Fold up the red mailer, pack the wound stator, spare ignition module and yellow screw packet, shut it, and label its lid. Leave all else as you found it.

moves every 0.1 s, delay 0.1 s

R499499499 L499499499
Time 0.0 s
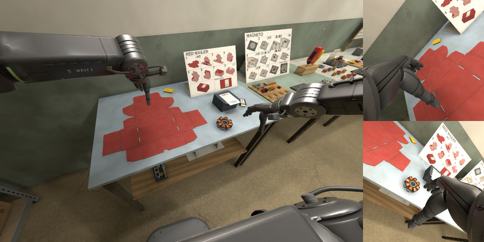C546 R576592336500600500476500597080t513490603i518589604m503590605r489590602l476588586e609504259 L467570354500600500524500403080t513510603i518411604m503410605r489410602l476412586e416518281 E486546

R499497499 L499498499
R499493499e500495501 L499493499e501495501
R500486499e500488501 L499487498e500488501
R500479498e501480501 L500479498e500480501
R500472498e500473501 L500472498e500474501
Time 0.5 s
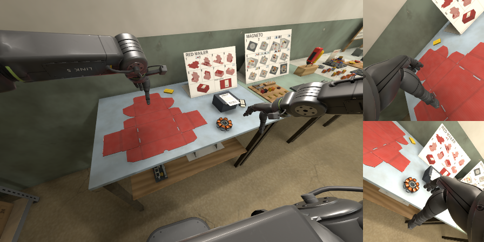C546 R576591336500600500476500597080t513490603i518589604m503590605r489590602l476588586e608505259 L467570354500600500524500403080t513510603i518411604m503410605r489410602l476412586e416518280 E486546

R499466498e498468500 L499466499e501470500
R499464499e497467499 L499465499e501469500
R499466499e498469500 L499466499e501470500
R499469499e499471501 L499469498e501471500
R500472499e500473502 L500471498e500473501
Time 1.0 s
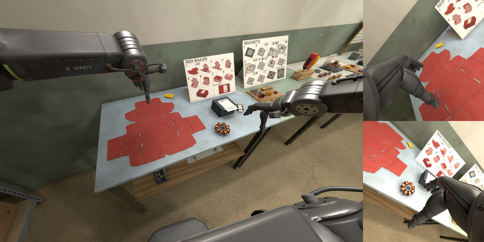C546 R576590336500600500476500597080t513490603i518589604m503590605r489590602l476588586e608504258 L467568354500600500524500403080t513510603i518411604m503410605r489410602l476412586e416518280 E486546

R500472499e500473501 L500472498e500473501
R500472499e501473502 L499473499e500474501
R499470498e500472501 L499471499e500472501
R499469498e500471501 L499470499e500471501
R499470498e500471502 L499470498e501471501
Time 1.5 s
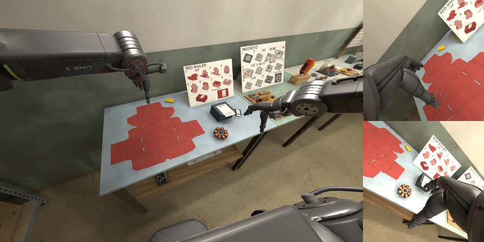C546 R576590336500600500476500597080t513490603i518589604m503590605r489590602l476588586e608503258 L467568354500600500524500403080t513510603i518411604m503410605r489410602l476412586e416517280 E486546

R499470499e500471502 L499470498e501471501
R499471499e500472502 L499471498e501472501
R499471499e500473501 L499471499e501472501
R499471498e500473501 L499472499e501473501
R500473498e501474502 L499473499e500473501
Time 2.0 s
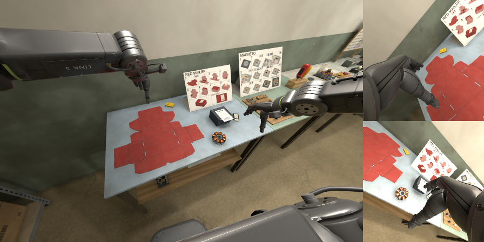C546 R576590336500600500476500597080t513490603i518589604m503590605r489590602l476588586e608503258 L467568354500600500524500403080t513510603i518411604m503410605r489410602l476412586e416517280 E486546

R500477498e504477504 L499477498e500475502
R499484499e504484505 L499484498e500481502
R499491499
hold
hold
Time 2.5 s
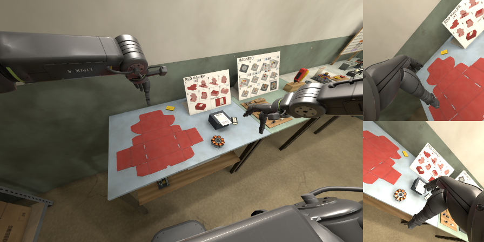C546 R576592336500600500476500597080t513490603i518589604m503590605r489590602l476588586e609505259 L467570354500600500524500403080t513510603i518411604m503410605r489410602l476412586e416518281 E486546

hold
B502498501
B508491507
B519480515
B530470523
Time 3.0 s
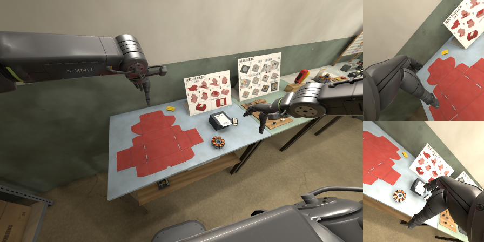C545 R576591337500600500476500597080t513490603i518589604m503590605r489590602l476588586e610505262 L467570355500600500524500403080t513510603i518411604m503410605r489410602l476412586e417518283 E486546

B537463528
B540460530
B540461530
B535466526
B526474520
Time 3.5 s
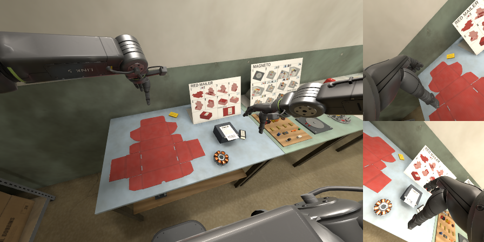C546 R575592336500600499476501597080t513490603i518589604m503590605r489590602l476588586e607504257 L467571354500600499524499403080t513510603i518411604m503410605r489410602l476412586e414517279 E486546

B514485512
hold
hold
hold
hold
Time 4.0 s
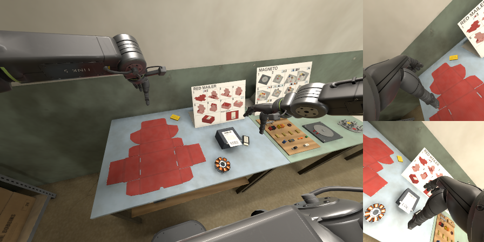C545 R576591336500600500476500597080t513490603i518589604m503590605r489590602l476588586e609504259 L467570353500600500524500403080t513510603i518411604m503410605r489410602l476412586e415517280 E486546

hold
hold
hold
hold
hold
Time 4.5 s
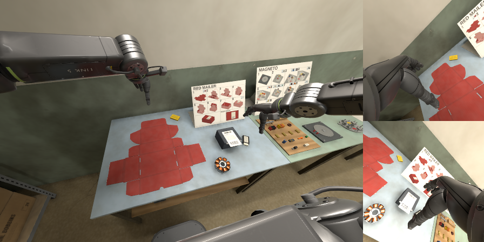C546 R576592336500600500476500597080t513490603i518589604m503590605r489590602l476588586e608504258 L467570354500600500524500403080t513510603i518411604m503410605r489410602l476412586e416517280 E486546

L499499498
hold
hold
E508505
E528519
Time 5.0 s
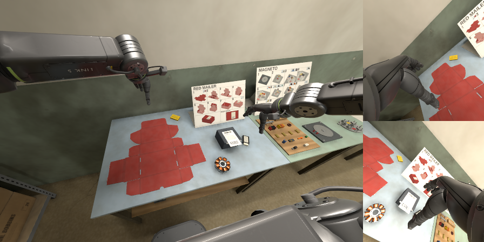C546 R576592336500600499477500597080t513490603i518589604m503590605r489590602l476588586e609504258 L468570354500600500524500403080t513510603i518411604m503410605r489410602l476412586e416518281 E486546

E550534
E558540
E545531
hold
hold
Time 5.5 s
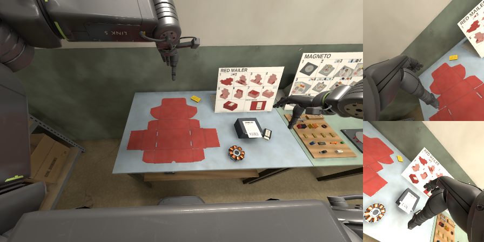C555 R598589318500600500499500600080t513490603i518589604m503590605r489590602l476588586e612501235 L497567361500600500501500400080t513510603i518411604m503410605r489410602l476412586e430515301 E499555

hold
L498499498
hold
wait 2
Li499500500m500504500r500501500
Li498500500m500524497r500515501l500505502
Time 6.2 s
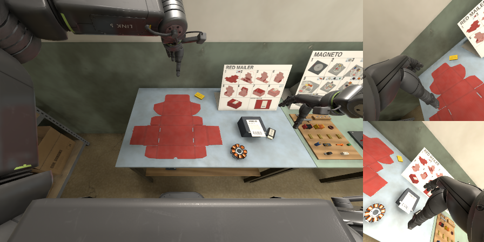C555 R599588317500600500500500600080t513490603i518589604m503590605r489590602l476588586e612501234 L498567361500600500500500400080t513510603i518411604m503410605r489410602l476412586e431514302 E500555

Li496500500m501545480r500540492l503528506
Li496500500m501546466r502553468l506550491
Lm501529462r502540454l506549467
Lr502517462l502528460
Ll501507474
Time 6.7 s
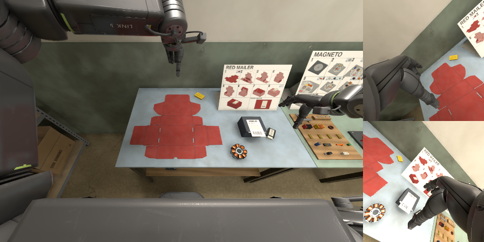C555 R599588317500600500500500600080t513490603i518589604m503590605r489590602l476588586e612501234 L498567361500600500500500400060t513510603i513412604m504462569r491466566l481467569e431514302 E500555

Lm501500496l501499490
Lr500500498l500499497
L501502497499500498500m500500499
L507509493496499493500l500500499
L517520485490498485500l501500499
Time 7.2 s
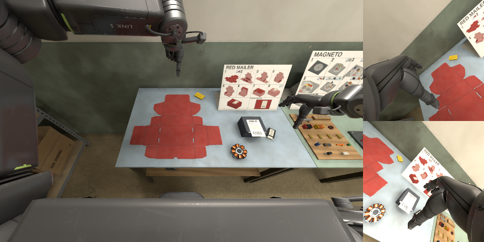C555 R599588317500600500500500600080t513490603i518589604m503590605r489590602l476588586e612501234 L499568360502600499500499400060t513511603i513412604m505463562r492466555l482467551e430515302 E500555

L529531475483495475500
L540539464474492465500e490536513
L549541453465487456500e488545514
L556537444455481448500e484556513
L557526438444473442500e479567510
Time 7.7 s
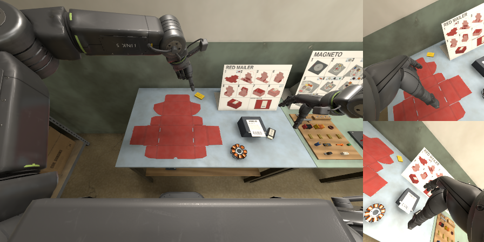C555 R599588317500600500500500600080t513490603i518589604m503590605r489590602l476588586e612501234 L517581345547582469503463407060t513511603i513412604m505463562r492466555l482467550e427528307 E500555

L554512440433466439500e478576506
L544497449421459438500e473583498
L529487465410454440500e474589490
L510484485400450442500e471593479
L488492506392449445500
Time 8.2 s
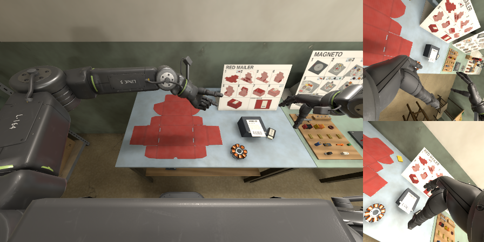C555 R599588317500600500500500600080t513490603i518589604m503590605r489590602l476588586e612501234 L536578327596480480477404484060t513511603i513412604m505463562r492466555l482467550e418559306 E500555

L468509521386449448500
L451532528383450450500
L438556526384451452500
L430579516387451455500e474567433
L426594499392452458500e475555430
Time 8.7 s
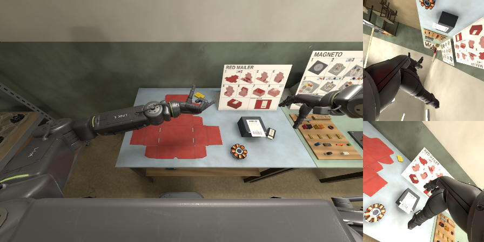C555 R600588317500600500500500600080t513490603i518589604m503590605r489590602l476588586e613501234 L517590340548487587412488547060t513511603i513412604m505463562r492466555l482467550e406590287 E500555

L427602480400452462500e476542431
L432601462409453467500
L439593448418454473500
L447581440428458479500
L455567437438462484500
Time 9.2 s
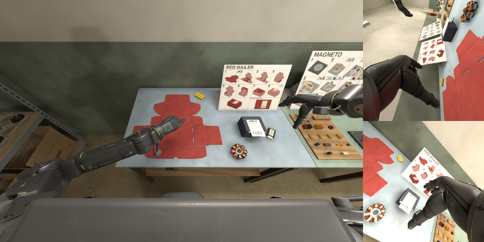C555 R600588317500600500500500600080t513490603i518589604m503590605r489590602l476588586e613501235 L491631327511580559417541461060t513511603i513412604m505463562r492466555l482467550e398602263 E500555

L463553441449468489500
L472539449461474493500
L480526462472482496500
L488515475483489498500
hold
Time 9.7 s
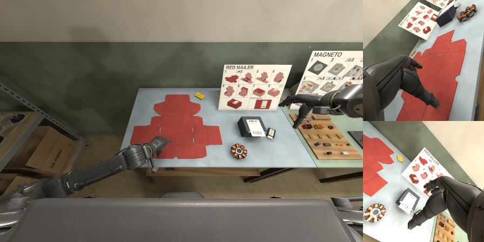C555 R600588318500600500500500600080t513490603i518589604m503590605r489590602l476588586e613501235 L480647309509598516440518422060t513511603i513412604m505463562r492466555l482467550e394603252 E500555

hold
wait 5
L499499499
L499499498
hold
hold
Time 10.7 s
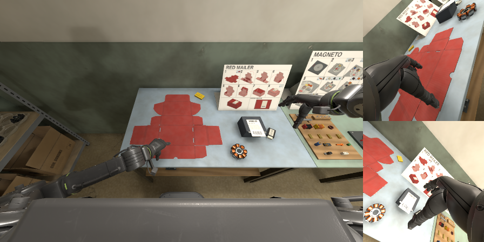C555 R600588318500600500500500600080t513490603i518589604m503590605r489590602l476588586e613501235 L479648306508599512443514419060t513511603i513412604m505463562r492466555l482467550e393602251 E500555

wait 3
Ri499500500m500490501r500495501l500499500
Ri497500500m500463490r500472498l501485506
Ri496500500m501450470r501448478l504459500
Ri496500500m502461461r502452460l506447479
Rm502481469r501472457l504461462
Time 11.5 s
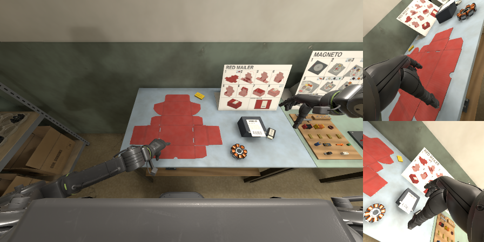C555 R600588318500600500500500600065t513490603i515589604m504546588r491549593l479560591e613501235 L479648306508599512443514419060t513511603i513412604m505463562r492466555l482467550e393602251 E500555

Rm501496486l502485466
Rm500498494r501499492l500499483
Rm500500496r500500498l500500494
Rr500500498l500500497
R501501500
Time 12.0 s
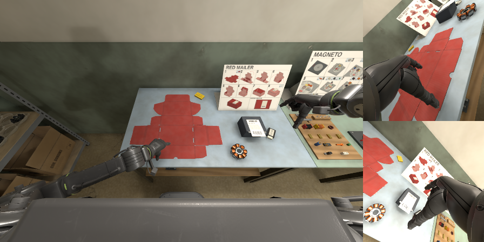C555 R600588318500600500500500600060t513489603i513588604m505536564r492533558l482533553e613501235 L479648306508599512443514419060t513511603i513412604m505463562r492466555l482467550e393602251 E500555

R503503501501499500500e508510499
R506507504501499501500l501500499e515519498
R509512507502498502500e522530497
R511519509502497502500e526540499
R511526512502496502500e529550501
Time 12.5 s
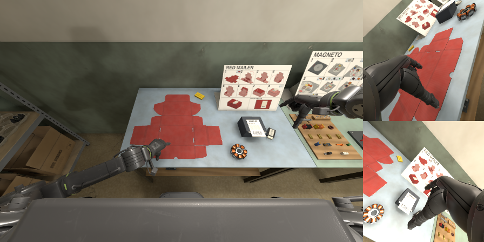C555 R602591319499600501499499600060t513489603i513588604m505537563r492533556l482533550e619509234 L479648306508599512443514419060t513511603i513412604m505463562r492466555l482467550e393602251 E500555

R508534515502495503500e531562503
R503541519502493503500e530573507
R496550522501491503500e526582512
R485557525500488503500e519590520
R472563528499486503500
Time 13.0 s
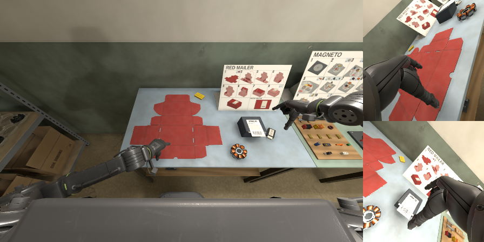C555 R604606326494600502490497599060t513489603i513588604m505537563r492533556l482533550e629537237 L479648306508599512443514419060t513511603i513412604m505463562r492466555l482467550e393602251 E500555

R456566530498483503500
R440566532498480503500e487595544
R423563532498476502500e474591551
R408557532499473501500
R396549530500470500500
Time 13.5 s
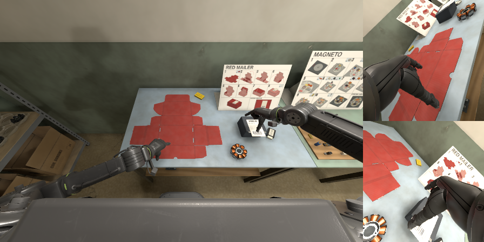C555 R584632338489599497465499594060t513489603i513588604m505537563r492533556l482533550e624574254 L479648306508599512443514419060t513511603i513412604m505463562r492466555l482467550e393602250 E500555

R388539526501468499500
R384528521502467498500
R385518515503467497500
R389510510504469497500e433533549
R398503505505471497500e435525542
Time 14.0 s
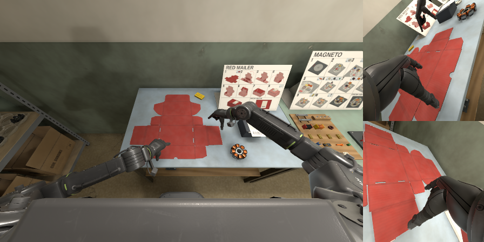C555 R541646348493600493429500571060t513489603i513588604m505537562r492533556l482533550e601595277 L479648306508599512443514419060t513511603i513412604m505463562r492466555l482467550e393602250 E500555

R409498501506473497500e439518535
R423495497505477497500e447511528
R438493496505481497500
R454494495504486498500
R471495496503491499500
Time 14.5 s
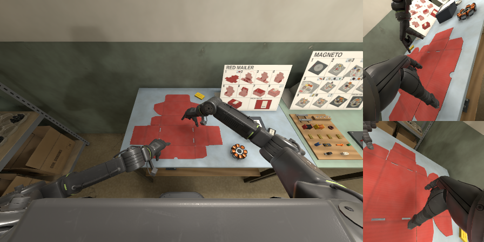C555 R509646349499600498410500543060t513489603i513588604m505537563r492533556l482533550e582600288 L479648306508599512443514419060t513511603i513412604m505463562r492466555l482467550e394602250 E500555

hold
hold
hold
hold
hold
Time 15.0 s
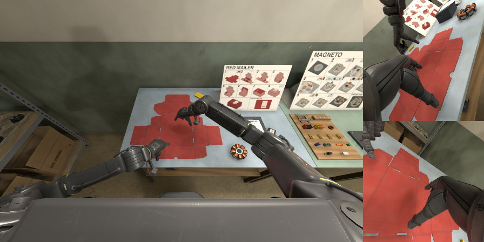C555 R504645348500600500408500538060t513489603i513588604m505537562r492533556l482533550e579600289 L479648306508599512443514419060t513511603i513412604m505463562r492466555l482467550e394602250 E500555

hold
hold
R501499498
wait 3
R500510499t500503501i500497501 L500506499t500497501i500503501
R500520498t500508501i500492498 L500512498t500492501i500508498
R500529498t500511497i500488493 L501517498t500489497i500512493
R501532497500499500500t500511493i500488489 L501518498t500489493i500512489
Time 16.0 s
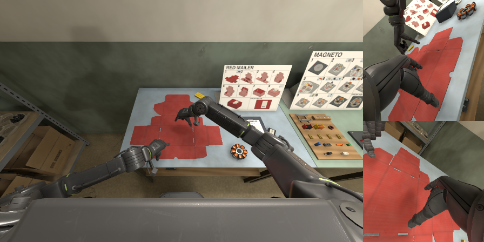C555 R504648348500600500408500538052t513494604i513581605m505537562r492533556l482533550e578601288 L479650306508599512443514419052t513506604i513419605m505463562r492466555l482467550e394603249 E500555

R501534497t500509490i500497494 L501518498500499501500t500489488i500510488
R501534498t500504494i500498495 L500518498t500490489i500503494
R501532498t500503498i500498499 L500517498t500495493i500504496
R500528498t500507500i501491497m500500498r500501498l500500499 L500516498500500500500t500497498i500499500
R501522498t500501499i500499500m500499500r500501500l499500500 L501514498t500496500i501506498m500500499r500500499l500500499
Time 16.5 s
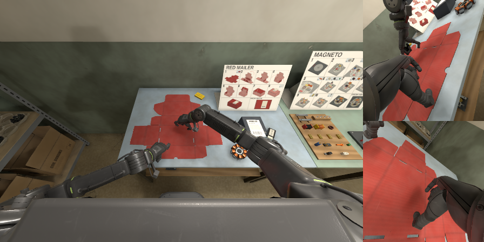C555 R504662347500600499407500537036t513506596i513572595m505537562r492533556l482533550e574605286 L479657305508599512443514419031t513490592i513431592m505463562r492466555l482467550e396605247 E500555

R500517499t500505499i500496500m500500499r500500499l500500499 L500512498t500500499i500501500m501500500r500500501l500500501
R501514499t500508498i500494499m500500497r500500498l500500498 L500510499t500496499i500504499m500500499r500500499l500500499
R500511499t500498498i500503499m500500501r500500501l501500500 L500509499t500501499i499498500m500500501r500500501l500500501
R501511499r500500501 L501508499i500499500
R500510499 L501508499
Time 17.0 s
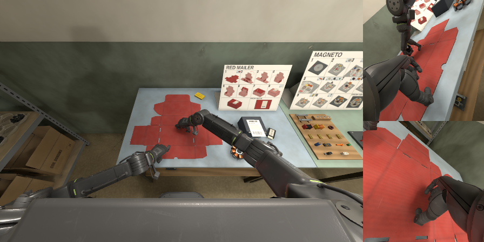C555 R504668347500600500407500537027t513511594i513567594m505536561r492534554l482533549e572607286 L479662305508599511443514419027t513488591i513433591m505463562r492466555l482467550e397607247 E500555

R501510499l500500501 L501508499
R500509499 L500507499
R501508499t501500500 L500505499
R501508499i499500501
hold
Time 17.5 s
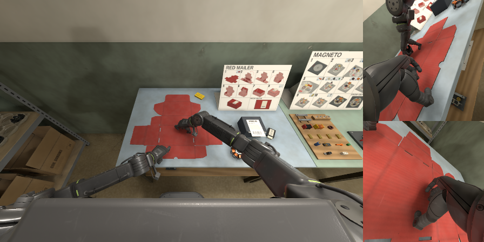C555 R504671348500600500407500538034t513507592i513572593m505536563r492534555l482533550e571607286 L479665306508599511443514419029t513489591i513433591m505463563r492466556l482467551e398608247 E500555

Rt501500502i499500502
R501507499500500499500
Rt501500502i499501502
hold
hold
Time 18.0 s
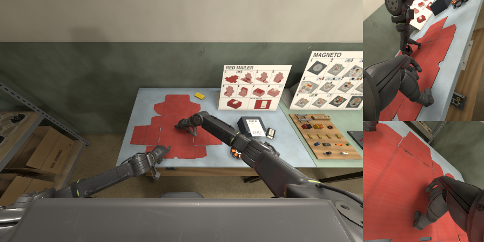C555 R504671348500600500407500537035t513506593i513571593m505536563r492534555l482533550e571607287 L479665306508599512443514419029t513489591i513433591m505463563r492466556l482467551e398608247 E500555

Ri499502502
hold
Rt502500502 L501500501
Ri499502502
Ri499503502 L501500502
Rt502501502
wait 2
L500505500
Ri499504503 L499509500
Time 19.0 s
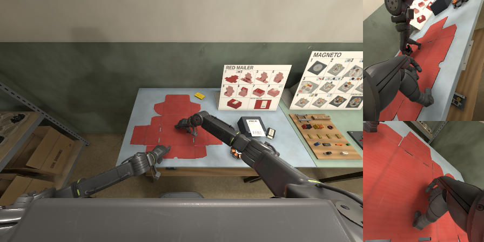C555 R504670348500600501407500537035t513506593i513571594m505536563r492534555l482533550e571607287 L479665306508599512443514419029t513489591i513433591m505463563r492466556l482467551e398608247 E500555

L499514501
Ri499505502 L499515502
R502509499 L500514503
L500511503
Rt503501501 L500506506
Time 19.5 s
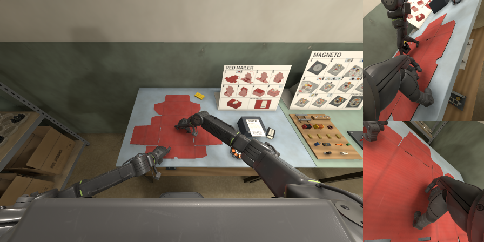C555 R504670348500600501407500537034t513506593i513571594m505536563r492534555l482533550e571607287 L479670307508599512443514419029t513489591i513433591m505463563r492466556l482467551e400609247 E500555

Ri499506502 L500503508
L500502510
Rt504501501 L500502510
Ri499506501 L500502508t500499500
L500501506
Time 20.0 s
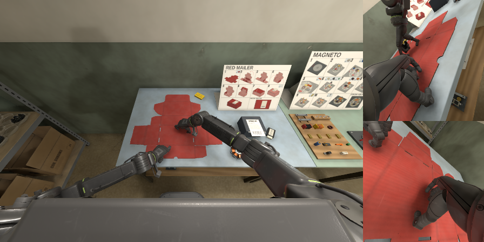C555 R504670349500600501407499537034t513507593i513572594m505536563r492534555l482533550e571607287 L479671310508599511443514419029t514490591i513433591m505463563r492466556l482467551e400609249 E500555

L500500504
Rt504500501 L500498504t498498499
L500496503t497498499
L501493503500500500500
L501487503t497497499
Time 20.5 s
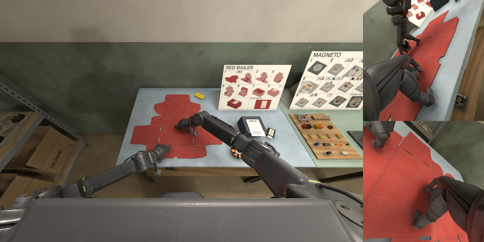C555 R504670349500600501407500537035t513507593i512573594m505536563r492534555l482533550e571607287 L479670310508599511443514419029t514490591i513433591m505463563r492466556l482467551e400609249 E500555

L500482504t497497499
Ri499504502 L500477507
L500475510t499500500
Rt503499502 L500474514t501501500
L500475517
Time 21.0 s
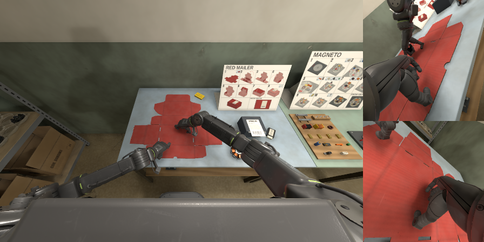C555 R504670348500600501407499537035t514507593i512573594m505536563r492534555l482533550e571607286 L479663312508599511443514419027t511488590i513433591m505463563r492466556l482467551e398607252 E500555

L500479521
Ri499504502 L500483523
L500488526499500500500
Ri499503502 L500492528498500501500
Ri500503502 L501494531497500502500
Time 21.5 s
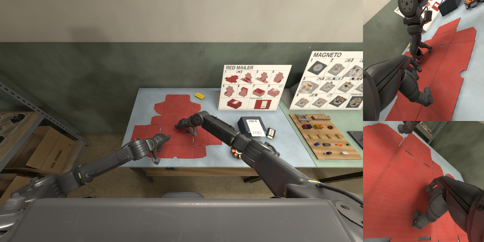C555 R504670348500600501407500537035t514507593i512573594m505536563r492534555l482533550e571607286 L479656319508599511443513419028t513488590i513433591m505463563r492466556l482467551e398605257 E500555

L501495534496500503500
L501498535496500503500
L500502535495500504500
L500507533495500504500
L500510530495500504500
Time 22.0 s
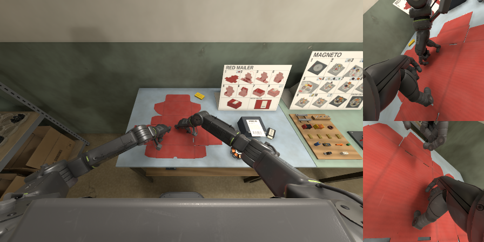C555 R504670348500600501407500537035t514507593i513572594m505536563r492534555l482533550e571607286 L479655333503600505442506418028t513488590i513433591m505463563r492466556l482467551e404604270 E500555

L500512527496500503500e515497522
L501514523497500502500e514498518
Ri499503502 L500513517
Rt503499502 L500511513
hold
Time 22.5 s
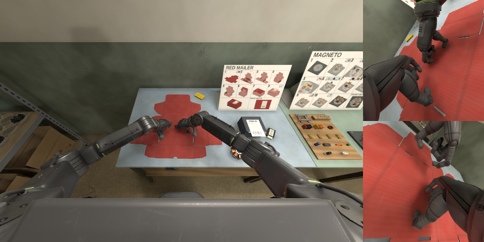C555 R504670348500600501407500537035t514507593i513572594m505536563r492534555l482533550e571607286 L479660343500600500442500418028t513488590i513433591m505463563r492466556l482467551e409603276 E500555

hold
hold
L500500499
L500494493
L500488485
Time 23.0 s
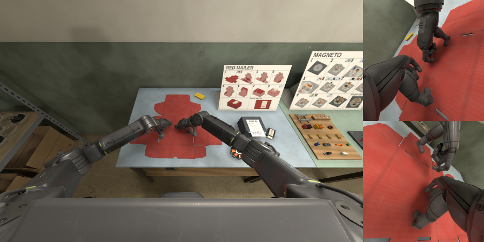C555 R504670348500600501407500537035t514507593i513572594m505536563r492534555l482533550e571607286 L479661344500600500442500418028t513488590i513433591m505463563r492466556l482467551e409604277 E500555

L500484477
L500484471
L500487468
L500491467
Rt502499501 L500496468
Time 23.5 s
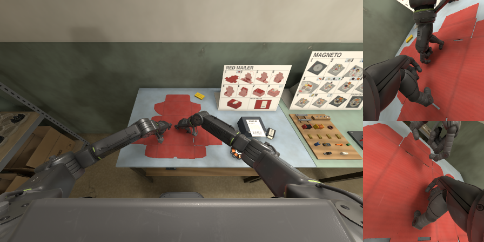C555 R504670348500600501407500537035t514507593i513572594m505536563r492534555l482533550e571607286 L479655334500600501442501418028t513488590i513433591m505463563r492466556l482467551e404603271 E500555

L500501471
Rt503499501 L501503475
L501504480
L500503488
Ri500503501
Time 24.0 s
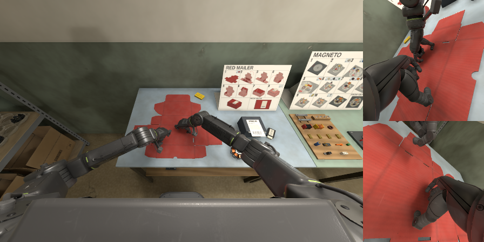C555 R504670348500600501407499537035t514507593i512572594m505536563r492534555l482533550e571607286 L479655325500600500442500418028t513488590i513433591m505463563r492466556l482467551e401604266 E500555

L500501498
hold
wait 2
L500486500t500503501i499497501
L499472499t500508506i499492507
L493464495500501500500t500511511i499487513
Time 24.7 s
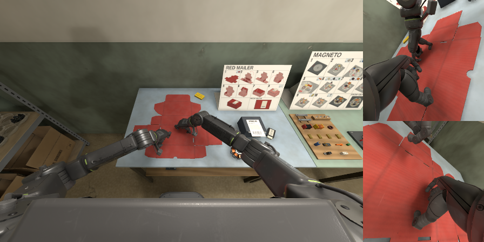C555 R504671348500600501407500537035t514507593i513572594m505536563r492534555l482533550e571607286 L479654323500600500442500418030t513490591i513431592m505463563r492466556l482467551e400603266 E500555

Ri499502502 L484467489499502501500t500515512i500487512
L470478479499504501500t500515507i501490506
Rt503498502 L459488471500506500500t501510503i501493500
L450495465500508500500t500504500
L446498462500509500500t500502500
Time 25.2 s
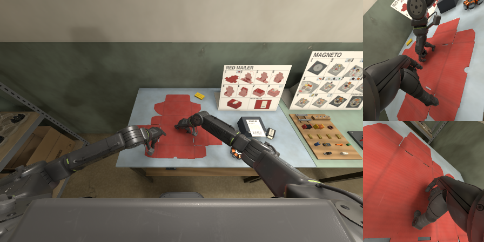C555 R504671348500600501407500537035t514506593i513572594m505536563r492534555l482533550e571607286 L469644316500600500439500421059t513510603i513413604m505463563r492466556l482467551e388592259 E500555

L445499461499509500500
L446500461499508500500
L451505465499507500500
L458513470499506500500
Rt503499501 L472527480
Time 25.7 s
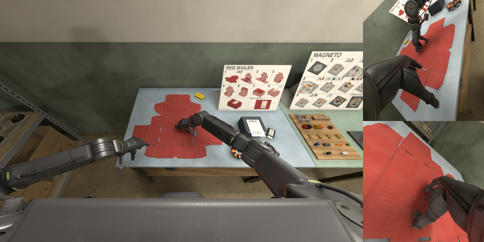C555 R504670349500600501407500537035t514506593i512572594m505536563r492534555l482533550e571607287 L449644302500600500431500428060t513511603i513412604m505463563r492466556l482467551e375570246 E500555

L484541489
L494551495
Ri500503502 L498553500
L500541512
L501526525e510522517
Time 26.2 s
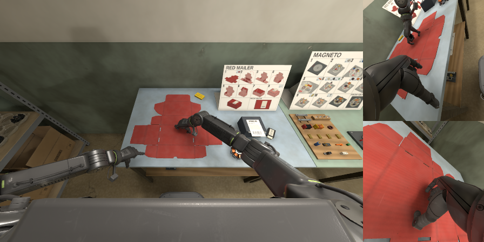C555 R504670348500600501407500537035t514506593i512572594m505536563r492534555l482533550e571607286 L443661298500600500429500430060t513511603i513412604m505463563r492466556l482467551e377577246 E500555

L501513535
L500507539500502501500
L498500538500508501500
L497493536500514500500
L498487534500520500500
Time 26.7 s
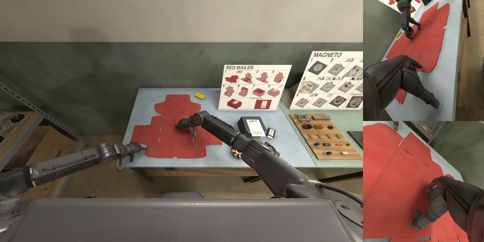C555 R504670348500600501407500537035t514506593i513572594m505536563r492534555l482533550e571607286 L443666310500600499427499432060t513511603i513412604m505463563r492466556l482467551e380581253 E500555

L501484534500523500500
L505485533501524500500
L510486532501525499500
L515487528500525499500
L520488525500525499500
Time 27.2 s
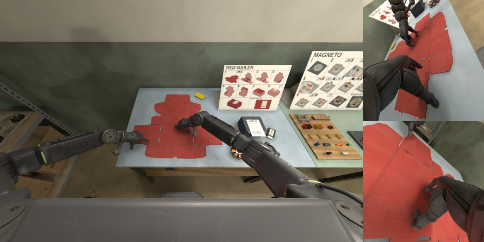C555 R504670348500600501407500537035t514506593i513572594m505536563r492534555l482533550e571607286 L443661323499600500410499456060t513511603i513412604m505463563r492466556l482467551e383579265 E500555

L524490520500525500500
L526492517500525500500
L527496514500524500500
Rt503499502 L527500512500521500500
Ri499503502 L527504507500515500500
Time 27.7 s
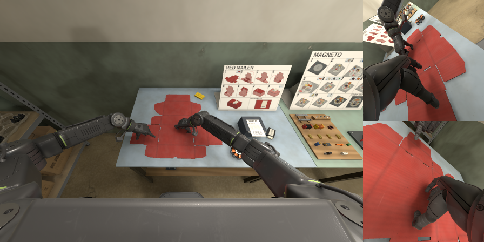C555 R504670348500600501407500537035t514506593i513572594m505536563r492534555l482533550e571607286 L453658332500600500400500491060t513511603i513412604m505463563r492466556l482467551e393584278 E500555

L526507501e516507515
L524509495e511506509
L522510491e508505505
Rt503500501 L519510488
L516510487
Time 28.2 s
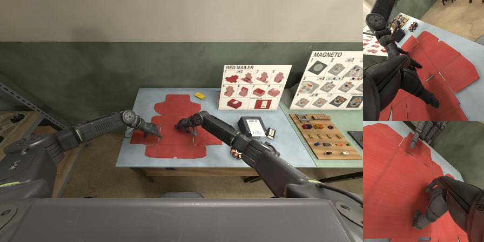C555 R504670348500600501407500537035t514506593i512572594m505536563r492534555l482533550e571607286 L462660331500600499400500501060t513511603i513412604m505463563r492466556l482467551e398587282 E500555

L512508487
L508507489
hold
L501502497500499500500
L497497503500496500500
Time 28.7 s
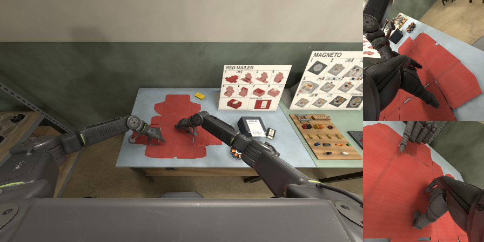C555 R504670348500600501407499537035t514507593i512572594m505536563r492534555l482533550e571607286 L466663327500600500400500501060t513511603i513412604m505463563r492466556l482467551e398588281 E500555

L492493509500492500500
Ri500503501 L486490512500488500500
L480489512500484500500
L477490508500482500500
L475492504500481500500
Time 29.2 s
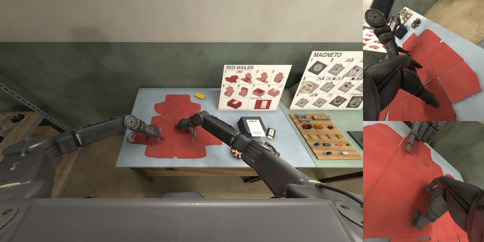C555 R504670348500600501407500537035t514507593i513572594m505536563r492534555l482533550e571607286 L462661330499600500400499490060t513511603i513412604m505463563r492466556l482467551e396586279 E500555

L474494500500483500500
Rt503499502 L475496497500485500500
L478498495500486500500
L483500493500488500500
Ri499502502 L489501494500491500500
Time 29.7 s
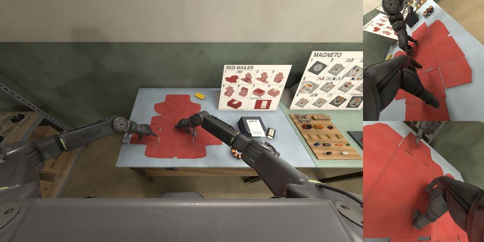C555 R504670348500600501407500537035t514507593i513572594m505536563r492534555l482533550e571607286 L452659330500600499406500466060t513511603i513412604m505463563r492466556l482467551e388582272 E500555

hold
L498500499
Rt503499502
hold
hold
L494502514504500499500t500493501i500506501
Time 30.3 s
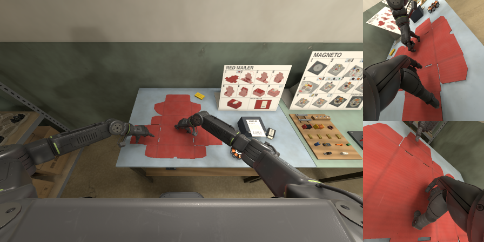C555 R504670348500600501407500537035t514506593i512572594m505536563r492534555l482533550e571607286 L450659329500600500408500460060t513511603i513412604m505463563r492466556l482467551e387581271 E500555

L488504527507499498500t500490499i500511497
L485506538510499498500t500487494i500512493
L487507542510499498500i500509489e512510511
L493507543509499498500i500508488e516512515
Ri500503502 L499506543508499498500t497504495i500503494e519513518
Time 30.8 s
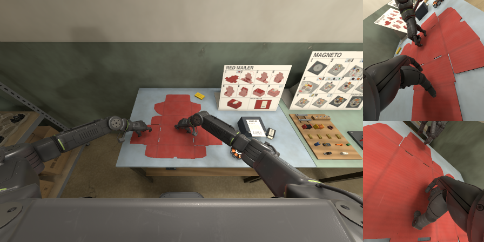C555 R504670348500600501407500537035t514506593i512572594m505536563r492534555l482533550e571607286 L445661342503599510409507460030t519489604i513428595m505463563r492466556l482467551e390585274 E500555

L505506541506499499500t494514500i500504496
Rt503500501 L510506541505499499500t498512500i500502499m500500499l500500499
L513506540505499499500t499491501i502513496m500500497r500500498l500500498
L514506540t499502498i500501500m500500499r500501500l500500499
L514507540504499500500t500497492m500500501r500501500
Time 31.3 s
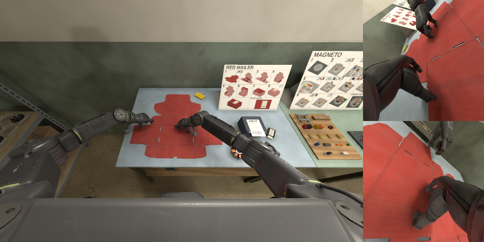C555 R504670348500600501407500537035t514506593i513572594m505536563r492534555l482533550e571607286 L448663357505599516409511460031t513494606i514438590m505463561r492466555l482467549e398589280 E500555

L514507539504499500500t500498485r500500501
Ri499503502 L512509533t500493488i500498500m500500501
L510512525503500500500t500487499i501509497m500500498r500499499l501500499
L506514515t499506504i500499500m500501500r500499500l501500501
L504515508t500501497m500501500
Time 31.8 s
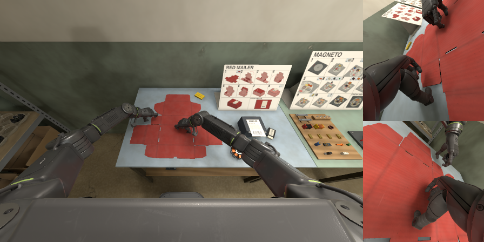C555 R504670348500600501407499537035t514507593i513572594m505536563r492534555l482533550e571607286 L452667371506598520409514460023t513487596i514438590m505463561r492466555l482467549e415595290 E500555

L503514503t500503495m500500501r500500501l500500501
L504511500t500498494
L506507499
L507504499
L509502499
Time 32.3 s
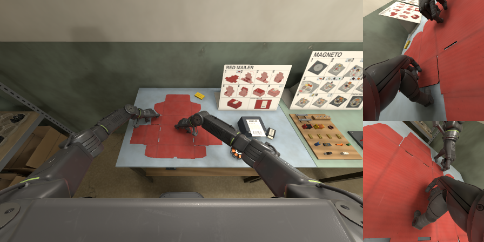C555 R504670348500600501407499537035t514507593i513572594m505536563r492534555l482533550e571607286 L454671371505598521410514460028t512489591i513432592m505463562r492466556l482467550e419597291 E500555

L509502500
L508502500
L506501500
L505500500t502499500
Rt503500502 L504498500
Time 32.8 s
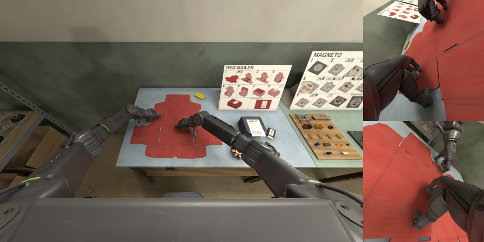C555 R504670348500600501407499537035t514506593i512572594m505536563r492534555l482533550e571607286 L456671372505598521409513460030t511490591i513432592m505463562r492466556l482467550e420597291 E500555

L503496500t503498499
L503493500
L504488500
L506484500t504497499e489490500
Ri500504501 L509480499t504497499
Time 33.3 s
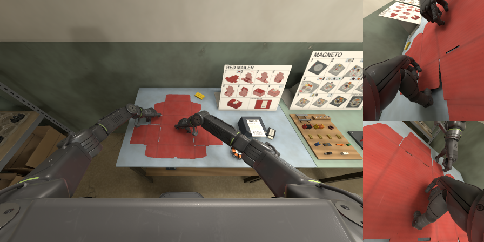C555 R504670348500600501407500537035t514506593i512572594m505536563r492534555l482533550e571607286 L456668371505598521409513460030t512490591i513432592m505463562r492466556l482467550e417595291 E500555

L512479499t504497498
L516479499
Rt503501501 L520480499t504496498
L524483499t504496498
L525487500
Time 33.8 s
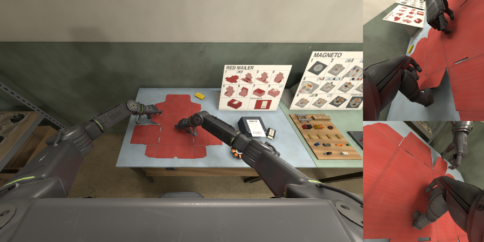C555 R504670348500600501407500537035t514506593i513572594m505536563r492534555l482533550e571607286 L460660372505598521409513460028t513489590i513432592m505463562r492466556l482467550e414592291 E500555

Ri500504502 L528492500
L531498500
L534502499t503500499
L534501500e513498509
L534502499t500502500
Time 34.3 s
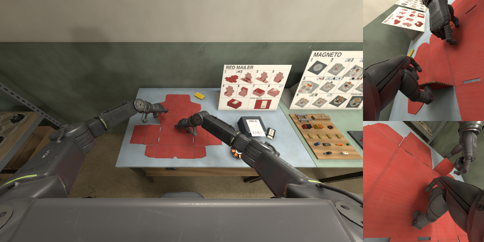C555 R503670348500600501407500537035t515507593i513572594m505536563r492534555l482533550e571607286 L470658371505598521409513460025t516486590i513432592m505463562r492466556l482467550e415590293 E500555

L534507499t500502500
L532512499t499503500
L529516499
Ri499503502 L523520499t499502500
L517520499t499501500
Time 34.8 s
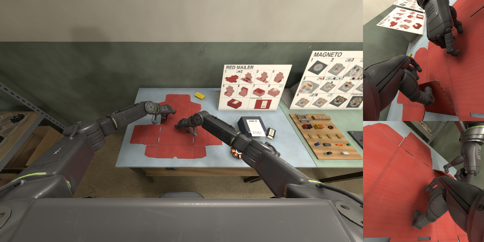C555 R504670348500600501407500537035t514507593i513573594m505536563r492534555l482533550e571607286 L482661371505598521409513460028t514489590i513432592m505463562r492466556l482467550e422591297 E500555

L511516499
Rt503500502 L507511500t499501500
Lt499501499
L500502500
L495493500t499500499
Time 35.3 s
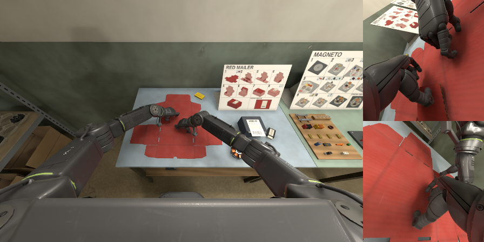C555 R504670348500600501407500537035t514507593i513572594m505536563r492534555l482533550e571607286 L486666371505598521409514460029t513490591i513432592m505463562r492466556l482467550e429595297 E500555

L490485500
L483479500
L478478500
L473481500
L471485500
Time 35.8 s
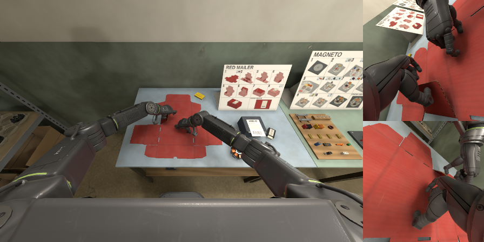C555 R504670348500600501407500537035t514507593i513572594m505536563r492534555l482533550e571607286 L480660371505598521410514460028t512489590i513432592m505463562r492466556l482467550e421591296 E500555

L472491500t501500500
Ri500503502 L475495500e486495495
Rt503500502 L483498500
hold
Ri499503502
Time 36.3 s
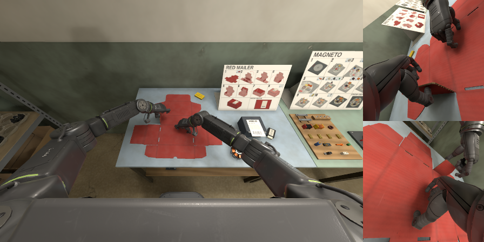C555 R504670348500600501407500537035t514506593i513572594m505536563r492534555l482533550e571607286 L472657371505598521409514460028t513489590i513432592m505463562r492466556l482467550e415589294 E500555

hold
hold
L495486500
L487474499
L471473496
Rt502500501 L456481491500500499500
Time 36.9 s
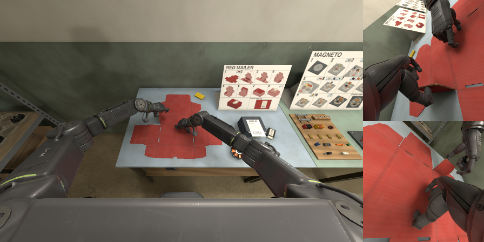C555 R504670348500600501407500537035t514506593i513572594m505536563r492534555l482533550e571607286 L469653371505598521409514460028t513489590i513432592m505463562r492466556l482467550e410586293 E500555

L444492486500500498500
L439499482501500498500
L439506475501500498500e466499467
Rt503500501 L443511469501500498500e468499465
Ri500503501 L446516464
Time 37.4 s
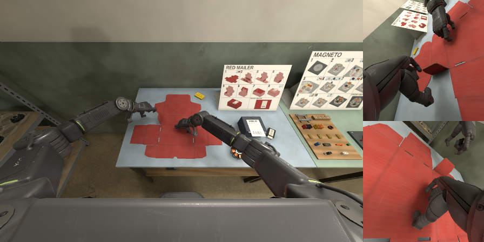C555 R504670348500600501407500537035t514506593i512572594m505536563r492534555l482533550e571607286 L450650366507597522410516460028t513489590i513432592m505463562r492466556l482467550e400586285 E500555

L449520461500500498500
L454523463
L461527468500500499500
L474531478
L486535488
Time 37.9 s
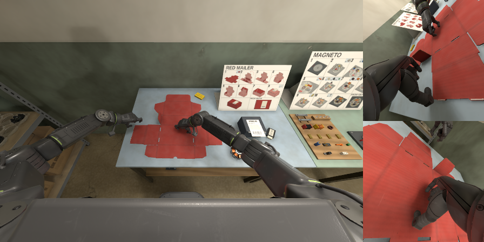C555 R504671348500600501407500537035t514506593i513572594m505536563r492534555l482533550e571607286 L429659351509597523410518460028t513489590i513432592m505463562r492466556l482467550e390588269 E500555

L496533495499500502500
L501527499498500504500
L503519500498500505500
L504512500
L505507500
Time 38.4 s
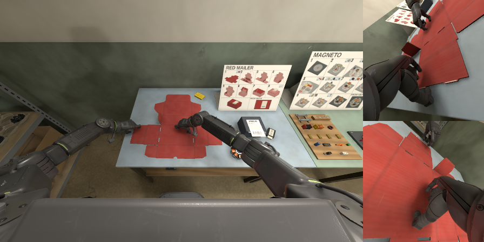C555 R504671348500600501407500537035t514506593i513572594m505536563r492534555l482533550e571607286 L427670349507597522410515460028t513489590i513432592m505463562r492466556l482467550e393593270 E500555

L507503500
Ri499503502 L509501500
L509501500
L507500500e499498503
Rt503500502 L505498500
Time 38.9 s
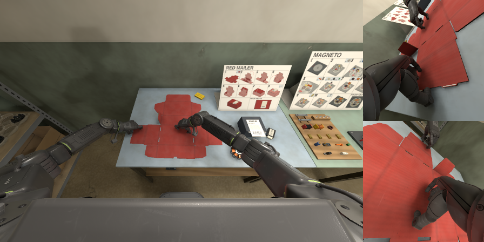C555 R504671348500600501407500537035t514506593i512572594m505536563r492534555l482533550e571607286 L429671349505598521410513459029t512490591i513432592m505463562r492466556l482467550e394593271 E500555

L504493500501500498500
L502489500502500496500
Ri500504502 L498489500
L495494500t502497499
L495502501499500500500
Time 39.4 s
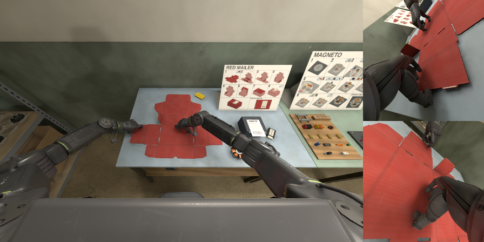C555 R504670348500600501407500537035t514506593i512571594m505536563r492534555l482533550e571607286 L430668349507597522410516460030t512490591i513432592m505463562r492466556l482467550e393591270 E500555

L496509500498500503500
Rt503501501 L501510500t500501500
L503508500
Lt499501500
hold
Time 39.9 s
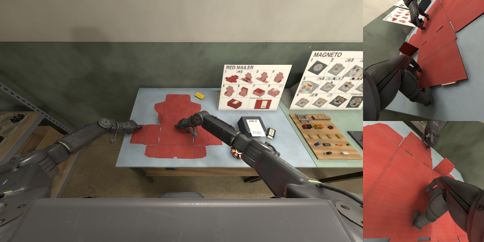C555 R504670348500600501407500537035t514506593i513572594m505536563r492534555l482533550e571607286 L429671349506598521410514460028t514489590i513432592m505463562r492466556l482467550e394592271 E500555

hold
hold
L504501500
L507501500
L507500500
L506498500t501500500
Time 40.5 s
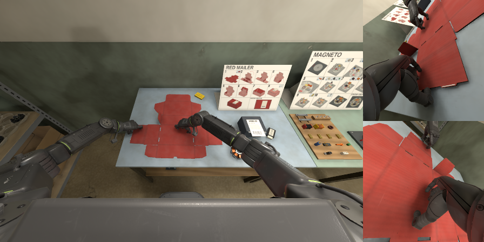C555 R504670348500600501407500537035t514506593i513572594m505536563r492534555l482533550e571607286 L430671349505598521410513460029t512490590i513432592m505463562r492466556l482467550e394592271 E500555

L505495500501500499500
L505491500501500497500
L505487500502500496500t502498500
L506484500502500494500t503497499
L507481500503500494500t503496499
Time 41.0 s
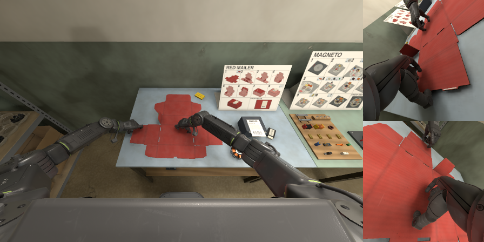C555 R504670348500600501407500537035t514506593i513572594m505536563r492534555l482533550e572607286 L431669349507597522410516460031t511492591i513432592m505463562r492466556l482467550e393592270 E500555

Ri500504502 L509480500502500495500t503495498
L511478500t503495498
L513477500e491486500
Ri500505502 L516476500t503495498
L518475500499500501500t503496498
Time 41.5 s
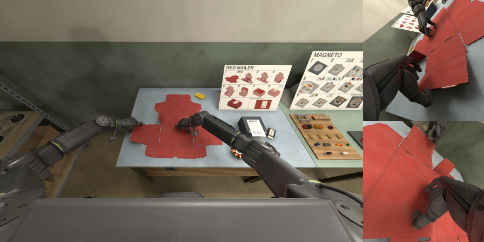C555 R504670349500600501407500537035t514506593i513572594m505536563r492534555l482533550e572607286 L433660349512596525411521460029t512489591i513432592m505463562r492466556l482467550e389587269 E500555

L521473500499500502500
L524472500498500504500
Ri499504502 L528470500498499505500
L531469500497499505500t501501500
L535468500
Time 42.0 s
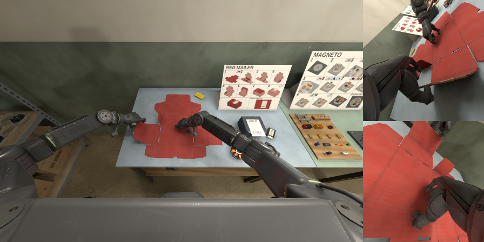C555 R504670348500600501407500537035t514507593i513572594m505536563r492534555l482533550e571607286 L441649349507597523410516460025t515486589i513432592m505463562r492466556l482467550e386579272 E500555

L538469500t500502501
L541471499t500502500
Rt503501502 L544475499t499502500
L546480499t499502500e512497520
L548484500
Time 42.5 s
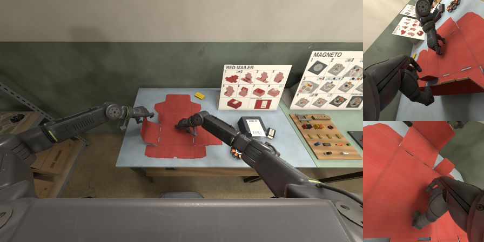C555 R504670348500600501407500537035t514507593i513572594m505536563r492534555l482533550e571607286 L454638348505598521410514459027t514488590i513432592m505463562r492466556l482467550e388576276 E500555

L547489500
L544493500
L534497500
L522498500
L509493500
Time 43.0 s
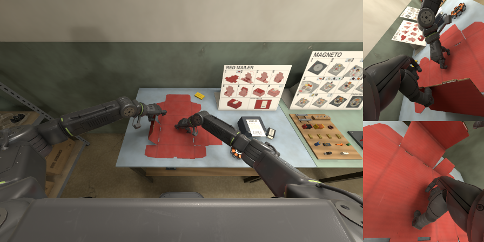C555 R504670348500600501407500537035t514507593i512572594m505536563r492534555l482533550e571607286 L472634348505598521410514459029t513490591i513432592m505463562r492466556l482467550e394578283 E500555

L501486500
Rt503501501 L499479500
L500476500
L502481500
hold
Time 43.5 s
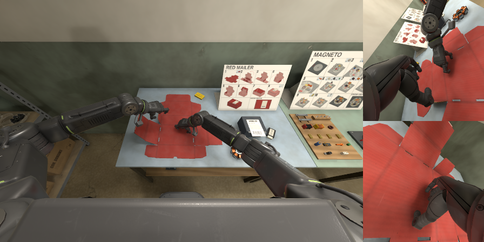C555 R504670348500600501407500537035t514507593i512572594m505536563r492534555l482533550e571607286 L474627348506598521410514459029t513489591i513432592m505463562r492466556l482467550e394576284 E500555

L500496500
hold
Ri500504501
hold
L500501497
L501507482499495499500
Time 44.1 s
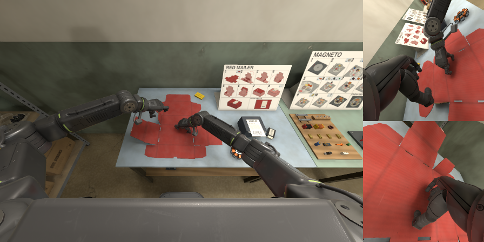C555 R504670348500600501407500537035t514507593i513573594m505536563r492534555l482533550e571607286 L474626348505598521410514459029t513489591i513432592m505463562r492466556l482467550e393575284 E500555

Rt503500502 L502515463497489498500
L502521448496484497500
Ri499503502 L502523441495482496500
L502523439495482496500
L503524440495482495500
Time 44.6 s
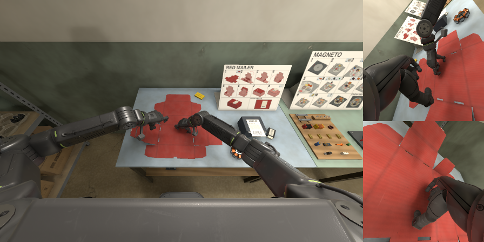C555 R504670348500600501407500537035t514507593i513572594m505536563r492534555l482533550e571607286 L474633330505598517420515442029t513489591i513432592m505463562r492466556l482467550e389582274 E500555

L504527444495482496500
Rt503500502 L506531450495483496500
L508539460496485497500
L511547469497488497500
L513554479497490498500e519534482
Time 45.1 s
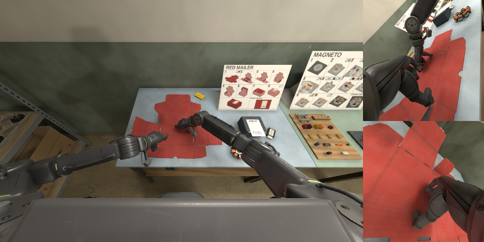C555 R504670349500600501407500537035t514507593i512572594m505536563r492534555l482533550e571607287 L477646311507599513435514425029t513489591i513432592m505463562r492466556l482467550e389593261 E500555

L514557485498491498500e522534485
Ri500503502 L511553490498494499500e521528488
L507546494499496499500e517522490
L504535497
L501526500
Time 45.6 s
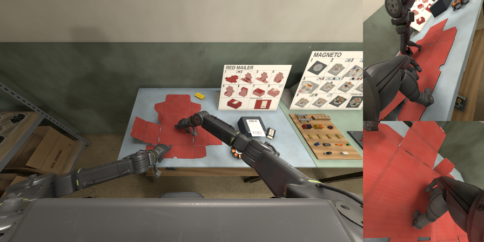C555 R504670349500600501407500537035t514507593i513572594m505536563r492534555l482533550e571607287 L480665307508599511442514420029t513489591i513432592m505463562r492466556l482467550e395603257 E500555

L501517502
L500512504
L500507506
L500503508
L500502510
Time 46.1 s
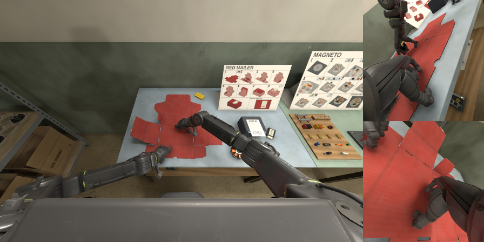C555 R504670349500600501407500537035t514507593i513572594m505536563r492534555l482533550e571607287 L481671308508599511442514420029t513489591i513432592m505463562r492466556l482467550e398606256 E500555

Rt502500501 L500502510t499500500
L500502508
L499501506
L499500505t498499500
L500498505t498498500
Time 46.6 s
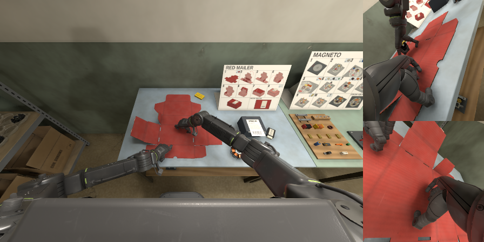C555 R504670349500600501407499537035t514507593i512572594m505536563r492534555l482533550e571607287 L481671311508599511442513420030t515491591i513432592m505463562r492466556l482467550e399606259 E500555

Rt503499501 L500496504t497497500
L500493504t496497499
L500489505t496496499
L500485506t496496498
Ri500502501 L500481509t495495498
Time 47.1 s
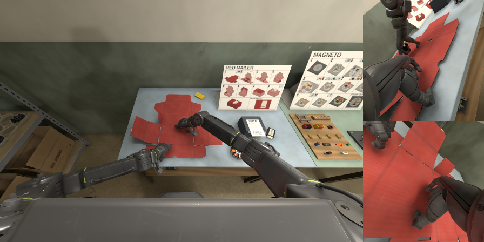C555 R504670349500600501407499538035t514507593i512572594m505536563r492534555l482533550e571607287 L481669311508599511442514420031t514491592i513432592m505463562r492466556l482467550e399605258 E500555

L501479510
L501483509
Ri501501502 Lt497494497
hold
hold
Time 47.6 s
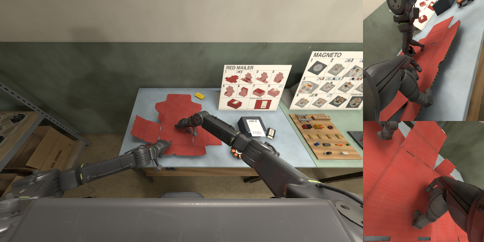C555 R504670349500600501407499538035t514507593i512573594m505536563r492534555l482533550e571607287 L481663313508599511442514420030t513490592i513432592m505463562r492466556l482467550e397603260 E500555

Rt503498502 Lt497494497
Lt497494496
Ri502500502 L502498504
L502494507500502500500
Rt503498501 L503489510500503500500t498495497
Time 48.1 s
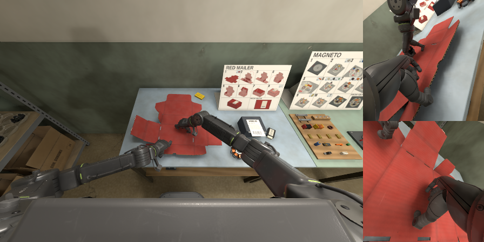C555 R504670349500600501407500538035t514507593i512573594m505536563r492534555l482533550e571607287 L481662313508599511442514420027t512488590i513432592m505463562r492466556l482467550e397602261 E500555

L503485515t498496497
L503483518
L502484522t499497498
Rt503498501i502500501 L502486525
L500490528500501501500t499498498
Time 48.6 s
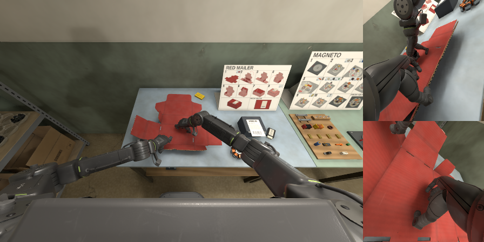C555 R504670349500600501407499538035t513507593i512573594m505536563r492534555l482533550e571607287 L481656319508599510440513421027t513488590i513432592m505463562r492466556l482467550e397599266 E500555

Ri502499501 L499494532499501501500
L497498536498501502500
Rt503497501 L495501539497500503500t497499499
L494499539496500503500t497501499e509488528
L494501537496500504500
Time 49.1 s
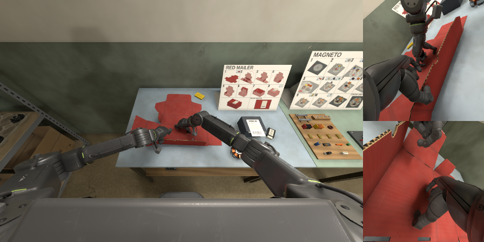C555 R503670349500600501407500538035t514506593i514573594m505536563r492534555l482533550e571607286 L480655330505600507440509421025t513486590i513432592m505463562r492466556l482467550e399596273 E500555

Rt503498502 L495505535495500504500t497502500
L498509532495500504500
Ri500498502 L499512528496500504500t497502499
L500514524497500503500
L501513519
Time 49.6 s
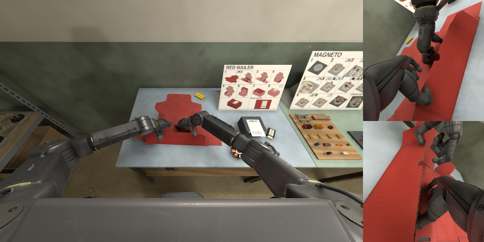C555 R503670348500600501407500538035t514506593i513572594m505536563r492534555l482533550e571607286 L478658342500600500440501420028t512489590i513432592m505463562r492466556l482467550e405594282 E500555

L500510514t498501499
Rt502498501 L501507509
hold
hold
L500502501t497498499
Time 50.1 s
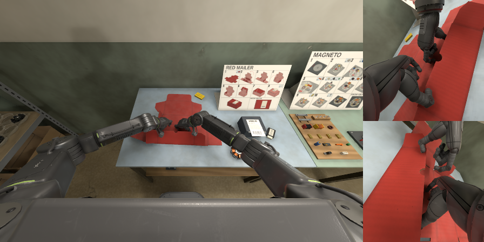C555 R503670349500600501407499538035t513506593i513572594m505536563r492534555l482533550e571607287 L479660346500600500440499420031t514491591i513432592m505463562r492466556l482467550e407595285 E500555

Ri500498501 L499496495
L499490487t496497498
L499486478t496497498
L499484471
Rt503499502 L499487467t499499499
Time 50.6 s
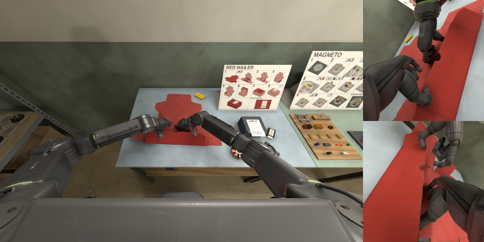C555 R503670348500600501407500537035t513506593i513572594m505536563r492534555l482533550e571607286 L478657340500600500440500420027t510487590i513432592m505463562r492466556l482467550e404594281 E500555

L499491466
L499497467t501501500
L500500470
L500503474t502502500
L501504479e494500492
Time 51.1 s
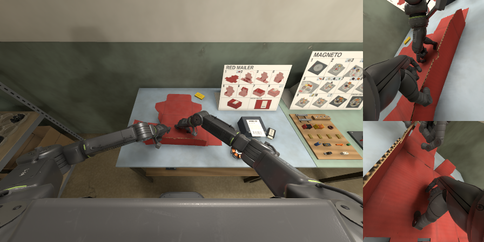C555 R503670348500600501407500537035t513506593i512572594m505536563r492534555l482533550e571607286 L478655329500600500440500420027t511488590i513432592m505463562r492466556l482467550e399595276 E500555

L500503487t502501500
hold
hold
Rt503500502 L501500499
hold
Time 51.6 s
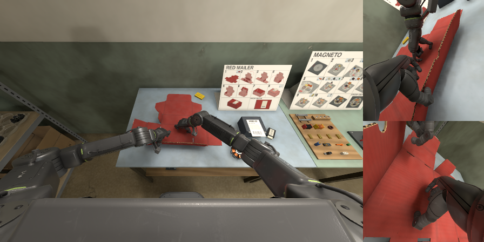C555 R503670348500600501407500537035t513506593i512572594m505536563r492534555l482533550e571607286 L478656325500600500440500420028t513489590i513432592m505463562r492466556l482467550e398595274 E500555

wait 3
Rt503500501i501499502 L501500499
hold
hold
L501500500
hold
hold
L484501496496494502500
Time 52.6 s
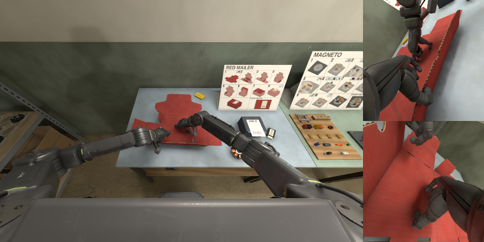C555 R504670348500600501407499537035t514506593i513572594m505536563r492534555l482533550e571607286 L478656324500600500440500420028t513489590i513432592m505463562r492466556l482467550e398595274 E500555

Ri500498501 L467502493492488505500
L452506492489483507500
L448509493487481507500
L450513495487481507500
L455516497488483506500
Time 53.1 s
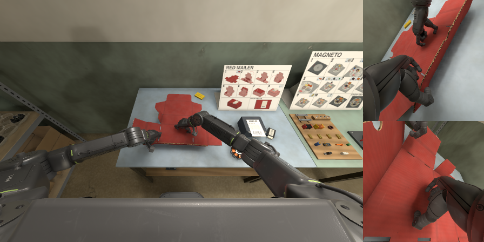C555 R504670348500600501407500537035t514506593i513572594m505536563r492534555l482533550e571607286 L462658321494599486457485411028t513489590i513432592m505463562r492466556l482467550e392591270 E500555

L468521502491488505500
Rt503500501 L482526506
L493527510497497502500
L498524513
L500516515
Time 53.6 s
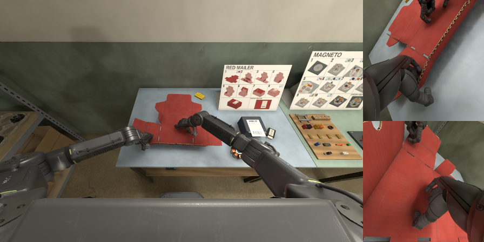C555 R504670348500600501407500537035t514506593i513572594m505536563r492534555l482533550e571607286 L453667323492597477468475409028t513489590i513432592m505463562r492466556l482467550e393592270 E500555

L501509518
Ri500498502 L502508521
L503508523
Rt503501501 L503508519e509502511
hold
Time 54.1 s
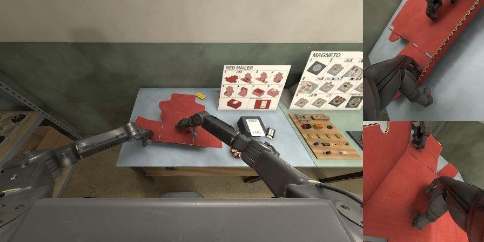C555 R504670349500600501407500538034t514506593i512569594m505536563r492534555l482533550e571607288 L453668331492597478468476408028t512489590i513432592m505463562r492466556l482467550e396593275 E500555

Ri501503501 Lt502501501
hold
Rt503502501i501504501
hold
Ri500505501 L502510502t503503501i500498500
L502506501t503509507i500492507
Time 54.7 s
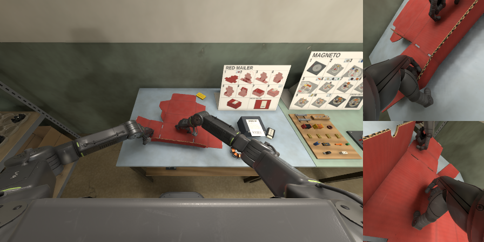C555 R504671349500600501407500538034t514506593i513569594m505536563r492534555l482533550e571607288 L453667332493597478468476408029t512489591i513432592m505463562r492466556l482467550e396592276 E500555

Ri500506501 L502500499t503515512i500487513
L502495498t502517511i500484512
L503491496t503513505i500486505
Ri500507502 L502491495497500502500t504505501i502483499
Ri499507502 L501489497496500502500t502501499
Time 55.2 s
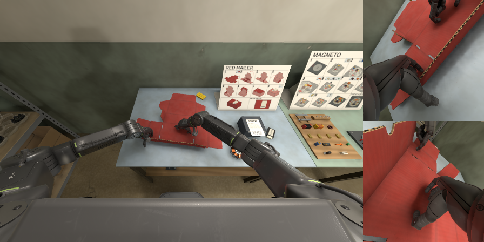C555 R504670349501600500407500537034t515506593i513570594m505536563r492534555l482533550e571607287 L453665331492597478468476408055t514509603i512420606m505463562r492466556l482467550e394591274 E500555

Ri499508502 L500488498494499502500t499500500
Rt502502502 L500489498492499503500t497500500i500499499
Rt502503502i498509502 L501490498491499503500i499500500
L501490499491499503500
Ri498509502 L501491498491499503500t499500500
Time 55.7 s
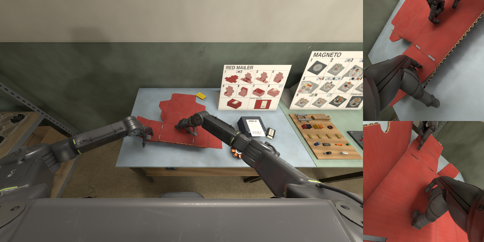C555 R504670348500600500407500537035t516506593i514570594m505536563r492534555l482533550e571607287 L453661329489594469470467411060t513510603i513412604m505463562r492466556l482467550e395590276 E500555

Ri498509502 L500492499491499503500
Ri498510502 L500498499
L500503500
Rt502503501i498510501 L500508501498500501500
Rt501503501 L499510501
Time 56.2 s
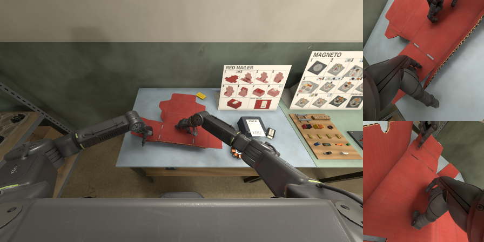C555 R504670348500600500407500537035t516506593i513571594m505536563r492534555l482533550e571607287 L453659328487591460472458414060t512510603i513411604m505463562r492466556l482467550e397590279 E500555

L499510501
L500510500
Rt501503502 L500508500
L500506500
Ri499507502
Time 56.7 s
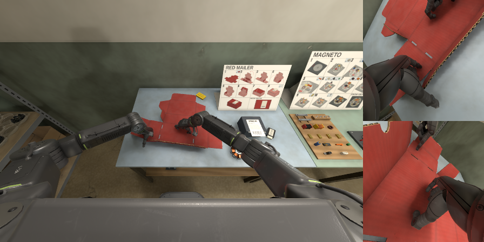C555 R504670348500600500407500537036t516506593i512574594m505536563r492534555l482533550e571607287 L453662328486591460472457414060t512510603i512411604m505463562r492466556l482467550e398591279 E500555

Rt501504502i499506502 L500503500
hold
hold
Rt500504501i499505502 Li501500500
hold
hold
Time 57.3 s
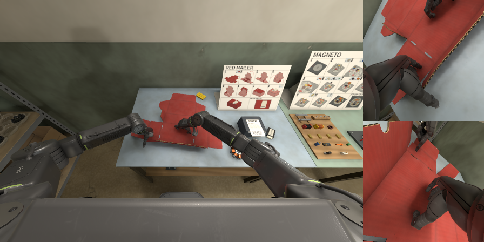C555 R504670348500600501407500537036t515506593i512574594m505536563r492534555l482533550e571607287 L453663328486591460472458414060t512510603i512411604m505463562r492466556l482467550e398591279 E500555

hold
Ri500504502 Li502500500
hold
hold
Rt500505501i500503502
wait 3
Li502500500
Ri501503501
Li502501500
Li501503501
Ri501502502 Li501504501
Li501506502
Li501507502
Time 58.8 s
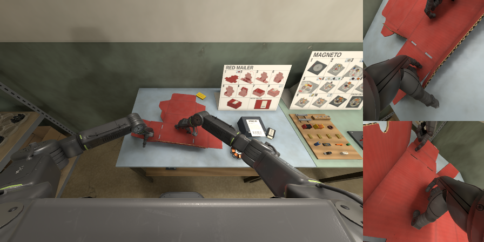C555 R504670348500600501407500538035t516506593i513573594m505536563r492534555l482533550e571607286 L453663328487591460472458414059t512510603i514413604m505463562r492466556l482467550e398591279 E500555

Ri500501502 Li500507502
Rt499504501 Li500506501
Li500505501
hold
Li499502501
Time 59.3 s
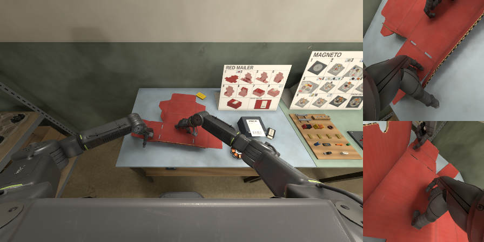C555 R504670348500600501407500538035t515506593i513573594m505536563r492534555l482533550e571607286 L453663328486591460472458414055t513510603i514421606m505463562r492466556l482467550e398591279 E500555

hold
hold
hold
Ri500501502 Li500500499
Li500499499
Li500498499
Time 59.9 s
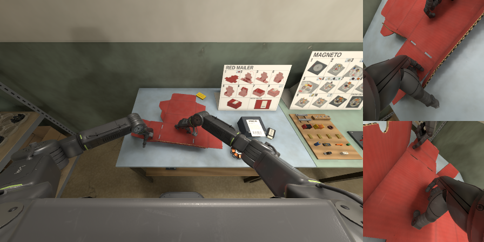C555 R504670348500600501407500538035t515507593i512573594m505536563r492534555l482533550e571607286 L453663328486591460472458414055t513510603i513423606m505463562r492466556l482467550e398591279 E500555

Li500497500
hold
Ri501500502
hold
hold
Li500498499
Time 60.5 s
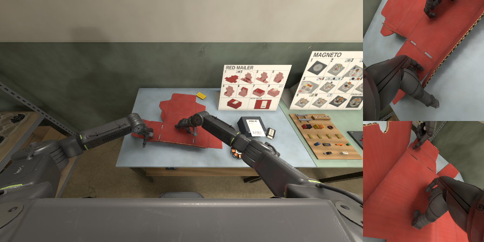C555 R504670348500600501407499538035t515507593i513572594m505536563r492534555l482533550e571607286 L453663328486591460472458414055t513510603i513421606m505463562r492466556l482467550e398591279 E500555

Li500497499
hold
hold
hold
hold
Rt500504502
Li499499500
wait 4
Ri500500501
Rt499503501
Li500499500
Ri501500501
hold
hold
hold
Li500498499
Rt500503502 Li501498499
Li501497499
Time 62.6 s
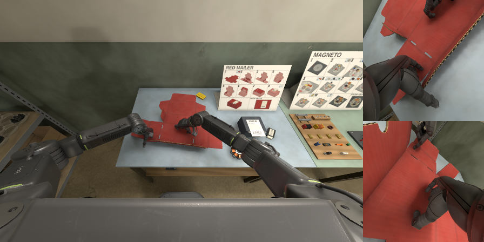C555 R504670348500600501407500538035t515506593i513572594m505536563r492534555l482533550e571607286 L453663328486591460472458414056t513510603i513420606m505463562r492466556l482467550e398591279 E500555

Ri501500502
Li500498500
Li500499500
hold
hold
Li500499500
Li500500501
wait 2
L500500502i500499499
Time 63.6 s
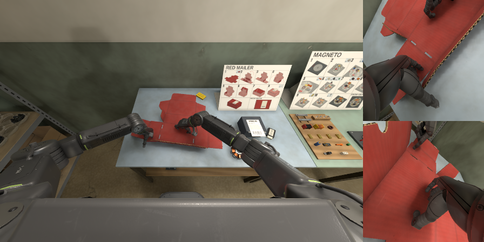C555 R504670348500600501407500538035t515506593i513572594m505536563r492534555l482533550e571607286 L453663328486591460472458414056t512510603i513420606m505463562r492466556l482467550e398591279 E500555

L501500504i500497498
Ri500500502 L501500506i500495498
L501500507i500492497
L501500508i500490496
L501500508i500489496
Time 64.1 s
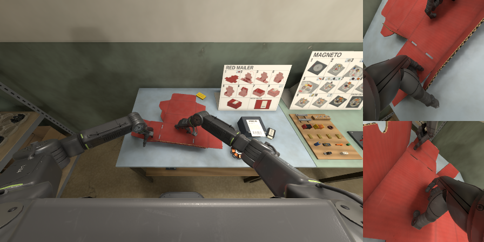C555 R504670348500600501407500538035t515506593i512572594m505536563r492534555l482533550e571607286 L454663330486590460472457414056t512510603i513419606m505463562r492466556l482467550e399591280 E500555

Rt499503501 L501500509i500489496
L502500509
Ri501501501 L502501508i500492496
L501501508
L501501508t501498501
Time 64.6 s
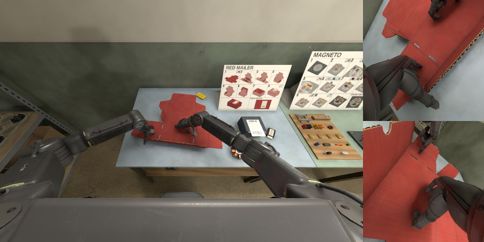C555 R504670349500600501407500538035t515506593i512572594m505536563r492534555l482533550e571607286 L454663333486591460472458414062t512512602i513411604m505463562r492466556l482467550e401592282 E500555

Rt499503501 L502501508t501497501
L502502508
L502502508t502494502i500499500
L502502508i500501500
R500500500500500500500i501500502 L500501499t502495501
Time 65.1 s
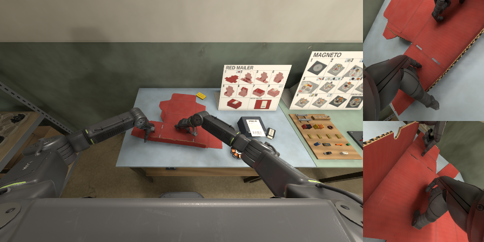C555 R504670349500600501407500538035t515507593i512572594m505536563r492534555l482533550e571607287 L454663336487590460472457414063t512512602i513410603m505463562r492466556l482467550e403592283 E500555

Lt502495501i500501500
Lt502495501
Rt500502501 Lt502497501
Lt502498500
Rt501500500
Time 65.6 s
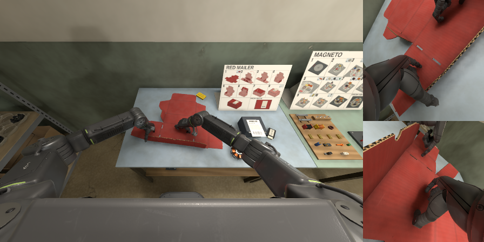C555 R504670348500600501408500538032t514508594i513571595m505536563r492534555l482533550e571607285 L454662335487591460472458414058t513508603i513410603m505463562r492466556l482467550e402591282 E500555

Ri500502500 Lt501498500i500501500
Rt501499500i499502500
Rt501498500
Ri499502500 Li499502501
Rt501498500 Li499504501
Li499505502
Rt501498500 Li500505501
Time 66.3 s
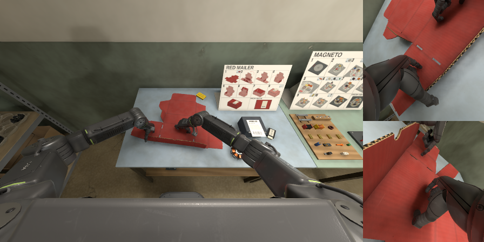C555 R504670348500600501407500538033t515508594i513572595m505536563r492534555l482533550e571607285 L454663335487591460472457414055t514507603i512414604m505463562r492466556l482467550e402591282 E500555

Rt501497499 Lt500499501i500501501
Li500498500
Rt501498499i499502499 Li500495499
Rt498500500 Lt501498500i501496499
Rt497501501
Ri500501500
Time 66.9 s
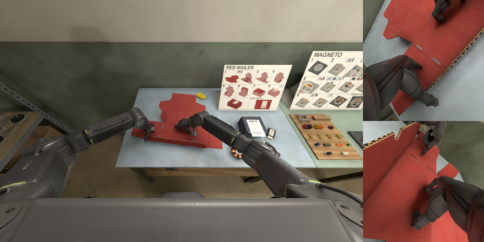C555 R504670348500600501407500538036t515506593i512573594m505536563r492534555l482533550e571607285 L454663335487591460472457414056t514507603i513412604m505463562r492466556l482467550e402591282 E500555

Rt498501501 Li500498499
Rt498501500i501499500
R501501500
hold
Li500498499
Ri500499501
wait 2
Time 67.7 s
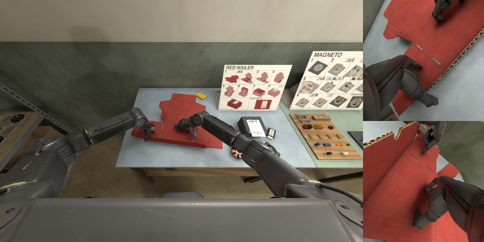C555 R504670348500600501407500538035t513507593i513572594m505536563r492534555l482533550e571607286 L454663335487590460472457414055t513507603i513415605m505463562r492466556l482467550e402592282 E500555

hold
hold
hold
Ri499499500
hold
hold
Ri500499501
Lt500499500
Rt500500501
hold
Rt501500500
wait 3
Rt499500500
Ri501500500
Rt500499500
Rt501500500
hold
Lt501499500
Rt501499500
hold
Lt501500500
Lt502500501i500496499
Rt499500500i499500500
Li500495498
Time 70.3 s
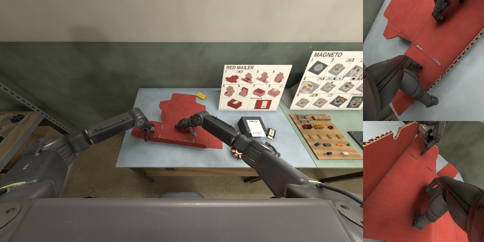C555 R504670348500600501407500538035t514506593i513572594m505536563r492534555l482533550e571607285 L454663335487590460472457414055t514507603i513414605m505463562r492466556l482467550e402591282 E500555

Lt502498500
Rt501500500 Li500497499
hold
Lt501500500
Rt501500501i501500501
Li500501500
hold
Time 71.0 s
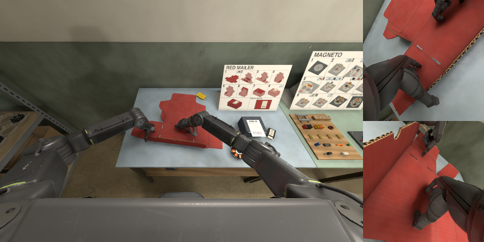C555 R504670348500600501407500538035t514506593i512572594m505536563r492534555l482533550e571607285 L454663335487591460472457414058t515507603i513409603m505463562r492466556l482467550e402592282 E500555

hold
hold
hold
Li500501501
Rt499500500i500501500
Li501502501
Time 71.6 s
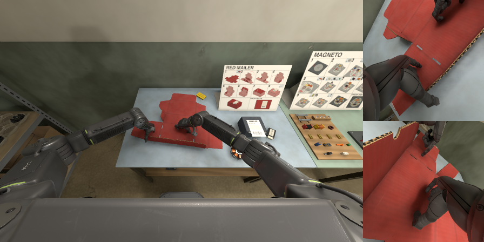C555 R504670348500600501407500538035t514507593i513572594m505536563r492534555l482533550e571607286 L454663335487591460472458414058t515507603i513410603m505463562r492466556l482467550e402592282 E500555

Rt500500499 Li500502500
Lt500499500
Rt501500500 Li500501500
Rt499500500 Li500501500
Lt501500500i500502501
Rt500500501 Li500504501
Rt499500500 Li500504501
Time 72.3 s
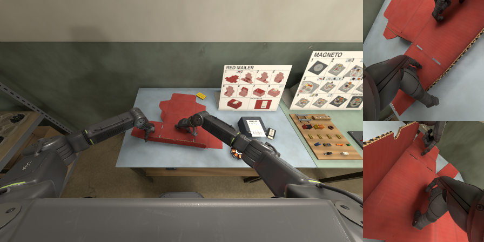C555 R504670348500600501407500538035t513507593i513572594m505536563r492534555l482533550e571607285 L454663335487591460472458414056t514507603i513413604m505463562r492466556l482467550e402591282 E500555

Li500505501
Rt500499500 Li500504501
Li500504501
Rt500500501 Li500497500
Rt501500500 Li500493499
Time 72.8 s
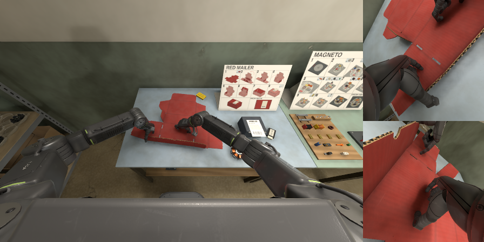C555 R504670348500600501407500538035t513506593i513572594m505536563r492534555l482533550e571607285 L454663335487590460472457414054t515508602i513418606m505463562r492466556l482467550e402592282 E500555

Li500493498
Rt501500500 Li500494498
Ri500500501
Ri499500501 Li500496498
Li500496498
Rt499500500
Li500496498
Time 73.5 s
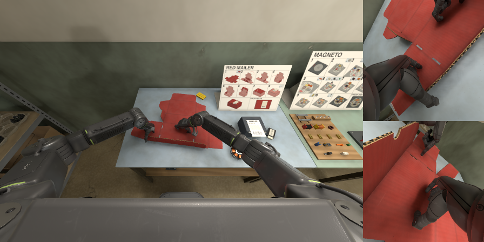C555 R504670348500600501407499538035t513507593i512572594m505536563r492534555l482533550e571607285 L454663335487591460472457414057t514508602i513412604m505463562r492466556l482467550e402592282 E500555

Li500495498
hold
hold
hold
Ri501500500
hold
hold
Rt501500500
hold
Li500498499
hold
hold
Li500498499
Ri500500501
hold
hold
Rt499500500
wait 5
Ri499501500
hold
hold
Rt501500500
Li500497498
hold
Ri500501501
hold
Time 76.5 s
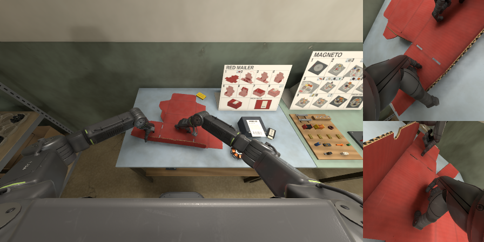C555 R504670348500600501407500538034t513507593i512572594m505536563r492534555l482533550e571607285 L454663335487591460472457414057t514508602i513411604m505463562r492466556l482467550e402592282 E500555

Rt501499501
Rt500500501 Li500496498
Li500496498
Ri500501500
Lt500499500i500496497
Li500495497
Rt500499500
Ri501500500 Li500495497
hold
Rt500499500
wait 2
Ri500500501
hold
Li500495497
Li500496497
hold
R501502499 L500501499502500499500
R501507499i499501500 L501498502509501497500
R501510499 L501495505515503494500
R501511499 L503493508521505492500i500499500
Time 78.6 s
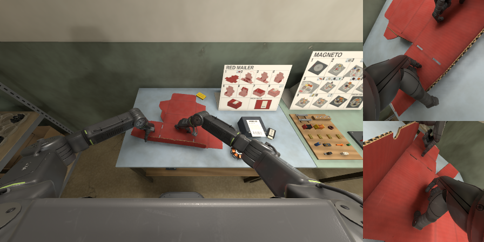C555 R504670348500600501407499538035t514506593i513572594m505536563r492534555l482533550e571607286 L454662336488592464471462412058t514507602i513409603m505463562r492466556l482467550e400591280 E500555

L505492510523506491500i500502500
R501510499t500500501 L507492512523508491500i500502501
L509493512521511491500
Ri500500502 L510494512517515491500
Rt500501502 L513495511514519492500
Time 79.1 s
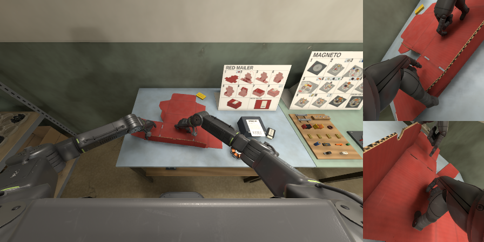C555 R504671349500600501407500538035t513506592i512572593m505536563r492534555l482533550e570607287 L456660341496599490460490409057t514507602i513410603m505463562r492466556l482467550e396592276 E500555

Rt501501502 L515495510511521493500
Ri500501503 L516496509509522494500
L517497507505523496500
Rt502501502 L518498505503524497500
Rt503502502 L517498504501523499500
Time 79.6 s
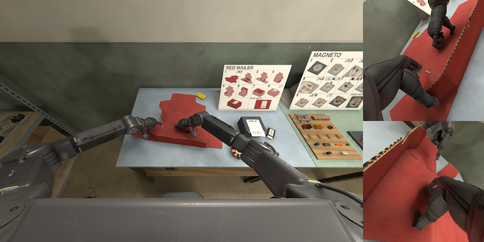C555 R504671349500600501407499538035t513506593i513571594m505536563r492534555l482533550e570607287 L463658345506600505434508426057t513507602i513411604m505463562r492466556l482467550e396588279 E500555

L515499503500520499500e508485521
L511499502500514500500
Rt503502502 L504499500
L496498496
Ri499502503 L490495491t501500500
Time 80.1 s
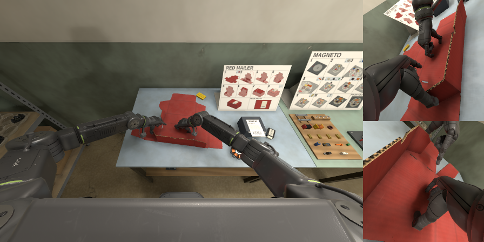C555 R503671349500600501407499538035t514506593i513571594m505536563r492534555l482533550e570607287 L467658346508600505419509441057t514507602i513411604m505463562r492466556l482467550e398585284 E500555

L485490489
Rt503503503 L485483489
Rt503503502 L489474492
Ri498503502 L495470496
L498476499t499498501
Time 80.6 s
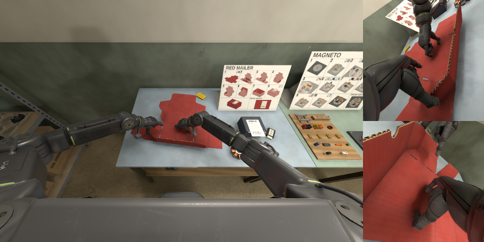C555 R503671349500600501407499538035t514506593i513571595m505536563r492534555l482533550e570607287 L462652342507600505419509442058t515508602i513411604m505463562r492466556l482467550e391580279 E500555

Rt503504502 L500486500t499499501
Ri499504502 Lt498502501
Lt498504500
Lt499503500
hold
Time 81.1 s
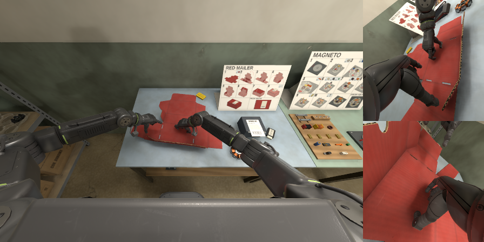C555 R503671349500600501407499538035t514506593i513571594m505536563r492534555l482533550e570607287 L462647341507600505419509442059t513509603i513411604m505463562r492466556l482467550e390579279 E500555

Ri499504501
hold
Rt504504502 L500501502
L499501502
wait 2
Ri499504502
hold
Rt503504502
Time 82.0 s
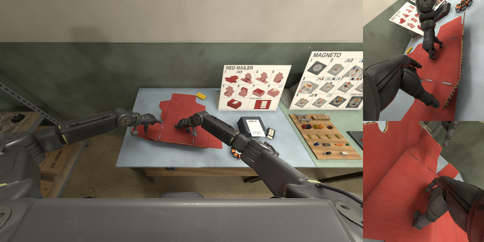C555 R503671349500600501407500538035t514506593i513572594m505536563r492534555l482533550e570607287 L462647342507600505419509442061t513511603i513411604m505463562r492466556l482467550e390579279 E500555

hold
L500493500
Rt503505502i498504502 L499484499
L496480493499499501500
L492484484498498502500
L488490475497497503500
R501511499499499500500 L485496469496496504500
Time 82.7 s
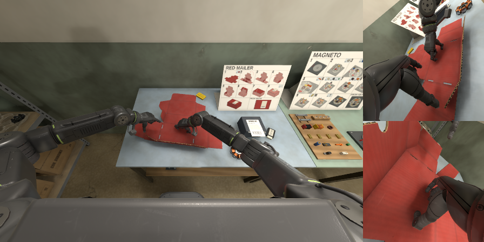C555 R503671349500600501407499537035t514506593i513572594m505536563r492534555l482533550e570607287 L461642340507600504419508441061t513511603i513411604m505463562r492466556l482467550e388576277 E500555

R501511499499497500500 L483499466496496504500
R501511499500495500500 L483501465496496504500
R501511499500495500500 L482501465496496505500
R501511499500494500500t503505502 L483501464495496505500
R500511498499494500500 L482501464495495505500
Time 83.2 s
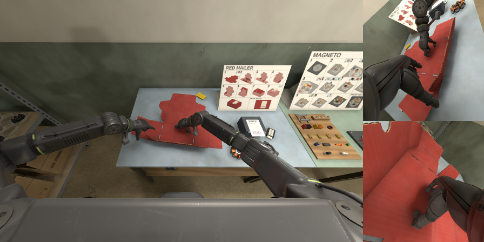C555 R504671349500600501406499533035t516507593i512572594m505536563r492534555l482533550e570607288 L453641325500600500423500436061t513511603i513411604m505463562r492466556l482467550e381572266 E500555

R500511498499494500500i500504501 L482501464495495504500
R500511498499495499500t500504502 L482501464496495504500
R500511498500496499500t499504502 L482501464496496504500
L486501472496497504500
R500511497500498500500t497504503i500503502 L492501483
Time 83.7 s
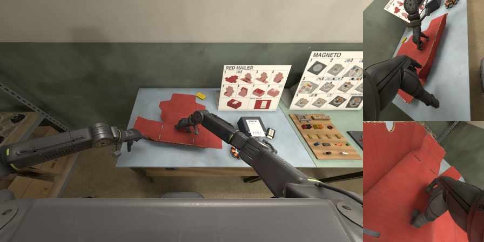C555 R504671349500600501404500527035t518507593i512573594m505536563r492534555l482533550e569606289 L446641310495600494428492432061t513511603i513411604m505463562r492466556l482467550e376567256 E500555

hold
Rt497503503i501502502
R500511498t496503503
Rt496503502 L500500501500500500500
Ri501501501
Rt495503502i501501502
L500501501
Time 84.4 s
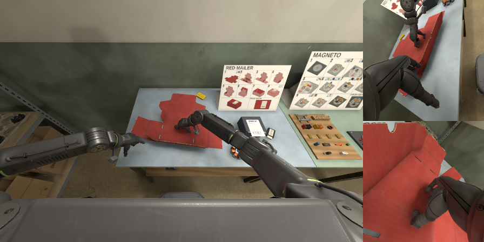C555 R504671349500600501404500526035t517506593i512573594m505536563r492534555l482533550e569606289 L445641307493599492428490431061t513511603i513411604m505463562r492466556l482467550e375566255 E500555

Ri502501502 L495508510500504500500
Rt495504502i502501502 L488519523500509500500
Rt495504502 L486530528500511500500
Rt495504502 L487539526500510500500e509513521
Ri502500501 L492545517e511518519
Rt494504502 L496549509e512521517
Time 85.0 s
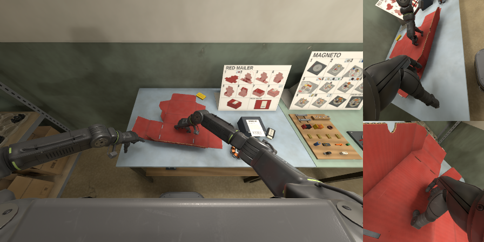C555 R504671349500600501404500526035t517506593i512573594m505536563r492534555l482533550e569606289 L441651315492599493421490439061t513511603i513411604m505463562r492466556l482467550e378570261 E500555

L500542510
L502531517
Rt494504502 L502515527499505502500
Ri502499502 L501502533498512505500
Rt494504502 L503493536497519507500
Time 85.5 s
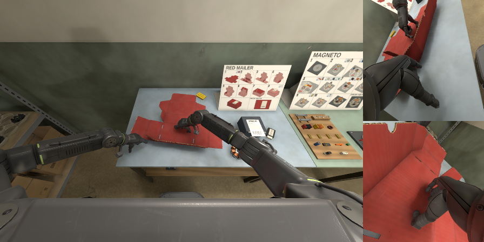C555 R504671349500600501404500527036t516506593i513573594m505536563r492534555l482533550e569606289 L440664321491599493419488442061t513511603i513411604m505463562r492466556l482467550e384576269 E500555

L507489536496523508500
Rt494504502 L512488535496524507500
L516489534497525507500
Ri501499502 L519491530498525504500
L522493526500525501500
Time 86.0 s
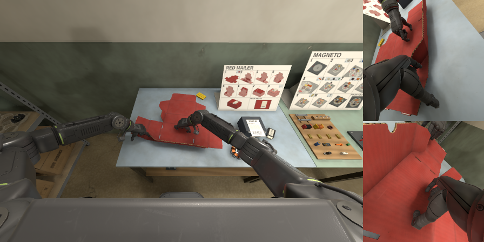C555 R503671349500600501404500526035t515506593i513572594m505536563r492534555l482533550e569606289 L443660334479598493407478470060t513510603i513411604m505463562r492466556l482467550e393578282 E500555

L524495521501525498500
L526496516501524496500
L527499511500523494500
Rt497503502 L527501506500522492500
L526503500500517490500e515509509
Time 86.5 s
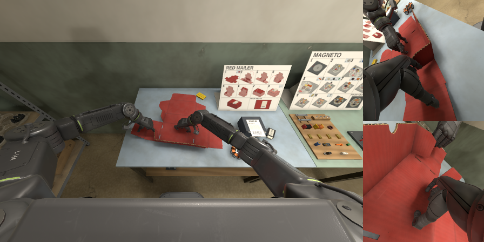C555 R503671349500600501404499526034t514507593i513572594m505536563r492534555l482533550e569606288 L453658342482598500402482502060t513510603i513412604m505463562r492466556l482467550e402581290 E500555

Rt498503502 L524505493499510489500
L521507488499504489500i500498499
L519509484499501489500i500497499
Ri500500502 L516511482499500491500
L513511482499500494500
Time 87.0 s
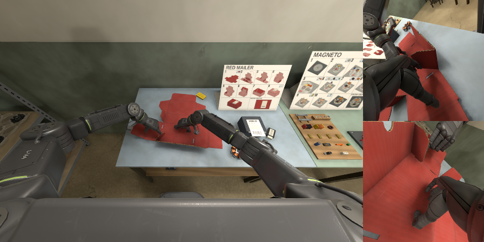C555 R503670349500600501403499526034t514507593i513572594m505536563r492534555l482533550e569606288 L462660338496600500401496514059t513510603i512413605m505463562r492466556l482467550e403585289 E500555

Rt499502502 L510510484i501496499
L508507487
L505505491
Rt500502502
L498498502500498501500
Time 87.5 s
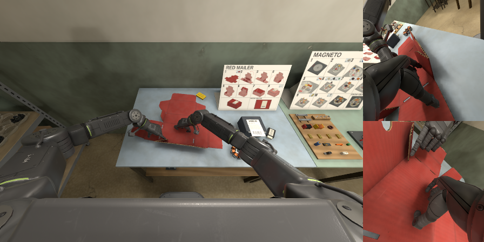C555 R503670349500600501403499526034t514507593i513572594m505536563r492534555l482533550e569606288 L465663333500600500401500514061t513510603i513410604m505463562r492466556l482467550e403587287 E500555

L495493509500494503500
L490488513500489506500
Rt500501502 L485486515500485509500i501499500
L481486512500483510500
Rt501501502 L478487510500481511500
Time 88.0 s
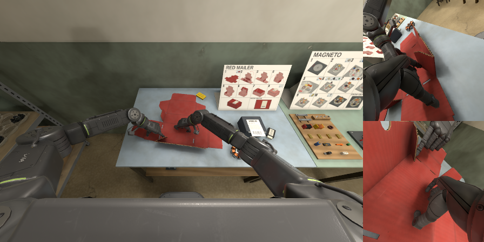C555 R503670349500600501403499526034t514507593i513572594m505536563r492534555l482533550e569606288 L462660336493600499400494502061t513510603i513410603m505463562r492466556l482467550e400583287 E500555

L477490506500482510500i500501500e487482497
L477492502499484508500e487484496
L479495500499486506500i499501500
L481497497499487505500
Rt501501502 L486486497500489499500
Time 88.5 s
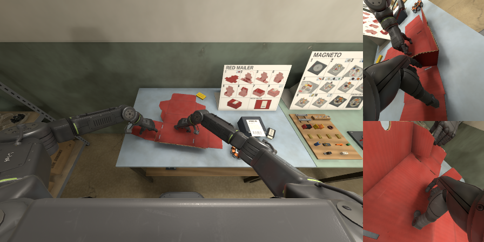C555 R503670349500600501403499526034t514507593i513572594m505536563r492534555l482533550e569606288 L453657338483598496403483482061t513510603i513411603m505463562r492466556l482467550e396578286 E500555

L489468498502491493500
L493451499504492487500
Rt502501502 L494443499505493484500
L496453500504495486500
L498470501
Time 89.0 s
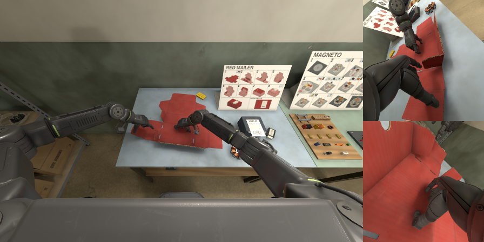C555 R503670349500600501403499526034t514507593i513572594m505536563r492534555l482533550e569606288 L449644337492600497406492468061t513510603i513411603m505463562r492466556l482467550e388572279 E500555

L500487501
Ri499500501 L501496501500500498500
hold
hold
Rt502500502i499501502 L500500500
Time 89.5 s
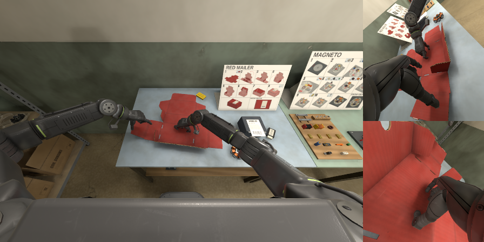C555 R503670349500600501403500525035t514507593i512572594m505536563r492534555l482533550e569606289 L449637337500600500406500466061t513510603i513411603m505463562r492466556l482467550e385570275 E500555

hold
hold
Rt503501502i500501502
hold
hold
hold
hold
hold
hold
hold
hold
Ri499502502
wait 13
Ri500503502
hold
hold
Ri499503502
hold
hold
hold
hold
hold
hold
hold
hold
Rt503500503i499503503
hold
hold
Ri499503502
Rt502500502
hold
hold
hold
hold
Ri499503501
Rt502499501
hold
Ri500503501
Rt503499502
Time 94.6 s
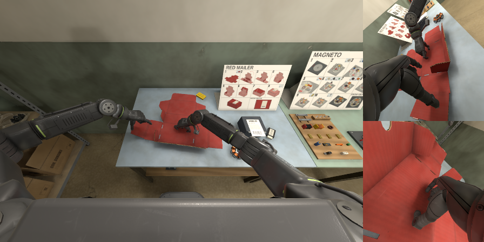C555 R503670349500600501403499525034t514507593i513572594m505536563r492534555l482533550e569606288 L449637337501600499406500466061t513510603i513411603m505463562r492466556l482467550e385570275 E500555

hold
hold
Ri499503502
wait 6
Ri499503503
hold
hold
Li501500500m500499507r500501502
Li503500501m499490527r500502517l501503509
Li504500501m498466540r497480541l499494530
Li504500501m499454534r497454544l496468540
Ri499504502 Lm499458517r497443528l491446527
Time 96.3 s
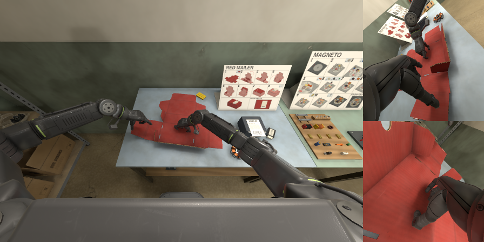C555 R503670349499600501403499525035t514507593i513572594m505536563r492534555l482533550e569606288 L449637337501600499406500466069t513510603i516410604m504446597r491462585l483468570e385570275 E500555

Lm500475503r500464508l493453509
Lm500488500r501484498l498474496
Lr501493499l502491496
Lm500498500l502495497
Ll500495497
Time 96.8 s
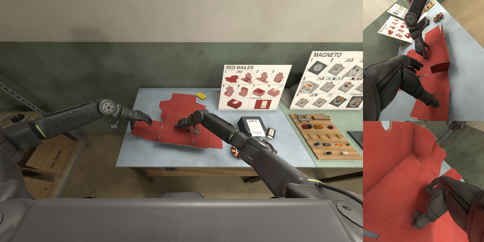C555 R503670349499600501403499525035t514507593i513572594m505536563r492534555l482533550e569606288 L449637337501600499406500466080t513510603i518411604m503411605r489413602l476417588e385570275 E500555

hold
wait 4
R503492498t502498503i500505502 Lt500496501i500504501m500501500r500501500l500502501
R503474498t501493508i500513508 Lt500489501i500509501m500507500r500507500l500506503
R502456499t501490510i501517509 Lt500485501i500514501m500512500r500512500l500510504
R501443499t500486508i501510507 L504499499i500512500m500512500l500505502
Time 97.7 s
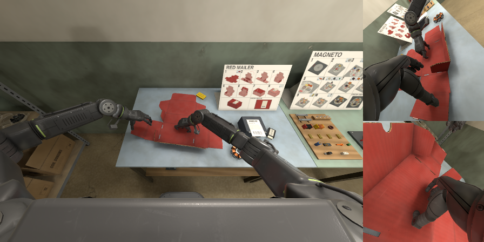C555 R504667348500600501403500525043t516503598i512581600m505536563r492534555l482533550e573605287 L449637336501600499406500466075t513504604i518418605m503414605r490414603l477419589e385570274 E500555

R501439496t499490503i501503502 L520504501t500495500i500504500m500510500r500510500l500504501
R504443493500501500500t498494500i500500501 L539510504500499500500t500498500i500503500m500505500r500504500e519508524
R513456482499506500500t498497499 L553516509t500496500m500500499r500504500
R523473467499512500500 L560518511500498500500t500499500m500501500
R532487453499517500500t499499500 L563518511
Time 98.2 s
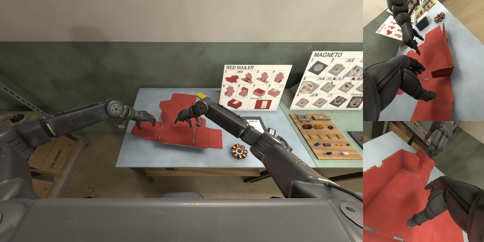C555 R506646345500600501404500529059t514490603i513588604m505536563r492534555l482533550e583601287 L460641338501600499406500465055t513494604i518427605m503425605r490425603l478428592e392573282 E500555

R536494444499519501500 L563518509501498500500
R538497440499520501500 L556523508m500501500
R538499439499521501500 L546530506
R539499439499521500500 L531542504501499500500e534523515
R538500439499521500500 L518551502
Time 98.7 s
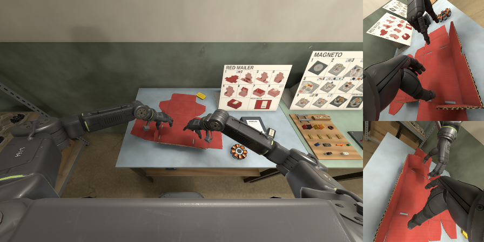C555 R518644327500600501414499550060t513490603i513589604m505536563r492534555l482533550e598602272 L479649342501600499407500464055t513494604i518427605m503427605r490426603l478428592e403580291 E500555

R539500439499521500500 L508550500
R538501440499521500500 L503543499
R536504443499520500500 L501534499
R531510450499518500500e526477455 L500526499
R522525464499512499500e514488467 L499517499
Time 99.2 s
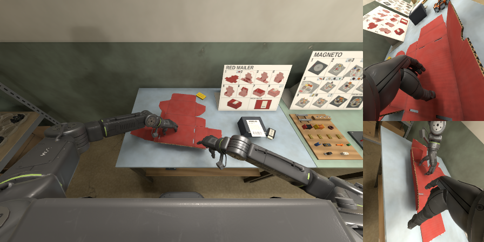C555 R534644302499600500433499575060t513490603i513589604m505536563r492534555l482533550e616595245 L484667343501600499407500463055t513495604i518427605m503427605r490426603l478428592e413590292 E500555

R512540479500507499500e501502478 L498511499
R504552492 Li500499500
R501555498
R500541500 Lt499498500
R500524500 Lm499498501
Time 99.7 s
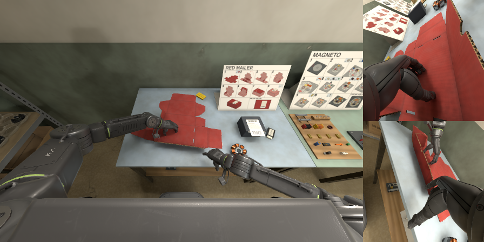C555 R538661296500600500440500580060t513490603i513589604m505536563r492534555l482533550e614598240 L485668344501600500407501463055t513496604i518428605m504428605r490426603l478428592e414590294 E500555

Li500498500
Lt499498501
Lt499497501m499497501
R499500501
Lm499497502
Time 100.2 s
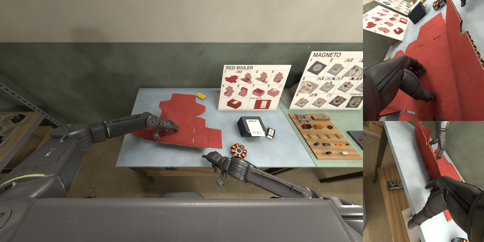C555 R538665295500600500440500580060t513490603i513589604m505536563r492534555l482533550e613599239 L485668344501600500407500463055t513495604i518428605m504428605r490426603l478427592e414590294 E500555

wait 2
Li500498501m499496502
Lt498496501
Lt498496500
hold
Lt499495500m499500501
Lt500487500i500504500m500503500
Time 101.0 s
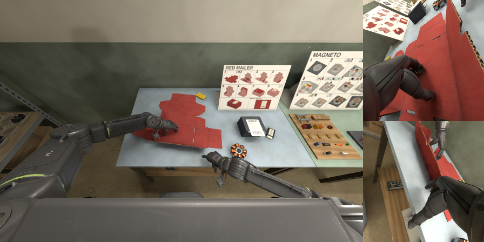C555 R538665295500600501440500580060t513490603i513589604m505536563r492534555l482533550e613599239 L485668344501600500407501463055t513495605i518426606m504428605r490426603l477427592e414590294 E500555

Lt501481498i500508499m500505499
Lt500482499m500504500
Lt500484499i500507500
Lt500487499m499500500
Lt500490499i500504500m500499500
Lt500493500i500503500
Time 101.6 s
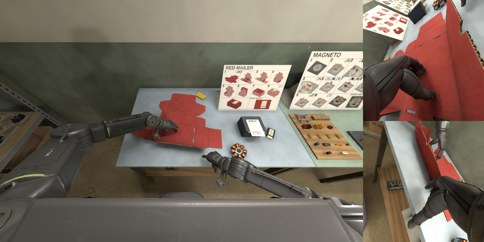C555 R538665295500600500440500580060t513490603i513589604m505536563r492534555l482533550e613599239 L484668344501600500407501463052t513494604i518427605m503430605r490426603l477426592e414590294 E500555

Lt499495500i500502500m500498500
Lt499496500
Lm500498501
Lt499497501m500498501
L498511498i499501501
Lt499498501
Lt499498500i499500500
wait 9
R504502522
R507504540499498500500
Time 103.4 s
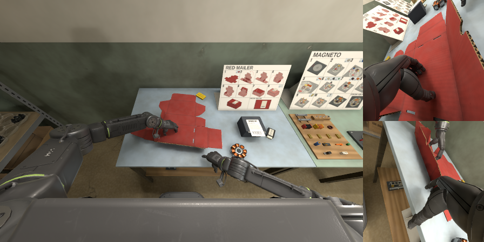C555 R538665295500600500440500580060t513490603i513589604m505536563r492534555l482533550e613599240 L484668344501600500407501463054t513495604i518428605m503429605r490426603l477426592e414590294 E500555

R510501549499492500500
R510496545499485500500
R508491540500480500500
R505489537500478501500
R500490537500477501500
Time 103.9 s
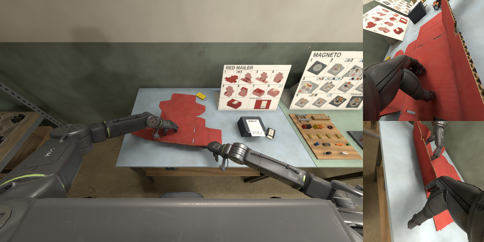C555 R542664312500600500428501570060t513490603i513589604m505536563r492534555l482533550e614595255 L484668344501600500407501463054t513495604i518428605m504429605r490426603l477426592e414590294 E500555

R496490536500476501500
R490491534500475500500
R485491530501475500500i499502499
R481492526500475500500
R477493522500476501500i499503499
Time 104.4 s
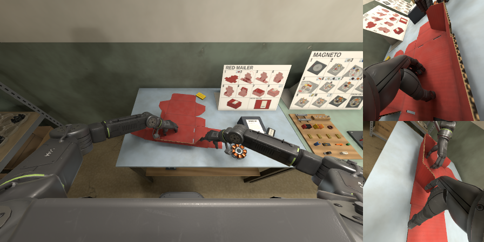C555 R539661324500600500409500542059t513490603i513587604m505536563r492534555l482533550e610592269 L484668344501600500407501463054t513495604i518428605m504430604r490426603l477426592e413590294 E500555

R474496518500476501500
R473498513500479501500i500502499
R473501507501485500500i500501499
R473503500i500500499
R474506495i500499500
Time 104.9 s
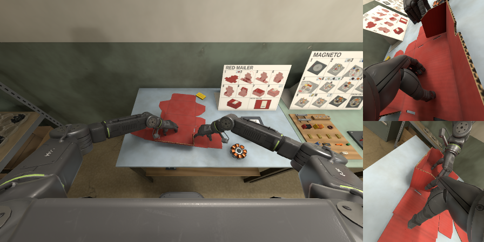C555 R530660330500600500401500515059t513490603i512587604m505536563r492534555l482533550e601595278 L485668344501600500407501463054t513495604i518428605m504430604r490426603l477426592e414590293 E500555

R476508491500499500500i500499501
R479509489i501498501
R482508488i501497501
R486507489i501497501
R490506490i501497501e498502500
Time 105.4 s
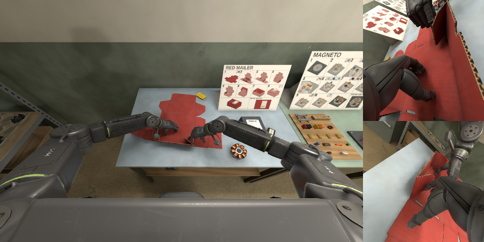C555 R522662327500600500401500514057t513490603i512583605m505536563r492534555l482533550e598597279 L485668344501600500407501463054t513495604i518428605m504429604r490426603l477426592e414590293 E500555

R494505493
R498502497
R503498503500504500500
R509494508500508500500i501499501
R516491510500513500500
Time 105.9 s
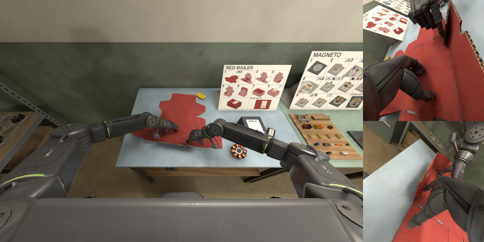C555 R520663324500600500401500515056t513490603i513581606m505536563r492534555l482533550e598598279 L485668344501600500407501463054t513495604i518428605m504429604r490426603l477426592e414590294 E500555

R521489509500516500500i501499500
R524490505500518500500
R525492501500518500500i500502499
R525495498500517500500i500504499
R524497495499515500500i499508499
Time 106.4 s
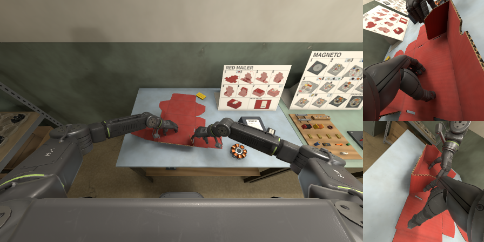C555 R529659327500600500407500537056t513490603i514580606m505536563r492534555l482533550e605595273 L485668344501600500407501463054t513495604i518428605m504429604r490426603l477426592e414590294 E500555

R520499492499514500500i499507498
R516500491499512500500i499506499
R510501493500509500500
hold
hold
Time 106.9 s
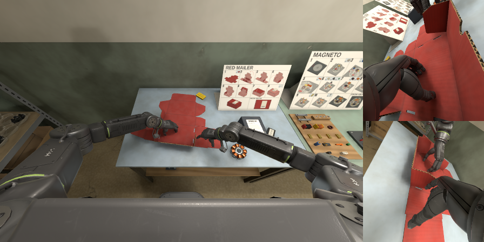C555 R535659324500600500414500551060t513490603i513589604m505536563r492534555l482533550e610593268 L484668344501600500407501463054t513495604i518428605m504429604r490426603l477426592e414590294 E500555

hold
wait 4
R499501502
hold
R499501502
hold
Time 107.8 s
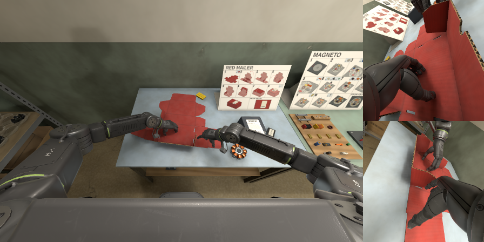C555 R536659324499600500415500553060t513490603i513589604m505536563r492534555l482533550e610594267 L485668344501600500407501463054t513495604i518428605m504429604r490426603l477426592e414590294 E500555

hold
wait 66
R508502513504500500500t500506501i500493502
R515505526507501500500t500509499i500487496
R520506536510501501500t500513494i500484490
R519507540510501501500t500513488i500487486
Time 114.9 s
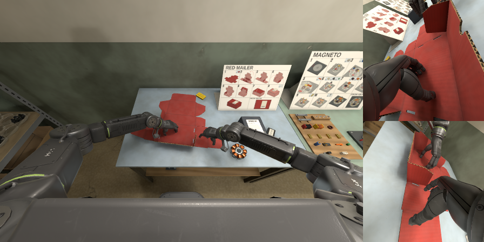C555 R539660330499600505415496553043t513499603i513575601m505536563r492534555l482533550e610593268 L485668344501600500407501463054t513495604i518428605m504429604r490426603l477426592e414590294 E500555

R514507542509501501500t500511488i500493490
R508507542508501500500t499504493
R501507542506501500500t500503497i500501500
R496506542505501500500t500504499i501495499m500500499r500500499l500500499
R493506542505501500500t500501499i500499500r500500501l501500500
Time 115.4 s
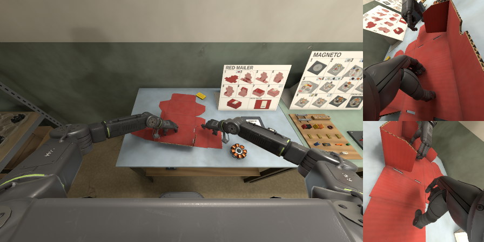C555 R543663345498599515416490553030t513509592i513569592m505536563r492534555l482533550e606594272 L484668344501600500407501463054t513495604i518428605m504429604r490426603l477426592e414590294 E500555

R492506543t500502500i501496499r500500499
R492506542504501500500t500500499i500502500r500500501l500500501
R492507541504501500500
R493509535504501500500
R494512527m500500501
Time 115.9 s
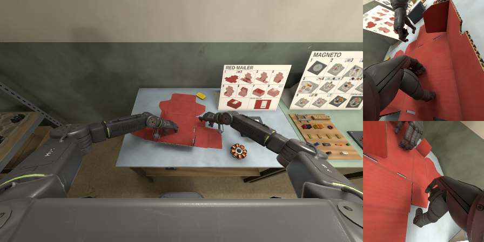C555 R540665363498598520417487554028t513512591i513567591m505536562r492534556l482533551e594598283 L485668344501600500407501463054t513495604i518428605m504429604r490426603l477426592e414590293 E500555

R496515516502500500500
R497516508
R498514503
R497511502
R495507501
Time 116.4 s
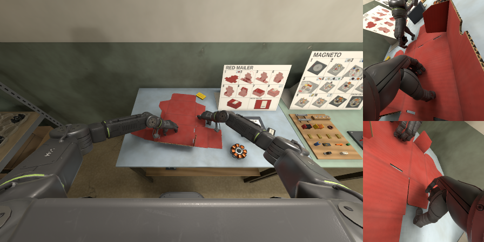C555 R539670367497598522417486553028t513511590i513568591m505536563r492534556l482533551e588600285 L485668344501600500407501463054t513495604i518428605m504429604r490426603l477426592e414590293 E500555

R492504501
R491502501
R490502501e496498505
R492502501t501499500
hold
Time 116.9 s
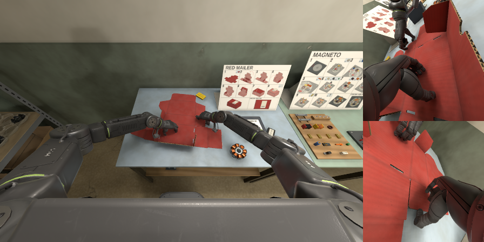C555 R537671367498598522417486553029t511510591i513568591m505536563r492534556l482533551e585601286 L484668344501600500407501463054t513495604i518428605m503430604r490426603l477426592e414590294 E500555

R495501501t502501500
R496499501t503502500
R496497501
R497493501t504503499
R496489500
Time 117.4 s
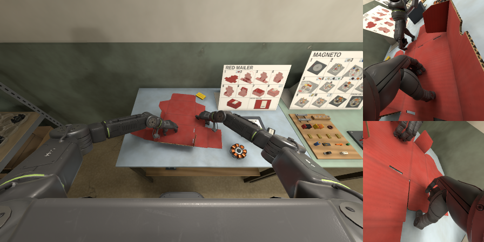C555 R536670367498598522416486553031t512509592i513568591m505536563r492534556l482533551e586599287 L484668344501600500407501463054t513496604i518428605m503430604r490426603l477426592e413590293 E500555

R494484500t503504498
R491481500t503504498
R487479501t504504498
R484479502t504504498
R480480502t505504498
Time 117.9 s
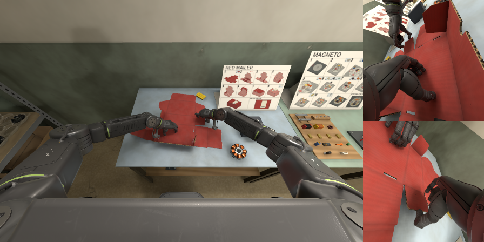C555 R534663368498597522416486553029t511510591i513568591m505536563r492534556l482533551e589597288 L484668344501600500407501463054t513496604i518429605m503430604r490426603l477426592e413590293 E500555

R476484503t505504498
R475487503
R472493503
R469498504
R466503505t504500499
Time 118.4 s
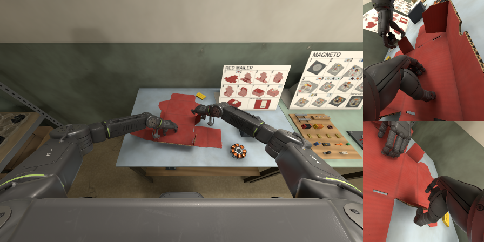C555 R527658369498598522416487553025t514514590i513568591m505536563r492534556l482533551e588595290 L484668345501600500407501463054t513496604i517429605m503430604r490426603l477426592e413590294 E500555

R466501506t501499500
R466503504t500498500
R466507504t499497500
R468513504
R471517504t499498500
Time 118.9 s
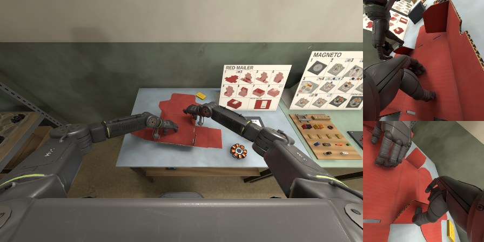C555 R513660370498598522417486553027t515512590i513568591m505536563r492534556l482533551e576598294 L484668344501600500407501463054t513495604i518428605m504430604r490426603l477426592e414590293 E500555

R477520503t498498500
R482520502
R489516502
R493511501
R497506501t499500499
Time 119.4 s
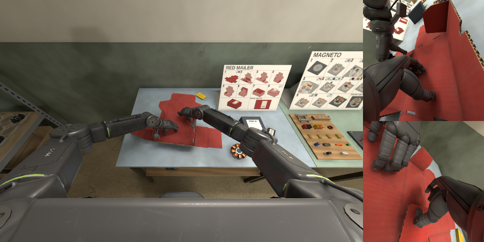C555 R506666371498598522417486553029t513511591i513568591m505536563r492534556l482533551e568600295 L485668344501600500407501463054t513495604i518428605m504430604r490426603l477426592e414590293 E500555

R500502501
R504493500
R510485499
R517479498t500499500
R523479497
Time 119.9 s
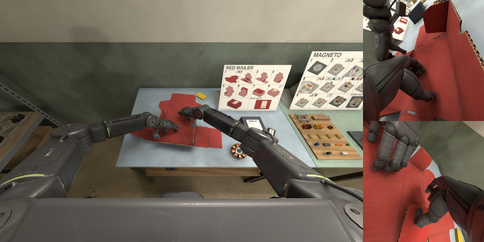C555 R508663371498597522417486553028t512511590i513568591m505536563r492534556l482533551e571599294 L485668344501600500407501463054t513495604i518428605m504429604r490426603l477426592e414590293 E500555

R527482497e531491496
R528486497e529491496
R527492497
R524496497t501500500
R517499498
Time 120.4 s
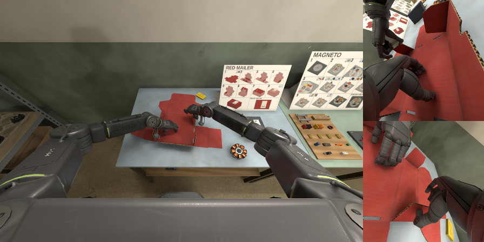C555 R519658369498597522417486553029t512510591i513568591m505536563r492534556l482533551e582596292 L485668344501600500407501463054t513495604i518428605m504430604r490426603l477426592e414590293 E500555

hold
hold
hold
hold
R504486500
R511474498
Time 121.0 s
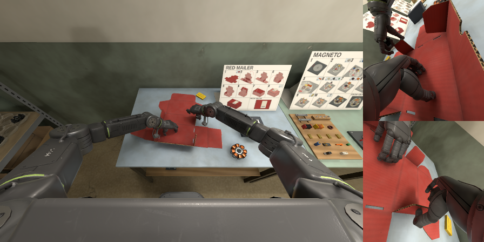C555 R521658369498598522417486553029t513510591i513568591m505536563r492534556l482533551e584596292 L485668344501600500407501463054t513495604i518428605m504430604r490426603l477426592e414590293 E500555

R527473493
R542481486500500501500
R553492479501500502500
R558499474
R556507467501500502500
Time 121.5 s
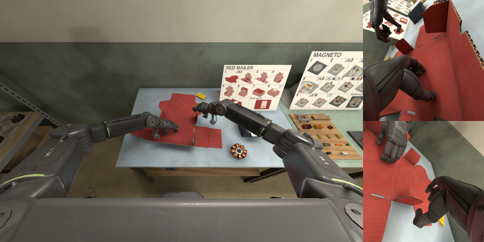C555 R534650365497597523417485553029t513510591i513568591m505536563r492534556l482533551e599592284 L485668344501600500407501463054t513495604i518428605m504430604r490426603l477426592e414590293 E500555

R552513462
R548517457500500502500
R545520455
R540524457500499501500
R533527463500499501500
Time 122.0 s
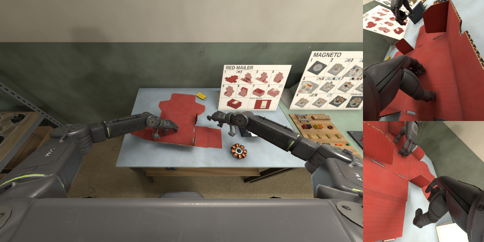C555 R554655349495597524417482553029t513510591i513568591m505536563r492534556l482533551e613588268 L484668344501600500407501463054t513495604i518428605m504430604r490426603l477426592e414590293 E500555

R522532475
R512535487500500500500e497511492
R503533496499500498500
R499527500498500496500
R497519501498500496500
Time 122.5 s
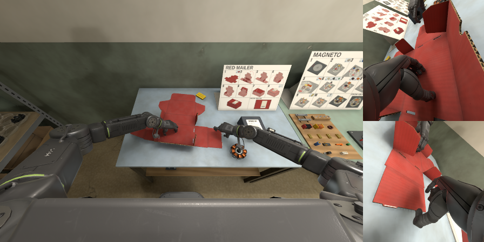C555 R561667341494597524417482553029t513510591i513568591m505536563r492534556l482533551e613591265 L484668344501600500407501463054t513495604i517428605m503430604r490426603l477426592e413590294 E500555

R496513501498500497500
R495507501
R493504501
R491503501
R491502501
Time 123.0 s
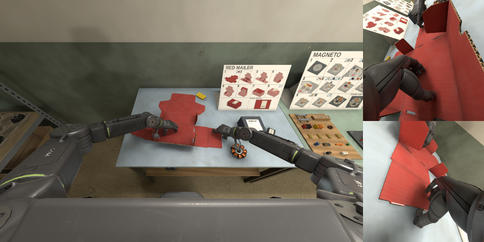C555 R560671341498598522416486553028t512511590i513568591m505536563r492534556l482533551e611592267 L484668344501600500407501463054t513495604i517428605m503430604r490426603l477426592e414590294 E500555

R492501501t501500500
R494499501t501501500
R495495501501500502500t502502500
R497490501502500503500
R501490501502501504500t503503499
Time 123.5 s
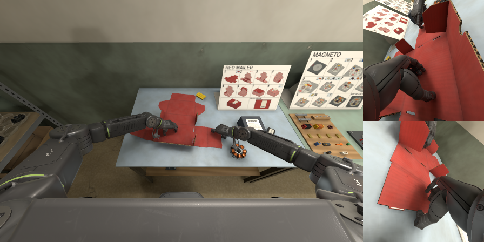C555 R558670341497597522416486553030t511509592i513568591m505536563r492534556l482533551e611592267 L484668344501600500407501463054t513496604i517429605m503430604r490426603l477426592e413590293 E500555

R504494500
R504502500500500500500t503504498
R502509500498500497500
R499510501
R496508501
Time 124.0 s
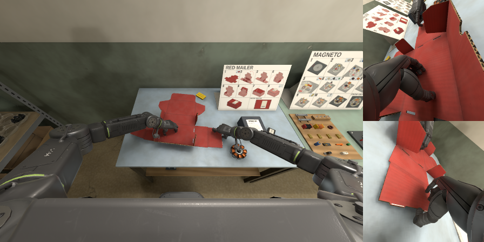C555 R560670341496597523417485553027t514513590i513568591m505536563r492534556l482533551e611592266 L484668344501600500407501463054t513496604i517428605m503430604r490426603l477426592e413590294 E500555

R495505501
Rt501500499
hold
hold
R494502501t501500500
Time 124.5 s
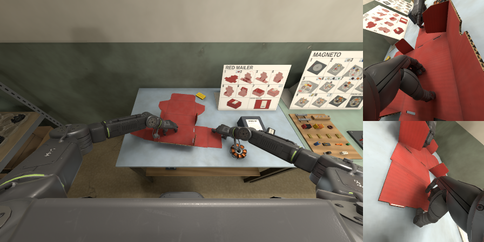C555 R559671341498598522416486553027t513512590i513568591m505536563r492534556l482533551e611593267 L484668344501600500407501463054t513496604i517428605m503430604r490426603l477426592e413590294 E500555

R491502501
R491501501t501500500
R491499501
R492496502501500502500
R493493502502500503500
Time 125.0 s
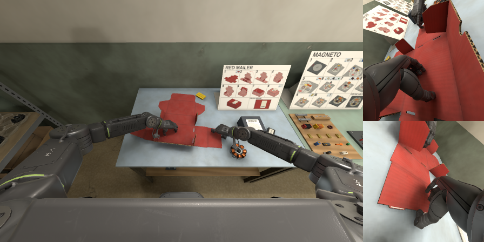C555 R558671341498598522416487553030t511509591i513568591m505536563r492534556l482533551e610592267 L484668344501600500407501463054t513496604i517429605m503430604r490426603l477426592e413590294 E500555

R493488502503500504500t504504498e504495498
R493484501503501505500e506494497
R491481501503501506500t504505497e506493497
R489479501503500505500t505506497
R487477502502500504500
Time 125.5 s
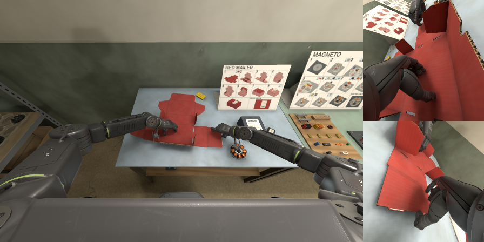C555 R557666341493597525417480553031t511508592i513568591m505536563r492534556l482533551e613590266 L484668344501600500407501463054t513497604i517430605m503431604r490426603l477426592e413590293 E500555

R485476502t506506496
R482475503500500501500t506506496
R480475503499500499500t506506497
R478474503498500498500t504503498
R476474503497501496500t503500498
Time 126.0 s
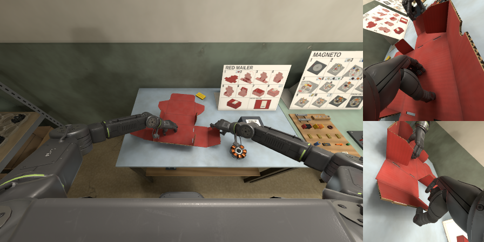C555 R552656342492596526417479552024t515515589i513568591m505536563r492534556l482533551e615587267 L484668344501600500407501463054t513497604i517430605m503430604r490426603l477426592e413590293 E500555

R473471504497501495500t502498499
R469469505497501495500t501497500
R465468505t500496500
R462468506t499496500
R459471506t498496500
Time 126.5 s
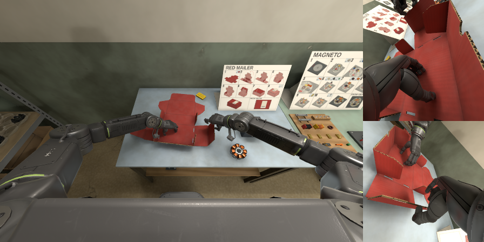C555 R542645343497597522416485553025t516514590i513568591m505536563r492534556l482533551e612588271 L484668344501600500407501463054t513497604i517429605m504430604r490426603l477426592e413590293 E500555

R456475506
R454479506t498497499
R453484507
R454489506t499499499
R457493506t499499499
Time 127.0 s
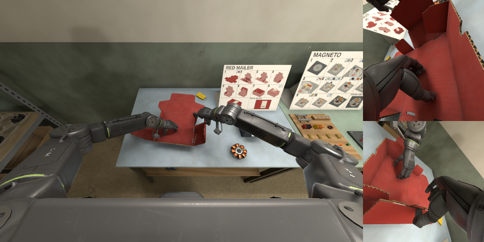C555 R525636346497598522416486553029t513510591i513568591m505536563r492534556l482533551e602592280 L484668344501600500407501463054t513497604i517429605m504430604r490426603l477426592e414590293 E500555

R467497504
R478498503
R491493501
R499486501500500500500t500500499
R501479500
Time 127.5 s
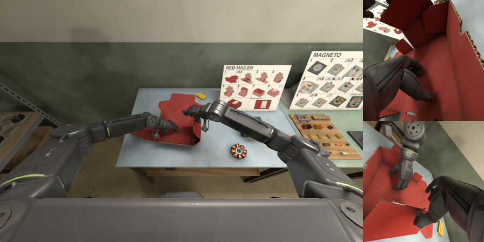C555 R515633347498598522416486553029t512510591i513568591m505536563r492534556l482533551e597594284 L484668344501600500407501463054t513497604i517429605m504430604r490426603l477426592e414590293 E500555

R500477501
R499482500
Rt501500500
hold
hold
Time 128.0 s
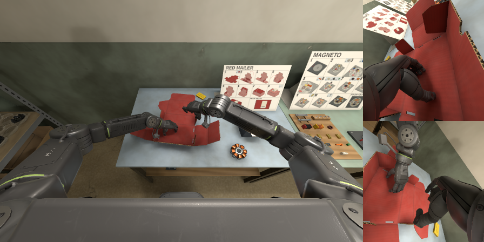C555 R515626347498597522416486553028t513511590i513568591m505536563r492534556l482533551e597592285 L484668344501600500407501463054t513497604i517429605m504430604r490426603l477426592e414590293 E500555

hold
R507514517500493497500t500502500i500497500
R514527533500486494500t500505500i500495500
R521538547501480492500
R523542552501478492500i500496500
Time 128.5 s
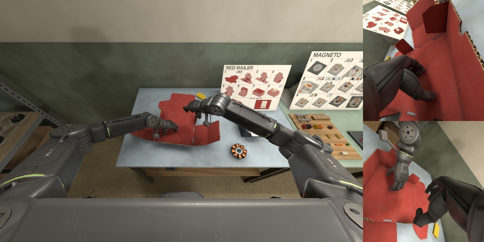C555 R517631353499598522412489546024t513514590i513564591m505536563r492534556l482533551e595590289 L484668344501600500407501463054t513496604i517429605m504430604r490426603l477426592e414590294 E500555

R524543552502478492500t500502500
R522543549502479492500
R517544538502484494500t500499500l500500499
R511545526501489496500t501502499i501495499m500500499r500500499
R506546513t501500500i500499500
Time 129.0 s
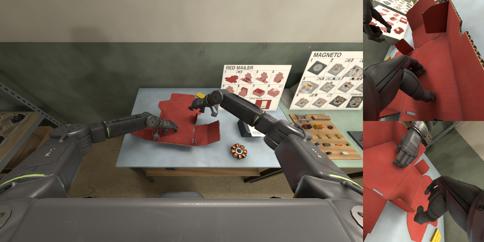C555 R526648371503597523402498520020t513516590i514561591m505536563r492534556l482533550e582590296 L484668344501600500407501463054t513496604i517429605m504430604r490426603l477426592e414590293 E500555

R502545505t500503500i500497500
R501533501t500500501i500502501
R500519500501500499500
hold
hold
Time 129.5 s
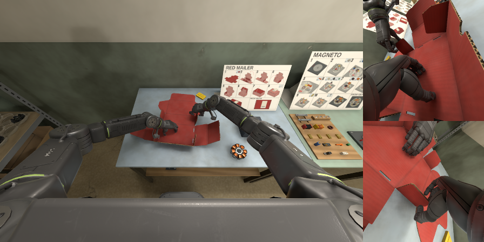C555 R527661373503597524401499517018t514518591i514560592m505536562r492534555l482533550e574594297 L485668344501600500407501463054t513496604i517429605m504430604r490426603l477426592e414590293 E500555

hold
hold
Rt501505500i500495500
hold
Ri500495500
Rt500503499i501495500
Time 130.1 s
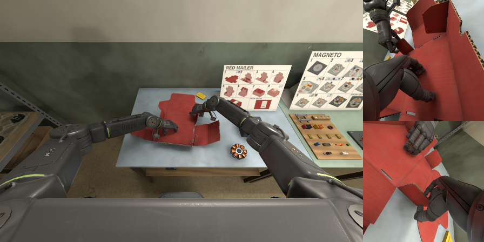C555 R527662373504597524401500516012t514521591i514557592m505536562r492534555l482533550e574594297 L484668344501600500407501463054t513496604i517429605m504430604r490426603l477426592e414590293 E500555

Ri501495500m500500501
Rt500502500i501495500
Rt500502500i500495500
Rt500503500i500495500
Rt500503500i500495500
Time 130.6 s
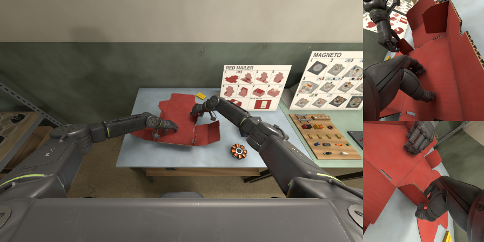C555 R527662373504597524401500517006t514524591i515551592m505536563r492534555l482533550e574594297 L484668344501600500407501463054t513496604i517429605m504430604r490426603l477426592e414590293 E500555

Rt500504500i501495500
Ri501495499
Rt500504500
Rt500499500i500499500
Rt500503498i500497498m500500499
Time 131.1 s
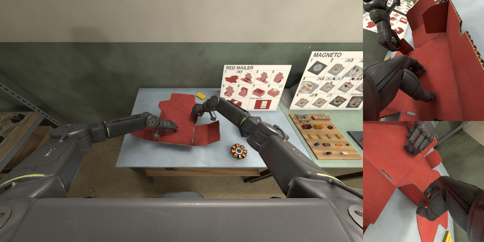C555 R527662373504597524401500517000t514528591i516543591m505536563r492534555l482533550e574594297 L484668344501600500407501463054t513496604i517429605m504430604r490426603l477426592e414590293 E500555

Rt501509495i501492495m500500497r500500498l501501498
Rt502515491i503487490
Rm500500497r500500497
Rt502515492i502486490m500500497l500500498
Rr500500498
Rm500500497r500500498l500500498
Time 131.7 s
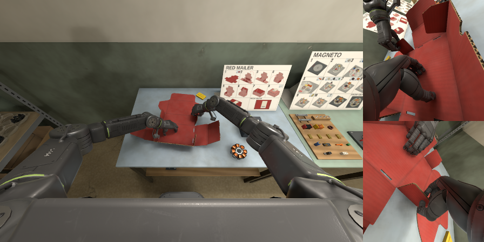C555 R527662373504597524401500516000t514530590i516542591m505537558r492534551l482534546e574594297 L485668344501600500407501463054t513496604i517429605m504430604r490426603l477426592e414590293 E500555

Rr500500498l500500498
R500499499
R500497497501500500500t502516491m500500497r500500498l500501498
R499494495502500499500
R498492491503500499500
R497490487504500499500m500500498r500501499l500501499e523497493
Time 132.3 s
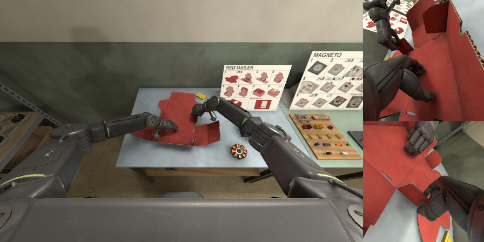C555 R526660372504596526401500516000t514530590i516542591m505538556r492534549l482535544e577594295 L485668344501600500407501463054t513496604i517429605m504430604r490426603l477426592e414590293 E500555

R496488483504500499500
R495488479505500500500
R495489477505500500500
R494490474506500500500t504517489m500500498r500501499
R494493473506500500500
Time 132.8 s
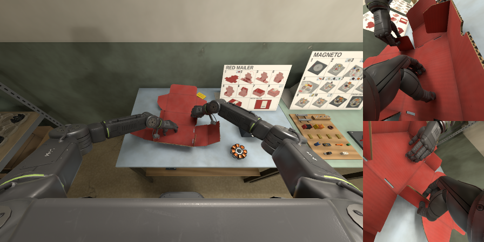C555 R525656366505594532401500516000t513529592i517540591m505539554r492535548l482535543e585594292 L485668344501600500407501463054t513497604i518430605m504430604r490426603l477426592e413590293 E500555

R494496472506500499500
R495500473505500499500
R496503474505500499500
R497506475505500499500
R497509476505500499500
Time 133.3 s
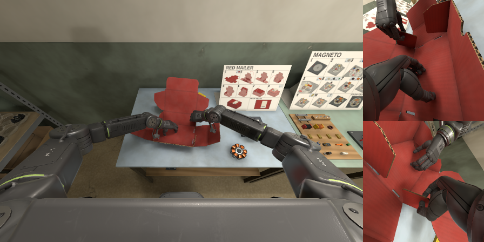C555 R523655355507591541401500516000t514530591i517541591m505539553r492535547l482535543e594595285 L485668344501600500407501463054t513497604i518429605m504430604r490426603l477426592e414590293 E500555

R497511478504500499500
R498512482504500499500
R498511486503500499500
R499509490
R499507494
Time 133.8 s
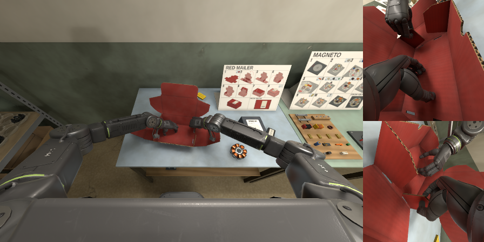C555 R522658349507588546401500516000t514530591i516541591m505539553r492535547l482535543e596599280 L485668344501600500407501463054t512496604i518429605m504430604r490426603l477426592e414590294 E500555

R500505497
R500504499500500500500
hold
hold
hold
L498492499500501500500
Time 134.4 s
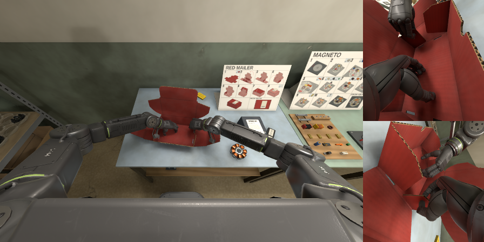C555 R522659348507588547401499516000t514530591i516541591m505539553r492535547l482535543e596599280 L485668344501600500407501463054t512496604i518429605m504430604r490426603l477426592e414590294 E500555

L498472499500502498500
L498449499501506494500t500498500
Ri503488491m500499500r499501499 L497432499502510490500t500501500i500499500m500499500e472474496
L490431495502513487500
L481437492502515485500
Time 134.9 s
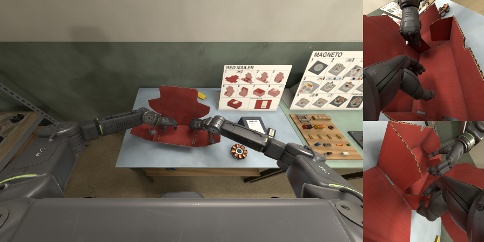C555 R522658347507588547401499516000t515530590i516541591m505538553r492536547l482535543e596599278 L484653343507600501405507470054t512494604i517428605m504427605r490426603l477426592e406583291 E500555

L463452485502517483500
L447466479502518482500
L435478474502519481500
L433484473502518482500
L450489479502514486500
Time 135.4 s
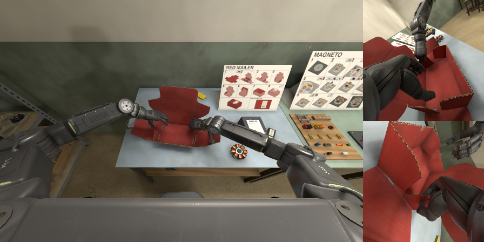C555 R522658347507588547401499516000t515530590i516541591m505538553r491536547l481535543e596599278 L468637336529596499405529492055t512495604i517427605m504427605r490426603l477426592e392582277 E500555

L471493488
hold
hold
hold
hold
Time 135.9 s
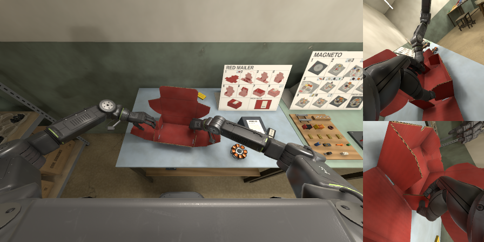C555 R522658347507588547401499516000t515530590i516541591m505538553r491536547l481535543e596599278 L458635333538593498407538501055t512495604i517427605m504427605r490426603l477426592e389582274 E500555

hold
hold
L501500498
L501500497
hold
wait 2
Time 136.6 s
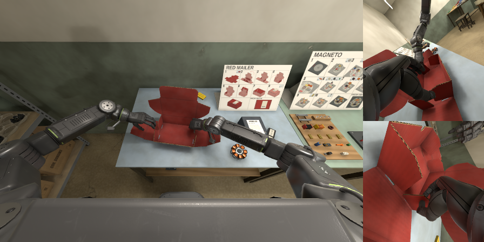C555 R522658347507588547401499516000t515530590i516541591m505538553r491536547l481535543e596599278 L458635332538593497407538501055t512495604i517427605m504427605r490426603l477426592e389582273 E500555

hold
Lt504498501i501497500m500499500
Lt527483499i501487498m500490501r500497500
Lt544462489i503467489m500476500r499487499l497493497
Lt543444473i504462482m500459491r497469492l494485493
Lt516437462i504470483m500459484r496463486l491476485
Lt492449466m500469482r497471485l492477484
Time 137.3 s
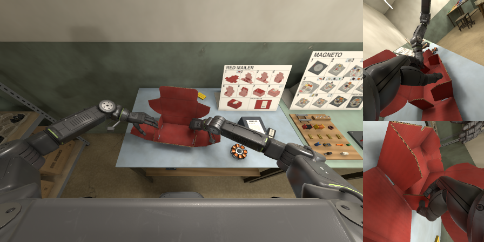C555 R522658347507588547401499516000t515530590i516541591m505538553r491536547l481535543e596599278 L458635332538593497407538501047t561453590i521392593m504395603r488405600l474418589e389582273 E500555

Lt485470479i501494494r498484489l494483485
Lt490488491i500497497m500493493r499492493
Lt494496499i500497497r500495495
L501509499r500496496e502501502
L501527499i500498497e508510505
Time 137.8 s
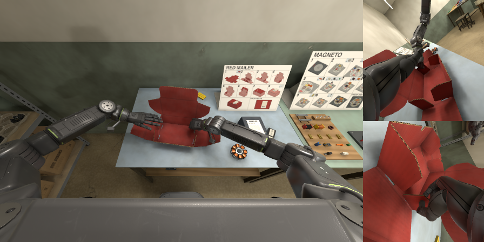C555 R522658347507588547401499516000t515530590i516541591m505538553r491536547l481535543e596599278 L458635332538593497407538501024t548413562i522381584m503371586r485380584l467399575e389582273 E500555

L502543499i500498497e514518506
L505551499
L510550498
L516545496
L516540497
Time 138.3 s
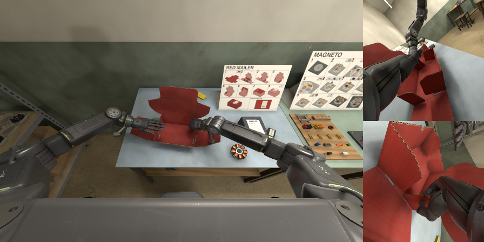C555 R522658347507588547401499516000t515530590i516541591m505538553r491536547l481535543e596599278 L460651332538592497408538501024t547413563i522381584m503371586r485378582l467399575e396590275 E500555

L512536499
L507528505
L505520511
L504512516
L505507518
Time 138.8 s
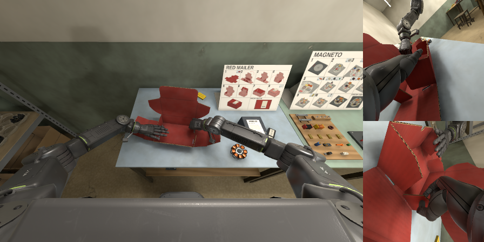C555 R522658347507588547401499516000t515530590i516541591m505538553r491536547l481535543e596599278 L464664334538592497408538501024t547413562i522381584m503371586r485378582l467399575e404597278 E500555

L506507518500500501500
R501502500 L506508517499500501500
L505509515497500502500
L504509510495500502500
L503508504493500502500t501502503
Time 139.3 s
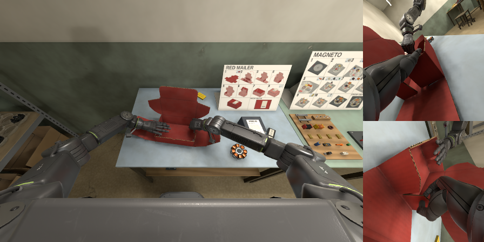C555 R522659347507588547401499516000t514530590i516541591m505538553r491536547l481535543e596599279 L466665341538592494408538500022t546411561i522381584m503371586r485378582l467399575e412598285 E500555

L502508499491500502500
L501508497490499503500t499502504
L501508496490500503500
L500508496492500503500t497501505
L500508496494500502500t496501504l499498497
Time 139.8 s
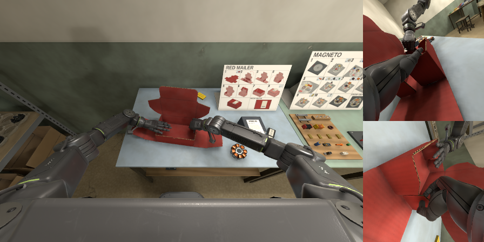C555 R522659348507588547401499516000t514530590i516541591m505538553r491536547l481535543e596599279 L466666341536592483407536496024t549413561i522381584m503371586r485378582l467399574e416598289 E500555

L500507497t495500504
Rt503517489i502488492 Lt494500504l499497496e504499503
Lt493500504
Ll499497496
Ll499498496
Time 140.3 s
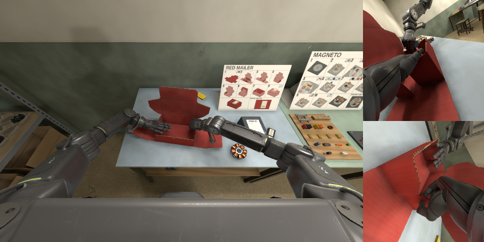C555 R522659348507588547401499516000t515530590i517541591m505538553r491536547l481535543e596599279 L466666341535591480407535494024t547413562i522381584m503371586r485378582l467398573e417597290 E500555

Lt496501503l499498496
Lt496500503l500498496
R502502500500501499500t502509495i501493496 Ll500498495
R504502498500502500500t500499500i500499500 Ll500498495
R505501497499503500500i500501500 Lt496500503l499497494
R505501497498502500500t500498500i500502500 Ll499498495
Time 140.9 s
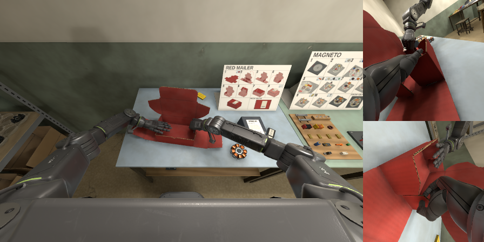C555 R523659347508588547402500517000t515529591i516542591m505538553r491536547l481535543e597600278 L466666340535591480406535495024t548413563i522381584m503371586r485378582l467396571e416597290 E500555

R504500496496501500500t500498500i500502500 Lt496501503l499497494
R503499493494501501500t500497500i500503500 Lt497501503l499497494
R501498490492500501500t500492500i499511500m500499503r500499503l500498502 Lt496501504l500498494
R499498485491500502500t499489500i498516500m500500505l500499502 Lt496500503l500498494
R498498482491500502500t499492500m500500505r500498506l501498505 Ll500498495
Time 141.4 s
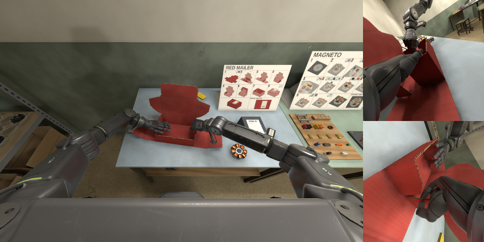C555 R524659344508591540402500519007t514524591i516549591m505537554r491536548l481534544e598598278 L466666340535591480406535495025t548413563i522381583m503371586r485378582l466393566e416597289 E500555

R498499480491500502500t499497500m500500505r500500504l501499503 Ll500500498
R496500482491500501500t500501500i499502500m500500504r500500503 Lt496500503l500501501
R494500487493500501500m500499504r500500502l500500501 Ll500502503
R490500493l500500501 Ll500501503
R485500498r500500502 Ll500501503
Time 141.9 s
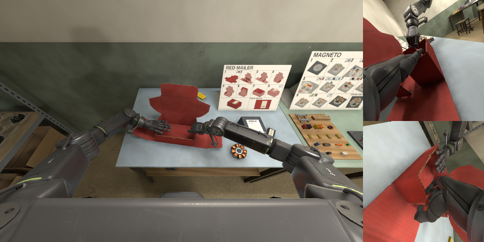C555 R523659338506595531402500519016t514519591i514560591m505537561r491535553l482533548e599598277 L466666341535591480406535495025t548413563i522381583m503371586r485378582l466393564e416597290 E500555

R482500501499500500500l500500501 Lt496501503l500501503
R481500502499500500500r500500501l500500501 Ll500502503
R484500502 Lt495501503
R489500502r500499501l501500501 Lt495500503l500501502
R496498500 Ll501501502
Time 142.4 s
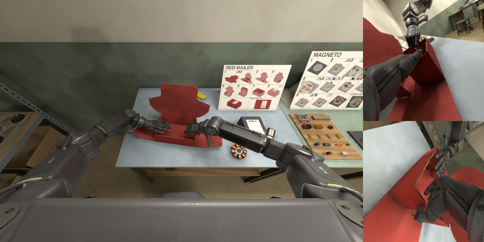C555 R516659337505596529402500519017t514518591i514560591m505536562r491534555l482533549e594600280 L466666341535592480406535495025t545413563i522380583m503371586r485378582l466395569e416597289 E500555

R504495499499500500500t500501499 Lt497500502
R509485499496500501500 Lt496500502l501502502
R510470499492500502500 Lt496500502l500501501
R515460499489502502500 Lt496500502l500501501
R525459497489507501500 Lt496500502
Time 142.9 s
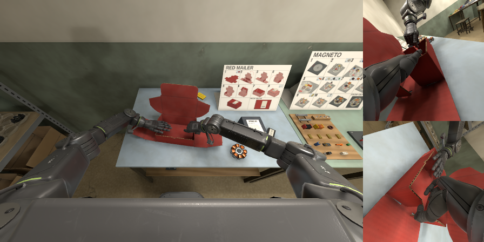C555 R518655337505597525402500519016t514519590i514560591m505536562r491534556l482533550e597598280 L466666341535592480406535495024t545412563i522380583m503371586r485378582l467397571e416597289 E500555

R537464495490512501500
R549471494491517500500e536474483 Ll500501501
R557477492492519500500 L500507498
R562483491492520499500
R563488488493518499500
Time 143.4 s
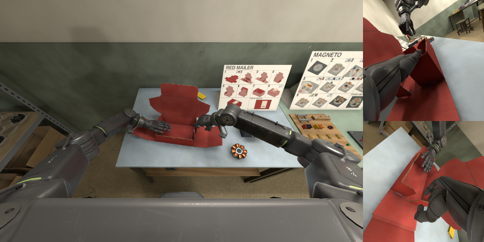C555 R534640334506599511407502537016t514519590i514560591m505536562r491534556l482533550e611586274 L466666341535592480406535495024t544412562i522380582m503371586r485378582l467398572e416597289 E500555

R564493486493515500500 Li500498498
R564497483493512500500 Lt497500502
R564500483493511500500 Li500498498
R564502481494510500500 Lt498500502
R564502481494509500500 Lt498501503l500499501
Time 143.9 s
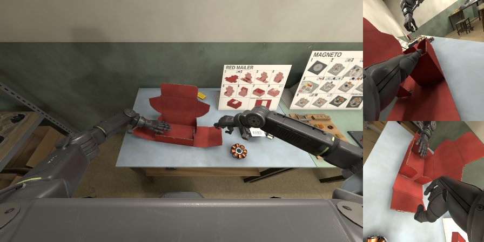C555 R560638328507600501416506554016t514519590i514560591m505536562r491534556l482533550e623574260 L466666341535592480406535495025t545412562i522378580m503371586r485378582l467398572e416597290 E500555

R553501484495507500500 Lt499501503
R534501490496505500500
Ll500499499
R505500499 Lt496500503
R501500500
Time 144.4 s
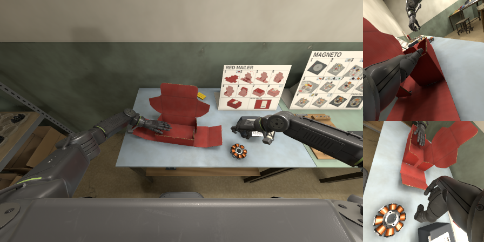C555 R576639323507600495420508560016t514519590i514560591m505536562r491534556l482533550e627568253 L466666341535591480406535495025t548413562i522379581m503371586r485378582l467397572e416597290 E500555

Ll500499499
Lt495500503l500499499
Rt500499501i500501502m500500501
Rt501495507i500507508m499501510r500499504l500499501
Rt500485513i501518513m498512529r500501521l501498512 Ll500501501
Rt501476512i502524511m498531539r498523542l499507532
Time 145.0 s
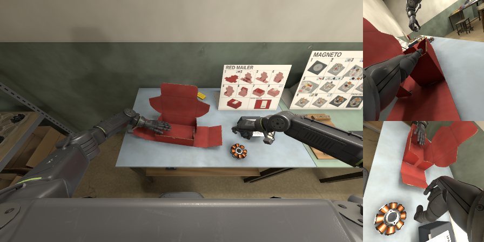C555 R576639323507600494420509560021t514517594i514564597m505536568r491533558l482532551e627568253 L466666341535591480406535495025t547413563i522379581m503371586r485378582l466396570e416597290 E500555

Rt501475506i504520505m499549532r498546543l496535539
Rt499484501m500538515r497554525l492553526 Ll500499499
Ri502504499m500526503r500533507l493546507 Ll500500499
Rm500511500r500517498l499524496 Ll500500499
Rt499499500r501507498l501510495 Ll500500499
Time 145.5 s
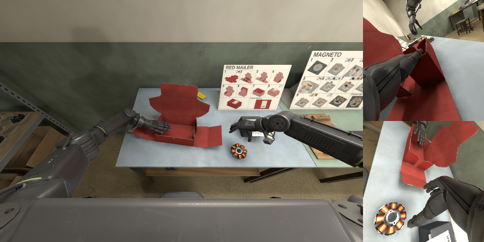C555 R576639323507600494420509560080t513490603i517588604m503587606r489585603l475583589e627568253 L466666341535591480406535495025t547413563i522379581m503371586r485378582l467397571e416597290 E500555

Ri500501500l501505497 Ll500500501
Lt496500502
Rr500501500 Ll500501501
Rt500502501i500498501m500499500r500497500l500498501 Ll499500500
R502506503502495503500t500507501i500493501m500493499r500492500l500495502 L499507497498500501500l500501500
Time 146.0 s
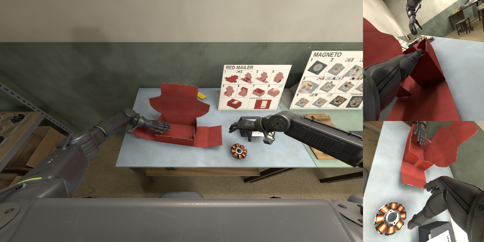C555 R576639323507600494420509560080t513489603i518589604m503589606r490590602l477586587e627568253 L466666341535591480406535495025t546413562i522379581m503371586r485378582l467397572e416597290 E500555

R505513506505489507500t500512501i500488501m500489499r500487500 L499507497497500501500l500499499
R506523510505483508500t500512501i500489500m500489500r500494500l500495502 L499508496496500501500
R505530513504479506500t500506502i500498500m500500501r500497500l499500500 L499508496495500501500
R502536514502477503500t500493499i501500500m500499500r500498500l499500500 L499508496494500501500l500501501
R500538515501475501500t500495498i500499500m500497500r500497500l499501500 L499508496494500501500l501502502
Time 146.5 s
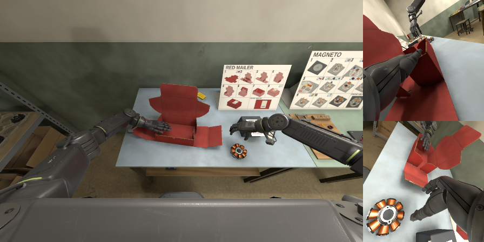C555 R578647327500600499409500542067t513500606i518579605m503581606r490579602l477576591e624574257 L466666340535591478406534493025t545412562i522379581m503371586r485378582l466397572e417597290 E500555

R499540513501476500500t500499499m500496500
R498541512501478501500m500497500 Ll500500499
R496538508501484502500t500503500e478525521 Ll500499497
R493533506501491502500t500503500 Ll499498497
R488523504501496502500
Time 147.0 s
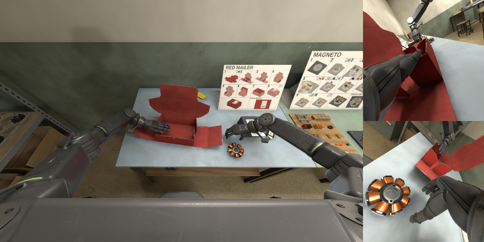C555 R578661331497600500402497517063t513500605i517576605m503576605r490576602l477577591e617585265 L466666340535591477406534492024t545412563i522379581m503371586r485378582l467398572e417597290 E500555

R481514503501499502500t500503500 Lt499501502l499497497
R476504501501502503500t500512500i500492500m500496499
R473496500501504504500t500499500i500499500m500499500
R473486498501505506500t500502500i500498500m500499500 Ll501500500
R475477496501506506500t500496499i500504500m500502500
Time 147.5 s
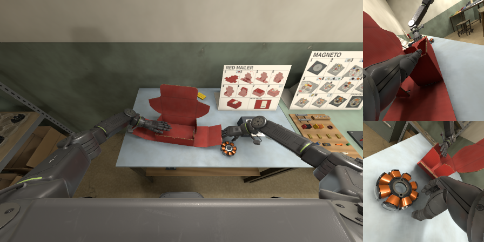C555 R569665331492600502402492518056t513505605i517573605m503574605r490576602l477577591e613589266 L466666340535591477406534492024t545412562i522379581m503371586r485378582l466395569e417597290 E500555

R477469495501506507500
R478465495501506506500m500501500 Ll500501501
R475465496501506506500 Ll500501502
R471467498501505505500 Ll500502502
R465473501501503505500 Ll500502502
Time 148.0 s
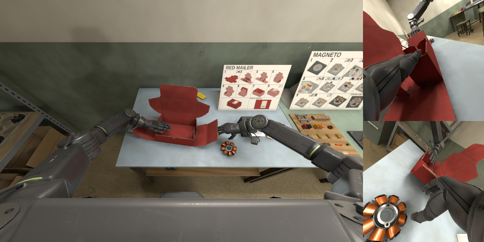C555 R559652330485599504405484526059t513504604i517575605m503575605r490576602l477577591e617585263 L466666340535591476406534492024t545412562i522379581m503371586r485378582l467396571e417597290 E500555

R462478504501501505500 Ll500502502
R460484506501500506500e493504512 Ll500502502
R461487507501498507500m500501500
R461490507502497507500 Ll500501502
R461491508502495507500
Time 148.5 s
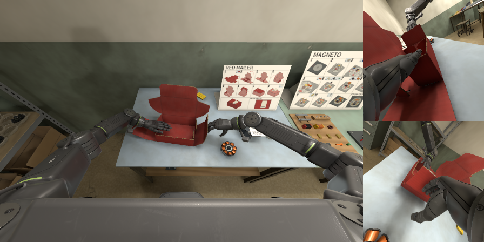C555 R544645332477597506406477525059t513504604i517575605m503575605r490576602l477577591e615586267 L466666340535591476406534492024t545412562i522379581m503371586r485378582l467399574e417597290 E500555

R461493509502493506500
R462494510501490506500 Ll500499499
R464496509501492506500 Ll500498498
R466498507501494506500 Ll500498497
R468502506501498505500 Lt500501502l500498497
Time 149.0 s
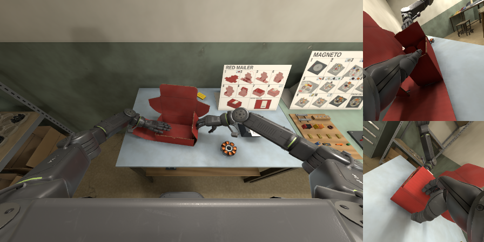C555 R529642335469595505406468515059t513504604i517574605m503576605r490576602l477577591e607592274 L466666340535591477406534492025t545412562i522379581m503371586r485378582l466397573e417597290 E500555

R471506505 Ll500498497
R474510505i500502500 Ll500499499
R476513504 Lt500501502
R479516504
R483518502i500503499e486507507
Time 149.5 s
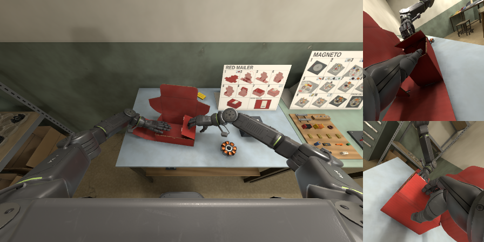C555 R520645336466594505407465515059t513504604i517575606m503575605r490576602l477577591e602596277 L466666340535591476406534492025t546413563i522379581m503371586r485378582l466396571e417597290 E500555

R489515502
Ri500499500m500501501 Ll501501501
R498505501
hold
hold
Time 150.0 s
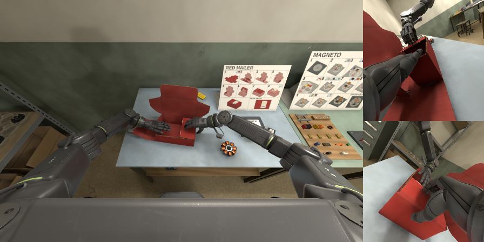C555 R517649337466594506407465515059t513504604i517575605m503576605r490576602l477577591e598598278 L466666340535591476406534492025t547413562i522379581m503371586r485378582l467397572e417597290 E500555

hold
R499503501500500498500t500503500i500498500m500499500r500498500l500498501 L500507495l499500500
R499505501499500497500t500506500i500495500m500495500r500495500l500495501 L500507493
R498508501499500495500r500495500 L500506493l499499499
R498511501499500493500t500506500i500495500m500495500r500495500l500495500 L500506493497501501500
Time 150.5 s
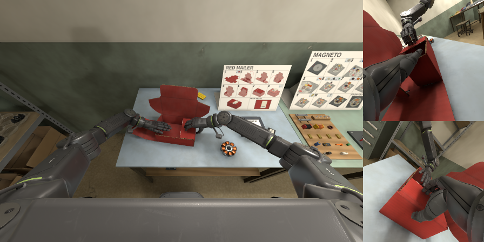C555 R516650337467594505407467515054t513507604i517573605m503575605r490573602l477573592e598598278 L466666339535591476406534492025t546412562i522379581m503371586r485378582l466397572e417597290 E500555

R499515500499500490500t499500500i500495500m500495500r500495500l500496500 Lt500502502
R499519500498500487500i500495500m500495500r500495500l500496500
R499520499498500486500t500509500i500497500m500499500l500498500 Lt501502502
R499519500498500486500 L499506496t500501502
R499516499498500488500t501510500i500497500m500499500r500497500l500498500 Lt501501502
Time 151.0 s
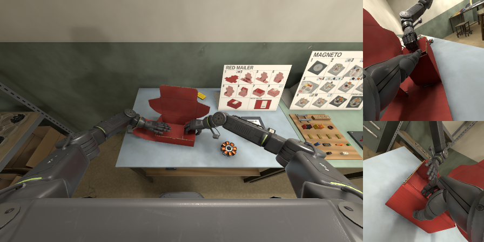C555 R517657336483599503403483516044t512512604i517568605m504570605r490567602l477568592e595597282 L466666338534590474406533492025t545412562i522379581m503371586r485378582l466396571e416597289 E500555

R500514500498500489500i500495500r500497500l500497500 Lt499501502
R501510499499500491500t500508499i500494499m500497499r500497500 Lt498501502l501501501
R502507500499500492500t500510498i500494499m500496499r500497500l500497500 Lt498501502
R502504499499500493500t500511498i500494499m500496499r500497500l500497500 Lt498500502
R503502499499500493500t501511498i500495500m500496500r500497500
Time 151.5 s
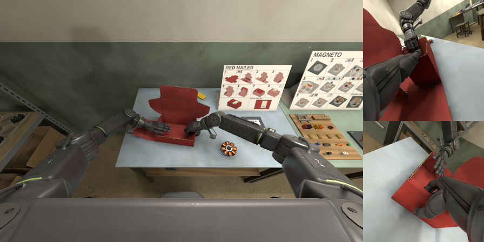C555 R518661336495600501401495516034t513517604i517562605m504566605r490563602l477564592e593596285 L466666338534590474406533492024t543412562i522379581m503371586r485378582l467397572e416597289 E500555

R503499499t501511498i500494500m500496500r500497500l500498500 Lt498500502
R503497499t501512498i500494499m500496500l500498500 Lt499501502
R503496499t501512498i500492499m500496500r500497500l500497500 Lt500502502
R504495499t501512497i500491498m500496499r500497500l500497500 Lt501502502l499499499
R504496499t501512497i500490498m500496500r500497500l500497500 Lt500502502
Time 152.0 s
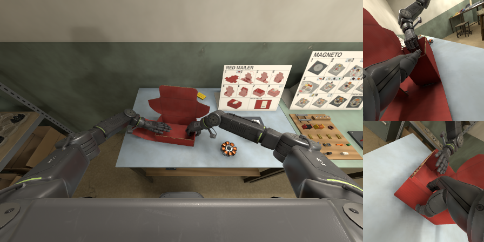C555 R520661336500600500401500516021t513525603i518559605m504560604r490559602l476560592e593594285 L466666338534590474406533492024t542411562i522379581m503371586r485378582l467397572e416597289 E500555

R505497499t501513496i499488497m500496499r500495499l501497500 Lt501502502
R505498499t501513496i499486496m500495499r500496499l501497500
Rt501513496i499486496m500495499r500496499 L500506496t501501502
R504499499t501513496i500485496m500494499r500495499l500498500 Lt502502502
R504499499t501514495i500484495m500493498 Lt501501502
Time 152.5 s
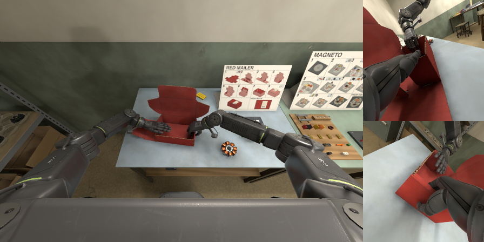C555 R521660335500600500401500516015t513530602i517557605m504558605r490558602l477556592e595594285 L466666338534590474406533492024t542411562i522379581m503371586r485378582l466396571e416597289 E500555

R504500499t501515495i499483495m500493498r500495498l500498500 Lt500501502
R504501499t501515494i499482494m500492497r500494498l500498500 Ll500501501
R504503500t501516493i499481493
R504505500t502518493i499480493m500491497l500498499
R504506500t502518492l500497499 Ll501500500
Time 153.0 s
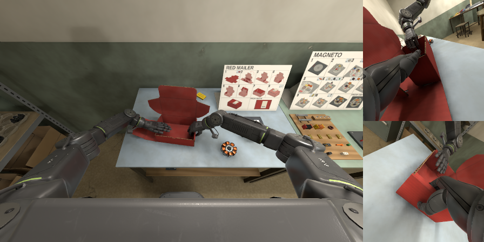C555 R522661335500600500401500516011t513532602i517555605m503556604r489556602l477555592e595594285 L466666338534590474406533492024t542411562i522379581m503371586r485378582l466397572e416597289 E500555

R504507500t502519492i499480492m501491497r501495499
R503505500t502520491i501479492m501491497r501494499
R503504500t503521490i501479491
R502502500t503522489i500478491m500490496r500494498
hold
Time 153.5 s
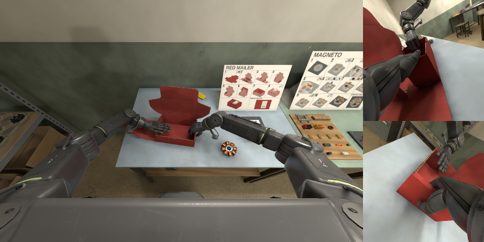C555 R522662335500600500401500516006t513534602i519552605m504553604r490553602l477553591e595595284 L466666338534590474406533492024t542411562i522379581m503371586r485378582l467397572e416597289 E500555

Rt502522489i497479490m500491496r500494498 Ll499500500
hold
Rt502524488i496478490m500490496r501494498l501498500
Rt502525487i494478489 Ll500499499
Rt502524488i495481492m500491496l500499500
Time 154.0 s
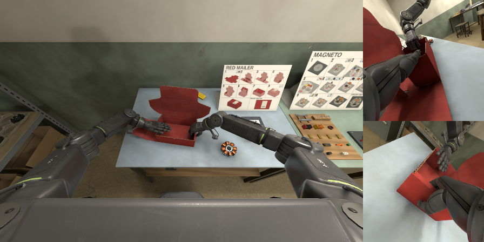C555 R522663335500600500401500516004t513534602i520551605m503552604r490552601l477552591e594595284 L466666338534590474406533492023t542411562i522379581m503371586r485378582l466397572e416597289 E500555

R501504500t501519492i497484494m501493497
R501507500t501514494i497486494m501494497r500496499
R501511500t500511496i497487495
R501515500t500509497m500495498
R501518500t500508498m500497499r500497499
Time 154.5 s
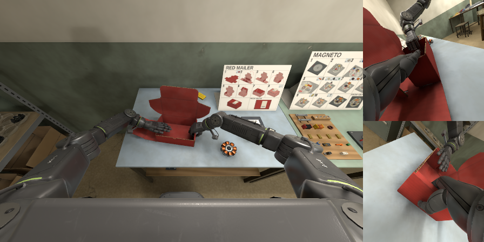C555 R522664336499600500401499516004t513533602i517550604m504550603r490551601l477551591e594596285 L466666338534590474406533492023t541411562i522379581m503371586r485378582l466396571e417597290 E500555

R502520500i500490496m500498500
R502518499t500508497i500491497m500499500r500499500 Ll500501501
R503515499i500492497
R503515499t502513495i500495498r500501501
R503515499t502512495
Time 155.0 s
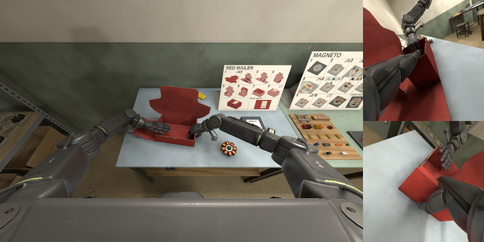C555 R522667337500600501401500516005t512532603i518549604m504550603r490550601l476551591e593597285 L466666339534590473406533492023t541411562i522379581m503371586r485378582l467397572e417597290 E500555

hold
R503514498t502512496i499495499m500500501r500499500
hold
Rt501511496
hold
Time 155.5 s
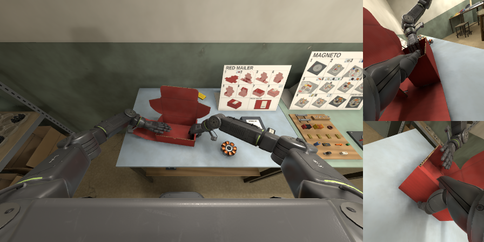C555 R522667337501600502401500516005t513532603i517549604m504551604r490550602l476551591e592597285 L466666339534590473406533492023t541411562i522379581m503371586r485378582l467397572e417597291 E500555

Rm500499499
Rt502513495i500494498r500499500 L501506498
R502511498t502515494i500493497r500498500 L505506497
R502509498 L510505496
R501508498m500498499r500498499 L514502496
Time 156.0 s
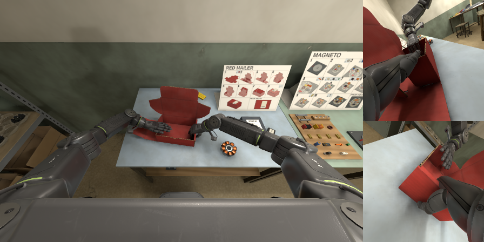C555 R522667337501600502401501515005t513532603i517549604m504551604r490550602l476551591e592597285 L467666338534590473406533492023t541411562i522379581m503371586r485378582l466397572e417597290 E500555

R501506498r500497499 L514497496
L509483497
Rr500498499 L503465499
L493448501t501500500e465474496
Re498500502 L482441503501499500500t503500499
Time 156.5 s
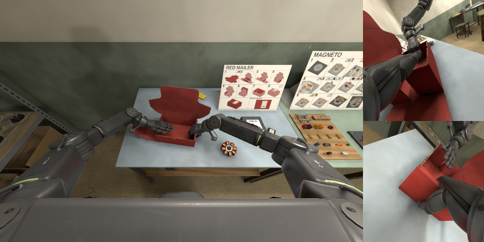C555 R522667336500600501401500515005t513532603i517549604m504550604r489550602l476551591e593597284 L470657337533591474406532492025t542412564i522379581m503371586r485378582l466397572e410594288 E500555

L467448505502497502500t504500499
L455461507503495504500
L442477509505492507500
L434489511507490509500t501500499
L429497512508489510500
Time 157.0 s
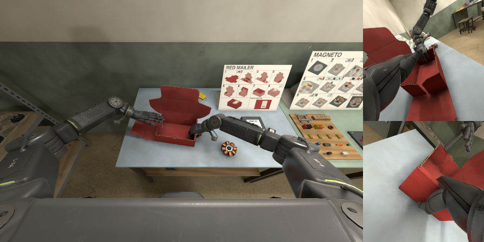C555 R522667336500600501401500516005t513532603i517549604m504550604r489550602l476551591e593596285 L452643340529594481405527487025t547413563i522379581m503371586r485378582l466397572e396583282 E500555

L427501513509489511500e478484483
L426502513509489511500e481484485
L426501513509489511500
L426502513508488511500t499500500
L430501512508489511500
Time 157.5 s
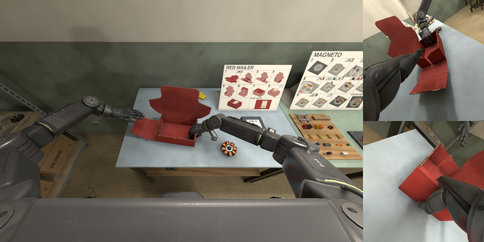C555 R522667336500600501401500516005t513532603i517549604m504550604r489550602l476551591e593596285 L423643346518598496405516474025t547413562i522379581m503371586r485378582l466397572e389578276 E500555

L449501509506491508500
hold
L489501502502498503500
L498500500
hold
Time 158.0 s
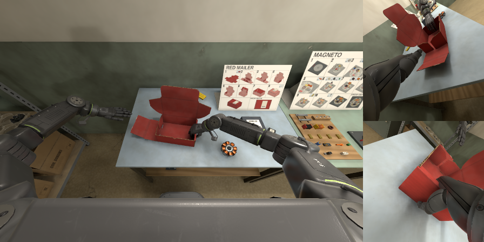C555 R522667336500600501401500516005t513532603i517549604m504550604r489550602l476551591e593596285 L409644349511599503406511468025t546413562i522379581m503371586r485378582l466397572e387577274 E500555

hold
Li500501501
Lt509507504i499505505m500502502
Lt520528517i498514513m500511509r501505505l501501501
Lt513553532i497519515m500521515r502515513l503504505
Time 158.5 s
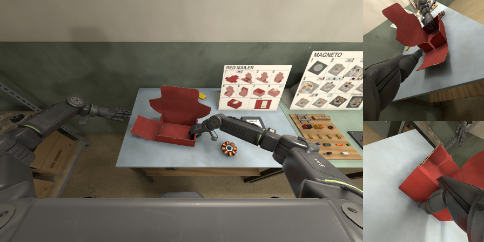C555 R522667336500600501401500516005t513532603i517549604m504550604r489550602l476551591e593596285 L409644349510599503406511468027t555420567i521386589m503374589r485379583l467397572e387576274 E500555

Lt484573538i497524515m500530515r503523517l507510511
Lt451575527i498517509m500529511r503522514l508512511
Lr502518509l506509508
Lt471528500l503503503
Ll502503502
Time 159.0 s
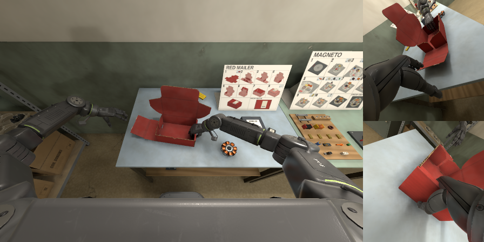C555 R522667336500600501401500516005t513532603i517549604m504550604r489550602l476551591e593596285 L409644349510599503406511468080t520504605i518412605m504409605r489406601l475409583e387576274 E500555

L501502500t495497500i500503501m500504500r500505500l501505503
L502514502499502501500t496489501i500508501m500509500r500509500l501508505
Rr501499500 L504528503499504502500t497492501i500511500m500512500r500512500l501509505
L505537503499507502500t499495500m500511500r500511500
L507539503499508503500t500497500m500505500r500504500l501503501
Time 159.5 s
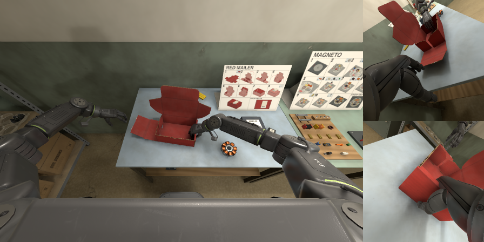C555 R522667336500600501401500516005t513532603i517549604m504550604r490550602l476551591e593596285 L410650349509600502405509471065t513501605i518425606m504422605r489421602l477419589e391580278 E500555

Rr500498499 L507537502500509503500t500497500i500499499m500503500r500503500l500503501
L507535501500509502500t500497500i500501500
L507530501500509501500t500489500i500505500m500504499
L509525500500508501500t499500500i500501500m500501500
L514517499t500501500i500499500
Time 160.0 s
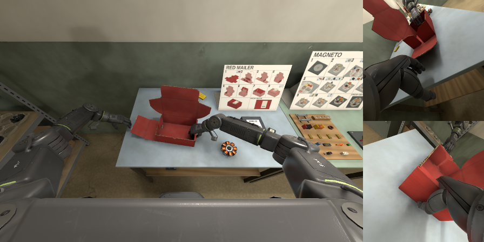C555 R522667336500600501401500516005t513532603i517549604m504550604r490550602l476551591e593596285 L412663350508600501402508482054t513494605i518427605m504426605r489424602l477425592e401586285 E500555

Rr500499500 L520510497
L524501496500501499500m500499500e491497492
L526493495501500498500e484494488
Rr500498499 L525483495501499496500e480491486
L523475495501498495500
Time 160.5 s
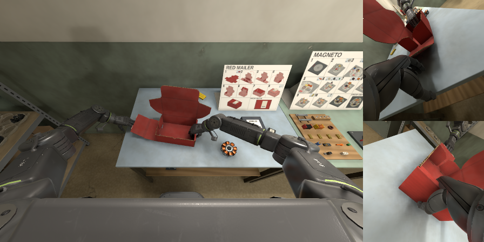C555 R522667336500600501401500516005t513532603i517549604m504550604r490550602l476551591e593596285 L421665349509600501402509485059t513497605i518425605m504425605r489424602l477425592e401587284 E500555

L521467495501497495500
L520463495500497495500
L523464495500498495500
L528467495501500494500
L533473496501504493500
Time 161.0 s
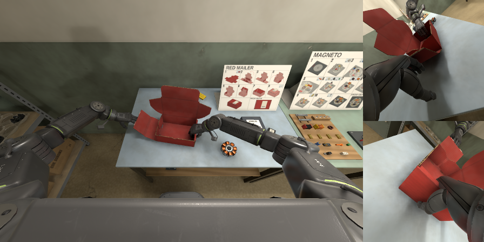C555 R522667336500600501401500516005t513532603i517549604m504550604r489550602l476551591e593596285 L430652347515599502403515482059t513497605i518425605m504425605r489424602l477425592e392582278 E500555

L537479496501509493500
Rr500499500 L538484497500513493500
L538488498500515493500e514502517
L538490499500516493500
Rr500498499 L538491499500516493500
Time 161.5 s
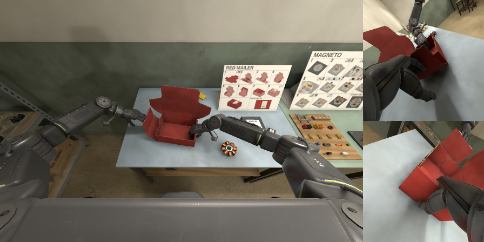C555 R522667336500600501401500516005t513532603i517549604m504550604r489550602l477551591e593596285 L443645346523597501403523495059t513497605i518425605m503425605r489424602l477425592e394582280 E500555

L538492499500516493500m500499500
L539494499500515494500
L536496498499511494500
L535499497499507494500
L531503495
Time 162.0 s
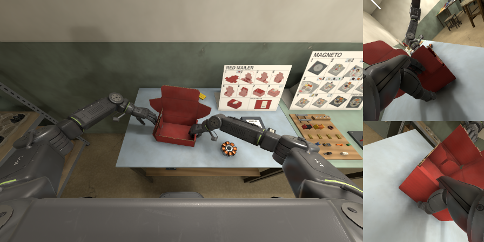C555 R522667336500600501401500516005t513532603i517549604m504550604r489550602l477551591e593596285 L457643345531595495406532514059t513497605i518426605m503425605r489424602l477425592e401585287 E500555

L529506495i500498500
L526510495500500499500
L523513496
L520516496i499497500
L516517497
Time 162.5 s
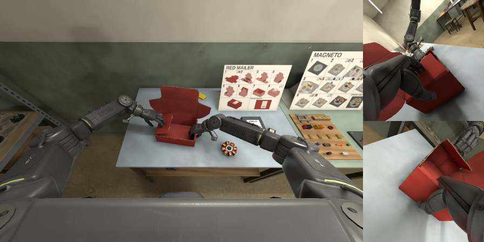C555 R522667336500600501401500516005t513532603i517549604m504550604r489550602l477551591e593596285 L469646343534594494408535515059t513497605i518424605m503426605r489424602l477425592e407589289 E500555

L511513498i499500500e507504503
L506508499i500501500m500498501
hold
hold
Rr501499500
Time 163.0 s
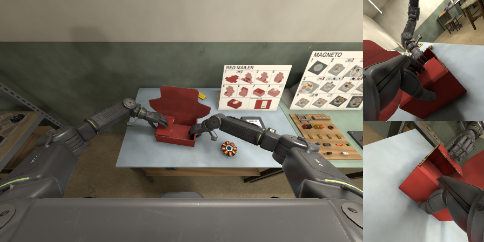C555 R522667336501600501401501516005t513532603i517549604m504550604r490550602l477551591e593596285 L471649343534594494408535515060t513497605i517424605m503424605r489424602l477425592e409590289 E500555

Ri500492498
L501502500500500501500t500499500i500502500m500502500r500502500l500502500
L502507500501500504500t500497500i500504500m500505500r500504500l500505500
L503513500501500508500r500504500l500504500
Rt503515494 L503518500502500512500t500497500i500504500m500505500r500505500l499501499
L502520500502500514500t500497500i500504500m500505500r500505500l499498498
Ri499492497 L502520500503500515500t500497500i500499500m499500500r500505500l499497498
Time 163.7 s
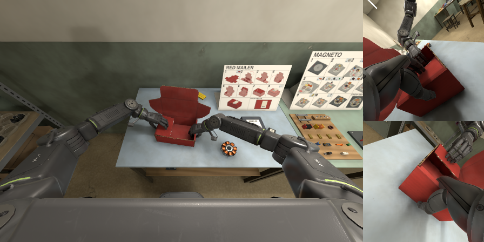C555 R522667336501600501401501516005t513532603i518549605m504550604r490550602l477551591e593596285 L471652343528596495406529516054t513494605i517428605m504427605r489428602l478432593e410590290 E500555

L501519500502500514500t500497500m500499500r500505500l499493498
L500516500502500512500t500497500r500505500
L499513500502500511500t500497500m500499500r500499500l500496500
L498509500502500509500t500496500r500498500
L498507500502500508500r500498500
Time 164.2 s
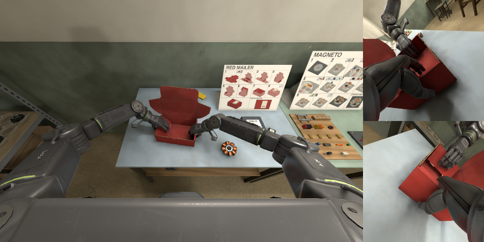C555 R522667336501600501401501516005t513532603i518549605m504550604r490550602l477551591e593596285 L471660343510599498402510516050t513490605i517427605m503427605r489433602l476424591e412589292 E500555

L497504500501500507500t500496500
L497502500501500507500t500496500
L496499501t500496500
L496497501t500496500
L495496501t500496500r500501500
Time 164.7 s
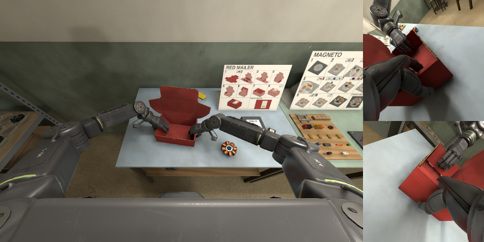C555 R522667336501600501401501516005t513532603i518549605m504550604r490550602l477551591e593596285 L469661343501600500401501517045t513484605i517427605m503427605r489430602l477425592e411587293 E500555

L495496500t500496500r500501500
L494496501t499496500r501500500
L494497501t499496500i501500500
L495498501t500496500
L496499500t500496500m500501500r500500499
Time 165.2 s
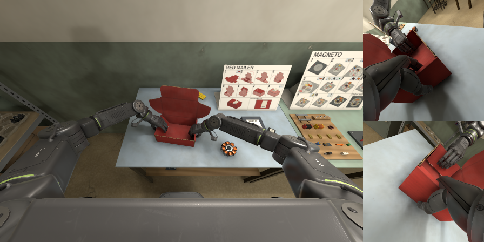C555 R522667336500600501401500516005t513532603i518549605m504550604r490550602l477551591e593596285 L467660344501600500401501517040t512479605i518425605m503425605r490428602l477425592e410587293 E500555

L497500500t500496500m500501500
L497500500t500497500m500501500
Lt500497500i499500500m500500499
L498501500t500496500r500500501
L498503500t500496500
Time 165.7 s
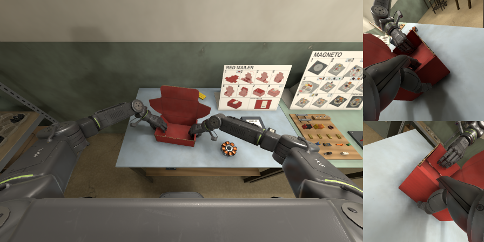C555 R522667336500600501401500516005t513532603i518549605m504550604r490550602l477551591e593596285 L466660344501600500401501517037t513474605i518425605m503424605r490427602l477425592e410587292 E500555

L498506500t500496499m500501500
L498507500t500495499i500501500r499500500
L498508500m500501501r499500500
Rm500499500r499499500 L499506500t500498500r500500499
Lt500499500r501500500
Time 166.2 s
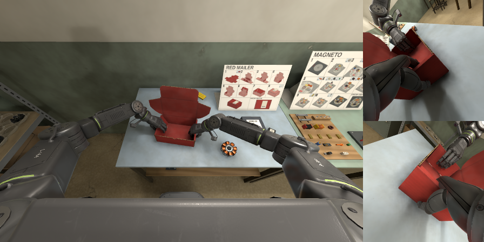C555 R522667336501600501401501516005t513532603i518549605m504550604r490550602l477551591e593596285 L466661344501600500401501517031t513468604i517424605m503424605r489425602l477425592e411588292 E500555

L500502500t500499500m501500500
Rr500498500 Lt500498500
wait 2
Rr500498499 Lt500498500
Rt502515494r500497499
L500500500t500498500m499500500
Rr501498500 L500498500t501488495i500509501m500504500r500502500e500495503
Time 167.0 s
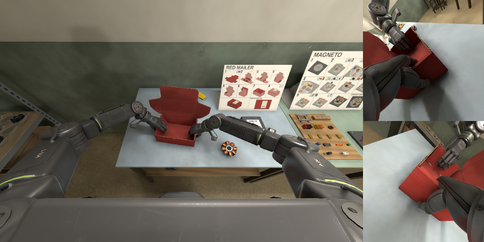C555 R522667336501600501401501516005t513532603i518549605m504550604r489549602l477551591e593596285 L466662344501600500401501516029t513465604i517424605m504423605r490425602l477425592e411588292 E500555

L500495500t503474485i500518499m500509499r500504500l500501500e499494503
Ri500492496 L500492500t506466475i500525497m500513498r500506500l500502501
L501491500t505469478r500506500
L502492499t505469478i499523496m500511498r500506500l500502500
Rr500497499 L502494499t505471480m500510499r500506500
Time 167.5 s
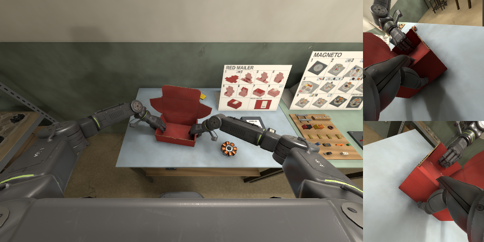C555 R522667336500600501401500516005t513532603i518549604m504550604r490550603l477551591e593596284 L465660344501600500401501517016t513459602i518430605m504429605r490429602l477427592e410586293 E500555

Li499520497m500508499r500506499
L502498500t505470479i500520496m500508499r500505499l500501500
L502502500t505469479r500505499l500502500
L502505500l500503501
L502508499r500504500
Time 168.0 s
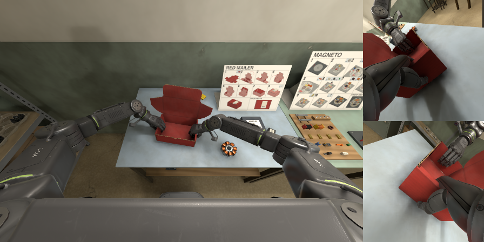C555 R522667336500600501401499516005t513532603i518549604m504550604r489549603l477551591e593596284 L465660344500600500401500517009t514457602i518435605m504434605r490434602l477429592e410586292 E500555

L503509499r500504500l500502500
L504508499m500503499r500502500l500501500
Ri499493498 L504506499i499514497r500498500
Rr500498499 Lr500496501l500502500
Lt504472480r500499500l500502500
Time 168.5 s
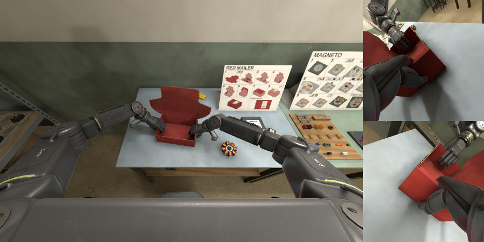C555 R523667336501600501401501516005t513531603i518548604m504550604r489549603l477551591e593596285 L465663344500600500401500517006t514456602i517438605m504436604r490435602l477429592e411587292 E500555

Lt504471480i500516496m500505499r500505499
Lt504468480r500506499l500501500
Lr500505499
Lt505468479m500503500r500504500l501502500
Rt503517493 Lt505467477
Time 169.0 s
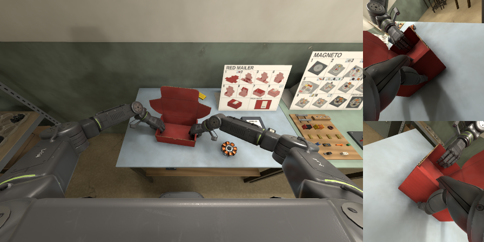C555 R523667336501600501401501516005t513531603i517548604m504550604r489549602l477551591e593596285 L465663344500600500401500517004t513455603i517439605m503438604r490438602l477432592e411588292 E500555

Lt504470481i500513497m500502500
L505502499t503476486i500510498m500501500l500501500
L505505499t502480489i500508498m500499500r500503500
L505509499t502483491i499506499m500498500r500502500
L504513499t501485492i500505499r500501500l499500500
L504517499t501486494i500503500m500501500
L503519499t502483492i500504499m500501500l500501500
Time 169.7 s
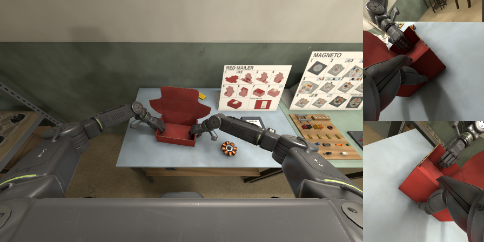C555 R522667336501600501401501516005t513531603i517548604m504550604r489549602l477551591e593596285 L465664345501600500401501517006t513457603i517439605m503436605r490439602l477432592e412588293 E500555

L503518499t502483493
L502518499t502483492
L502518498i500502500m500499500r500499500
L501518498t501483493l500501500
hold
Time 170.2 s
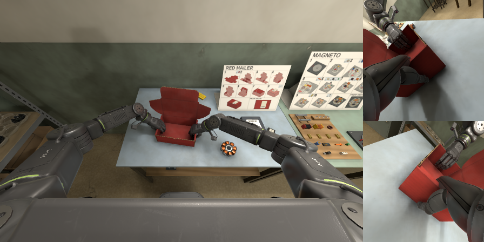C555 R522667337501600501401501516005t513531603i517548604m504550604r489549602l477551591e592596286 L465666346501600501401501517007t513458604i518441604m503437604r490439602l477433592e413590294 E500555

L501518498498500501500t501483493
Li500501500r500501500l500501500
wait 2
R500501502500500500500 L500501502500500500500l500501500
Lr500499500
hold
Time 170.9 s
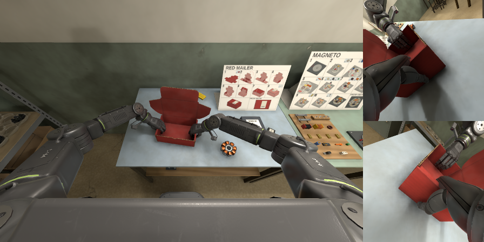C555 R522667337502600501401502515005t513531603i517549604m504550604r489549602l477551591e592596286 L465666346501600501402501518007t513458604i518440605m503436604r490439602l476434592e413590294 E500555

Lt501484493l500502500
R500502500t502516494r501497499 L501503500
Li500503499r500501500
R500500500500500500500 L500500499500500500500
Ll501501500
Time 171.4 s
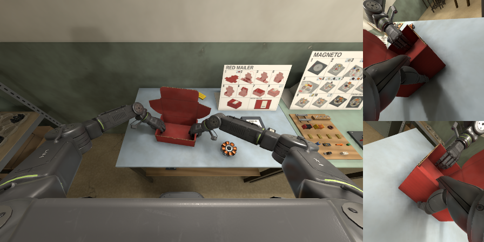C555 R522667336502600501401502515005t513532603i518549604m504550604r490549602l477551591e593596285 L465666345501600502402500518007t514458604i518440605m503436604r490439602l476436592e413589293 E500555

Rr500497499
R500500499
Lt500486494
hold
R500499499500500500500 L500499499500500500500
hold
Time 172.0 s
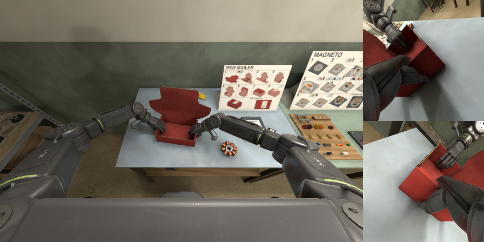C555 R522667336503600501401502515005t513532603i518549604m504550604r489549603l477551591e593596285 L465665345500600502402499519007t513457604i518439605m503436604r490439602l477436591e412589292 E500555

Ll499500500
Lt501485493i499507499m500502500r500502500l499501500
Rt501509496i500495498r500498499 Lt500491497i500504500m500501500r500501500
Rt500502500i500499500m500499500r500499500 Lt500499500i500501500m500500499r500501500l501500500
Rt500499500i500501500m500501500r500501500l500501500 Lt500501500i500499500m500498500r500499500l501499500
Rt500499500i500502500m500502500r500502500l500502500 Lt500501500i500498500m500497500r500498500l501498500
R500500499t500498500i500502500m500503500r500502500l500503500 Lt500501500i500497500m500496501r500497500l500497500
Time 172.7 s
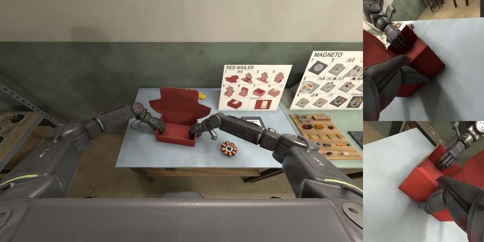C555 R522667336503600501401503515008t513530604i518551605m504551604r489550603l477552591e593595285 L465665345499600502402499519009t514459604i518438605m503436604r490439602l477436591e412589292 E500555

Rt500498500i500503500m500503500r500503500l500503500 Lt500502500i500497500r500496500l500497500
Rt500490500i500508500m500508500r500509499l500508500 Lt500511499i500492500m500492500r500492500l500492500
Rt500485501i500513501m500513501r500514499l500512501 Lt499522500i500487500m500488500r500488500l499486498
Rt500486501m500510501l500512500 Lt499525500i500490500m500490500r500491500l500487498
Rm500506501 Li500495500m500495500r500496500
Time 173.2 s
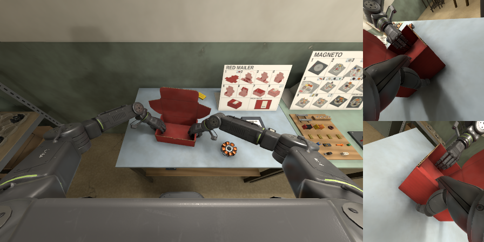C555 R522667336503600501401502515024t513522604i518559605m504559605r489559602l477560592e593595285 L465665345500600502402499519026t514468604i518430605m503428605r490430602l477426591e412589292 E500555

Ri500502500 Li500501500m500501500r500502500l501497498
Rm500501500 Lt500504500i500503500m500503500r500504500l501500500
Rt500499500 Li500504500m500504500r500505500l500500499
Li500504500m500505500r500504500l500501500
Li500504500m500505500r500504500
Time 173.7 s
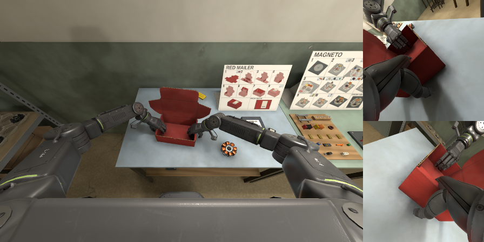C555 R522667336503600501401502515039t513513605i518565606m504565605r489566602l477568591e593595285 L465665345500600502402499519047t513487604i518428605m503426605r490430602l478420589e412589292 E500555

Li500505500m500505500r500503500
Li500505500m500505500l499501501
Lm500504500l499502501
Lm500503500l500503501
Ll500504501
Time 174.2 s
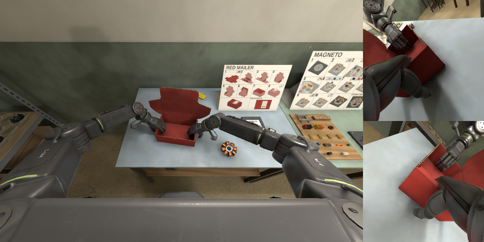C555 R522667336503600501401502515039t513513605i518565606m504566605r489566602l477568591e593596285 L465665345500600502402499519040t513487604i518434605m503433605r490433602l477422590e412589292 E500555

R500496498500500502500 L500499498499499499500l501503501
R500487497499501503500 L501496497498498499500l500503501
R499473496 L501486496l501503501
R499454497 L501466496l501504501
R501441497500501501500 L500448497499499500500l500500501
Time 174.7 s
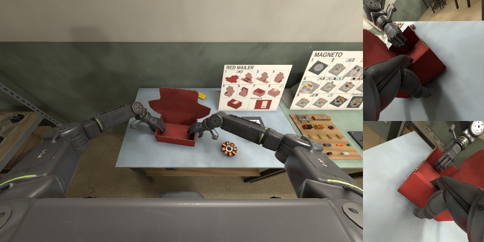C555 R522660335500600500401500516039t513513605i518565606m504566605r489566602l477568591e596593284 L465662344500600500401500517040t513487604i518435605m503434605r490433602l478427592e410587291 E500555

R505437496500503501500 L498436497499498500500
R515446493499509500500 L495436494499494500500l499498500e472469495
R529467488499518500500 L487447488499487500500l499500500
R542487483498527501500 L479460480500479500500l499499499
R551501479498532502500 L473472474500472500500l500501500
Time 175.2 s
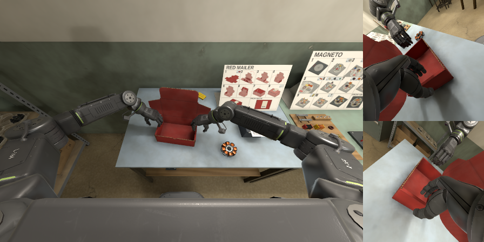C555 R527642333500600500404500527039t513513605i518565606m504566605r489566602l477568591e604586282 L463641342500600500400500509040t513487604i518435605m503434605r490433602l477426592e401578289 E500555

R555507477498535502500 L469477471500468499500l500504500
R556510477498535501500 L468480469499466499500l500504500
R556511477498536501500 L467482469499465499500
R556511478498536501500 L467483469499465499500l500502500
R557511477498536501500 L467483470499465500500l500502500
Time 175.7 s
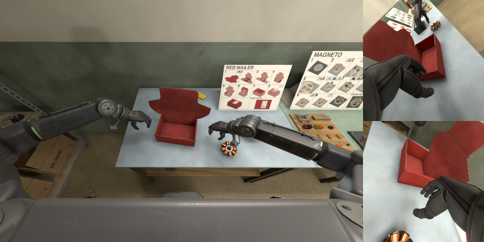C555 R551646324497600498431499572039t513513605i518565606m504566605r489566602l477568591e621579260 L449632330500600500408500461040t513487604i518435605m503434605r490433602l477430592e381567269 E500555

R557511477499536501500 L468482469499465500500
R550509479499532501500 L472483473500470499500
R534506486 L482488481500479499500
R517503493500511500500 L491494490
R506501498
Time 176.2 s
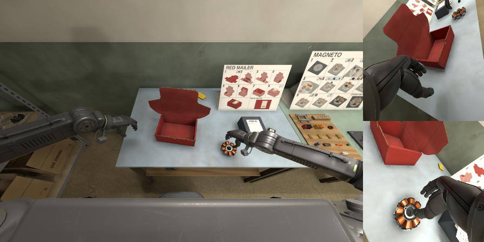C555 R568649318495600498462500592039t513513605i518565606m504566605r489566602l477568591e627572249 L439626322501600500428500430040t513487604i518435605m503434605r490433602l477432592e374560254 E500555

hold
hold
L500499498
hold
hold
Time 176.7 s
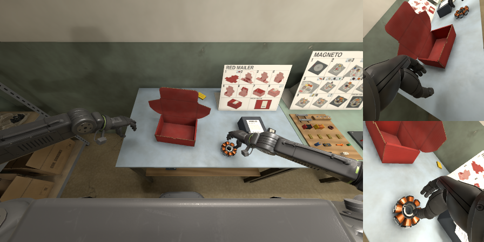C555 R569649317495600498463500593039t513513605i518565606m504566605r489566602l477568591e627572248 L439626321501600500429500430040t513487604i518435605m503434605r490433602l477432592e374560253 E500555

R501499498 L499499499
R501499497
hold
hold
hold
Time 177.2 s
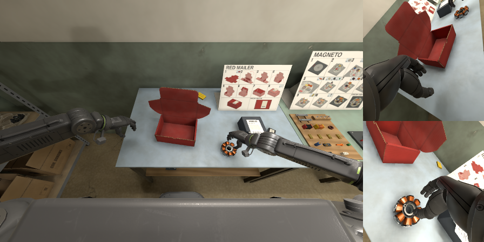C555 R569649317495600498463500593039t513513605i518565606m504566605r489566602l477568591e627572248 L439626321501600500429500430040t513487604i518435605m503434605r490433602l477432592e374559253 E500555

hold
Ri500501500
Rt500493501i500509499m500504500r500501500
Rt500478499i500524496m500517499r500510500l500504500
Rt498466492i500537489m500531494r500521498l500511498
Rt498465487i500535486m500537488r500537490l499524491
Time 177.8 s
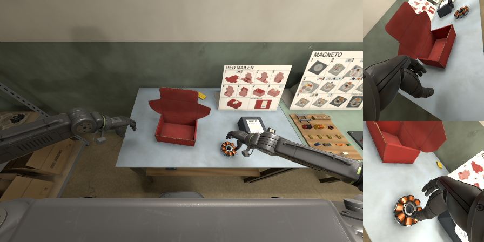C555 R569649317495600498463500593064t513501605i518580604m504575605r489571602l477570591e627572248 L439626321501600500429500430040t513487604i518435605m503434605r490433602l477432592e374559253 E500555

Rt500474484i500523487m500526489r500535486l497530483
Rt501487490m500514492l499524483
Rt501495494m500508495r501511493l500512489
Rl500505495
R500503499t500503502i500497503m500497503r500497503l501500500
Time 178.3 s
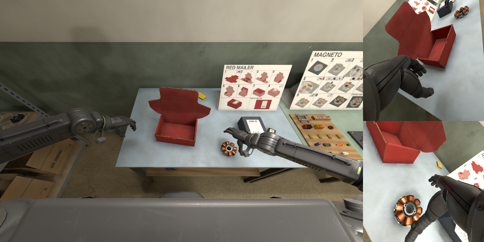C555 R569649317495600498463500593080t512469589i518610590m503609592r489610588l476601575e627572248 L439626321501600500429500430040t513487604i518435605m503434605r490433602l477432592e374559253 E500555

R501516499t500504504i500495504r500495504
R502531498t500504504r500494504l500499501
R503539498t500503503i500496503
R503539498i500499500m500499500e491521505
R501533498t501500500i500499501m500499500
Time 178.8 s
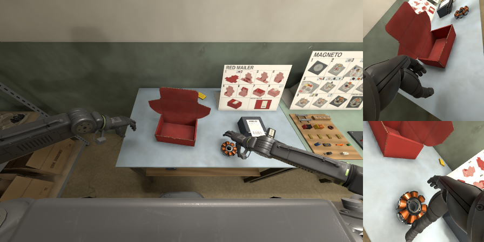C555 R570660317495600498463500593080t512474594i518604594m503605596r490605592l476599576e625578249 L439626321501600500429500430040t513487604i518435605m503434605r490433602l477432592e374559253 E500555

R500526498500500500500t500501500m500498501
R500516498t500507504i500496503m500497502
R500508499t500501501i500501500m500501500
Rt500506503i500498501m500499500
Rt500497498i500501499m500502499
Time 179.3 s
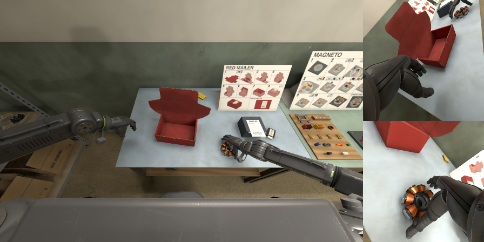C555 R570667316495600498463500593080t513477596i518603595m503603597r490604593l476600576e623582250 L439626321501600500429500430040t513487604i518435605m503434605r490433602l477432592e374559253 E500555

hold
hold
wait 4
R500499500t500501501i500499501m500497502r500498502l501496503
Rt500503503i500497503m500495504r500496503l501495505
Rr500496503
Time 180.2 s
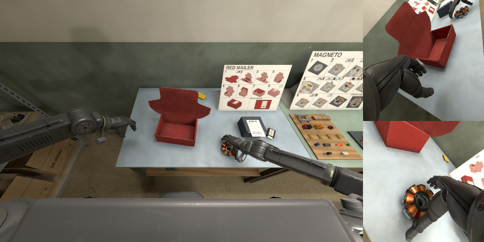C555 R570667317495600498463500593080t513476595i518603595m503603597r490604593l476597579e623582250 L439626321501600500429500430040t513487604i518435605m503434605r490433602l477432592e374559253 E500555

Rt500503502i500496503m500495503r500496503l500494504
R500500499t500503501i500494503m500494503r500496503l500491506
Rt500503501i500494503m500494503r500496503l500496503
Rt500504502i500495503m500495503r500495503l500496503
Rt500503502m500496503r500495503
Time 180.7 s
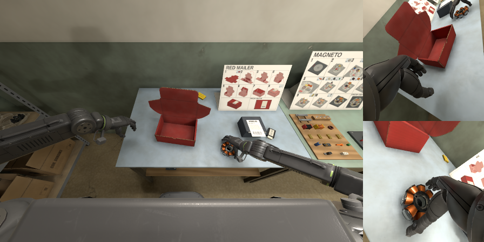C555 R570667317495600498463500593080t513480598i518596599m503595602r490598598l477588585e623582250 L439626321501600500429500430040t513487604i518435605m503434605r490433602l477432592e374559253 E500555

Rt500503502i500498502m500496502r500495503l500497502
Rt500503502i500496503m500495502r500495503l500497502
Rt500504503i500495503m500495501r500495502l500496502
Rt500505503i500493503m500495501r500494501
Rt500506503i500494502m500495500r500495500l500497502
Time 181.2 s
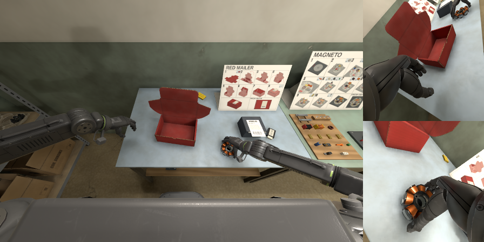C555 R570667317495600498463500593080t512485601i518592603m504588605r490590602l477584588e623582250 L439626321501600500429500430040t513487604i518435605m503434605r490433602l477432592e374559253 E500555

Rt500507502i500495501m500496499r500496500
Rt500502501i500501500m500496500r500496500l500498501
Rt500512503i500495501m500498500r500496500l500501500
Rt501529505i500486503m500493501l500501499
Rt502546502i499476504m500488501
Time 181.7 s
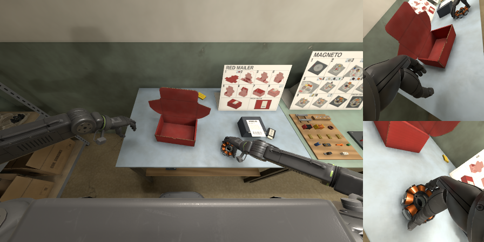C555 R570667317495600498463500593080t512489603i518586605m503585605r490582602l477580590e623582250 L439626321501600500429500430040t513487604i518435605m503434605r490433602l477432592e374560253 E500555

Rt502547501i499476503m500486501
Rt502546500i499474502m500483500r500497500l499501500
Rt502546498m500485500r500494501
hold
Rt502545497r500494501
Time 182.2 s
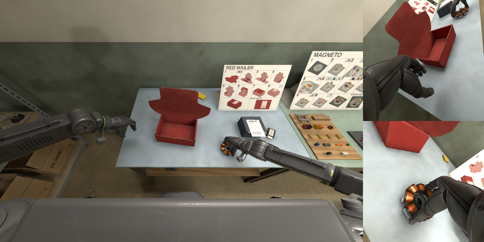C555 R570666317495600498463500593075t513496605i516582606m503586606r490581602l476580590e623581250 L439626321501600500429500430040t513487604i518435605m503434605r490433602l477432592e374560253 E500555

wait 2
R500490499
R500478499
R500463499
R499452499
R498441499
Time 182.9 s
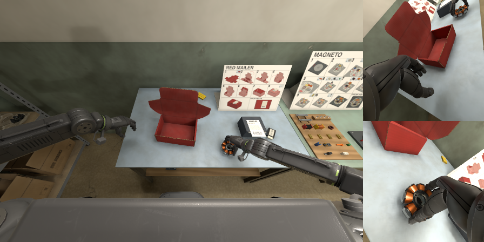C555 R570660316495600498463500593075t514496605i516582606m503586606r490581602l476580590e625576249 L439626321501600499429500430040t513487604i518435605m503434605r490433602l477432592e374559253 E500555

R494435501500498500500
R483441506500494500500
R469455512500489500500
R453473519500484500500
R440487524500480500500
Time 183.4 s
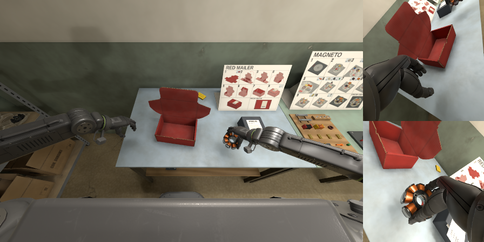C555 R564639319496600498457500590075t514497605i516582606m503586606r490581602l476580590e627571252 L439626321501600500429500430040t513487604i518435605m503434605r490433602l477432592e374559253 E500555

R432496527500477501500
R428500529500475501500e462539556
R426501529500475501500e456533558
R426501529501475500500e451527559
R426501529501475500500e446521557
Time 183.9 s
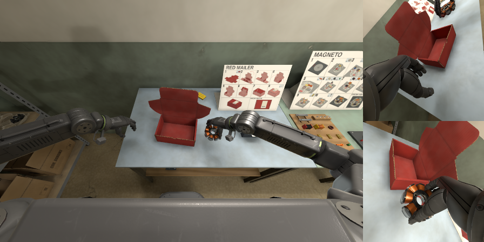C555 R538638330496600495431501572075t514497605i516582606m503586606r490581602l476580590e612585272 L439626321501600500429500430040t513487604i518435605m503434605r490433602l477432592e374559253 E500555

R426501529501475500500
R427502529501475501500
R430502527501477501500
R449500519501483501500
R471499510
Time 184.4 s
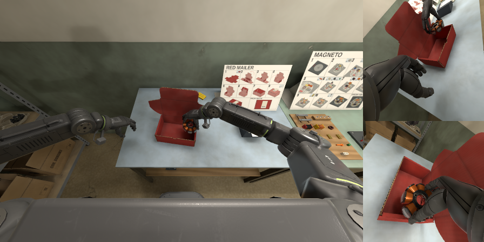C555 R510640342498600494411501545075t514497605i516582606m503586606r490581602l476580590e589590291 L439626321501600499429500430040t513487604i518435605m503434605r490433602l477432592e374559252 E500555

L501499498
R499498500
hold
hold
hold
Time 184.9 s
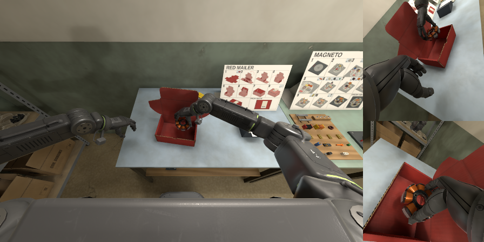C555 R505640344498600495409500541075t514497605i516582606m503586606r490581602l476580590e586590293 L439626321501600500429500430040t513487604i518435605m503434605r490433602l477432592e374559253 E500555

hold
hold
R502499499
hold
hold
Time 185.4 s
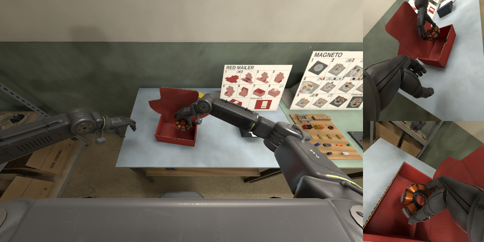C555 R505640344498600495409500541075t514497605i516582606m503586606r490581602l476580590e587591293 L439626321501600500429500430040t513487604i518435605m503434605r490433602l477432592e374559252 E500555

hold
R501512499
R501527499
R502540498
R502544498
R502542498
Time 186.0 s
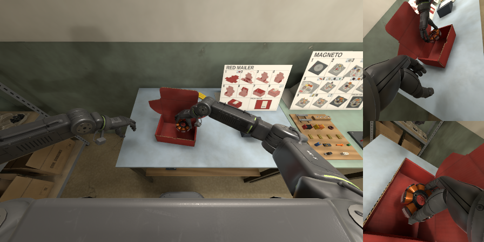C555 R505648344498600495409500541075t514497605i516582606m503586606r490581602l476580590e584595291 L439626321501600500429500430040t513487604i518435605m503434605r490433602l477432592e374559252 E500555

R501537498
R501529498
R501521498
R501516499
R501513499
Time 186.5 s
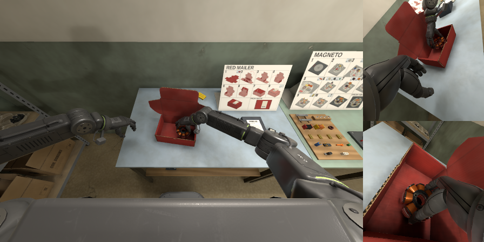C555 R505661344498600495409500541075t514497605i516582606m503586606r490581602l476580590e581599289 L439626321501600500429500430040t513487604i518435605m503434605r490433602l477432592e374559252 E500555

R501508499
R501504499
hold
hold
hold
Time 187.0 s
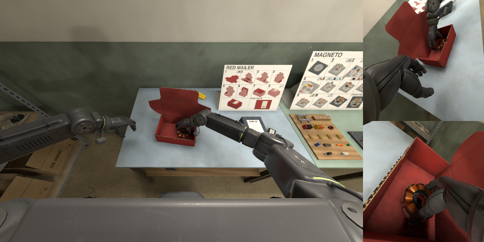C555 R505665344498600495409500541075t514497605i516582606m503586606r490581602l476580590e580600289 L439626321501600500429500430040t513487604i518435605m503434605r490433602l477432592e374559252 E500555

R501499499t501544497i501478501r500495500
Rt500530500i501486501m500491499r499500500l500503498
Rt499505500i501502499m500502498r500509498l500509495
Rt498488495i502512495m500509496r500510498l500512493
Rt499484494i501513495m500509497r500514496
Rt499484493i501512494m500508497r500509497l500506496
Rt500493496i501510495l500503497
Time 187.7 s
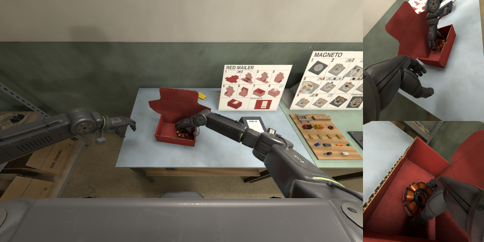C555 R505665344498600495409500541080t513486601i518592602m504596602r489594600l476591584e579600289 L439626321501600500429500430040t513487604i518435605m503434605r490433602l477432592e374559252 E500555

Rt500499499m500502499
Rt502501501i500506497l500503498
Rt502501501m500499501
Rt501501500i500504498m500498501
Rt499501500m499497502
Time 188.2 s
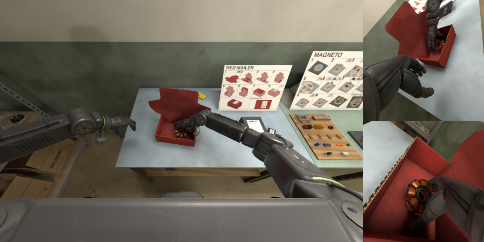C555 R505665344498600495409500541080t514482600i518597599m504600600r489597598l477593582e579600289 L439626321501600500429500430040t513487604i518435605m503434605r490433602l477432592e374559253 E500555

Ri500503499m500496502
Rm500495502
Rm500495502
Ri500503499m500495502
Ri500503499m500494501
hold
Ri500503498m500494501
Ri500503498m501495501
Ri501507496m501495501
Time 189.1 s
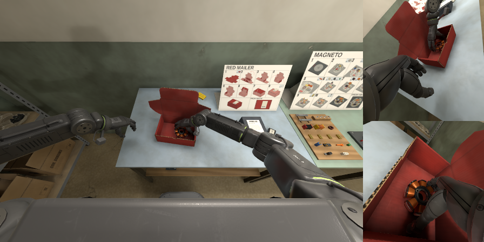C555 R505665344498600495409500541080t513483600i518595601m503597601r489597598l477594581e580600289 L439626321501600500429500430040t513487604i518435605m503434605r490433602l477432592e374559252 E500555

Ri502512493
Ri503513492
Ri503513492
Ri503514491
Ri502515490
Ri501515489
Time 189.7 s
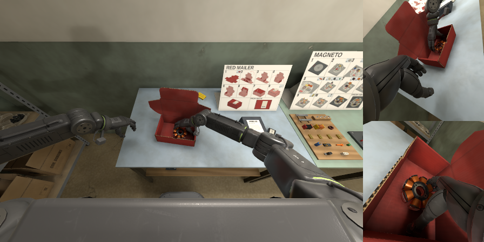C555 R505665344498600495409500541080t513483600i520606595m503596601r490597598l477594581e580600289 L439626321501600500429500430040t513487604i518435605m503434605r490433602l477432592e374559252 E500555

Ri499504496
Ri498498501
hold
Ri500501499
hold
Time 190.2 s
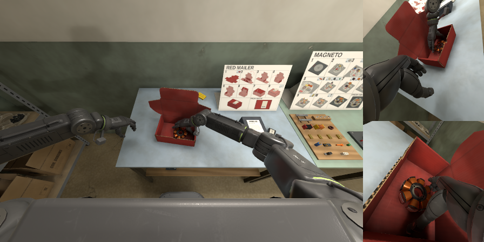C555 R505665344498600495409500541080t513483600i520612591m503594602r490597598l477594581e580600289 L439626321501600500429500430040t513487604i518435605m503434605r490433602l477432592e374559253 E500555

hold
Ri499489508
Ri499486510
Ri499485510
Ri499483508
Ri499483507
Ri498483506
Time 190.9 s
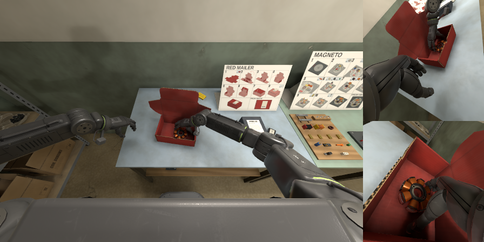C555 R505665344497600495409500541080t513483600i518594602m504592602r490597598l477594581e580600289 L439626321501600500429500430040t513487604i518435605m503434605r490433602l477432592e374559253 E500555

Ri499486504
hold
hold
hold
hold
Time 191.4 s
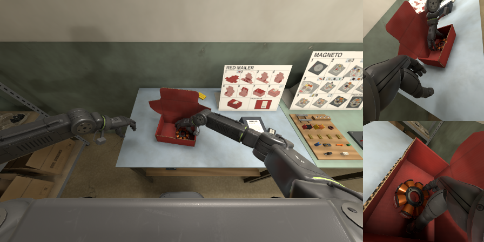C555 R505665344497600495409499541080t513483600i517583606m504592602r490597598l477594581e580600289 L439626321501600500429500430040t513487604i518435605m503434605r490433602l477432592e374559253 E500555

hold
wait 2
R501500498
hold
hold
R500498499
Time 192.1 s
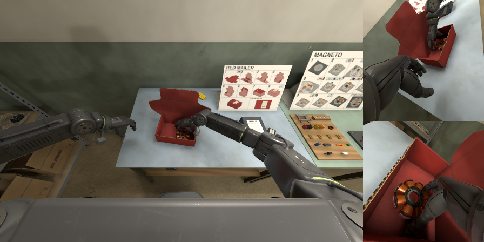C555 R505665344497600495409500541080t513483600i517581606m504592602r489597598l477594581e580600289 L439626321501600500429500430040t513487604i518435605m503434605r490433602l477432592e374559253 E500555

R498496500
R497491500
R498486500e502492506
R499486500i500499500
hold
hold
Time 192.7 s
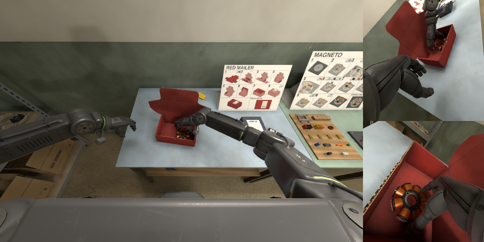C555 R504662344498600495409500541080t513483600i517578607m504592602r490597598l477594581e580598290 L439626321501600500429500430040t513487604i518435605m503434605r490433602l477432592e374559253 E500555

R501498499
hold
hold
R501477499t500504503i501503499m500500502r500497502l500492505 L501490499
R501455499t500509505m500494503r500491504l500491506 L501481499
R501434500t500512504m500491502r500488504l500493505 L501473499
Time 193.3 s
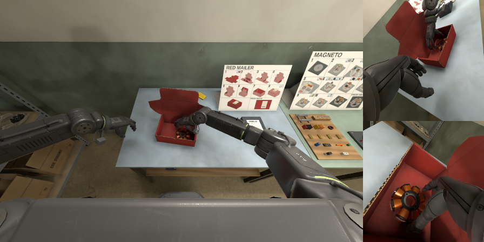C555 R504658344497600495409500541080t513484601i517579607m504592603r490595599l477590584e582596291 L439625321501600500429500430040t513487604i518435605m503434605r490433602l477432592e374559252 E500555

R505429497t500506502i500503499m500501500r500489502l500494503 L501471498
R524444491501501499500t500511503i500495500m500500501r500493501 L501470498
R546465484503502498500t500504500i500500499m500496500r500499500l500499500 L501470499
R566484479504504497500t500509502i500501501m500497501r500499500l500501499 L501470499
R575493476505505497500t500525500i500491501m500491500r500499500l499502499 L502471499
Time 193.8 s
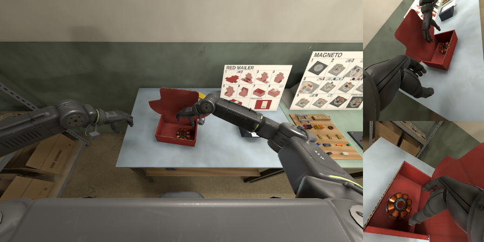C555 R512637342499600498409500542071t513498605i518579606m504585605r490583602l477581589e597588288 L439614321501600500429500430040t513487604i518435605m503434605r490433602l477432592e374556250 E500555

R579498474504505497500t500498499i500501499m500498500 L502478499
R580499475505505497500t500501500i500499500l499502499e555474452 L501487499
R580499478504505497500t500486498i500507498m499500500e550469452
R580498482504504496500
R581495489503504497500m500499500
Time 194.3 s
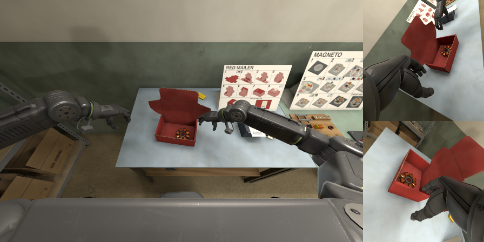C555 R542636333502600505413500548067t513501605i518580606m503582605r490582602l477580590e617578270 L439607321501600500429500430040t513487604i518435605m503434605r490433602l477432592e373555250 E500555

R581492495503504497500i500501500
R581489502503503498500
R581487506503503498500
R581487509503503498500
R581486510503503498500
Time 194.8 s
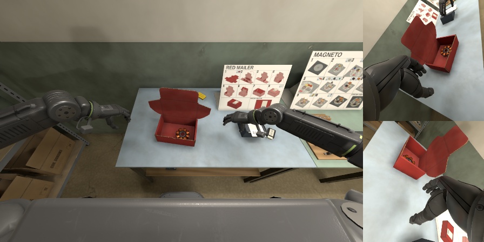C555 R574632333506599509415500552071t513497604i518582605m504581605r490582602l477580590e627566255 L439607321501600500429500430040t513487604i518435605m503434605r490433602l477432592e373555250 E500555

R581486511503503498500
R581485511503503498500
R581486511503503497500
R580486510503503497500
R580486510503503497500
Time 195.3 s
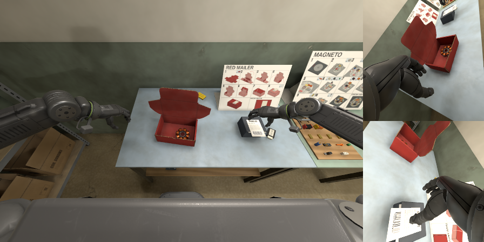C555 R603628337508599512417500555071t513497604i518581605m504581605r490582602l477580590e628562251 L439607321501600500429500430040t513487604i518435605m503434605r490433602l477432592e373555250 E500555

R580486510503503498500
R580486510503503498500
R576487510503503498500e491509525
R554490507e492505522
R530494503
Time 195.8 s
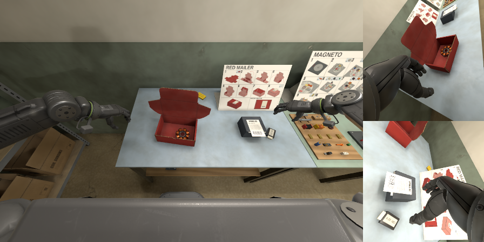C555 R637622342511598516419499559071t513497604i518581605m504581605r490582602l477580590e626564257 L439607321501600500429500430040t513487604i518435605m503434605r490433602l477432592e373555250 E500555

hold
hold
hold
hold
hold
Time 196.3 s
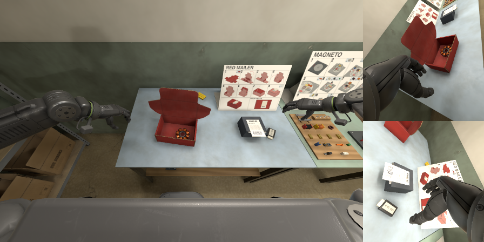C555 R643621343512598516419500559071t513497604i518581605m504581605r490582602l477580590e626564259 L439607321501600500429500430040t513487604i518435605m503434605r490433602l477432592e373555250 E500555

hold
R498499499 L499500500
hold
R498499499
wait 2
R499501499 L500501499
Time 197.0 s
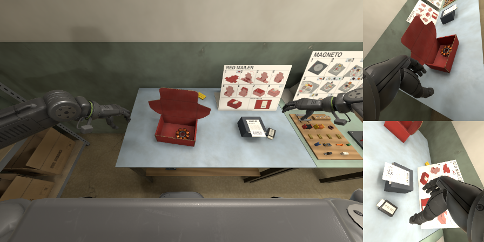C555 R642621343512598516420500559071t513497604i518581605m504581605r490582602l477580590e626564259 L439607321501600500429500430040t513487604i518435605m503434605r490433602l477432592e373555250 E500555

R499506499e500508500 L500506499e500506502
R499514499e500516500 L500514499e501513501
R500523499e500525500 L499523499e500524501
R500530499e499531501 L499531499e500530501
R500536499e499534501 L499538499e500534502
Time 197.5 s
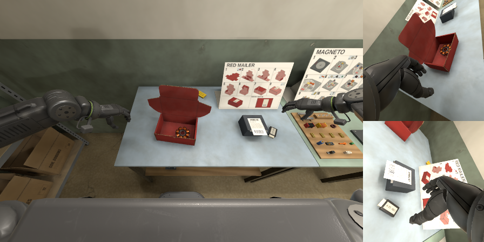C555 R642621343512598516420500559071t513497604i518581605m504581605r490582602l477580590e626564259 L439607321501600500429500430040t513487604i518435605m503434605r490433602l477432592e373554250 E500555

R499536499e499535501 L499537499e501534502
R499535499e499534501 L499535499e500533502
R499532499e499533500 L499532499e500532501
R499531499e500532500 L500531499e500532501
R499530499e500532500 L500531499e500532501
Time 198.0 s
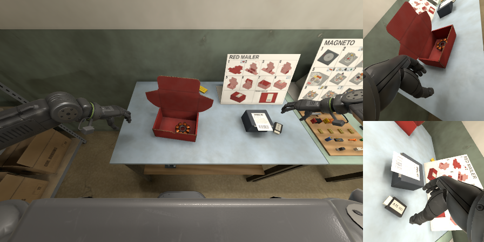C555 R642623343512598516420500559071t513497604i518581605m504581605r490582602l477580590e626564259 L439609321501600499429500430040t513487604i518435605m503434605r490433602l477432592e373553250 E500555

R500529499e500531500 L500530499e500532501
R500525499e500530499 L499526499e500531501
R500518499e500523499 L499518499e501525499
Le500515501
hold
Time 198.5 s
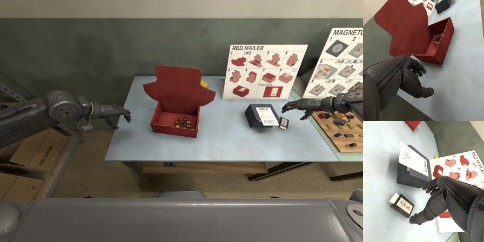C555 R642621343512598516420500559071t513497604i518581605m504581605r490582602l477580590e626564259 L439607321501600500429500430040t513487604i518435605m503434605r490433602l477432592e373554250 E500555

hold
hold
hold
R499515498501498500500t500504500i500496500m500496500r500496500l500499500
R498529497501497499500t500510501i500496501m500498500
R498539497501497499500t500503500i500498500m500498500r500499500 L500500499
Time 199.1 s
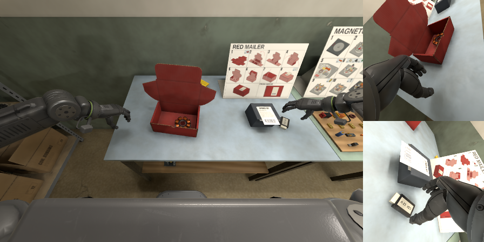C555 R642623343512598517419500559067t513499604i518580605m504580605r490580602l477578590e626566259 L439607321501600500429500430040t513487604i518435605m503434605r490433602l477432592e373554250 E500555

R498539497500497499500t500507500i500497500m500498500r500499500
R499534497500498500500t500497499i500499499m500499500
R499527498t500497500
R499517499i500501500
Rt500498500
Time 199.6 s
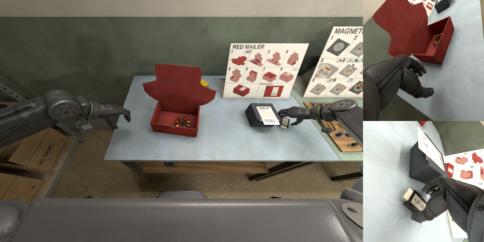C555 R642636342512598517417500556062t513503604i518577605m504578605r490579602l478576591e623571262 L439607321501600500429500430040t513487604i518435605m503434605r490433602l477432592e373554250 E500555

R499503499
hold
hold
Rt500503500i500498500m500497500r500498500l499497501
Rt500505500i500495500m500495500r500495500l499495501
Rt500506500m500495500l499495500
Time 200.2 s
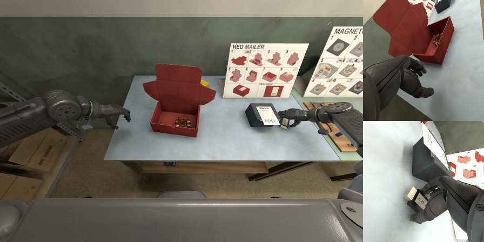C555 R642638342511598518417500556062t513502604i517577605m504576605r490578602l477574592e623572263 L439607321501600500429500430040t513487604i518435605m503434605r490433602l477432592e373554250 E500555

Rt500505500i500495500m500495500r500495500l500498499
Rt500505500i500495500m500495500r500495500
Rt500505500i500495500m500495500r500495500l500498499
Rt500505500i500495500m500495500r500495500l500495500
Rt500505500i500495500m500495500r500495500l500494500
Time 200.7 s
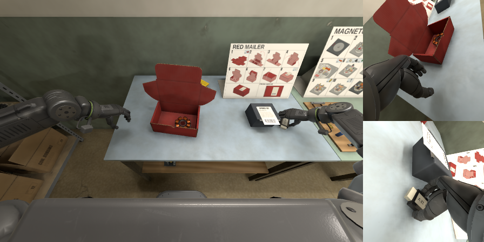C555 R642638342511598518417500556048t513510604i517572605m504569605r490570602l477569591e623572263 L439607321501600500429500430040t513487604i518435605m503434605r490433602l477432592e373554250 E500555

Rt500504500i500495500m500495500r500495500l500494500
Rt500504500i500495500m500495500r500495500l500495500
Rt500499500i501495500m499500500r500495500l500495500
Ri501495500m500501500r500495500l500495500
Ri500495500r500500499l500495500
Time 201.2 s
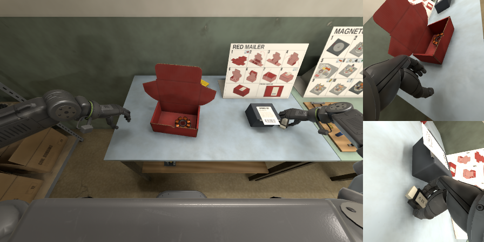C555 R642638342511598518417500556041t513512605i517567605m503565606r490563602l477560592e623572263 L439607321501600500429500430040t513487604i518435605m503434605r490433602l477432592e373554250 E500555

Ri500495500r500501500l500495500
Ri500495500l500495500
Ri500495500l500495500
Rt500506500i500498500m500498500r500499500l500506500
Rt500515498i500494499m500496499r500498499
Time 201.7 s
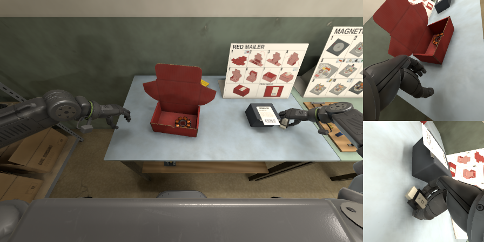C555 R642638342511598518417500556041t513510605i517563606m504566605r490564602l477553592e623572263 L439607321501600500429500430040t513487604i518435605m503434605r490433602l477432592e373554250 E500555

Rt501523496i500490498m500494499r500497499
Rt501523494i500488497m500494498r500497499
Rt501523494i500485497m500492498l500499500
hold
Rt501522495
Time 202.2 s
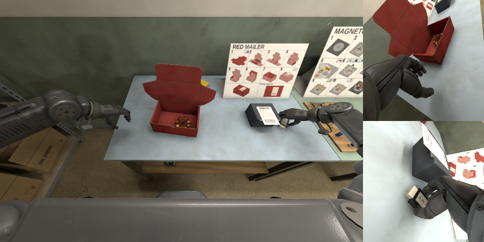C555 R642638342511598518417500556036t513514604i517564605m503563605r489563602l477559592e623572263 L439607321501600500429500430040t513487604i518435605m503434605r490433602l477432592e373554250 E500555

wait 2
R500489499 L482491491
R500476499 L465481483
R500459499t500520496i500487498m500494499 L450474476
R499447498t500516497i500489498m500495499r500498500 L445471473
R497437497t500518497 L443470473500500501500
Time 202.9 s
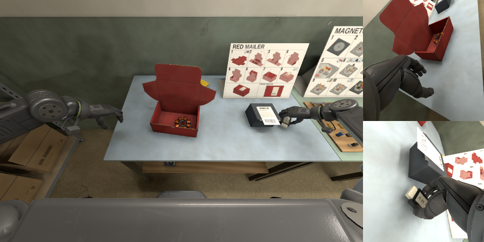C555 R642630342512598517417500556037t513514604i518563605m503563605r489563602l477559592e625568260 L428602317501600500429500430040t513487604i518435605m503434605r490433602l477432592e371549236 E500555

R493432498t500520496i499488498m500494499 L445472475
R480440495t501523495i499487497r500497500 L460479482
R464453491500501500500t501524494i499486497 L477488488
R446471487i500486497m500493498
R431486484r501496499
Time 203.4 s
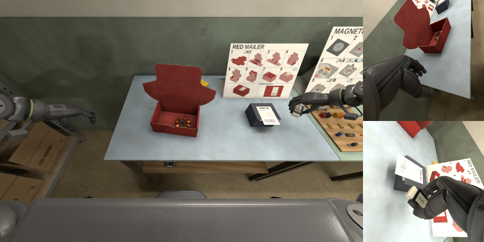C555 R635608341513598518418501557036t513514605i517563605m503563606r489563602l477559592e629558251 L412594310500600500429500430040t513487604i518435605m503434605r490433602l477432592e373545224 E500555

R422495482500501501500
R418499481500502501500
R416500481
R416500481500502502500
R416500481
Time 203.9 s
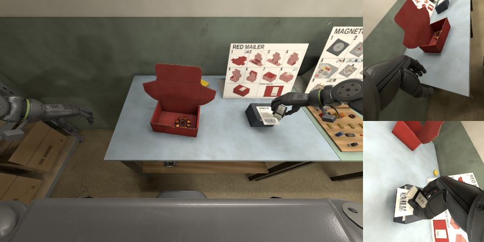C555 R605606335514598517419502559036t513514605i517563605m503563605r490562602l477559592e631552243 L412593309500600500429499430040t513487604i518435605m503434605r490433602l477432592e373545224 E500555

R416500481500501502500
R416500481500501502500
R417500481e496517524
R417500481500501501500e493523532
R418499482501502501500
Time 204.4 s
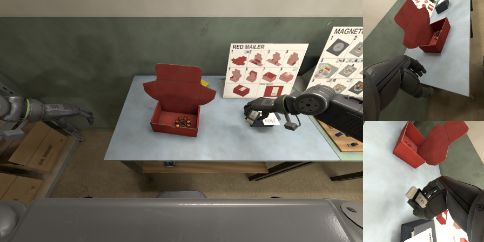C555 R576606329513598516420501560036t513514605i517563605m503563605r490562602l477559592e630556247 L412593309500600499429499430040t513487604i518435605m503434605r490433602l477432592e373545224 E500555

R418499484
R418498487501502501500
R418498493500502501500
R418498498500502501500e449537572
R417498503500502501500e443520575
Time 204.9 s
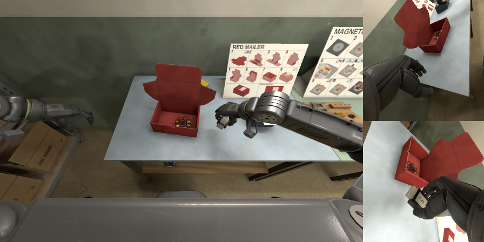C555 R544606323514598516421501562036t513514605i517563605m503563605r490562602l477559592e622570267 L412594309500600499429499430040t513487604i518435605m503434605r490433602l477432592e373545224 E500555

R417498507501502501500e438499575
R417499509501502501500e433480573 L500499499
R418499510501502500500t500524494m501494498r500497500e428466568
R418499510500502500500e424458560
R419499511500503500500e418450551
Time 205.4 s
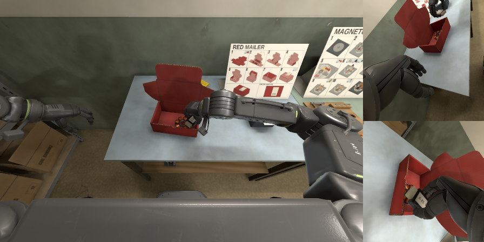C555 R511606326513598516424500564036t513514605i517563605m503563605r490562602l477559592e598570296 L412594309500600499429499430040t513487604i518435605m503434605r490433602l477432592e373545224 E500555

R419499511e416453539
R420499512501503501500e415466528 Le499502499
R420498512e416481517
R420499512501502501500
R422499512501502501500
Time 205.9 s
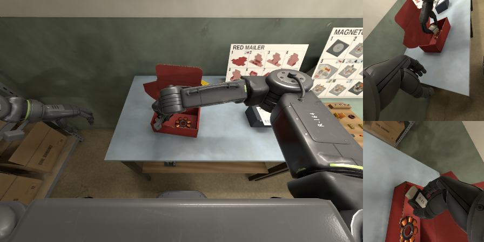C555 R476607332515598515426501567036t513514605i518563605m504563605r490563602l477559592e559555313 L412594309500600500429499430040t513487604i518435605m503434605r490433602l477432592e374545224 E500555

R428499511500503501500
R447499512
R471498513500503502500
R505498514501503502500
R535499516501504502500e528497505
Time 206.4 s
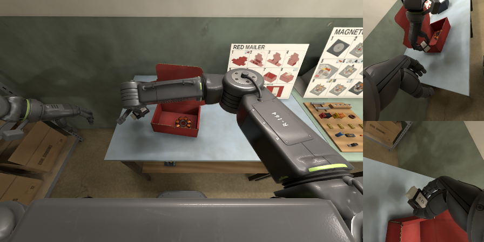C555 R453606337515598515429501570036t513514605i518563605m504563605r490563603l477559592e540556311 L412594309500600500429499430040t513487604i518435605m503434605r490433602l477432592e374545224 E500555

R560499517500504501500 Le500499501
R572500517500505500500
R573506515500504500500
R565513512500504500500
R546513508
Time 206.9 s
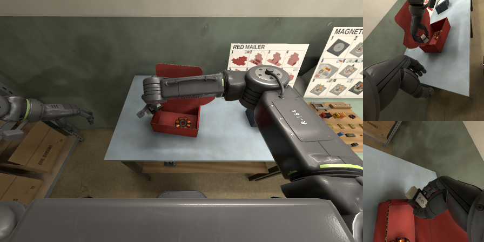C555 R473606342515598515432499574036t513514605i518563605m504563605r490563603l477559592e557555313 L412593309500600500429499430040t513487604i518435605m503434605r490433602l477432592e373545223 E500555

hold
hold
hold
hold
hold
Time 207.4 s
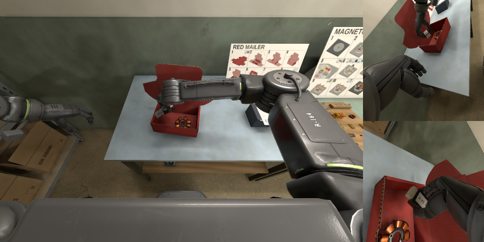C555 R484610345515598514434499575036t513514605i518563605m504563605r490563603l477559592e568557311 L412594309500600500429500430040t513487604i518435605m503434605r490433602l477432592e374545223 E500555

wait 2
R502499500 L502499499
R503499500
hold
L502499499
hold
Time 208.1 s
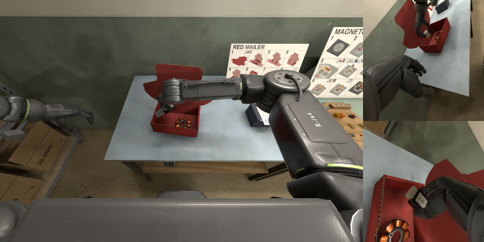C555 R484610345515598514434499575036t513514605i518563605m504563605r490563603l477559592e568557311 L412593309500600500429499430040t513487604i518435605m503434605r490433602l477432592e374545224 E500555

hold
hold
R501514499
R501530499500501500500
R501543499
R501548499t502524494m500494499
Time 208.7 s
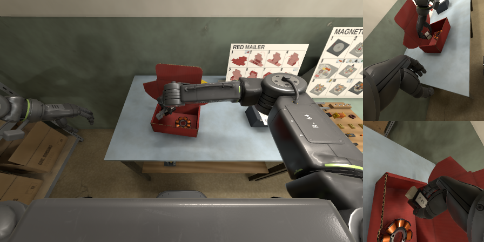C555 R484617345516598514435500576036t513514605i518563605m504563605r490563603l477559592e567561311 L412593309500600500429499430040t513487604i518435605m503434605r490433602l477432592e373545224 E500555

R500547499e494526496
R500543499e493523496
R501534499e494518497
R501526498
R501519499
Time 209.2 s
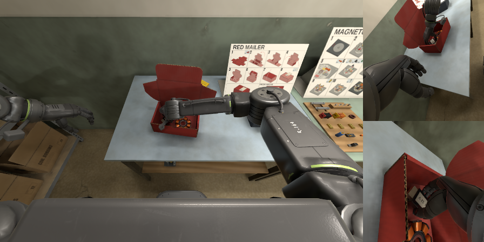C555 R484633345516598514435500576036t514514605i518563605m504563605r490563603l477559592e565570310 L412593309500600500429499430040t513487604i518435605m503434605r490433602l477432592e374545224 E500555

R501515499
R501510499
hold
hold
hold
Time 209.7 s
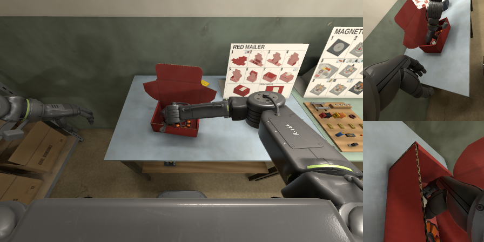C555 R484637345516598514435499576037t514513605i517563605m504563605r490563603l477559592e565572309 L412593309500600500429499430040t513487604i518435605m503434605r490433602l477432592e373545224 E500555

Rt500512498i500493499m500497499r500498500
Rt500499500i500499500m500499500r500499500
Ri500501500m500501500r500501500l500501500
Rt500499500i500502500m500502500r500502500l500502500
Rt500499500i500503500m500503500r500503500l500503500
Rt500498500i500504500m500503500r500504500l500504500
Rt500493500i500510500m500508500r500509500l500513500
Rt499495500i500511500
Rt499497500i501510500m500505500
Ri501506500
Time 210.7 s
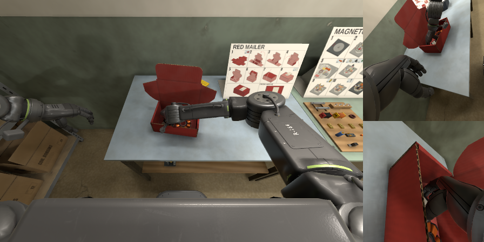C555 R484637345516598514435499576054t513506605i517573605m504572606r490572603l476573592e565572309 L412593309500600500429499430040t513487604i518435605m503434605r490433602l477432592e373545224 E500555

R501493499
R501480499t500501500
R501462499i500498500
R501444499i500496500e506468506
R502432499e505458507
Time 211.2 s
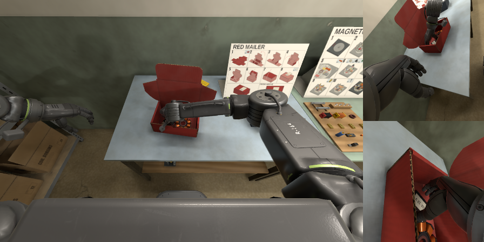C555 R484632345516598514435499576055t513506605i518577606m504572606r490573603l477574592e566570310 L412593309500600499429499430040t513487604i518435605m503434605r490433602l477432592e374545224 E500555

R503425498i500497500
R517436495500500499500
R539457490500499499500
R561478485501498498500
R575491483e570492475
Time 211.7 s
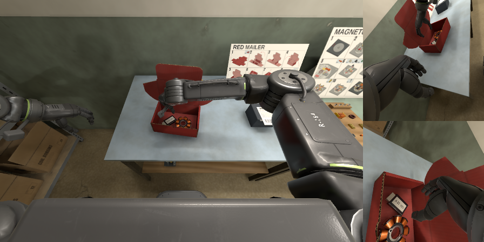C555 R489608344516598515435499576053t513507605i518572605m504572606r490573603l477574592e572555311 L413594309500600499429500430040t513487604i518435605m503434605r490433602l477432592e374545224 E500555

R581497481501498498500e573494467
R582499481501498498500e574493459
R582500480501498498500e572494451
R582501480501498498500
R582500481501498498500
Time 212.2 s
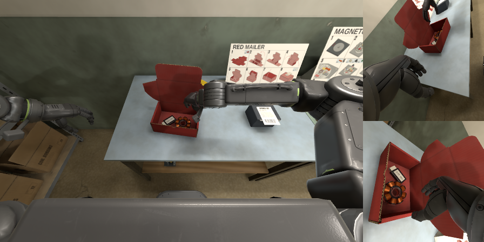C555 R518606338517597517432499573053t513507605i518572605m504572606r490573603l477574592e600553298 L412593309500600500429500430040t513487604i518435605m503434605r490433602l477432592e373545224 E500555

R582501481501498498500
R579500485501498498500
R573500493501498498500
R563500507501497498500
R551500525502497498500
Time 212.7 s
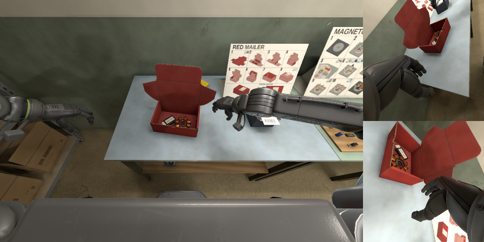C555 R551606332519596520430499571053t513507605i518572605m504572606r490573603l477574592e624552267 L412593309500600500429500430040t513487604i518435605m503434605r490433602l477432592e373545224 E500555

R539500544502497497500e501495500
R528500561502497497500e491495522
R520499572502497497500e483495537
R515499577503497498500e477497544
R508496570505495496500e474498541
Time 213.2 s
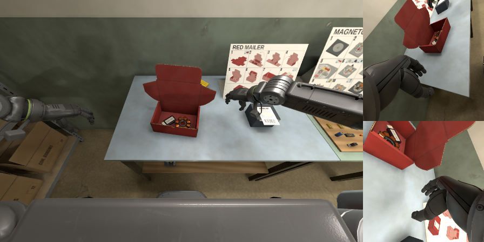C555 R564607349521595522427500568053t513507605i518572605m504572606r490573603l477574592e623551270 L412594309500600500429499430040t513487604i518435605m503434605r490433602l477432592e373545224 E500555

R498491554508491494500e476496536
R491489535509490493500
R491491518
hold
hold
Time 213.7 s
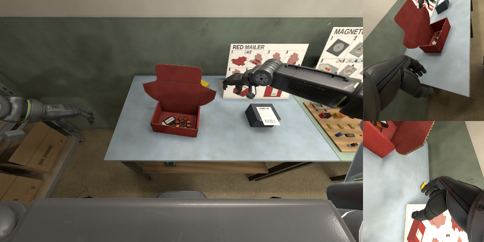C555 R565604370524592532420500560053t513507605i518572605m504572606r490573603l477574592e615549283 L412594309500600500429499430040t513487604i518435605m503434605r490433602l477432592e373545224 E500555

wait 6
R500500499
hold
hold
hold
R501499498 B500500501
R503499498 B500499503
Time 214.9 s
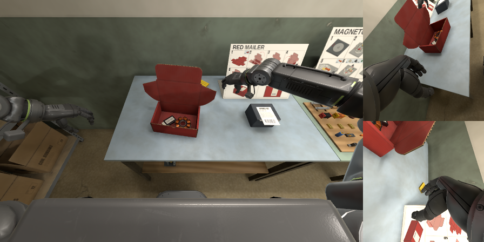C555 R564604370524591533420500560053t513507605i518572605m504572606r490573603l477574592e615550283 L412594309500600500429499430040t513487604i518435605m503434605r490433602l477432592e373545224 E500555

R505499497500501500500 B500499504
R506499496 B499499505
R508499496500502500500 B499499507
R509499495500502500500 B499499509
R511499495500503500500 B499499510
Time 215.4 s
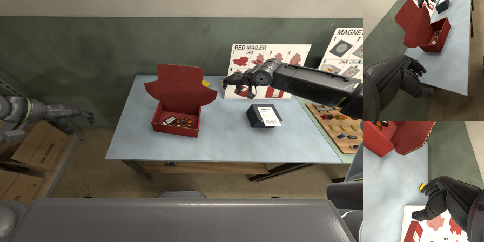C555 R566604369525591533420500561053t513507605i518572606m504572606r490573603l477574592e616550282 L412594309500600500429499430040t513487604i518435605m503434605r490433602l477432592e373545223 E500555

R512500494500503500500 B499498510
R513500493500503500500 B499498512
R515500492500503500500 B499497513
R517500492500504500500 B499497515
R517499491500504500500 B499497516
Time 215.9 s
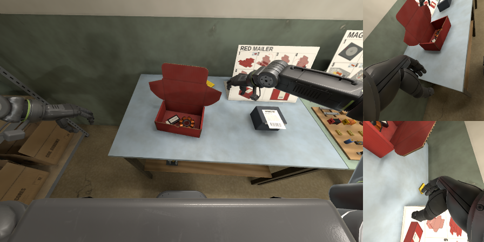C555 R570604367526591532423500563053t513507605i518572605m504572606r490573603l477574592e618550279 L412594309500600499429499430040t513487604i518435605m503434605r490433602l477432592e373545224 E500555

R519499490500505500500 B499498517
R519499490500504500500 B498497518
R520499489500505500500 B498497519
R522499488500505500500 B498497520
R523499487500506500500 B498496520
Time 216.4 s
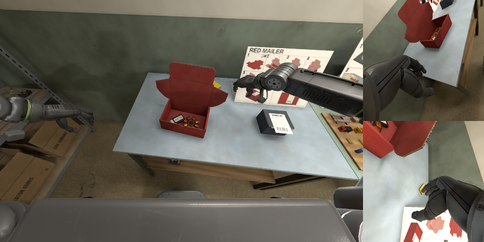C555 R579604364528591530427500568053t513507605i518572605m504572606r490573603l477574592e622550273 L412594309500600500429499430040t513487604i518435605m503434605r490433602l477432592e373545223 E500555

R523500486500506500500 B498496521
R524500485500506500500 B499496522
R525500484500506500500 B499496523
R524500484500506500500 B498496524
R525500483500506500500 B497496524
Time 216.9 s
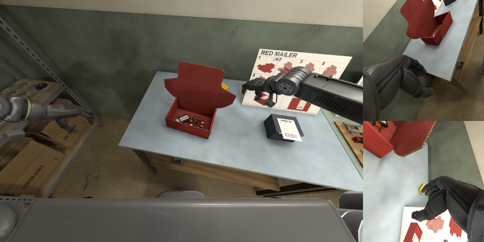C555 R587604359530591528432500573053t513507605i518572605m504572606r490573603l477574592e625551266 L412594309500600500429499430040t513487604i518435605m503434605r490433602l477432592e373545224 E500555

R525499481500506500500 B498496525
R525499480500506500500 B498496525
R525500481500507500500 B498496525
R525500480500507500500 B498495525
R525499479500507500500 B498495526
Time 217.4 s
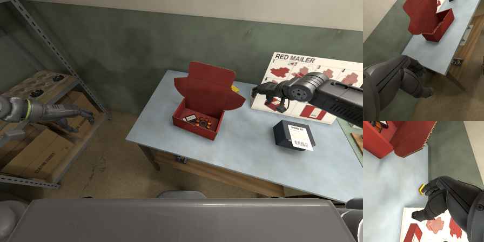C555 R597604351532591525439499579053t513507605i518572605m504572606r490573603l477574592e629551256 L412594309500600500429499430040t513487604i518435605m503434605r490433602l477432592e373545223 E500555

R525499479499507500500 B498496526
R524499478499507500500 B498496526
R523499478500507500500 B498496526
R523500478500507500500 B497495526
R523500477500507500500 B497495525
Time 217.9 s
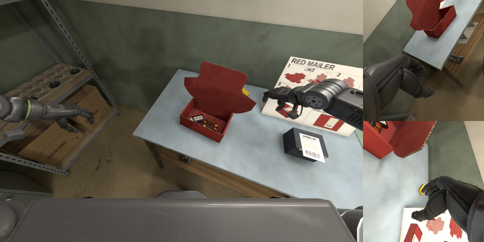C555 R607604343535591522447500585053t513507605i518572605m504572606r490573603l477574592e631552245 L412594309500600500429499430040t513487604i518435605m503434605r490433602l477432592e373545223 E500555

R523500477500507500500 B498496525
R522500477500506500500 B498496525
R520500478500506500500e499503475 B498496524
R519499477500506500500e499504475 B498496524
R519499476500506500500e498505475 B498496523
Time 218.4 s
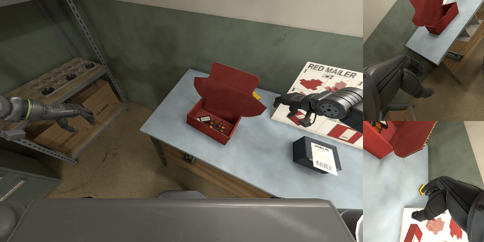C555 R616604334536591519455499589053t513507605i518572605m504572606r490573603l477574592e631552235 L412594309500600499429499430040t513487604i518435605m503434605r490433602l477432592e373545223 E500555

R518499477500506500500 B498496522
R518500478500506500500 B498496521
R516500479499506500500 B499496521
R515499480499506500500 B499497521
R514499480500505500500 B498497519
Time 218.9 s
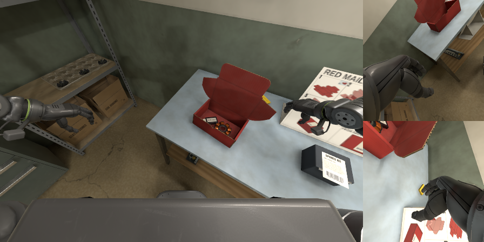C555 R623604326538591516462500593053t513507605i518572605m504572606r490573603l477574592e630553226 L412593310500600500429499430040t513487604i518435605m503434605r490433602l477432592e373545223 E500555

R513499480500505500500 B498497518
R512499480500504500500 B498497517
R512500482500504500500 B499497516
R511500484500504500500 B499497515
R510500485500504500500 B499498514
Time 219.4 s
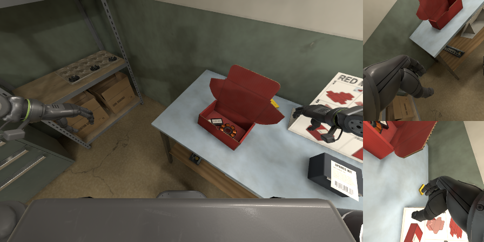C555 R628603319538591513468500595053t513507605i518572605m504572606r490573603l477574592e629553218 L412593310500600500429499430040t513487604i518435605m503434605r490433602l477432592e373545224 E500555

R508500486500504500500e496503487 B499498512
R507499487e496505488 B499498511
R506499488500503500500e497503490 B499498510
R506500490e497501492 B499499509
R505500491500502500500e497502493 B499499507
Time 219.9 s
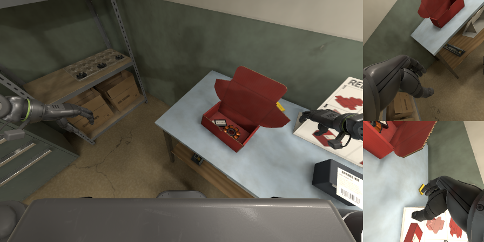C555 R631603313539591512473500596053t513507605i518572605m504572606r490573603l477574592e627554213 L412593309500600500429499430040t513487604i518435605m503434605r490433602l477432592e373545224 E500555

R504499493500502499500e498500495 B500499505
R503499494e498501495 B500499504
B500500503
R501500497
hold
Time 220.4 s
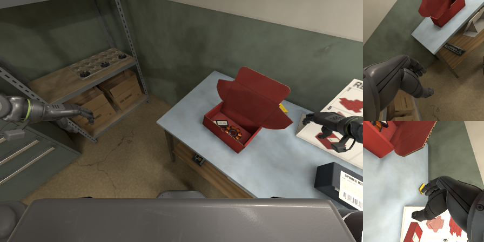C555 R632604311540591511475500597053t513507605i518572605m504572606r490573603l477574592e626555211 L412594309500600500429499430040t513487604i518435605m503434605r490433602l477432592e373545224 E500555

hold
hold
R501501503t500499500i500501500m500501500l500501500
R506506518500501500500t500493500i500507500m500506500r500506500l500506498
R511511537500502500500t500488500i500512500m500512500r500512500l500510496
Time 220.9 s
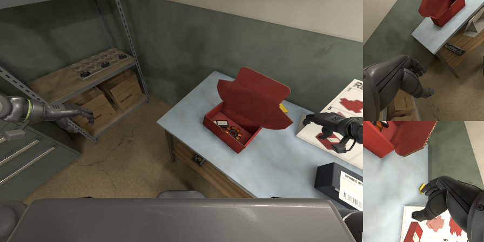C555 R633604311540591511475500597053t513507605i518572606m504573606r490573603l476574592e626555211 L412594309500600500429499430040t513487604i518435605m503434605r490433602l477432592e373545224 E500555

R516516552t500484498i500516498m500516499r500515499l500512494
R517518560500502500500t500486497i500514497m500515498r500515498l500511494
R518519562500503500500l500508496
R517518562
R518518561501503500500
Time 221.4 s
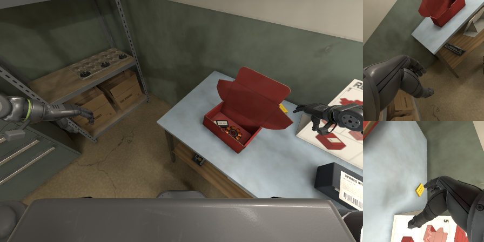C555 R639611331539591509478500597080t513488602i518592603m504592604r490593601l476590584e631553236 L412594309500600500429499430040t513487604i518435605m503434605r490433602l477432592e373545224 E500555

R517519561501503500500
R518518562501503500500
R518518562e482502574
R518518562501503500500e474507575
R518516559501503499500
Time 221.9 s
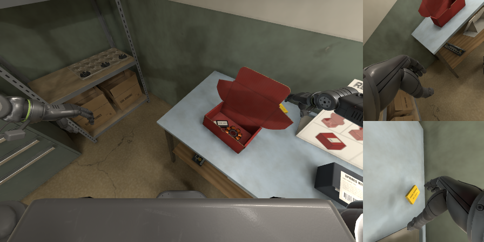C555 R646619356538592507481501598080t513487602i518592603m504593604r490593601l476591584e626553263 L412594309500600500429499430040t513487604i518435605m503434605r490433602l477432592e373545224 E500555

R513510543
R507506525
hold
hold
hold
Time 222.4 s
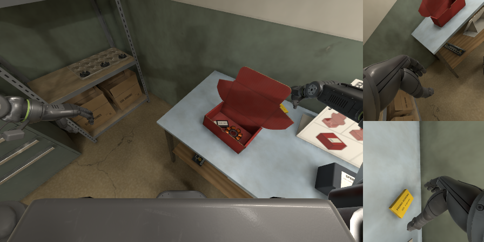C555 R650622369539592506483500599080t513487602i518592603m504593604r490593601l476591584e619556276 L412593309500600500429499430040t513487604i518435605m503434605r490433602l477432592e373545223 E500555

hold
hold
hold
R499499499
hold
hold
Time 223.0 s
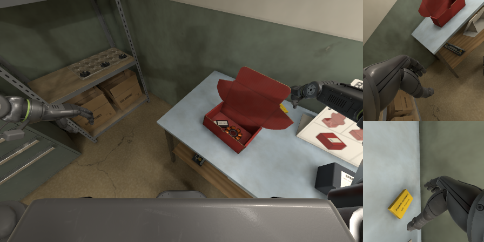C555 R650622369539592507484500599080t513487602i518592603m504593604r490593601l476591584e619557276 L412593309500600500429499430040t513487604i518435605m503434605r490433602l477432592e373545224 E500555

hold
R499513499
R499527499
R500537499
R500537499
R500532499
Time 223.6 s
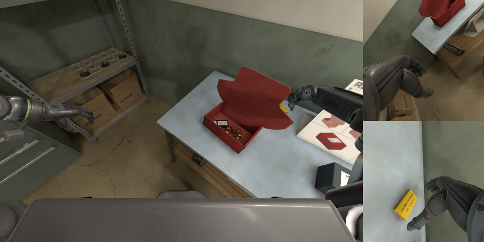C555 R650629369539592507483500599080t513487602i518592603m504593604r490593601l476591584e618560278 L412593309500600500429499430040t513487604i518435605m503434605r490433602l477432592e373545224 E500555

R500525499
R499516499
hold
hold
hold
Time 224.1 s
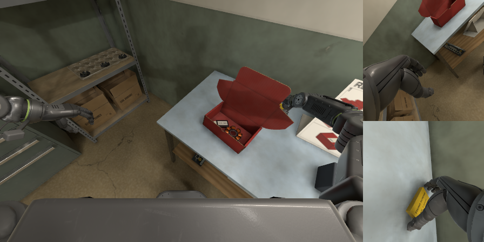C555 R650639369539592507483500599080t513487602i518592603m504593604r490593601l476591584e614566281 L412593309500600500429499430040t513487604i518435605m503434605r490433602l477432592e373545224 E500555

hold
Rt500505502i500494502m500495501r500493501l500495503
hold
Rr500495501
Rt500503501m500496501r500495500
Rm500494501r500494500
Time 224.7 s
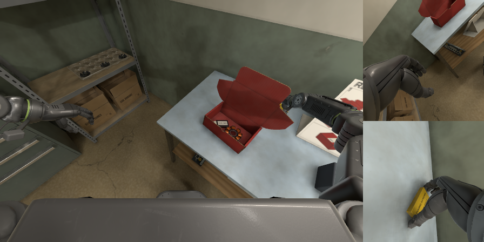C555 R650639369539592507483500599080t513491604i518588604m504588605r490587602l476586587e614566281 L412593309500600500429499430040t513487604i518435605m503434605r490433602l477432592e373545224 E500555

Ri500498501m500494500l500501499
Rt500503500i500492501m500495500r500494500l500504498
Rt500506500m500495500r500494500
Rt500506500m500495500r500494500l500503498
Rt500506500i500494500m500495500r500494500
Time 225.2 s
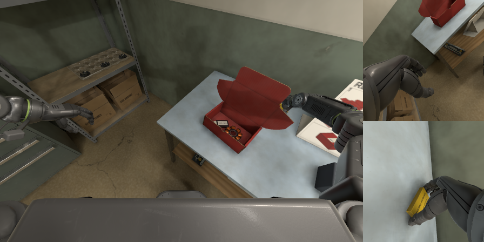C555 R650638369539592507483500599072t513497604i517583605m504580605r490577602l476590585e615566281 L412593309500600500429499430040t513487604i518435605m503434605r490433602l477432592e373545224 E500555

Rt500506500i500493500m500495500r500494500
Rt499501500m499500500r500494500
Ri501492501r500495500
Ri501492501r500500501
hold
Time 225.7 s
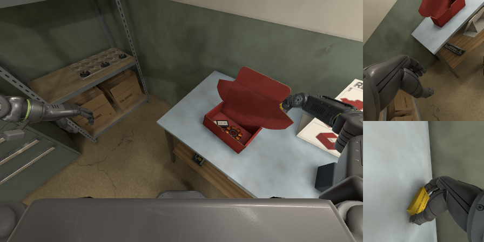C555 R650638370539592507483499599068t513497604i517579605m503578605r490571602l477587586e615566281 L412594309500600500429499430040t513487604i518435605m503434605r490433602l477432592e373545224 E500555

Rt500504501i501498501l499500500
Rt501513501i501494501m501497500r500499500l500498501
Rt501522501i500489501m501495500
Rt501527499i500485500m501493500r500498499l500498501
Rt501525499i500484500r500497499l500498501
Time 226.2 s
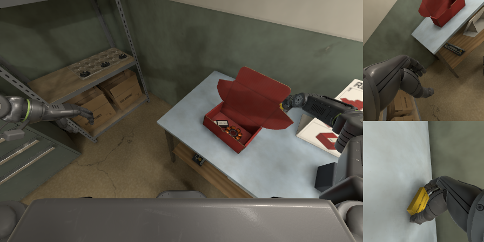C555 R650638370539592507483499599065t513500605i517578605m503578605r490572603l477583588e615566281 L412593309500600500429499430040t513487604i518435605m503434605r490433602l477432592e373545224 E500555

Rm500492500l499498501
Rr500496500l500498501
Rr500501500l500498501
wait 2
R501490499
R500479498r500499500l500499501
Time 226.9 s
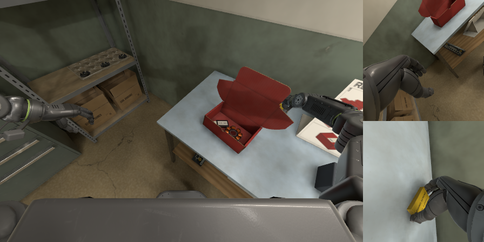C555 R650638370539592507483499599064t513501605i517578605m503578605r490571602l477579590e615566281 L412594309500600500429499430040t513487604i518435605m503434605r490433602l477432592e373545224 E500555

R498470491e515473485
R495466479500499500500
R490466461l500496501
R485468446500498500500
R481469435500497501500
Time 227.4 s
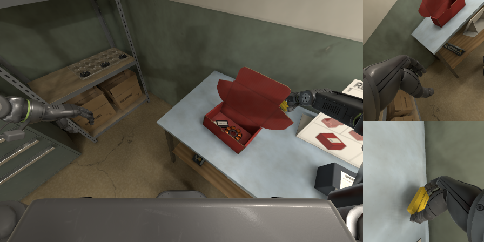C555 R649627363540591507483500598064t513501605i517578605m503578605r490570602l477576591e624555268 L412594309500600499429499430040t513487604i518435605m503434605r490433602l477432592e373545224 E500555

R480469430500497501500
R479468429500497501500r500501500l500498500
R480468429499497501500
R480468430499497501500
R480469429499497500500e496507421
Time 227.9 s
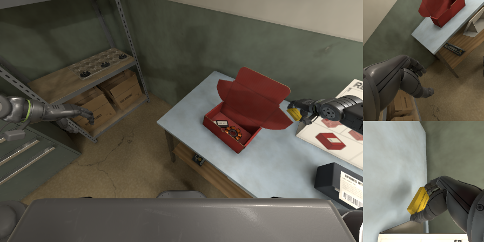C555 R641615336539592509479500598064t513501605i517578605m503578605r490571602l477572592e631553236 L412594309500600499429499430040t513487604i518435605m503434605r490433602l477432592e373545224 E500555

R480469429499497500500e490509422
R481470432500497500500e484511427
R486478450
R492487471
R497495488499499501500
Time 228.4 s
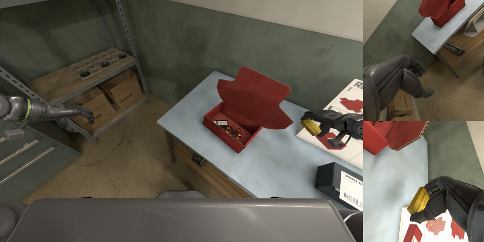C555 R634604312540591511475499597064t513501605i517578605m503578605r490571602l477572592e626556211 L412594310500600500429499430040t513487604i518435605m503434605r490433602l477432592e373545225 E500555

R499499497
hold
hold
hold
R500499500
R499499501 B500500499
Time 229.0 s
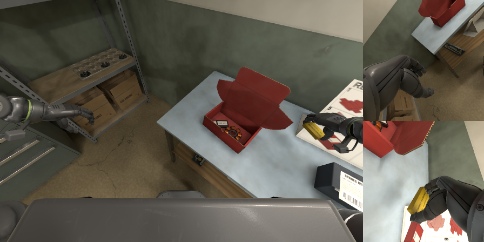C555 R633604311539592510475500597064t513501605i517578605m503578605r490571602l477572592e626556210 L412594309500600500429499430040t513487604i518435605m503434605r490433602l477432592e373545224 E500555

R499499502 B500501497
R498500503500499500500 B501501495
R497499505 B501502494
R497500506500498500500 B501502494
R496500507500498500500 B500502493
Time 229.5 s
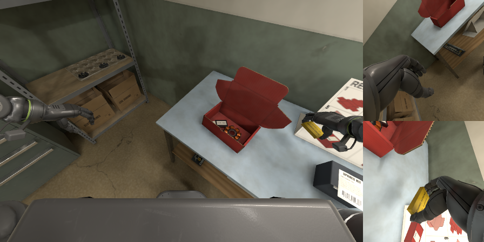C555 R633604312539592510474500597064t513501605i517578605m503578605r490571602l477572592e627556212 L412594309500600500429499430040t513487604i518435605m503434605r490433602l477432592e373545224 E500555

R496499508500498500500 B501502491
R495499509500497500500 B501503490
R494499511500497500500 B501503489
R493499512500497500500 B501503488
R493499513500497500500 B501504486
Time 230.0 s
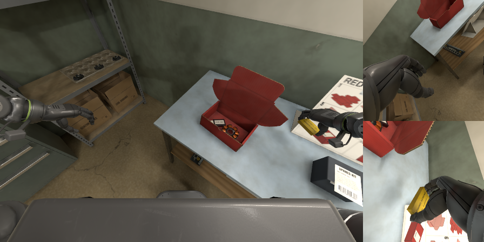C555 R631604316538592512470500595064t513501605i517578605m503578605r490571602l477572592e628555216 L412594309500600500429499430040t513487604i518435605m503434605r490433602l477432592e373545224 E500555

R492500514500496500500 B501504485
R491500515501496500500 B502504485
R490500516501496500500 B502504484
R490500517500495500500 B502505483
R489499517500495500500 B502505482
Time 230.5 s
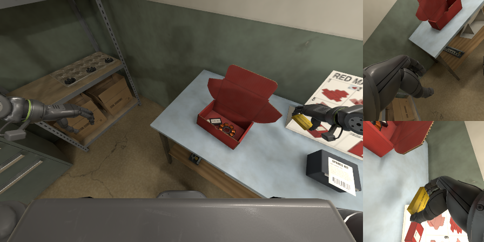C555 R627604322537592514465500594064t513501605i517578605m503578605r490571602l477572592e629554222 L412594309500600499429499430040t513487604i518435605m503434605r490433602l477432592e373545224 E500555

R488499518500495500500 B502505481
R488499518500495500500 B502505480
R487499519501495500500 B502506479
R486499520501494500500 B502506478
R485499521501494500500 B502506478
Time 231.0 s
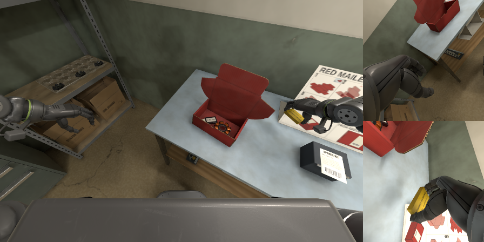C555 R623604330536592516459500591064t513501605i517578605m503578605r490571602l477572592e630553230 L412594309500600500429499430040t513487604i518435605m503434605r490433602l477432592e373545224 E500555

R484499521500494500500 B502506478
R483499521500494500500 B502506477
R482499521500494500500 B502506476
R482499521500493500500 B503507475
R482499521501493500500 B503507475
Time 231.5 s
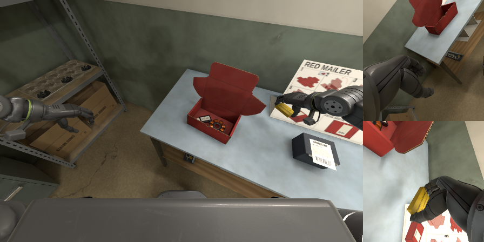C555 R617604338535592519452500588064t513501605i517578605m503578605r490571602l477572592e631552239 L412594309500600499429499430040t513487604i518435605m503434605r490433602l477432592e373545223 E500555

R481499521501493500500 B503507475
R479499521501493500500 B502507475
R479499521500493500500 B502507475
R478499521500493500500 B502507474
R478499521500493500500 B503507474
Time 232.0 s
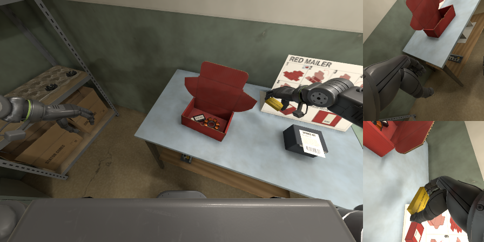C555 R608604348533592523443500582064t513501605i517578605m503578605r490571602l477572592e630551250 L412594309500600500429499430040t513487604i518435605m503434605r490433602l477432592e373545224 E500555

R478499520500493500500t502523499r500499500l500501500 B503507474
R478499520501493500500 B503507474
R477499519501493500500 B503507474
R477499518501494500500e492495525 Le500500499 B503507474
R476499518500493500500 B502507474
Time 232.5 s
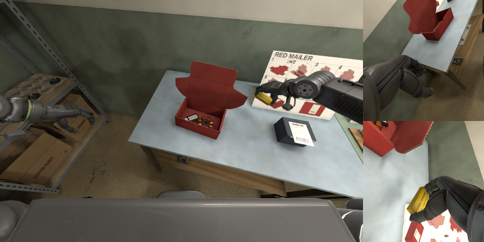C555 R599604356530592526435500576064t514501605i517578605m503578605r490570602l477573592e627551260 L412594309500600500429499430040t513487604i518435605m503434605r490433602l477432592e373545224 E500555

R476499518500493500500 B502507474
R476499517500493500500 B503506475
R476499517500494500500 B503506475
R477500517500494500500 B502507476
R477499515501494500500t500523499r500501500 B502507476
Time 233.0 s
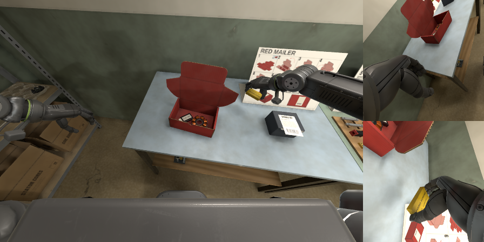C555 R591604363528592528429500571064t514501605i517578605m503578605r490570602l477573592e624549268 L412594309500600499429499430040t513487604i518435605m503434605r490433602l477432592e373545223 E500555

R476498514501493500500 B502506476
R476499513501494500500 B503506477
R478500513500494500500 B503506478
R477500512500494500500 B502506478
R478499512500494500500 B502506478
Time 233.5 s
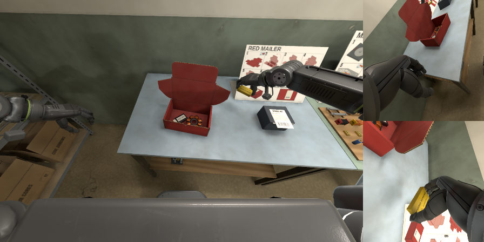C555 R581604369526592530423500564064t514501605i517578605m503578605r490571602l477573592e619549276 L412594309500600499429499430040t513487604i518435605m503434605r490433602l477432592e373545224 E500555

R478499510501494500500 B502506479
R479499510501495500500 B502505481
R480499509500495500500e488497516 B502505482
R481499508500495500500 B502505482
R482499508500495500500 B501505483
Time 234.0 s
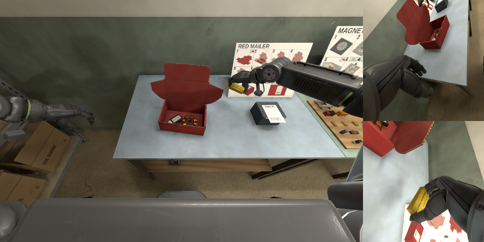C555 R572604374524592532419500558064t514501605i517578605m503578605r490571602l477573592e615549283 L412594309500600500429499430040t513487604i518435605m503434605r490433602l477432592e373545224 E500555

R482499507 B501504484
R484499506500496501500t499523499i500484500r500499500 B502504485
R485499506500496501500 B502504486
R486500506500496500500 B501504487
R486499505501497500500 B501503488
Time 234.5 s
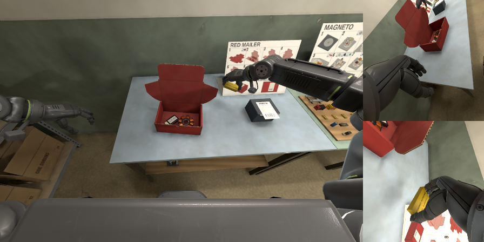C555 R566604377521592533416500553064t513501605i517578605m503578606r490570602l477573592e611549287 L412594309500600499429499430040t513487604i518435605m503434605r490433602l477432592e373545224 E500555

R488499503501497500500 B501503489
R489499503 B501502490
R491500503500498500500 B501502491
R492499502500498500500 B501502493
R494499501500498500500 B500502494
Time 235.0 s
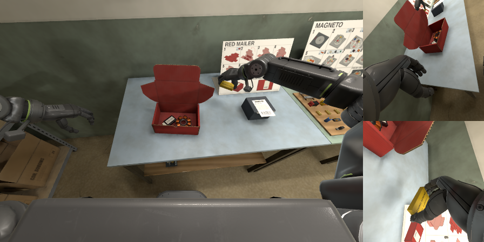C555 R561604379520592534414500551064t513501605i517578605m503578606r490570602l477573592e609549290 L412594309500600500429499430040t513487604i518435605m503434605r490433602l477432592e373545224 E500555

R494499501 B500501495
R495499500 B500501496
R497499500500499500500
Rt502523499m499492500r500501500 B500501499
hold
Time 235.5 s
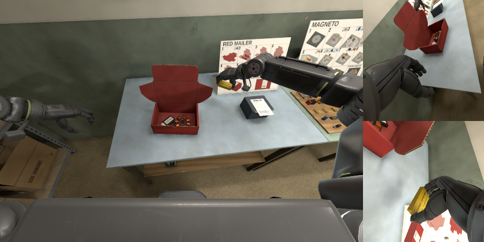C555 R559604379520592535413500549064t513501605i517578605m503578606r490570602l477573592e608550291 L412594309500600500429499430040t513487604i518435605m503434605r490433602l477432592e373545224 E500555

hold
hold
hold
R508504490500501500500
R514508478501502500500
R513508457r500499500
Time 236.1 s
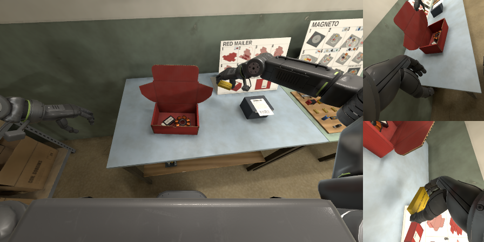C555 R560604379520592535413500549064t514501605i517578605m503578606r490571602l477573592e608550291 L412594309500600500429499430040t513487604i518435605m503434605r490433602l477432592e373545224 E500555

R508505439500502500500
R501502426
R497500422
R489500427500501500500
R480500436e516502472
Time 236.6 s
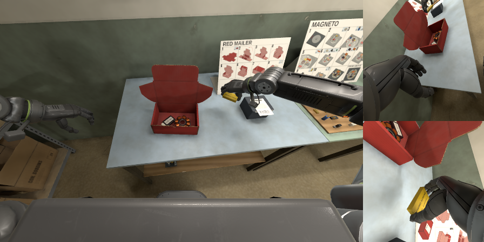C555 R562606354521591535414500551064t514501605i517578605m503578606r490570602l477573592e622551272 L412594309500600500429499430040t513487604i518435605m503434605r490433602l477432592e373545224 E500555

R466499452e503500494
R453499468e492500517
R439500484e478500540
R430500495499501500500
R423499502
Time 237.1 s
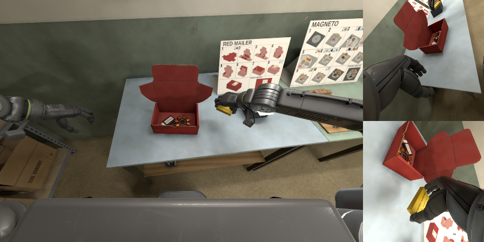C555 R546606340522591535415500552064t514501605i517578605m503578606r490570602l477573592e618551278 L412594309500600500429499430040t513487604i518435605m503434605r490433602l477432592e373545224 E500555

R420499504
R419499505t500523499m501493500r500501500
R421500505501500501500e434505553
R427506505
R437512504
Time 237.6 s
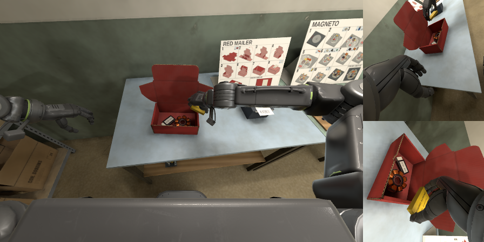C555 R515606342522591534415501553064t513501605i517578605m503578606r490571602l477573592e596553301 L412594309500600499429499430040t513487604i518435605m503434605r490433602l477432592e373545224 E500555

R457512502501500501500
R477507501
hold
hold
hold
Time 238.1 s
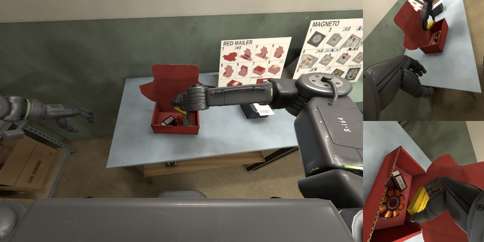C555 R502609343522591534415500553064t513501605i517578605m504578606r490571602l477573592e586555306 L412593309500600499429499430040t513487604i518435605m503434605r490433602l477432592e374545224 E500555

hold
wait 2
R502500499
hold
hold
R502499499
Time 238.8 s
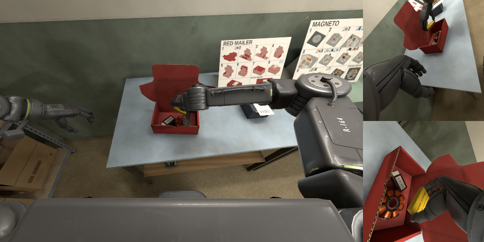C555 R502610343522591535415500553064t513501605i517578605m504578606r490571602l477573592e586555306 L412593309500600500429499430040t513487604i518435605m503434605r490433602l477432592e373545224 E500555

hold
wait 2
R501515498
R501531498
R501543498
R501544498t502522499r500499500
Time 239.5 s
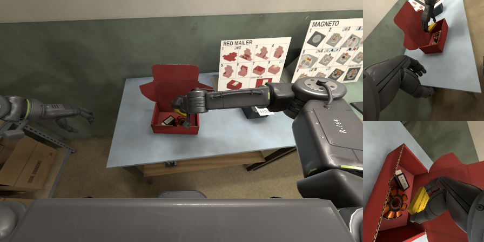C555 R502617343522591534415500553064t513501605i517578605m504578606r490571602l477573592e586560306 L412593309500600500429499430040t513487604i518435605m503434605r490433602l477432592e373545224 E500555

R501537498e495521498
R500528498
R501520499
R501516499
R501510499
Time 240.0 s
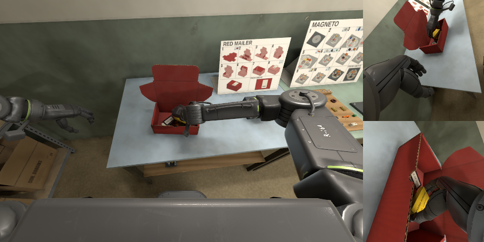C555 R502629342522591534415500553064t514501605i517578605m504578606r490570602l477573592e584567305 L412594309500600500429499430040t513487604i518435605m503434605r490433602l477432592e373545224 E500555

R501506499
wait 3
Rt500517500i500488500m500494500r500501500
Rt500506500i500496500m500498500r500501500
Rt500499500i500501500m500501500
Rt500499500i500501500m500502500r500501500l500502500
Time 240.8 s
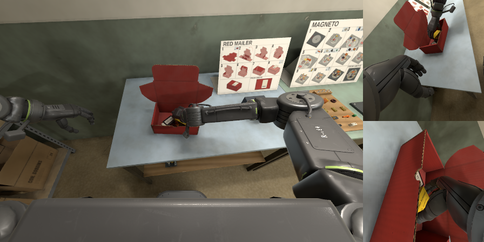C555 R502631342522591535415500553066t514499604i518579605m504579606r490571602l477573592e584568305 L412594309500600500429499430040t513487604i518435605m503434605r490433602l477432592e373545224 E500555

Rt500499500i500502500m500502500r500502500l500501500
Rt500498500i500502500m500503500r500503500l500502500
Rt500495500i500506500m500506500r500508500l500506498
Rt499495500r500511500l500511496
Rr500510500
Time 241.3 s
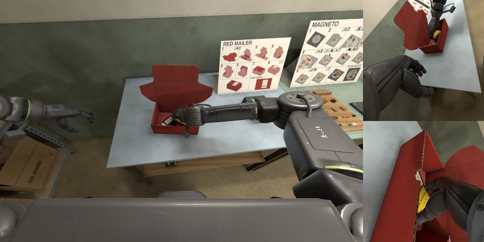C555 R502631342522591535415500553076t514495604i518584605m504584606r490576602l477578591e584568305 L412594309500600500429499430040t513487604i518435605m503434605r490433602l477432592e373545224 E500555

Rr500508500
hold
hold
R501498499 L501497499
R501492499e499492501 L501492499e500493501
R501484499e499484501 L501484499e500486501
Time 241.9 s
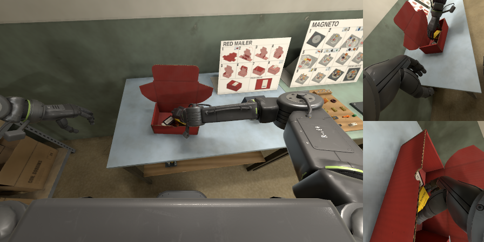C555 R502631342522591535415500553080t513493604i518586605m504586606r490586602l477584588e584568305 L412594309500600499429499430040t513487604i518435605m503434605r490433602l477432592e373545224 E500555

R501475499e499476501 L501475499e500479501
R501471499e500473500 L501470499e500476501
R501469499e500471500 L501469499e500473501
R501468499e500471500 L501468499e500472501
R501470499e499471500 L501470499e500472501
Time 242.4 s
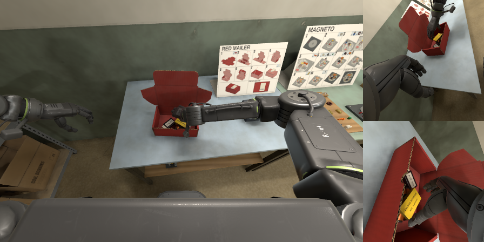C555 R502629342522591535415500553080t513493604i518586605m504586606r490586602l477584588e584567305 L412592309500600499429499430040t513487604i518435605m503434605r490433602l477432592e373545224 E500555

R501470499e499471500 L501469499e500471501
R501470499e499470500 L501470499e500470501
R501470499e499470500 L501469499e500469501
R501470499e499470500 L501470499e500469501
R501472499e499471500 L501472499e500470501
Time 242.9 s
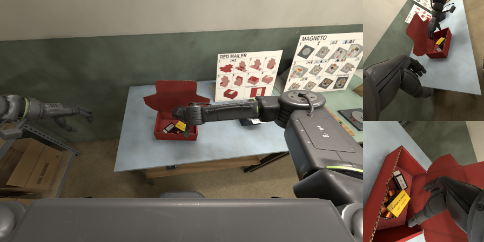C555 R502629342522591535415500553080t513493604i518586605m504586606r490586602l477584588e584566305 L412592309500600499429499430040t513487604i518435605m503434605r490433602l477432592e373544224 E500555

R501477499e498475500 L501477499e500472502
R501485499 L501485499e500479502
Le500489502
hold
hold
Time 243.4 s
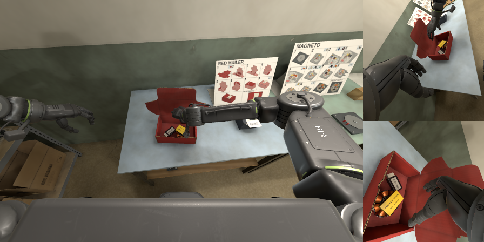C555 R502631342522591535415500553080t513493604i518586605m504586606r490586602l477584588e584568305 L412594309500600499429499430040t513487604i518435605m503434605r490433602l477432592e373544224 E500555

hold
hold
R525501497496505507500t500505500i500494500m500497499r500495500l500496502 L521513507501501500500t500496500i500504500m500504500r500505500l500504500
R550503496492509514500t500511500i500489500m500491499r500490500l500491504 L540527517502502500500t500490500i500510500m500510500r500510500l500510500
R571504495489513520500t500512500i500488500m500489500r500488500l500489504e570499456 L557539524503504499500t500489500i500511500m500511500r500512500l500511500
R579505495488514523500t499511500i500488500m500488500r500488500l500489502e572495447 L564543528504504499500t500496499i500502500m500501500r500505500l500505500
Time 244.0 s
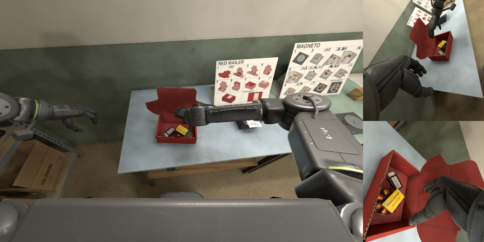C555 R508631342518593531417497556071t513498605i518580605m504582605r490582602l477580590e591569302 L417597311500600500429500430033t513484605i518438605m503438605r490438602l477436592e374545228 E500555

R581506494488514524500t499512500i500487500m500488500r500488500l500489500e566490443 L566545528504504499500t499500500i500501500m500501500r500502500l500501500
R579505493488514524500t500511500i500493500m500488500r500489500l500497500e557489442 L566546527504504499500t500499500i500501500m500501500r500502500l500502500
R571501495487514523500t500504500i500495500m500495500r500495500l500496500e545483450 L565546528504504499500t500494499i500505499
R560495499487515523500t500503500i500497500m500495500r500496500 L565545528504504499500t500499500i500502500m500501500
R540484507488515522500i500498500m500499500 L565546528504504499500t500498500e528540565
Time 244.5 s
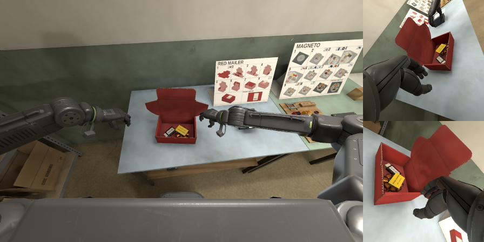C555 R536634339491599514433484572038t513514605i518565605m504565605r490565602l477568592e615566280 L441615323501600504425503434020t513477604i518445605m503444605r490445602l476444592e374557252 E500555

R521475514489514522500t501509498i500496499m500497499 L565546529504504499500t501494499i500503500m500502500
R498463521489513521500t500501500i500499500m500499500 L565546528504504499500t501500500i499500500m500501500
R480455527489513520500t501507499i500496500m500497500 L565546528505504499500t501494498i500504499m500502499
R467448530489512520500t500497501i500501501m500500501 L565546528505504499500t499502501i500499500m500501500
R461446531489512520500 L561544526504504499500t500498500i500502500
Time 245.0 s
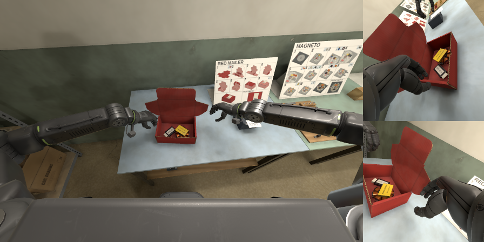C555 R542622346462592502455480587029t513519604i517561605m504562605r490563602l477565592e618557277 L468635335502600508421507439013t513472603i517448605m503445605r490446602l476444592e390577279 E500555

R460444531490512520500m500501500 L545532519t500493498i500504499m500502499
R459444531490512520500e480489527 L526518510t500502500i500499500m500501500
R459444530490513520500 Le510506506
R460447528490512519500 L503501500t499506502
R470461520493509514500
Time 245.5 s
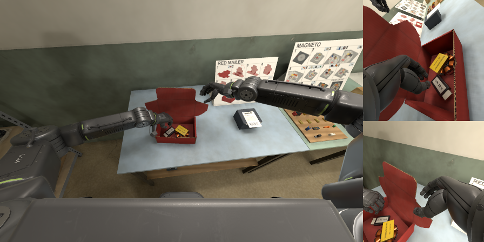C555 R525599358438579497476484596034t513516605i518562606m504562605r490563602l477565592e610552287 L482645341503599510419509442013t513473604i518447605m504447605r490446602l476444592e400583286 E500555

R483478511 L500500499501500500500
hold
L500499499
hold
hold
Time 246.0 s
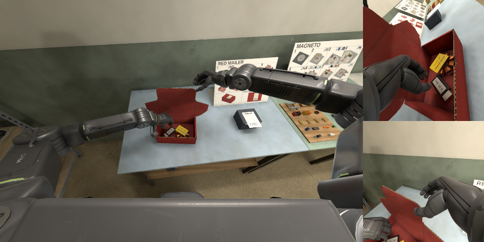C555 R519592363431572498483487598034t513516605i518562606m504562605r490563602l477565592e608552290 L482645341503599511419509442015t512475605i518447605m503447605r490446602l476444592e400584286 E500555

hold
hold
R499500499
R498500498 L499499499
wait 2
L499500499
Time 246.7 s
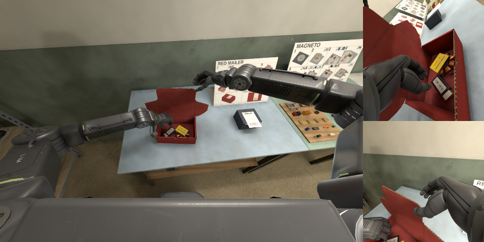C555 R519592363431572498483487598034t513516605i518562606m504562605r490563602l477565592e608552290 L482645342503599511419509442015t512475605i518447605m503447605r490446602l476444592e400584286 E500555

hold
hold
hold
R492507499t500503500i500498500m500498500r500495500l500496500 L500519499
R485514499499500500500t500508499i500495499l500495500 L500537499
R481518499t500503500i500496500m500498500r500498500l500499500 L500546498
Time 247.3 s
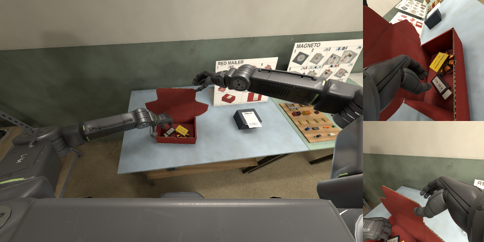C555 R517594363431572497483487598030t513518605i518560606m504561605r490560602l477562592e607553291 L482650342503599511419509442015t512475605i518447605m503447605r490446602l476444592e401586286 E500555

R482517499t500505499i500497499r500498500l500498500 L500543498
R483516498t501511497i500494499m500496499r500499500 L500534498
R485514498t500502500i500499500m500499500 L500525498
R489511498t500507498i500496499m500498499 L500515498
Rt499494502i500503501m500499501
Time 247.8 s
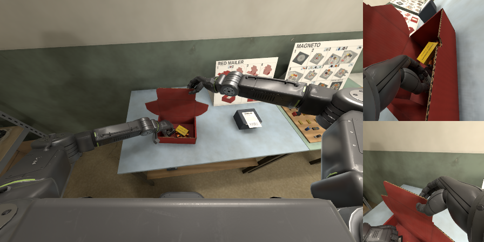C555 R511600363431572497483488598018t513526603i517555605m504558605r490558602l477560592e603557294 L482663342503599511419509442015t512475605i518447605m503447605r490446602l476444592e405591284 E500555

Rt499495501m500499500 L499505499t501500500
hold
Ri500501500
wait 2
Lt501501500
Lt501501501
hold
R501499500
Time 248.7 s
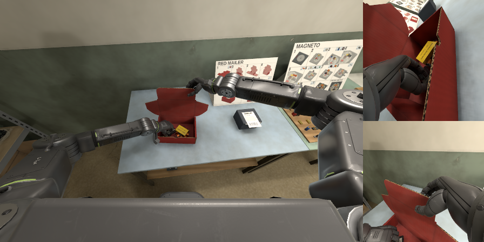C555 R510601363431572497483487598023t512521604i518557605m504557605r490558602l477560592e602559295 L482663342503599511419509442015t512475604i518447605m504447605r490446602l476444592e405592285 E500555

Lt502501501
hold
Lt502502500
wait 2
Rt500505500i500495500m500496500r500495500l500495500
Lt501502501
Rt500505500i500495500m500496500r500495500l500495500
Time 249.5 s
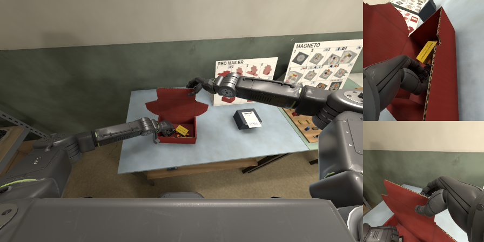C555 R511601363431572497483487598020t512523604i518555605m504556605r490556602l477558592e602559295 L482663342503599511419509442016t513475604i518447605m503447605r490446602l476444592e405592285 E500555

Rt500505500i500495500m500496500r500495500l500495500
Rt500504500i500495500m500496500r500495500l500494500
Rt500504500i500495500m500496500r500495500l500494500
Rt500505500i500494500m500496500r500495500l500494500
Ri500494500m500496500r500495500l500494500
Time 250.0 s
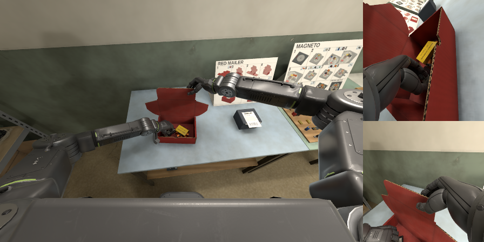C555 R511601363431572497483487598006t512530605i518548606m504550605r490548602l477549592e602559295 L482663342503599512419509442015t513475604i518447605m503447605r490446602l476444592e405592285 E500555

Rt500505500i500494500m500495500r500495500 Lt501502501
Rt500500499i500499499m500495500r500496500
Rt500500499i500499499m500495500
Rt501511496i499492497m500499499r500495500l500496500
Rt503528488i499486494m500497497 Lt502502501
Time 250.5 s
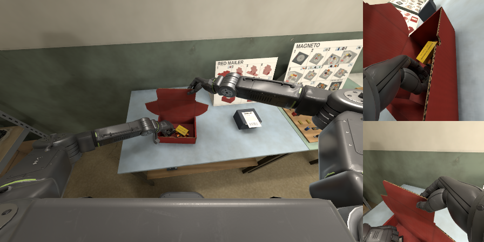C555 R511601363431572497483487598001t513530605i518544606m504544605r490543602l477544592e602559295 L482663342503599512419509442015t512475604i518447605m503447605r490446602l476444592e405592285 E500555

Rt506540477i498480490m500494495
Rt506542473i498478488m500493495
Rt505540474i497476487m501494497l500499500
R498500498502500500500t504538475i497474486r502493496 Lt502502501
R498500495506500500500i497473485m501492496
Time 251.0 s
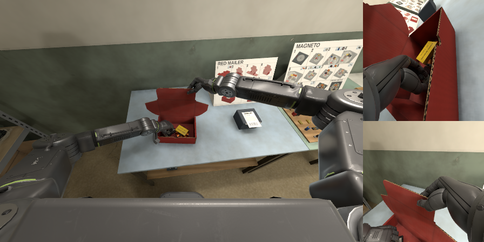C555 R511601363431572497483487598000t514535604i518545606m504542603r489539603l476540592e602559295 L482663342503599511419509442016t513475605i518447605m503447605r490446602l476444592e405592285 E500555

R498500492510500500500
R498500490513500500500r501495497
R498501489514500500500
R499502489514500499500
R499502490514500499500
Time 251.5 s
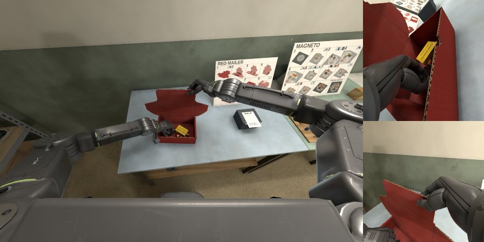C555 R510601361431572507483474595000t514534604i518545606m502541603r490538602l476540592e605568291 L482663342503599512419509442016t512475605i518447605m503447605r490446602l476444592e405592285 E500555

R499502490514500499500
R499503490514500500500
R499504490514500500500t503537475r500497498
R499505491514500500500
R498505491514500499500
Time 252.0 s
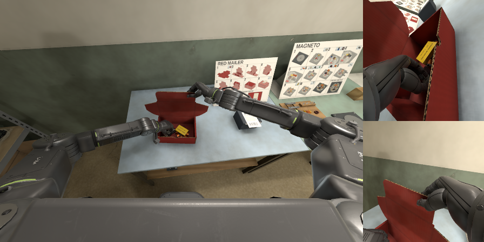C555 R510602357431570521483457589000t515535604i518546607m502541603r490537601l476540592e606579285 L482663342503599512419509442015t512475605i518447605m503447605r490446602l476444592e405592285 E500555

R498506491514500499500t502536476i497471484m502492495
R498507491513500499500
R498508491513500499500
R498508492514500499500t500536476m498493496r501499500 Lt502503500
R497510491516500499500
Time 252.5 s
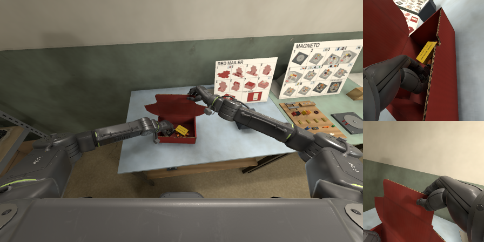C555 R510602355432566532482443580000t516535604i518546607m507542603r490536601l476540592e606587280 L481663343503599512419509442015t512475605i518447605m504447605r490446602l476444592e405592286 E500555

R497512490520500499500
R497515489523500499500t499535477m499492495 Lt503503501
R497517489525500499500 L500504499t503503501
R497520490526500499500t503536475i497472485m500493496r500497498
R498521492526501499500
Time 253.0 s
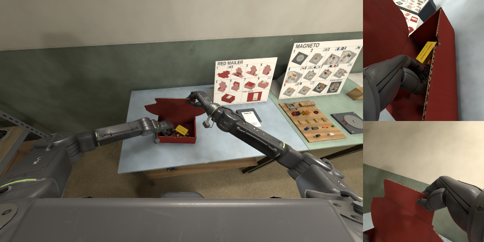C555 R510604351432554550481421559000t515537604i518547607m502542603r490537602l476540592e598607265 L481663343503599512419509442016t512475604i518447605m503447605r490446602l476444592e405592286 E500555

R498523494525501499500
R498524495525501498500 Lt504503501
R498524496525501498500
R498524497525501499500
R498523498524501499500 Lt504503502
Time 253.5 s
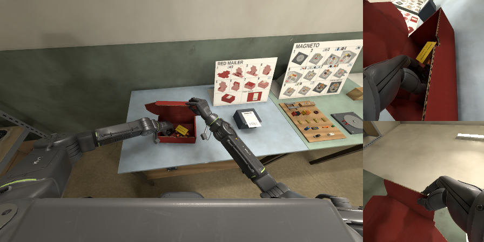C555 R510610348433534566480406528000t516537603i518547607m501543603r489540602l476540592e576624248 L482663343503599512419509442015t512475604i518447605m503447605r490446602l476444592e405592286 E500555

R498523499524501500500i497472486r502493496
R498522500524501500500e468505505
R498521501525500500500e481500514 Lt504504501
R499517502521501500500e492498517
hold
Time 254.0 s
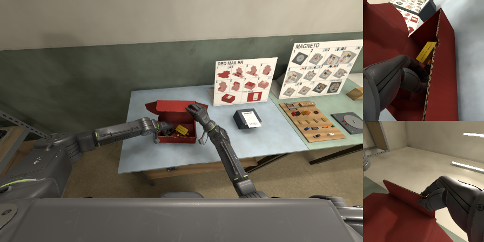C555 R510617348433510574479402494000t514536604i518546607m501544604r488542603l476540592e564626249 L482663343503599512419509442015t512474605i518447605m504447605r490446602l476444592e406592286 E500555

R499507502t505536475i498474487r503490495
Rt506536475l501498499 Lt504504501
hold
hold
R499499501492499500500t504529483i498480491m503492496r503493497l500499500e510499497
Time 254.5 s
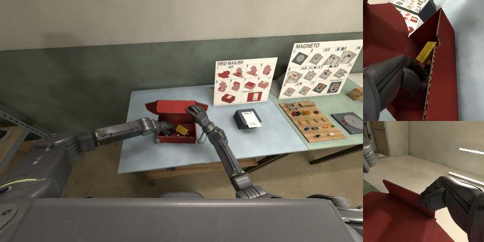C555 R510618348434503575479403485000t514536604i518546607m501544604r487542603l476540592e563626251 L482663343503599512419509442015t513475605i518447605m503447605r490446602l476444592e406592286 E500555

R499495501485499500500t501511496i500493498m501497499r501497499l500499500e520498495
R499491500479499500500t500499500i500501500m499500500r500501500l500501500e528496493 Lt504505500
R498488500476500501500i499502500m499501500e530495494
R498486500475500501500t500499499i500503500m499502500r500502500l499502500e531493497
R499485500476500501500t500500499i500504500m499503500r500503500l500503500
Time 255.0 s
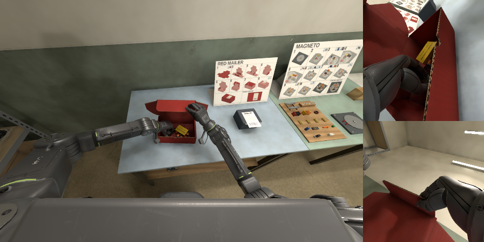C555 R510615348433521572479403509001t514533604i518547607m501546604r487544603l476541592e573624249 L482663343503599512419509442016t513475604i518447605m503447605r490446602l476444592e406592286 E500555

R503484497477500501500t500496499i500509499m499507500r499507499l500507500
R508482494479500501500t499489500i500514498m500512501r500511499l500517501
R515480488482500501500t499484501i500519495m501514501r501516500l500520500 Lt503504502
R520479484486500501500t499482501i499523494m501517501r501518500l501521500
R524479480491500501500t499481501i499520498m502517501r501517500l499518499 Lt501499500i500501500r500504500l500504500
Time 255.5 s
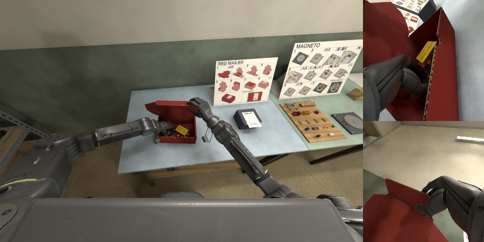C555 R514608345433539563480409536033t513518605i518567603m501561605r488560603l476562593e589618249 L482663342503599512419509442016t513475604i518447605m504447605r490446602l476444592e406592285 E500555

R527484481493500501500t500485500i500511502m502515500r502513500l500513499 Lt500492498i500504499m500502499r500505500l500505500
R537501495490500502500i500502503m502509500r501510500l501508499 Lt501487496i500506498m500503499
R547520512485500505500r501506500
R557536526480501506500l501502499 Lt501492497
R562542533478501507500t500499500l500502499 Lt501496498i500500501
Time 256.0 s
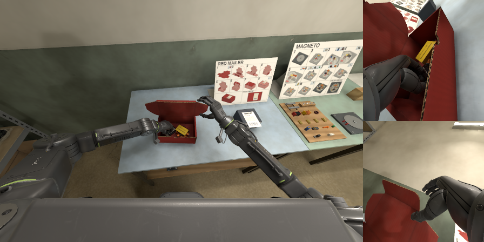C555 R526609344432545557483414548059t513504605i517576605m503576605r489575602l477576591e600611246 L482663342503599512419509442006t513469602i518451603m504449604r490451602l476449592e406592285 E500555

R565545534477501507500 Lt501499499i500498501m500499500
R564544535476501508500 Lt501499500
R560543534475502508500 Lt501501501i500496502m500498501
R554539535474502508500
R540531535473502508500 Lt500502501i500495502
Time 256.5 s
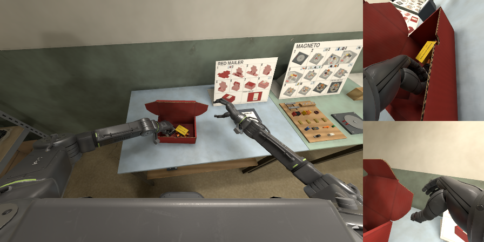C555 R552628358426554540493435575060t513503605i517576605m503576605r489576602l477575592e610599257 L482663342503599512419510442007t513470603i517453603m503448605r490451602l476449592e405592285 E500555

R525521535471502508500 Lt500503501
R505510535468502509500 Lt500504501i500494502m500499500
R489501535465502509500 Lt500505501
R478495536463502510500 Li500494501
R475492534464502509500 Lt500503501i500495501r500495500l500495500
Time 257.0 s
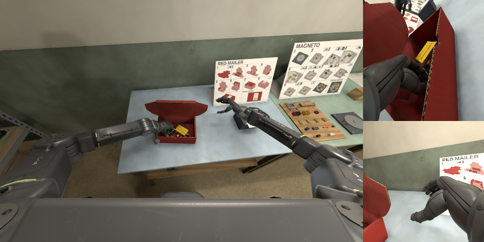C555 R554633371418555516501473596060t513503605i517576605m503576605r489576602l477575592e608586277 L482663342503599512419510442009t512471603i517452604m503447605r490451602l476449592e405592285 E500555

R482493525474502506500 Lt501501501i500497501
R491495514485502503500 Lt501498500i500500501m500501500
Lt501494499i500502500m500502499
Lt501496499i500501500m500502500
Lt501498500m500502500r500507500l501507500
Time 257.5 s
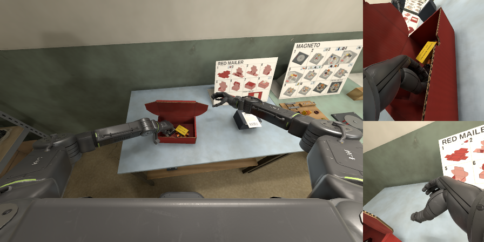C555 R549632377415552505504495600060t513503605i517576605m503576605r489576602l477575592e604578287 L482663342503599512419510442009t513471603i517450604m503448604r490446602l476444592e405592285 E500555

Lt501500500i500499500
Lt500501500
Lt500502501i500499501
R493499499 Lt500503501i500498501m500499500
R481500499
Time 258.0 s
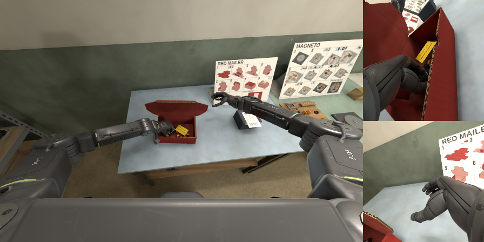C555 R549632377415553506504496600060t513503605i517576605m503576605r489576602l477575592e604578287 L482663342503599512419510442008t512471603i517450604m504449605r490453602l477451592e405592285 E500555

R469500499499500500500 Lt500504501
R462500499
R465500493498500500500
R476501483498500500500
R487501473499500500500
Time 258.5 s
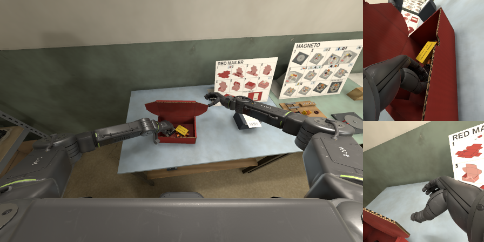C555 R537632375415553505504497600060t513503605i517576605m503576605r489576602l477575592e602578289 L482663342504599512419510442009t512471603i517450604m503448605r490453602l477451592e405592285 E500555

R494501469502499500500
R495500469504499500500
R493500470504499500500
R489500472503500500500
R485501474502500500500t500498499
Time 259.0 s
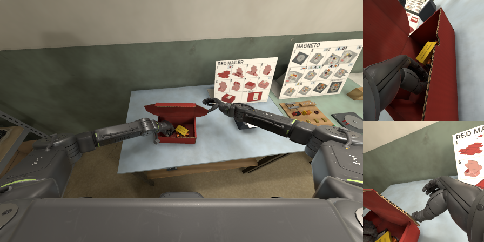C555 R534632364415553506503494600057t512506605i517576605m503576605r489576602l477575592e608581281 L482663342503599512419510442009t512471603i517450604m503448605r490453602l477451592e405592285 E500555

R481501477t501496499
R478502479
R475500483t502495500
R473497487499500500500t503494500
R471494492
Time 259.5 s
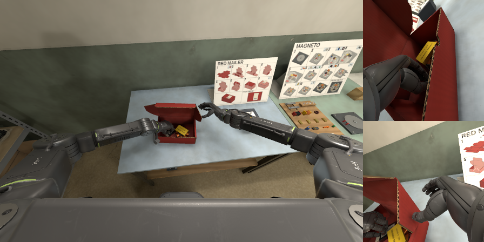C555 R526633356415553507504493600058t511505604i517576605m503576605r489576602l477575592e608584279 L482663342503599512419510442009t512471603i517450604m503448605r490453602l477451592e405592285 E500555

R469492496t503494500
R469492501499500500500t503496500
R470491505e485493521
R476492506t503500500e486493519 Li501497501m500498501r500495500l499496500
R485494505 Lm500500501r499500500l499500500
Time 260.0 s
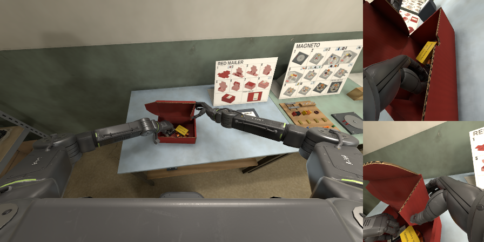C555 R516630357415553506504494600064t512499604i517576605m503576605r489576602l477575592e605583284 L482663342503599512419510442009t512471603i517450604m503448605r490453602l477451592e405592285 E500555

R493497502500500500500t503502501
R497499500t502503501 Lm500499500r500495500l500495500
hold
Rt502503500
R499499500
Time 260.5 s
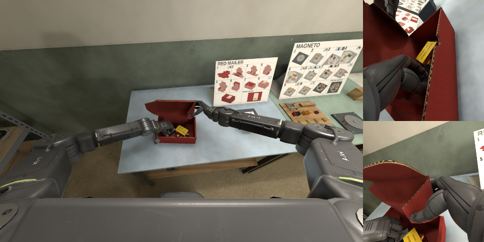C555 R514629357415553506503494600062t513501605i517576605m503576605r489576602l477575592e603582287 L482663342503599512419510442010t513471603i518450604m503447605r489446602l477445592e405592285 E500555

Rt501503500
Rt500499500i500494500m500495500r500496500l500495500
R499499501t499498500l500495500
R499498502i500494500m500495500r500496500l500496500
R499498502i500495500m500495500r500495500l499501499
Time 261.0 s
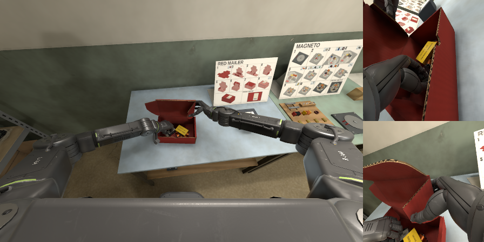C555 R513629358415553506503494600057t512501604i517571605m503572605r489572602l478569593e603581287 L482663342503599512419510442010t513471603i518450604m503446605r490446602l477444592e405592285 E500555

R499498502i500494500m500495500r500495500l499503498
R499498502m500495500r500495500l499504498
R499498502i501495500m500495500r500495500l499508498
R499498502i501495500m500495500r500495500l499507498
R498498503i500496500m500495500r500495500
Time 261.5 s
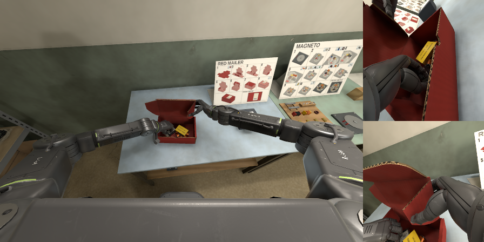C555 R513628359415553506503494600051t511499604i518563605m503564605r490565602l477573592e602581288 L482663342503599512419510442010t513471603i518450604m503446605r490446602l477444592e405592285 E500555

R498498503i500496500m500495500r500495500
R498498503i500496500m500495500r500494500
R499498502i500496500m500495500r500494500
R499498502i500501500m500495500r500494500
Rm500494500r500494500
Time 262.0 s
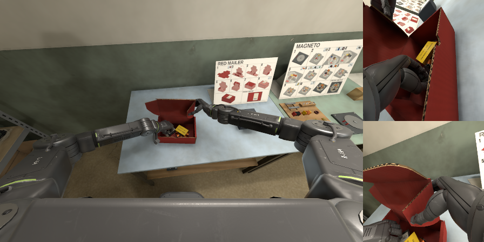C555 R513628360415553506503494600047t511498604i518559605m503557606r490556603l477575591e602580288 L482663342503599512419510442010t513471603i518450604m503446605r490446602l477444592e405592285 E500555

Rt502509501i500496499m500498499l500499500
Rt503527499i499487497m501495497r500496499l500498501
Rt504543494i499480494m501492496r500494498l500497501
Rt503542490i499481493m501489495r501493497
Rt502531489i500480492m500489497l500499500
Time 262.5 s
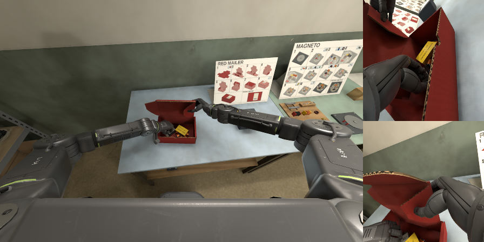C555 R513628360415553506503494600005t514530602i517547602m504548602r490549601l477572592e602580289 L482663342504599512419510442010t513471603i518450604m503446605r490446602l477444592e405592285 E500555

Rt501516492i499478491m500486497r500498500
Rt502519490i500475489m500486497
Rt502520490r500499500l500499500
Rt502525488i498477490m502487496r500498500
Rt502528486
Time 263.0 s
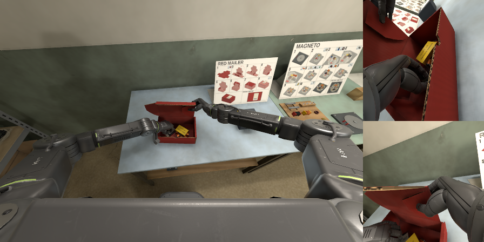C555 R513627361415553506503494600002t512526603i517540603m502541604r490546601l477571592e602580289 L482663342504599512419510442010t513471603i518450604m503446605r490446602l477444592e405592285 E500555

Rt503531484i498478488m502488495r500498500
Rr500498499
Rr500498499
hold
Rt502532484m500488493
R499501499 L500497498t500505501i500496501m500499500r500499500l500498500
R499502499 L500484498500500499500t500511501i500489501m500492500r500492500l500492501
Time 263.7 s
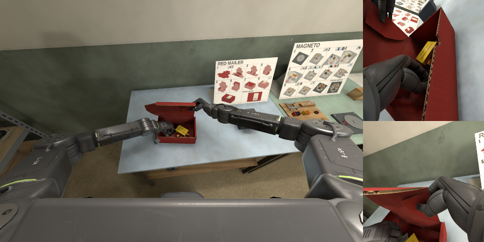C555 R513627361415553506504494600001t512525603i517539604m504540605r490543600l477571592e602580289 L482663342503599512419510442010t513471603i518450604m503446605r490446602l477444592e405592285 E500555

R499504499 L499469496500500496500t500518501i500483501m500486500r500489500l499486500
R499505498i498480488m501488492 L498454492500500492500t500517500i500484500m500485500r500486500l500488500
L491448489498499487500t500512500r500489500l501492499
R499505498 L479448488496496484500i500495500l501495499
L462454491493492482500
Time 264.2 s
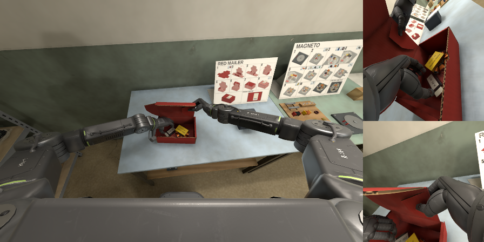C555 R513628361415553506503494600001t513525603i517539604m503540605r490543600l477571592e602580289 L480648339514598511421518441048t513491604i518430605m503430605r489430603l477429592e397585282 E500555

Rm502487491 L445463493490488480500l500498500e458456473
L432471496487485479500e460460466
Rt501532484 L424476499486483478500e465474456
L425481510486482479500
L432488529488483480500
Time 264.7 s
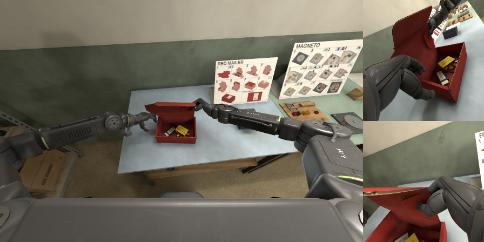C555 R513627361415553506503494600001t512525603i517539604m503539604r490543600l477571592e602580289 L456636338539592500440525424050t513492604i518429605m503430605r489429602l477427592e382573268 E500555

L440495546489485481500
Rt500531484i498481489m502486491 L445500557489486482500
L450502560489486482500
L457501559489485482500
L472499556488484481500
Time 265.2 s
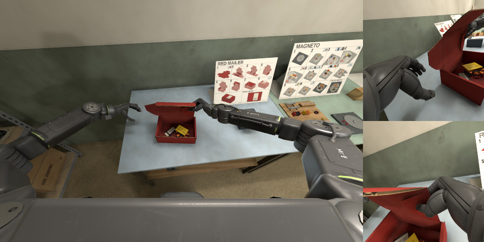C555 R513628361415553506503494600001t512525603i517538604m503539604r490543600l477571592e602580289 L437635356559581496460524411050t513492604i518429605m503430605r489429602l477427592e385580269 E500555

L491496551487483480500
Rt500532484i498482489m502486490 L511494547485481479500
L527492544484480477500e535515528
L530492535486482480500e529513521
L523494523e520510513
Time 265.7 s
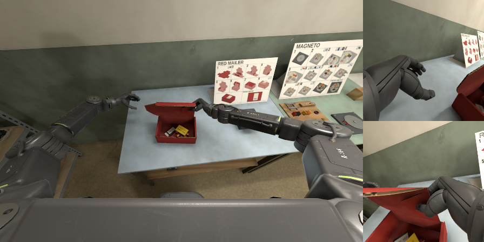C555 R513628361415553506503494600001t512524603i517538604m503539604r490543600l477571592e602580289 L438632377582558499491512401050t513492604i518429605m503430605r489429602l477427592e401588284 E500555

hold
Rt499532484i498483490m502485489
hold
hold
hold
hold
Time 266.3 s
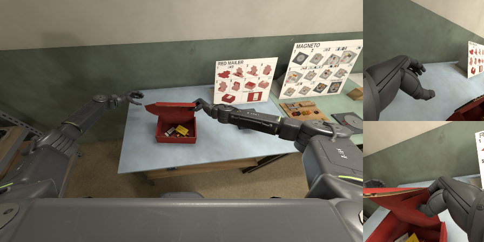C555 R513627361415553506503494600001t512524603i517538604m503539604r490543600l477571592e602580289 L441631380585553502497509400050t513492604i518429605m503430605r489429602l477427592e403589285 E500555

hold
L502500499
hold
Rt498532484m502484488
L500500500
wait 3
L513499498t500502500i500497500m500497500r500498500l500497500
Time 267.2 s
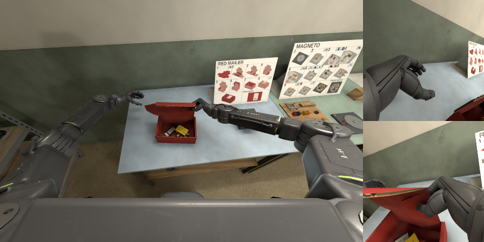C555 R513627361415553506503494600001t512524603i517538604m504539604r490543600l477571592e602580289 L442631380585553502497509400050t513492604i518429605m503430605r489429602l477427592e403589285 E500555

L525500497t500505500i500495500m500495500r500495500
L535500496m500495500
Rt498531485i498484491 L536501495499500500500l500498499
L528502489496500499500
L517504481493500500500
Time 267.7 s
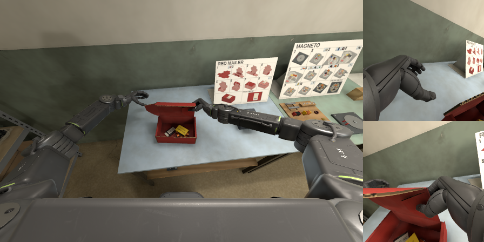C555 R513627361415553506503494600001t512524603i517538604m504539604r490543600l477571592e602580289 L450631379585553502497508400059t513497604i518425605m503425605r489424603l477424591e403590284 E500555

L507503474496500500500
L503502471500500500500e480497481
L504501470503500499500
L507501471503500499500
L511502473
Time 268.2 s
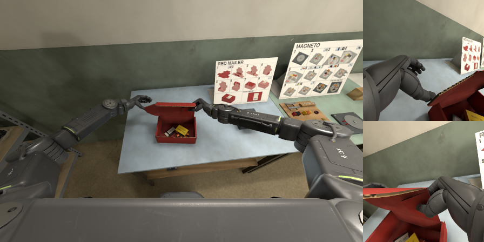C555 R513627361415553506503494600001t511524603i517538604m504539603r490543600l477571592e602580289 L455632369585553501497506400058t512496604i518425605m503424605r489424602l477423591e395589277 E500555

L515502475
L519502477t501503500
L523501480t501504500
L525499483501500500500t501505500
Ri498486492m502484488 L527497486t502506500
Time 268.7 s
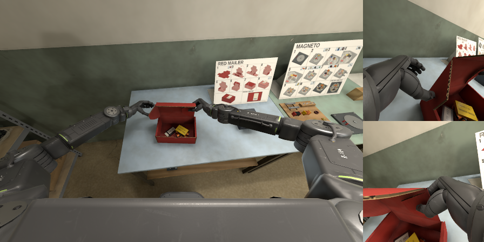C555 R513628361415553506503494600001t511524603i517538604m504538603r490543600l477571592e602580289 L461633360585553502497507400057t512494605i518425605m503424605r489424602l477423591e392588273 E500555

L529495491
L530492495501500500500t502504500
L530491501t503503500
L528491504t503501500
L520493505
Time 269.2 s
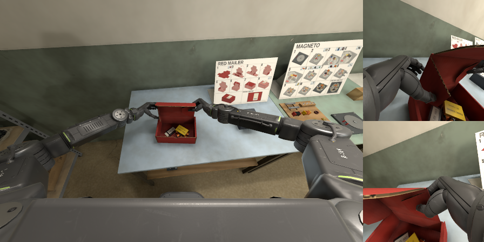C555 R513628361415553506503494600001t511524603i518538604m504539603r490543600l477571592e602580289 L471631357585553502497508400062t511500604i518425605m503424605r489424602l477423591e393586276 E500555

Lt503499500
Lt503498500
Lt503497500
Lt503496500
hold
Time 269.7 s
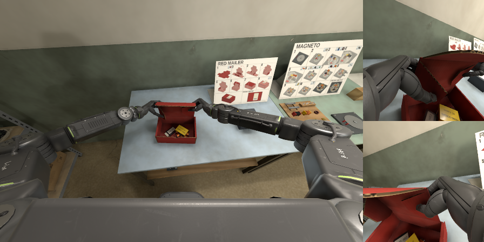C555 R513627361415553506503494600001t511524603i518538604m504539603r490543600l477571592e602580289 L476629358585553502497509400063t512500604i518425605m503424605r489424602l477423591e394583280 E500555

Lt503496501
Lt503496501
Lt501497501i500502500m500503500r500502500l500506501
L501499501t500499500i500504500m500505500r500504500l500508501
Lt499500500i500504500m500505500l500508501
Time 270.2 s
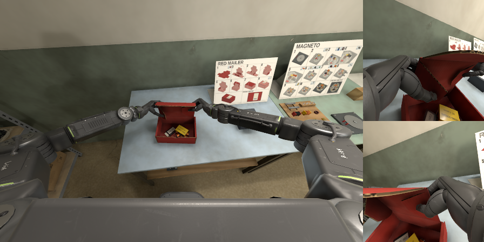C555 R513627361415553506503494600001t511524603i518538604m504539603r490543600l477571592e602580289 L476629358585553502497509400060t513498605i518425605m503426605r489425602l477426591e394583280 E500555

L502498502i500504500m500505500r500504500l500506500
L501498502i500505500m500505500r500505500l500505500
L501498503t501499500m500505500l500505500
L501498503t501499500i500505500m500505500r500505500l500506500
L502498503i500505500m500505500r500505500l500506500
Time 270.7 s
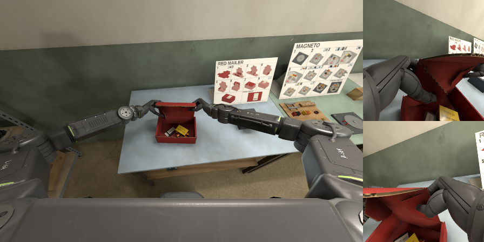C555 R513627361415553506503494600001t511524603i518538604m504539603r490543600l477571592e602580289 L476629359585553502497509400055t511501604i518432605m503434605r490431602l477436592e395583281 E500555

L502498503i500505500m500505500r500505500l500505500
L501498503i500505500m500505500r500506500l500505500
L501497503i500506500m500505500r500506500l500505500
Ri498487493 L501498503i500506500m500505500r500506500l500505500
L501498502i500506500m500505500r500506500l500505500
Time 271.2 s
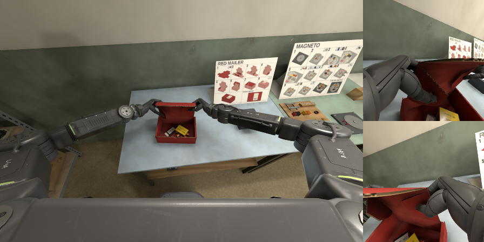C555 R513627361415553506503494600001t511524603i518538604m504539603r490543600l477571592e602580289 L477628360585553502497509400049t511501604i518439605m503440605r490439603l477443592e395582282 E500555

L501499502i500506500m500505500r500506500l500505500
Li500506500m500505500r500506500l500505500
Li500506500m500506500r500506500l500505500
Li500506500m500506500r500506500l501505500
Li500506500m500506500r500506500l501505500
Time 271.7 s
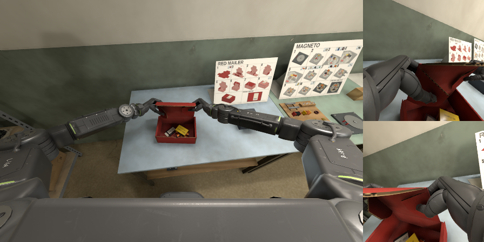C555 R513627361415553506503494600001t511524603i518538604m504539603r490543600l477571592e602580289 L477628361585553502497509400039t512501604i518449606m503449606r490449603l476451592e395582282 E500555

Li500506500m500506500r500506499l500504500
Li500506499m500506499r500506499
Lt501492501m500502499r500506500l500503500
Lt501489501i499504498l501501500
Lt501486500i499504498m500502499r500502499l501501500
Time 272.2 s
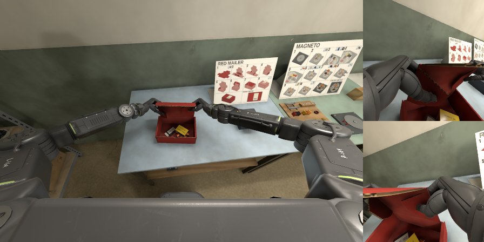C555 R513627361415553506503494600001t511524603i518538604m504539603r490543600l477571592e602580289 L477628361585553502497509400032t512501604i518456605m503456605r489456602l476456592e395582282 E500555

Lt501488500i499505498r501504498l501502499
Lt501485499i500510497m500508499r501505498
Lt500485498i499512496m500509498r501504498l500502499
Lt500485498m501509498r501504498
Lt500486498i499510496m501507498r501504498
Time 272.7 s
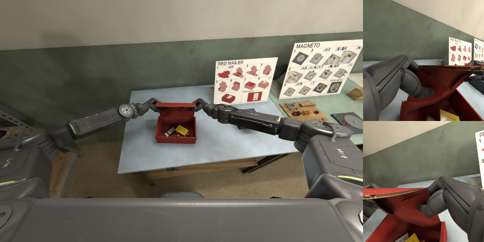C555 R513628360415553506503494600001t511524603i518538604m504539603r490543600l477571592e602580289 L477628361585553502497509400011t512485604i516461604m503461605r490460602l477458591e395582282 E500555

Lt500487497i501510495m501506497r500503499l500499500
Lt500487497i501510495m500506496r500502499
Lt500487497m501506496
L500500500t500486496m502507496r501502499
Lt500485496
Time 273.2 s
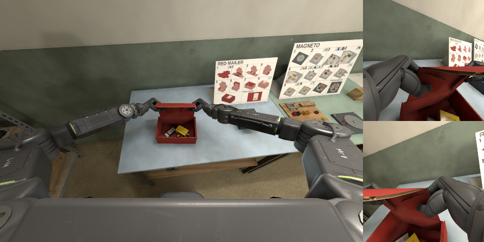C555 R513628360415553506503494600001t511524603i518538604m504538603r490543600l477571592e602580289 L477628361585553503497509400003t512479604i517464603m502463605r490462601l477457591e395582283 E500555

Lt500484496i498510495
Lt500483495m502508495
Lt500481494i498511494
Lt501479493
Lt501478493m501509494
hold
Lt501478493i498512494
Lt500489497i499506497m500505497r500501499
Lt500501500i500501500m499500500r500499500
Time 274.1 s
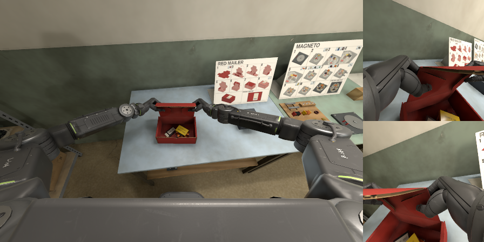C555 R513628361415553506503494600001t511524603i518538604m504538603r490543600l477571592e602580289 L477628361585553502497509400002t512478604i517463604m504463605r491462601l477457591e396582283 E500555

Lt500501500i500499500m500499500l500499500
Lt500501500i500498501m501498500r500498500l500498500
Lt500501500i500497501m501498500r500497500l500497500
Lt500502500i500496501m500497500r500496500l500496500
Lt500507500i501484500m500485500r500485501l499489501
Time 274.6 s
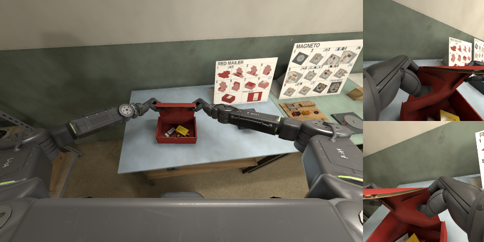C555 R513628361415553506503494600001t511524603i518538604m504539603r490543600l477571592e602580289 L477628361585553502497509400010t512483604i518461604m504460605r491459601l477455591e396582283 E500555

Lt500512499i501474499m500476501r500483501l499484501
Lt501518499i500468498m500476500r500480501l500480501
Lt501522499i499475500m500480500r499482501l499480500
Lt502519498i499487501m500487499r499487501l500485500
Lt501512498m500492500r499489500l501492499
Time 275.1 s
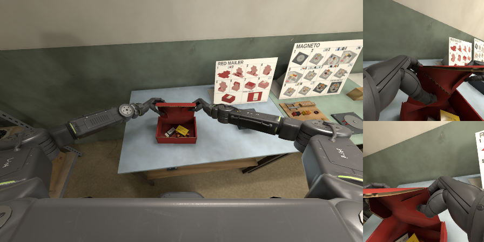C555 R513627361415553506503494600001t511524603i518538604m504539603r490543600l477571592e602580289 L477628361585553502497509400063t512505604i518428605m503432605r490434602l476430592e396582283 E500555

L500500498500499500500t501505499l501497499
L499500495t501500500
L499500493500498500500t501497501
L499500493t501494502
L499500494t500493502
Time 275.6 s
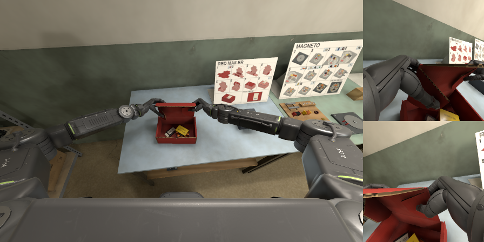C555 R513627361415553506503494600001t511524603i518538604m504539603r490543600l477571592e602580289 L476628360585553504499509400072t513511603i518426605m503426605r489426602l477428592e394580282 E500555

L497500495t500493502
L494500496t500494501
L491500497t500494501
L488500497
L485500496
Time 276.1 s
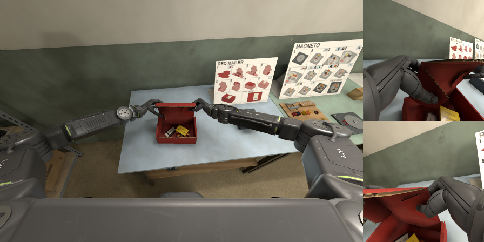C555 R513627361415553506503494600001t511524603i518538604m504539603r490543600l477571592e602580289 L474628358585553504499509400064t513503605i518426605m503426605r489426602l477427592e393581280 E500555

L480500495t500498500
L475500495t500499500
R500505496503499500500 L470500495t500501500
R499506491507498500500 L466500496t500501500
R499506488511498499500 L461500497t500499500
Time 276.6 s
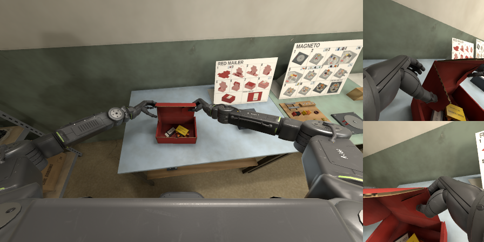C555 R513628360415552506502492600001t511524603i518538604m504539603r490543600l477571592e602582288 L464628356585553504499508400063t513502605i518426605m503426605r489426602l477427592e389584272 E500555

R499507487512499499500 L457500498t500497500
R500507490t506534482i498482489m501490495 L465494501503503502500t500496500
R500506494506500500500 L482485504507508506500t500496500
L498476507510512510500t500496500e499488510
R499505498501500500500t504533483m501488493 L508470509512514512500e500484516
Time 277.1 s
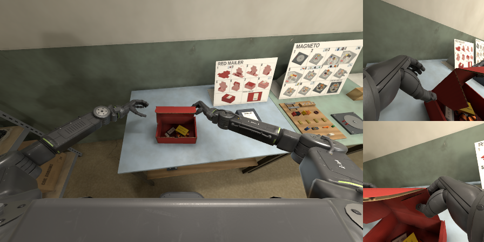C555 R513628357415552511501481598001t513525603i517538604m504540605r490543600l477571592e603589282 L453626357583556502494512401059t513498605i518426605m503426605r489426602l477426592e387586267 E500555

L511468510513514513500e501483518
L512468509513515513500
L512468509513515513500
R499505499 L512468509513515513500
Rt503532484 L513468509513515513500
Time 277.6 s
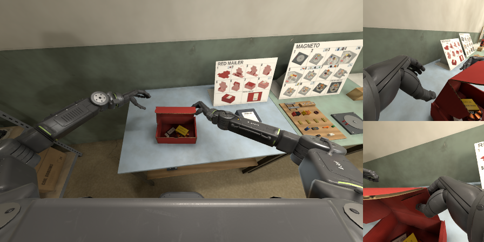C555 R513628357415552512501480598001t513525603i517538604m504540605r490543600l477571592e603590281 L456614360572569498472526408057t513496605i518426605m503426605r489426602l477426592e387580273 E500555

L513468508513515512500
L516471506512514511500
L521476502510511509500
L528483497508507507500
Rt502532484m501487492 L535490492
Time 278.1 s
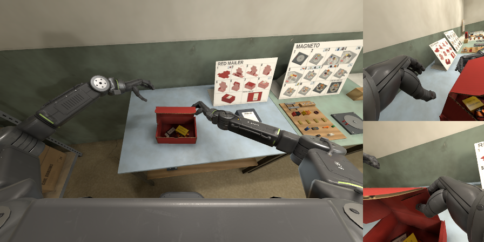C555 R513628357415552512501480598001t513525603i517538604m504540605r490543600l477571592e603590281 L462603363560580498451534420057t513496605i518426605m503426605r489426602l477426592e390576280 E500555

L540494488e505493511
L543497486501500501500
L544498485
L544499485501499500500
L545499485
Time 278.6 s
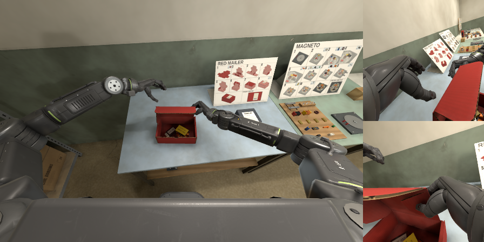C555 R513628357415552511501480598001t513525603i517538604m504540605r490543600l477571592e603590281 L480601358557582500449535422057t513496605i518426605m503426605r489426602l477426592e393572285 E500555

L545498485
L545498485500499500500
L544498485500499500500
L536499488
L522499492
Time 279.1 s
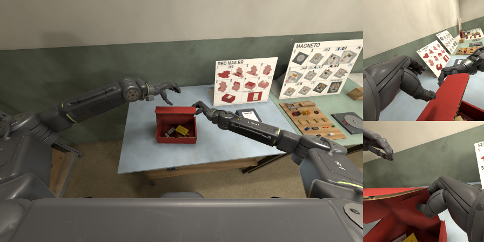C555 R513628357415552511501480598001t513525603i517538604m504540605r490543600l477571592e603590281 L497601352557582501450536421057t513496605i518426605m503426605r489426602l477426592e399574291 E500555

Rt501532484i498482489m501486491
hold
hold
L500500500
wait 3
L499501500
hold
Rt500531485i498482490
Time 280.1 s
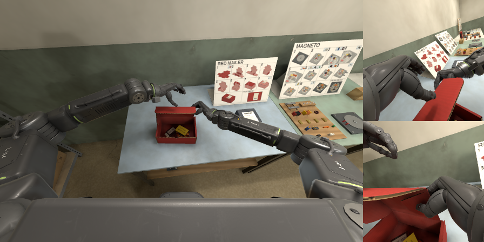C555 R513628357415552511501480598001t513525603i517538604m504539604r490543600l477571592e603590281 L499601351557582501450536421057t513496605i518426605m503426605r489426602l477426592e400575291 E500555

hold
hold
hold
L500504496
L501508492
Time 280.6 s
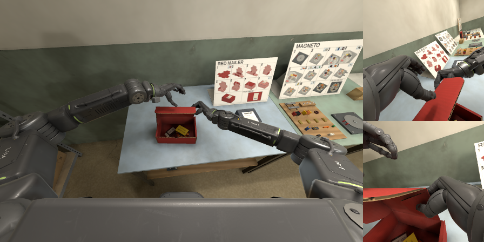C555 R513628357415552511501480598001t512525603i517538604m504539604r490543600l477571592e603590281 L499601351557582501450536421057t513496605i518426605m503426605r489426602l477426592e400575291 E500555

L501512489
L501514488
Rm501485490 L500517488501499501500
L500521489502497501500
L499525491503496502500
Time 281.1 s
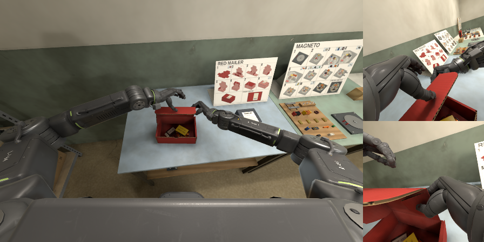C555 R513628357415552511501480598001t512524603i517538604m504539604r490543600l477571592e603590281 L499607347557582502451536421056t513495605i518426605m503426605r489426602l477426592e399579289 E500555

L499528495503495502500t499500500
L499528500502495502500
L500528505502495502500
L500526510502495502500
L500523513502495502500
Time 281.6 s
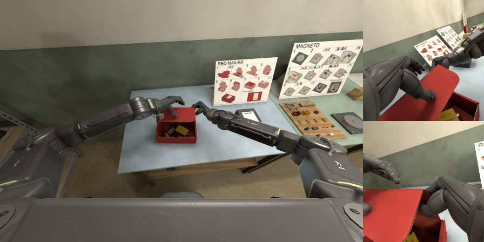C555 R513628357415552511501480598001t512524603i517537604m504539604r490543600l477571592e603590282 L499617347554584508455537419055t513494605i518426605m503426605r489426602l477426592e401587286 E500555

L500516512502496501500
Lt498501499
L499505504t497500499
hold
Rt500532484i498484490 Lt496500500
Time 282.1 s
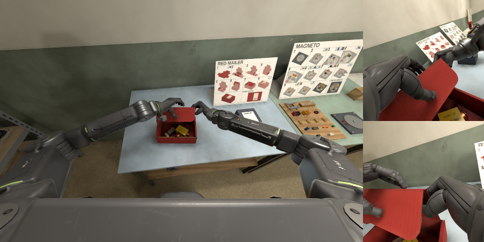C555 R513628357415552511501480598001t512524603i517537604m504539604r490543600l477571592e603590282 L499621350553584511457538418056t515495604i518426605m503426605r489426602l477426592e403590285 E500555

hold
R499505499501500500500 L500502500501499500500t495500500
R499506496504500500500 L500507495501497501500t495500500e501508493
R499507492509500500500i498485491 L499513489502495502500t495500500
R500509488512500500500 L499518484503494503500t495500500
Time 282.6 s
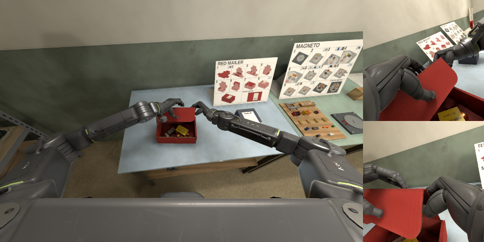C555 R513629356415551513501477597001t512524603i517538604m504539604r490543600l477571592e602593279 L499622349552584513459538417057t513496604i518426605m503426605r489426602l477426592e403592283 E500555

R500510486514500500500 L498520483503493503500
R499511485516500499500 L498521483503493502500t496499500
R499513484518500499500 L498521485503492502500
R499514484519501500500 L499522486503492503500
R500516484520501500500 L499522488503493503500t498499500
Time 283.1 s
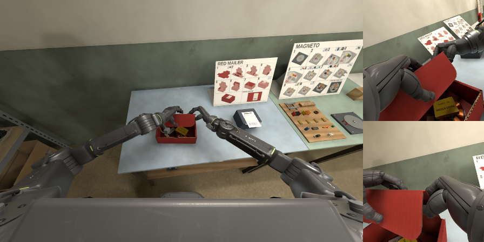C555 R512631351415548523500456590001t511524603i517537603m504539604r490543600l477571592e596609264 L498630343547585521466540415057t511496604i518426605m503426605r489426602l477426592e405602274 E500555

R500517485519501500500 L499522489503493503500
R501518486519501500500i498486492m501484489 L498523491503493502500
R501519487518501500500e447531461 L498521492503494502500t499498500
R501519488517501500500e449524468 L498519493502494502500
R501518490515501500500 L499513495t499498500
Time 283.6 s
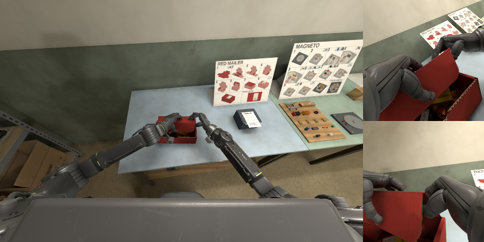C555 R513636346415540535500434575002t510524603i517537603m504540605r490544600l477571592e578623247 L498639339542586528472542414058t512496604i518426605m503426605r489426602l477426592e409610266 E500555

R501516492513501500500
R500512495509501500500 Lt499496500
R500509497
Rt503532485i498487493m502482488l500499500 Lt500494501
Lt500493501
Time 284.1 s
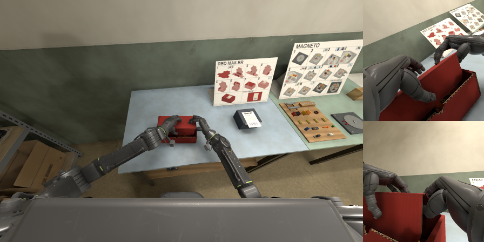C555 R513639343416535541501425566002t510524603i517537603m504541605r490544600l477571592e568626242 L497641338541586530474542413060t512498604i518426605m503426605r489426602l477426592e410612264 E500555

Lt500492501
hold
R500500500500500500500 Lt501491500
L501499501t501491500
Rt505532485m502481487 Lt501490500
hold
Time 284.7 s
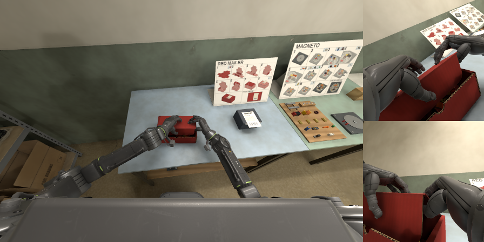C555 R513638343416534541502425566002t509524603i517537603m503541605r490544600l477570592e568626242 L497641338541586529474542413057t512496605i518426605m503426605r489426602l477426592e410611264 E500555

hold
R500499499500500500500
hold
R500500499
Lt502492499
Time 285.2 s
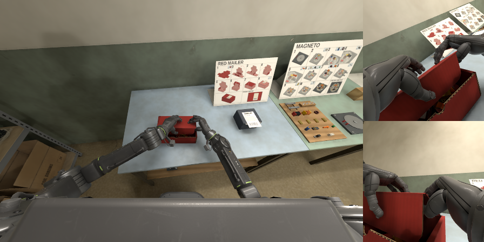C555 R513638343416534541502424566002t510524603i517537604m504540605r490544600l477570592e568626242 L497640338541586529473542413056t512495605i518426605m503426605r489426602l477426592e410611264 E500555

hold
R500499499500500500500
hold
Rt505532485m502481486 Lt501494500
Lt501495501
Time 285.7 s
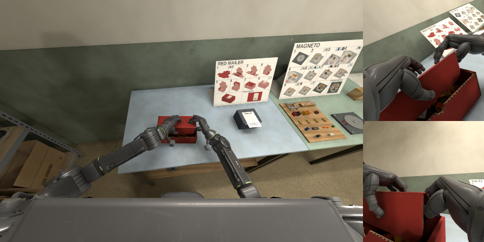C555 R513638343416534542502424565002t510524603i517537604m504540605r490544600l477570592e568626242 L497640338541586529473542413054t513493604i518426605m503426605r489426602l477426592e410611264 E500555

Rt503522493i499492496m501487492 L501499497
Rt501506499i500498499m500497498 L500498488
R500501499t500499500i500501500m500501500r500501500l500501500 L500496479t501495500
R500503499499500499500t500499499i500501500m500502500r500502500l500502500 L500493473t501496500
R501504499498500499500t500499499i500502500m500502500r500503500l500501500 L500491473t501497500
Rt500498500i500502500m500502500r500503500l500502500 L500493481t500501500
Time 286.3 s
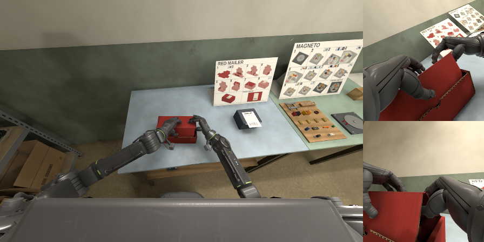C555 R513638343416534541502424565006t510522604i517539604m503542605r490545600l476571592e568626242 L497639333541586530474542413053t513491605i518426605m503425605r489426602l477426592e409612260 E500555

R503502499t500496500i501511500m500510500r500508501l500506499 L500496489t499504500m500502500
R505502498499501498500t502496501i501517501m500514500r500509501l500506498 Lt499505500i500501500
R508501498500503497500i500517500m500514500r500507501
R512501497500505496500t503500501i500508501m500506500l500501500 Lm500503499
R516501496500506495500r500501501l500501500
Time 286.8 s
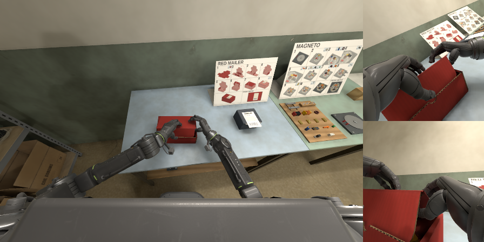C555 R514640343417537542501426567030t511514604i518556605m503557605r490555601l477576591e570626240 L497638329541586530473542413056t513494605i518426605m503425605r489426602l477426592e407612257 E500555

R522500496500508493500t503503500m500498500l500499500
R527499497499508492500t502504500i500499500l500499500 Lm500503500
R531498498497509491500i500499500l500498500
R532493499493509491500t499502500l500497500 L500502498
R528484500487508492500t499502500l500497499 L500509495m500503500
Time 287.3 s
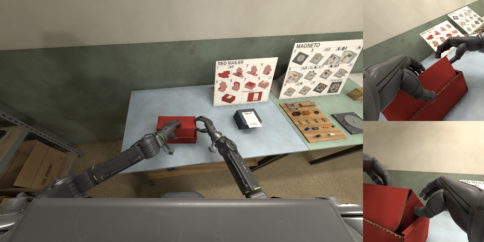C555 R524640342426546549500427568025t514518605i518556605m503556605r490556602l477572593e578624235 L497638329541586530473542413056t513495605i518426605m503426605r489426602l477426592e407612257 E500555

R523473501483506493500t499503500l500497500 L500515492
R518461501481505494500t499504500l499498499 L500519491
R518461499481505495500t499504500l499497499 L500520492m500504500
R516473498485504496500 L500520493
Rl500496500 L500518494
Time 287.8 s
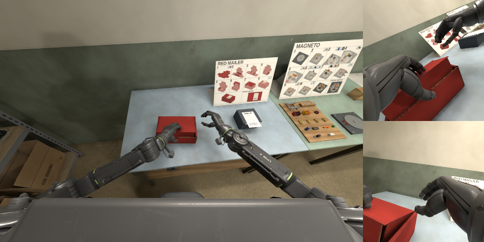C555 R532628343434562543501444583021t512522605i518556605m503556605r490556602l477566592e611600251 L497644326541586530473542413056t513495605i517426605m503426605r489426602l477426592e408614253 E500555

Rt500501500l500495500 L500515495
Rl500494500 L499512497
Rl500495500 L499510498
L500507499m500502500
Rl500498500 L500505499
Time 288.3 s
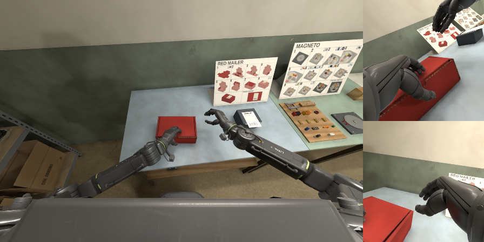C555 R534627342436566540501449586020t512523605i518556605m503556605r490556602l477559592e614596253 L497649325541586530473542413055t513495605i517426605m504427605r489426602l477426592e410616251 E500555

L500503499
hold
L500497499e497498504
L500483499m499501501e493494509
L499469499
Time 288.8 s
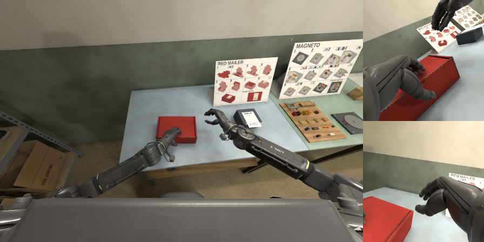C555 R534627342436566540501448586020t512523605i518556605m503556605r490556602l476558592e614596253 L497650325541586530473542413055t513495605i517426605m504428605r489426602l477426592e409615251 E500555

L499458499m500498500
L499458498
L500470498
hold
hold
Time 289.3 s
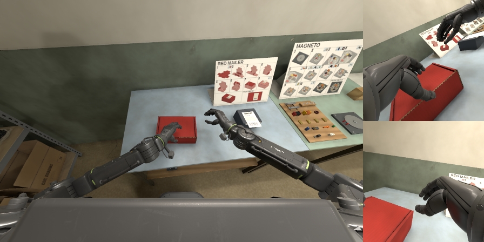C555 R534627342436566540501448586020t512523605i518556605m503556605r490556602l476558592e614596253 L497637325541586530473542413055t513495605i517426605m503427605r489426602l477426592e406612255 E500555

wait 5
L499499499
hold
hold
hold
Ri500501500 L500499499
Rt500495501i500507502m500503501r500499499
Rt500484502i501518502m500513502r501488491l502494498
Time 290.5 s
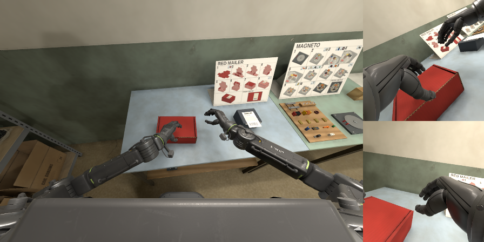C555 R534627342436566540501448586021t512523605i518557606m503556605r490555602l476558592e614596253 L497635325541586529473542413056t513495605i517426605m503426605r489426602l477426592e406612256 E500555

Rt500473500i502527500m501524502r501478476l505480487
Rt500472497i502526497m502529499r502480460l506475471
Rt500480497m502522498r501490464l504482464
Rr500499478
Rr500501494
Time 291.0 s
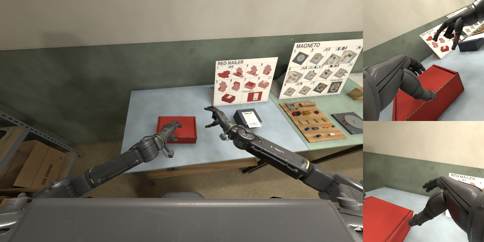C555 R534627342436566540501448586080t512490604i520588604m505588605r492533558l482532556e614596253 L497635325541586529473542413056t513495605i517426605m503426605r489426602l477426592e406612256 E500555

Rr500500498
Rl500500498
hold
Rr500500499
R507502498501501499500t500503501i500493501m500496500r500501499l500501498 L493498499500501502500
R529508496505504495500t500509501i500487501m500490500 L473494498497505507500
R551515493510508491500t500511501i500486501m500488500e500511456 L452490497495510512500
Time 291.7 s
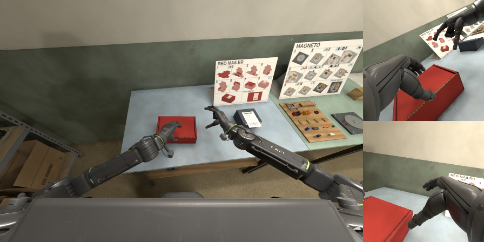C555 R537627342437566542501447585078t512493604i520582605m505585605r492534556l482533551e614596251 L495635325540587528471541414056t513495605i517426605m503426605r489426602l477426592e404610256 E500555

R567521491513510487500t500512500i500488500m500488500e489524438 L437487497493513515500
R574524490515511486500t500511500i500488500m500488500e466540427 L431486496492515517500
R579526490515512485500t500512500i500489500m500488500e439555425 L428485496492515518500
R584529488514513484500t500514500i500490500m500488500e419559436 L427485496492515518500
R586532486513514484500i500495500m500495500e414552457 L427485497492515518500
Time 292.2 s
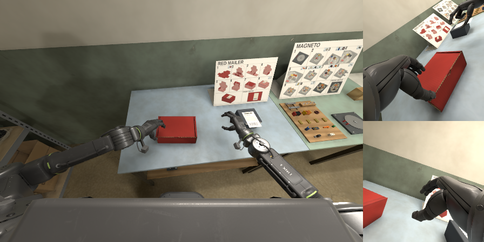C555 R561634341453565559501433574045t512509605i520565606m505568605r492534555l482533550e607606231 L472631323525596515450526418056t513495605i517427605m503426605r489426602l477426592e386589260 E500555

R585532485513514485500t500503500i500497500m500495500e423540480 L428485497491515518500
R582532485514514485500t500503500m500497500e439529501 L428485497491515518500
R581530487514513485500t501503499i500496499m500497499e456521516 L435486497492513516500
R580529488515513485500t501500500i500499500m500499500 L455489497495509511500
R572525490514512487500t500501500i500501500
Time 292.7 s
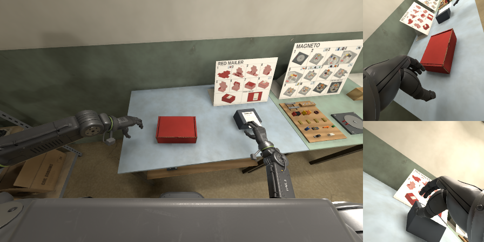C555 R598646336480559578496420559029t513518604i520559605m505561605r492534555l482533550e578623225 L442625322502600502430502428056t513495605i517427605m503426605r489426602l477426592e375563254 E500555

R549517493i500502500
R527509496505505495500i500501500m500499500 L498499499499501501500
hold
R503500499
hold
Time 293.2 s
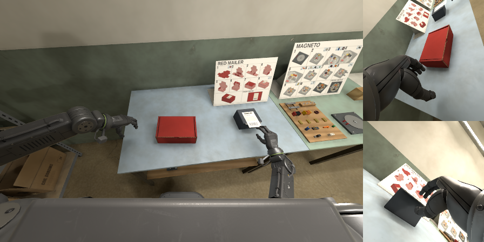C555 R611651335490553584494415553030t513518604i520561605m505561605r492534555l482533550e577624231 L440625322500600500429500430056t513495605i517427605m503426605r489426602l477426592e374562253 E500555

hold
R499500507
R499500514
R498500520
R498499522
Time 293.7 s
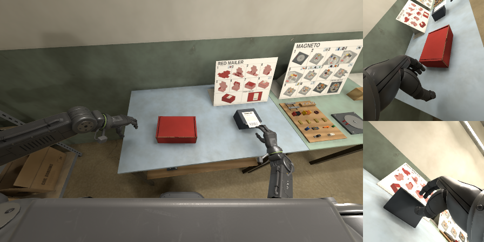C555 R611651338490553584494415553030t513518604i520561605m505561605r492534555l482533550e577624233 L440625322500600500429500430056t513495605i517427605m503426605r489426602l477426592e374562253 E500555

R497500522
R498499521
R499499515 L500499499
hold
hold
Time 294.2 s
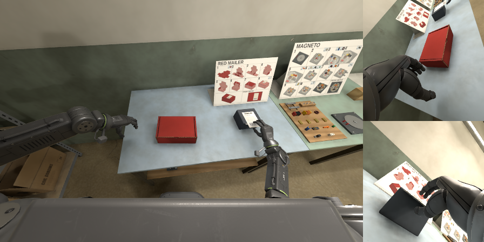C555 R610651345490553584494415553030t513518604i520561605m505561605r492534555l482533550e578624240 L440625322500600500429500430056t513495605i517427605m503426605r489426602l477426592e374562253 E500555

R500500500
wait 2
Rt500503500i500497500m500497500
Rt500505500i500495500m500495500
Ri500495500
Rt500504500i500495500m500495500
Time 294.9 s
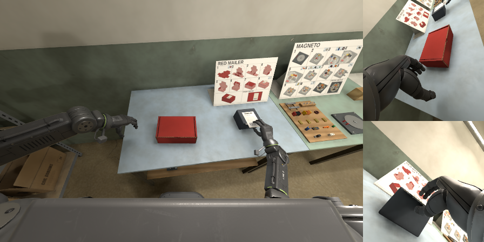C555 R610651346491553584494415553022t513522604i520557605m505557605r492534555l482533550e578624240 L440625322500600500429500430056t513495605i517427605m503426605r489426602l477426592e374562253 E500555

Rt500504500i500495500m500495500
Rt500504500i500495500m500495500
Rt500504500i500495500m500495500
Rt500504500i500495500m500495500
Rt500504500i500495500m500495500
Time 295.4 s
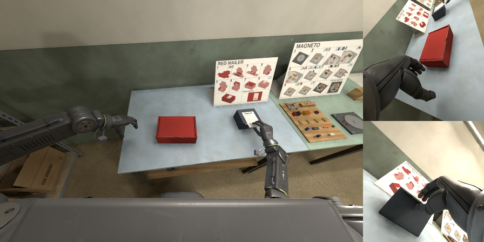C555 R610651346491553584494415553009t513527604i520550605m505549605r492534555l482533550e578624240 L440625322500600500429500430056t513495605i517427605m503426605r489426602l477426592e374562253 E500555

Rt500504500i500494500m500495500
Rt500505500i500494500m500495500
Rt500505500m500495500
Rt500505498i499497498m500498498
Rt501514495i498493497m499494496r500500498l501500498
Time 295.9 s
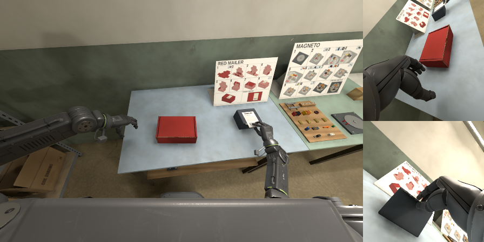C555 R610651346491553584494415553002t513530605i521545606m505545606r492534555l482533550e578624241 L440625322500600500429500430056t513495605i517427605m503426605r489426602l477426592e374562253 E500555

Rt502521490i497489495m499489493
Rt503521490i496488494m499488493r500500497
R500501499t503518492i496487494m499487493l500500498
Rt502517492r500500498
Rr500500498l500500498
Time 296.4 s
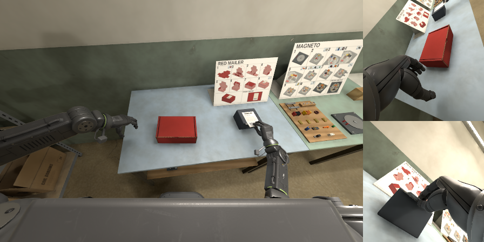C555 R610650346491553585494415552000t513535603i519544605m506546605r492534552l482533548e578624241 L440625322500600500429500430056t513495605i517427605m503426605r489426602l477426592e375562253 E500555

Rr500500498l501500498
hold
Rr500500498l500501498
hold
R500500499
R500491502495500500500m497487492r500501498l500501498
R500480505491500499500
R499471509487500498500
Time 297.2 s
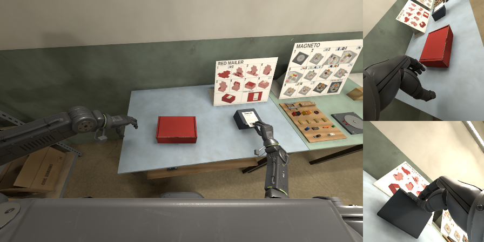C555 R610649347491555583494416554000t513535603i519544605m507544605r492534548l482535544e580623239 L440625322500600500429500430056t513495605i517427605m503426605r489426602l477426592e375562253 E500555

R499465512485500498500e545479482
R499463514484500498500i498490495m498490494r500501499
R498463515484500498500
R496463515486500498500
R495463513488499499500
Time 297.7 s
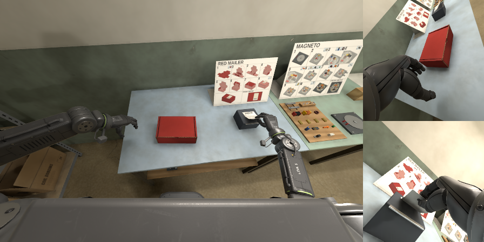C555 R610637352492571570492430571000t512536603i519544605m502543604r492535547l482535543e604609234 L440625322500600500429500430056t513495605i517427605m503426605r489426602l477426592e374562253 E500555

R496464507490499499500t503515493i497489495m503492496r499501500
R499464501492500499500
R503464497493501499500
R504466496494501499500t502515493i499487494m499490494
R504474496
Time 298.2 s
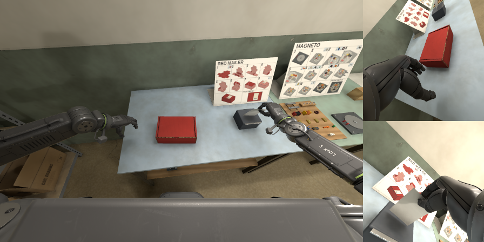C555 R608623354493579561491439579000t514536603i517544605m506543604r491536547l482535543e628572242 L440625322500600500429500430056t513495605i517427605m503426605r489426602l477426592e374562253 E500555

hold
Rt500515493i496490496
Ri496492496
hold
Ri498490495
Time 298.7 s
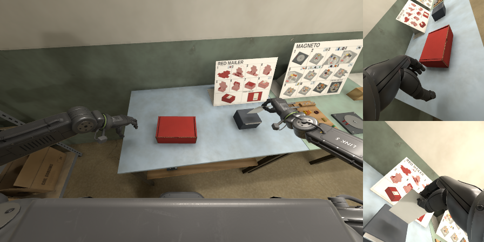C555 R609618354494581559491441580000t513535603i520543605m505543604r491536547l482535543e629566243 L440625322500600500429500430056t513495605i517427605m503426605r489426602l477426592e374562253 E500555

hold
hold
hold
R499499498
hold
hold
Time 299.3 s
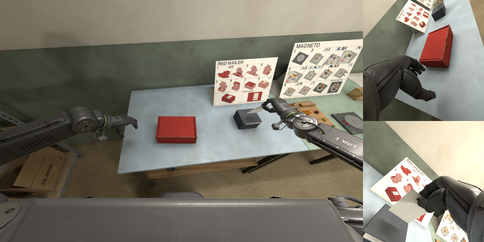C555 R609618354494581559491441580000t514535603i521543605m505543604r491536547l482535543e629566243 L440625322500600500429500430056t513495605i517427605m503426605r489426602l477426592e374562253 E500555

hold
R476500496502501501500 L515502514500509500500t500498500i500503500m500503500r500503500l500501500
R453502493505501501500 L531504529500518500500t500492500i500506500m500505500r500505500l500507500
R433503491506502501500 L544505541500525500500t500490500m500505500r500505500l500508500
R426504491507502500500 L549505546500528500500t500496500i500505500m500505500r500505500l500506499
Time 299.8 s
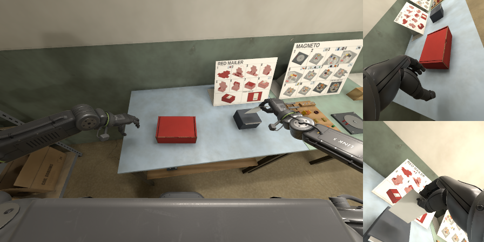C555 R601618353493579561492439578000t514535603i521543605m505543604r491536547l482535543e628568245 L445626327500600500422499438048t513491605i517430605m503430605r489429602l477431593e378569263 E500555

R424503490507502500500e487537511 L551505547501529500500t500496500i500505500m500505500r500505500l500500499
R423503489508502500500e482544513 L552504546501529500500i500502500m500501500r500505500l500500499
R423502488508502501500e477549515 L553504545501529499500t501484497i500508499m500504499r500503500
R422502488508502501500 L550504543501528500500t500498500i500501500m500501500l500501500
R422502489508502501500 L537503532501520500500t501488497i500508499m500506499
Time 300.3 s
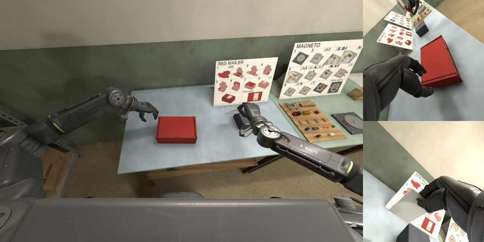C555 R571620349496572569494431572000t514535603i521543605m505543604r491536547l482535543e621585249 L465628345500600499404500472031t513480604i517438605m503435605r489436602l477434591e398579286 E500555

R422503490508502501500 Lt499507501i500498501m500501501
R422502489508502501500e451556516 L508500506501504500500
R422501488508502500500t499515493 L501499500m500498500
R422502488508502500500 Li500498500m500499500
R422502490508502500500
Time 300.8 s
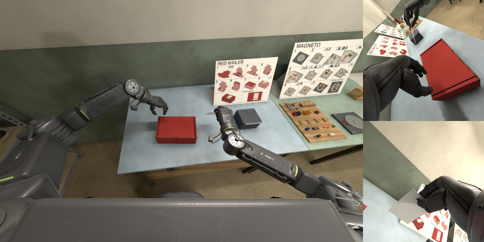C555 R544621346497565576497424565000t514535603i521543605m505543604r491536547l482535543e607604253 L472629352500600500401500486034t512484604i517437606m503437606r489436602l477435592e404580292 E500555

R423503490508502501500e434539513
R423503490508502501500
R423502489508501501500
R426502489507501501500
R446501492505501500500
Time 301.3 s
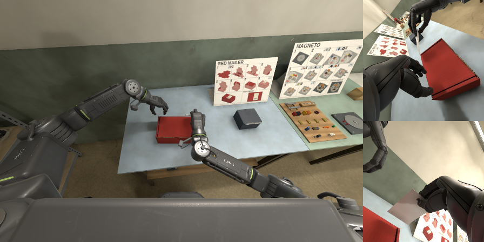C555 R510622343500556583500417556000t513535603i521542605m505543604r491536547l482535543e576621258 L472629352500600500401500486036t512485604i517436605m503436605r489436602l477435592e405580292 E500555

R469500495503500500500
hold
hold
hold
hold
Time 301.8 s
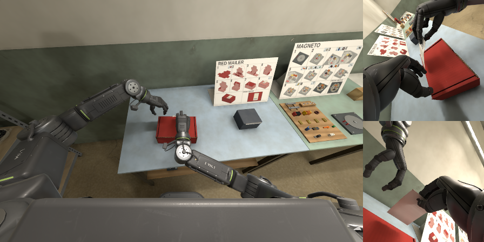C555 R500622341500553585500415553000t513535603i521542605m505543604r491536547l482535543e569623259 L472629352500600500401500486036t512485604i517436605m503436605r489436602l477435592e405580292 E500555

hold
hold
R502500499
L501499498
hold
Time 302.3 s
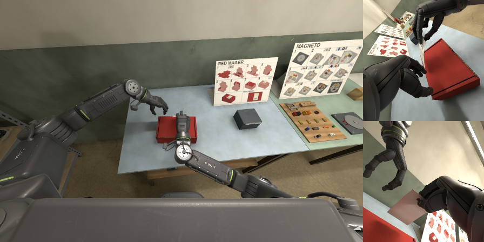C555 R500622341500553585500415553000t513535603i521542605m505543604r491536547l482535543e569623259 L472629352500600500401500486036t512485604i517436605m503436605r489436602l477435592e405580292 E500555

hold
L501499499
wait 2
R501511501500502500500t499510496i497493497m499493496e497500502
R501522501500503500500t498507498i497494498m499495497e494501501
R500528498t498504499i498495498m500496498e493502499
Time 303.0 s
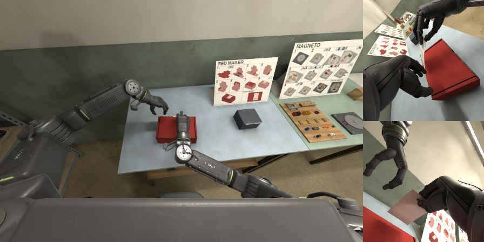C555 R500624342501553585500415553000t513535603i521543605m505543604r491536547l482535543e569623259 L472629352500600500401500486036t512485604i517436605m503436605r489436602l477435592e405580292 E500555

R500527493500502500500t499503499i498496498e496502495 L504500499
R500524487m500497498 L521504499
R501522484t500503499i499497499m500497498 L541508499
R501522484t500503499i500498499 L558512499500501500500e536508520
R502523486m500498499e497504487 L564513499e541508521
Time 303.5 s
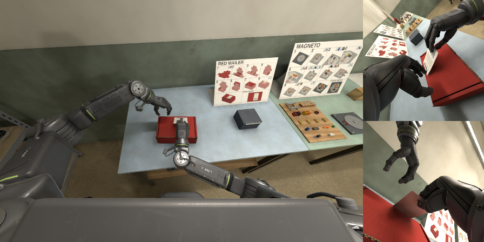C555 R500635338503553585501415553000t512533604i520543605m505543604r491536547l482535543e568624256 L482631352500600500401500486036t512485604i517436605m503436605r489436602l477435592e411582295 E500555

R501524488t500502499r500500501l500500501e494505483 L559517499
R501523489m500499499 L549522499
R500516492r500499501 L533529498
R500509495i499499500r500499501 L518534498
Rt500502500l501499501 L507532499
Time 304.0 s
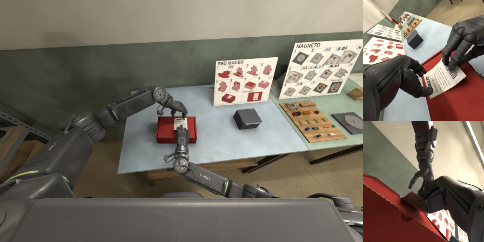C555 R500643334503553585501415553000t512533603i520543604m505543604r491535548l481535544e565625251 L499641352500600499401500487036t512485604i517436605m503436605r489436602l477435592e424587300 E500555

L502526499
L501516499
hold
Rt500503499i500498499
L499503499
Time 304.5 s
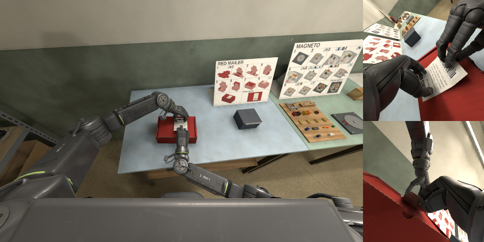C555 R500643334503553585501415553000t512533604i519543605m505544604r491535549l482534545e565625251 L500647352500600500401500487035t512485604i517437605m503437605r489436602l477435592e426589299 E500555

hold
hold
Rr500500501 Lm500499501
Rt500502500i500499500
Rt500501500m500499500r500500499
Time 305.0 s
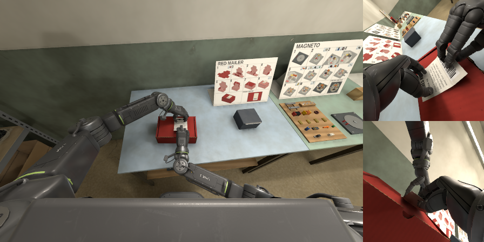C555 R500643335503553585501415553000t512533604i520543605m505544604r491535549l482534545e565625251 L500647352501600500401501487035t512485604i517437605m504437605r489436602l477435592e426590299 E500555

Rt500499500i500501500m500501500r500500499 Lm500498501
Rm500502500
Rt500498500i500503500m500503500
Rt500497500i500503500m500503500
Rt500494500i500507500m500506500r500500501l500500501
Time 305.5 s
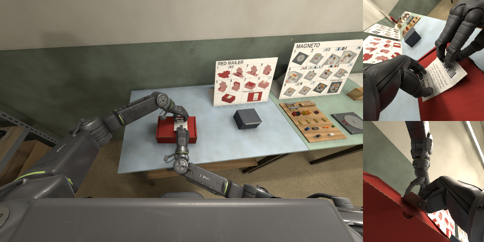C555 R500643335503553585501415553002t512531604i520545605m506546604r491535549l482534545e565625251 L500647352501600500401501487036t512485604i518437605m504437605r489436602l477435592e426590299 E500555

Rt500493500i500507500r500500503l500499502 Lm499498502
Rt500493500m500505501l501498503
Rt501495500r500500503 Li501499500
Rt501496501r500500503l501499502
Rr500500502 Li501500500m500497502
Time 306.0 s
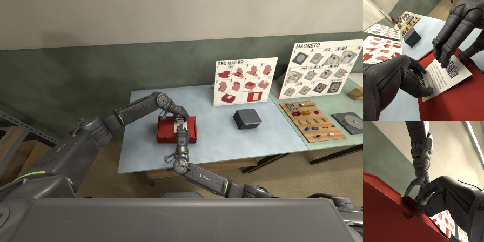C555 R500643335503553585501415553017t512522604i520552605m506552605r492535553l483532548e565625251 L500647352501600500401501487036t512485604i518436605m503437605r489436602l477435592e426590299 E500555

Rr500500502l500500501 Li499501500
Rt501501500
Rt501502500 Lm500496502
Rt501503500r500499501l500501501
hold
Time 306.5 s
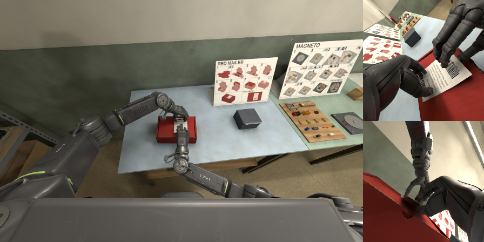C555 R500643335503553585501415553017t512522605i520552605m506552605r492535554l482532549e565625251 L500647352501600501401501487035t512485604i517437605m503437605r489436602l477435592e426590299 E500555

Rt501502500
hold
R499500500t501502499
Lm499495502
hold
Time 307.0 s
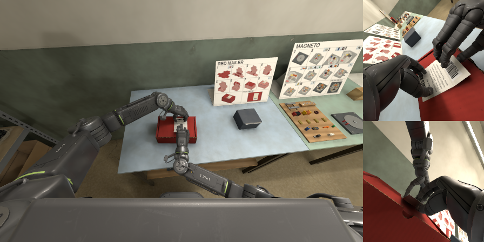C555 R500643335503553585501415553014t512525604i520552605m506552605r492534555l482533550e565625252 L500647352501600501401501487035t512485604i517437605m503437605r489436602l477435592e426590299 E500555

Rt501500500
hold
hold
R500499490
R501498480t502500501
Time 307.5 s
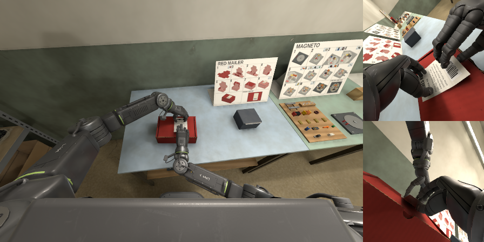C555 R500643334503553585501415553014t512525604i520552605m506552605r492534555l482533550e565625251 L500647352501600500401501487035t512485604i517437605m503437605r489436602l477435592e426590299 E500555

R505496472e508503476 Lm500495502
R514492471t500501500e514502470 L499503497
R530485475t499501500e527498470 L499503491
R545478482e543491475 L500503484m500496501
R556472490e553485483 L500503478
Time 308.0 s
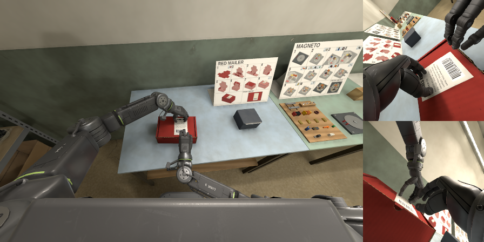C555 R507639324502554584501416554014t513526605i520552605m506552605r492534555l482533550e573625241 L500647351501600501401501486037t512485604i517437605m503434606r489436602l477435592e425590298 E500555

R561468496e557480489 L500503474m501498501
R563466501e557475493 L500503473
R559466503e554472496 L499503473m501500501
R543474503 L499503473
L499503473m501501501
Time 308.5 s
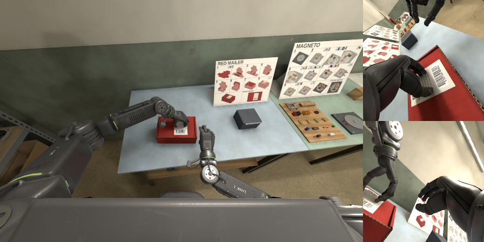C555 R530627324502554584501416554013t513526605i520552605m506552605r492534555l482533550e595616237 L500647341500600501401500486037t512485604i517437605m503434606r489436602l477435592e419591295 E500555

L499503473
L499502474m501501501
L498497481
L499489488
L499475494
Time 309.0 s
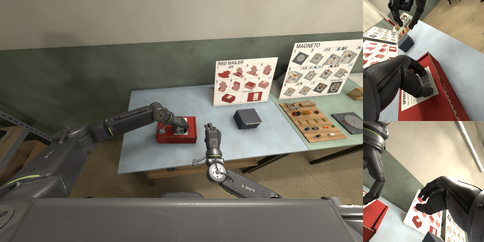C555 R532626324503553585501415553013t513526605i520552605m506552605r492534555l482533550e597615237 L500647333500600501401500486036t512485604i517437605m504435606r489436602l477435592e416592293 E500555

L500464497m500501499
L500468498e495485507
L500480499
hold
hold
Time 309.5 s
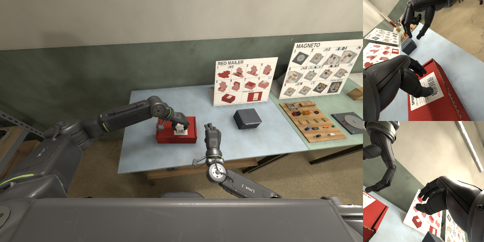C555 R532626324503553585501415553013t513526605i520552605m506552605r492534555l482533550e597615237 L500637333500600500401500486036t512485604i517437605m504436605r489436602l477435592e413587294 E500555

hold
hold
R508498498t500494500i500506501m500506501 L477495494500493500500t500505500i500494500m499495500r500495500l500494500
R516496497t500489500i500512501m500512501 L453490490500486500500t500511500i500489500m499489500r500489500l500489500
R522494496t500484500i500516500m500516500 L433487487500480500500t500516500i500484500m500484500r500484500l500486498
R523493495t500482500i500518500m500518500 L426485485500477500500t500518500i500482500m500482500r500484500l500487496
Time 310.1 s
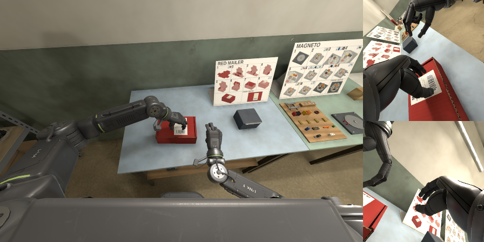C555 R535625324502553585501415553028t513519605i520560606m506560606r492534555l482533550e600612236 L492635331500600500402500478049t512491605i517429606m503429606r489429602l477426592e403585288 E500555

R524493494t500481500i500518500m500518500 L424485484500477500500t501516499i500484499m500484500r500486500l500489495
R525493495t500481500i500518500m500518500 L424485484500477500500t501510498r500492500l500492496
R526493496t500484498i500515499m500516499 L424485484500477500500r500494500
R526494496i500509498 L424485485500476500500
R525493496 L424485485499476500500
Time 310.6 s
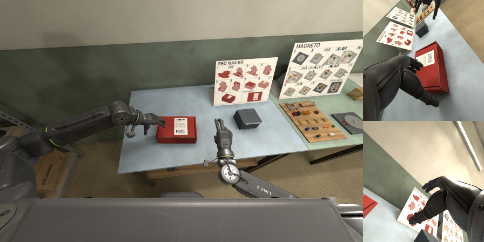C555 R545623323502553585501415553080t513492604i520587605m506587606r492534555l482533550e609605234 L462629326500600501414501449080t513510603i517411604m503411606r489411602l477413586e382574267 E500555

R524494496 L428486485499477500500
R518495497 L448489488499484501500
L470493493
hold
hold
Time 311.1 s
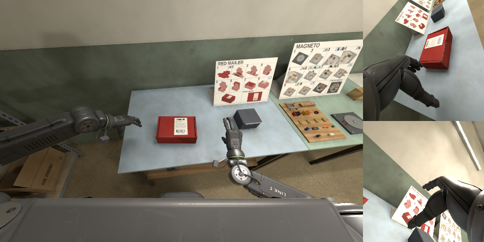C555 R552621322502553585501415553080t513490603i520586605m506590605r492534555l482533550e614599234 L441625322500600500428500430080t513510603i517411604m503411606r489410602l477412586e375563253 E500555

hold
hold
hold
hold
R500500498
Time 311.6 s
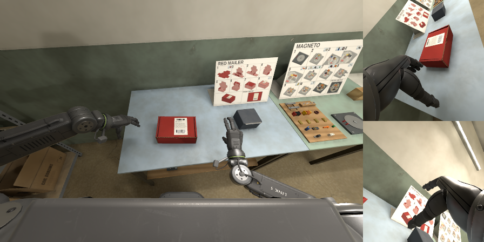C555 R552621322503553585501415553080t513490603i520586605m506590605r492534555l482533550e614599234 L440625322500600500429500430080t513510603i517411604m503411606r489410602l477412586e375563253 E500555

R501500498
hold
hold
hold
hold
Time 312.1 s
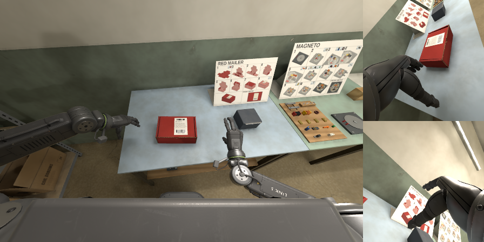C555 R552621322503553585501415553080t513490603i520586605m506590605r492534555l482533550e614599233 L440625322500600500429500430080t513510603i517411604m503411606r489410602l477412586e375563253 E500555

hold
hold
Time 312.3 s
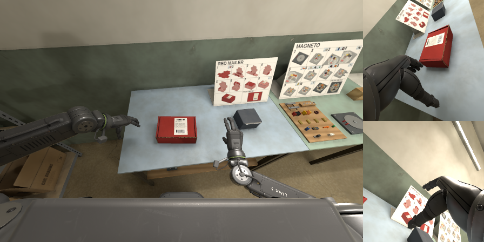C555 R552621322503553585501415553080t513490603i520586605m506590605r492534555l482533550e614599233 L440625322500600500429500430080t513510603i517411604m503411606r489410602l477412586e375563253 E500555

hold
hold
hold
hold
hold
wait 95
done
